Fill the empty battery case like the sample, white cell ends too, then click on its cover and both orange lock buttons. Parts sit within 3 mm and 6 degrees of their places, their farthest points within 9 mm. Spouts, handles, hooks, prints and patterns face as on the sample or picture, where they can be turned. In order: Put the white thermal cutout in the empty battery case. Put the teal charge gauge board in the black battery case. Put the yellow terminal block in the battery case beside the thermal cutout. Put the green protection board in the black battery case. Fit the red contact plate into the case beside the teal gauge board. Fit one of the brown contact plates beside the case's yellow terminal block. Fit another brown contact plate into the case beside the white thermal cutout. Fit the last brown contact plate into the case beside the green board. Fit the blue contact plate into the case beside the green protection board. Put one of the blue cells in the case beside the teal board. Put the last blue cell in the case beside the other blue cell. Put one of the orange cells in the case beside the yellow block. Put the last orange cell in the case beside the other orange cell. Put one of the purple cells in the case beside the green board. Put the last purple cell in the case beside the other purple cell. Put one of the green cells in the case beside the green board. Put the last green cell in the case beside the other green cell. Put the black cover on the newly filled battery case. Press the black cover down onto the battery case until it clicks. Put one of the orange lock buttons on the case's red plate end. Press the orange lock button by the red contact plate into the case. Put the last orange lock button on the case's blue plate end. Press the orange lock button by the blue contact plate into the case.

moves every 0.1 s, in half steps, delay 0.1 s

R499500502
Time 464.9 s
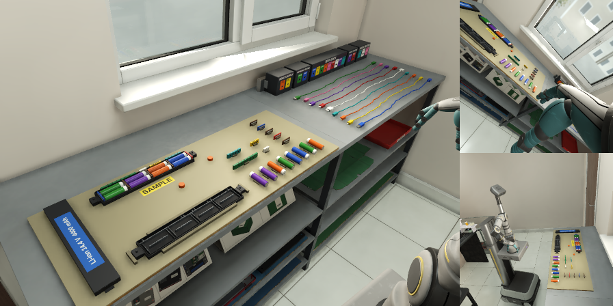C536 R624595404500600500444500583081t513490603i518589604m503590605e595549321

B503497500
B509491500
B518482499
B528473499
B536466499
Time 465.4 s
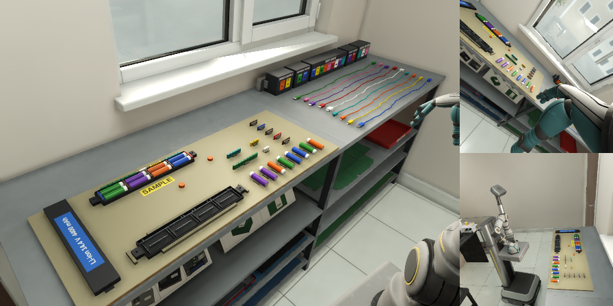C536 R625595411500600500444500583081t513490603i518589604m503590605e596549326

B541461499
B544458498
B545456498
B545456499
B543459499
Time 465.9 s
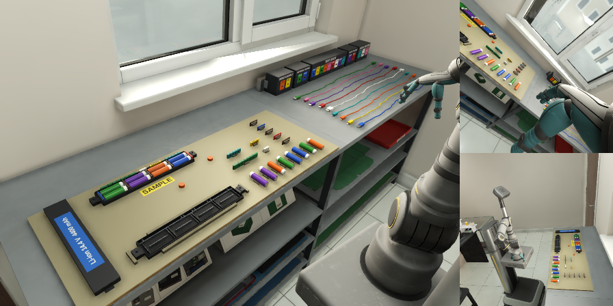C536 R631595442500600500444500583081t513490603i518589604m503590605e601549356

B538463499
B531469499
B523477499
B515486499
hold
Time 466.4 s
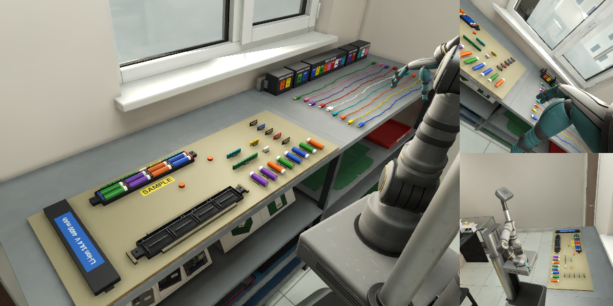C536 R636595465500600500445500583081t513490603i518589604m503590605e606549382

hold
hold
hold
hold
R488504506
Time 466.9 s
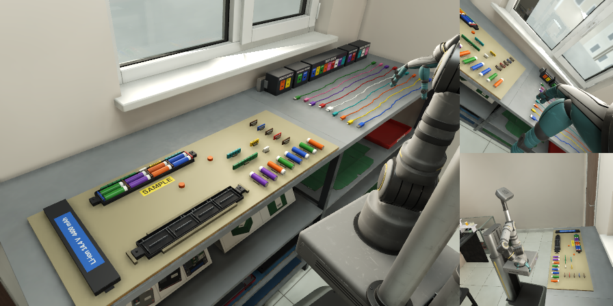C536 R636595467500600500445500583081t513490603i518589604m503590605e606549384

R476508508t500502501i500498501m500497500
R460512514500498500500t500508501i500492501m500492500
R449516518t500511501i500489501m500488500
R444518519500496500500t500512500i500488500m500488500
R439518520t500512500i500489500m500488500
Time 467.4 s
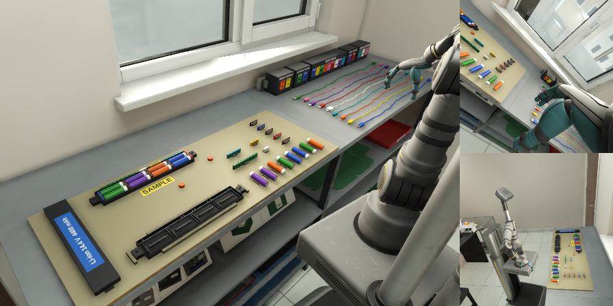C536 R631596468500600500444500583073t513496605i518581606m503583605e605549383

R439518520t500512500i500489500m500488500
R438520519500498500500t500514500i500488500m500488500
R438520517500496500500t500513500i500489500m500488500
R437520516t500511500i500488500m500488500
R437520516t500510500m500489500
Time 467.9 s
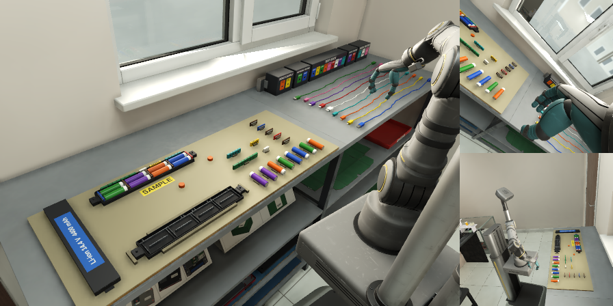C536 R618601472500600500442500582034t513517605i518562606m503562605e604549381

R438520514500498500500t500503500i500494500m500495500
R438520514500496500500t500503500i500496500m500496500
R438520512t500503499i500496499m500498499
R436518513t501516496i500489497m500494498
R437520512500498500500t500502500i500498500m500499500
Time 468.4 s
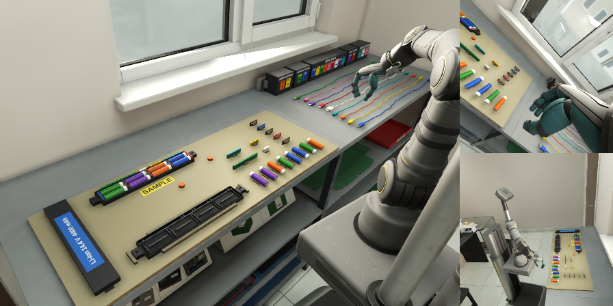C536 R606604474500600500441500580019t513523605i518554605m503554605e604549380

R435520511500496500500t501510497i500493498m500496499
R436520509t500494502i500505501m500503501
R438520510
R437520507500498500500m500503501
R437520507502496501500
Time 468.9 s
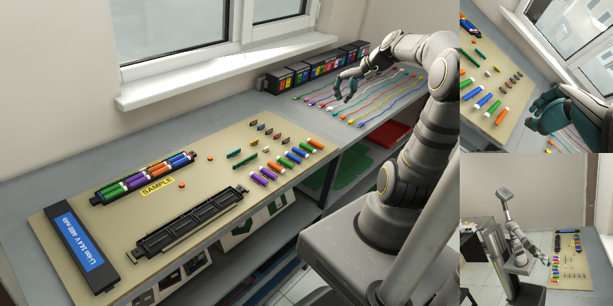C536 R594608476501600500439501579011t513528604i518551605m503553605e603549381

R437520507
R437520507
R436518504499498502500
R437518503499496502500
R437520503
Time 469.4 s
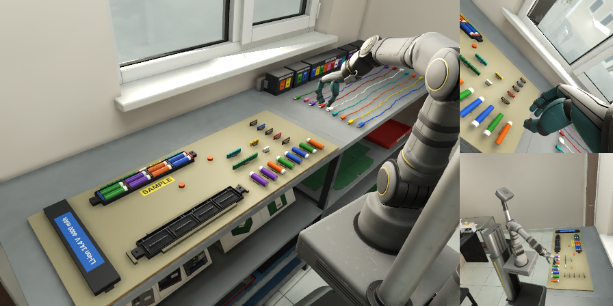C536 R580613477500600500438500578016t513525605i518553605m503554605e603549382

R437520503500496500500
R435520502
R436520500
R436520500500498500500
R436520498500496500500
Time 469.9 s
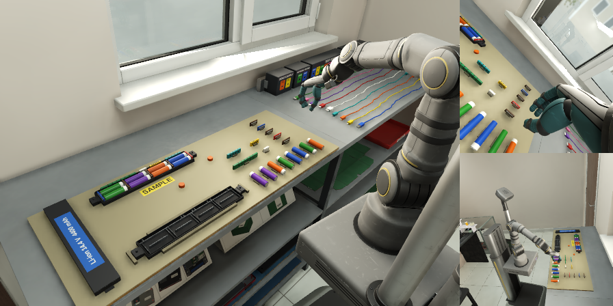C536 R568616477500600500436500577016t513525605i518553605m503554605e602549385

R436518498
R436518498
R436520495500498500500
R436520494500496500500
R436520494
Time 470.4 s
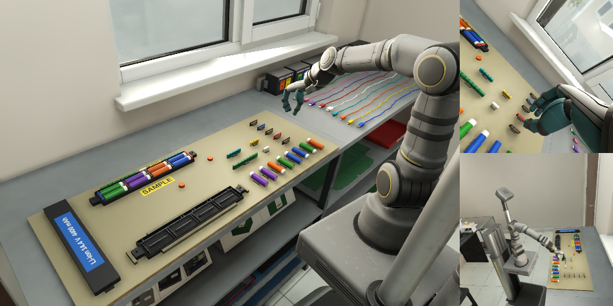C536 R555620477501600500435501576016t513525605i518553605m503554605e602549389

R436520494
R438518494502498501500
R444516493
R454512493
R470508497499498502500
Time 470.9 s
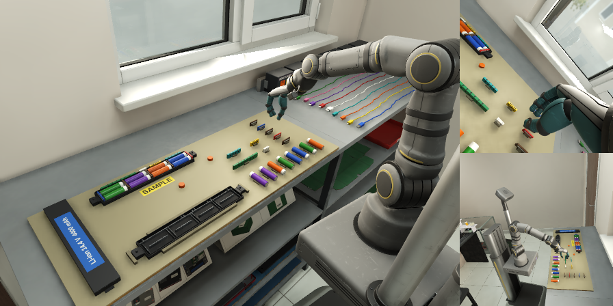C536 R542624475501600500433500575016t513525605i518553605m503554605e600550395

hold
R496502500
hold
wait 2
R502504501
R502514501e502516501
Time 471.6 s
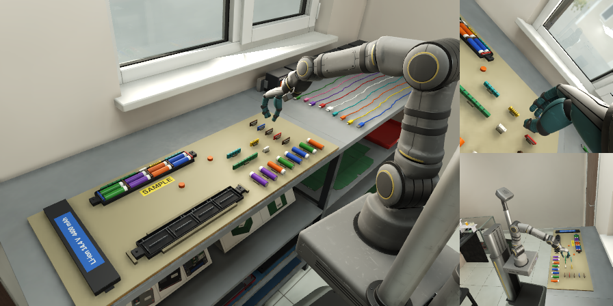C536 R539625475500600500433500574016t513525605i518553605m503554605e600550396

R500532500e502532501
R499550502e501548503
R499564502e500554504
R501564503e498556504
R501560503e499556502
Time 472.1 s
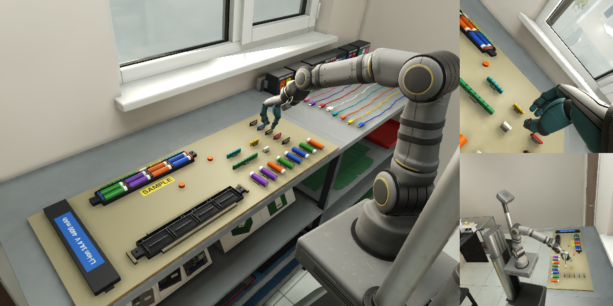C536 R539632475500600500433500574016t513525605i518553605m503554605e600556397

R500556500e500556500
R500554500e501556498
R500556500e500556500
R502554501e500556500
R501546503e500554496
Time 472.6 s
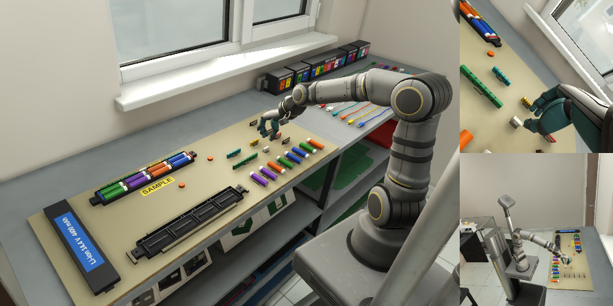C536 R539645475500600500433500574016t513525605i518553605m503554605e600568397

Re501542494
hold
R500504500
hold
hold
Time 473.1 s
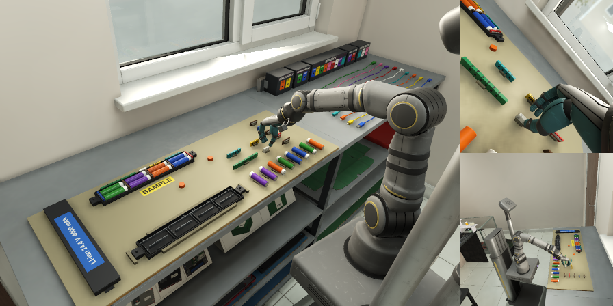C536 R539650475500600500433500574016t513525605i518553605m503554605e600575396

hold
R499510497
R496520494500498500500
R496528494
R497530496t500504500i500499501m500497500
R498524499t500506500i500496501m500495500
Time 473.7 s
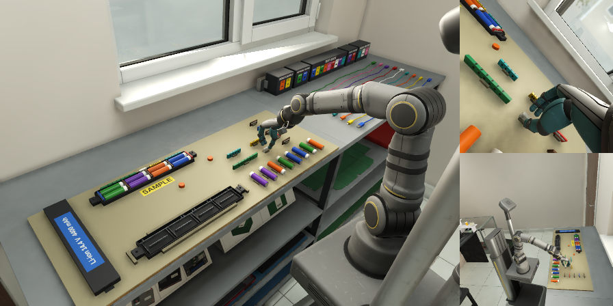C536 R539652474500600500432500574016t513525605i518553605m503554605e600575397

R500516500t500506500i500495500m500495500
Rt500506500i500493500m500495500
Rt500506500i500493500m500495500
Rt500506500i500493500m500494500
Rt500501499i500497499m500493499
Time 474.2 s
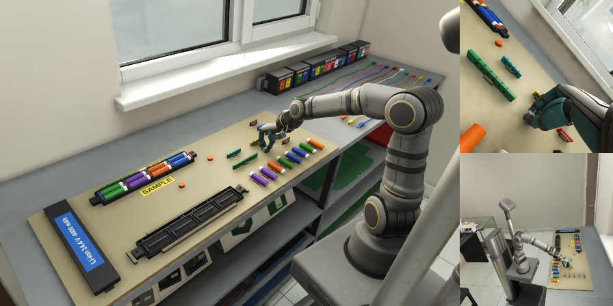C536 R539655474500600500432500573005t513531605i518548607m503549606e599575398

Rt500507498i499493498m500497498
R502502501t501514495i499490497m500495497
R503492499t502520492i499487495m501494496
R501478498t502520492i499486494m501493496
R489456490501500498500
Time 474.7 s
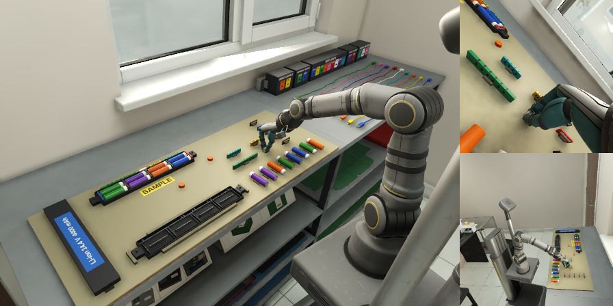C536 R539655474500600500432500573002t513533605i518546607m503548606e599575398

R472440480
R441450456502500496500
R412468433502500496500
R394486415503500495500
R389494404503500495500
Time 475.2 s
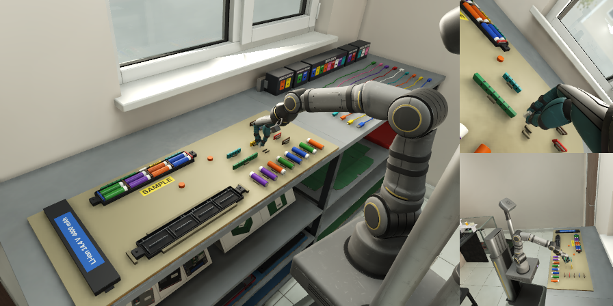C536 R531646468502600501432501573001t513533605i520545606m504548606e599575394

R390498398503500495500
R392500392503500495500
R396500389503500495500
R400500385503500495500
R405500380503500495500
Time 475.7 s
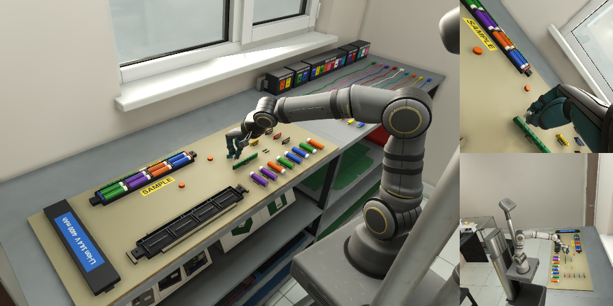C536 R510646447506600503432502573001t513533605i520545606m504548606e594576395

R411500377503500495500
R415500372503500495500t503519492
R421500370
R426500369503500495500e428530507
R433500368e424534501
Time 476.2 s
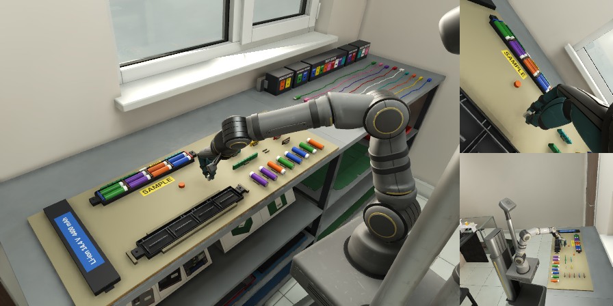C536 R492646423510599504432504573001t513533605i520545606m504548606e583579399

R443508379503500495500
R457516397
R470526428
R485530457
R494524481
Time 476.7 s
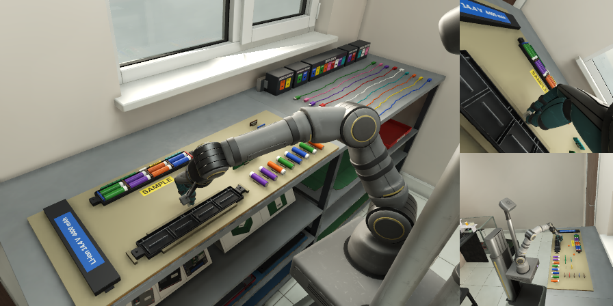C536 R481647401514599506432505573001t513533605i520545606m504548605e569586398

R499514493500500500500
Rt504519492i497486494
hold
hold
hold
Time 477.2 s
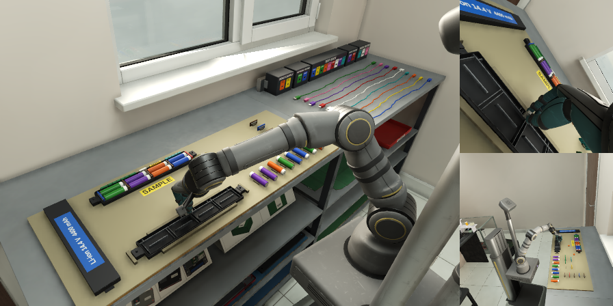C536 R480651397514599506432505573001t514533605i520545606m504547605e567587397

hold
R501498503
R503496504
hold
hold
R501498503
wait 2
R501500503500502500500
R501500503503506499500
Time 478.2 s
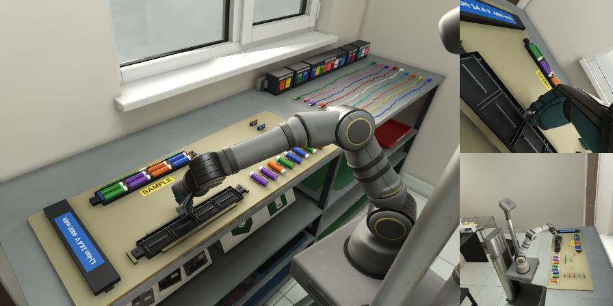C536 R480651397514599506432505573001t514533605i520545606m504547605e568587397

R501500503503508499500
R501500503504510500500
R501500503504512502500
R501500503504512502500t505520492i496485493
R502500501504510502500
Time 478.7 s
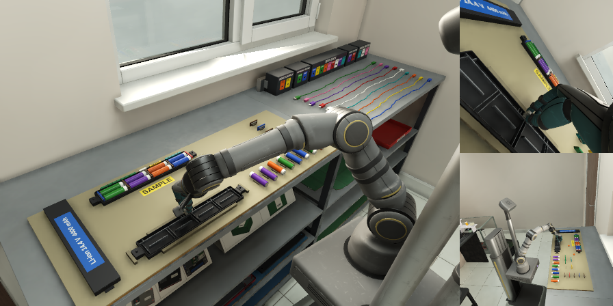C536 R480651398514599508437503577001t514533605i520545606m504547605e566588397

R502500501502510501500
R501502503
R500502504
R497504505
R497504505
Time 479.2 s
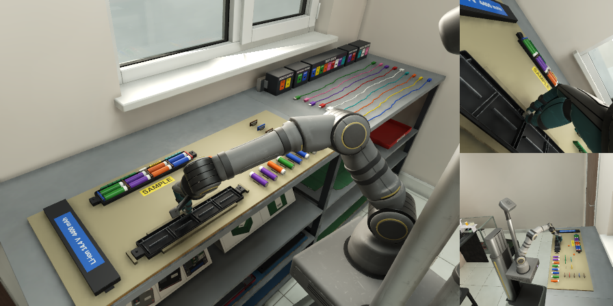C536 R480652398514599508441502581001t515532605i521545606m504547605e565588396

R496506503
R496506500
R498506499
R500506500502500501500
R504504500502500510500
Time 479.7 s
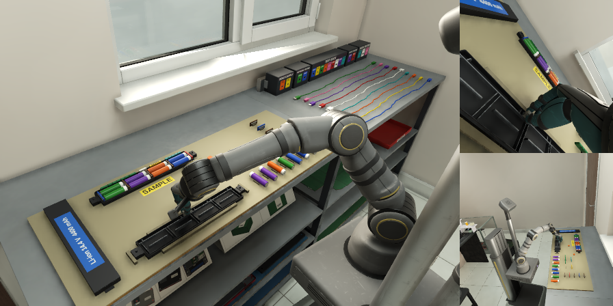C536 R479653398514599508441502581001t515532605i521545606m504547605e564589396

R508502502502500519500
R510502503501500525500
R510500503501500525500
R508500502500500518500
hold
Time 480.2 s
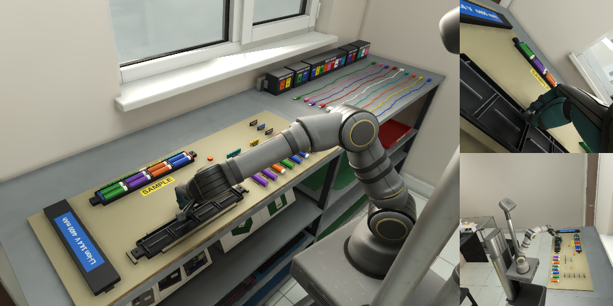C536 R480653398501600510441493581001t514532605i521545606m504547605e568586395

R504502502500500504500
hold
hold
hold
Rt502510497i497492497m500497499
R501504503t500501500i500499500m500499500
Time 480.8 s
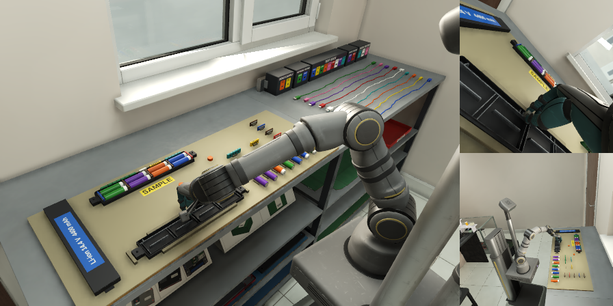C536 R480653398498600510441491581001t514532605i521545606m504547605e570584395

Rt500499500i500501500m500501500
Rt500498500i501501500m500502500
R501502503t500497500i500502499m500502499
R501498503t500496500i500502499m500502499
R501488503t500491500i500508499m500507500
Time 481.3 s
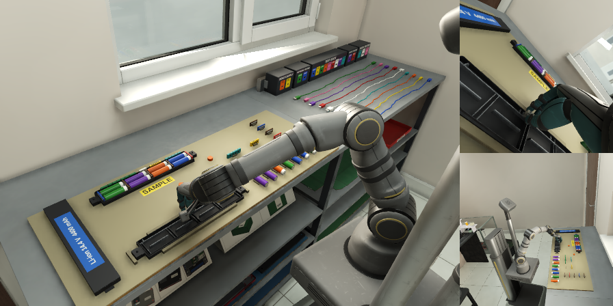C536 R480653398498600510441491581005t514532605i521547606m504550606e570584395

R502474505t499491499i498507499m500506500
R511458523t499494499i498505500m499503500
R522452546498498499500t499499500i497501500m499499500
R537462580496496498500t499501500
R550476609496494498500
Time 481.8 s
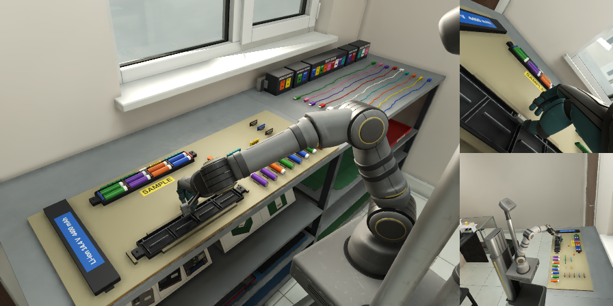C536 R480649400498600510441491581019t514523604i519554605m504556605e573583395

R558490628496494500500
R563496637494494499500t500501500
R563498640494494499500
R565498641495494497500
R563498640496494500500
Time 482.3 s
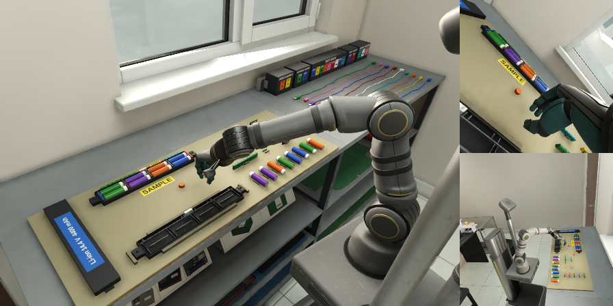C536 R490646422499600506438494578017t513525604i518554605m503554605e586578396

R565498641496494500500
R563498640496494500500
R564498638496492498500
R557504625496494498500
R550510609496494498500
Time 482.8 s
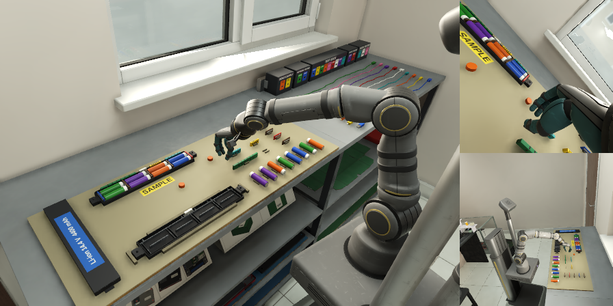C536 R504646452500600502434498575017t513525604i518554605m503554605e591577400

R536520577e508512544
R521526548e504510533
R511522523
hold
hold
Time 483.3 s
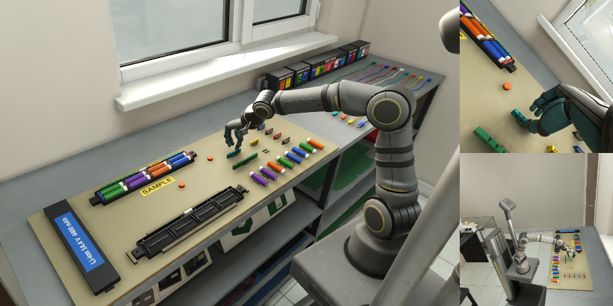C536 R511649467500600500432500574017t513525604i518554605m503554605e592579407

hold
hold
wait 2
R500510500
R500520500
R500528500
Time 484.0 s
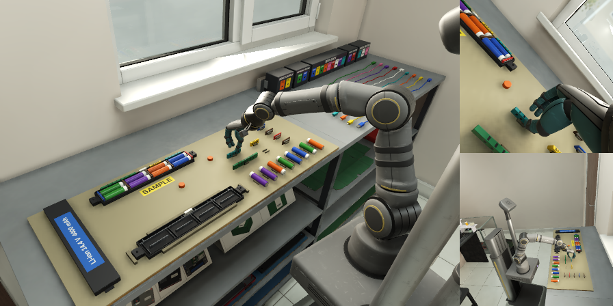C536 R511650467500600500432500574017t513525604i518554605m503554605e592579407

R500528500t500502500i500497500m500497500
R500522500t500504500i500495500m500494500
R502514501t500504500i500495500
Rt500504500i500495500m500494500
Rt500504500i500495500m500494500
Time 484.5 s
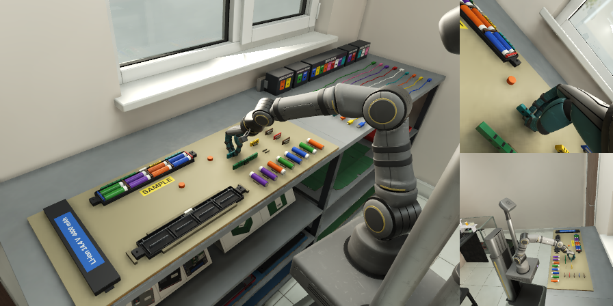C536 R511655467500600500432500574008t513528604i518549605m503549606e591580408

Rt500504500i500495500m500499500
Rt500504500i500494500
Rt500505498i499496498m501496498
R502500501t501511496i499493496m501493497
R500492500t501516493i499490494m501492496
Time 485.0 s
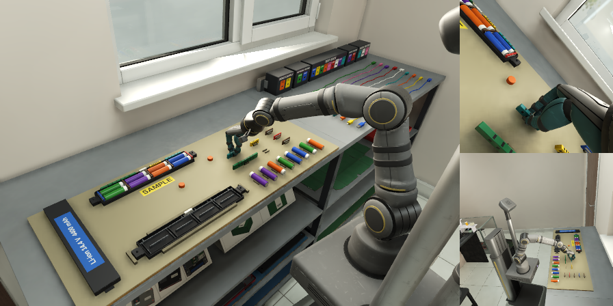C536 R511655467500600501432500574004t513531605i518546606m503548606e591580408

R501480498
R498458490t502514495
R497444479m500493497
R488448447499500497500i499490496
R482464413
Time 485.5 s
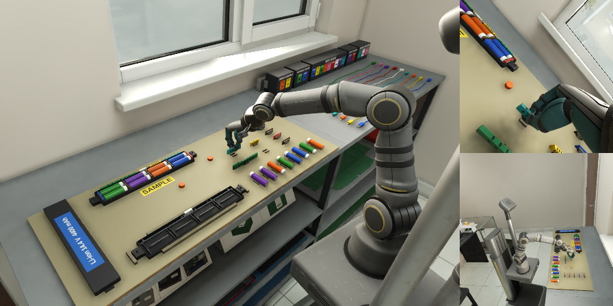C536 R511649465500600501433500574002t513532604i518545605m504546605e592579406

R474480388500500496500
R473492373500500496500
R471496368501500494500
R472498366499498493500
R472500369
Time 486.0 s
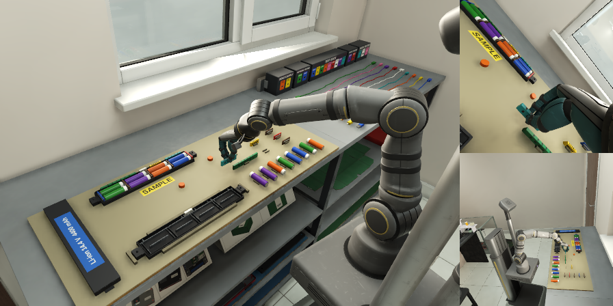C536 R506645445503600501433502574002t513532604i518546605m504546605e593576396

R473502373498500495500
R476512388500500496500
R482522409500500496500
R489528441t501515494m500495498
R493530468
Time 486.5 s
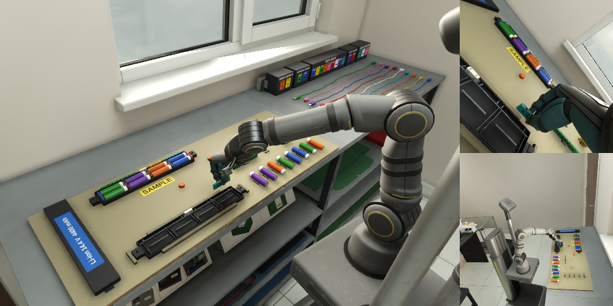C536 R501648419507600501432504574002t513532604i518546605m504546605e592576392

R498522486
R500512496
hold
hold
hold
R501498503501500498500
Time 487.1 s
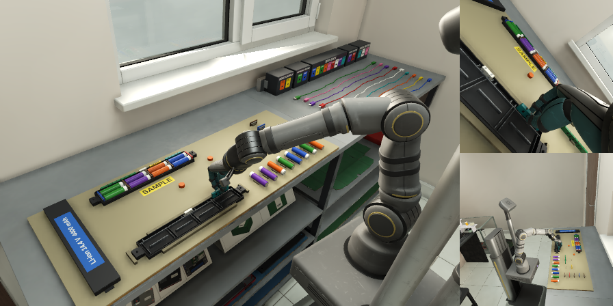C536 R500651416508600501432505573002t513532604i518546605m504546606e590576393

R499498502502500496500
R499498502504502495500
R499500502505502494500
R501500503505504494500
R499498502506502492500
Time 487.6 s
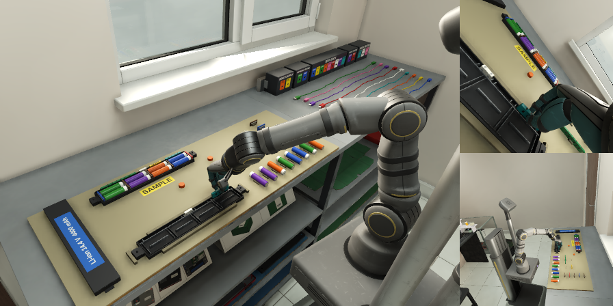C536 R500651416510599503433505574002t513532604i518546605m504546606e589576394

R500498500505502494500
R500500500505502494500
R499500502
R498502504
R497504505
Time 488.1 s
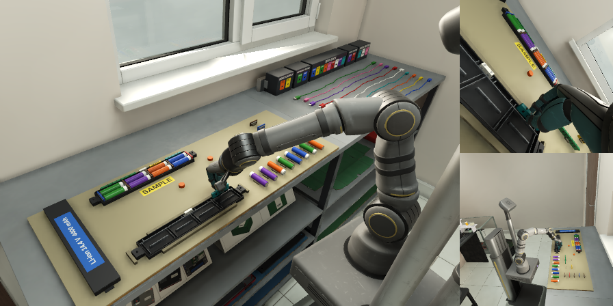C536 R500651416514599506434505575002t513532604i518546605m504546606e587577395

R497506505
R496506503
R497506501
R498506499t503514494
R500506500
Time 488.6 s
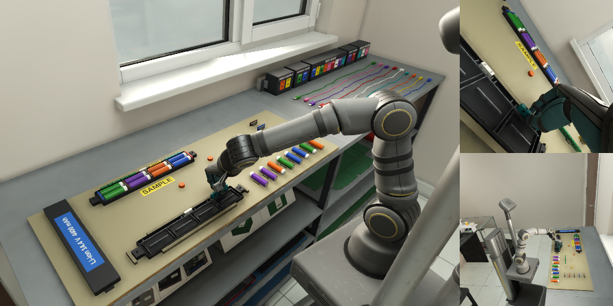C536 R499652417515599506434505575002t513532604i518546605m504546606e586578396

R503504499504500506500
R506502501507500512500
R507500499509500518500
R507500499509500518500
R506500501506500514500
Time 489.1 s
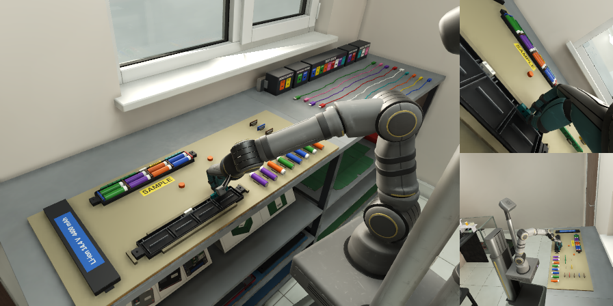C536 R500653417508599510434498575002t514532604i518546605m504546606e587577394

hold
R502500501
hold
hold
hold
hold
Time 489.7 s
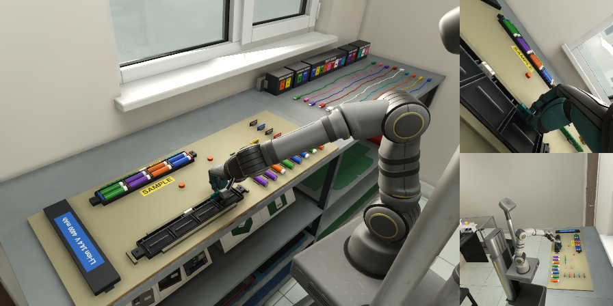C536 R500653417503599512434493575002t514532604i518546605m504546606e590576392

R502502501t501511496i499493497m500496498
R502504501t500504499i500498499m500498499
Rt500499500i500501500m500501500
Rt500499500i500501500m500501500
Rt500498500i500502500m500502500
R502496501t500498500i500502500m500503500
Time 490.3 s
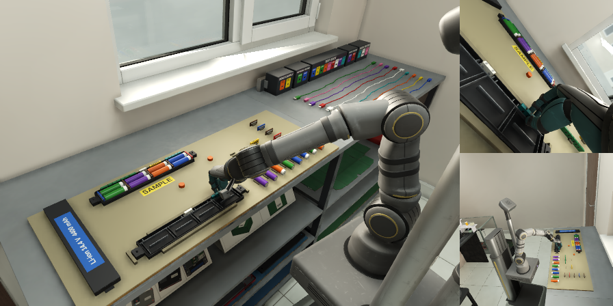C536 R500654416503599512434493575005t513530604i518547605m504548606e589576392

R501484503t500495500i500506500m500507500
R502472505
R508458520t500497500m500503499
R518452540498500499500
R535460575496500500500
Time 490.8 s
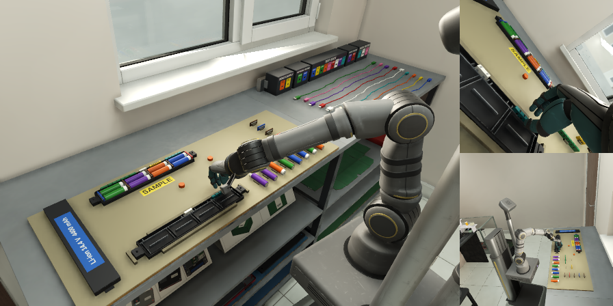C536 R500650417503599512434493575016t513526604i518553605m504554606e591576391

R548476603495498502500
R557490625495498502500
R560496633494498504500
R563498637494498504500
R564498638494498504500
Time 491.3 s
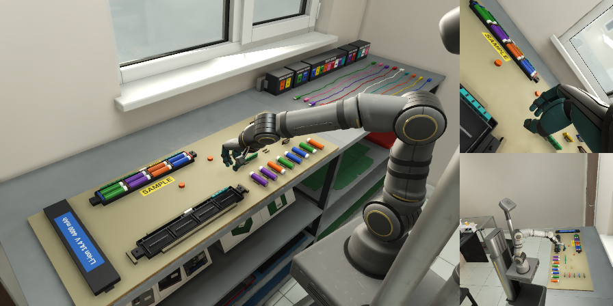C536 R510646439503600508434496575016t513525604i518553605m504553605e597575388

R564498638495498502500
R563498637495498502500
R563498637495498502500
R562500634495498502500
R557506621495498502500
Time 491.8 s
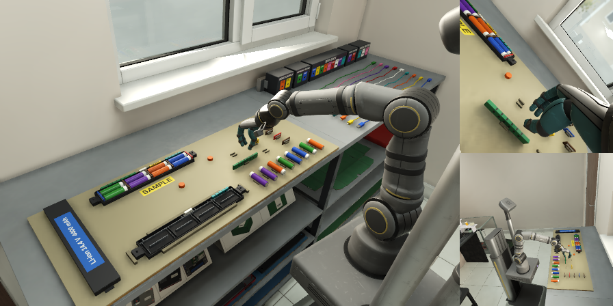C536 R522645466501600503433498574016t513525604i518553605m504553605e596575395

R549512601
R534520572497500501500
R521526544
R510522520
hold
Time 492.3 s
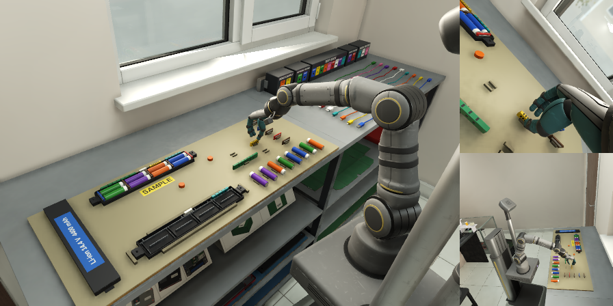C536 R530649482500600500433500574016t513525604i518553605m504553605e596578405

hold
hold
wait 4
R498500499
hold
hold
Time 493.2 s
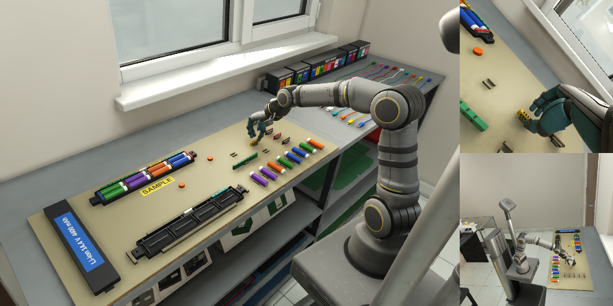C536 R530650482500600500433500574016t513525604i518553605m504553605e595578406

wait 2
R500502504500502500500
R499508506500504500500
R498516508500506500500
R497522507500508500500
R497524505e497506514
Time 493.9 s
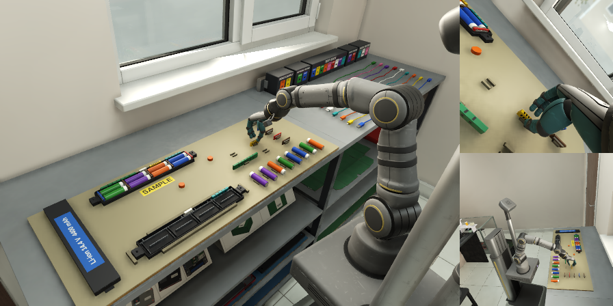C536 R530651483500600500434500575016t513525604i518553605m504553605e595578407

R498522504t499502500i499498500m500498500
R501516503t499504500i499496500m500496500
R500510500i500496500m500496500
R502506501t500504500i500495500m500496500
Rt500503500i500495500m500496500
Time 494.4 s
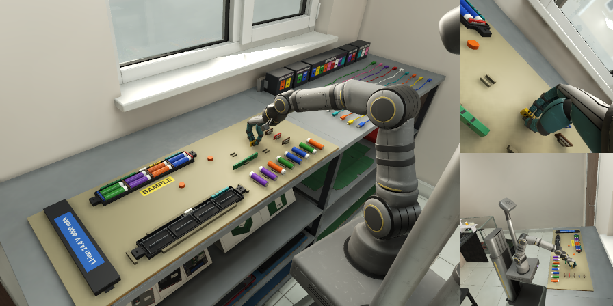C536 R529655484500600500436500577010t512528604i517550605m504550605e595579409

Rt500503500i500495500m500501500
Rt500503500i500495500m500501500
Rt500502499i500498499m500499499
R500500500t501507497i499494497m500496499
R500492500t502513495i499491495m500494498
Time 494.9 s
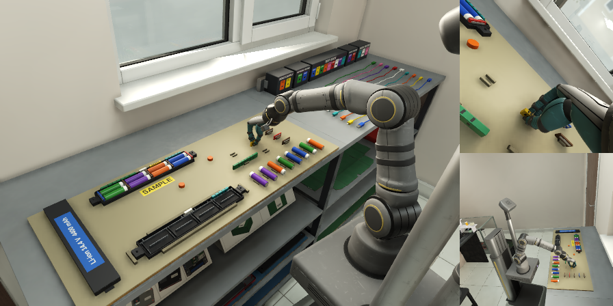C536 R529655484500600501436500577005t513531604i518547606m504550605e595579409

R501478498t502514494i499489495m500494498
R495456491t502513495
R489440477
R473448447499500497500
R456464416499498497500
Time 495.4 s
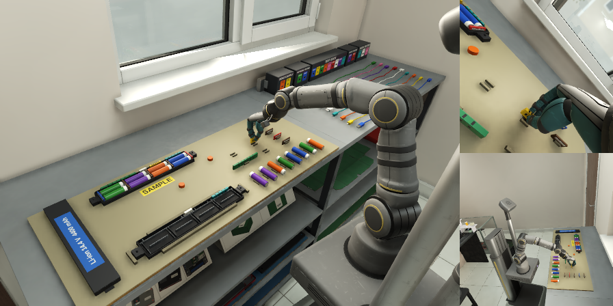C536 R529650482500600500436500577002t513532603i517546605m504547605e595578407

R441482392500498496500
R436494380500498496500
R433498376502498496500
R434500375500496496500
R434500375500496496500
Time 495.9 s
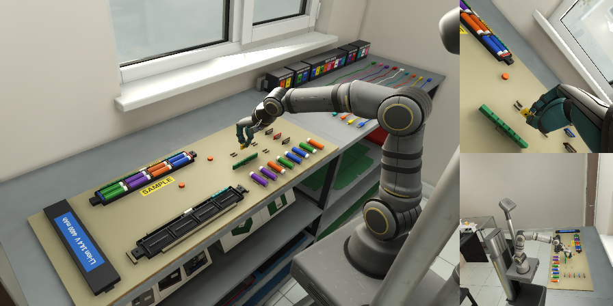C536 R518646462503600501435501576002t513532603i517546605m504547605e595576397

R434498375
R434498375500498496500
R434500375500498496500
R434500375500498496500
R434500375502496496500
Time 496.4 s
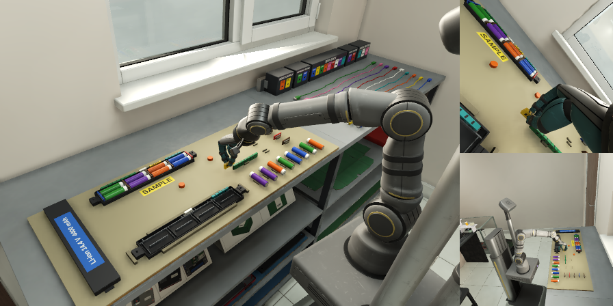C536 R506645440506600501434503575002t513532603i517546605m504547605e592576393

R434500375
R436500380502498496500
R444508395499498497500
R455520414499498497500
R471528441
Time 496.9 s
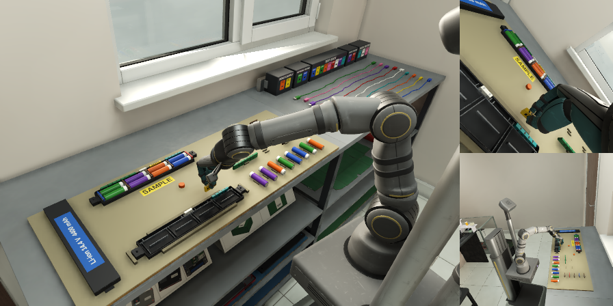C536 R492646413509600502433504574002t513532603i517546605m504547605e584578394

R483530467
R494522486t501513495i500491496
hold
hold
hold
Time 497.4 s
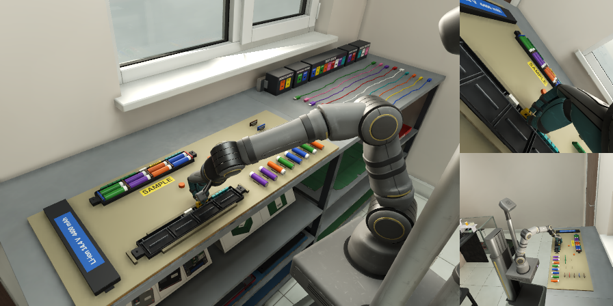C536 R488651405509600502432505573002t513532603i518546605m504547605e579580394

R501500503
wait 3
R503498504
hold
hold
R501498503
hold
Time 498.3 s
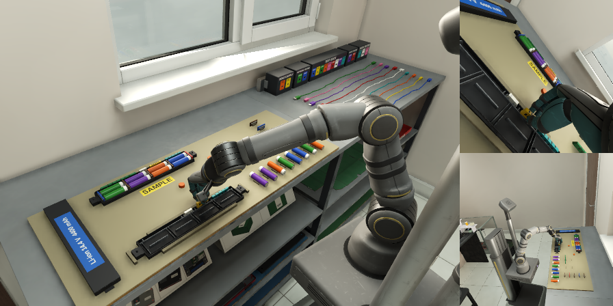C536 R488651405509600502432505573002t513532603i518546605m504547605e579580394

hold
R501500503500504500500
R501500503500506500500
R501500503500510500500
R501500503500510500500i499491497m500495497
R501500503500512500500
R501500503500512500500
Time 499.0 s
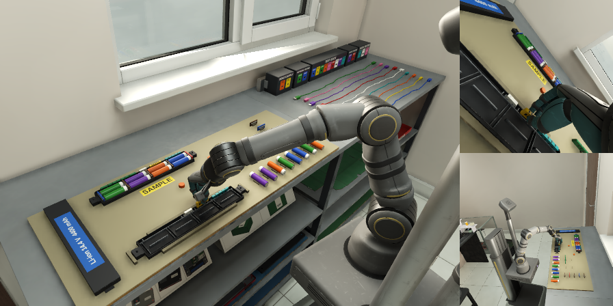C536 R488651405509600502435505576002t513532603i518546605m504547605e578580394

R502500501498512499500
R502500501498510499500
R501502503
R500502504500504500500
R497504505
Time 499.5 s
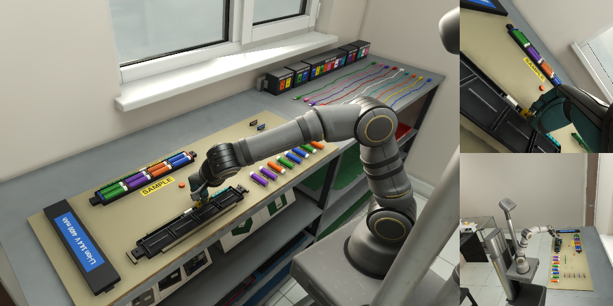C536 R488651405510599500441506580002t513532603i518546605m503547604e577581394

R496504505
R496506503
R496506503
R497506501
R500506500501500503500
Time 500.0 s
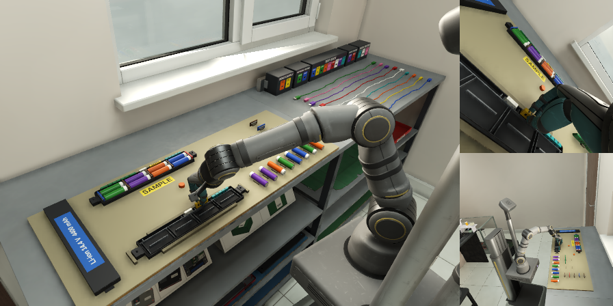C536 R488652406510600501442505581002t513532604i518545605m503547604e575582395

R504504500503500508500
R507502499504500515500
R509500500506500521500
R509500500506500521500
R506500501504500515500
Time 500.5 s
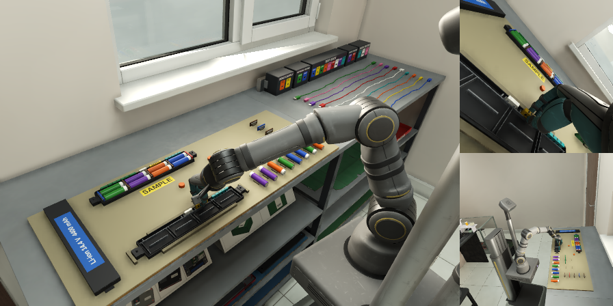C536 R488653406505600502441501581002t512532603i518545605m503547604e578580394

R504500502503500508500
hold
hold
hold
Rt501510497i499493497m500496498
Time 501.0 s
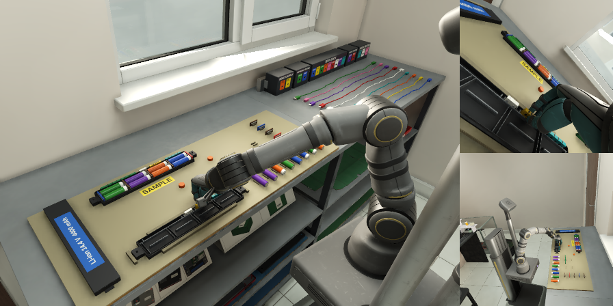C536 R488654405497600505441494581002t512532603i518545605m503547604e580579392

Rt500503499i500498499m500499499
Rt500499500i500501500m500501500
R502500501t500499500
Rt500498500i500502500m500502500
Rt500498500i500503500m500503500
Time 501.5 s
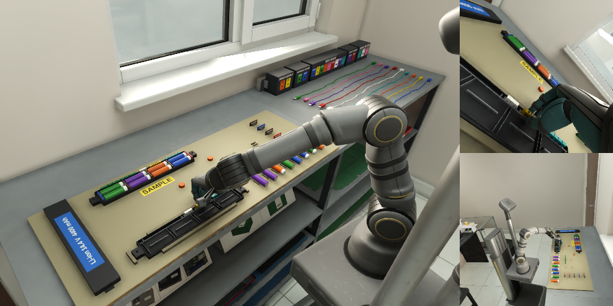C536 R488654406497600505442494581005t512530604i518547605m503549604e580579392

R501500503t500497500i500504500m500504500
Ri500505500m500502500
Rt500498500i500504500m500502500
Rt500498500
Ri499502500
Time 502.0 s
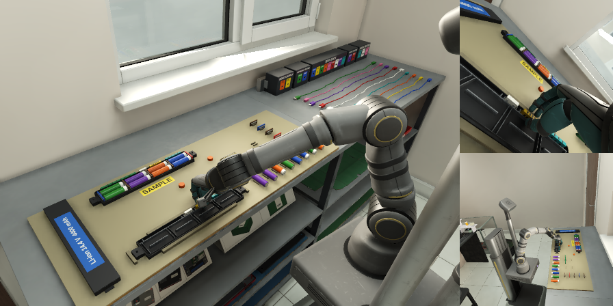C536 R488654406497600505442494581013t512527604i518552605m503552604e580579392

Rm500501501
hold
R502496501t501499501
R502494501
R502484501
R502472505
R511458519500498500500
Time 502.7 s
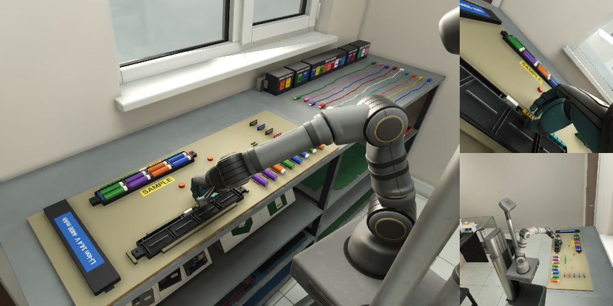C536 R488653406497600505441494581017t513525605i517554605m503554605e580579392

R524452538
R544462570498496499500
R560476596496494498500
R571490615496492498500
R577496622496492498500
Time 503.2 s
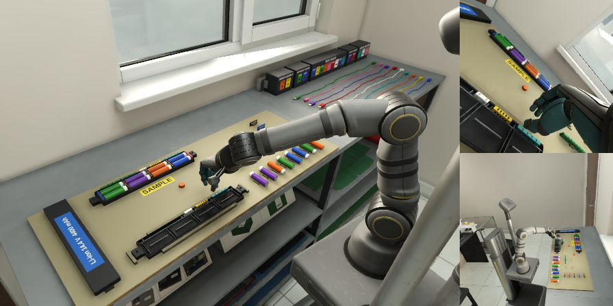C536 R495646417497600504439496579016t513525605i517554605m503554605e588576391

R579498625497492496500
R580498628497492496500
R578498627497492496500
R578498624498492499500
R570506612498494499500
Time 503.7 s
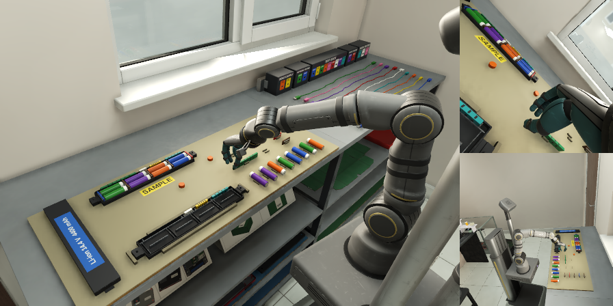C536 R510645441499600501435499576016t513525605i517554605m503554605e596575389

R561512594499494497500
R543520567
R526524542
R513520520
hold
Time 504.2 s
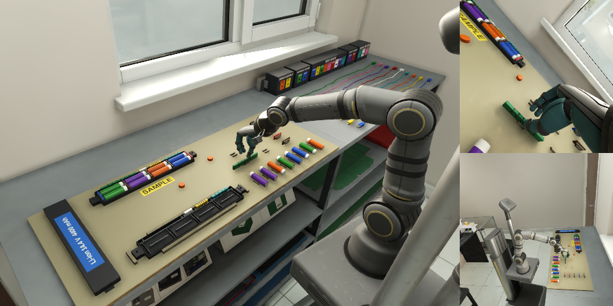C536 R520649456500600500433500574016t513525605i517554605m503554605e597575392

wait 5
R500500500
hold
hold
R500510500
R500520500
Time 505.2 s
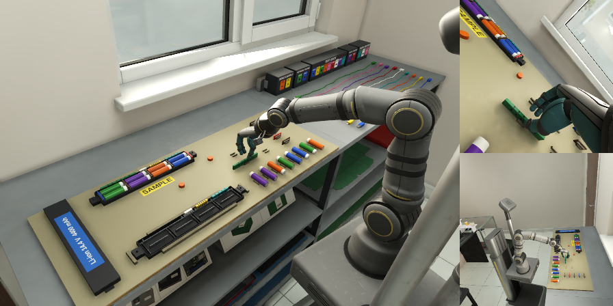C536 R520650457500600500433500574016t513525605i517554605m503554605e597575393

R500530500
R500530500t500504500i500498500m500497500
R500524500t500506500i500495500m500495500
R499514502t500506500m500495500
Rt500506500i500495500m500494500
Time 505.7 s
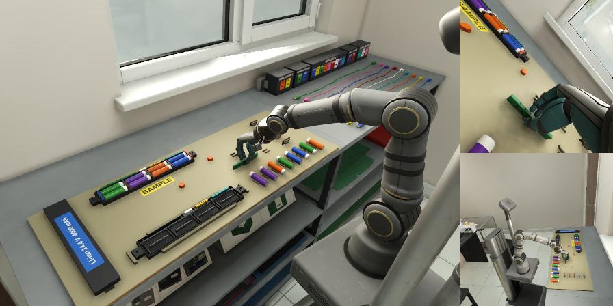C536 R520655457501600500433500574010t513529605i517551605m503551606e595575394

Rt500506500i500495500m500494500
Ri500495500m500496500
R502502501t500501499m500500499
Rt500509497i500496498m501496498
R502500501t501515494i500493497m501494497
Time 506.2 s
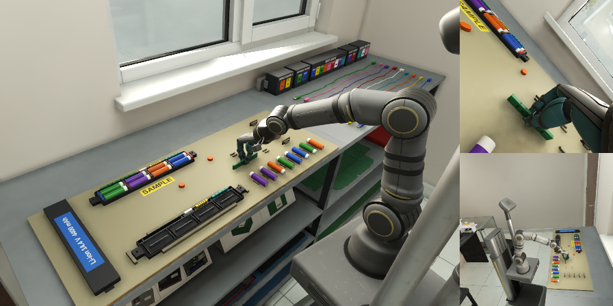C536 R520655457500600500432500574004t513531606i518547606m503548606e595575394

R502490501t502520492i499490495m501492496
R501476498
R494456490t502517493
R484442479m500493497
R462448450
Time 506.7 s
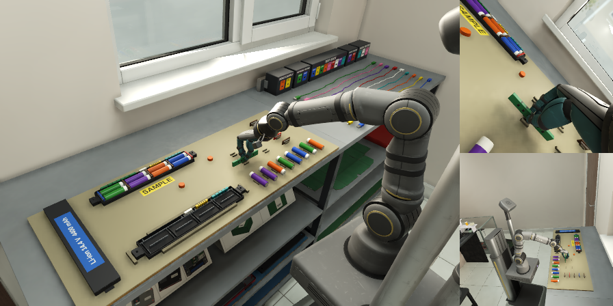C536 R520651456500600500433500574001t513533605i517547605m504547605e596575393

R442466423498498499500
R425482402
R416494393499500497500
R415498387499500497500
R413500387
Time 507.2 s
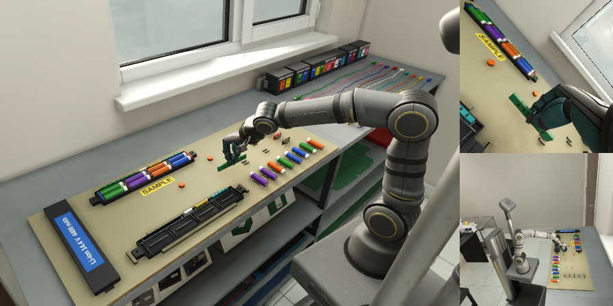C536 R507645439502600500432501573001t513533605i517547605m504547605e595575391

R414500385498500499500
R414500385498500499500
R414498385499500497500
R415498386
R413498387
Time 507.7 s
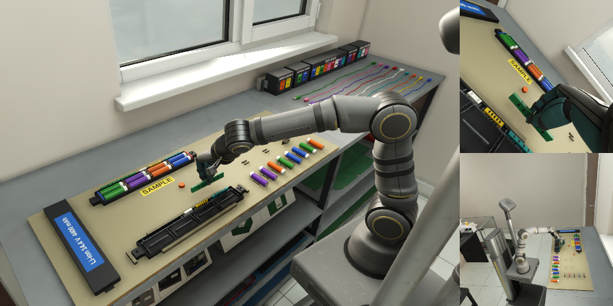C536 R490645416503600499432503573001t513534605i517547605m504547605e585577393

R415500387498500499500e414540503
R415500387
R417502391498500499500
R427510402
R441522420
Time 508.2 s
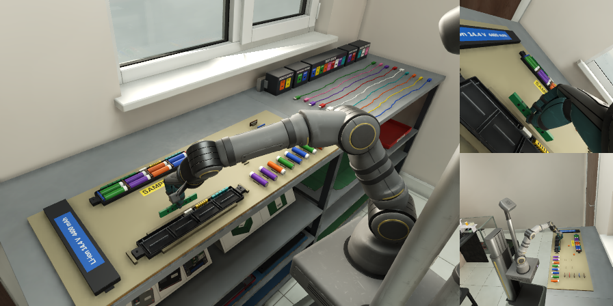C536 R474645396505600499432504573001t513534605i517547605m504547605e568586393

R462528446500500500500
R479530470
R491522487
hold
R500504500
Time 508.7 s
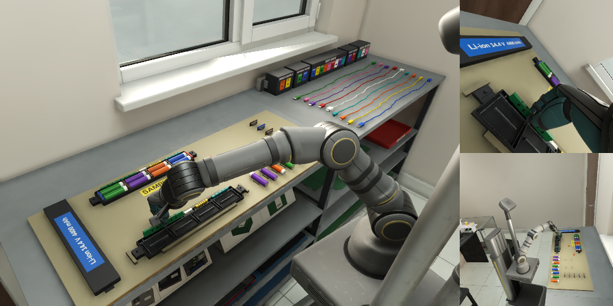C536 R466651385505600499432504574001t513534605i517547605m504547605e559593389

hold
hold
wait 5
R501498503499498497500
R501498503497494496500
R501500503497492496500t501516493i500488495
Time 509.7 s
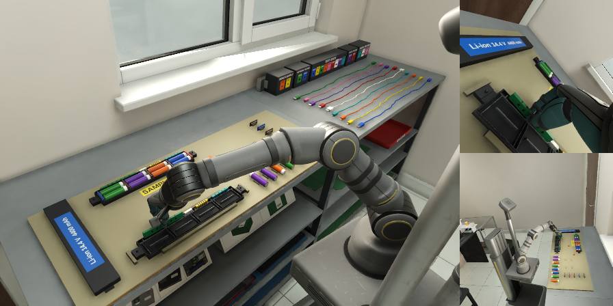C536 R466651385506600499432505573001t513534605i517547605m504547605e558593389

R501502503495492496500
R498502504497494496500
R498504504
R497504505
R497504505
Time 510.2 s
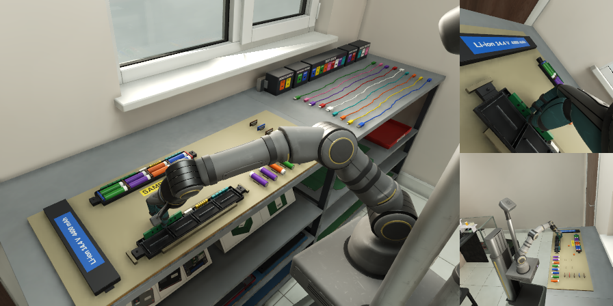C536 R466652385508600497429508570001t513533604i518547605m504547605e558594390

R496504505
R496504500
R498506499
R500506500
R504504500504500506500
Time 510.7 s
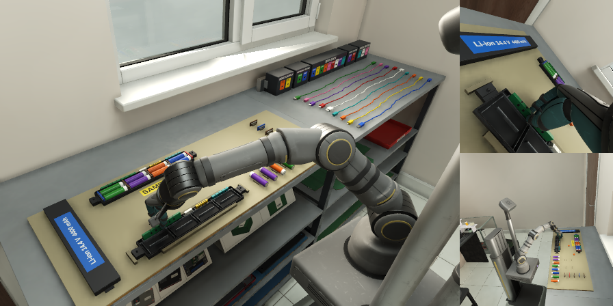C536 R465653385508600497429508570001t513533604i518547605m504547605e557594390

R505502498508500511500
R507500499510500516500
R507500499510500516500
R506500501508500511500
hold
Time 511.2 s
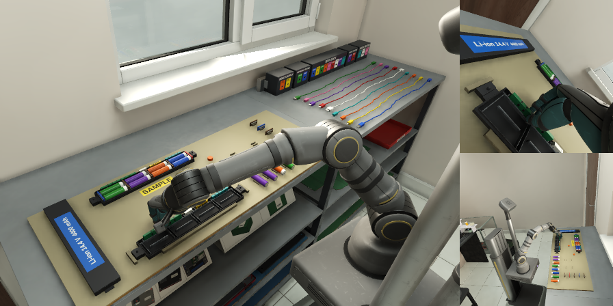C536 R465653385501600502429500570001t513533604i518547605m504547605e560592389

hold
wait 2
Rt500509497i499494498m500497499
Rt499500500i500499500m500499500
Rt500499500i500501500m500501500
Rt500499500i500502500m500502500
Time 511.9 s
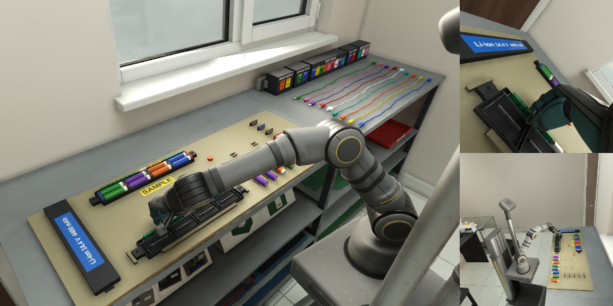C536 R466653385499600504429497570002t513532605i518547605m503547606e561591388

Rt500499500i500502500m500503500
R499500502t500498500i500503500m500503500
Rt500493500i500505500m500505500
Rt499492500
Rt499495500i500502500
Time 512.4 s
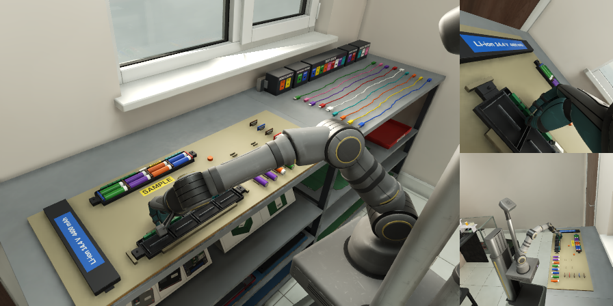C536 R465654385499600504429497570010t513529605i518551605m503551606e560591388

R502498501t499499500
hold
hold
Rt499500499
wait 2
R501496503
R501488503
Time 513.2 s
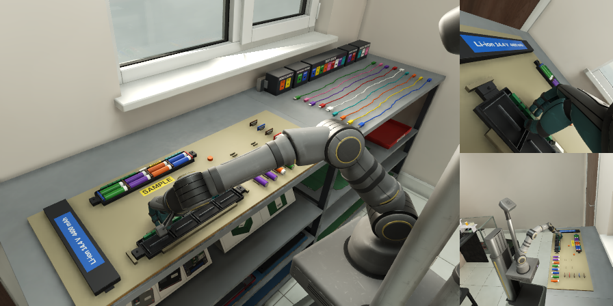C536 R465654385499600504429497570016t513525604i518553605m503554606e560591388

R501476503
R510464512
R524454529t500500501
R544456557
R565470585
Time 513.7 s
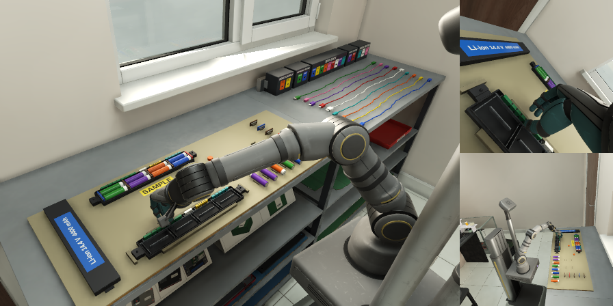C536 R467649386499600504429497570016t512525604i518553605m503554606e563589389

R582484606500502500500
R592494618
R596498622498502499500
R598498623498502499500
R597498625498502499500
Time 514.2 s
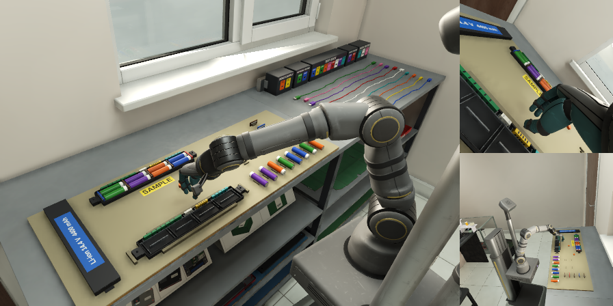C536 R483645408499600504429497570016t512525605i518553605m503554606e579580393

R597498625498502499500
R597500625498502499500
R597500625
R595498624498502499500
R595498624
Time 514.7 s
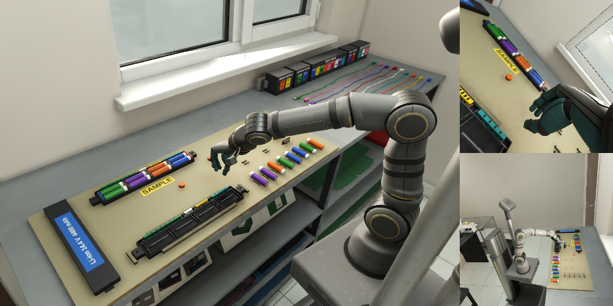C536 R503645433499600502430498571016t512525605i518553605m503554606e593575391

R595498624498504499500
R597498625
R597500625
R597498625
R595498624
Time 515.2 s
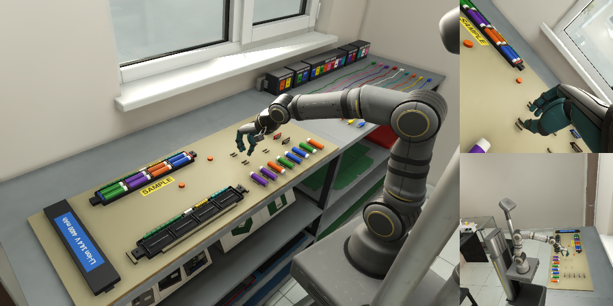C536 R521645457499600501431499573016t512525605i518553605m503554606e598575391

R597498625501502498500
R597500625
R595500624498502499500
R590504617
R581508604
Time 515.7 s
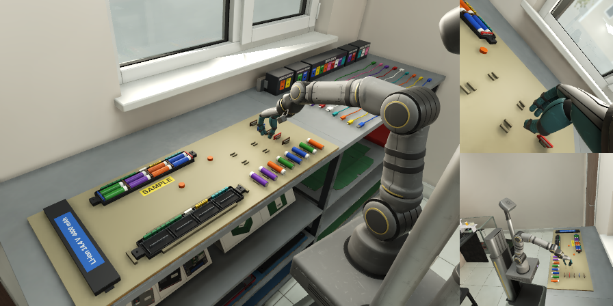C536 R540645482500600500432500573016t512525605i518553605m503554606e597576398

R565516582
R543524554
R525524530
R511516514
hold
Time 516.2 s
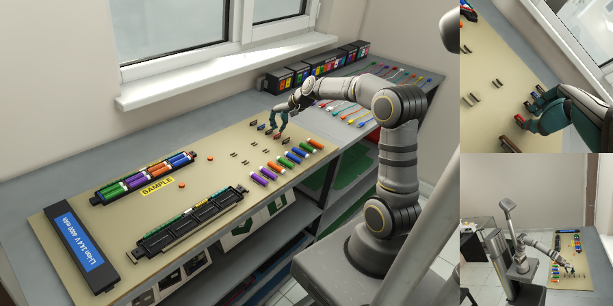C536 R550648495500600500432500573016t512525605i518553605m503554606e597578408

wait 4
R500500500
hold
hold
R501510498500502500500
R501522498
R501530498
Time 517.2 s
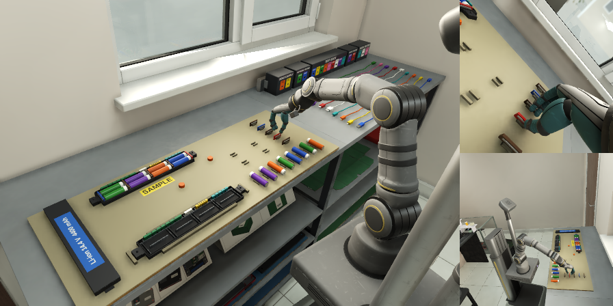C536 R551649496500600500432500573016t512525605i518553605m503554606e597579408

R500530500t500504500i500497500m500496500
R500524500t500507500i500495500m500494500
Ri500494500m500494500
Rt500507500i500494500m500494500
Rt500506500i500494500m500494500
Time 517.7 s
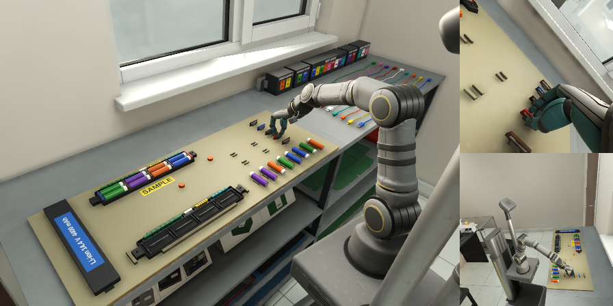C536 R551655495500600500433500574007t512530605i518549606m503549606e596579410

Ri500495499m500496499
Rt501508497i499495498m500497498
R502502501t502515493i499492496m500495496
R502500501t503520490i499489494m501493495
R502490501m501492496
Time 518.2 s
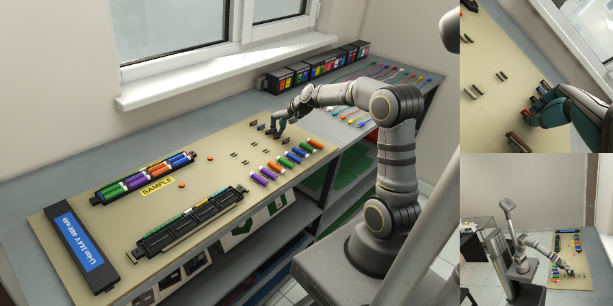C536 R551655495500600500433500574000t512534605i518546606m503547606e596579410

R501474498t502518493i499487495m501491496
R493452492501506498500i498487495
R485440481501512498500
R472450462501526498500
R459470442499536497500
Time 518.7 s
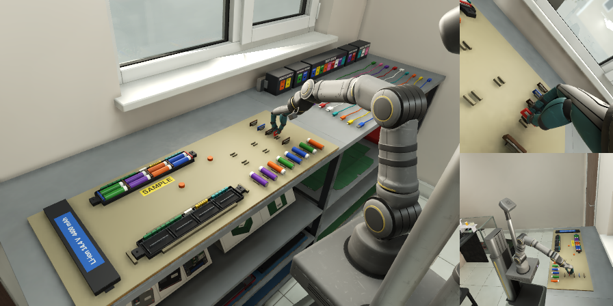C536 R550649494500600500435500576000t512534605i517545605m504546605e596578407

R450486429500546496500
R446494423502548496500
R445498420504552497500
R447498421504552497500
R447498421504552497500
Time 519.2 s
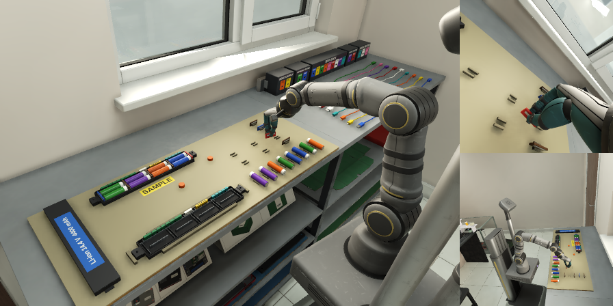C536 R541646480503600500458501591000t512534605i517545605m504545605e596576397

R450498420504552497500
R452498419504552497500
R453498417504552497500
R453498417504552497500
R454498416502552496500
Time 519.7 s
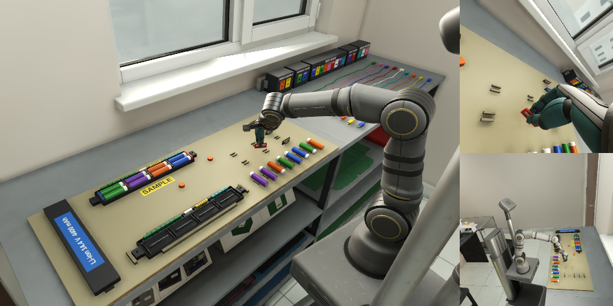C536 R532646466506600500489500599000t512534605i517545605m504545605e594575393

R457500415502552496500
R458500413502552496500
R460500414502552496500
R462500413502552496500
R463500411502552496500
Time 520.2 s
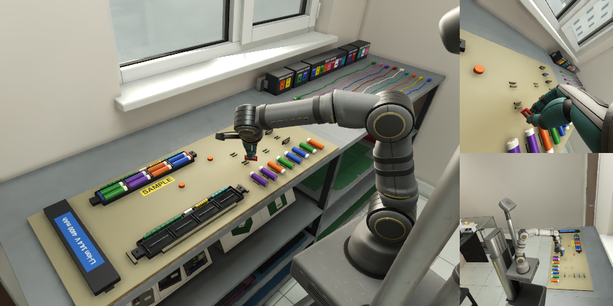C536 R523645448508600500525498597000t512534605i517545605m504545605e585578394

R465500412502550496500
R466500410500550496500
R469502414500550496500
R472510420500546496500e444534502
R478520431502538496500e452532503
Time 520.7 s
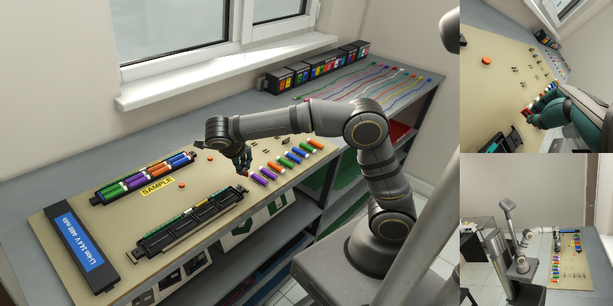C536 R515645429510599498559496580000t512534605i517545605m504545605e573583394

R485528453501526498500e465524503
R493530474
R499524488
R502514496498502499500
hold
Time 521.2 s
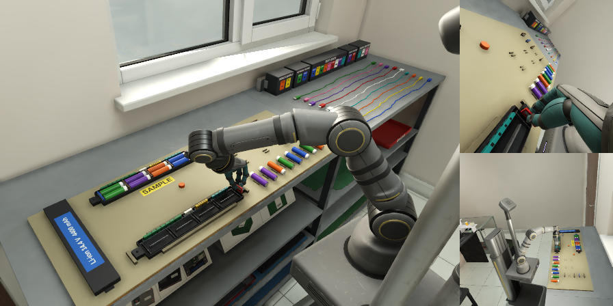C536 R512650419511599497573494568000t512534605i517545605m504545605e566587394

R501500503
hold
hold
R502500501502502501500
R502502501
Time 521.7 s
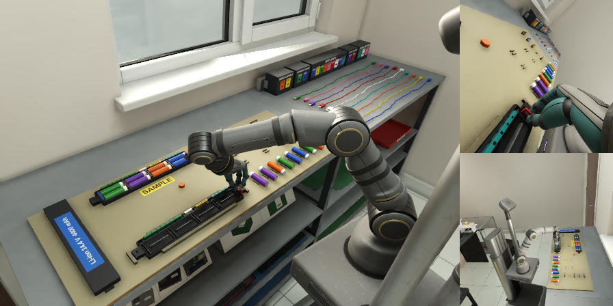C536 R512651419511599496573494568000t512534605i517545605m504545605e565588395

R502504501502502501500
R503504504
R503504504
R503504504
R500504504
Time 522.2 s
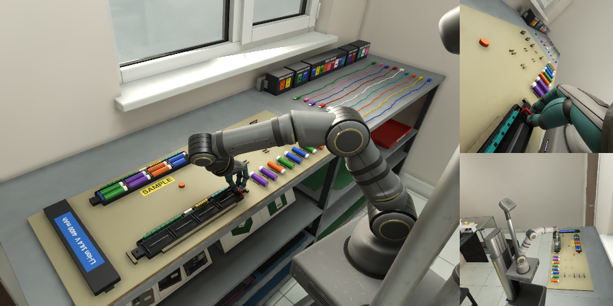C536 R512652419511599497574494567000t512534605i517545605m504545605e565588395

R499506506
R497506505
R500508504501500503500
R503508499509500509500
R506510496515500514500
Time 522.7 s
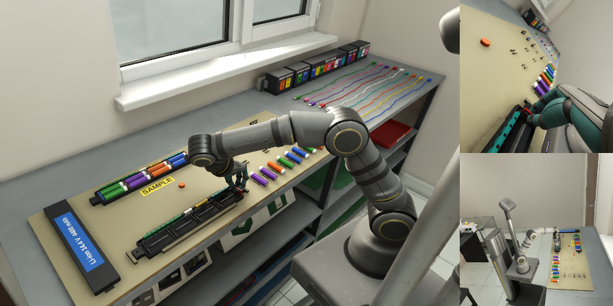C536 R512653420510599498574494567000t512534605i517545605m504545605e565588395

R506508496514500513500t502519491m500494497
hold
hold
R503506499
hold
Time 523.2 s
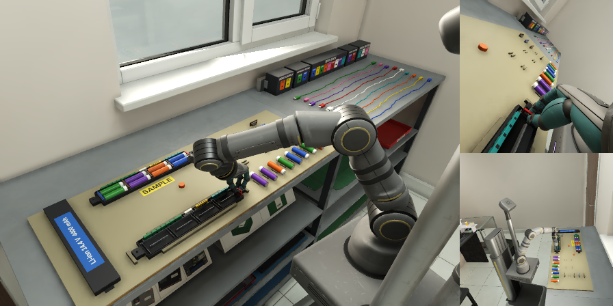C536 R512653420504600504574494567000t512534604i517545605m504545605e568586393

hold
R503504499t501510497i500493498m500497499
Rt500499500i500499500m500499500
Ri500501500m500501500
R501500498t500499500i500502500m500502500
R499484497496500505500t500499500i500502500m500503500
R495466496491500509500t500498500i500503500m500503500
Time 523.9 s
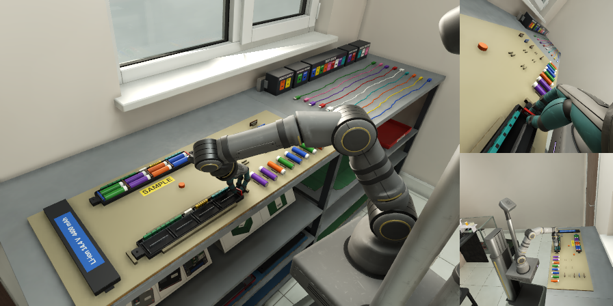C536 R512654419504600504574494567003t512532605i517547606m504547605e568586393

R490468493t500495500i500504500m500504500
R485480490i500503499
R486500491
R493512497i501501500
R500520500
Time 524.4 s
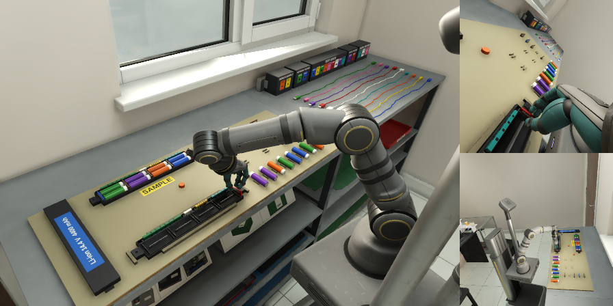C536 R510650418500600501574499567012t512527605i517551605m504552606e569585393

R503526504m499499500
Rm499500501
R500522500
Rm500499501
hold
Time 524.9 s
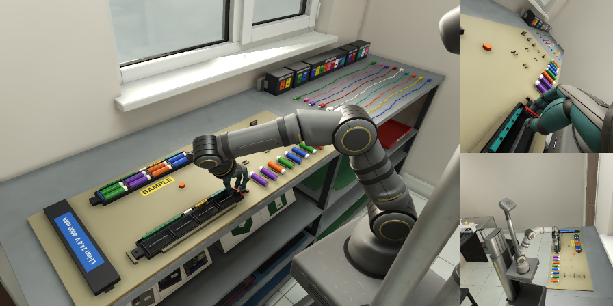C536 R510653418500600501574499567014t512527605i518553606m503553605e568586393

Rm500498500
Ri499498499
R500502500i499497499
R500500500m500498500
R502494501i500497499
R503486499
R503480495m500497499
R502478487i500497499
R501482485m501497499
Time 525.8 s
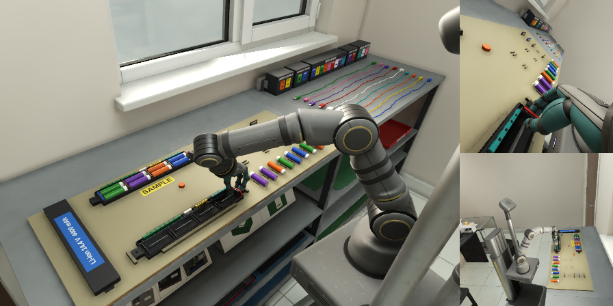C536 R510651418500600501574499567013t512527605i518552605m503552606e569585393

hold
Rm501496498
hold
Rm500494497
R501498498
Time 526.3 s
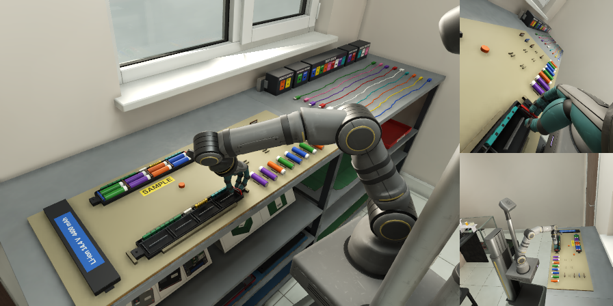C536 R511649416500600501574499567013t512527605i518551605m504554606e569585392

Rm500493497
R501502498m500493496
R502506501i500499500m499492496
R504508502
R505506503
R504498502i500501501m500492497
R502492501m501493497
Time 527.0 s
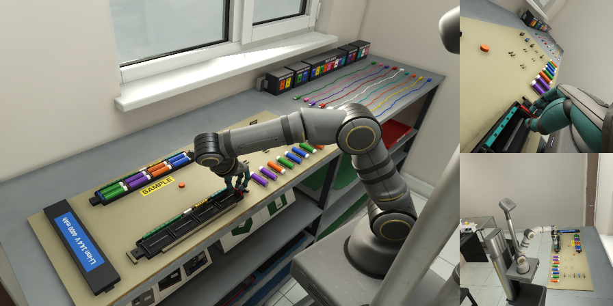C536 R511650417500600501574499567011t512527605i518549605m503552605e569585392

R499492497
R496494494i500501500m501495498
hold
R498498495m500495499
hold
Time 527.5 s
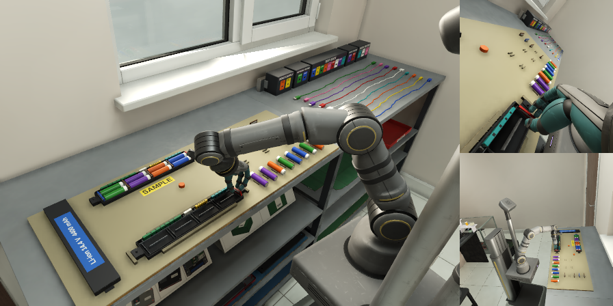C536 R511649416500600501574499567012t512527605i518551605m504551605e570585392

Rm500494498
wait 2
R499504497
R497508496m500494497
R497512496
R496516498
R496518498497500501500
R496520498
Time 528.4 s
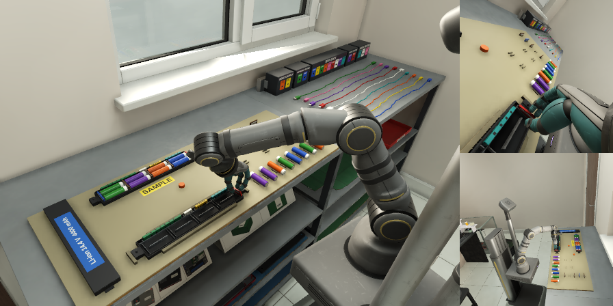C536 R511649416500600501574499567013t512527605i518551605m503552605e569585392

R496524498m501494499
R496526498m501494500
hold
Rm500494501
R497508496
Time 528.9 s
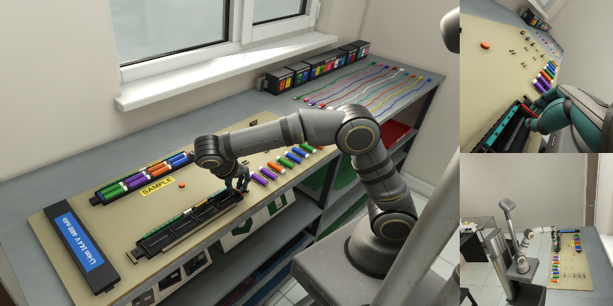C536 R511652416501600500574499567014t512527605i518554606m504553605e569585393

Ri500497499
Rm500492498
Ri500496499
R499504497m500492497
R500500500
R501500503495500496500i500496499m500492497
R500502509491500487500m500492497
R498504513486498478500i500496499
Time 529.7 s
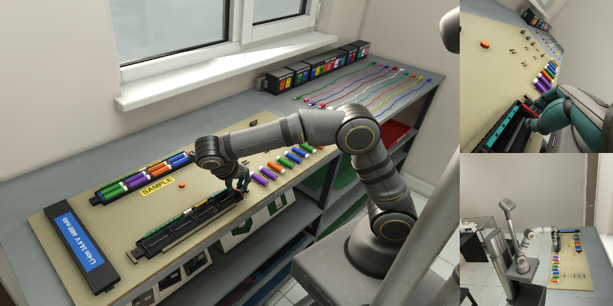C536 R511652417501600500574499567013t512527605i518552605m504552606e569585393

R498506517483498472500
R499506515484498474500m500495497
hold
R499502506i500502500m500498498
Rt501500500i500503501m500500499
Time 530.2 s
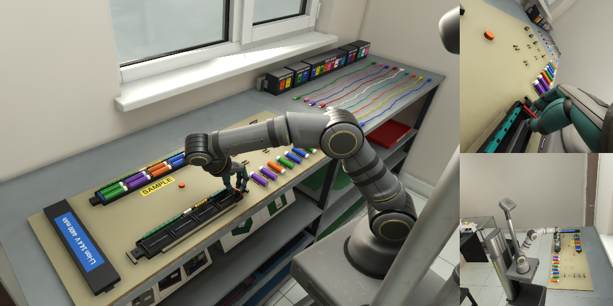C536 R512653419516598491573494568009t512527605i518549605m503547604e563590395

Rt501506500i500497501m500502501
Ri500497501m500503502
Rt502506500i500494500m500503502
Rt502507500i500498500
Rt502504499i500497499m501500500
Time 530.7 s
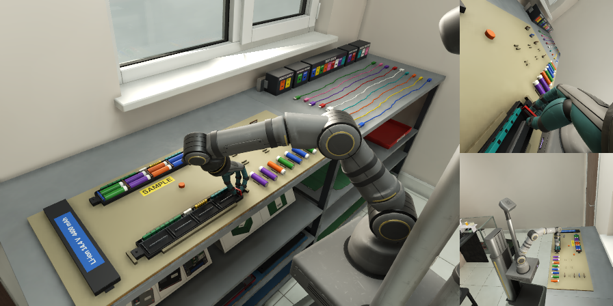C536 R512653419517598490573494568006t511530605i518548606m503549605e562591396

Rt502508497i499493497m500497499
Rt502513494i499489495m500495498
Rt501509497i499491497m500497499
Rt501507497i499493497
Rt501509497i499492497
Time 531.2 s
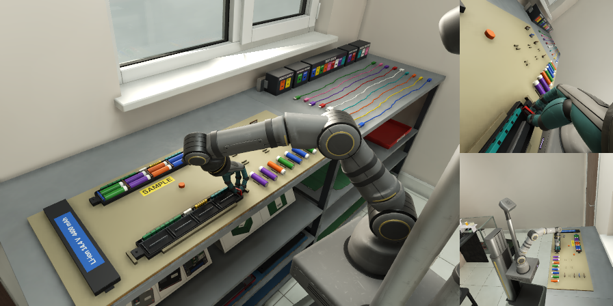C536 R512653419517598490573494568000t512535604i518547605m503548605e562591396

Rt502511496i499490496m500498499
hold
Rm500497499
Rt501511496
hold
R502498501505500504500
R503496499509500509500
R503496499512500512500
R503496499514500513500
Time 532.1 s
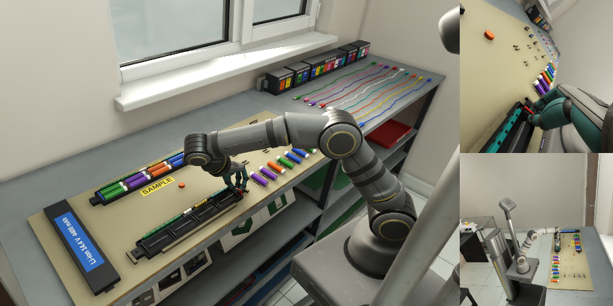C536 R512653419516598492573494568000t512535604i517547605m503548605e563590395

R502496501
hold
hold
hold
hold
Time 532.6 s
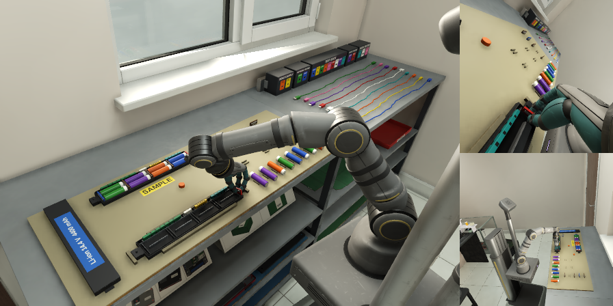C536 R512653419510599498574494568000t511535604i517547605m503548605e565588394

hold
hold
R501498503
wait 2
Rt502517492i499486494m500495497
Rt503520490i499484493m500494497
R502498501t503521490i500483493m500493497
hold
Rt503524488i498482491m501493496
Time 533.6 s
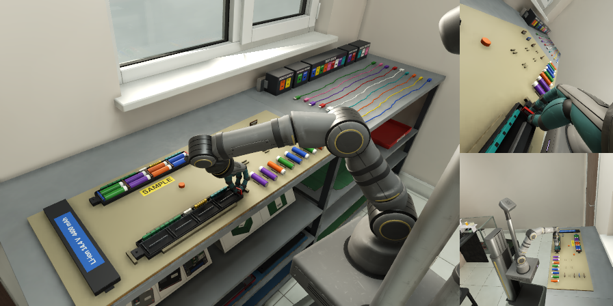C536 R512653419510599498574494567000t512535604i519546606m503547604e565588394

R502498501t503521490i500483492m501494497
hold
hold
R502498501502500501500t503523489
R501500503505500504500t503526486i498481490m500493496
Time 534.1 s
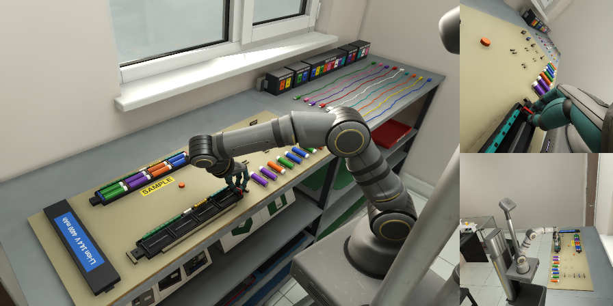C536 R512653419510599498574494567000t512535604i518545606m504547604e565588394

R501502503507500508500t504528484i497479489m500491496
R502502501514498513500t504530483i498478488m501491495
R503502499518498518500t504527485i498480489m501492496
R503500499520500519500t503522489i498483492m501494497
R505502498520500519500t504525487i498481491m500493497
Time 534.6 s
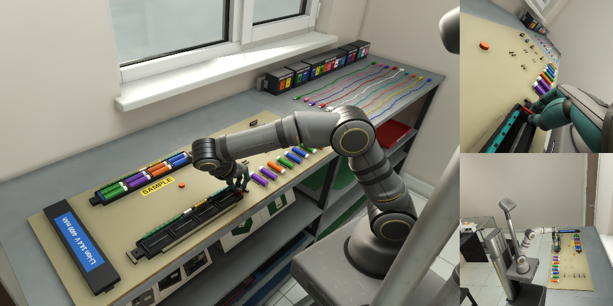C536 R512653419505600503574494567000t511535604i518545605m504547604e568586393

R503500499518500518500t504528484i498479489m500492496
R504502500517500515500t505530483i497478488m500491496
hold
Rt503523488i498482491m501494497
Rt503524488
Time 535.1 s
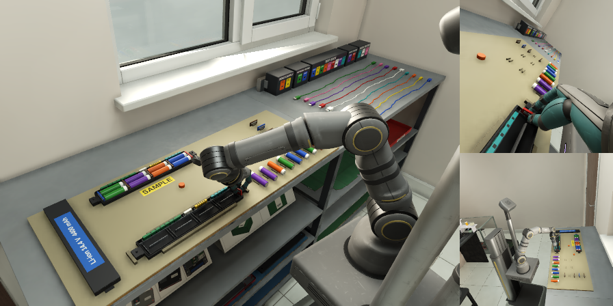C536 R512653419493598516574494566000t511535604i518545606m503547604e571583390

R502500501t504527485i498480489m501492496
Rt504530483i497478488m500491496
hold
R501500503t504529483
hold
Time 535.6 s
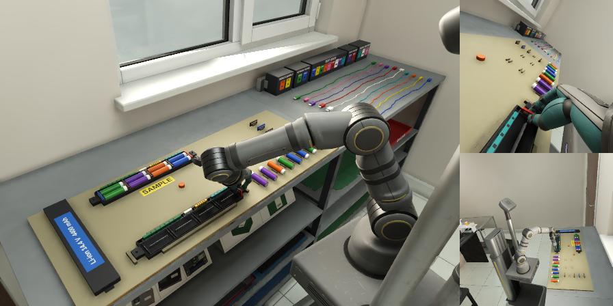C536 R512653419493598517575494566000t511535604i518545606m504547604e572583390

R498498504
R497498505501500503500
R497498505504500506500
R498500504510498512500
R501500503514498513500
R502502501515498514500
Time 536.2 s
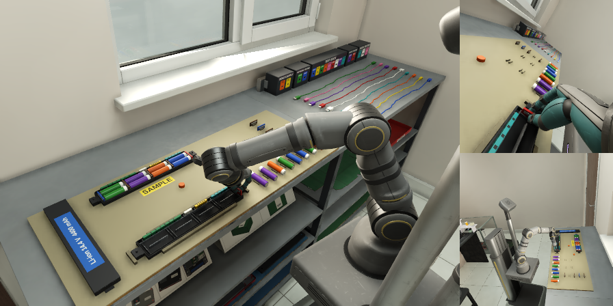C536 R512653419491598518575494566000t511536604i518545606m503547604e572583390

R502502501513500511500
hold
R500502504503500504500
R498502504
hold
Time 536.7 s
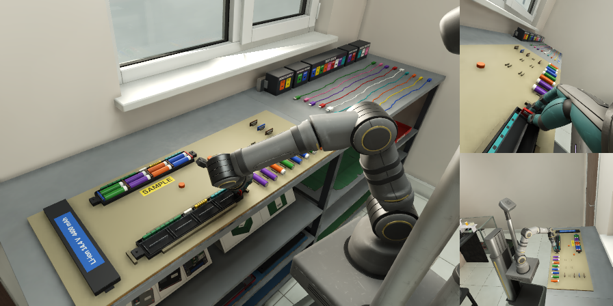C536 R512653419485595526575494566000t511535604i518545606m503547604e574582389

hold
R501500503t502516493i499488495m500496498
Rt500499500i500499500m500499500
Ri500501500m500501500
R501498503500500500500t500499500i500502500m500502500
R501494503493500497500t500499500m500503500
R501488503485500490500t500498500i500503500m500503500
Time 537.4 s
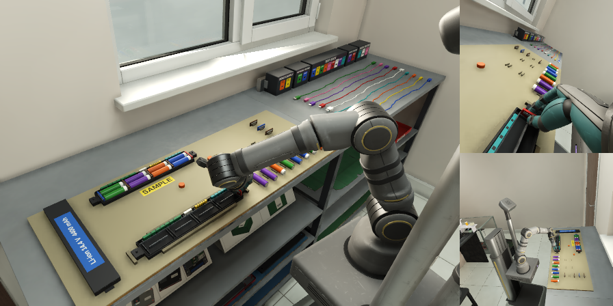C536 R512653419484595526575495566002t511533604i518547606m503548604e574581389

R496480503476500486500t500497499i500503499m500503500
R493476501469498481500m500501500
R487480496466498479500t501497500i500503500m500499500
R482486491468498480500t501497501m500500501
R484492492476500486500
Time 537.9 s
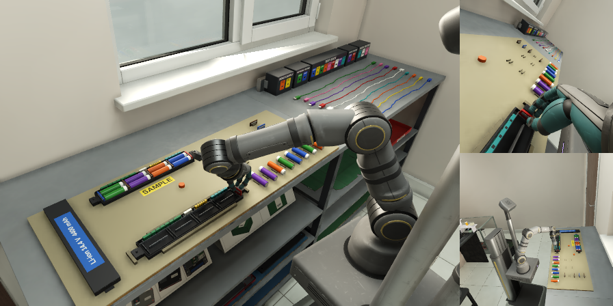C536 R511650419494599511574498567009t511530603i518551605m503551604e572583391

hold
Rt501499500
hold
hold
hold
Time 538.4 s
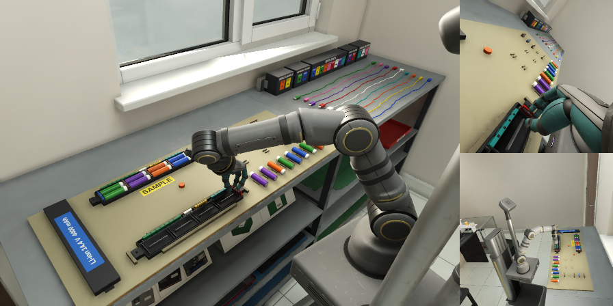C536 R509649417500600500574500567012t512527604i518552606m503551605e568585392

R502502501m500501500
R504506502
R504510502
R503512504
R503518504
R503522504
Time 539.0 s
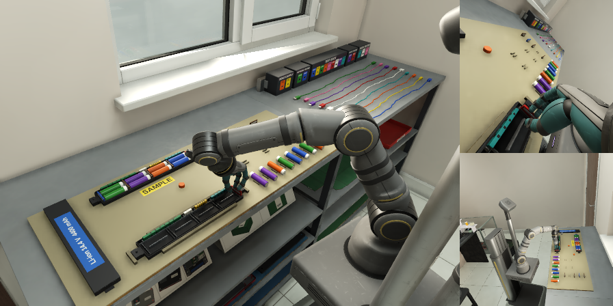C536 R510650417500600500574500567012t512527604i518551605m503552605e568585392

R503520504
Ri500501500
R499514502498500499500m500500501
R500512500i500503501
Ri500504501
Ri500505502
R500510500m500502502
R501508503i500506502
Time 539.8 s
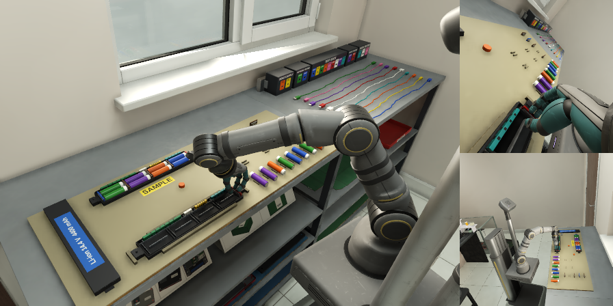C536 R510652418500600501574499567010t512527604i518549604m503551604e568585392

R503500504
R503488504i500506502m501502502
R502476505i500506502
R502466510500496500500i500501500
R502466523500490500500t500498500i500500499m500502499
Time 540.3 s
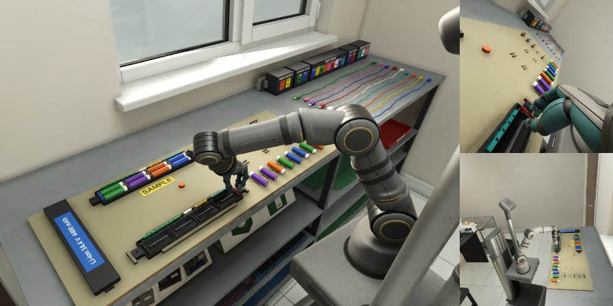C536 R510650418500600500574500567014t513527604i518555607m504552607e569585392

R505474545500480500500i500499499
R506482570500468500500m499501499
R512490590500458500500
R516496601500452500500
R523498604500448500500
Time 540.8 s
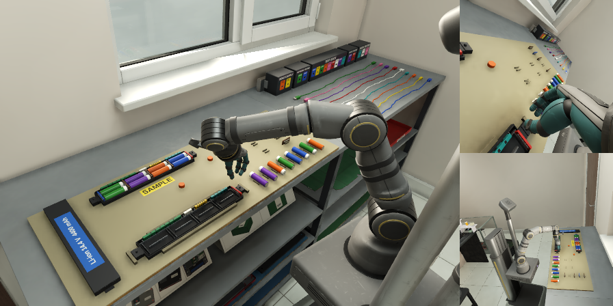C536 R511645429500600500561500580017t512525604i518554605m503554605e573583394

R527498604500446500500
R532498600500446500500
R537498598502446501500
R541500593502446501500
R547498592502448501500
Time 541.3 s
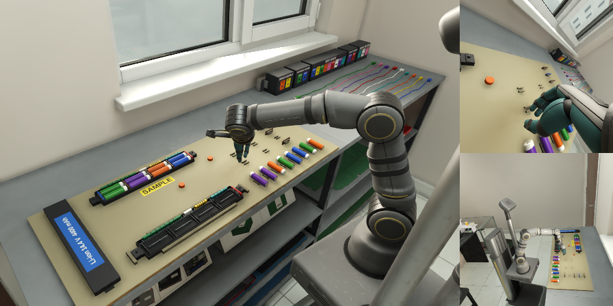C536 R517645449500600500528500596017t512525604i518554605m503554605e582579396

R551500587500448500500
R557498583500448500500
R561498581500446500500
R567498577500446500500
R571500574500446500500
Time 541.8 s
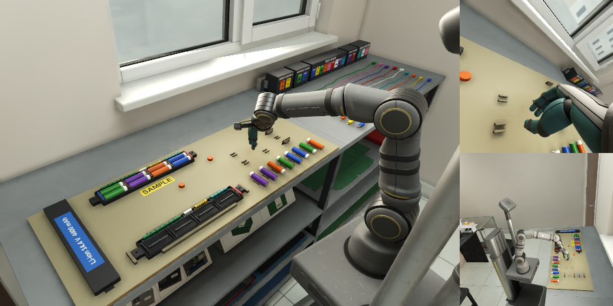C536 R527645466500600499491501600017t512525604i518554605m503554605e591576395

R577500571502446501500
R583498567502446501500
R588498565502446501500
R592498562502446501500
R590500557502450501500
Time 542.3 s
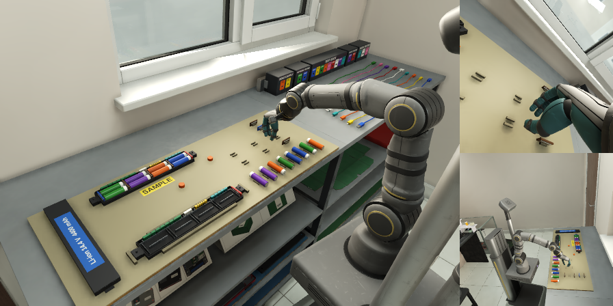C536 R543645479500600499456501590017t512525604i518554605m503554605e598575395

R584504547502454501500
R568512535502462501500
R546522524502474501500
R526524515
R512518508
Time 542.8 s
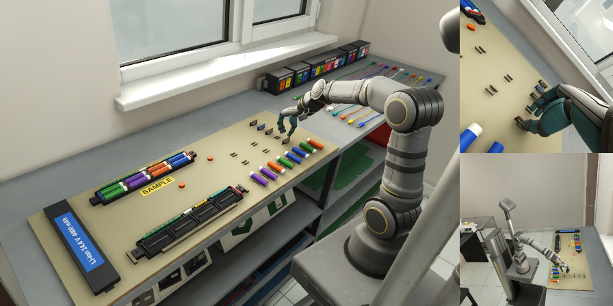C536 R557648487500600500434500575017t512525604i518554605m503554605e599576399

R505510503501496498500
R502504501
hold
R500500500500500500500
R500502500
R500510500
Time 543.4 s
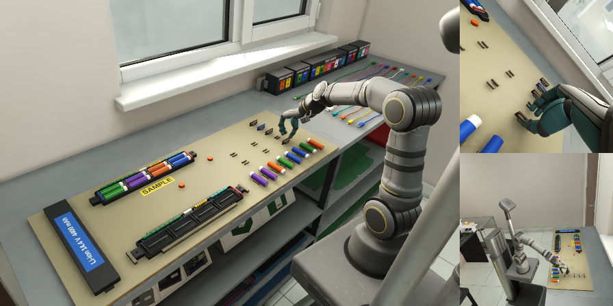C536 R558649488500600500432500574017t512525604i518554605m503554605e599576400

R500520500
R500528500
R500530500t500502500i500497500m500497500
R499522502t500504500i500494500m500495500
R501514503m500495500
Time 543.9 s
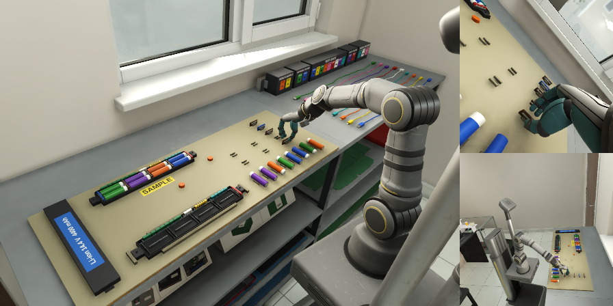C536 R558653487500600500432500574016t512525604i518554605m503553605e599576401

Rt500504501i500494500m500494500
Rt500504501i500494500m500494500
Rt500504500i500494500m500494500
Rt500506499i500495499m500499499
Rm500497498
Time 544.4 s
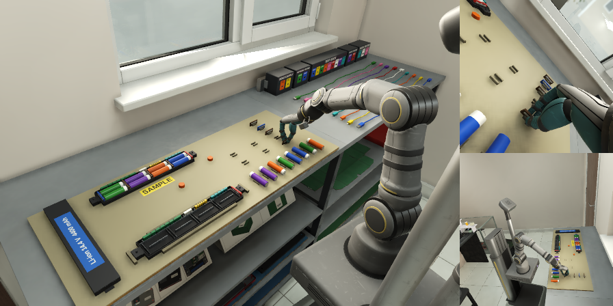C536 R558655488500600500432500574003t513531605i518546606m503547606e599576402

R501500498t501512496i499492496m501495497
R501490498t502517493i499487494m501492496
R499476497t502519492i498486494m501491496
R490454493500496500500i498486494
R477440484502488501500
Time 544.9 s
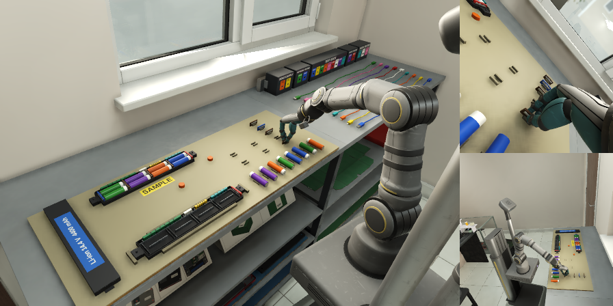C536 R558654488500600500432500574000t513534604i519545606m504546605e599576401

R451448468502474501500i501485493m500494497
R431468451502462501500
R415486437504454502500
R410494430504450502500
R411498426503450504500
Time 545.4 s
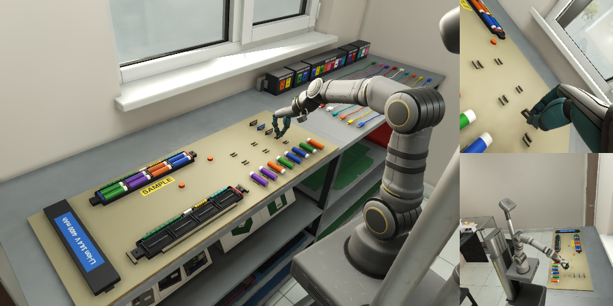C536 R548645481500600502421499561000t511534604i514544605m503545605e599575397

R415500423503448504500
R417500420503448504500
R419500419504448502500
R423500416504448502500
R428500414504448502500
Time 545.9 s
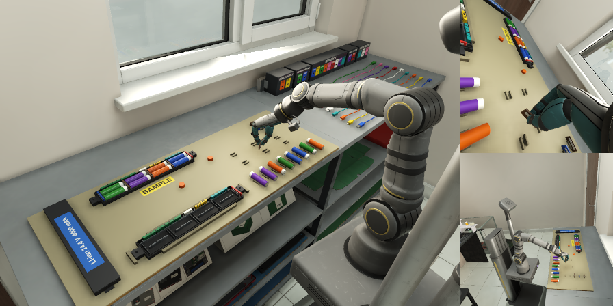C536 R531645465497600504404496529000t511534604i514544605m503545605e598575396

R432500411503448504500
R434500410501450503500
R436500407502450501500
R440500404504448502500
R443500401504448502500
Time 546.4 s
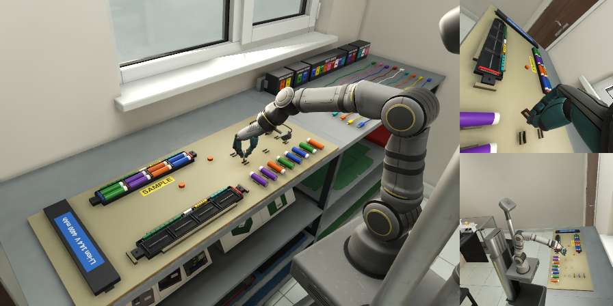C536 R517645447495600504400495494000t511534604i514544605m503545605e596575396

R449498400503448504500i502485493m500495498
R452498397503448504500
R455498396503448504500
R458500393504448502500i498489495
R461502392502450501500
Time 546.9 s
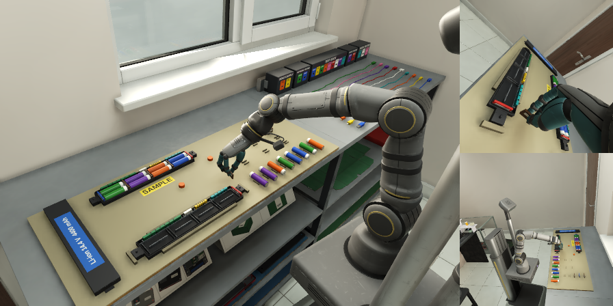C536 R506645427491600505409494459000t512533604i520543605m503546606e593576395

R467510402502456501500
R474518416502462501500
R484526441501474503500
R492530467501484503500
R496524485
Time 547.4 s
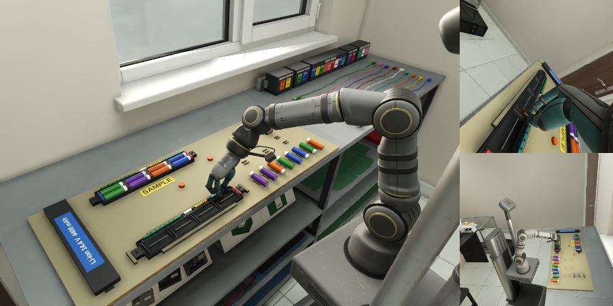C536 R500648408490599504425495434000t512533604i519544605m503546606e590577396

R500514496500496500500
hold
hold
hold
R501498503500504500500
R499500502498508499500
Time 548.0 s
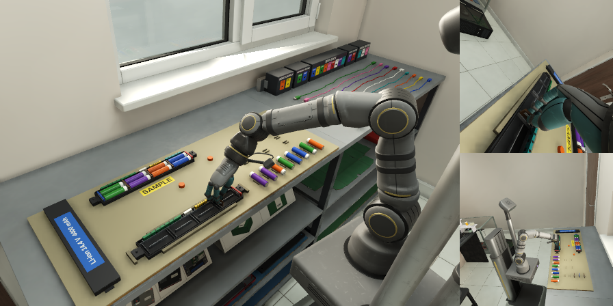C536 R499651406489599504427495432000t512533604i519544605m503546606e589577397

R499500502497510501500
R499500502497510501500
R502500501497510501500
R502500501497510501500
R500502500t504519492i498488495m501493497
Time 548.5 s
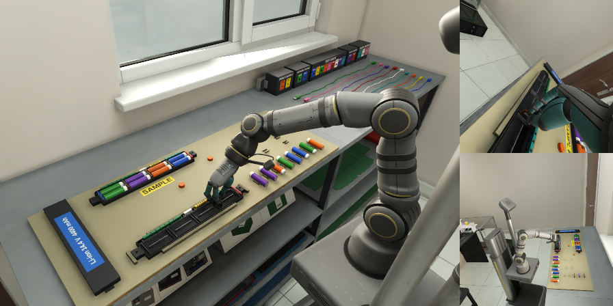C536 R499651406489599503423494436000t512533604i519544605m503546606e589577396

hold
R498504499
R498504499
R501506498
R504506497
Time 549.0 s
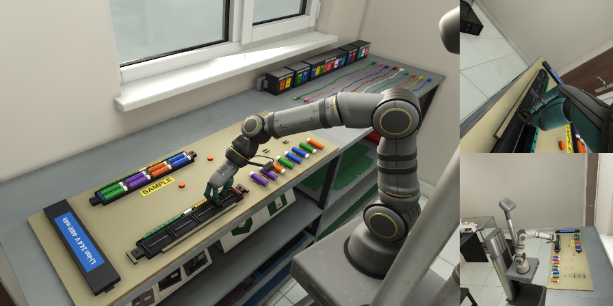C536 R499652406489599503422493438000t513533604i521543605m503546606e589577396

R504506497
R503508499499500497500
R499510502493500492500
R497512505485500486500
R497508505485500486500
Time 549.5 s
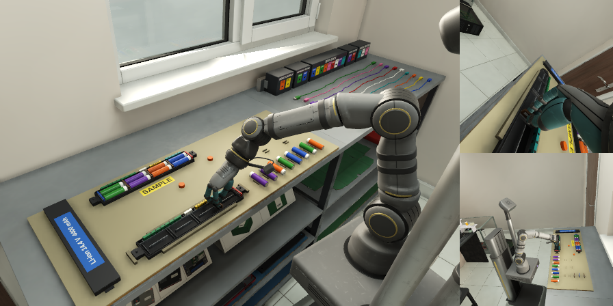C536 R499653406489599502421493439000t513533604i521543605m503546606e589577396

hold
hold
hold
hold
Rt503515494i496490495m501495497
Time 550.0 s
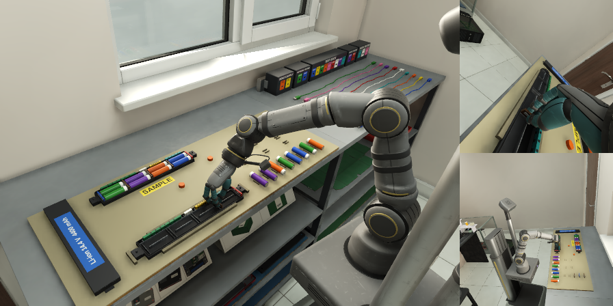C536 R499654406496600495421494439000t513533604i520544605m503546606e586578399

R502502501t501505498i498497499m500498499
Rt500499500i501500500m500501500
R504498502t500499500i502501500m500501500
R505484504504500495500t500498500i501502500m500502500
R508470506511500492500t500498500i500502500m500503500
R514470509t500495500i500507500m500506500
R516482512t500496500i499507499m500504499
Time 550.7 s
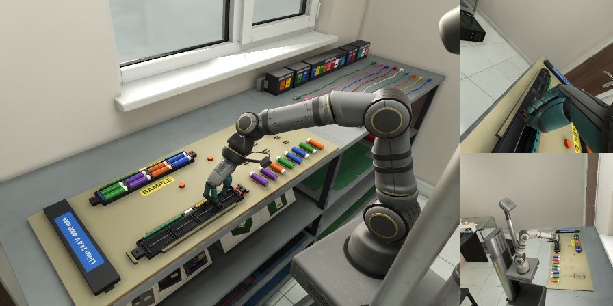C536 R499651407499600498421498439006t512530605i521547606m503549606e587578398

R515500510i498505499m500502499
R508510506i497502500
R502516501i498500500
R498520499
Ri499499500
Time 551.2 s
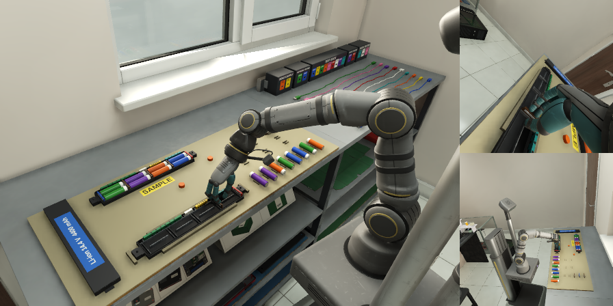C536 R501651408500600500421500439013t512527605i519552605m503552605e588577397

hold
Rm500502502
R501510503
Ri500501501m500503503
hold
Rm500504504
R499506502i500501500m500505504
R499498502
R500488500i500501500m500506504
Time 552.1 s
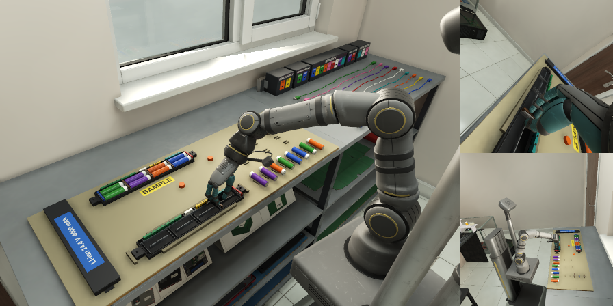C536 R501652407499600500421499439011t512527605i518551606m504549604e588577398

R501476503m500507504
R502468505501502498500
R508466520500508500500t500498500i500502500m500502499
R520474541500518500500m500499498
R530482566500530500500m500498498
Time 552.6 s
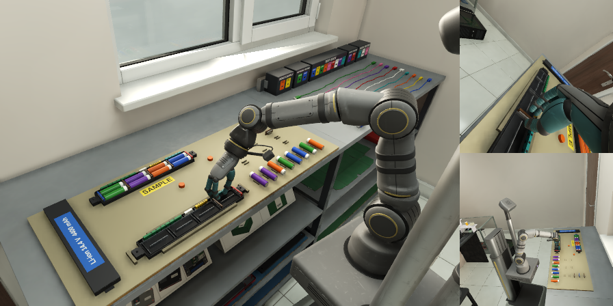C536 R501647409500600500419500441016t512526605i518553606m504556607e589577397

R541490589500540500500
R546494602500546500500m500499499
R551498611500548500500
R552500612500550500500
R554500613500550500500
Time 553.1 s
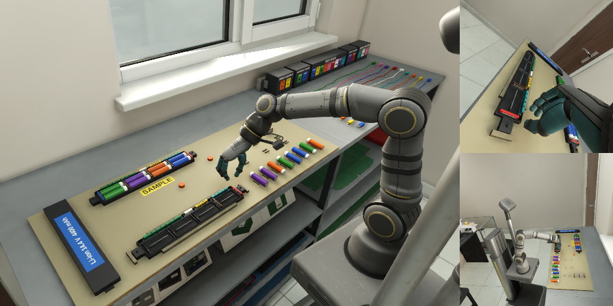C536 R508645425500600500407500462017t512525605i518554606m504554605e593576395

R553498615500552500500
R555500616500552500500
R553500615500550500500
R554500613500550500500
R553500615501550498500
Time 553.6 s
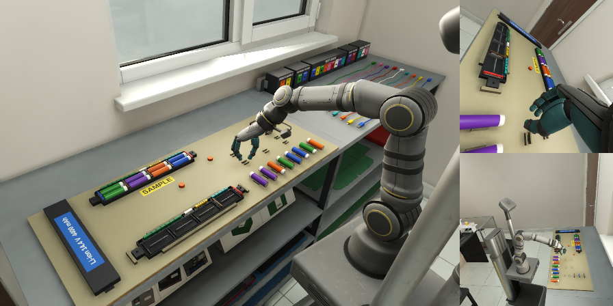C536 R520645450500600500400500500017t512525605i518554606m504554605e596576396

R553498615501552498500
R553500615501552498500
R554500613500552500500
R554500613502550501500
R551498614502550501500
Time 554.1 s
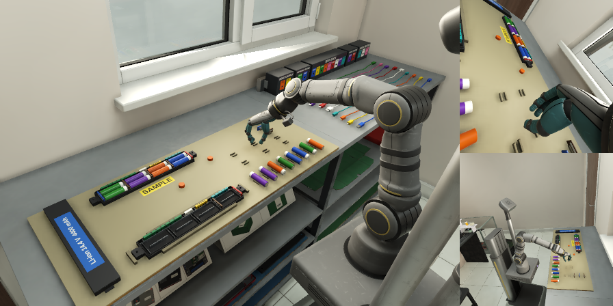C536 R530645472500600499406500535017t512525605i518554606m504554605e595577401

R551500614502550501500
R552500612500552500500
R549502606500548500500
R545508595500542500500
R535516575503532499500
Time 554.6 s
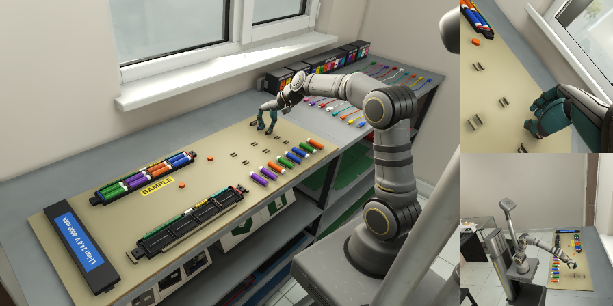C536 R540646494500600499424500565017t512525605i518554606m504554605e593580409

R523524549503522499500
R512524526
R506516512500506500500
hold
hold
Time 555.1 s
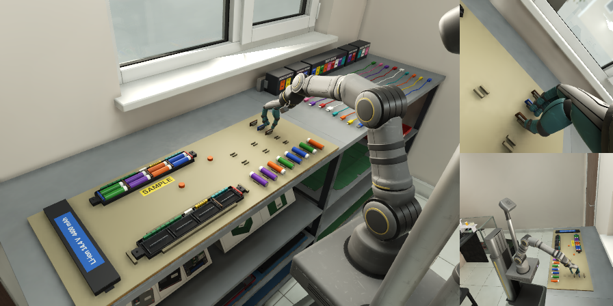C536 R544649502500600500432500574017t512525605i518554606m504554605e591582414

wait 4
R500500500
hold
hold
R500510500
R503520499500502500500
R503530499
R500530500t500503500i500496500m500497500
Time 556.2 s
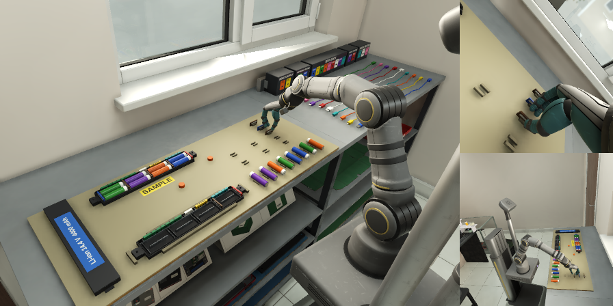C536 R544651502500600500433500574017t512525605i518554606m504554605e590583414

R500524500t500505500i500494500m500495500
Ri500494500m500495500
Rt500505500i500493500m500495500
Rt500505500i500494500m500495500
Rt500505500i500494500m500499500
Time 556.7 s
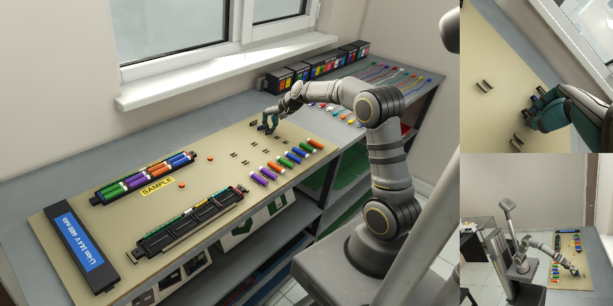C536 R544655502500600500433500574005t512530605i518547606m504548606e590583415

R502502501t500505500i500497499m500500499
Rt501506498i499493497m500496498
R502500501t502513494i499489495m500494497
R502490501t502519491i499486494m500492497
R502476496i499487494
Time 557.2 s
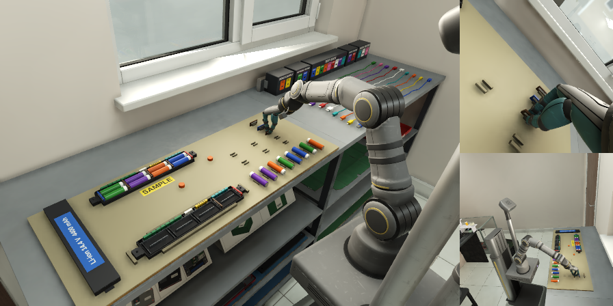C536 R544655502500600500433500574000t512532605i518543606m503547605e590583415

R496452485500494500500
R486438469502488501500m500497498
R467448440502474501500t503520492i495493497m501495498
R452468412502462501500
R440486391504454502500
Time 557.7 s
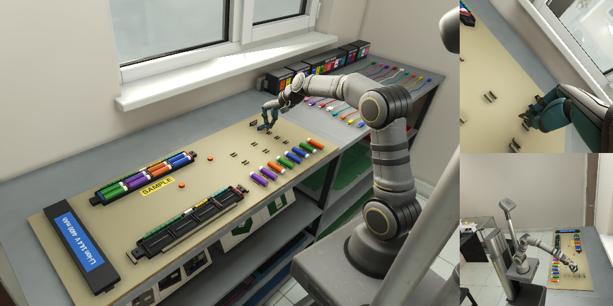C536 R541647497500600501427499569000t511531605i519540605m504546605e592581411

R435494382504450502500t505521491i498492496m500494497
R435498377504448502500
R435500377504448502500
R435500377502448501500t506519492
R435500377501448503500i500488494
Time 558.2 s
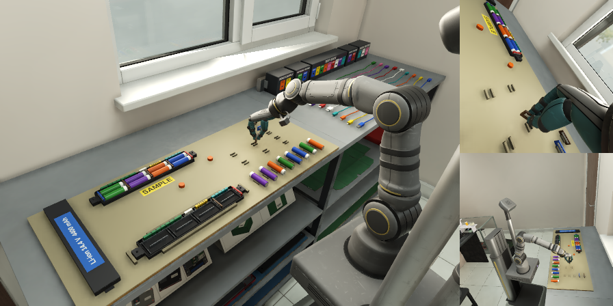C536 R528646473498600503408497540000t511533604i517543606m504546605e595577402

R433500376501448503500
R435500377503448504500
R433500376504448502500
R435500377504448502500
R435500377502448501500
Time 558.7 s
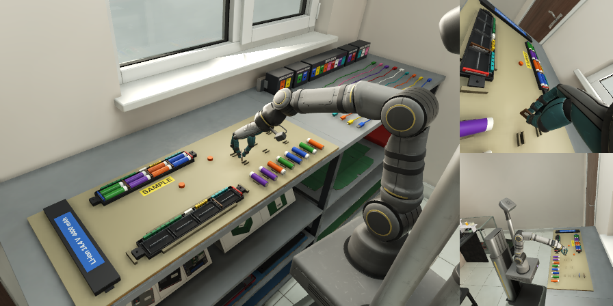C536 R516646451496600504400495508000t513533604i520543606m504546605e596575396

R434500379502448501500
R434498379503448504500
R433500376503448504500
R435500377503448504500
R435500377504448502500
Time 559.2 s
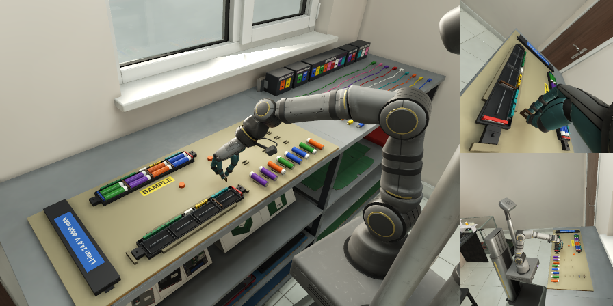C536 R503646426493600505404494473000t513533604i520543605m504546605e594576394

R434498379504448502500
R435500382504450502500
R443508392501456503500
R452518410501462503500
R468526438499474502500
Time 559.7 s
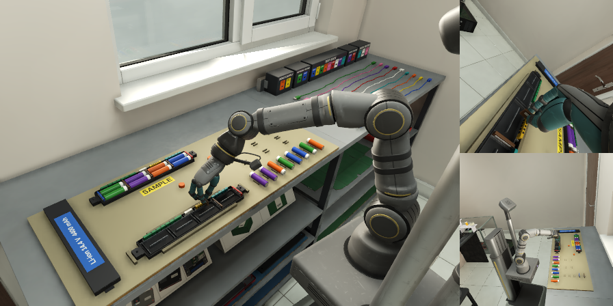C536 R490646402490599505419495441000t513533604i520543605m504546605e586578397

R482530464499484502500
R492524485
hold
hold
R502500501
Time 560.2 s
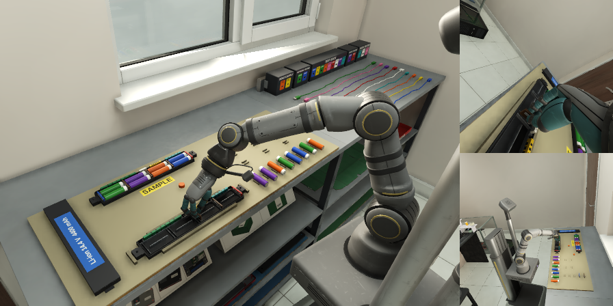C536 R485651394489599503427494432000t513533604i520543605m504546605e581580399

hold
Ri497487494m500493496
hold
hold
R501498503
hold
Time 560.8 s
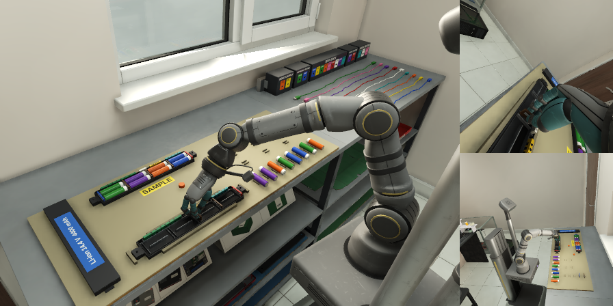C536 R485651393489599503427494432000t513533604i521543605m503546605e581580399

Ri495486494
hold
hold
R501498503500502500500
R501500503500506500500
R503500504500508500500
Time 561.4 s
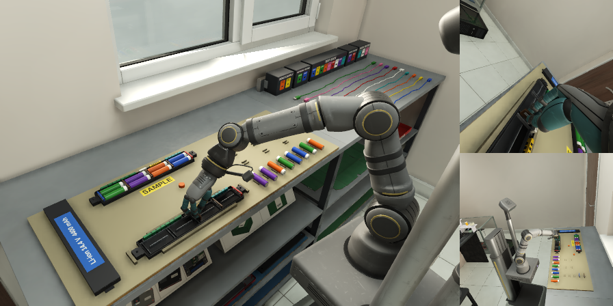C536 R485651394489599503427494432000t513533604i519543606m503545605e581580399

R501500503499510502500
R501500503499510502500
R501500503497510501500
hold
R500502500
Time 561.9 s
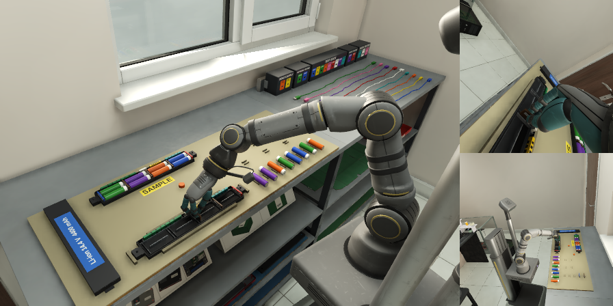C536 R485651394489599503423493437000t513533604i519543606m503545605e582580398

R500504500500502500500
R499504497
R501504498
R504504497
R504506497
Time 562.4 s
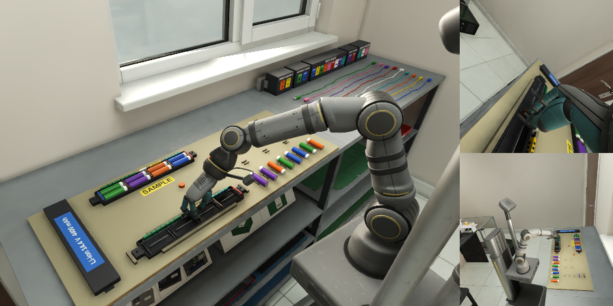C536 R485652394489599503422493438000t513533604i519543606m503545605e582580398

R502508501498500499500
R500508504492500494500
R497510507485500486500
R496508509486500487500
hold
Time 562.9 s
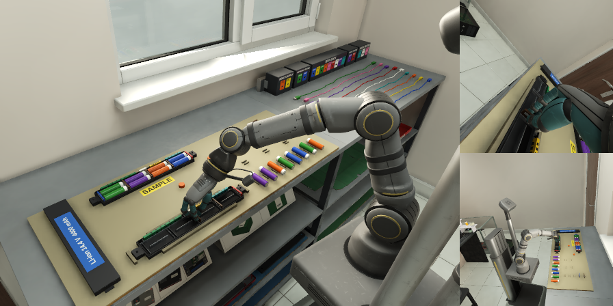C536 R485653393490600501422493438000t513533604i519543606m503545605e580580400

hold
hold
hold
R501502503t503513495i497489495m501495498
R503500504t501505499i499496499m500498500
Rt500499500i501500500m500501500
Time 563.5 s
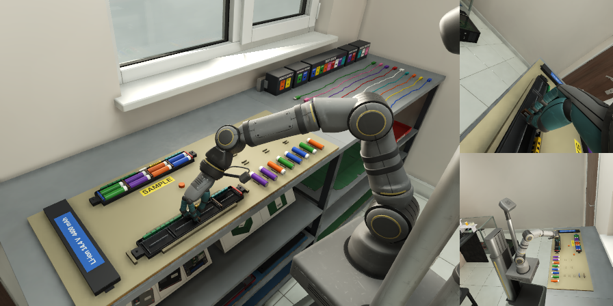C536 R485654394495600496421494439000t513533604i519543606m503545604e578581401

R503498504t500499500i501501500
R505484504504500495500t500498499i501501499m500502499
R508470506509500491500t500498500i500503500m500503500
R514470511509500491500t500496500i501508501m500504500
R520482514i501509500m500503500
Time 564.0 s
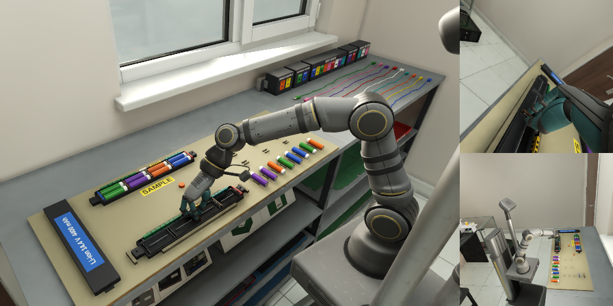C536 R486652394497600498421497439004t513530604i519545606m503548604e579581400

R515498510t500499500m500501500
R508510506i499505498m500501500
R502516501t501500500i499502499
R498520499t500499500i498500499
Rt500499500m500501501
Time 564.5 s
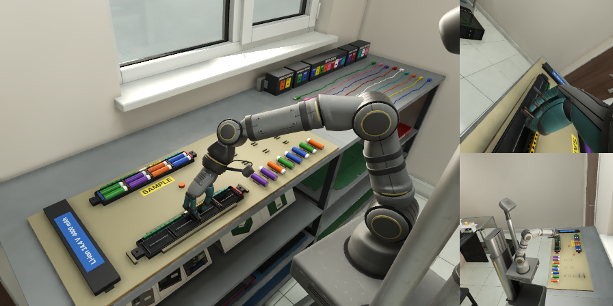C536 R488651396500600500421500439011t513528604i519552606m503550604e580580399

Ri499499500m500502501
hold
Rm500503502
Rm500504502
hold
Rm500505503
R499506502i500501501
R498498499
R498488499m500506503
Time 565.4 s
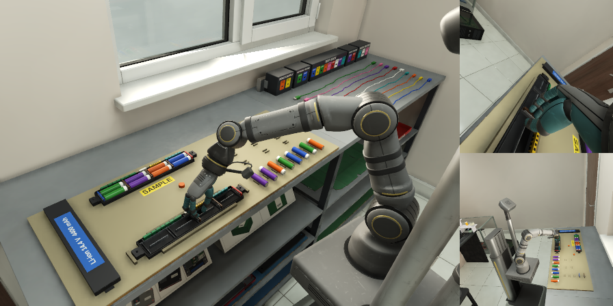C536 R488652395499600500421500439011t513527604i518552605m504550604e580581399

R501476503501502498500
R503468508500504500500m500505502
R509466527500510500500t500498500i500501499m500501499
R520472554500518500500m500499498
R531482586500528500500
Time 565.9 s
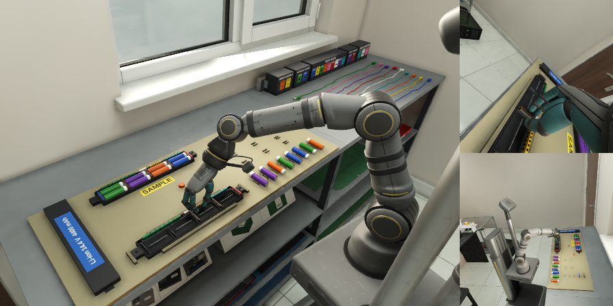C536 R488647397500600501419500441015t513526604i518552605m504555607e581580398

R541490613500538500500i500501500
R547494632500546500500
R552498641500550500500
R554498646500550500500
R554500646500550500500
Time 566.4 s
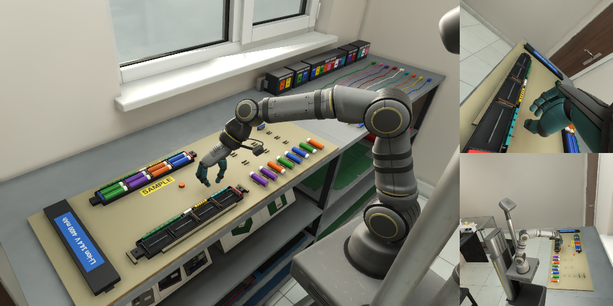C536 R496645420500600500406500466016t513525604i518553605m504554605e587578399

R554498646500550500500
R554500646500552500500
R554500646500552500500
R554500646500552500500
R554498646500550500500
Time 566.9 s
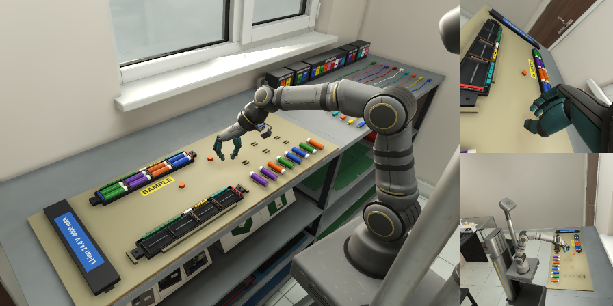C536 R507645449500600500400500500016t513525604i518554605m504554605e589578402

R554498646500550500500
R554498646502550501500
R554500646502552501500
R554500646503552499500
R553500643501552498500
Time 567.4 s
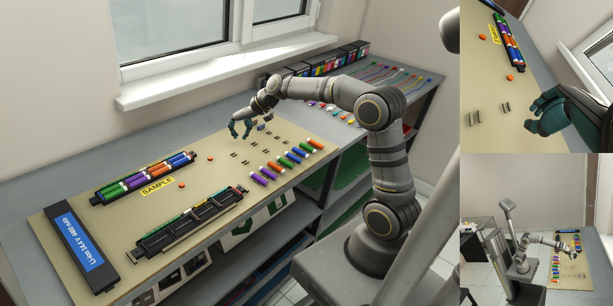C536 R516645476500600500405500531016t513525604i518554605m504554605e588581410

R553500643500550500500
R553500643500550500500
R550502635502548501500
R544508621502542501500
R534516594502534501500
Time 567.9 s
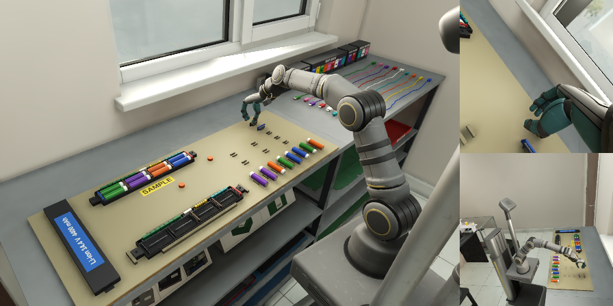C536 R526645504500600499422501562016t513525604i518554605m504554605e584589421

R525524563503522499500
R514524536
hold
R502506505500502500500
hold
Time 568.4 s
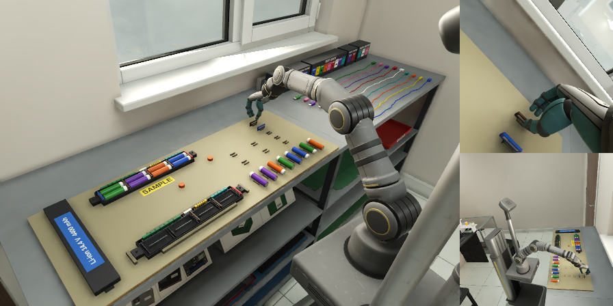C536 R531649517500600500432500573016t513525604i518554605m504554605e581596428

R500500500
hold
R500502500
R500510500
R500520500502502501500
R500528500
R501530498t500502500i500498500m500497500
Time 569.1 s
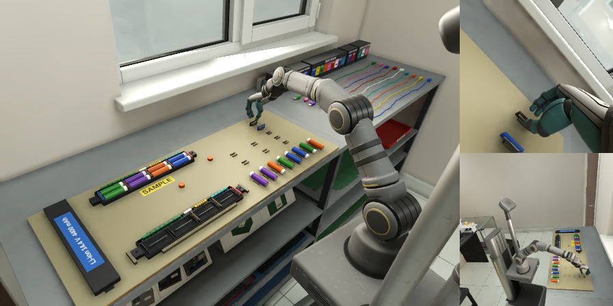C536 R531651517500600500433500574016t513525604i518554605m504554605e581596428

R500522500t500504500i500496500m500495500
R502514501i500496500m500495500
Rt500503500i500495500m500495500
Rt500503500i500495500m500495500
R500500500t500503500i500495500m500495500
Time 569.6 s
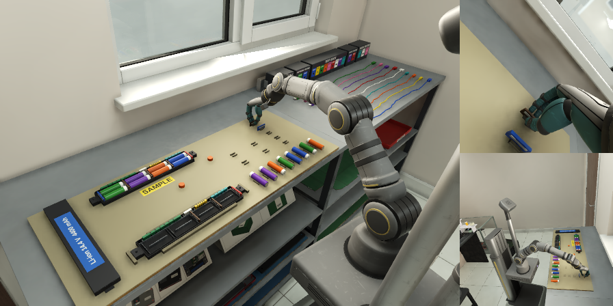C536 R531655517500600501433500574008t513529604i518549605m504549605e581596428

Rt500503500i500495500m500499500
Rt500504500i500495500m500500499
R501500498t499500500i500499499m500498499
R501488498t501506498i499494497m500495498
R499474497t501513495i499489495m500493498
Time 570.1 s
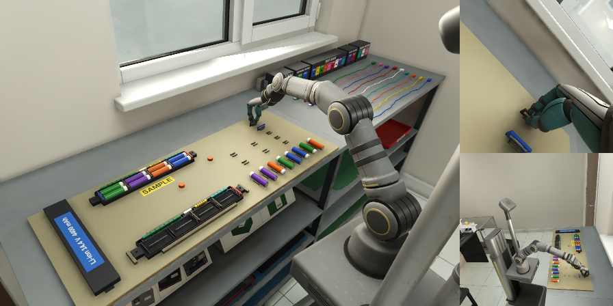C536 R531655517500600501433499574002t513531605i518545606m503547605e581596428

R494452486500496500500t502519492i499489494m500493497
R488440465500488500500m500495498
R471450431502476501500t503521492i498489495m501493497
R458470398502466501500t503519493m501492497e513450442
R446486374502458501500i498487494e514446434
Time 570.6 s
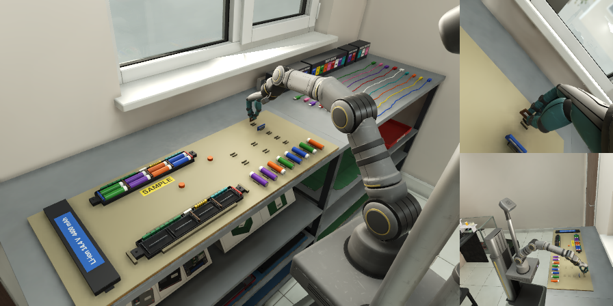C536 R529647513500600501429499571000t513533604i519544605m503545605e582592425

R440494362502454501500
R439498359502452501500
R441500360502452501500
R441500360502452501500t503519492i494490495m501491495
R439500359503452504500
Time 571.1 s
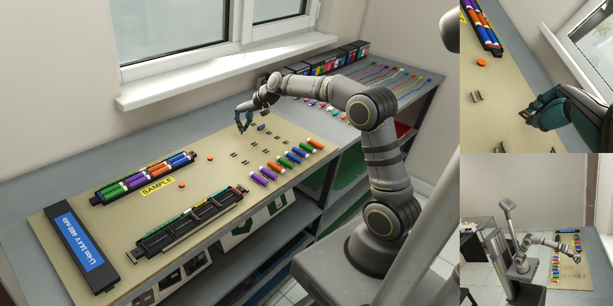C536 R517645486499600503411497546000t513532605i523541605m503545606e586583412

R440500358503454504500
R440500358502454501500
R441500360502452501500
R441500360502452501500
R441500360502452501500
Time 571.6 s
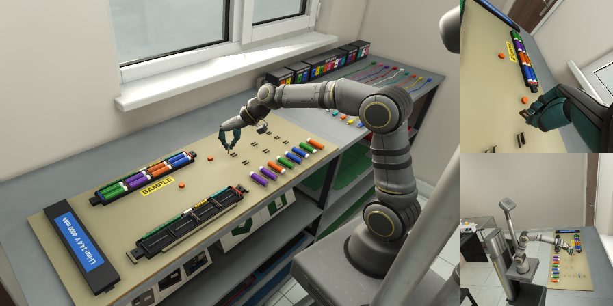C536 R505645458496600504401496515000t513532604i520543605m505545606e588579404

R439498359504452502500
R439500359502452501500
R441498360503452504500t504519492i497488495m499491495
R441500360501454503500
R441500360503454504500
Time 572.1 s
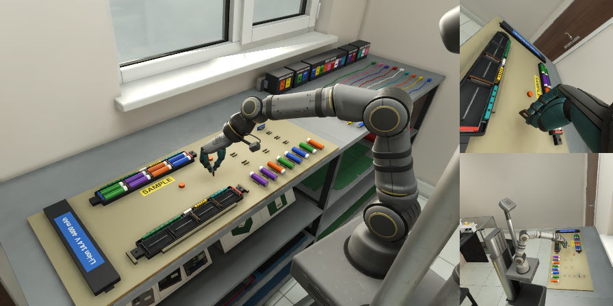C536 R493646430494600505402495482000t513532604i521543605m505545606e587578400

R439500359502452501500t504519492i493488494
R439500359504452502500
R441498360504452502500
R442500363503454504500
R448508377501458503500
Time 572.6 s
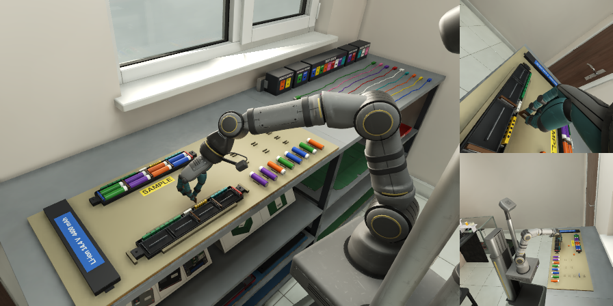C536 R481646402491599505413495451000t513531605i523541605m503544606e580580399

R457518397501466503500t505520491i494488494m501491495
R470526430500476500500
R484530459500486500500
R493522483i499488495
R498512495i501488495m500495498
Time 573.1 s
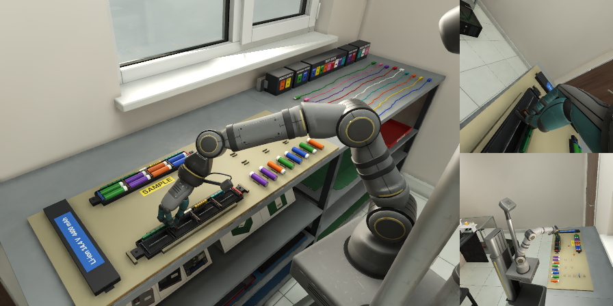C536 R472649382490599504426495433000t515532604i515543605m504541604e571585399

hold
R502500501499500502500t500518492m500497498
R502500501t499518493i502486494
hold
Rt498517493i502484493
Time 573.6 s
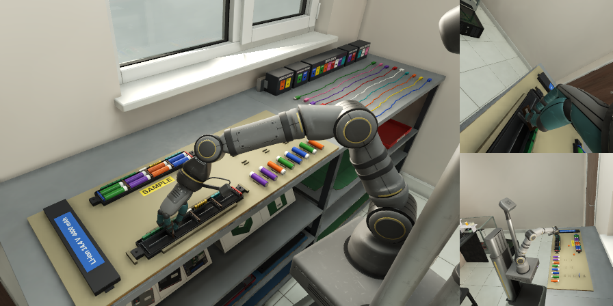C536 R472651381489599503427494432000t517534604i514545606m503540604e570585399

R501498503500496500500
R501496503499488502500
R501494503497476501500t497517493
R498494504496466503500
R498494504496458503500
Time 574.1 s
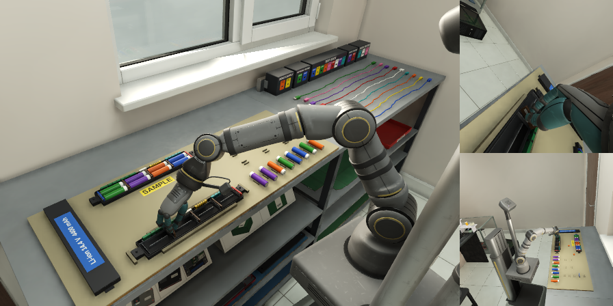C536 R472651381488599503431494428000t516534604i518545606m503542604e569586400

R498496504495454502500t497518492
R500498504495452502500
R500500504495454502500
R500500504496458503500
R500500504496464503500t497518492m501494497
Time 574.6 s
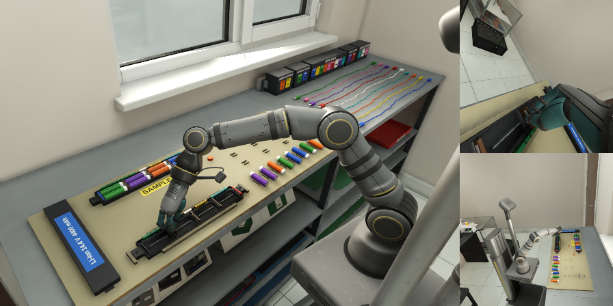C536 R471650381487599496456491411000t515533604i518545606m503542605e563593406

R499500502496472503500
hold
hold
R502500501t496518492
hold
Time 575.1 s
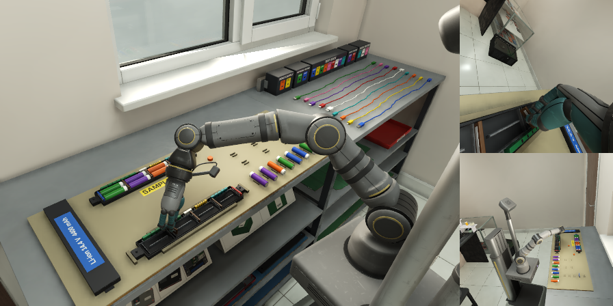C536 R471651382487599492472488405000t515533604i518545606m502543605e559598408

hold
R502498501500508500500
R502496501501518498500
R502496501503526499500e523470485
R502496501503532499500
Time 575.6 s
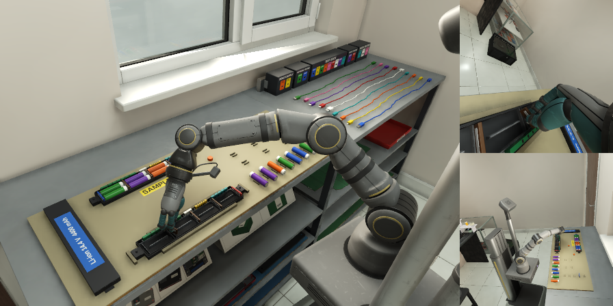C536 R471651381487599492471488405000t514533604i518544606m502543605e560597407

R502498501502536501500
R502498501502536501500
R502500501502534501500t496518492i499486494
R502500501502530501500
R502500501502520501500
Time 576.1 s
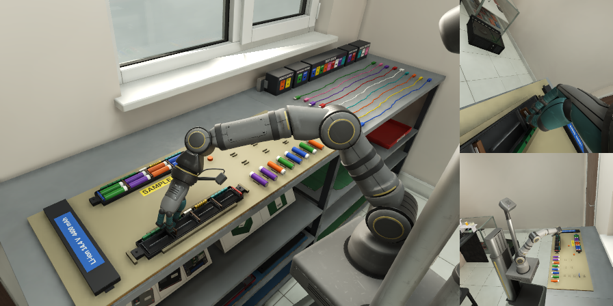C536 R471651381486599497448490415000t514533604i518544606m502543605e565590404

hold
R502498501m502491496
R502498501500502500500
hold
hold
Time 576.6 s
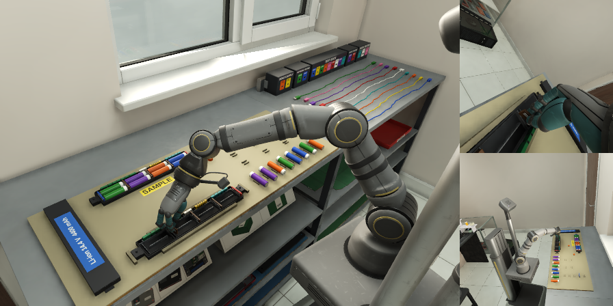C536 R471651381486599499441490420000t512532604i520542605m503545606e567588403

hold
R502498501499510502500
R502498501499522502500
R502498501498536504500
R503498499499542506500
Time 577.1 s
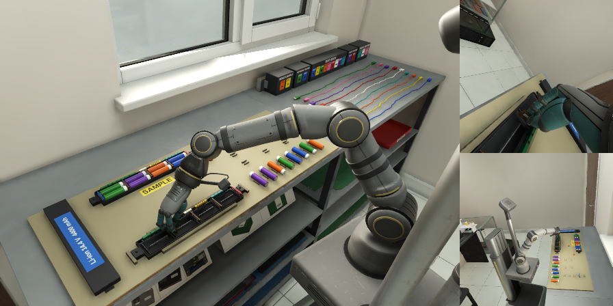C536 R471651381485599499439490421000t511532604i520542605m505545606e568587402

R502500501499542506500t500519492i497489495m500491495
R503500499499538506500
R500500500498526504500
R502498501
hold
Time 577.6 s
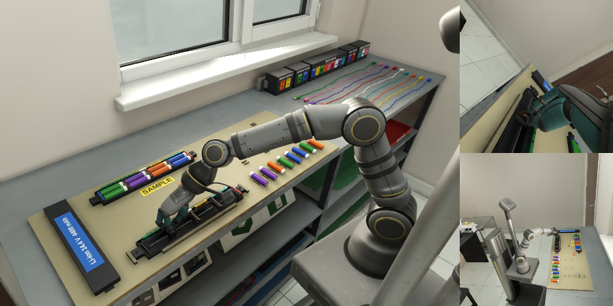C536 R471651381482598503421487440000t511532604i520541605m505545606e573583397

R502498501500502500500t501519492m499490495
hold
hold
hold
R502498501497508510500t502519492m499489494
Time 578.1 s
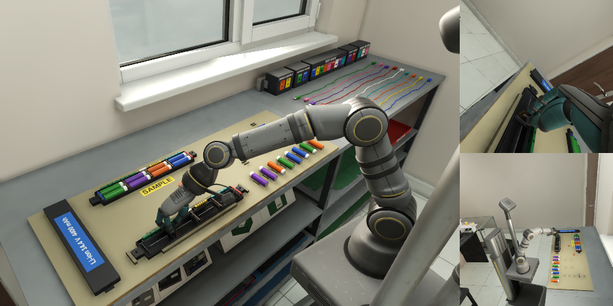C536 R471651381482598503418487444000t512532604i521541605m505545606e574583397

R504498502495514515500
R504498502495514515500
R503500504496510509500
hold
Rt503520492m501489494
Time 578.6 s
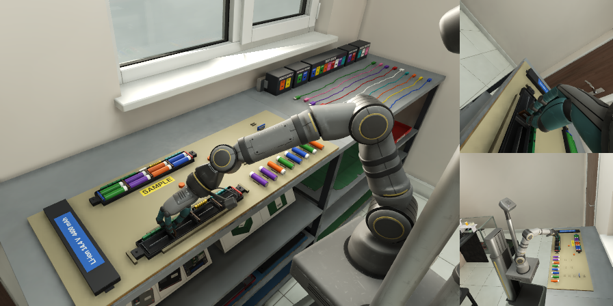C536 R471651381475597502416480450000t512532604i521541605m503545606e576581397

hold
hold
R502498501503500499500
R501498503504500495500i496488494
R500498500506500492500
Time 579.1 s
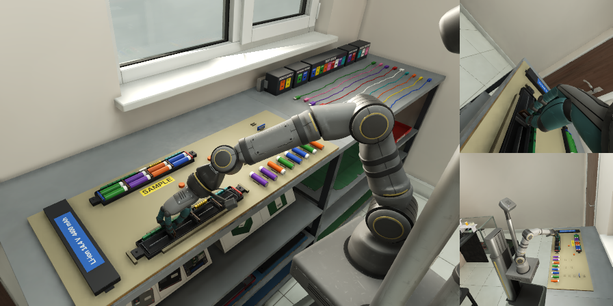C536 R471651381475597502416479450000t513531605i521542605m503543605e577581397

R499500502507500490500
R500500500507500490500i502490496m501493496
R499500502506500492500
R500502500
Rt500520491i499487494
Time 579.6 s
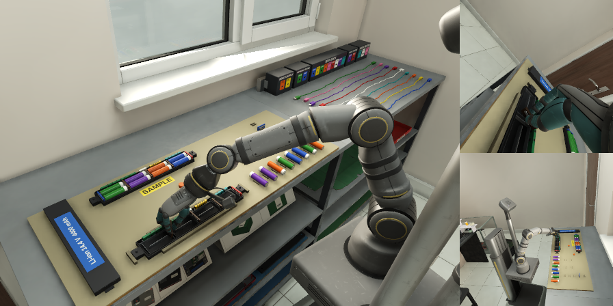C536 R471651381480598506415486450000t514532605i516544606m502540604e575582395

R500504500
R500504500
R501504498
R504506497
R505508498
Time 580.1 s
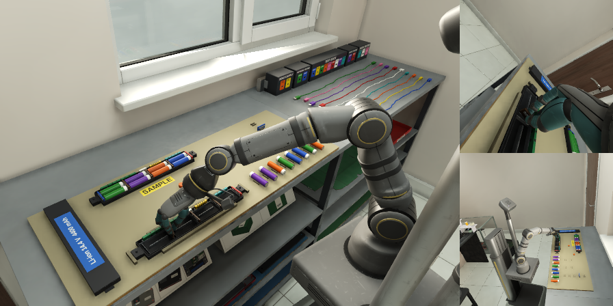C536 R471652381482598507415488450000t514531605i520542605m502541604e574582394

R503510499498500499500
R501512503493500492500
R497514505486500487500
R497514505486500487500
R497512505
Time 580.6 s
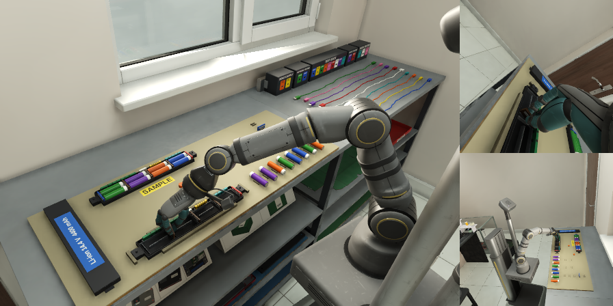C536 R471652381484599505414489450000t514531604i520542605m502541604e573582395

Rt500521491i496487494
hold
hold
R501506503
R501498503499498497500
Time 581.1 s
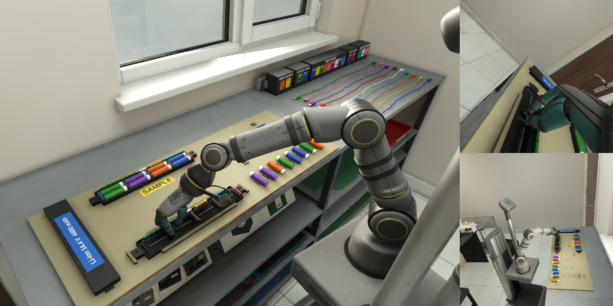C536 R471652381488599501414490450000t514531605i521542605m502541604e572583396

R501494503501496498500
R501490503502492496500
R499490502504484495500
R499492502508474493500
R499496502512468490500
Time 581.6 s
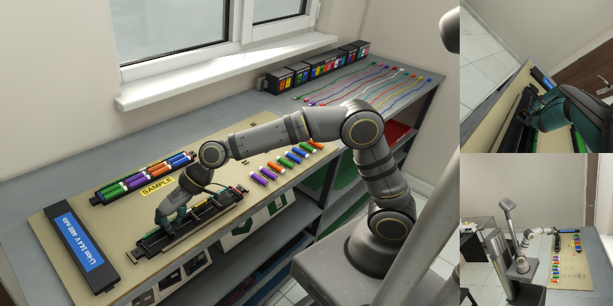C536 R471652381489599501415491448000t513531605i521541605m502542604e571584396

R502498501513464491500
R502498501512468490500
R502500501511474492500
R502498501507482495500
hold
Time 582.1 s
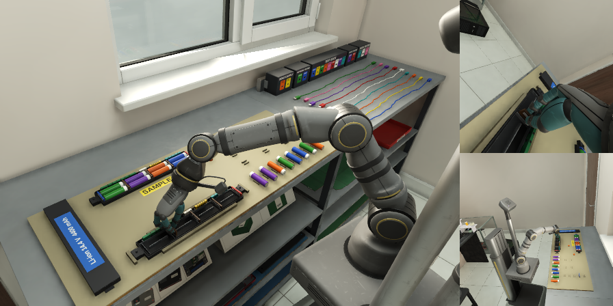C536 R471651381495600507428501431000t513531605i521541605m502542604e567587397

R502498501500496500500
hold
hold
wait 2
R500498500501506503500
R500496500499512506500
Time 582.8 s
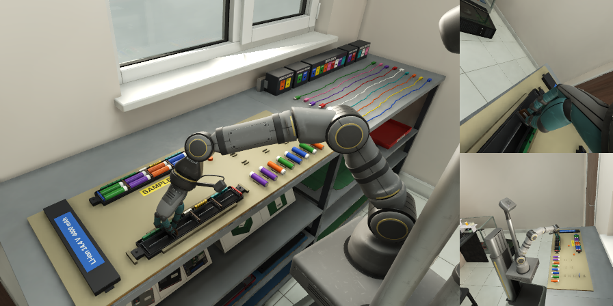C536 R471651381496600509432503427000t513531605i521541605m502542604e566588398

R502496501500518509500
R502498501499518511500
hold
hold
hold
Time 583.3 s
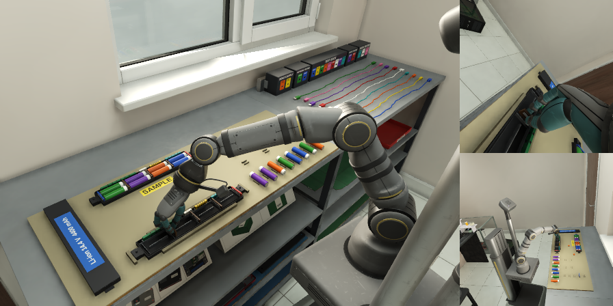C536 R471651381491599509425500434000t513531605i521541605m502542604e569586396

R501498503
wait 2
R503498504499502502500i495487494m502494497
hold
R503500504498502504500
R501500503498502504500t501522490i497488494
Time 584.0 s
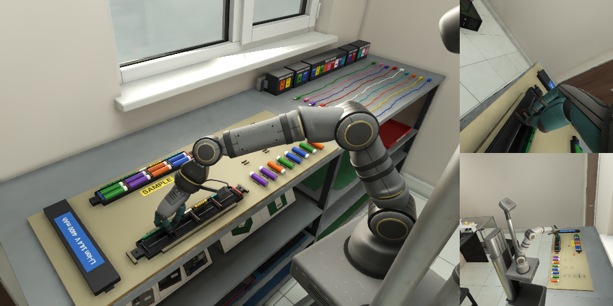C536 R471651381490599509424499435000t513531605i519542605m502542605e569585396

R500502500
R500502500
R500504500i495488493
R501504498
R501504498
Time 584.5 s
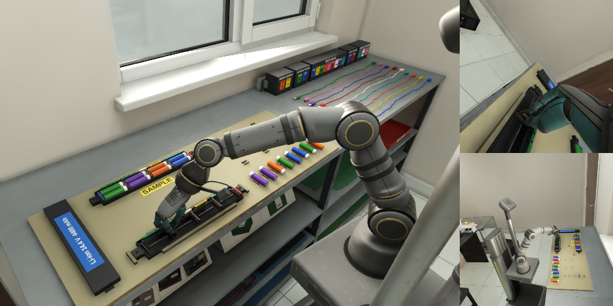C536 R471652381489599509424497435000t512531604i520541605m502543605e570585396

R504504497i497489495
R504506497
R503506499498500499500
R500508504492500494500
R497508507485500486500
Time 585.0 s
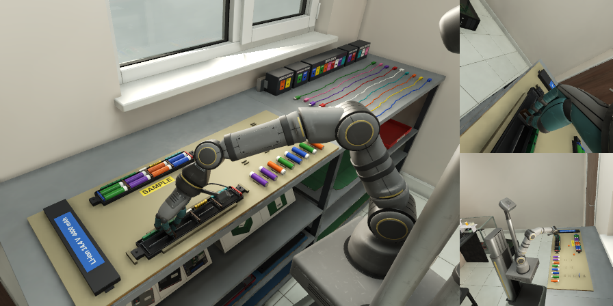C536 R471653380489599509424497435000t512531604i519542605m502543605e570585396

R497510507
R497508507491500491500
hold
R500504504
hold
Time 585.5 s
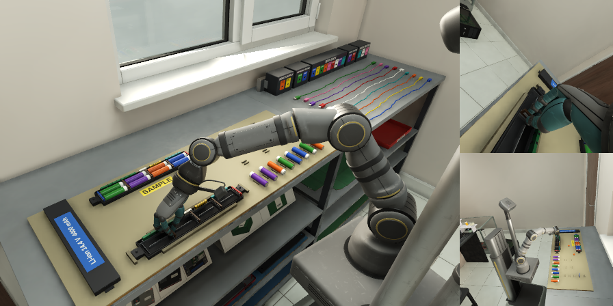C536 R471653381495600502424498436000t512531604i519542605m502543605e567587398

hold
R500502504t501511496i499494497m501496498
R502500505t500499500i500499500m500499500
Ri500501500m500501500
R504498506498500499500t500499500i500502500m500502500
R505484507498500495500t500499500m500502500
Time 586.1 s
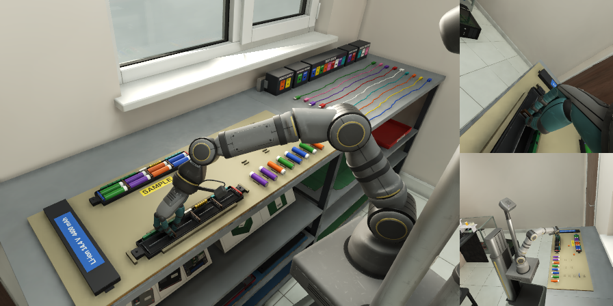C536 R471654381496600502424498436002t513529604i519543606m502544606e567587398

R509470509497500492500t500498500i500503500m500503500
R516470512497500492500t500495500i500508499m500508499
R523482513t500497500i499508499
R517498511t500499500i499505500m501504500
R509510504t500501500
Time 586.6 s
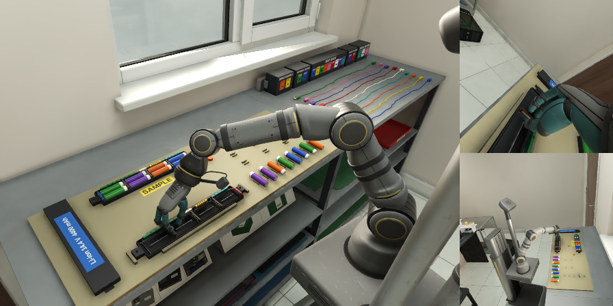C536 R473650383500600500423500436014t513526604i519551605m502552605e568587399

R501516503
R500520500
R500518500
hold
hold
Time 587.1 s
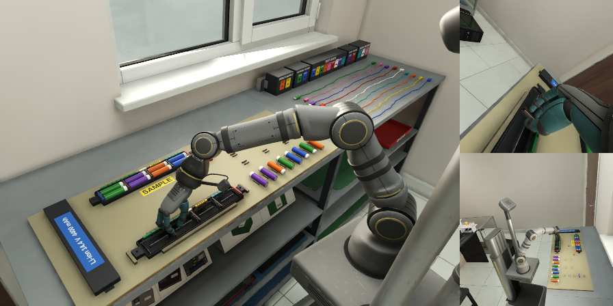C536 R474652383499600500423499436012t513527604i518551605m503550604e568587399

Rm500502502
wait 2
R501508503m500503503
R499502502m500504503
R499492502
R501480503m500505503
R504470506501502498500
R508464515500506500500t500498500i500502500m500503500
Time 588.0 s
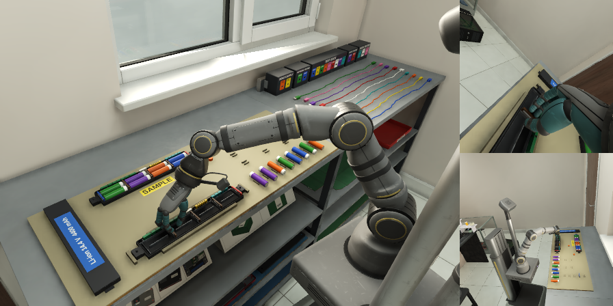C536 R473650383500600500423500436013t513527604i518552605m504554607e568587399

R519470538500514500500m500500499
R533478565500522500500
R549486595500532500500m500499499
R560492618500540500500
R568496631500544500500
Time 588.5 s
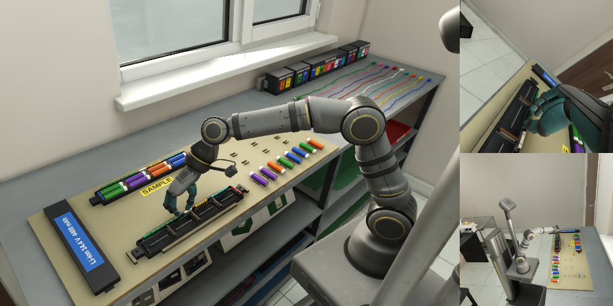C536 R479646393500600500416500446016t513525604i518554605m504554606e574583399

R571498637500546500500
R571498639500548500500
R572500640500548500500
R572500640500548500500
R572500640501548498500
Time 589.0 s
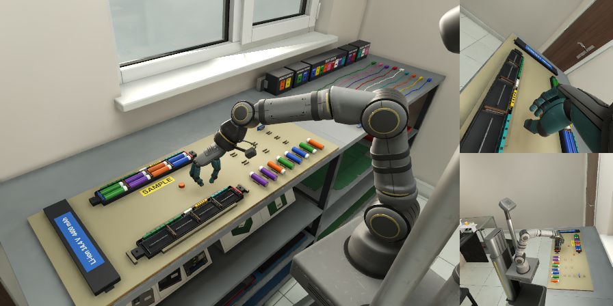C536 R492645420499600500403499476016t513525604i518554605m504554605e585578398

R572500640501548498500
R571500639500548500500
R571500637500548500500
R571498637500548500500
R572498640500548500500
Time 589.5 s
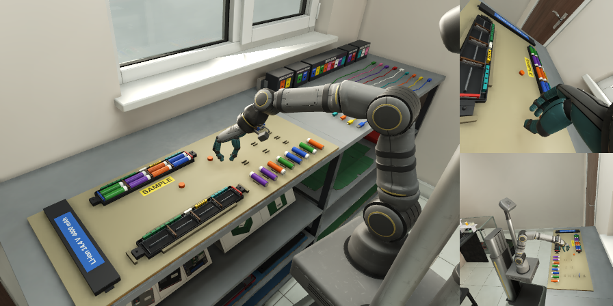C536 R506645448500600500400500509016t513525604i518554605m504554605e590577400

R572498640500548500500
R572500640501546498500
R571500639501546498500
R571500639501548498500e484518537
R571500639500548500500
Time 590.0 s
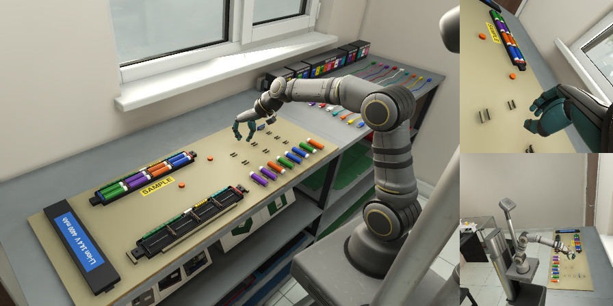C536 R519645473500600500407500537016t513525604i518554605m504554605e590579406

R571500637502548501500
R571500634502546501500
R565504623502542501500
R556510605500536500500
R539520575500526500500
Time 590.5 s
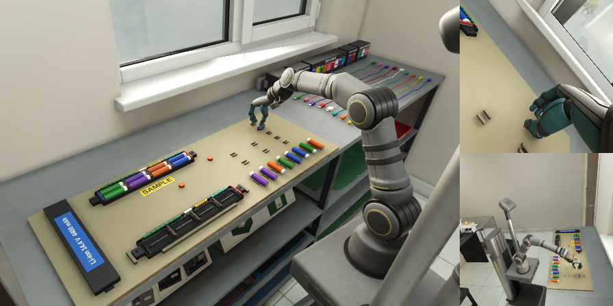C536 R533645500500600500424500565016t513525604i518554605m504554605e587584415

R524526547501516498500
R511522523503508499500
hold
hold
hold
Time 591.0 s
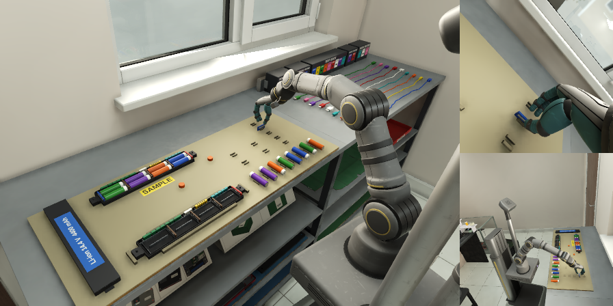C536 R538649510500600500432500574016t513525604i518554605m504554605e585588421

hold
hold
hold
hold
R499500497
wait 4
R500510500
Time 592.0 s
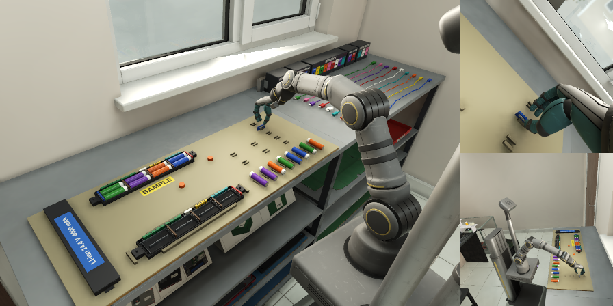C536 R538650510500600500432500574016t513525604i518554605m504554605e585588420

R500520500500502500500
R500528500
R500530500t500502500i500498500m500497500
R499522502t500505500i500495500m500495500
R501514503m500495500
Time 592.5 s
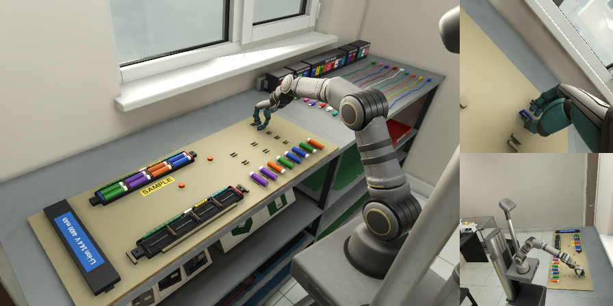C536 R538654510500600500433500574015t513526604i518553605m504553605e585588421

Rt500504500i500495500m500495500
Rt500504500i500495500m500495500
Rt500504500i500495500m500495500
Rt500504500i500494500m500499500
Rt500501500i500496500m500498499
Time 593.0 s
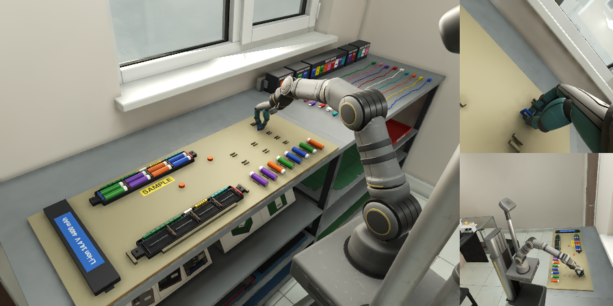C536 R537655510500600501433500574003t513531605i518546606m503547606e585588421

R501500498t501507497i499495497m500496497
R501490498t502514494i499491495m500493497
R500474496t502518492i498488494m500492496
R494452484500496500500i499488494
R483438467499490502500i499487494
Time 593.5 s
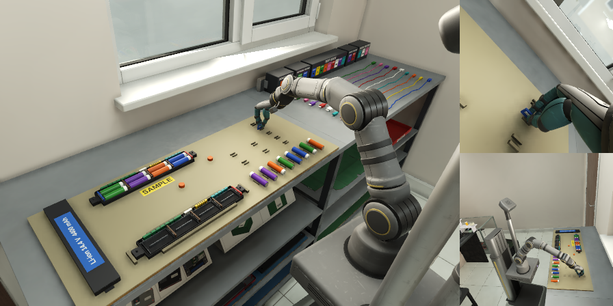C536 R538654510500600500433500574000t513534604i518545605m503546605e585588421

R462448432501478503500
R443468401502468501500
R432488378502462501500
R428496369502458501500
R425498366502456501500
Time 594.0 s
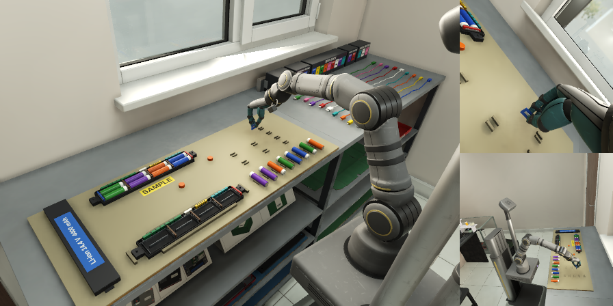C536 R528645493499600502421498561000t513534604i519545605m503545605e587583413

R425500366502456501500
R423500365502456501500
R425500366504456502500
R425498366504456502500
R425498366501456503500
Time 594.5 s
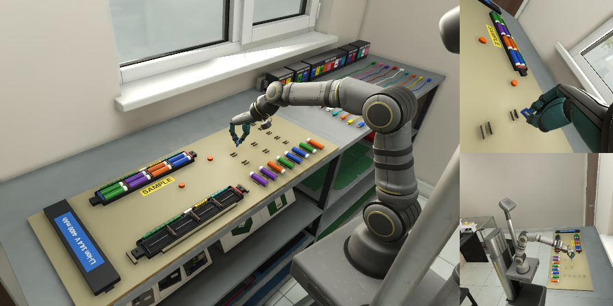C536 R513645467498600504406497535000t513534604i519545605m503545605e590578403

R425498366501456503500
R425500366501456503500
R425500366504456502500
R425500366502456501500
R425500366502456501500
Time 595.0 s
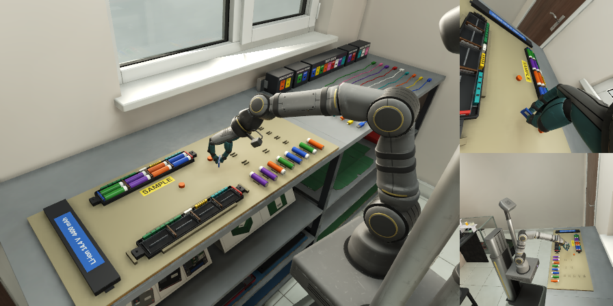C536 R498645440495600505400495505000t513534604i519545605m503545605e589577398

R425498366502456501500
R425498366503458504500
R426498364503458504500
R425498366503456504500
R425498366501456503500
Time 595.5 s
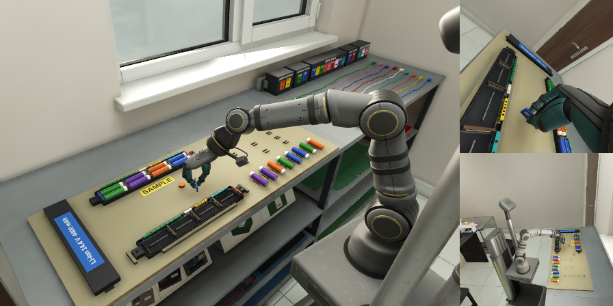C536 R484645415493600505403495478000t513534604i519545605m503545605e584579397

R425500366502456501500
R425500366502456501500
R425498366503458504500e424542483
R428500369503458504500
R435508382503462504500
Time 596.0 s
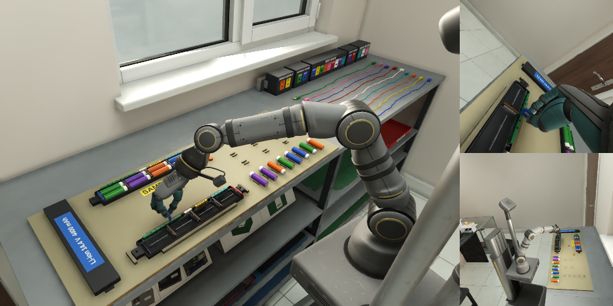C536 R467645385491600504415494447000t513534604i519545605m503545605e571585397

R445518402501468503500
R462526432501478503500
R479530461499486502500
R491524482
hold
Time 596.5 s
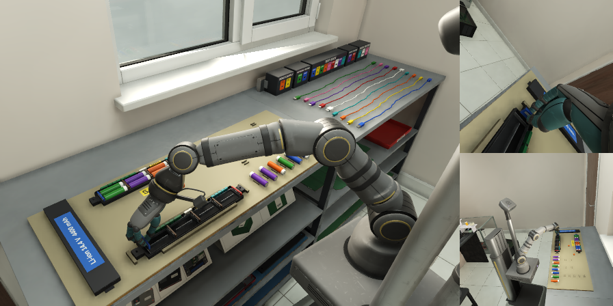C536 R458650369489599504426494433000t513534604i519545605m503545605e559594393

hold
hold
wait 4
R503498504
Rt501516493i498487494
hold
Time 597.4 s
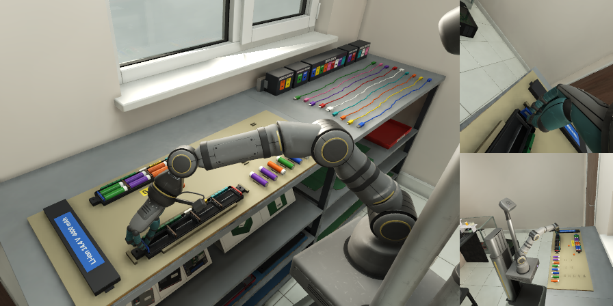C536 R458651369489599503427494432000t513534604i519545605m503545605e558595394

hold
R501498503499502502500
R502500505496502503500
R504500506495502506500
R504500506495502506500
R503502504496502505500
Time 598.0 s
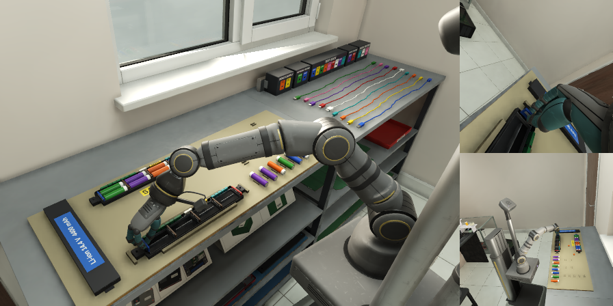C536 R458651369488599502426492433000t513534604i518545605m503545605e559594394

R499502502
R498504499497500501500
R498504499
R501504498
R504504497
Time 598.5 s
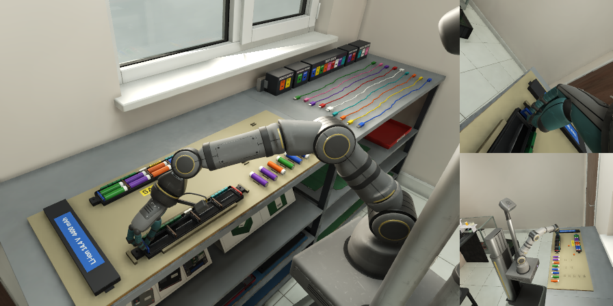C536 R458652369486599500426489434000t513534604i518545605m503545605e559594395

R505506498
R503506499
R500508504492500494500
R497508507486500487500
R497508507486500487500
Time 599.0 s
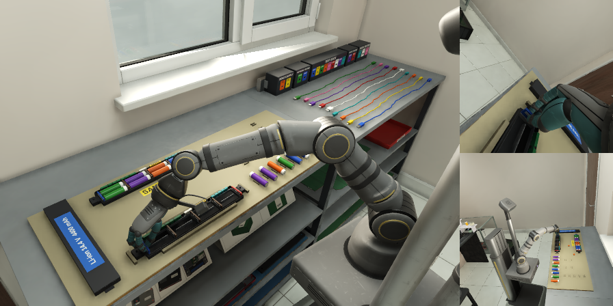C536 R458653369487599498426489434000t513534604i518545605m503545605e559594396

R497504505491500491500
hold
R500504504
hold
hold
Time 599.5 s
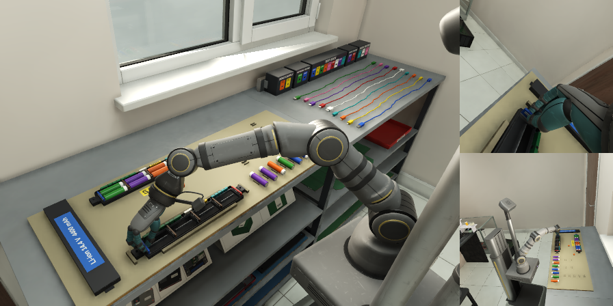C536 R458653369492599493425489434000t513534604i518545605m503545605e557597397

Rt500508497i499493497m501497499
R500502504t500499500i500499500m500499500
Ri500501500m500501500
R500498504501500498500t500499500i500502500m499502500
R502482505507500490500t500499500i500502500m500502500
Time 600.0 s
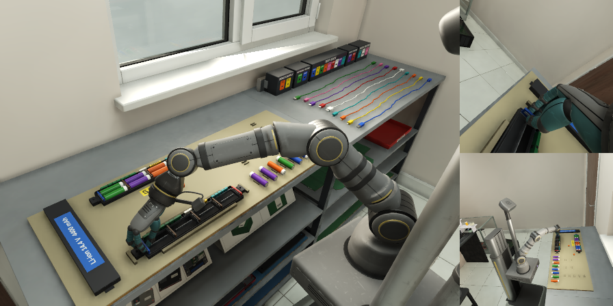C536 R458653369492599493425489434002t513532604i519546606m503546605e556597397

R504464506514500485500t500497500i500503500m500503500
R511466510514500485500t500497500i500503500m500503500
R515480514t500499500
R514498513t500499500i500502500m500502500
R507512508
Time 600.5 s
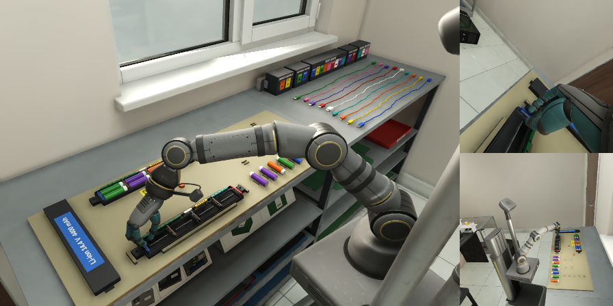C536 R459649371500600500425499434008t513529604i519550605m502550605e555597394

R501520503t500498501i499501500m501501500
R500522500
R500522500i499502500
Ri500502500m500501500
hold
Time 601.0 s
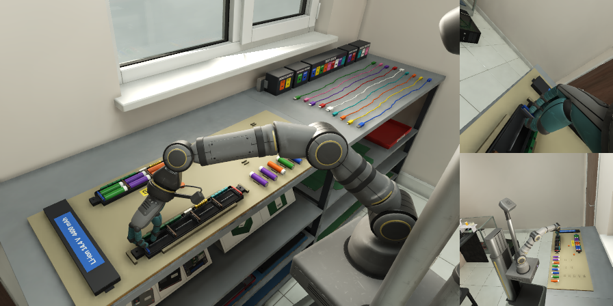C536 R460651371499600500425499434010t513527605i518549605m503551605e556597394

Ri500504501m500502501
hold
Rm500503501
R499510502i501505502
R497506501
R498498499i501506502
R498486499m500503501
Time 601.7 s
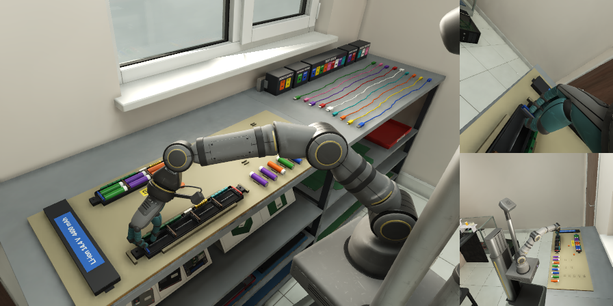C536 R460652371499600500425499434011t513527605i518550604m503551605e555597394

R502476501i500506502
R506466505i500502501m500500501
R520466519t500495500i500503500m500504500
R540472537t500492500i500504499m500506500
R563480557
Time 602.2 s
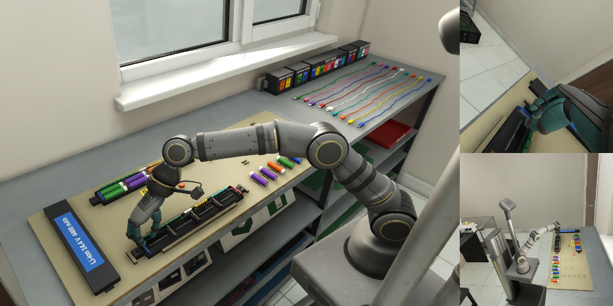C536 R460648372500600500425500434016t513527605i518555606m503554606e556596394

R585488577
R599494588
R609498597
R611500601
R613500601501498498500
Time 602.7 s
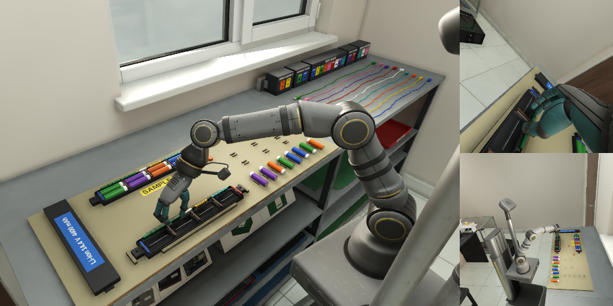C536 R474645384499600500425499434027t512520605i518559605m503559606e571585399

R613500601
R613500601
R613500601
R613500601
R613498601
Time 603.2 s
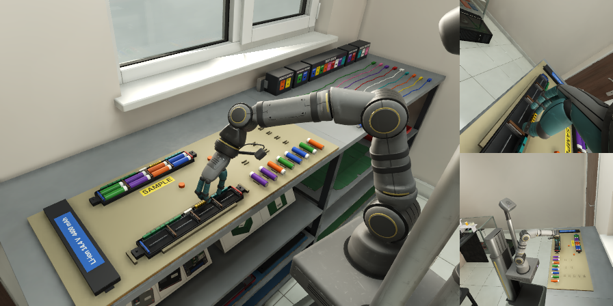C536 R498645406500600500425500434028t512519605i518559605m503559606e587578399

R613498601
R613498601
R613498601
R613498601
R613500601500498500500
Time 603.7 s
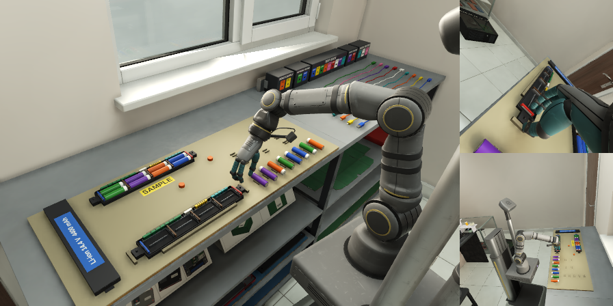C536 R520645426500600500425500434028t512519605i518559605m503559606e595576397

R610500602
R611500601
R611500601
R611500601
R604504593
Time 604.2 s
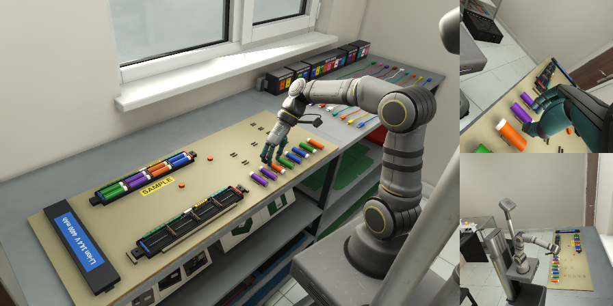C536 R542645446499600500426499433028t512519605i518559605m503559606e597576401

R591512582
R570522563
R545528540501498498500
R525526521
R511518510
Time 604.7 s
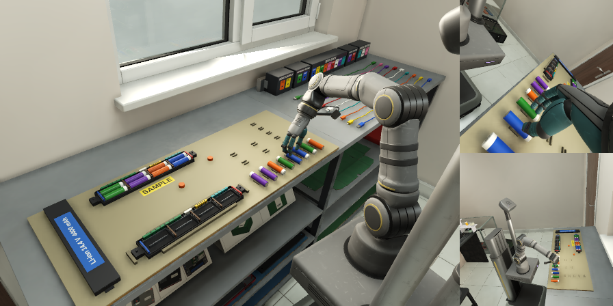C536 R559647461499600500426499433028t512519605i518559605m503559606e598579410

hold
hold
hold
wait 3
R498500499
hold
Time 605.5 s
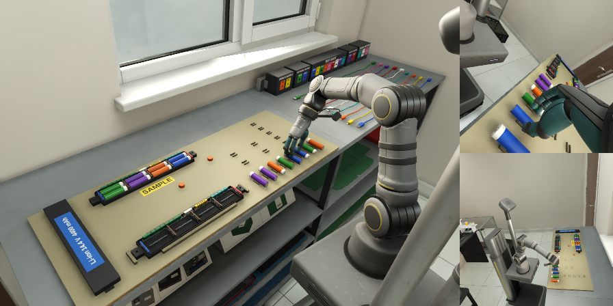C536 R561650463500600500426500432028t512519605i518559605m503559606e598580411

hold
hold
hold
R499510502
R499520502
R500530500
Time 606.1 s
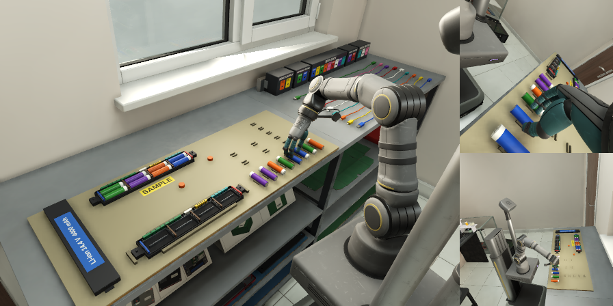C536 R560651462500600500426500432028t512519605i518559605m503559606e598580411

R500530500t500505500i499497500m500496500
R500522500t500507500i499494500m500494500
R501514503t500507500i500494500
Rt500506500i500494500m500494500
Rt500506500i500494500m500494500
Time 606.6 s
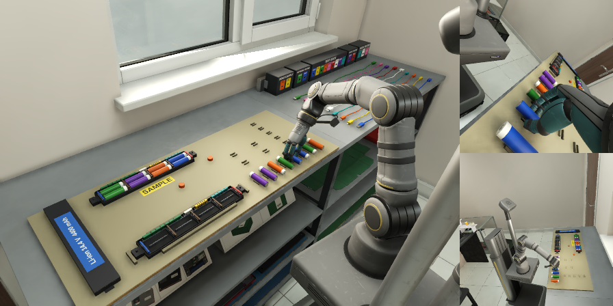C536 R560656463500600500426500432017t513525605i518554606m503554606e598580413

R500500500t500502499i500498499m500499499
Rt501507497i500496498m500498498
Rt501512496i500494498m500497498
R500498500t501514495i500492497m500496498
R500488500t501513496
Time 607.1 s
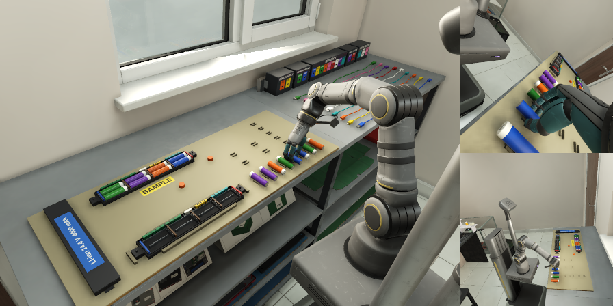C536 R560656462500600500426500432014t513527604i518553605m503553605e598580413

R499474502500502500500m500495498
R489452504500504500500
R473438509499510502500i499492498
R438446517503522504500
R404464524504534506500
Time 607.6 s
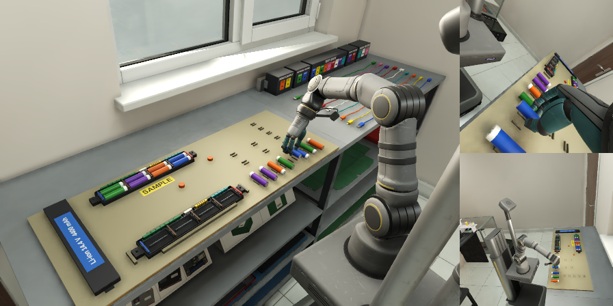C536 R558649463500600500424500435014t513527604i518553605m503553605e598580411

R381482525505544509500
R374492521506548510500
R378498512506550510500
R385498504506550510500
R394500493507552512500
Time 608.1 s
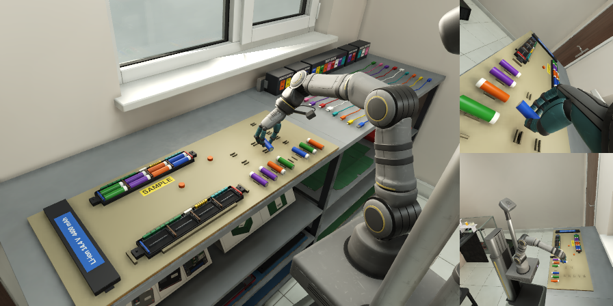C536 R535645467496600505408498460014t513527604i518553605m503553605e595580411

R401498485507552512500
R410500474508552511500
R416498466506552510500
R426500455506552510500
R435500446506550510500
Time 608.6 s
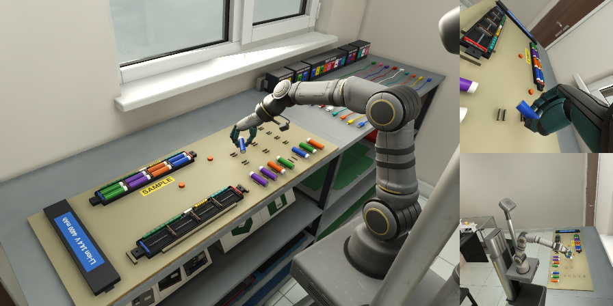C536 R516645463492599512400493494014t513527604i518553605m503553605e593578405

R444500437508550511500
R452500430508550511500
R462498428506546510500
R470496428505540509500
R476496431505536509500
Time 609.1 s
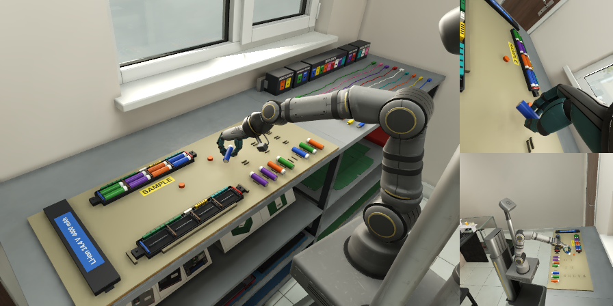C536 R506646451492598520405487527014t513527604i518553605m503553605e594576395

R481496429505534509500
R484498428503532508500
R487496425505534509500
R493498410505538507500
R496496394506544510500
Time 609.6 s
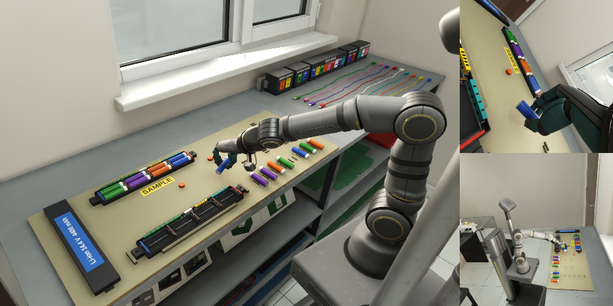C536 R503646437493597523413483545014t513527604i518553605m503553605e597575388

R500500389508542511500
R505504398506538510500
R506514423505528509500
R506522452502518505500
R503520475501510503500
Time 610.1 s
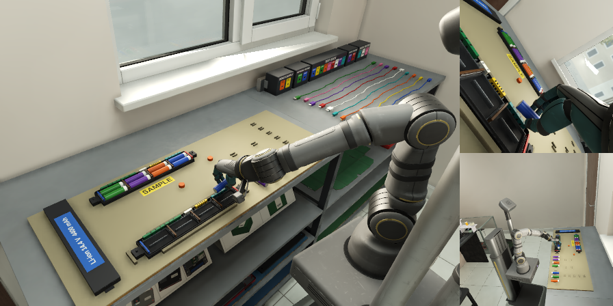C536 R503647416494595530429475566014t513527604i518553605m503553605e597574385

hold
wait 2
R501500503
hold
R501502503
R500506504
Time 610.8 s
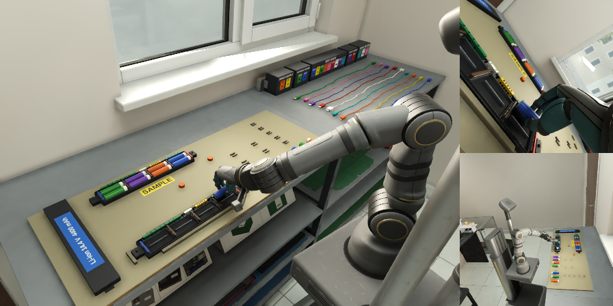C536 R503649414494595530432474568014t513527604i518553605m503553605e596575385

R500512504
R499516506500498500500
R500516504t500507498i500495498m500498499
Rt500501500i500499500m500499500
Rt500499500i500501500m500501500
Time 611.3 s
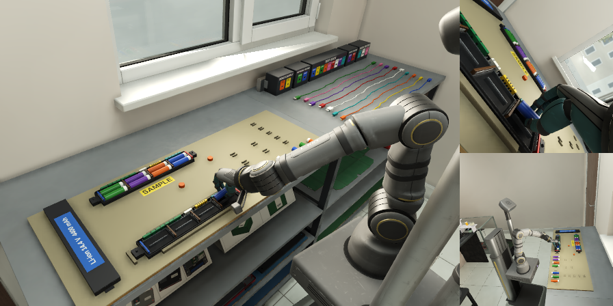C536 R503652415494595530431474568014t513526604i518553605m503553605e594575386

R501504503t500499500i500502500m500502500
Rt500498500i500502500m500503500
Rt500498500i500503500m500503500
Rm500502500
Ri500503500
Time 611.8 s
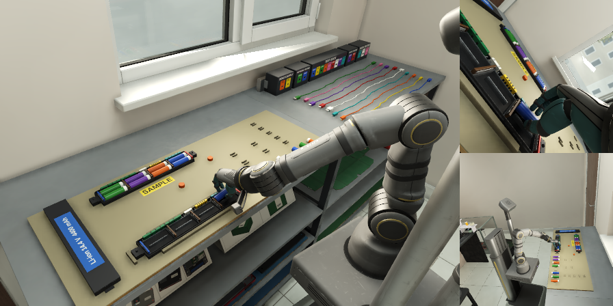C536 R503652415494595530431474568019t512524605i518555605m503556605e594575386

hold
hold
R500496500498500499500
R502492501494500499500
R503484499487500498500
R504476500481498498500t500499500i500499500
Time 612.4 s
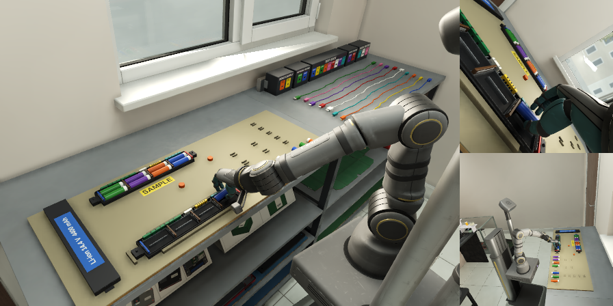C536 R503652415495596529431475568022t512523605i518557605m503557605e594575386

R508474497476498495500
R511482496470498494500
R513490495466498492500
R512494493468496493500
R510500494473496496500
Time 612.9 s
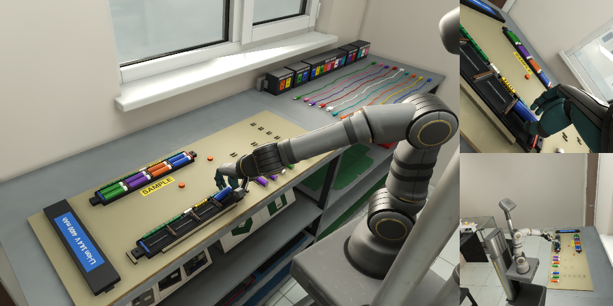C536 R505649413498599510430491571022t512522605i518557605m503557605e598574385

R506514496481498498500
R504524500
R504528502
R502526501
Rm501502501
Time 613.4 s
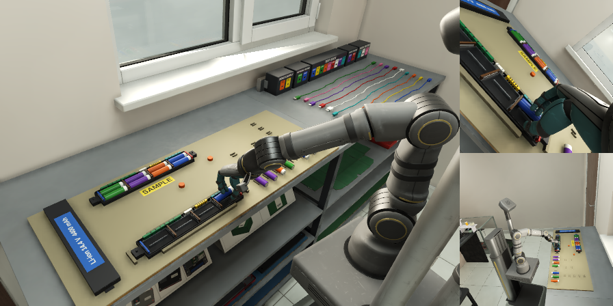C536 R506651412499600500429499570020t512522605i518555605m503555604e599574385

R501518503i500504501
Rm501505502
Ri500507502
Rm500506503
R499512502i501508503m500507503
R499506502i501509503
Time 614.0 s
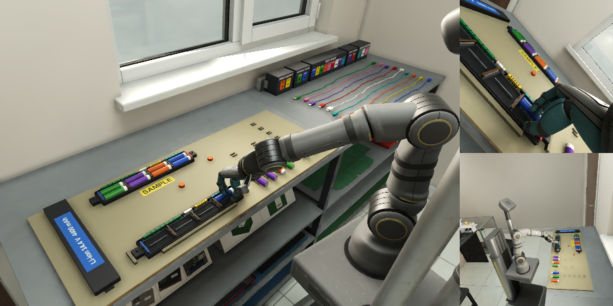C536 R506652412499600501429499570019t512522605i517553604m504554604e599574385

R499496502i501510503m500508504
R500486504i501511502
R501476507499502497500t501499500i501512502m500508503
R509468522498510499500t501497500i500512500m500509501
R518466536500520500500i500501499m500502499
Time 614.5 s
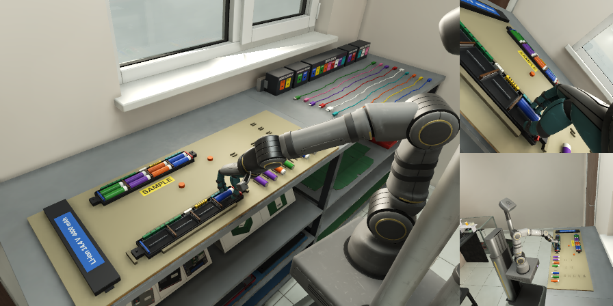C536 R506650412500600500429500570027t512522605i518562607m504561607e600574385

R531472555500532500500t500498500i499496499m500498498
R538484568500542500500i500494499m500496498
R547494576500548500500
R552498581500550500500
R555498580500550500500i500499500
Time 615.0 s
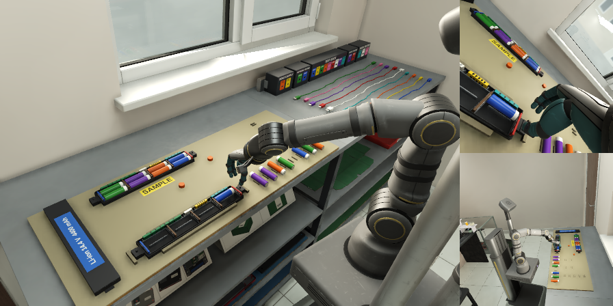C536 R513646423500600500448500586029t513519605i518560605m504560605e602574384

R556498578500552500500
R559500575500552500500
R560500574501552498500
R563500571501552498500
R564500569501552498500
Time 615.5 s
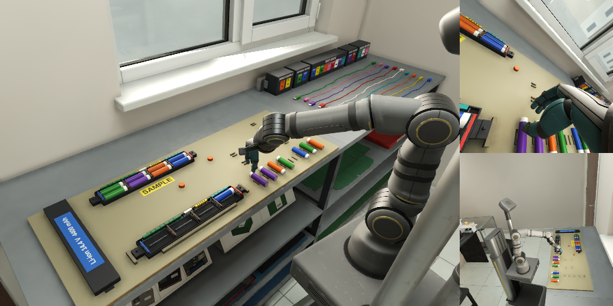C536 R524645439500600500482500598028t513519605i518559606m504560605e602574385

R568500566500550500500
R569500564500550500500
R571500564500552500500
R572500562500552500500
R574500558501552498500
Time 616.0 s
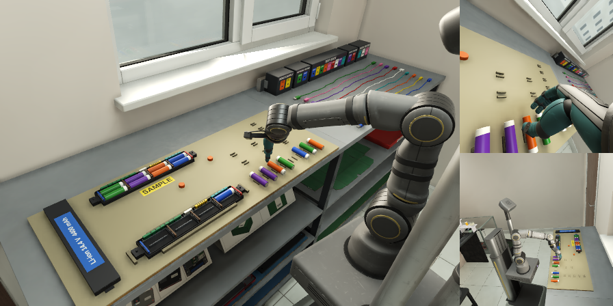C536 R536645450500600500513500599028t513519605i518559606m504560605e601574387

R577500557501552498500
R578500554501550498500
R581500553500550500500
R583498549500550500500
R582500546500550500500
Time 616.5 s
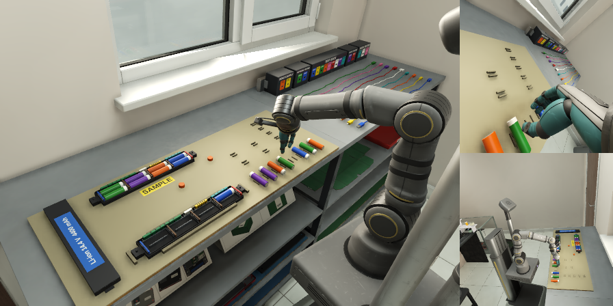C536 R553645462500600500550500587028t513519605i518559606m504560605e599574389

R577506542500546500500
R568516535500540500500
R550524524500530500500
R531530515501518498500
R514524507
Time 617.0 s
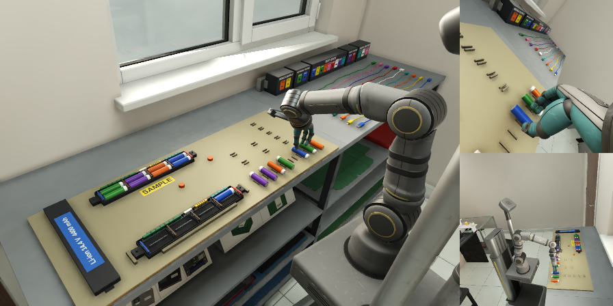C536 R567648469500600500572501569028t513519605i518559606m504560605e598575393

R505514503
hold
hold
hold
R499510502
R499520502
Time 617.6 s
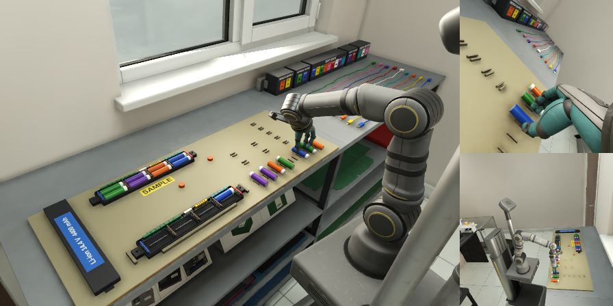C536 R568650470500600500574500567028t513519605i518559606m504560605e597575394

R499530502
R500530500t500503500i500496500m500497500
R500524500t500505500i500494500m500495500
Rt500505500i500494500m500495500
Rt500505500i500494500m500495500
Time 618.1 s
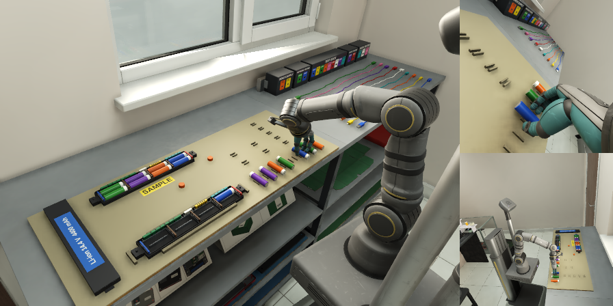C536 R568655470500600500574500567023t513521605i518557606m504558605e596575395

R501502503t500504500i500494500m500495500
Rt500505500i500499500m500495500
Rt500502499i500497499m500499500
Rt500507498i499495498m500499499
R500500500t501511496i499491497m500498498
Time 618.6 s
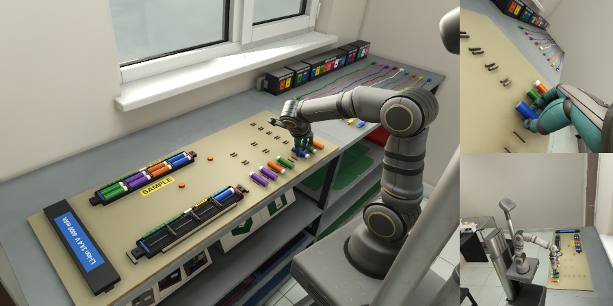C536 R568656470500600500574500567016t513525605i518553606m504553606e596576396

R500490500t501514496i499490497m500496498
R498474499t501513496
R493450497500496500500
R482436491502490501500
R459444478503476499500
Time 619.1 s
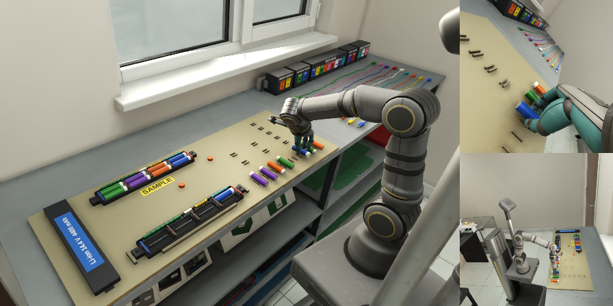C536 R568653470500600500573500568014t513526604i518552606m504553605e597575395

R440466464505464498500
R426484455506454496500
R420494450506450496500
R420498446507450495500
R421500444506450496500
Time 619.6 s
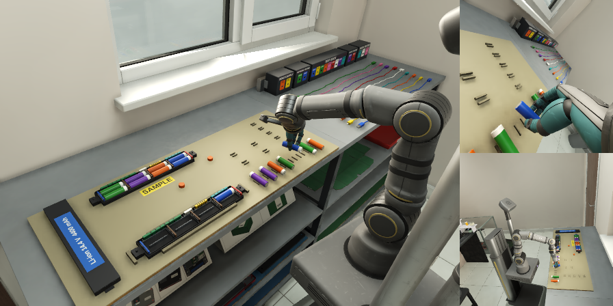C536 R556645463501600504555496583014t512526604i518551606m504553605e600574389

R421500442506448496500
R424500441506448496500
R428500438508448497500
R429498436508448497500
R429500435506450496500
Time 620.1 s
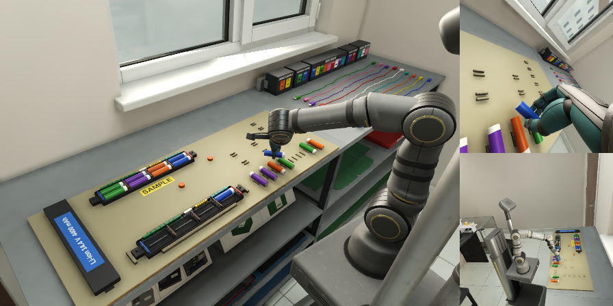C536 R541645452502600510523490597014t512526604i518551606m504553605e601574386

R430498433506450496500
R433500432506448496500
R437500429506448496500
R439500428506448496500
R440500426506448496500
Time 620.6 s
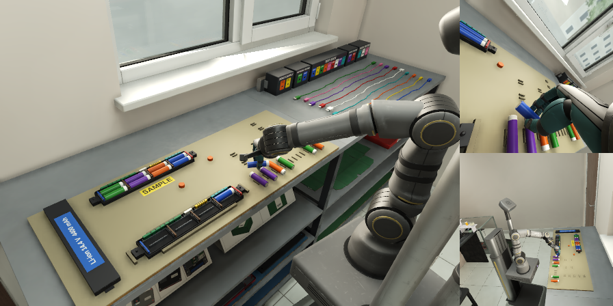C536 R527645438501599515488485598014t512526604i518551606m504553605e602574384

R441500425508450497500
R442500423508450497500
R444498422506450496500
R449500422506450496500
R455504427506454496500
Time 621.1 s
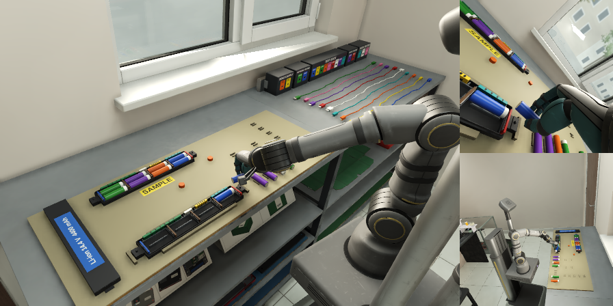C536 R516646425498598520457481588014t512526604i518551606m504553605e603574383

R463512435505460498500
R473522456504470497500
R484526472
R493522488
R497512496500496500500
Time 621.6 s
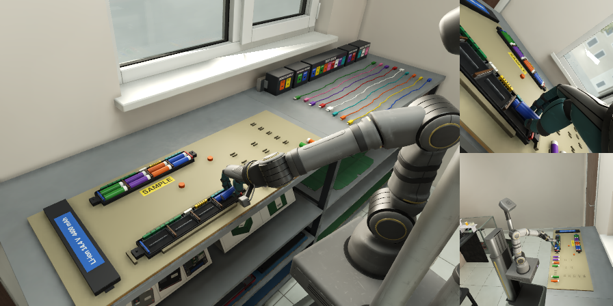C536 R508648412494597522434479572014t512526604i518551606m504553605e601574383

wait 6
R501498503
hold
hold
R500506504499502502500
R500510504498504504500
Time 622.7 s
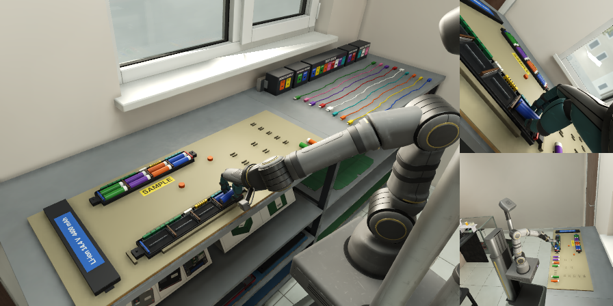C536 R507650411494597522432479570014t512526604i518551606m504553605e600574383

R500516504496506503500
R500516504496506503500t502509497i500493497m500498499
R501512503t501503499i500498499m500499500
R501508503499502502500t500499500i500501500m500501500
Rt500499500i500502500m500502500
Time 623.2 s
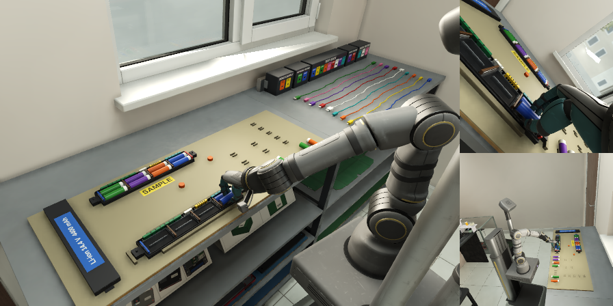C536 R507652411493597521435479573014t513525604i518551605m504553605e599574384

Rt500499500i500503501m500503500
Rt500499500i500504501m500503500
Rt500498500i500505501
Ri500506501m500501500
Ri500507501
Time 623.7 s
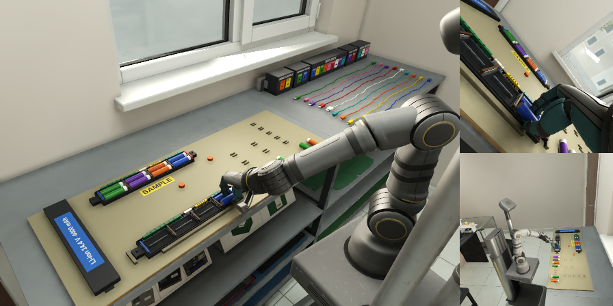C536 R507653411492597521435479573019t512522605i518552605m504556605e599574384

Rt500501500i500507501
Rt500501500i500508501
Ri500508501
R500500504i500509502
R500492504496500498500i500509502
R501484503490500497500i500510502
R504476500483500494500
R509474495478500491500i500507501
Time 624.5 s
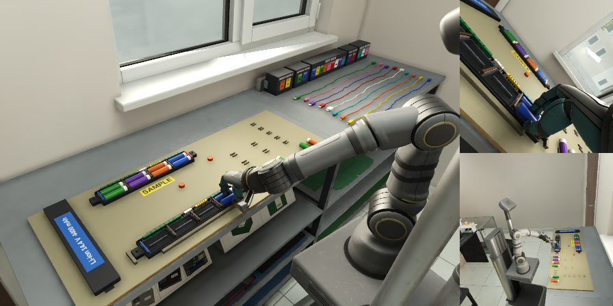C536 R507652411493598520435480573022t512522605i517556606m504556605e599574384

R513478491474498490500i500499499
R512488488471498491500i500495499
R509504491477498493500
R505518494485500495500
R504526497i500498500
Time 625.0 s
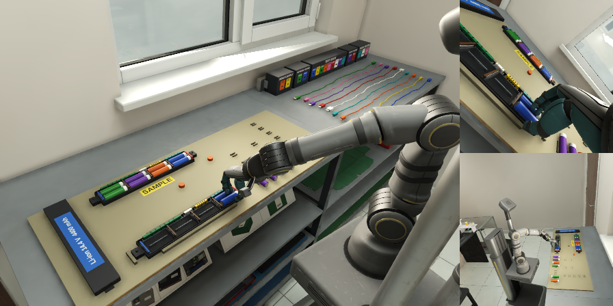C536 R509649409498600505434495575023t512522605i517559606m504556605e602574383

R503528499496500498500
Rm500501501
hold
R504516500i501497499
Rm499502503
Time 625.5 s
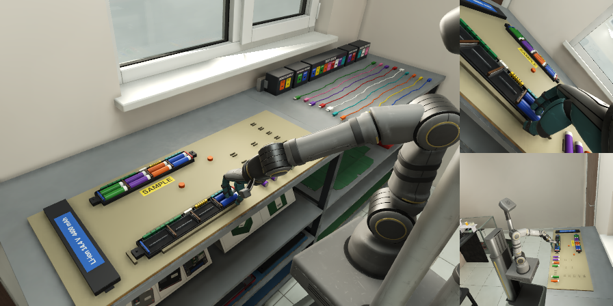C536 R509652408499600500434499575022t512522605i517558606m504555604e601574383

hold
Ri500497499m499503503
R504510502i500497499
R503500504m500504504
R502490505i499496500
R502478505499502497500m500505504
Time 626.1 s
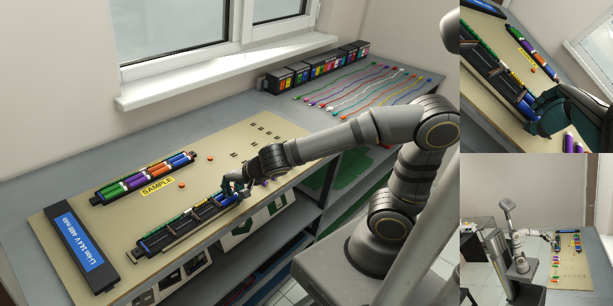C536 R509651408499600500433499575022t512522605i518557605m503555604e601574383

R506470512500508500500t500497500i500503500m499508502
R514464518500518500500i500505500m500504500
R524472529500530500500m500501498
R533482538500540500500m500498498
R538492545500548500500
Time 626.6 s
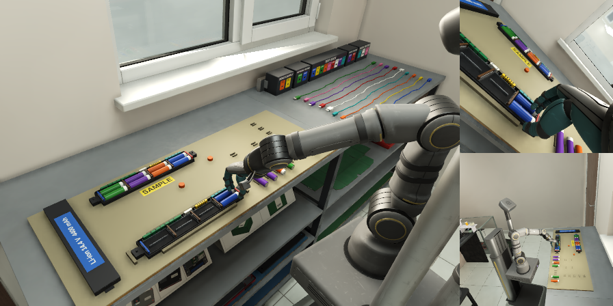C536 R511646410500600500440500580028t512520605i518559605m503561607e603574383

R541496549500552500500m500499499
R543498550500554500500
R543498550500554500500
R543500550500554500500
R543500550500552500500
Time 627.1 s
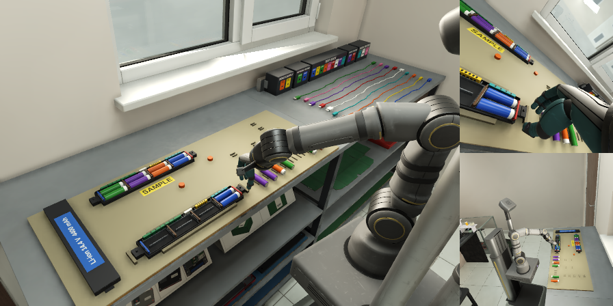C536 R518645418500600500467500594028t512520605i518559605m503560605e603574382

R543500550501552498500
R543500550501554498500
R543500550500554500500
R542500551500554500500
R543500550500554500500
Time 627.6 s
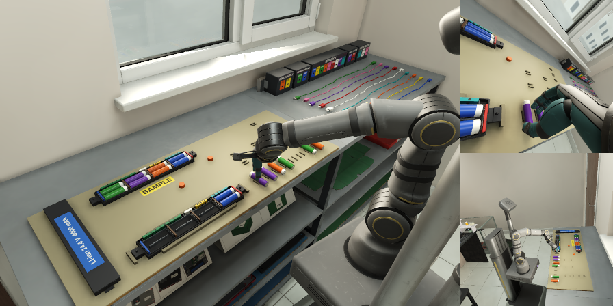C536 R527645429500600500507500600028t512520605i518559605m503560605e601574384

R543500550500552500500
R543500550500552500500
R543500550500552500500
R543500550501554498500
R543500550501554498500
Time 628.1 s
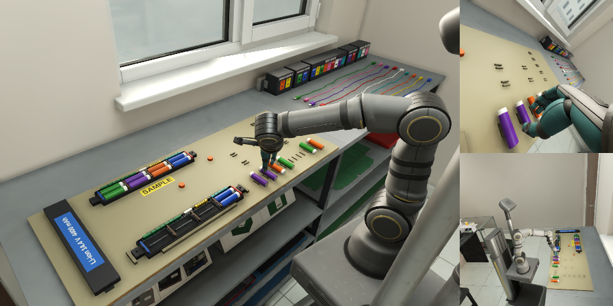C536 R536645439499600500542500591028t512520605i518559605m503560605e597575388

R541504549500550500500
R537510542500546500500
R530520535500536500500
R520528523500524500500
R510528512
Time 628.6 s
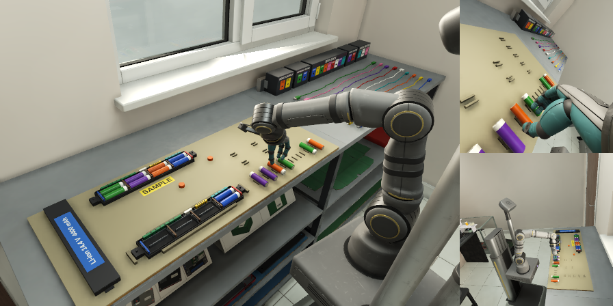C536 R543646447500600500568500573028t512520605i518559605m503560605e593575392

hold
hold
R501504503
hold
hold
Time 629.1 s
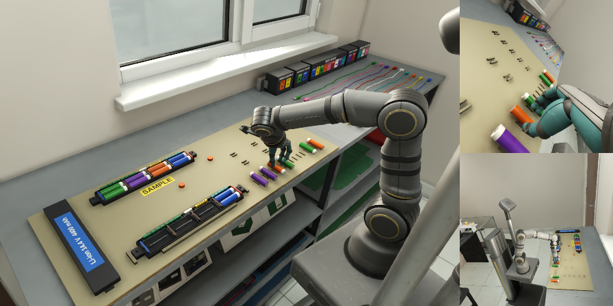C536 R545650449500600500574500568028t512520605i518559605m503560605e592576394

hold
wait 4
R501510498
R503520499
R503528499
R502528501t500503500i500498500m500497500
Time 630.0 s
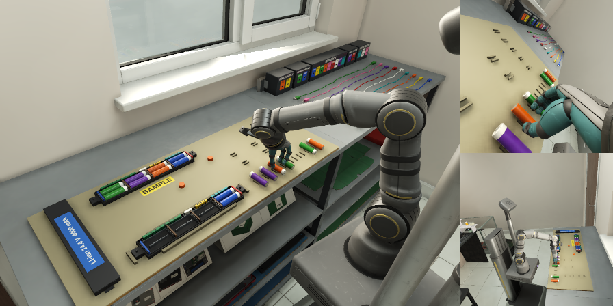C536 R545652449500600500574500568028t512520605i518559605m503560605e592576394

R500522500t500506500i500496500m500495500
R500514500
Rt500505500i500496500m500495500
Rt500505500i500496500m500495500
Rt500503500i500496500m500495500
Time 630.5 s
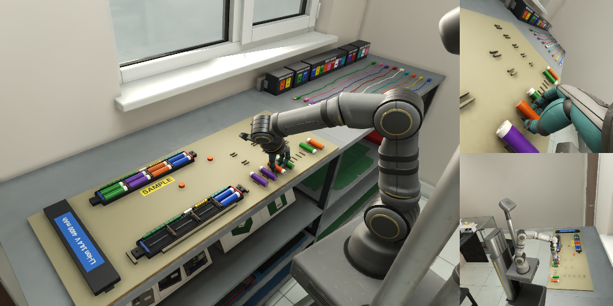C536 R545656449500600500574500568017t512525605i518555605m503554605e590576395

Rt500499500i500496500m500501500
Rt501505498i500498499m500498499
R499498502t501511497i500496499m500497499
R499488502t502515495i500494498m500495498
R499474502t501513496
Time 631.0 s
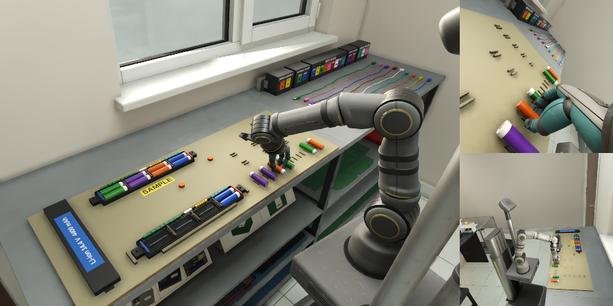C536 R545656449500600500574500568014t513527604i518554605m503554606e590576395

R495452497501496498500i499492498m501494498
R487436489501488498500
R469444476504476495500
R455464465507464495500
R443484457507454495500
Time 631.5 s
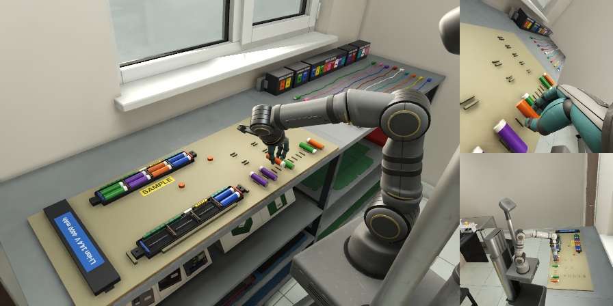C536 R542647447501600502568498573013t513527604i517553606m504553606e593576393

R439494452507450495500
R436498449508448493500
R436500449510448494500
R436500449510450494500
R438500450509450495500
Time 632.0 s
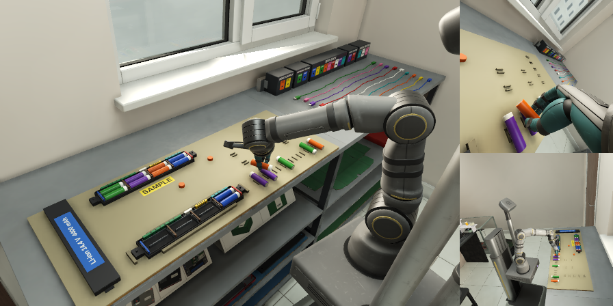C536 R529645437504600508539491592013t513527604i517553606m504553606e592575390

R439500448509450495500
R439500448509448495500
R439500448509448495500
R439500448508448493500
R439500446508450493500
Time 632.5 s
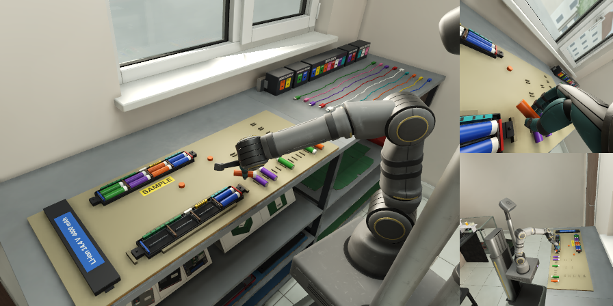C536 R517646427504599516505484599013t513527604i517553606m504553606e591576389

R439500446508448493500
R439498446509450495500
R439498446509448495500
R442498445509448495500
R442500445509448495500
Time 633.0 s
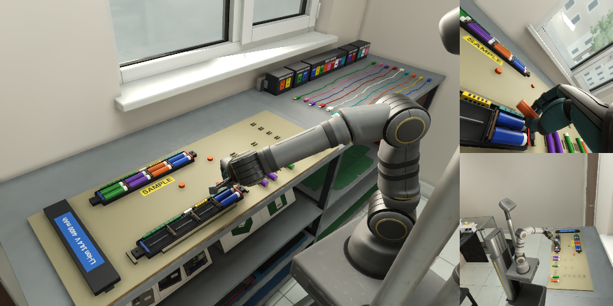C536 R506645417502597523473479594013t513527604i517553606m504553606e588576388

R444500446509450495500
R444500446507450495500
R450504451507454495500
R457508457507460495500
R470516470505472498500t500511497i500492497
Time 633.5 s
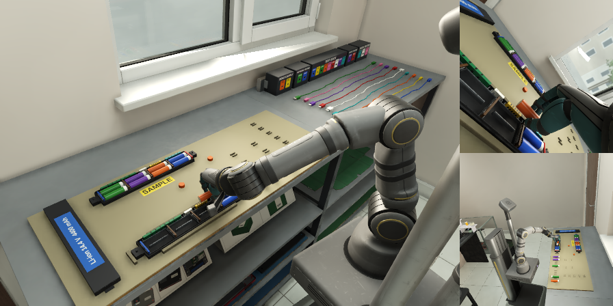C536 R493646405496596528439475576013t513527604i517553606m504553606e585577388

R481524480503482499500
R491522491
hold
R499504502500498500500
hold
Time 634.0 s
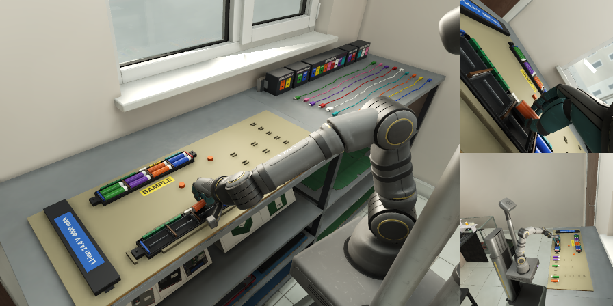C536 R490649402494595530432474568014t512526605i517552605m504553605e582578389

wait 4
R501498503
hold
hold
R501504503
R501508503499500502500
R501514503
R504514502496500503500t501510497i500495498m500496498
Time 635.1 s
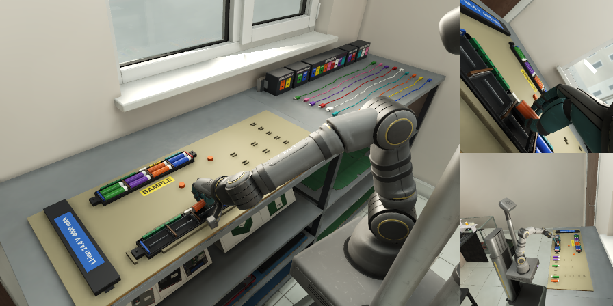C536 R490650402494595530431474568014t512526605i517552605m504553605e582578389

R504512502t500503499i500498499m500499499
Rt500499500i500501500m500501500
Rt500499500i500501500m500501500
Rt500498500i500502500m500502500
Rt500498500i500503500m500503500
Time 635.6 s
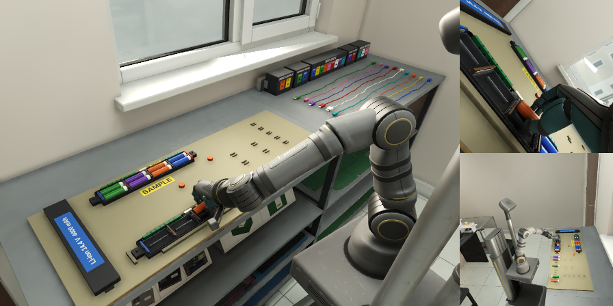C536 R490652402493596529432474568016t512525605i518553605m504553605e582578389

Rt500497500i500503500m500503500
R499500502i500503500
hold
hold
Ri500500501
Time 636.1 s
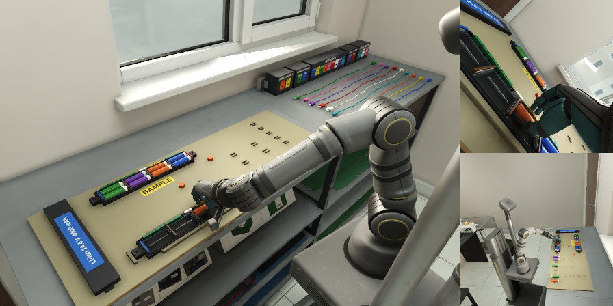C536 R490652402493596528432475568023t512522605i518557605m504557605e581578389

R502494501496500498500i500499501
R502488501492500498500t501500500
R504478500486500497500i500499500
R507474499478500494500
R511478496472498493500
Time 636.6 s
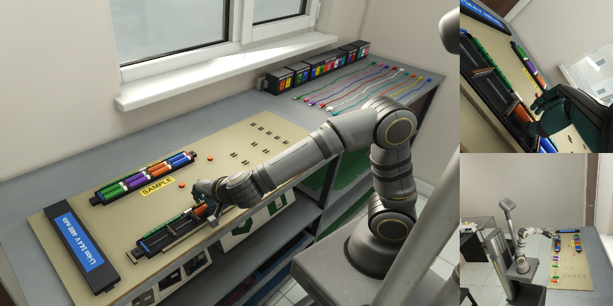C536 R490651402494597525432478569023t513521605i518557606m504557605e583578389

R512486494468498493500
R512492494468496493500t500501500
R510498494470498492500
R508510497478498494500
R505520498
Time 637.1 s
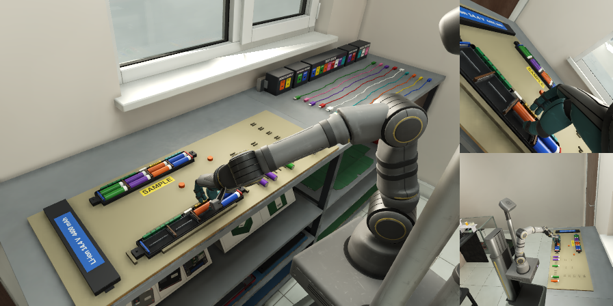C536 R492648400499600506430495571022t513522605i518556605m504557605e587577389

R503526499
R502526501
R502520501
Ri500501500
hold
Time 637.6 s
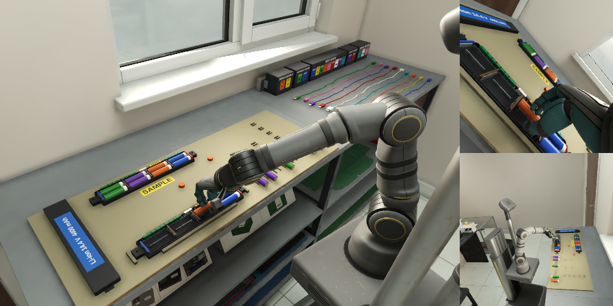C536 R492651399499600501430499571021t513522605i518556605m504556605e586577390

hold
R502506501m499500501
R501494503i500502501
R502484505
R503474512498498499500t500497500i501505501m500504501
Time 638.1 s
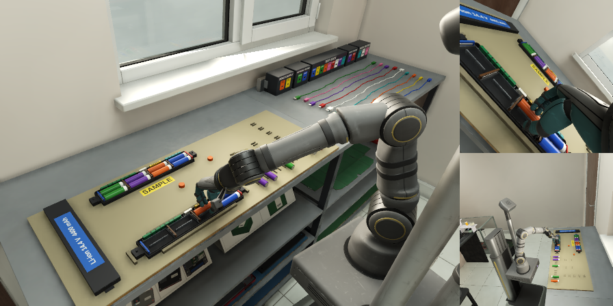C536 R493651399500600501430499571022t513522605i517556605m503556605e587577390

R508466535498490499500i500503500m500504500
R514466562500482500500
R525476595500472500500
R535486617500464500500
R545494633500458500500
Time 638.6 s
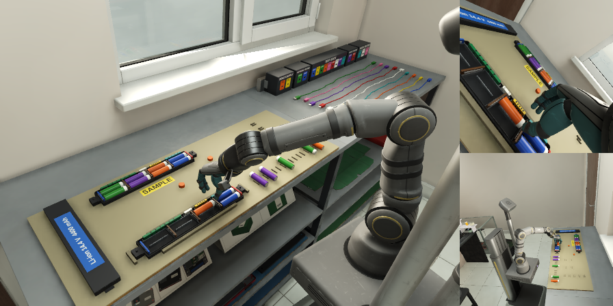C536 R495646409500600500422500563028t513519605i518560605m503560606e591576389

R553498639500454500500m500499500
R559498640501452503500
R567498637501450503500
R574496631501448503500
R580496628502448501500
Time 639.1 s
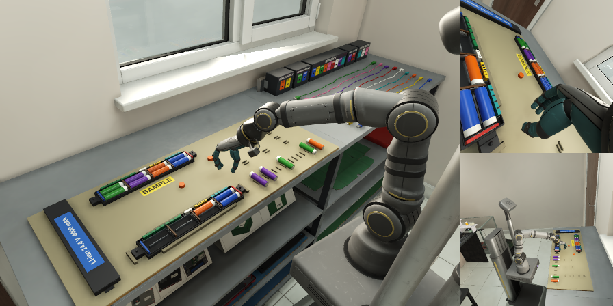C536 R505646434501600499408501539028t513519605i518560605m503559605e596575391

R586498620501448503500
R593498612501446503500
R601498604501446503500
R609500597502446501500
R616500590502448501500
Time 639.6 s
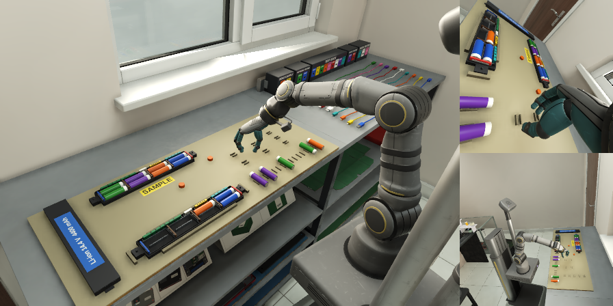C536 R524645459500600499400500501028t513519605i518560605m503559605e596577401

R622500583502448501500
R628500575500448500500
R632500566500448500500
R638500560500450500500
R639500552500452500500
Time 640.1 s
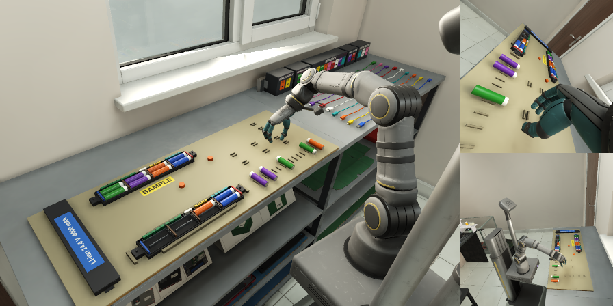C536 R549645475500600500406500466028t513519605i518560605m503559605e598581414

R643500545500454500500
R640502537501456498500
R629508527501460498500
R608518519499466497500
R576526512498476499500
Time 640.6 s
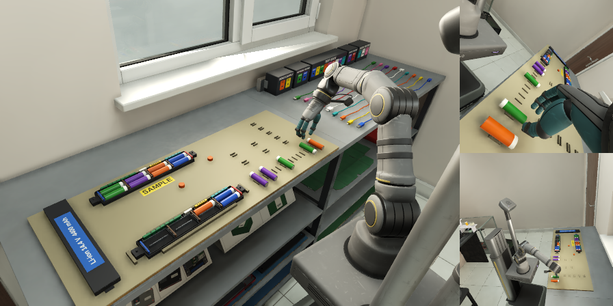C536 R574646483499600500419500441028t513519605i518560605m503559605e604587424

R546530507
R521522503
hold
hold
hold
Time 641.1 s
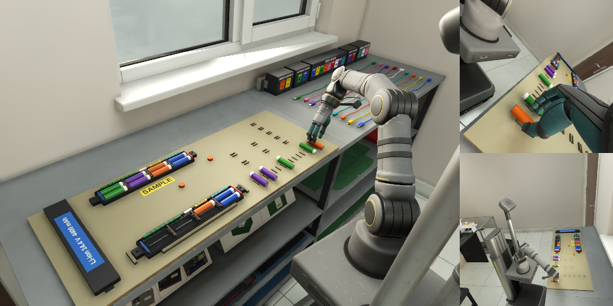C536 R584650484499600500426499433028t513519605i518560605m503559605e606590428

hold
hold
hold
R498500499
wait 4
R500510500
R498520499
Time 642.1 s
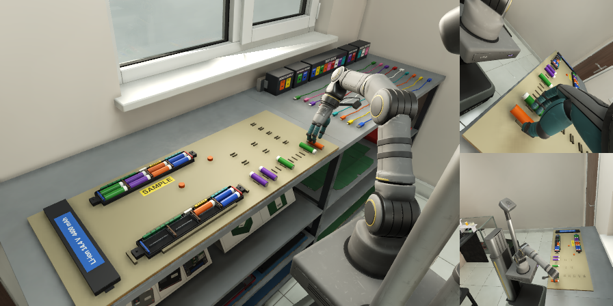C536 R584650484500600500426500433028t513519605i518560605m503559605e606590428

R498530499
R500530500t500504500i500497500m500497500
R500522500t500506500i500495500m500494500
R500514500i500495500
Rt500505500i500495500m500494500
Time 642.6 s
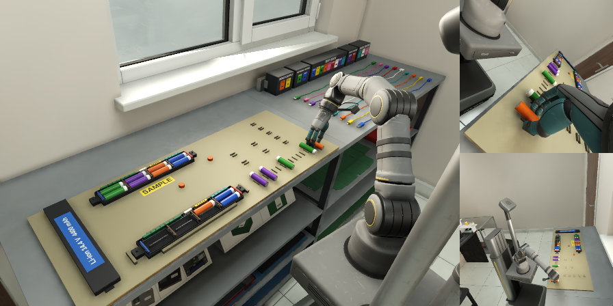C536 R583655484500600500426499433021t513523605i517557605m503556606e606590428

Rt500505500i500495500m500494500
Rt500500499i500495500m500499500
Rt500502499i500499500m501498499
Rt500507498i500497499m501497499
R502498501t501510497i500496498m500496498
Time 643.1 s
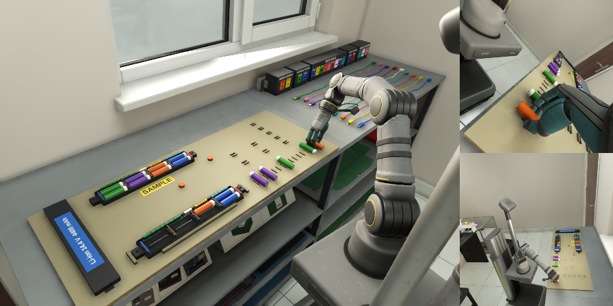C536 R583656484500600500426499433016t513524605i518552606m503553606e606590428

R502488501
R500474500t501510497i500495498
R487454500500502500500i500494498m500495498
R470440499502508501500t500511497i500493498
R432446498502518501500
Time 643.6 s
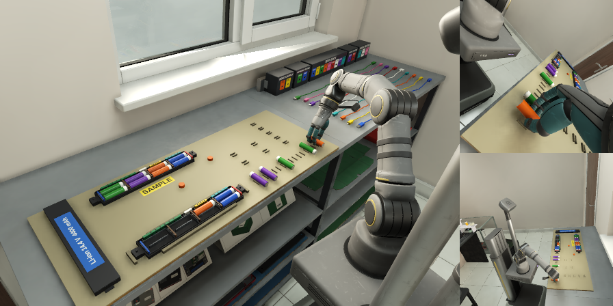C536 R583651484500600500426500433014t513526604i518552605m503552605e606590428

R398462495503528504500t500513497i499492498
R370482488502536505500
R359492483503540508500
R355496474503544508500
R356498468505546509500
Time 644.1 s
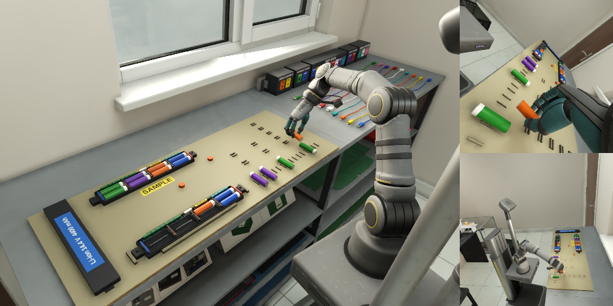C536 R564646483498600502415499448013t513526605i517552605m503552605e602586423

R358498458505548509500
R360498450505548509500
R367500440505550509500
R371500431505550509500
R381500420505552509500
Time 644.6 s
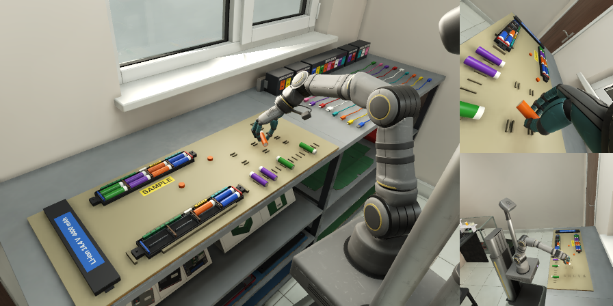C536 R533646473494600506402495481013t513526605i517552605m503552605e597581413

R387498412505552509500
R397498401505550509500
R406498397504550506500
R419500392504548506500
R431498395504544506500
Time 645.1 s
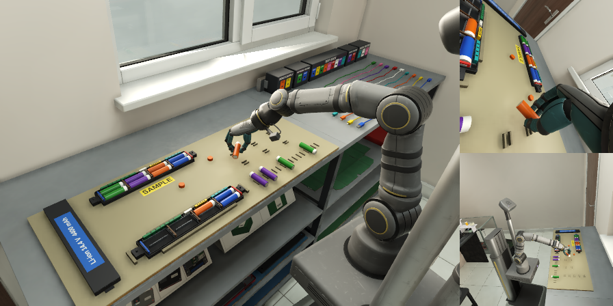C536 R511646455493599512402491516013t513526605i517552605m503552605e595576399

R441498396505540509500
R450496398503538508500
R455496396502536510500
R458496389503538508500
R462498377503540508500
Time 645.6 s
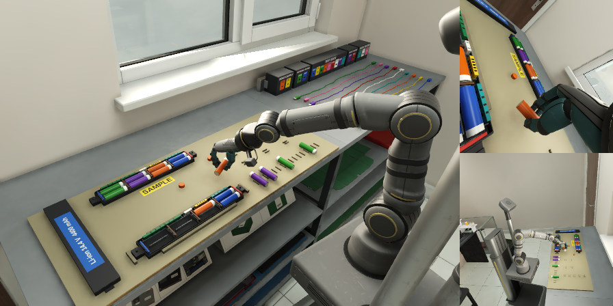C536 R500646434493598516410487541013t513526605i517552605m503552605e596575390

R466496368505544509500
R471494364506544512500
R478498371506540512500
R484506386505534509500
R491516413502526505500
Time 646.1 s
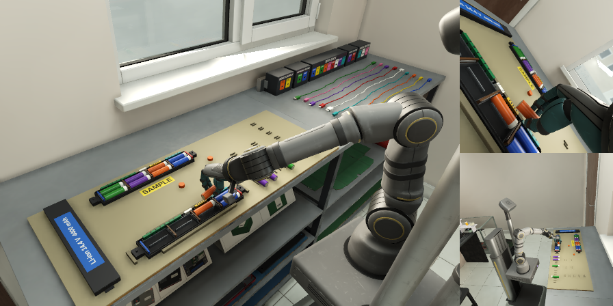C536 R495646410494598520423482562013t513526605i517552605m503552605e593575387

R496524445
R499522470499508502500
hold
hold
hold
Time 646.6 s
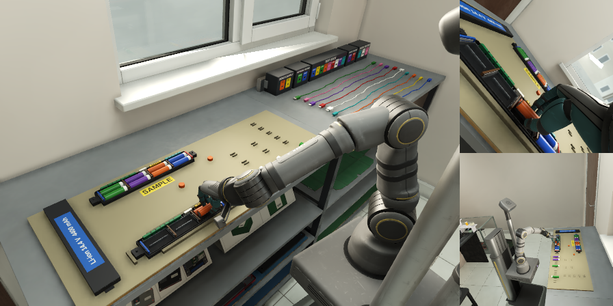C536 R494650398493597522432480570013t513526605i517552605m503552605e586577388

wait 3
R501500503
R503500504
hold
hold
R501498503
hold
hold
R499504502503502499500
R499510502
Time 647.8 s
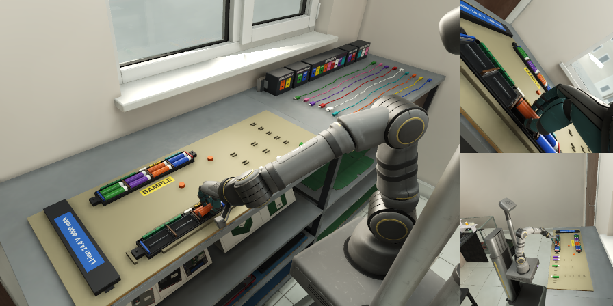C536 R494650398494597522432480570013t513526605i517552605m503552605e586577388

R499514502504502497500
R499516502t501510497i500494498m501497499
Rt500503499i500498499m500499499
R499508502t500499500i500501500m500501500
Rt500499500i500502500
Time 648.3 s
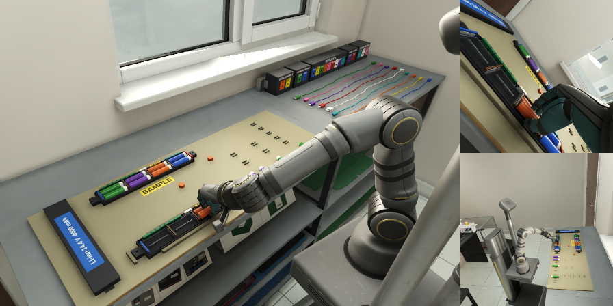C536 R493652398495597524432479571014t513526605i517552605m503552605e584577388

Rt500499500i500503500m500502500
Rt500499500i500504501m500503500
Rt500498500i500506501m500504500
Rt500498499i500507501
Ri500508501m500503500
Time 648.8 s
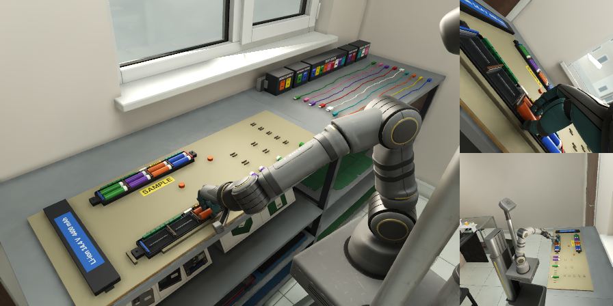C536 R493653398495597524432479570018t513523605i517552605m503555605e584578388

Rt500499500i500509502m500503501
Ri500509502
Ri500509502m499503501
R500500504i500510501
R500492504496500498500
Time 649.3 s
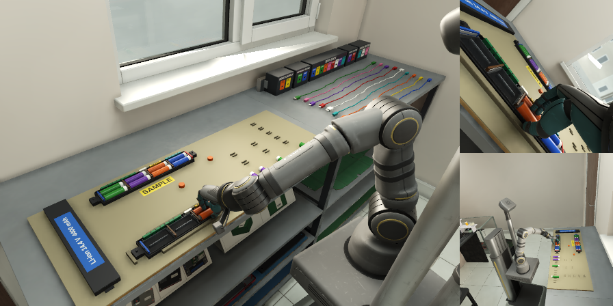C536 R494653398495597524432479570022t512521605i517554605m503557605e584578388

R501484503490500497500i500511502
R504476500482500496500m501500500
R509474495474498494500i500506501m501498500
R512478493470498494500i501495499
R513488491468498493500i501492499
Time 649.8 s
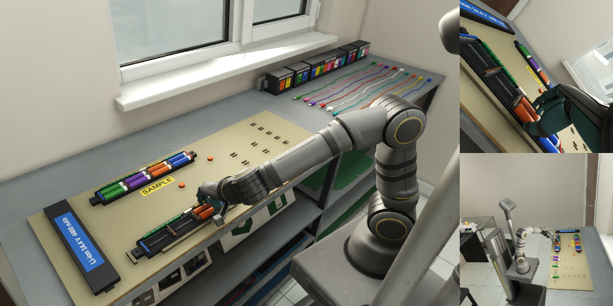C536 R494651397497598518432484571029t512521605i517565607m502559606e586577388

R511502492475498497500t500501500
R509516495484498497500
R505524498
R502528501496500498500
R502524501i500499500
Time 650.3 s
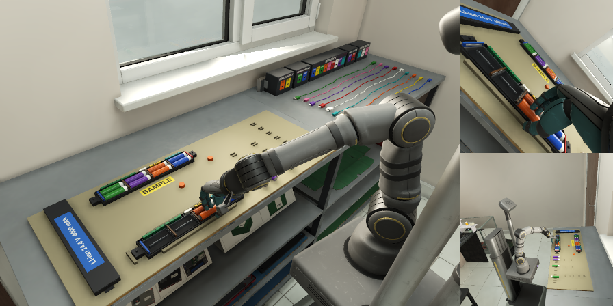C536 R496650395500600501430499572023t512522605i518558606m503557606e589576388

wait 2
Ri500498500m501501501
hold
Ri499498499
R502510501
R502500501497500496500
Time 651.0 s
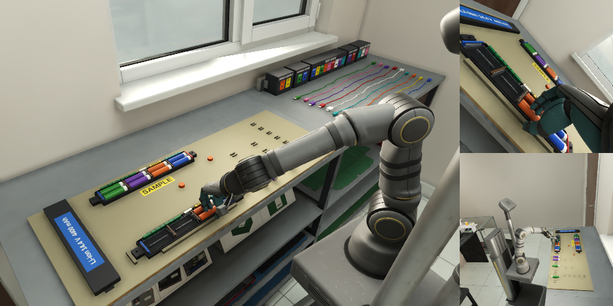C536 R496651395499600501431498572023t512522605i518557605m504556605e589576388

R501488503
R500476504i500497500m500502502
R499468515500492500500t500497499i500502500m499505501
R495466533500482500500i501504501m499503500
R494474553500470500500
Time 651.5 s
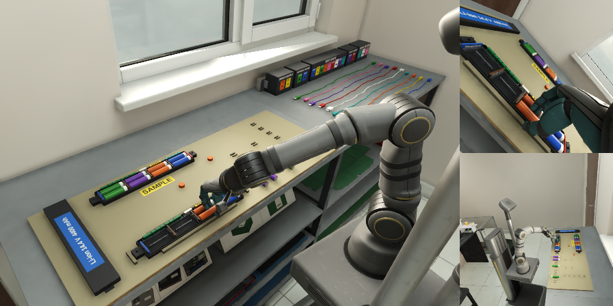C536 R496649396500600500430500571023t512521605i517556605m504558606e590576388

R495484571498460499500t500499500m500500499
R497492579500452500500
R501496580500450500500
R506496579501448503500
R512496577501448503500
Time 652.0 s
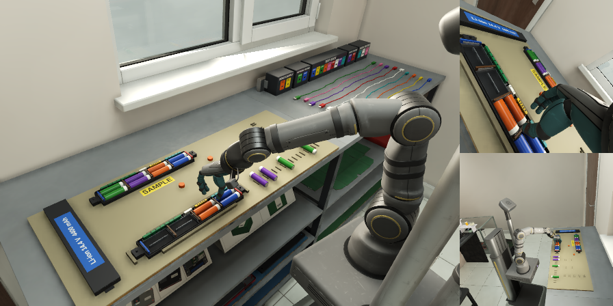C536 R495646408501600500414501550028t512519604i518559606m503560605e593575389

R516498572501446503500
R521498566502446501500
R527498560502446501500
R534498554502446501500
R538498550499446502500
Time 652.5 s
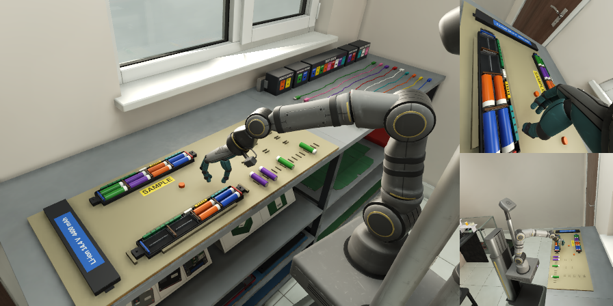C536 R498646421501600500402501520028t512519604i518559606m503560605e594575392

R543498543499446502500
R548498539499446502500
R555498533500446500500
R561500530500446500500
R568500524500446500500
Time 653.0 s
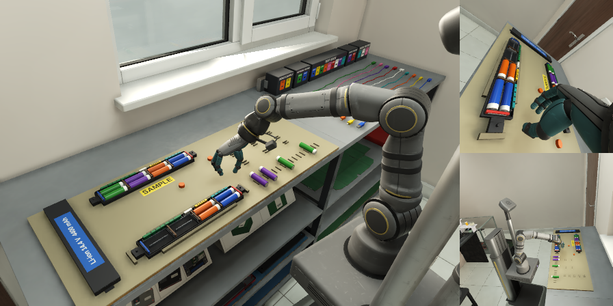C536 R506645430500600500401500484028t512519604i518559606m503560605e594576397

R573500520500446500500
R577498515500446500500
R577502511500448500500
R574510507500454500500
R561520503500464500500
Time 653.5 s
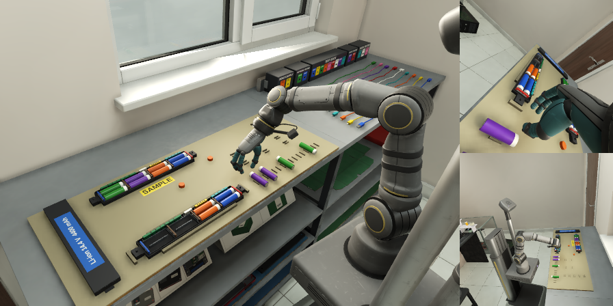C536 R521645434500600500416500446028t512519604i518559606m503560605e596576399

R541528502498476499500
R524528501
hold
hold
hold
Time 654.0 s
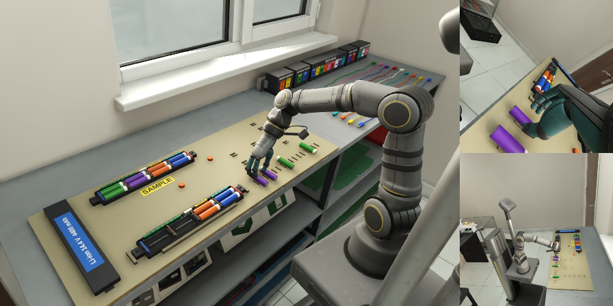C536 R529650434500600500426500433028t512519604i518559606m503560605e596576400

hold
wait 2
R499510502
R499520502
R500528500
R500530500t500503500i500496499m500498500
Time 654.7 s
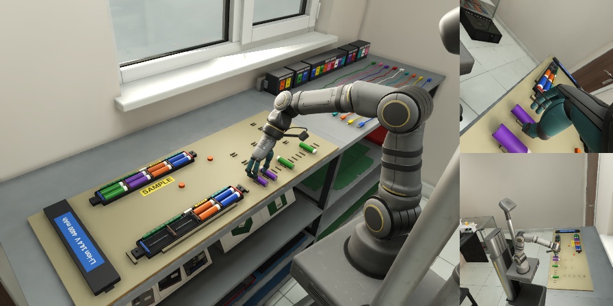C536 R529652434500600500426500433028t512519604i518559606m503560605e596577401

R500522500t500505500i500494499m500495500
R500514500i500494500
Rt500504500m500495500
Rt500503500i500496500m500495500
Rt500503500i500495500m500495500
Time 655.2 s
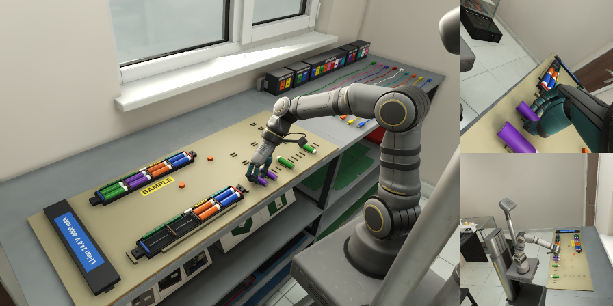C536 R529656434500600500426500433018t512524604i518554605m503555605e596577402

R501500503t500499500i500499500m500495500
Rt501503499i499498499m500500499
R501500503t501508498i499496498m500499499
R501490503t501513496i499493497m500497498
R499474502i500492498
R493452501502504501500t501511497
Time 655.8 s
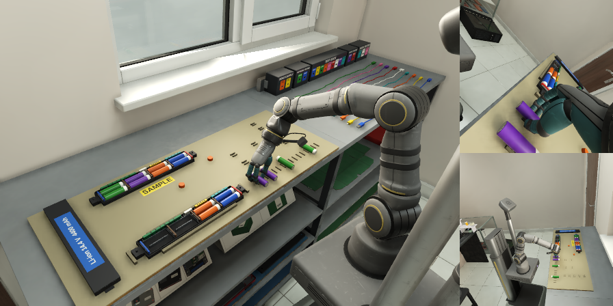C536 R529656434500600500426500433014t513525604i517552605m503553605e596577402

R480436499502510501500
R457444497505522504500
R435464493504534506500i499492497
R421484488505544509500
R415492483506548510500
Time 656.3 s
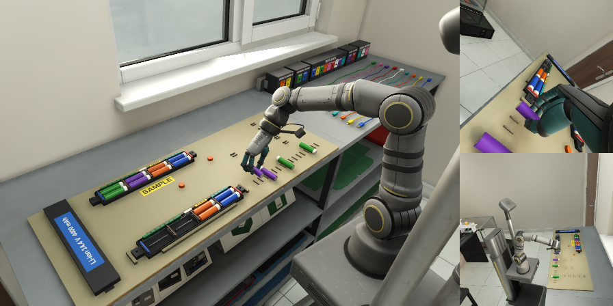C536 R524646434499600502420500440014t512526604i518552605m503553605e596576399

R417496480506550510500
R418498476506550510500
R421500471506550512500
R424500468506550510500
R429500463508550511500
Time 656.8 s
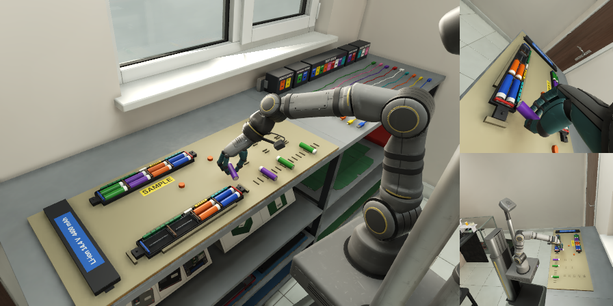C536 R507646430494600507405497470014t512526604i517551605m503552605e595576395

R433500459508550511500
R436498453508550511500
R439498448506550512500
R441498443506550512500
R443498439505550513500
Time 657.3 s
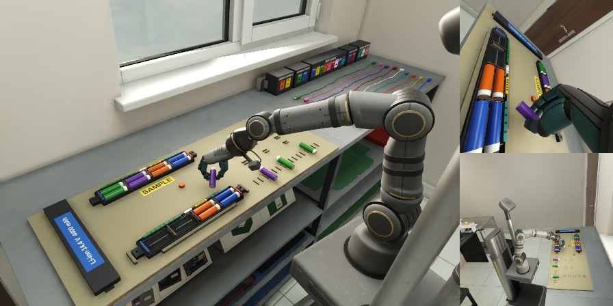C536 R494646422493599515400492504014t512526604i517551605m503552605e593575392

R447496434507550512500
R450494434507550512500
R454494431507552512500
R455494427508552515500
R461494421508552515500
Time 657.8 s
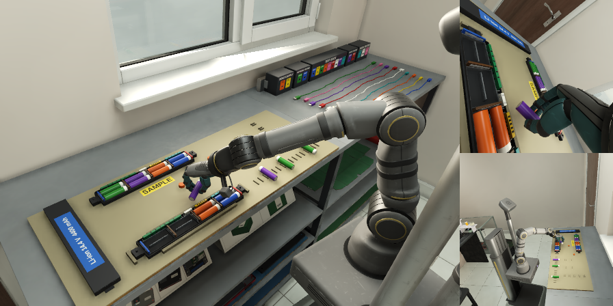C536 R484646410493598521407486533014t512526604i517551605m503552605e586577390

R466496419509550513500
R473502423506546512500
R480508430505538509500
R489518450504528506500
R493524468503518504500
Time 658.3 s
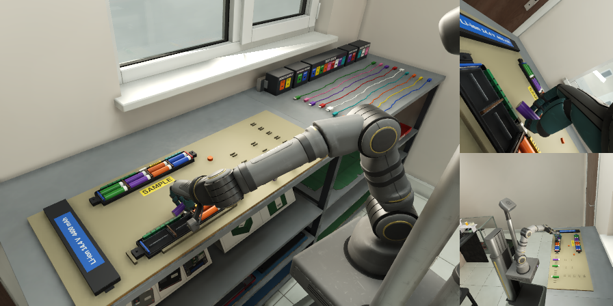C536 R477646393494596528426476563014t512526604i517551605m503552605e573582386

R498520486t500511497
hold
R500504500
hold
hold
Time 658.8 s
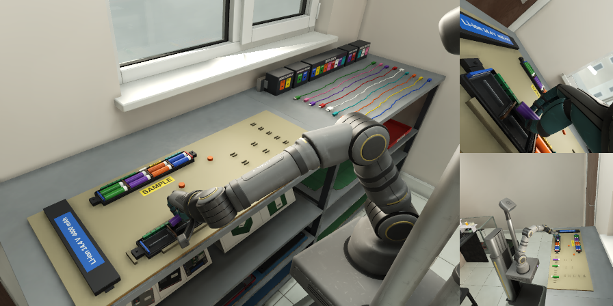C536 R476650389494595530432474568014t512526604i517551605m503552605e569585384

hold
R499504502501500498500
R499510502502500496500
R497514501504500495500
R496514503504500495500t501508498i500495498
R498512504t500503500i500498500m500499500
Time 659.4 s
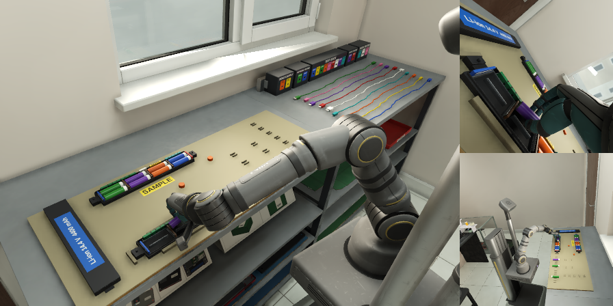C536 R476651389496595531431475568014t512526604i517551605m503552605e567586383

Rt500499500i500501500m500501500
Rt500499500i500502500m500502500
Rt500499500i500502500m500502500
Rt500498500i500502500m500502500
R501504503t500499500m500502500
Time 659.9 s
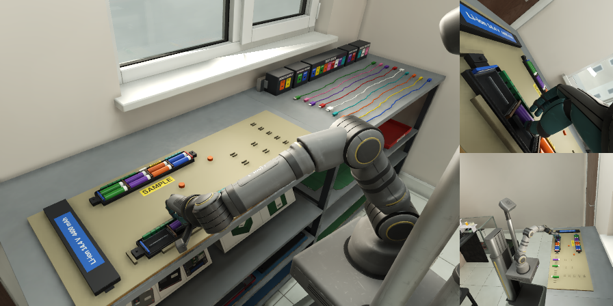C536 R475652389497594533431474568018t511523604i517552605m503554605e566586383

Ri500503501
hold
Ri500503501
hold
R502494501496500498500i500502500
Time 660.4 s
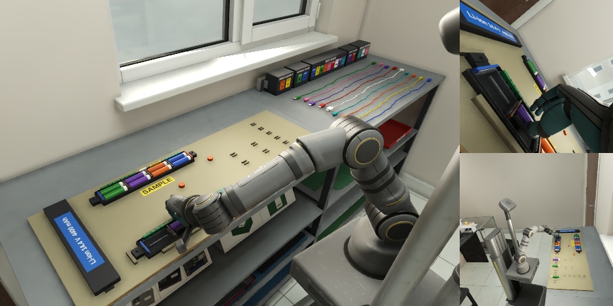C536 R475653389497594533431474568021t511523604i517555606m503556605e566587383

R504488500492498498500
R506478501483498498500
R509474500477498498500t501500500
R512478497468498498500
R513486495464498496500
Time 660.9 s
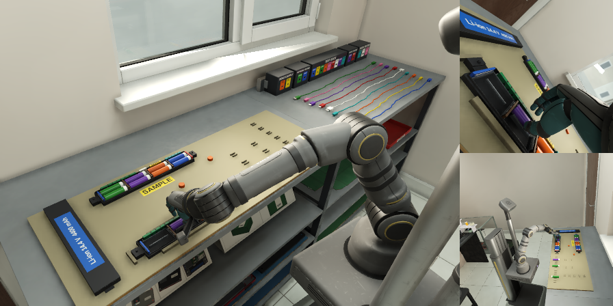C536 R476650389498597526430480569022t511523604i517557606m503556605e568585384

R514492494463496498500m500501500
R514498494466496497500
R511508496476498499500
R507518499485500499500
R504526500492500498500
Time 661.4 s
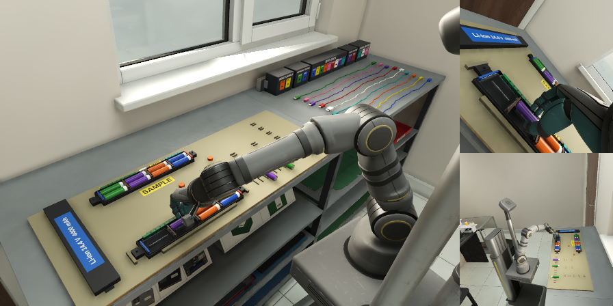C536 R479650387500600502429498570022t512523604i517557606m503557605e573582388

R504526502
R502520501
Ri501500500
hold
hold
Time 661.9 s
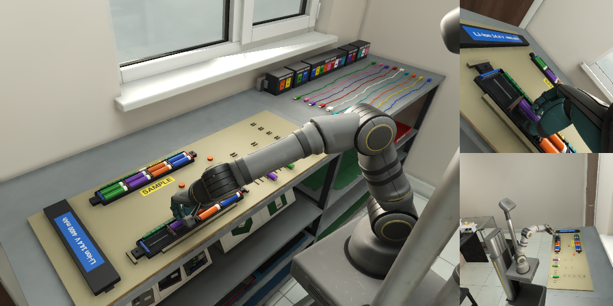C536 R479651387499600500429499570022t512523604i517556605m503557605e573582388

R502520501m501500501
R502522501
hold
Ri500501501m500501501
hold
Rm500502502
R503522499i500502502
Rm500503502
R503516499
R499504502
R500492504i500502501
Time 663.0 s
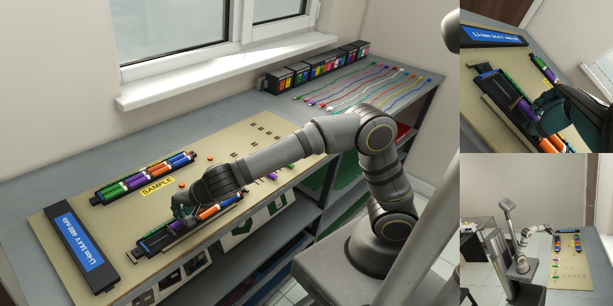C536 R479651387498600501429498570021t512523604i518556606m504556605e573582388

R499480506499498497500
R505470518501492498500t501496500i500506500m500506500
R512464535500482500500i500503499m500503499
R523472558500472500500m500501499
R532482576500462500500t500499500i500500499
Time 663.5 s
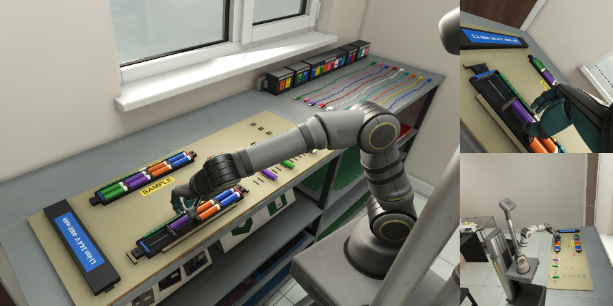C536 R479648389500600500426500567028t513520604i518560606m504561606e575581389

R540492586500454500500
R545496591498450499500
R548498590500448500500
R551498587500448500500
R555498584502448501500
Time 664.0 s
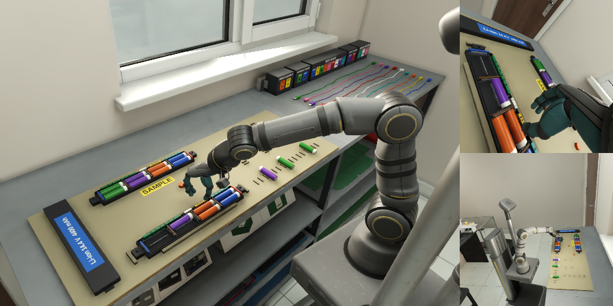C536 R487646405501600499409501542029t513519604i518560605m504560605e587577392

R559498580502448501500
R563498577502448501500
R565498572500446500500
R568498566499446502500
R571498564499446502500
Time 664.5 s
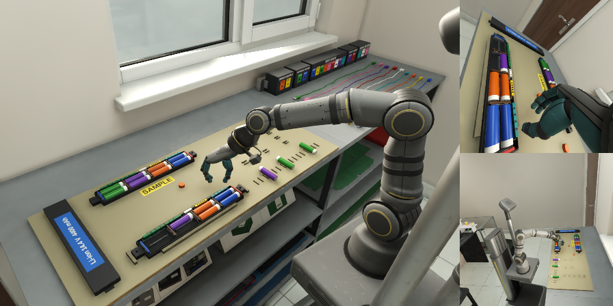C536 R500646422501600500400501504029t513519604i518560605m504560605e594575393

R576498559499446502500
R580498554501446503500
R584498552499446502500
R586498546500446500500
R590500544500446500500
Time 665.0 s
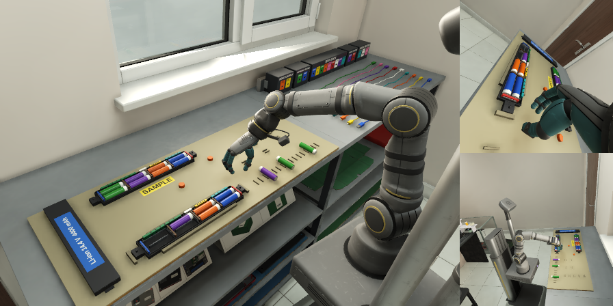C536 R515645433500600500405500468029t513519604i518560605m504560605e596575396

R592500540500446500500
R592504536500450500500
R584510529500456500500
R567520522501466498500
R545528513501478498500
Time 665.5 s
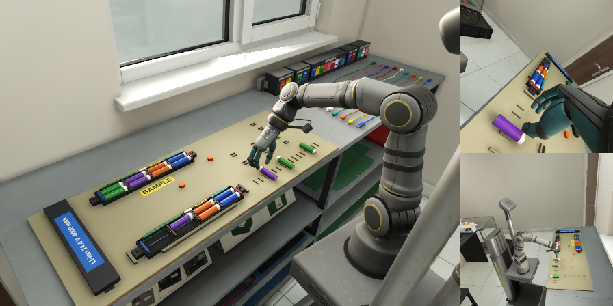C536 R533646440499600500421499438029t513519604i518560605m504560605e598576400

R523528507
R512520503
R504510502500498500500
R502502501
hold
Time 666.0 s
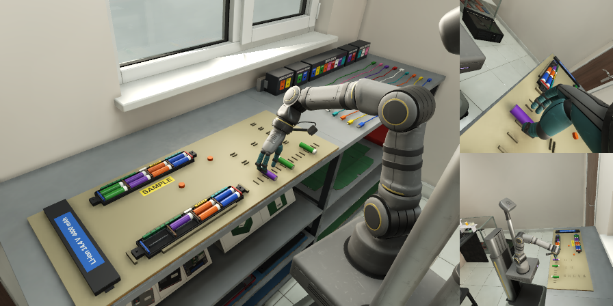C536 R537650441500600500426500433029t513519604i518560605m504560605e598577402

hold
R500510500
R500520500
R500528500
R501530503t500503500i500498500m500497500
R501522503t500505500i500496500m500495500
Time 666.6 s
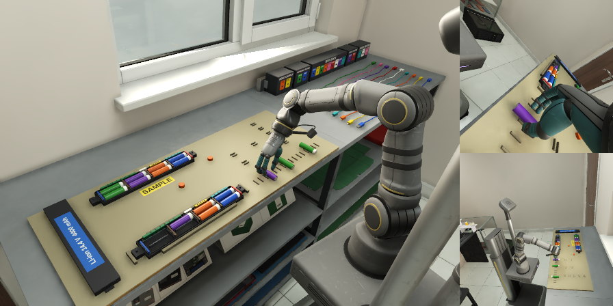C536 R537653441500600500426500433029t513519604i518560605m504560605e598577403

R501514503i500496500m500495500
R500506500t500504500i500496500m500495500
Rt500504500i500496500m500495500
Rt500504500i500496500m500495500
Rt500502500i500496500m500499500
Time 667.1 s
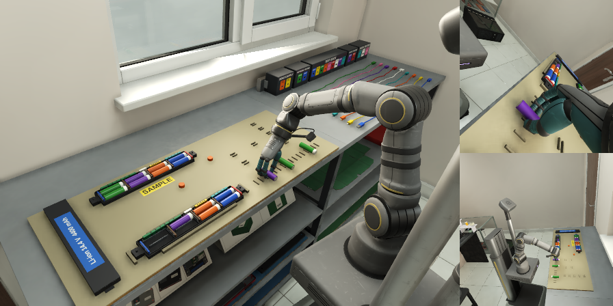C536 R537656441500600500426500433017t513525605i518554605m504553606e597577404

Rt500501500i500499500m500498499
R501498503t500506498i500498499m500497498
R501488503t501511497i500495498m500495498
R499474502t501513496i499493498
R491452500500504500500
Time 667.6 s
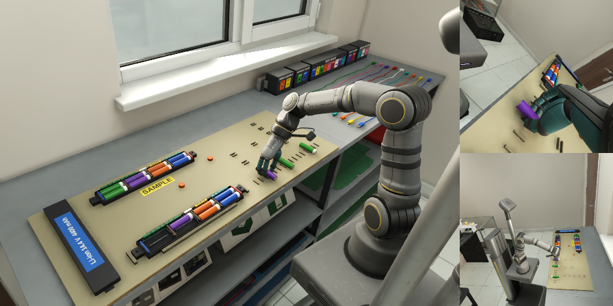C536 R537655441500600500426500433014t513526604i518553605m504552605e597577404

R477438498500510500500i499493498m500495498
R449446495501522503500
R423464489502534505500
R405484485503544508500
R399492480503550508500
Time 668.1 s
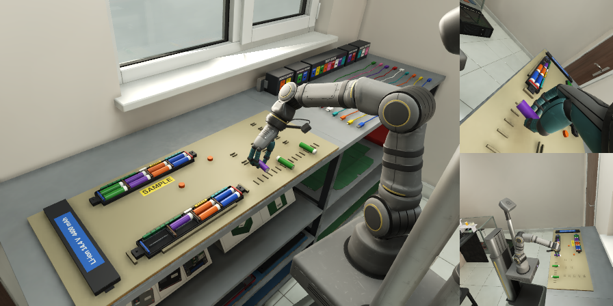C536 R529646440499600501418500443014t513527604i517553605m503552605e597576401

R401496474505550509500
R405498467505552509500
R409500463505552509500
R414500458505552509500
R421500453505552509500
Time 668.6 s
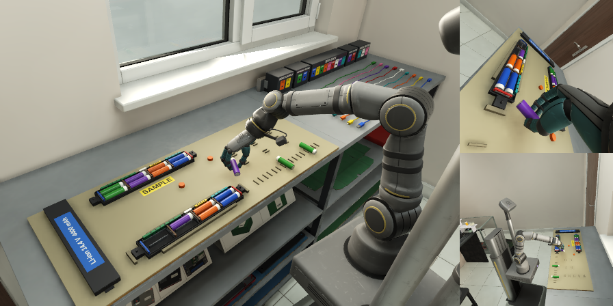C536 R509646435495600505403497474014t513527604i517553605m503552605e595576397

R425500448505550509500
R430498442505550509500
R433498436505550509500
R438498430505550509500t499511497
R441496425504550511500
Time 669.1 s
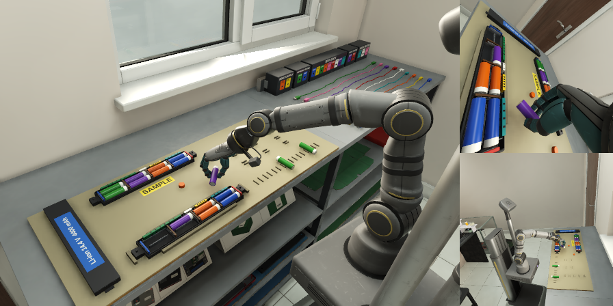C536 R495646424494599511401493509014t513527604i517553605m503552605e594576393

R446496418504550511500
R452496417504552511500
R458496413506552512500
R461494410506554512500
R467494404507552512500
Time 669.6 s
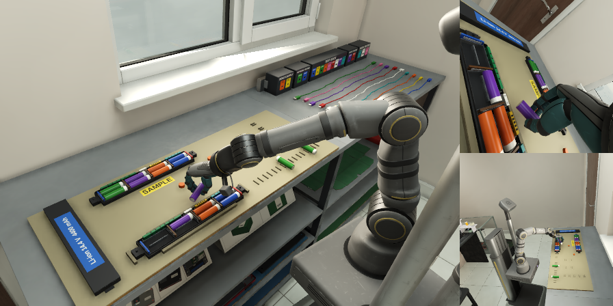C536 R485646407494599516410488541014t512526604i517552605m503552605e588576390

R472496402506552512500
R479502405504546511500e440524469
R486510418503540508500
R491520440502528505500
R498526463503518504500
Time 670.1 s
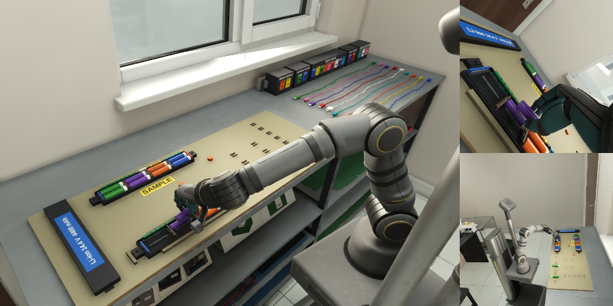C536 R480647389494598521428481567014t512526604i517552605m503552605e577580385

R500520482
R501512494
hold
hold
hold
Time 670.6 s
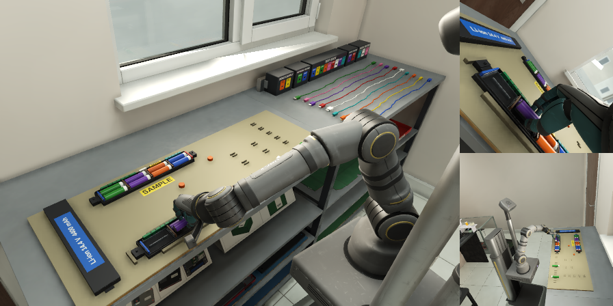C536 R480650385494597523432479571014t512526604i517552605m503552605e572583383

R501506503
R501510503501500498500
R501516503
R501516503501502498500t501509497i500495498m500497499
R501512503501502498500t500503499i500498499m500499499
R500508500t500499500i500501500m500501500
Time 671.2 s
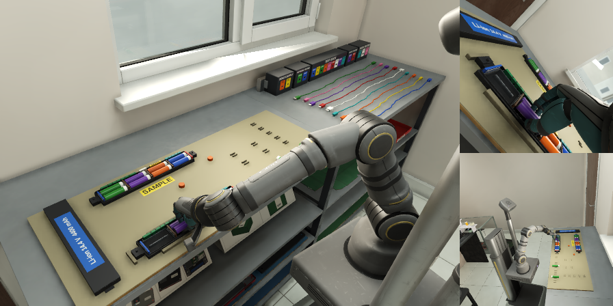C536 R480652386495597523433479571014t512526604i517552605m503552605e571583383

Rt500499500i500502500
Rt500499500i500503501m500502500
Rt500499500i500504501m500503500
Rt500498500i500505501m500503500
Ri500506501
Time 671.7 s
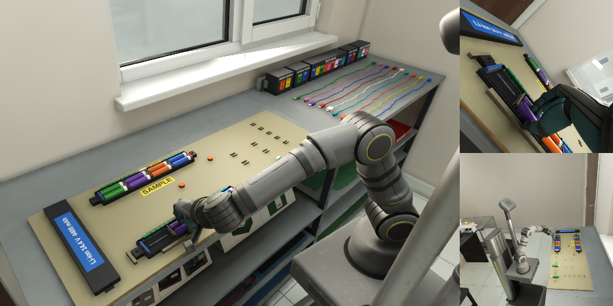C536 R480653385495597524433479571018t512523605i517552605m503555605e571584383

Rt500499500i500506501
R500500504i500507501m500502501
Ri500507501
R500492504496500500500i500508501
R503482504490500497500
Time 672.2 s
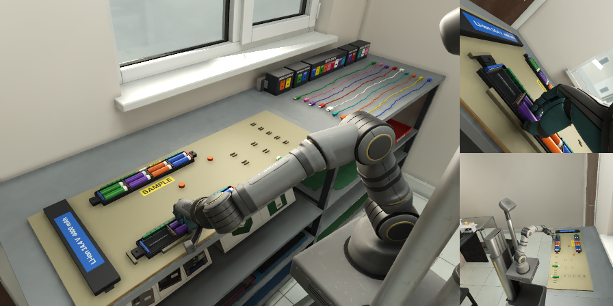C536 R480653385495597524433479571020t512522605i517554604m503556605e571584383

R504474500482498496500
R509472495474498494500i500506501
R512478493470498494500i500498500
R513488491470498494500t501500500i501495500
R512504494476498495500
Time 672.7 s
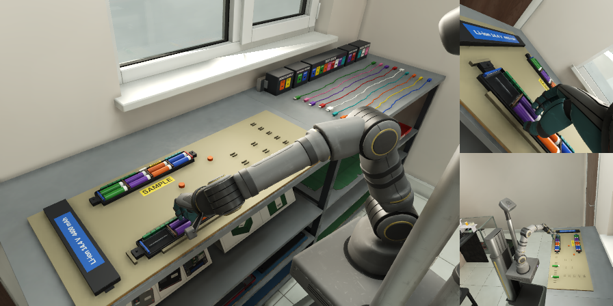C536 R481649384498600509432492573024t512522605i517560606m503557606e574582385

R509516495484500497500
R505524498
R502526501496500500500
R502524501
hold
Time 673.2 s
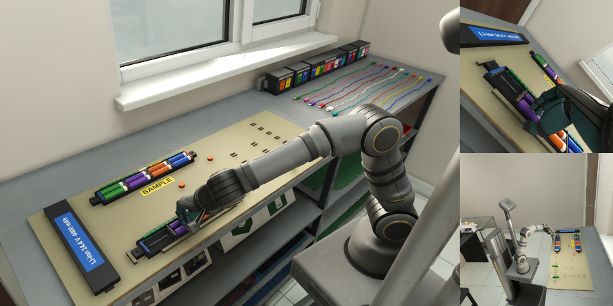C536 R482651383499600501431499573023t513522605i518557605m503557605e575581386

hold
Rm500501501
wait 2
R502506501
R501496503i499500500
R500484504m501501501
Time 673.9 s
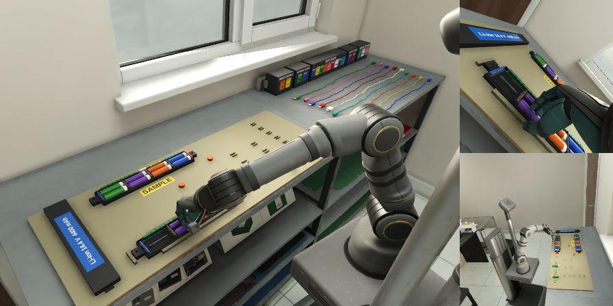C536 R482651383498600501431498573022t513522605i518556605m503556605e575581386

R501472512499496497500t500497500i499503500m501504501
R508464535498488499500i500503500
R516466563500476500500m500503500
R526478593500464500500m499501500
R535488610500456500500
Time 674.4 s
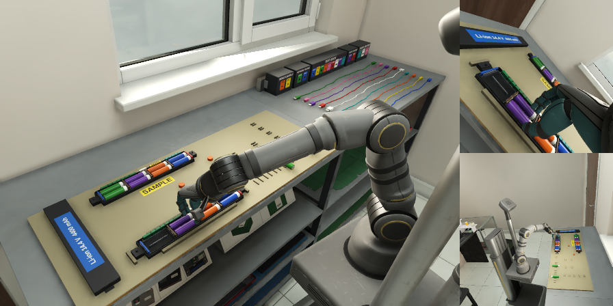C536 R483647387500600500427500569028t513520605i517559605m504560606e579580387

R543496618500450500500
R548496621500448500500
R553498619502448501500
R560498616502446501500
R565498609502446501500
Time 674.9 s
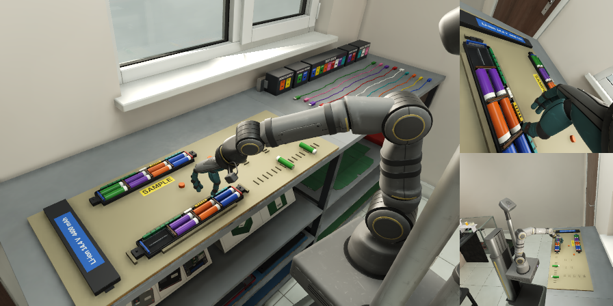C536 R491646409501600499409501541028t513519605i517560605m503560606e590576390

R569498605502446501500
R575498598501446503500
R580498592501444503500
R583496585499444502500
R590496581499444502500
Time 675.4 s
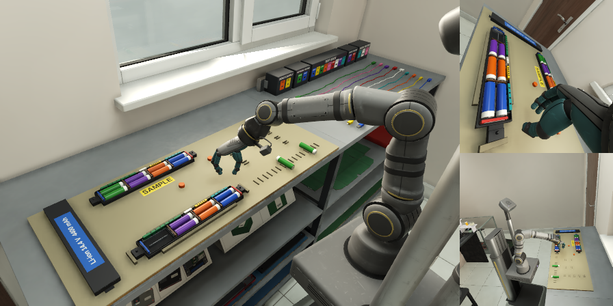C536 R507646432501600500400501503028t513519605i517560605m503560606e595575392

R595498575499444502500
R601498571499444502500
R606500565500446500500
R613500561500446500500
R618500555500446500500
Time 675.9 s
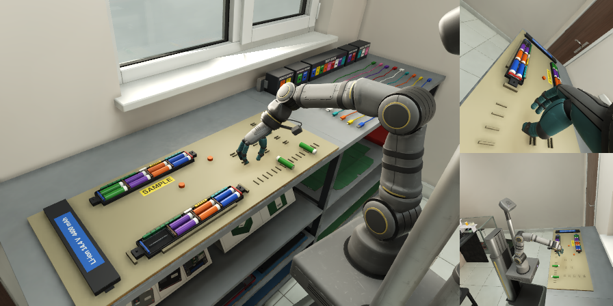C536 R526645446500600500406500465028t513519605i517560605m503560606e596576398

R620500550500446500500
R616508541501452498500
R601516534501458498500
R572524521501470498500
R545530513
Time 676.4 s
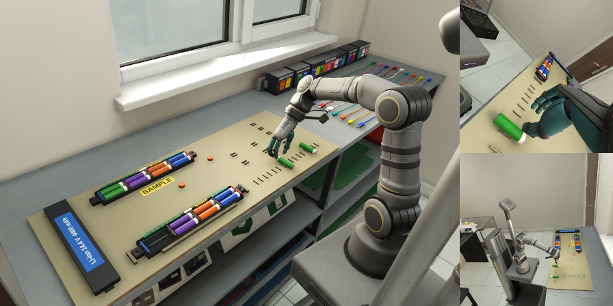C536 R549647455500600500423500437028t513519605i517560605m503560606e598578405

R522524506
hold
R502506501500498500500
hold
R500500500
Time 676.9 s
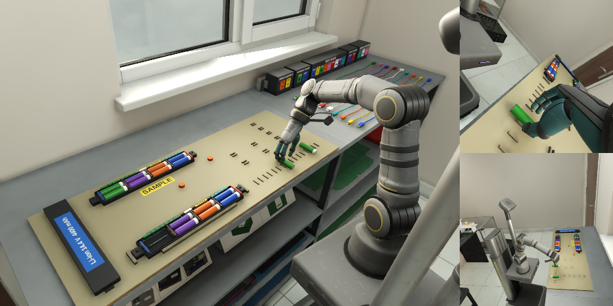C536 R553650456500600500426500432028t513519605i517560605m503560606e598578407

hold
R500504500
R500514500
R500524500
R500530500
R500526500t500506500i500495500m500494500
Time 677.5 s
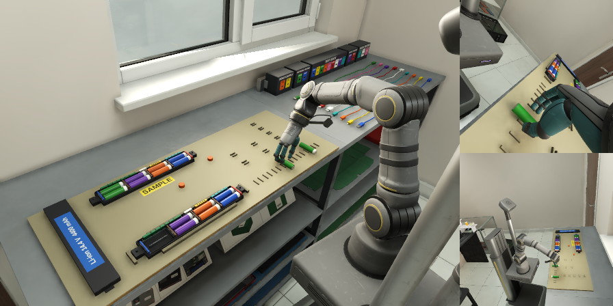C536 R553652456500600500426500432028t513519605i517560605m503560606e598579408

R499518502
Ri500495500m500494500
Rt500505500i500495500m500494500
R502502501t500504500i500495500m500494500
Rt500499500i500495500m500499499
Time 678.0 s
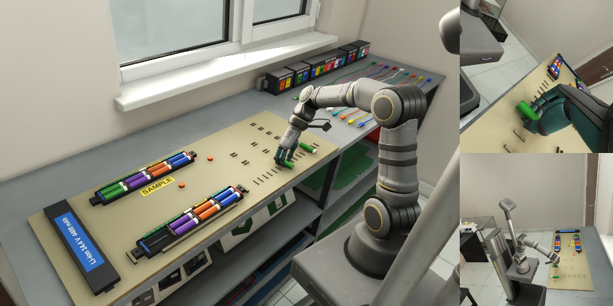C536 R552656456500600500427500432016t513525605i517554606m503553606e597579409

Rt500504498i500497499m500498498
Rt501510497i500495498m501497498
R501494503t501514495i500494497m501495498
R500482500t501513496i500493497
R494462499500502500500
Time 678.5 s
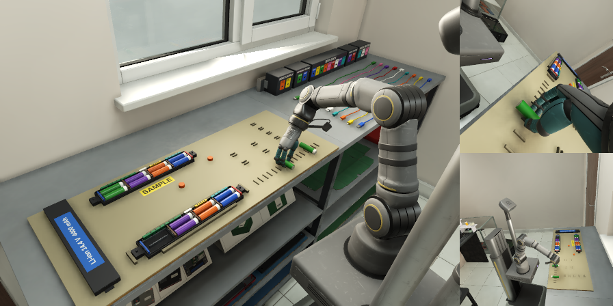C536 R553656456500600500426500432014t513527604i518553605m504553605e597579409

R482442496500506500500t501511497
R454440489501516503500
R418454480504528506500
R386474469505538507500
R370488461506546510500
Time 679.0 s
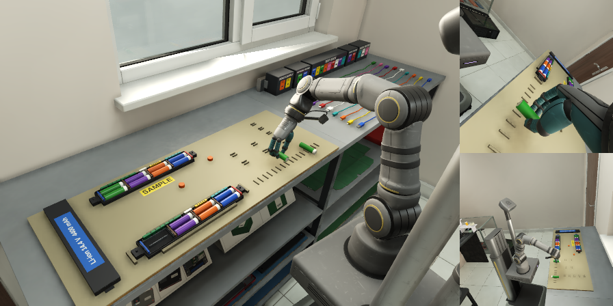C536 R544646454499600501420500440014t513526604i518552605m504552605e598578405

R365496452506550510500
R366498446506552512500
R370498439506550512500
R374498434506550512500
R378500430506552510500
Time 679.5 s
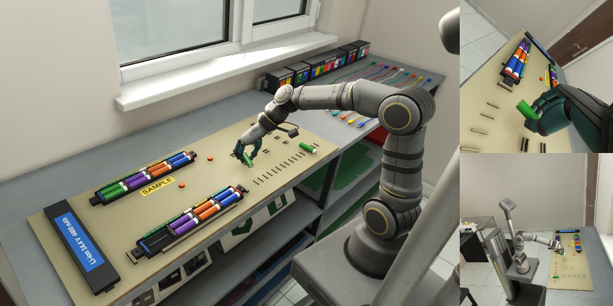C536 R518645444494600507405497469014t513526604i518552605m504552605e596576398

R385500424506552510500
R390500420508550511500
R396498416507548512500
R402498413507546512500
R409496409506546512500
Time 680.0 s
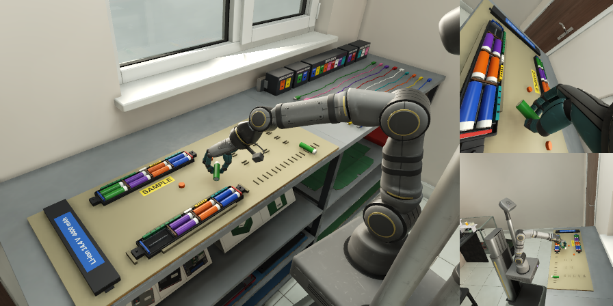C536 R496646429493599514400493504014t513526604i518552605m504552605e593576394

R413496404506544512500e452508470
R416496399506546512500
R416496393507548512500
R418494385508550515500
R422494378510552516500
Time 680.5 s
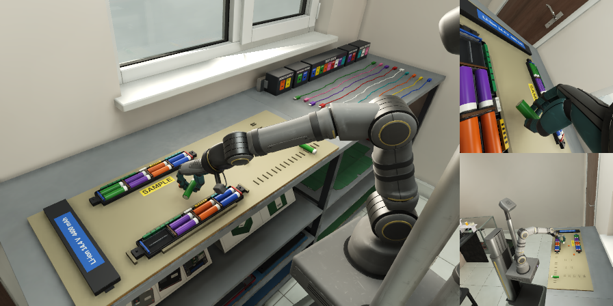C536 R479646409493598520407487533014t513526604i518552605m504552605e583578388

R427494371508552515500
R434496370507550512500
R446502378506546510500
R458510395505538509500
R474520425504526506500
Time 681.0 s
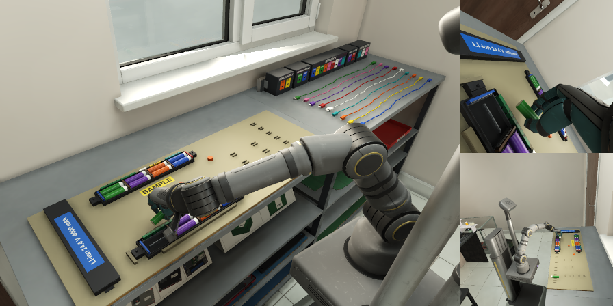C536 R465646385494596528425477562014t513526604i518552605m504552605e566587377

R485524453502516505500
R495520478501508503500t502512496
hold
hold
hold
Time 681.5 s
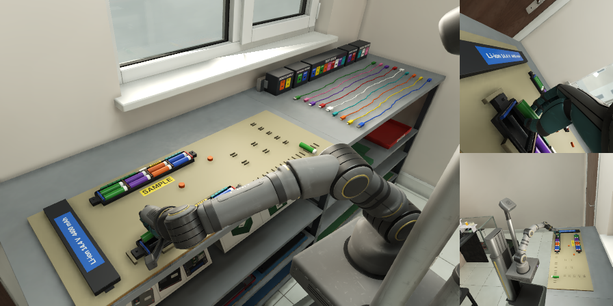C536 R462650377494595530432474568014t514527604i518552605m504552605e559595370

R499498502
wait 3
R501504503501498498500
R501510503
R503514504501496498500
R503516504501496498500t501509498i500494499m500497499
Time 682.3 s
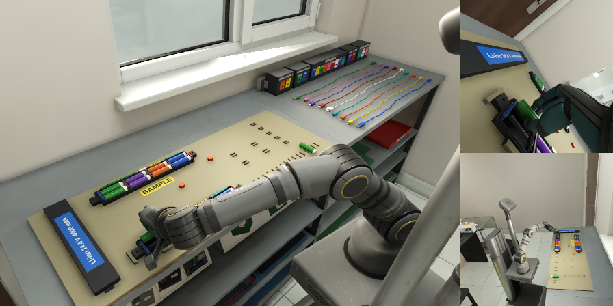C536 R462650377494595530431475568014t514527604i518552605m504552605e559595370

Rt500503500i500498500m500499500
R501508503t500499500i500501500m500501500
Rt500499500m500501500
Rt500499500i500502500m500502500
Rt500499500i500502500m500502500
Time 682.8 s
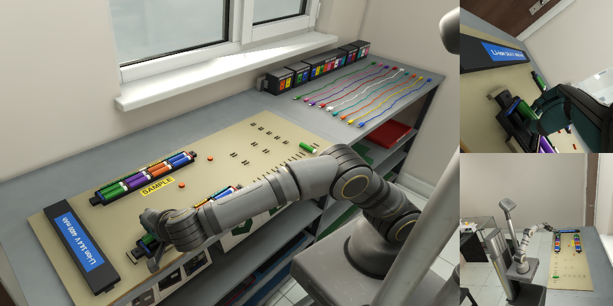C536 R462652377495595531430475566016t514525605i518553605m504553606e559595370

Ri500502500
Ri500502500
Ri500502500
hold
Ri500501500
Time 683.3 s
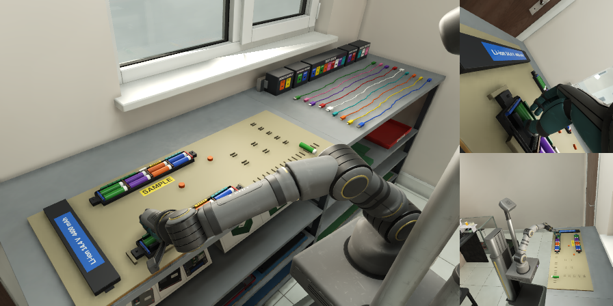C536 R462652377495595531430475566019t514524605i518556605m504555606e559595370

hold
R502500501
R502494501496500498500
R502488501492500498500
R504480500484498497500
R507474499478498496500t500499500m500501500
R510478498470498494500t499499500
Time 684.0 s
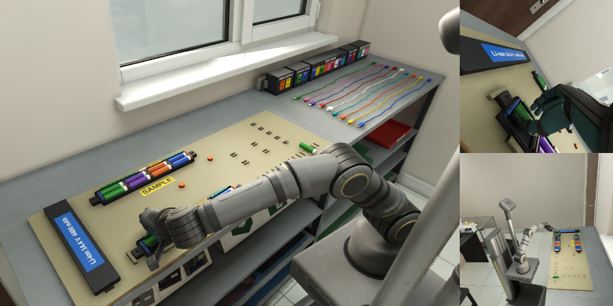C536 R462651377495596527429478567020t514524605i518556605m504555606e559595371

R511486496465498494500
R512492494465498494500t499499500
R511498496469498496500
R508508497478498496500
R505520498
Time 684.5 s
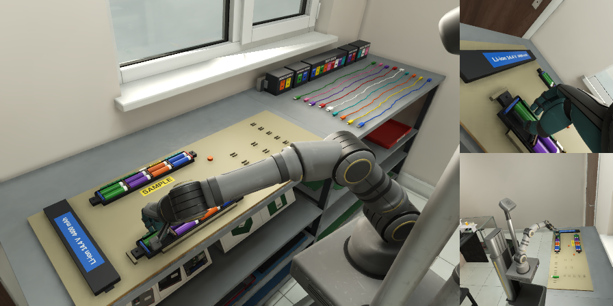C536 R464649375499600506428495569021t513523605i518556605m504556606e561591376

R503526499
R502526501
R502520501
R502518501498500499500m499502501
R502516501i500501501
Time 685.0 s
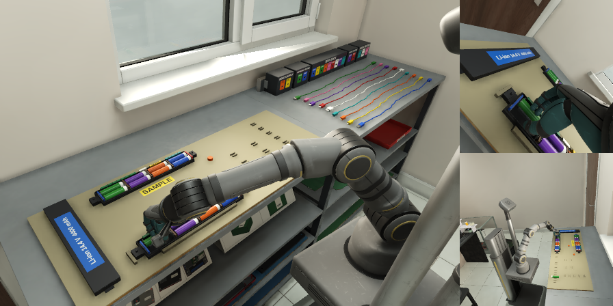C536 R465651374499600501427499569021t513522605i518556604m504555605e561591377

hold
Rm500503501
Rm500504501
R502512501i501502502
R501502503m500504502
R501490503
R502478505499502497500
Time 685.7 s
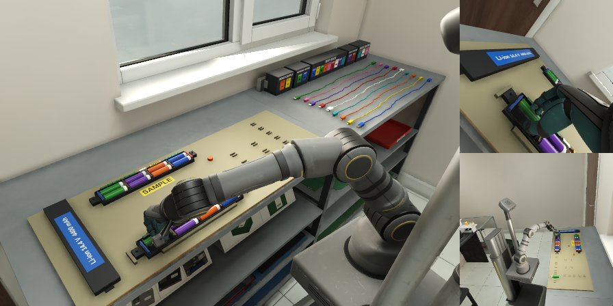C536 R465651374499600500427499569022t513522605i518556606m503558605e562591377

R509470522499506497500t500497500i500505500m500504500
R524464547500516500500i500503499m500502499
R542472578500526500500t500497500m500500499
R559482602500534500500i500500499
R573492620500540500500
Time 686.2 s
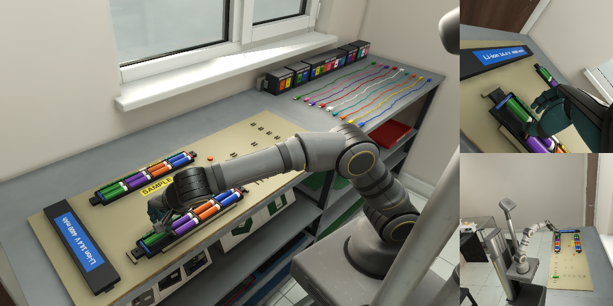C536 R468646380500600500432500573028t513520605i518560606m503561606e564588379

R580496628500544500500
R586498630500548500500
R591498629500548500500
R595500626501548498500
R598500623501548498500
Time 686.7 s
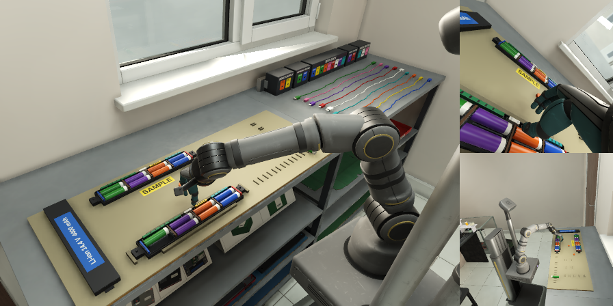C536 R481645402499600500454500589028t513519605i518560605m503560605e574581384

R602500620501550498500
R605500618500550500500
R608500612500548500500
R610500611500548500500
R615498607499548497500
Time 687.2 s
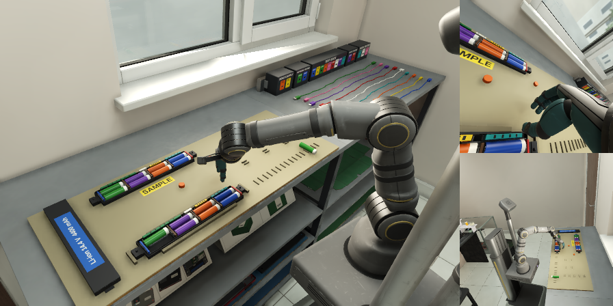C536 R503646428499600500489500599028t513519605i518560605m503560605e584578388

R617498603499548497500
R620500600501548498500
R622500597500550500500
R626500592500550500500
R628500589500548500500
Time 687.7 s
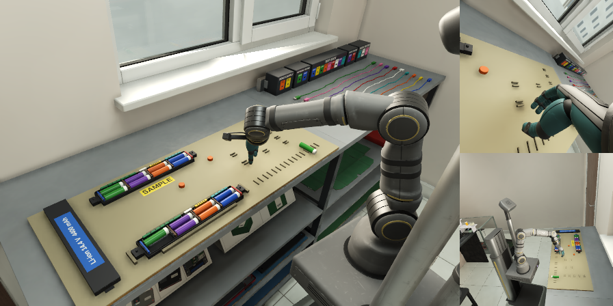C536 R526645449500600500522500597028t513519605i518560605m503560605e591576390

R632500586501548498500
R633500582501548498500
R636500577500548500500
R636500573500546500500
R631504565500544500500
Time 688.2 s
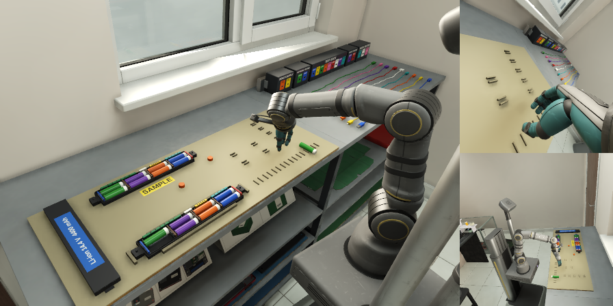C536 R552645466500600500553500585028t513519605i518560605m503560605e596575392

R617510557501538498500
R593520543501530498500
R560528527501520498500
R532528516
hold
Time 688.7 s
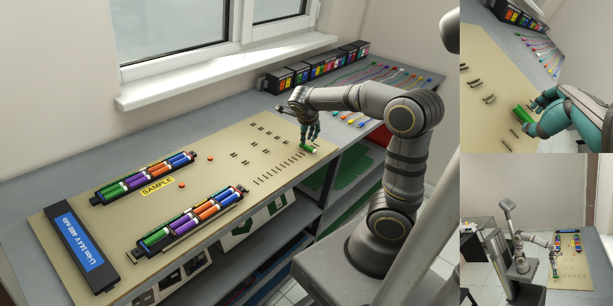C536 R574648476500600500572500569028t513519605i518560605m503560605e597575394

R505508503500502500500
hold
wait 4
R498500499
hold
hold
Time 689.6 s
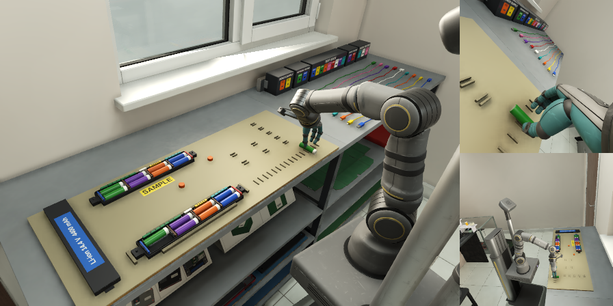C536 R576650477500600500574500567028t513519605i518560605m503560605e596575395

hold
hold
R501510503
R502522501
R502530501
R500530500t500503500i500498500m500497500
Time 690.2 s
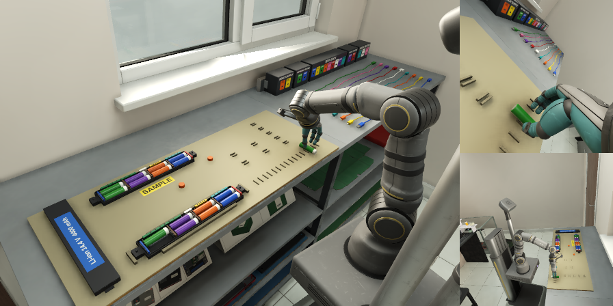C536 R575651477500600500574500567028t513519605i518560605m503560605e596575395

R499522502t500505500i500496500m500495500
R499514502t500505500m500495500
Rt500505500i500496500m500495500
Rt500504500i500496500m500495500
Rt500504500i500496500m500499500
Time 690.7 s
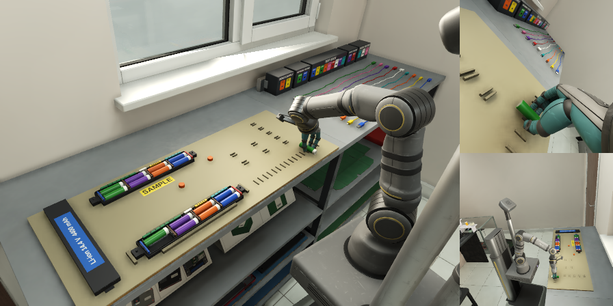C536 R575656477500600500574500567019t513524605i518556605m503555605e594576396

Rt500499500i500495500
Rt500504499i499499500m500498499
R500498500t501508498i499497499m500496499
R500490500
R498474499i500495499m500495499
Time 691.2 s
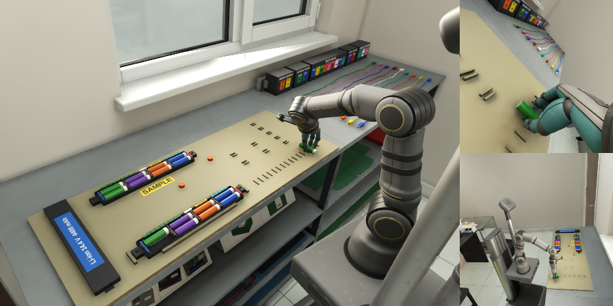C536 R575656477500600500574500567015t513526605i518554606m503554606e594576396

R488452497500496500500t500508498i500494498m500495498
R474438490500492500500t500510497i500493498m500495498
R441446476503482499500t500511497i500493498m500495498
R408464460504472497500t501513496i500493498
R382482445506462496500
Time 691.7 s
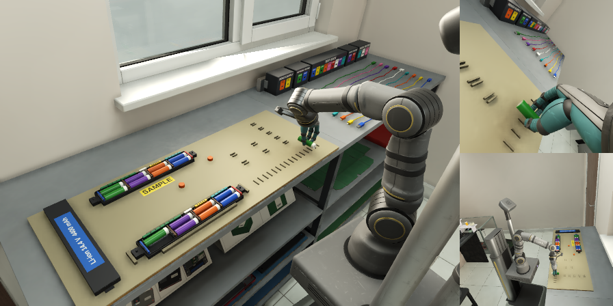C536 R572648475500600500571500570014t513526605i518553605m503552605e597575394

R373492436506458496500
R369498430505456498500
R371500426505458498500
R371500422505456498500
R375500419506456496500
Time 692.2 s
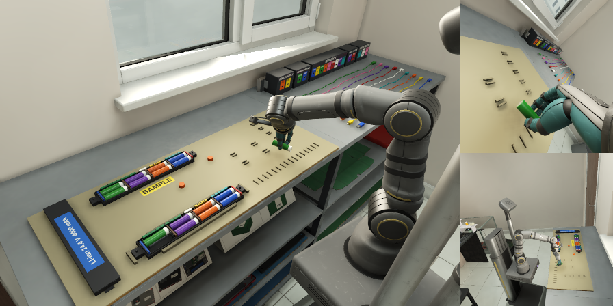C536 R550645465502600505552495585014t513527605i518553605m503552605e595575391

R376500416506456496500
R380500413506456496500
R383500408505456498500
R386500405505454498500
R389500399505454498500e461510479
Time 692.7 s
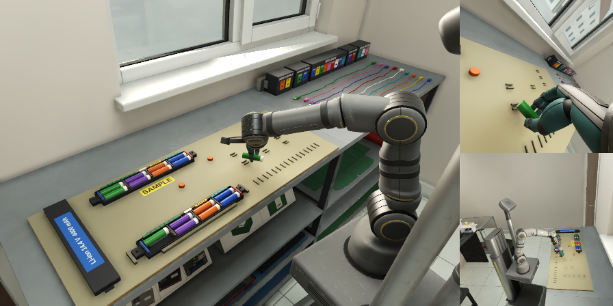C536 R525645448503599510524490597014t513527605i518553605m503552605e588576390

R392500397506456496500
R396498394506456496500
R399498391506456496500
R403498388505454498500
R406500386505454498500
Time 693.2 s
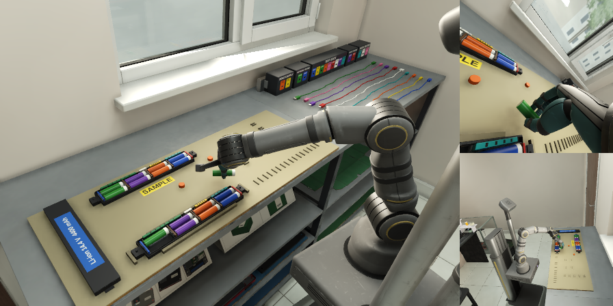C536 R501645426501599515490485598014t513527605i518553605m503552605e580579386

R410500383505456498500
R414500380505456498500
R418500376505456498500t500513496i499492497m501494498
R422498376505456498500
R427498376506456496500
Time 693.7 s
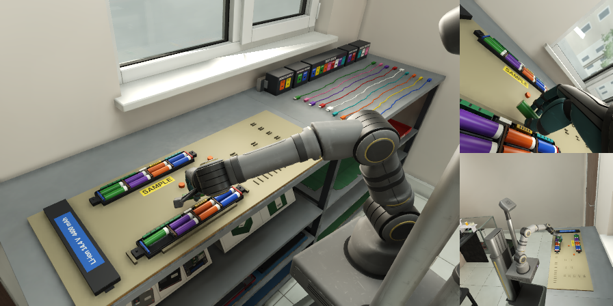C536 R482646402498598519460482590013t513527605i518553605m503552606e571583381

R431500376506458496500
R440506386505462498500
R450512402503468499500
R467520431503478499500
R481524457500486500500
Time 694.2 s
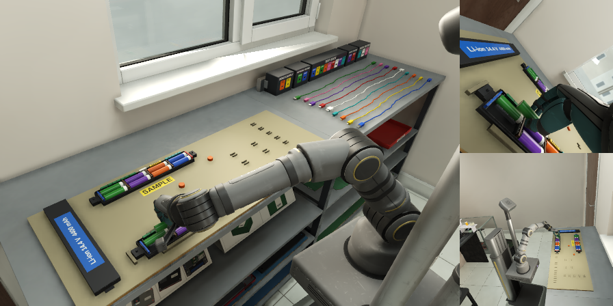C536 R469646378495597522437480575013t513527605i517552605m504552606e563590374

R492520480
hold
hold
hold
hold
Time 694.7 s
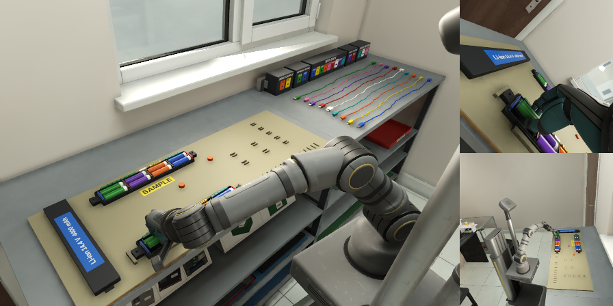C536 R466650373494597522432479571013t513527605i517552605m504552606e561592372

hold
hold
R501498503
R502498505
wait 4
R500504500501500498500
R500508500
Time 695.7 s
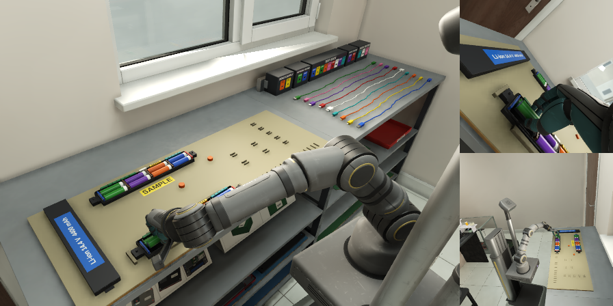C536 R466650373494597522432480571013t513527605i517552605m504552606e561592373

R500514500503500499500
R502516501503500499500t500510497i500495499m500496499
R502514501t500503499i500498499m500499499
Rt500499500i500501500m500501500
Rt500499500i500501500m500501500
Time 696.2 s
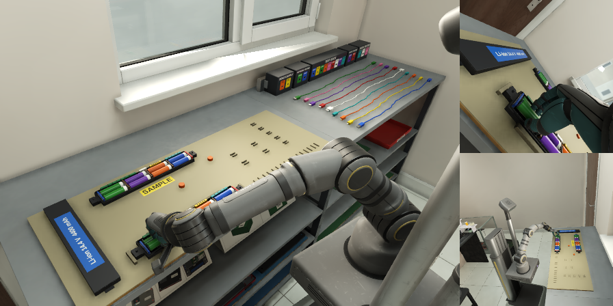C536 R466652373494597523432479571014t512526605i518553605m503553606e560593372

Rt500499500i500503500m500502500
Rt500498500m500503500
Rt500498500i500505501m500503500
Ri500505501
Ri500506501
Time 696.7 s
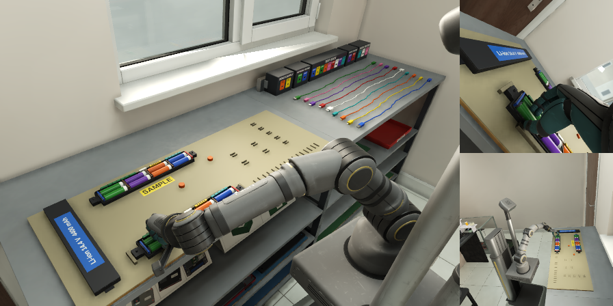C536 R466653373494597524432479570018t512523605i518553604m503555605e560593372

Rm500502500
Ri500506501
Rm500502500
R500498504498500499500i500506501m500501500
R500490504496500498500
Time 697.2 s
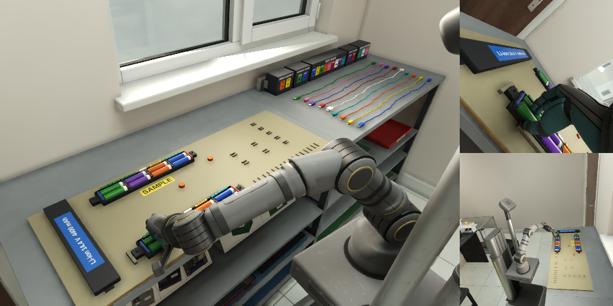C536 R466653373494597523432479570022t512522605i517555605m503557605e560593372

R501482503490500497500i500506501
R504474500482498496500i500506501m500499500
R509474495474498494500i500501500
R514478494470498494500i500496500
R515488492470498494500
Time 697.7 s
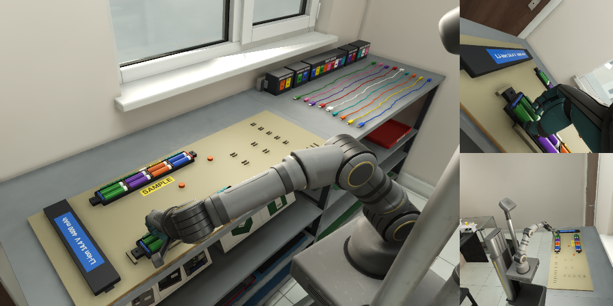C536 R467650372496599516431486571025t512522605i517561606m503557605e561591374

R512504493476498495500
R509516495484500497500
R505526498
R502526501496500498500
R501522503
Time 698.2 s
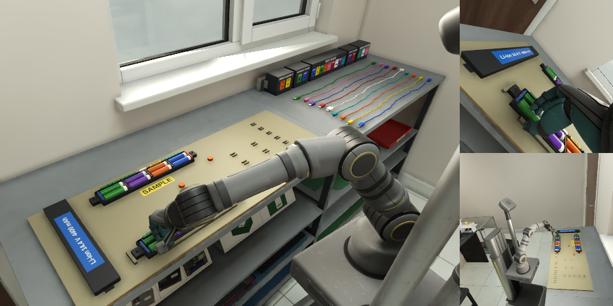C536 R469651370499600501431499572022t512522605i517557606m503557605e563589377

hold
R502516501
Ri500499500
hold
Rm500502501
R502510501
R502500501i501499500
R502488501
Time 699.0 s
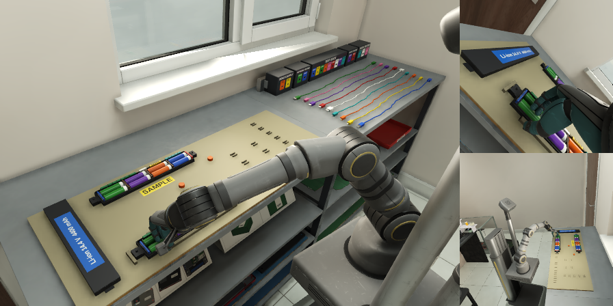C536 R469651370499600501430499572022t512522605i518557605m504556605e563590377

R501478503
R501468503i500499500
R501464503
R501470503i499501500m500499500
hold
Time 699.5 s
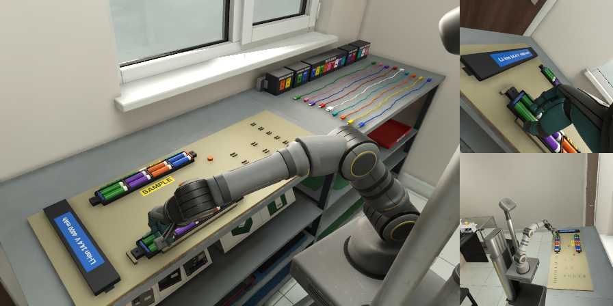C536 R469647370500600500430500572022t512522605i518556605m504557606e563589377

hold
hold
hold
R502498501
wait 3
R500498500
hold
hold
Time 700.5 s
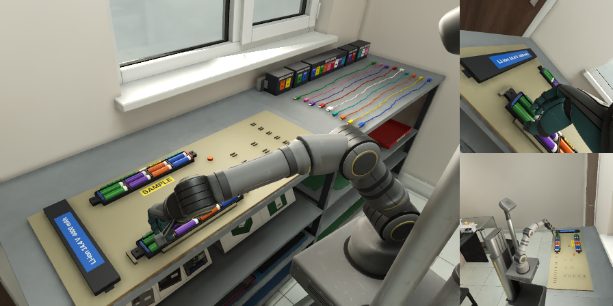C536 R469645370500600500430500572022t512522605i517557605m504557606e564589377

hold
B500501500
B499506500
B497516500
B496529500
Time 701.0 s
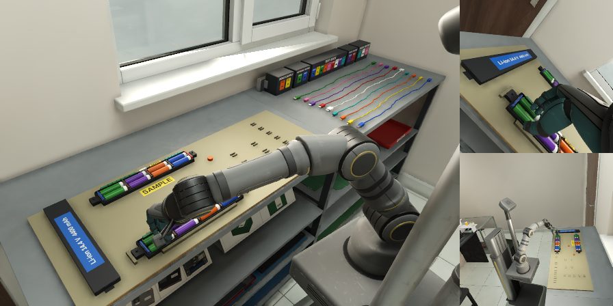C536 R468645369500600500430500572022t512522605i517557605m504557606e563589377

B494540500
B493549500
B492557500
B491562500
B490565500
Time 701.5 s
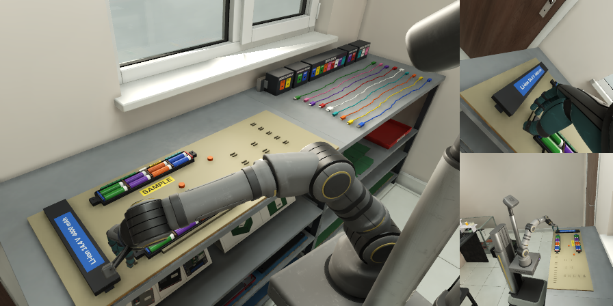C536 R449645352500600500430500572022t512522605i517557605m504557606e546589362

B490565500
B491563500
B492558500
B492552500
R503498504 B493544500
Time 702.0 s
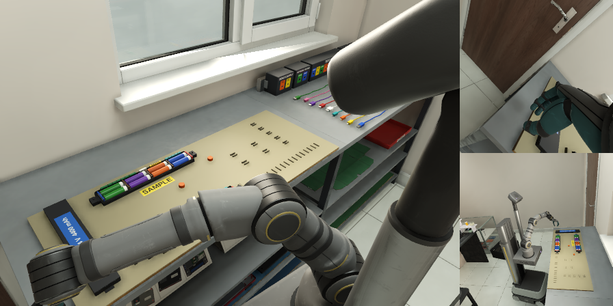C536 R424645329500600500430500572022t512522605i517557605m504557606e521589339

B495534500
B497522501
B499510500
hold
hold
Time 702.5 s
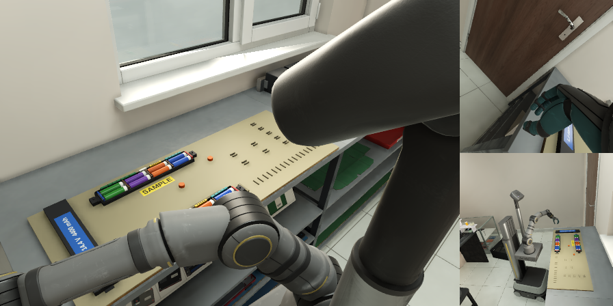C536 R414645321500600500430500572022t512522605i517557605m504557606e509589328

hold
hold
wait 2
R504498506500496500500
R507498512500490500500t501498500i500502500m500502500
R515498525500482500500t501492500i500507500m500508500
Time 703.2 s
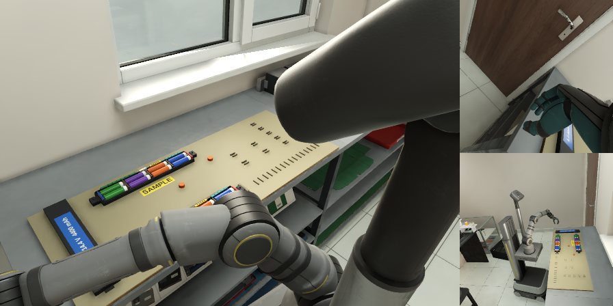C536 R414645321500600500430500572022t512522605i517557605m504557606e509589328

R519500534500474500500t500487500i500513500m500513500
R525500545500464500500t500483500i500516500m500517500
R527498553500456500500t500483500i500517500m500516500
R527498560500452500500i500511500
R525498563500450500500
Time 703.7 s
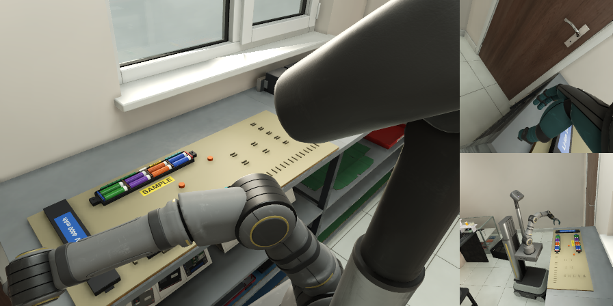C536 R417645326500600501420500560051t513508605i517571606m503571606e516584333

R522498564500448500500
R520498565499448502500
R517498566499448502500
R512498566500448500500
R510498567500448500500
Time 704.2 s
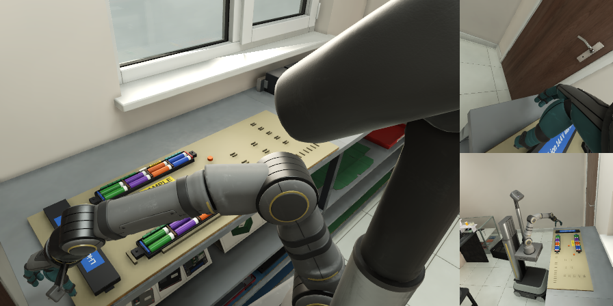C536 R422645340500600500403500525068t513499605i518579606m503579606e524579340

R506500565500448500500
R503498566499448502500
R500498564499448502500
R496498567500448500500
R493498565500448500500
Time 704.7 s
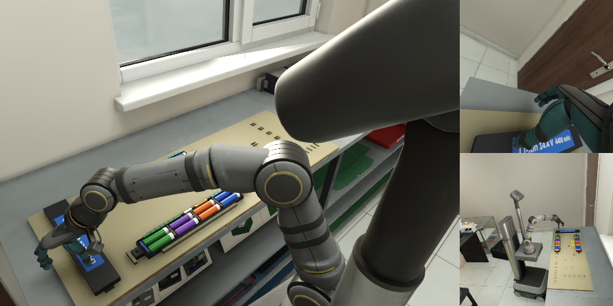C536 R423645351500600500400500493068t513499605i518579606m503579606e525581350

R490500566500448500500
R487500567499448502500
R483500567499448502500
R479500566499448502500
R480508559500452500500
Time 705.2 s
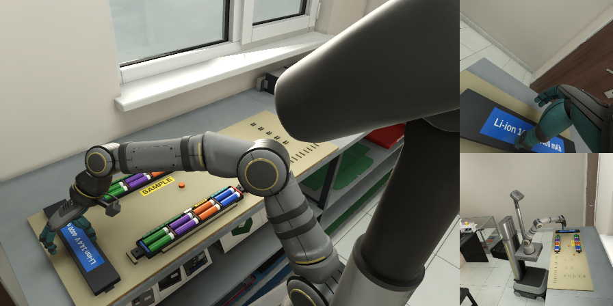C536 R421645364500600500409500459068t513499605i518579606m503579606e519589364

R482518551500460500500
R487528536500472500500
R494532522
R497524510
hold
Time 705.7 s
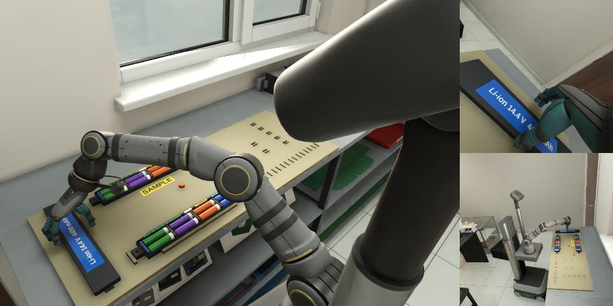C536 R417649374500600499425500434068t513499605i518579606m503579606e510602371

hold
R502500501
hold
hold
R503508499500498500500
R505518498
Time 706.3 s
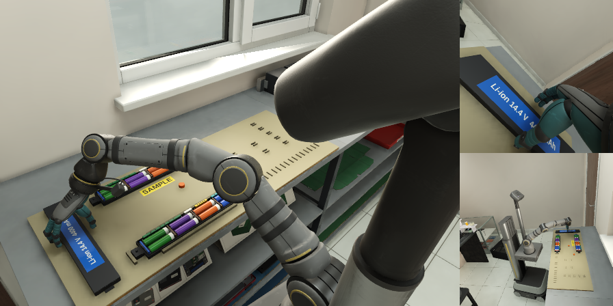C536 R417651375500600500425500434068t513499605i518579606m503579606e509602372

R505528498
R504528497t500501500i500498500m500498500
R503522499t500503500i500496500m500496500
Ri500496500m500496500
Rt500503500i500496500m500496500
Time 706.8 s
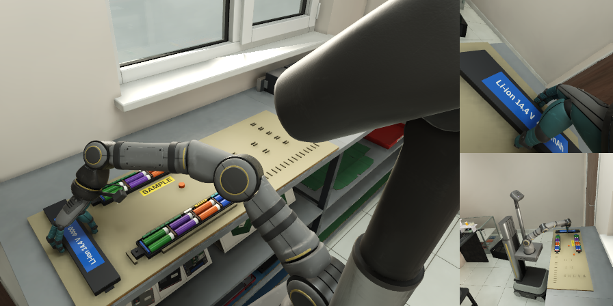C536 R417655374500600500426500433067t513499605i518578606m503578606e510603372

Rt500503500i500496500m500495500
Ri500496500m500495500
Rt500503500i500496500m500495500
Ri500496500m500498500
Rt500498500i500496500m500500499
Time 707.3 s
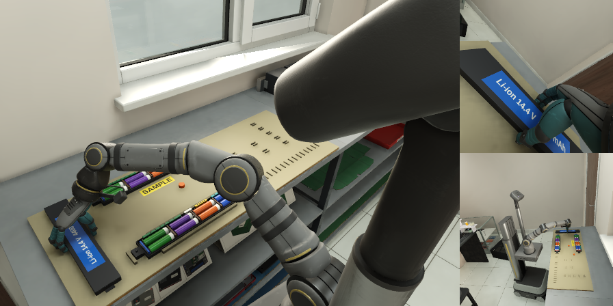C536 R417656374500600500426500433056t513503605i517571605m504571606e510603373

R502488501t500503500i500498500m500498499
R502474501t500513500i500494500m500495499
R505450503502504501500t501523498i500489499m500493499
R515434505502510501500t501523498i500487499m500492499
R534440512500522500500i500486498m500491498
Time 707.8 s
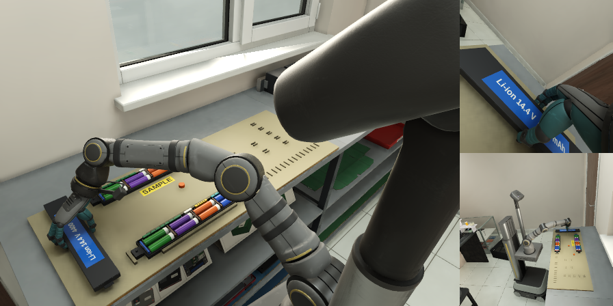C536 R418652374500600500425500434053t513505605i518570606m504570605e510602372

R551460518500534500500i500485498m500490498
R565482522500544500500
R572492526500548500500t501522497
R575498528500550500500
R575500528498550499500
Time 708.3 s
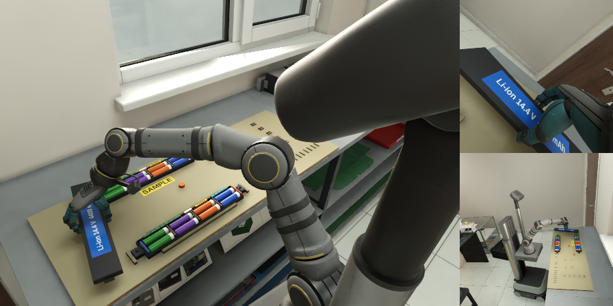C536 R428645378500600500411500455052t513505605i518569605m503570605e522590368

R575500528498550499500
R575500528500552500500
R575500528500552500500
R575500528500552500500
R574500527500550500500
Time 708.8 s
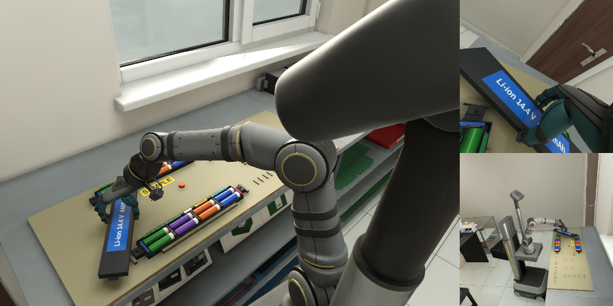C536 R443645383499600500401499488052t513505605i518569605m503570605e536579357

R574498527501550498500
R575498529501550498500
R575498529500550500500
R574500527498550499500
R574500527500550500500
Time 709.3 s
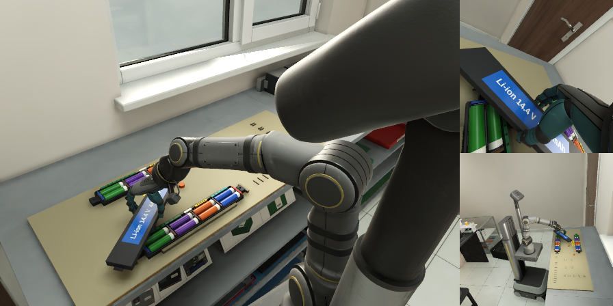C536 R456645388500600500402500520052t513505605i518569605m503570605e543575342

R574500527500550500500
R574498527500550500500
R574498527500550500500
R572498526500550500500
R566500525500546500500
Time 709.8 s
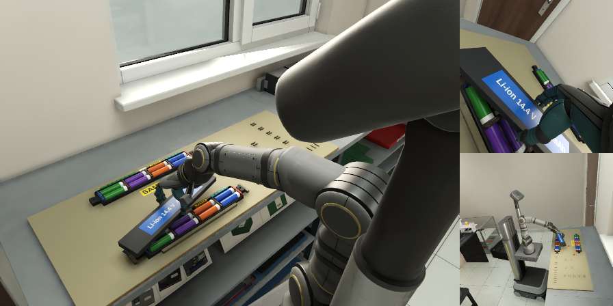C536 R472645394499600500417499555052t513505605i518569605m503570605e546575328

R557504521499540497500
R543508516499530497500
R530514512499520497500
R516510508500510500500
hold
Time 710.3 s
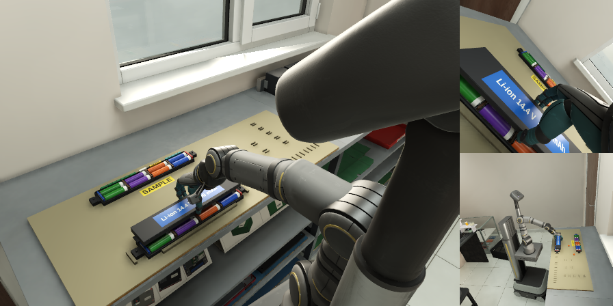C536 R482647397500600500432500573052t513505605i518569605m503570605e546576320

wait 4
R499500502
hold
hold
R503508499
R505514494503500499500
R508518488
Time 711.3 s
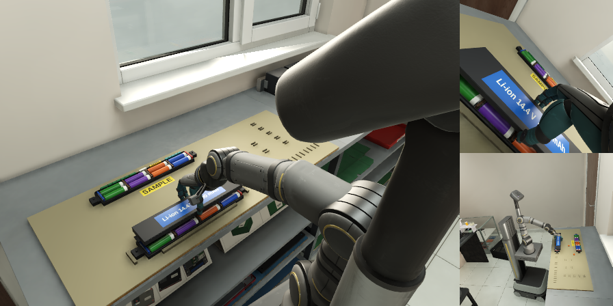C536 R482647398500600500432500573052t513505605i518569605m503570605e546576320

R509518486e497504483
R506516492
R504516495
R503512499
R502510501
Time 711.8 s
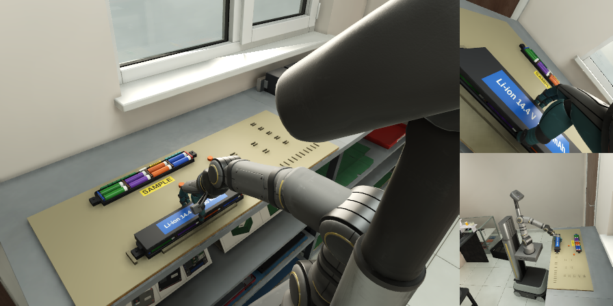C536 R483651395500600501432499573052t513505605i518569605m503570605e546576318

R499508502
R498508504
R498508504
hold
R501504503
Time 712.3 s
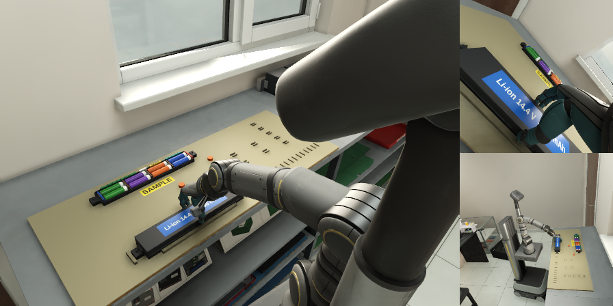C536 R483653395500600501432499573052t513505605i518569605m503570605e546576319

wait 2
R502500501t500512500i499494500m500496500
Rt500499500i500499500m500499500
R503500499i500501500m500501500
R503498499t500498500i500501500m500502500
R503484499t500499500i500502500m500502500
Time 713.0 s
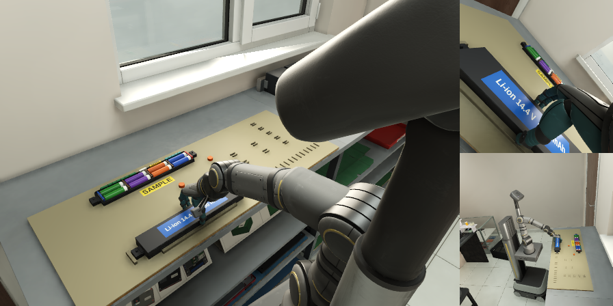C536 R484653395500600501432499573056t513502604i518570605m503570605e546576319

R498470504497500501500t500498500i500503500m500503500
R484466519t500496500i500509500m500507500
R472474535t500498500i500507500
R465490545
R466502543t500501500
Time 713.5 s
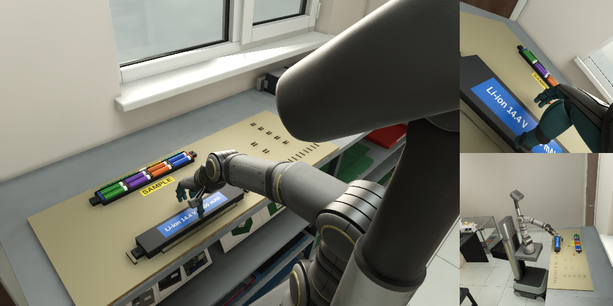C536 R482649397500600500432500573066t513499604i518578606m503577605e545576320

R474514530
R486522515
R495528506
R499530502
R502532501
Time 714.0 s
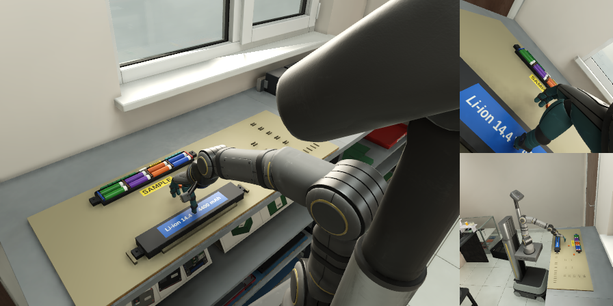C536 R477650403500600500432500573069t513498604i518579605m503578605e543574329

Rt500503501
Rt499504501
hold
Rt499505501
hold
R501520498t499505501
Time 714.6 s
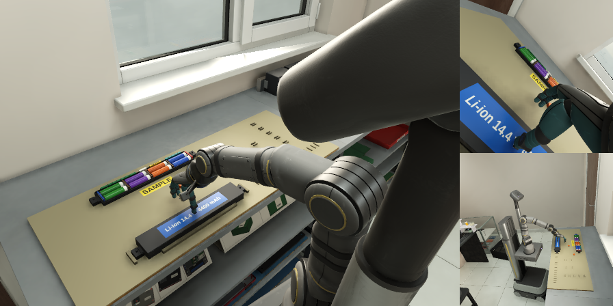C536 R477651403502600498433502574068t513498604i518579605m503578605e543574331

R499504502t499506501
R500492504
R501482507
R503472521505502504500t499507500i500495500m500494500
R509468542503504504500t500509500i500490500m500489500
R519472571502508501500t500509500i500489500m500488500
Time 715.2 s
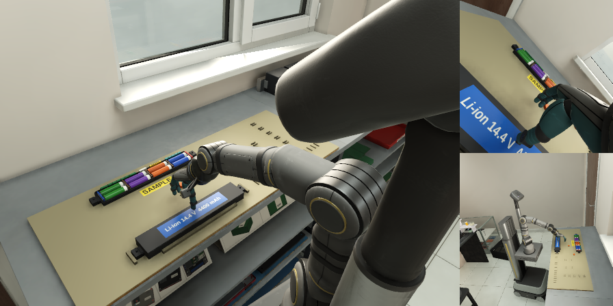C536 R477648405500600500433500574059t513504605i518576606m503576605e543575330

R524482601500510500500t500510500i500489500m500488500
R530492621500514500500t500509500i500490500m500495500
R534498632500516500500t500504500i500495500m500495500
R536500637502516501500t500503500i500496500m500497500
R537500640502516501500m500499500
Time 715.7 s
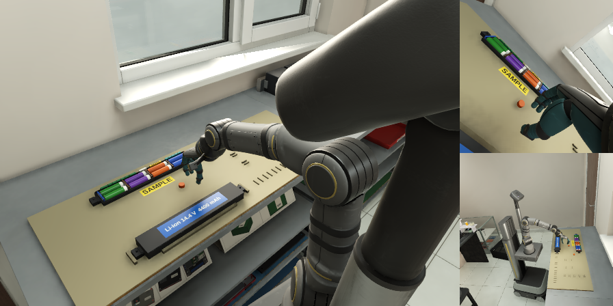C536 R482645425500600499439501579034t513516605i518562606m503563605e545575344

R537502640502516501500t501509498i500492498m500497499
R537502638500516500500t500504499i500497499m500499500
R534508627501514498500t500501500i500501500
R529516610501512498500
R522526582503510499500
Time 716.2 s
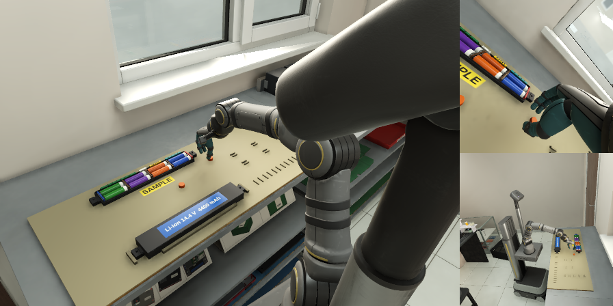C536 R489646452500600499447501585027t513520604i518559605m503560605e547581366

R513530551t500499500
R507528526502504501500
hold
hold
hold
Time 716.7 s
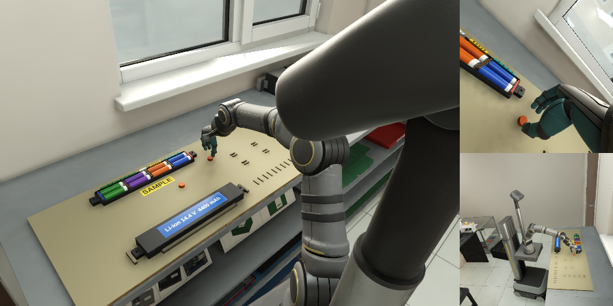C536 R491650461500600500450500587029t513519604i518560605m503560605e547586374

hold
hold
R501510498
R500520496
R500528496
R501528498t500503500i500497500m500497500
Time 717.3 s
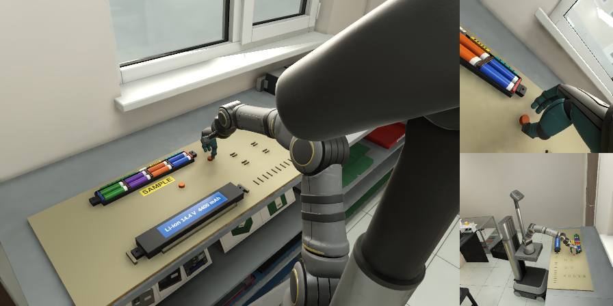C536 R491653460500600500450500587029t513519604i518560605m503560605e546586374

R503522499t500505500i500495500m500495500
R502514501m500495500
Rt500505500i500495500m500495500
Rt500504500i500495500m500495500
Rt500504500i500495500m500495500
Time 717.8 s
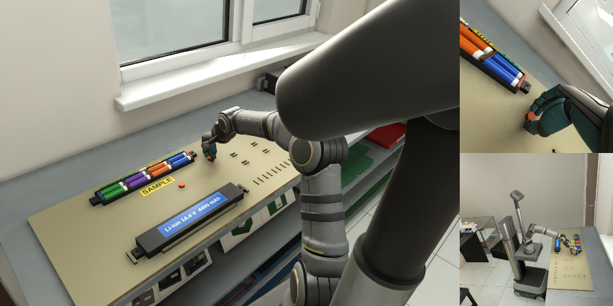C536 R492656460500600500450500587019t513524604i518555605m504555605e546587375

R500500500t500504500i500495500m500495500
Rt500499500i500499500m500495500
R500498500t500502499i500498499m500499499
R500490500t500507498i500496498m500499499
R501476498t501512497i499494498m500499499
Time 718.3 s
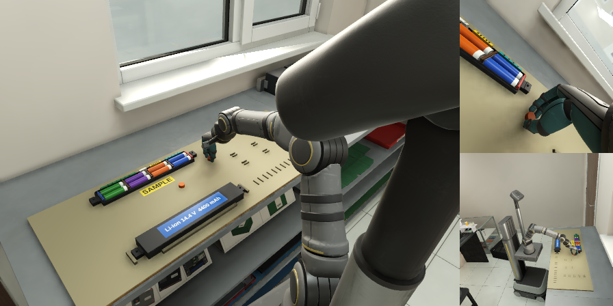C536 R491656460500600500450500587014t513525605i518551605m503550605e546587375

R505454494t501509498i499495499
R513438482500498500500m500498499
R530442452500496500500i500494498
R547460421500492500500
R564478395500492500500t500508498
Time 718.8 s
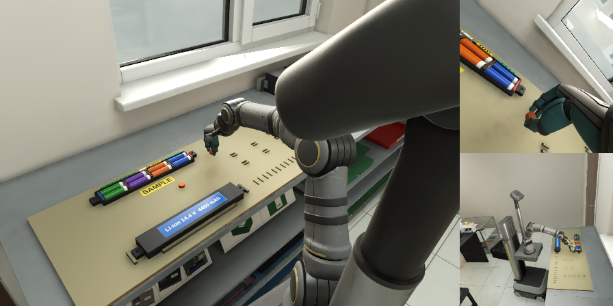C536 R494647456500600501449499586012t513527604i518551605m503550605e548584370

R574492385498490499500t501509497i500494498m500497499
R576500379498490499500t501511497i499493498
R575506383498492499500
R566514396498492499500e434492370
R555520413t501510497
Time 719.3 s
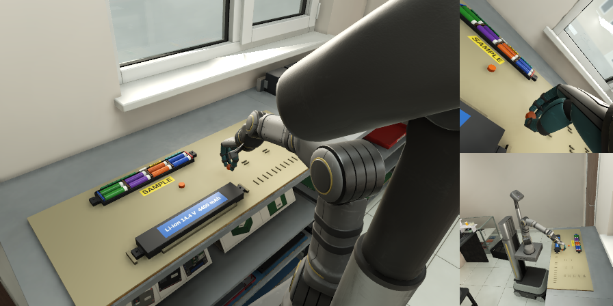C536 R508645433500600500444500583011t513527604i518551605m503550605e547574344

R538526441
R524528465500498500500
R511522486
R504514495
hold
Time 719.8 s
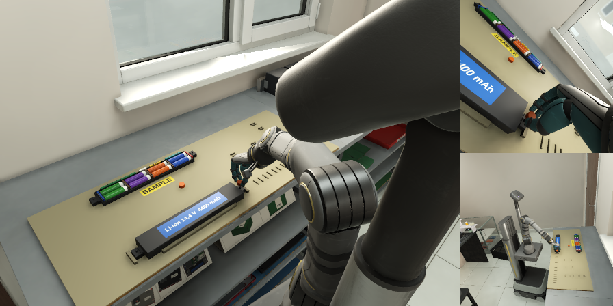C536 R515650423500600501442499582011t513527604i517551605m503550605e540575331

hold
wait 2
R501504498
R501506498497498501500
R501510498
R502510501
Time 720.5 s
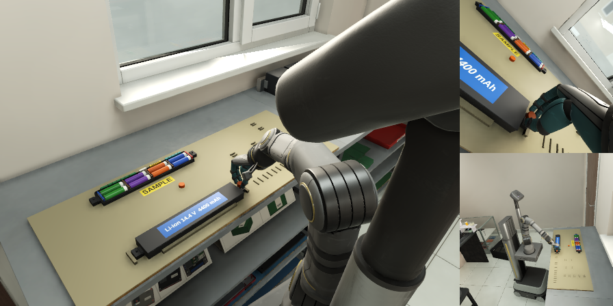C536 R515651423500600500442500581011t513527604i517551605m503550605e540575331

R502510501500500500500
R501508503t500507498i500494498
R499506502t500502499i500498499m500499499
Rt500499500i500501500m500501500
R500500500t500499500i500502500m500502500
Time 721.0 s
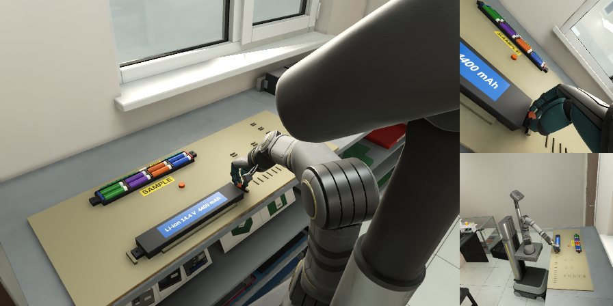C536 R515653423500600500442500581012t513527604i518551605m503550605e541575332

R500494500t500499500i500502500m500502500
R499484502t500498500i500503500m500503500
R497474507t500496500i500504500m500504500
R491478522m500504500
R486488533
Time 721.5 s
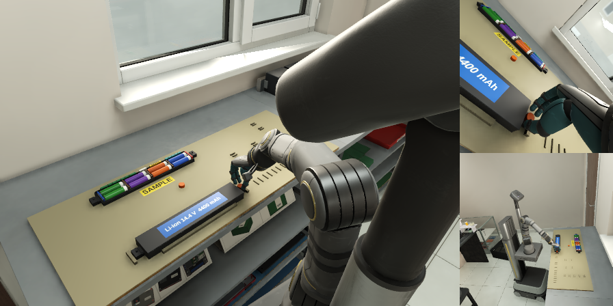C536 R514651423500600500442500581019t512524604i518555605m503554605e541575332

R487504531
R490516520
R496526509
R498530504
R500530500
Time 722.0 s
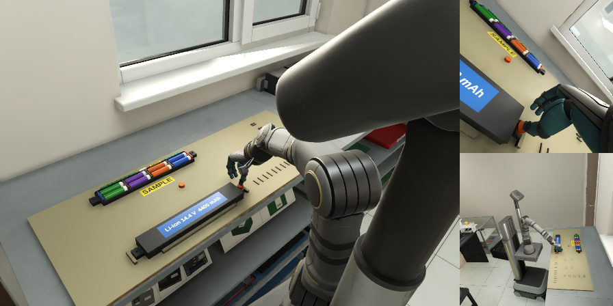C536 R512651427500600500442500581023t512521604i518557605m503557605e543574337

hold
hold
Rt500500501
hold
hold
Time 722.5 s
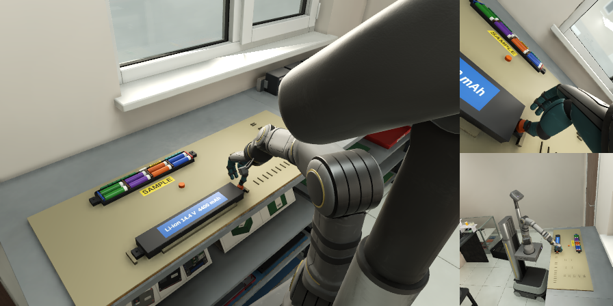C536 R513651427501600499442501581022t513522603i518557605m503557605e544574338

R499512502t500499502
R499498502
R496484503t500498502
R490474502t500494501i500503500m501503500
R466466501504496502500
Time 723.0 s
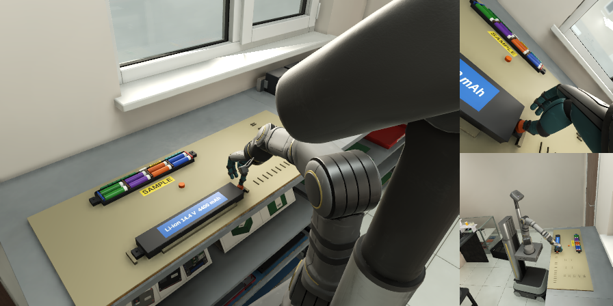C536 R513650427500600499442501581023t513522605i518557605m503557605e543574337

R436468500502492501500t500497499
R402480499500486500500
R376490500500484500500m500501500
R360494499500482500500
R355496501502480501500
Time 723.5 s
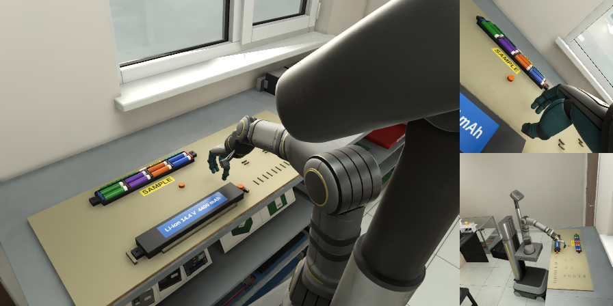C536 R497646427501600499436501577030t513518604i518560605m504560605e544574339

R367504500501482503500
R386516501501484503500
R421528502
R453532501
R478526500
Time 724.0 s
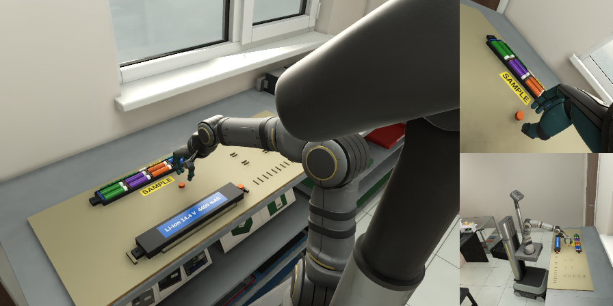C536 R475647427500600499428500570030t513518604i518560605m504560605e548577357

hold
hold
hold
hold
R502510501
R502520501
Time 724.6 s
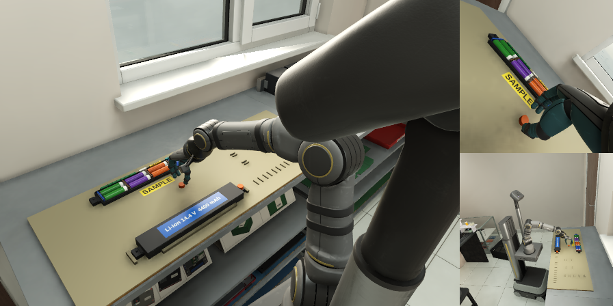C536 R472651427500600500428500569030t513518604i518560605m504560605e547579360

R500528500500498500500
R500528500t500503500i500497500m500497500
R500524500t500505500i500495500m500495500
Ri500495500
Rt500504500i500494500m500495500
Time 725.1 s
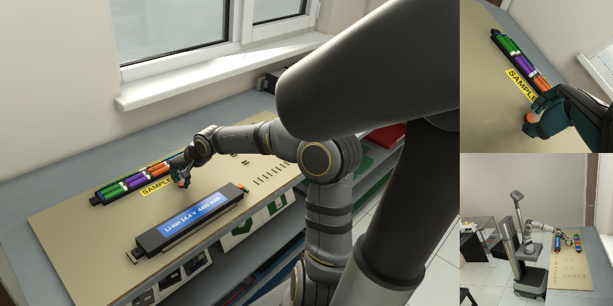C536 R472655427500600500427500569027t513519604i518559605m504559605e546579361

Rt500504500i500495500m500495500
Rt500504500i500494500m500495500
Rt500504500i500494500m500495500
Rt500499500i500497500m500495500
Rt500501500i500497499m500499500
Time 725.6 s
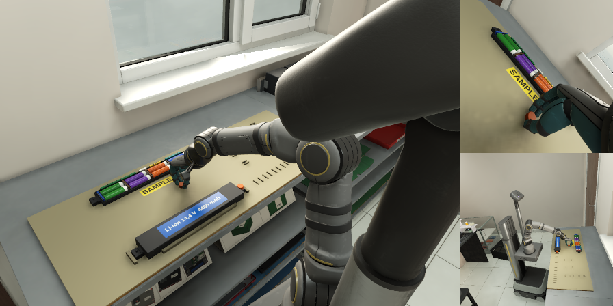C536 R472656427500600500427500569014t513525605i518551606m504551605e546579362

R502490501t500506498i500495498m500500499
R500476500t501512497i500494498m500499499
R495454496t501514496i499493497m500498498
R487440485m500497499
R465446457500496500500t501509498i499493498e497490470
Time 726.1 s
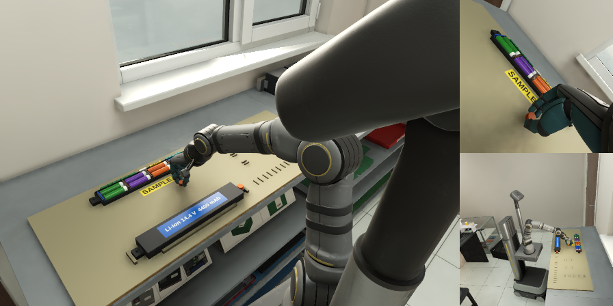C536 R472653427500600500427500569012t513526604i518550606m504550605e546579360

R444460428500492500500t501507498i500495498
R432478402500490500500
R431490386500490500500
R438496376500490500500i499495499
R445500371500488500500t502509498
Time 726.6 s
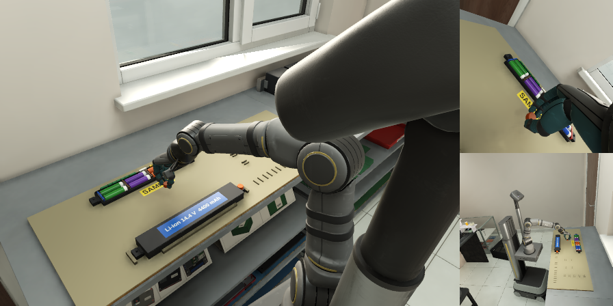C536 R463646415500600500425500566012t512526604i518549605m504550605e544577353

R455500367500488500500t502510497i499494498
R466500364500488500500t502511497i500492497
R480500363500488500500t501509498i500493498
R489502366498490499500t501510497m500496498
R498508381497490501500t501508498i499495499m500497499
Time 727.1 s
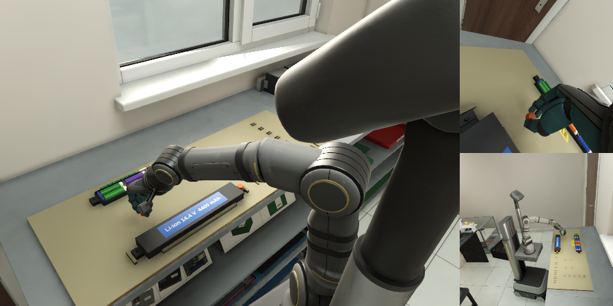C536 R454645389500600501420500560011t513526604i518549605m504550605e542575338

R503518402i499494498
R505524434
R505528462500496500500
R502520483
R501512494
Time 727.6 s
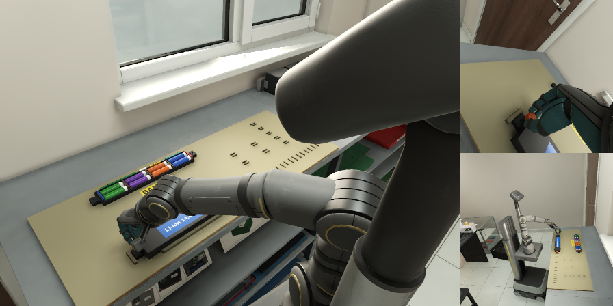C536 R453649367500600500417500555012t513526604i518549606m503550605e544575324

hold
hold
R501500503
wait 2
R501502503498502499500
R499506502
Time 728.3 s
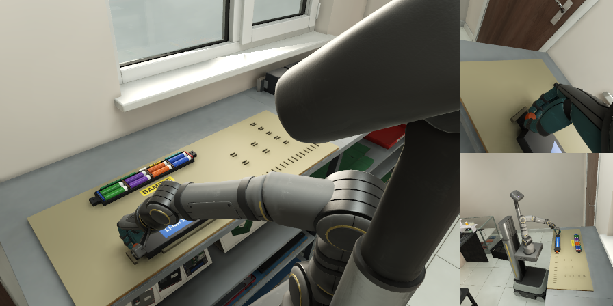C536 R453650366500600500416500555012t513526604i518549606m503550605e544575325

R499508502
R498510504498500499500
R501508503
R501508503t501506499i500496499m500498499
R501506503t500502500i500499500m500499500
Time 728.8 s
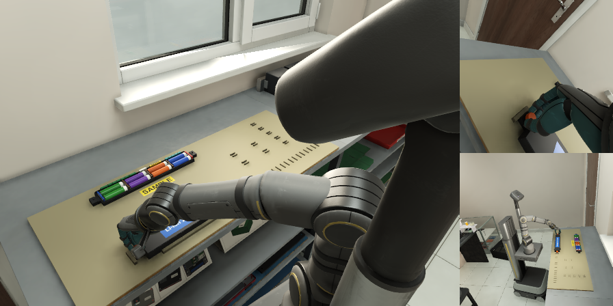C536 R453652367501600499417501555012t513526604i518549606m503550605e543575326

Rt500499500i500501500m500501500
R501500503t500499500i500501500m500502500
R502494501t500498500i500502500m500502500
R499484502t500498500i500502500m500503500
R496474505502500501500t500496500i500506500m500505500
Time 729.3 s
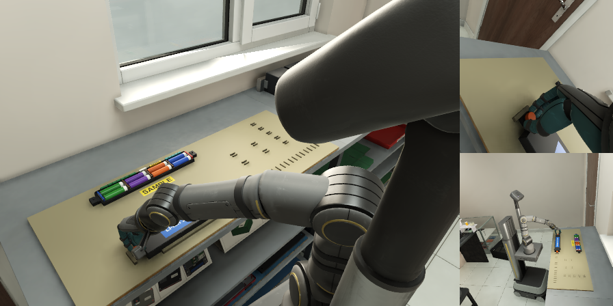C536 R453653367501600499417501555016t513524605i518552606m503552605e543575326

R486478515t500498500
R477488524
R479504525
R487516518i500500499e487498536
R494524508e489500523
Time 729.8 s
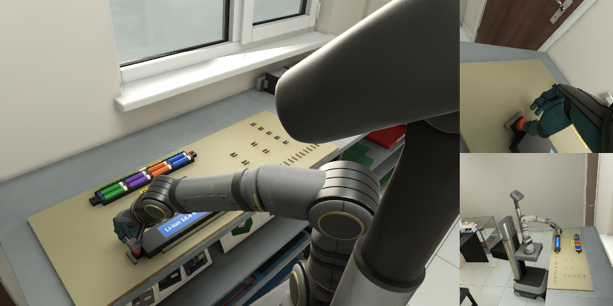C536 R451650369501600500417501555024t512521605i518557606m503557605e542575330

R498528504
R502530501
Rt501503499
Rt501504500
Rt501504500
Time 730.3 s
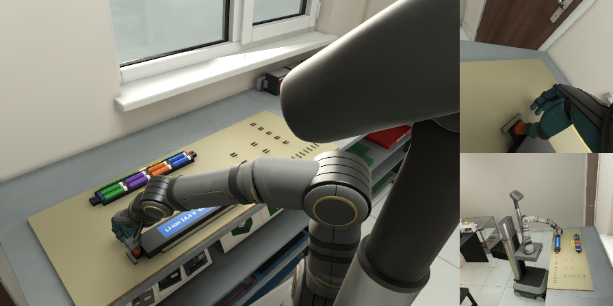C536 R449651370500600499417501555026t512519604i518557605m503557605e541575335

Rt502504500
Rt502505500
R502518501
R501504503t502505501
R501490503
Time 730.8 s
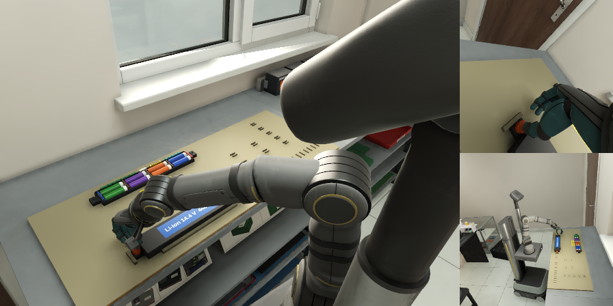C536 R450651370501600499417502555024t512520604i518557605m503557605e541575335

R500480500t502505501
R504460497t501497500i500507500m500507500
R509438491t500488500i500511500m500511500
R517422484t499487500
R524414474
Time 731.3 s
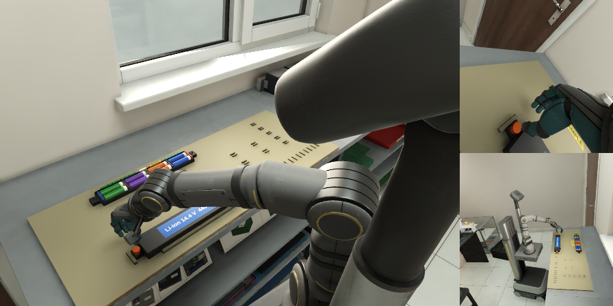C536 R450645370501600500417500555035t514517605i518564605m503564606e542575329

R527422471
R523438476
R517460484
R508478493
hold
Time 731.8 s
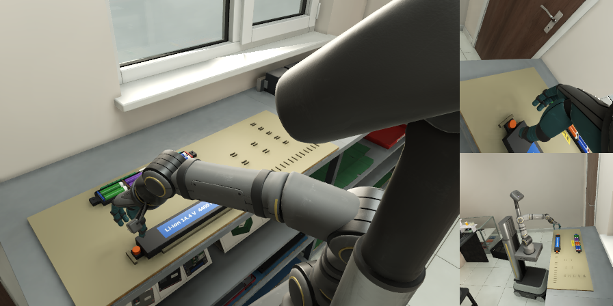C536 R454633365500600500417500555045t513511605i518568605m503568605e547577318

hold
hold
hold
hold
hold
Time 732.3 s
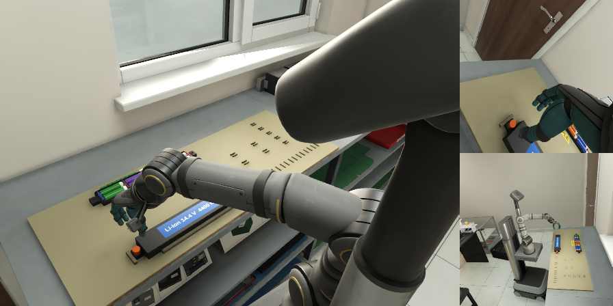C536 R455631364500600500417500555045t513511605i518568605m503568605e548577317

hold
hold
hold
hold
hold
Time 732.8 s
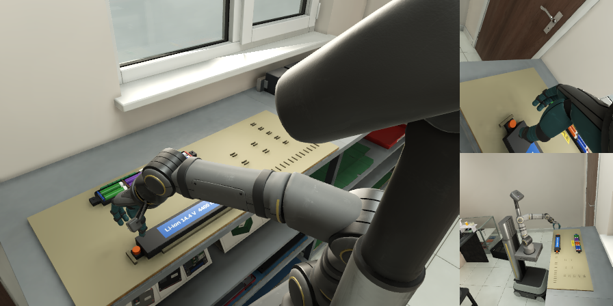C536 R455631364500600500417500555045t513511605i518568605m503568605e548577317

done
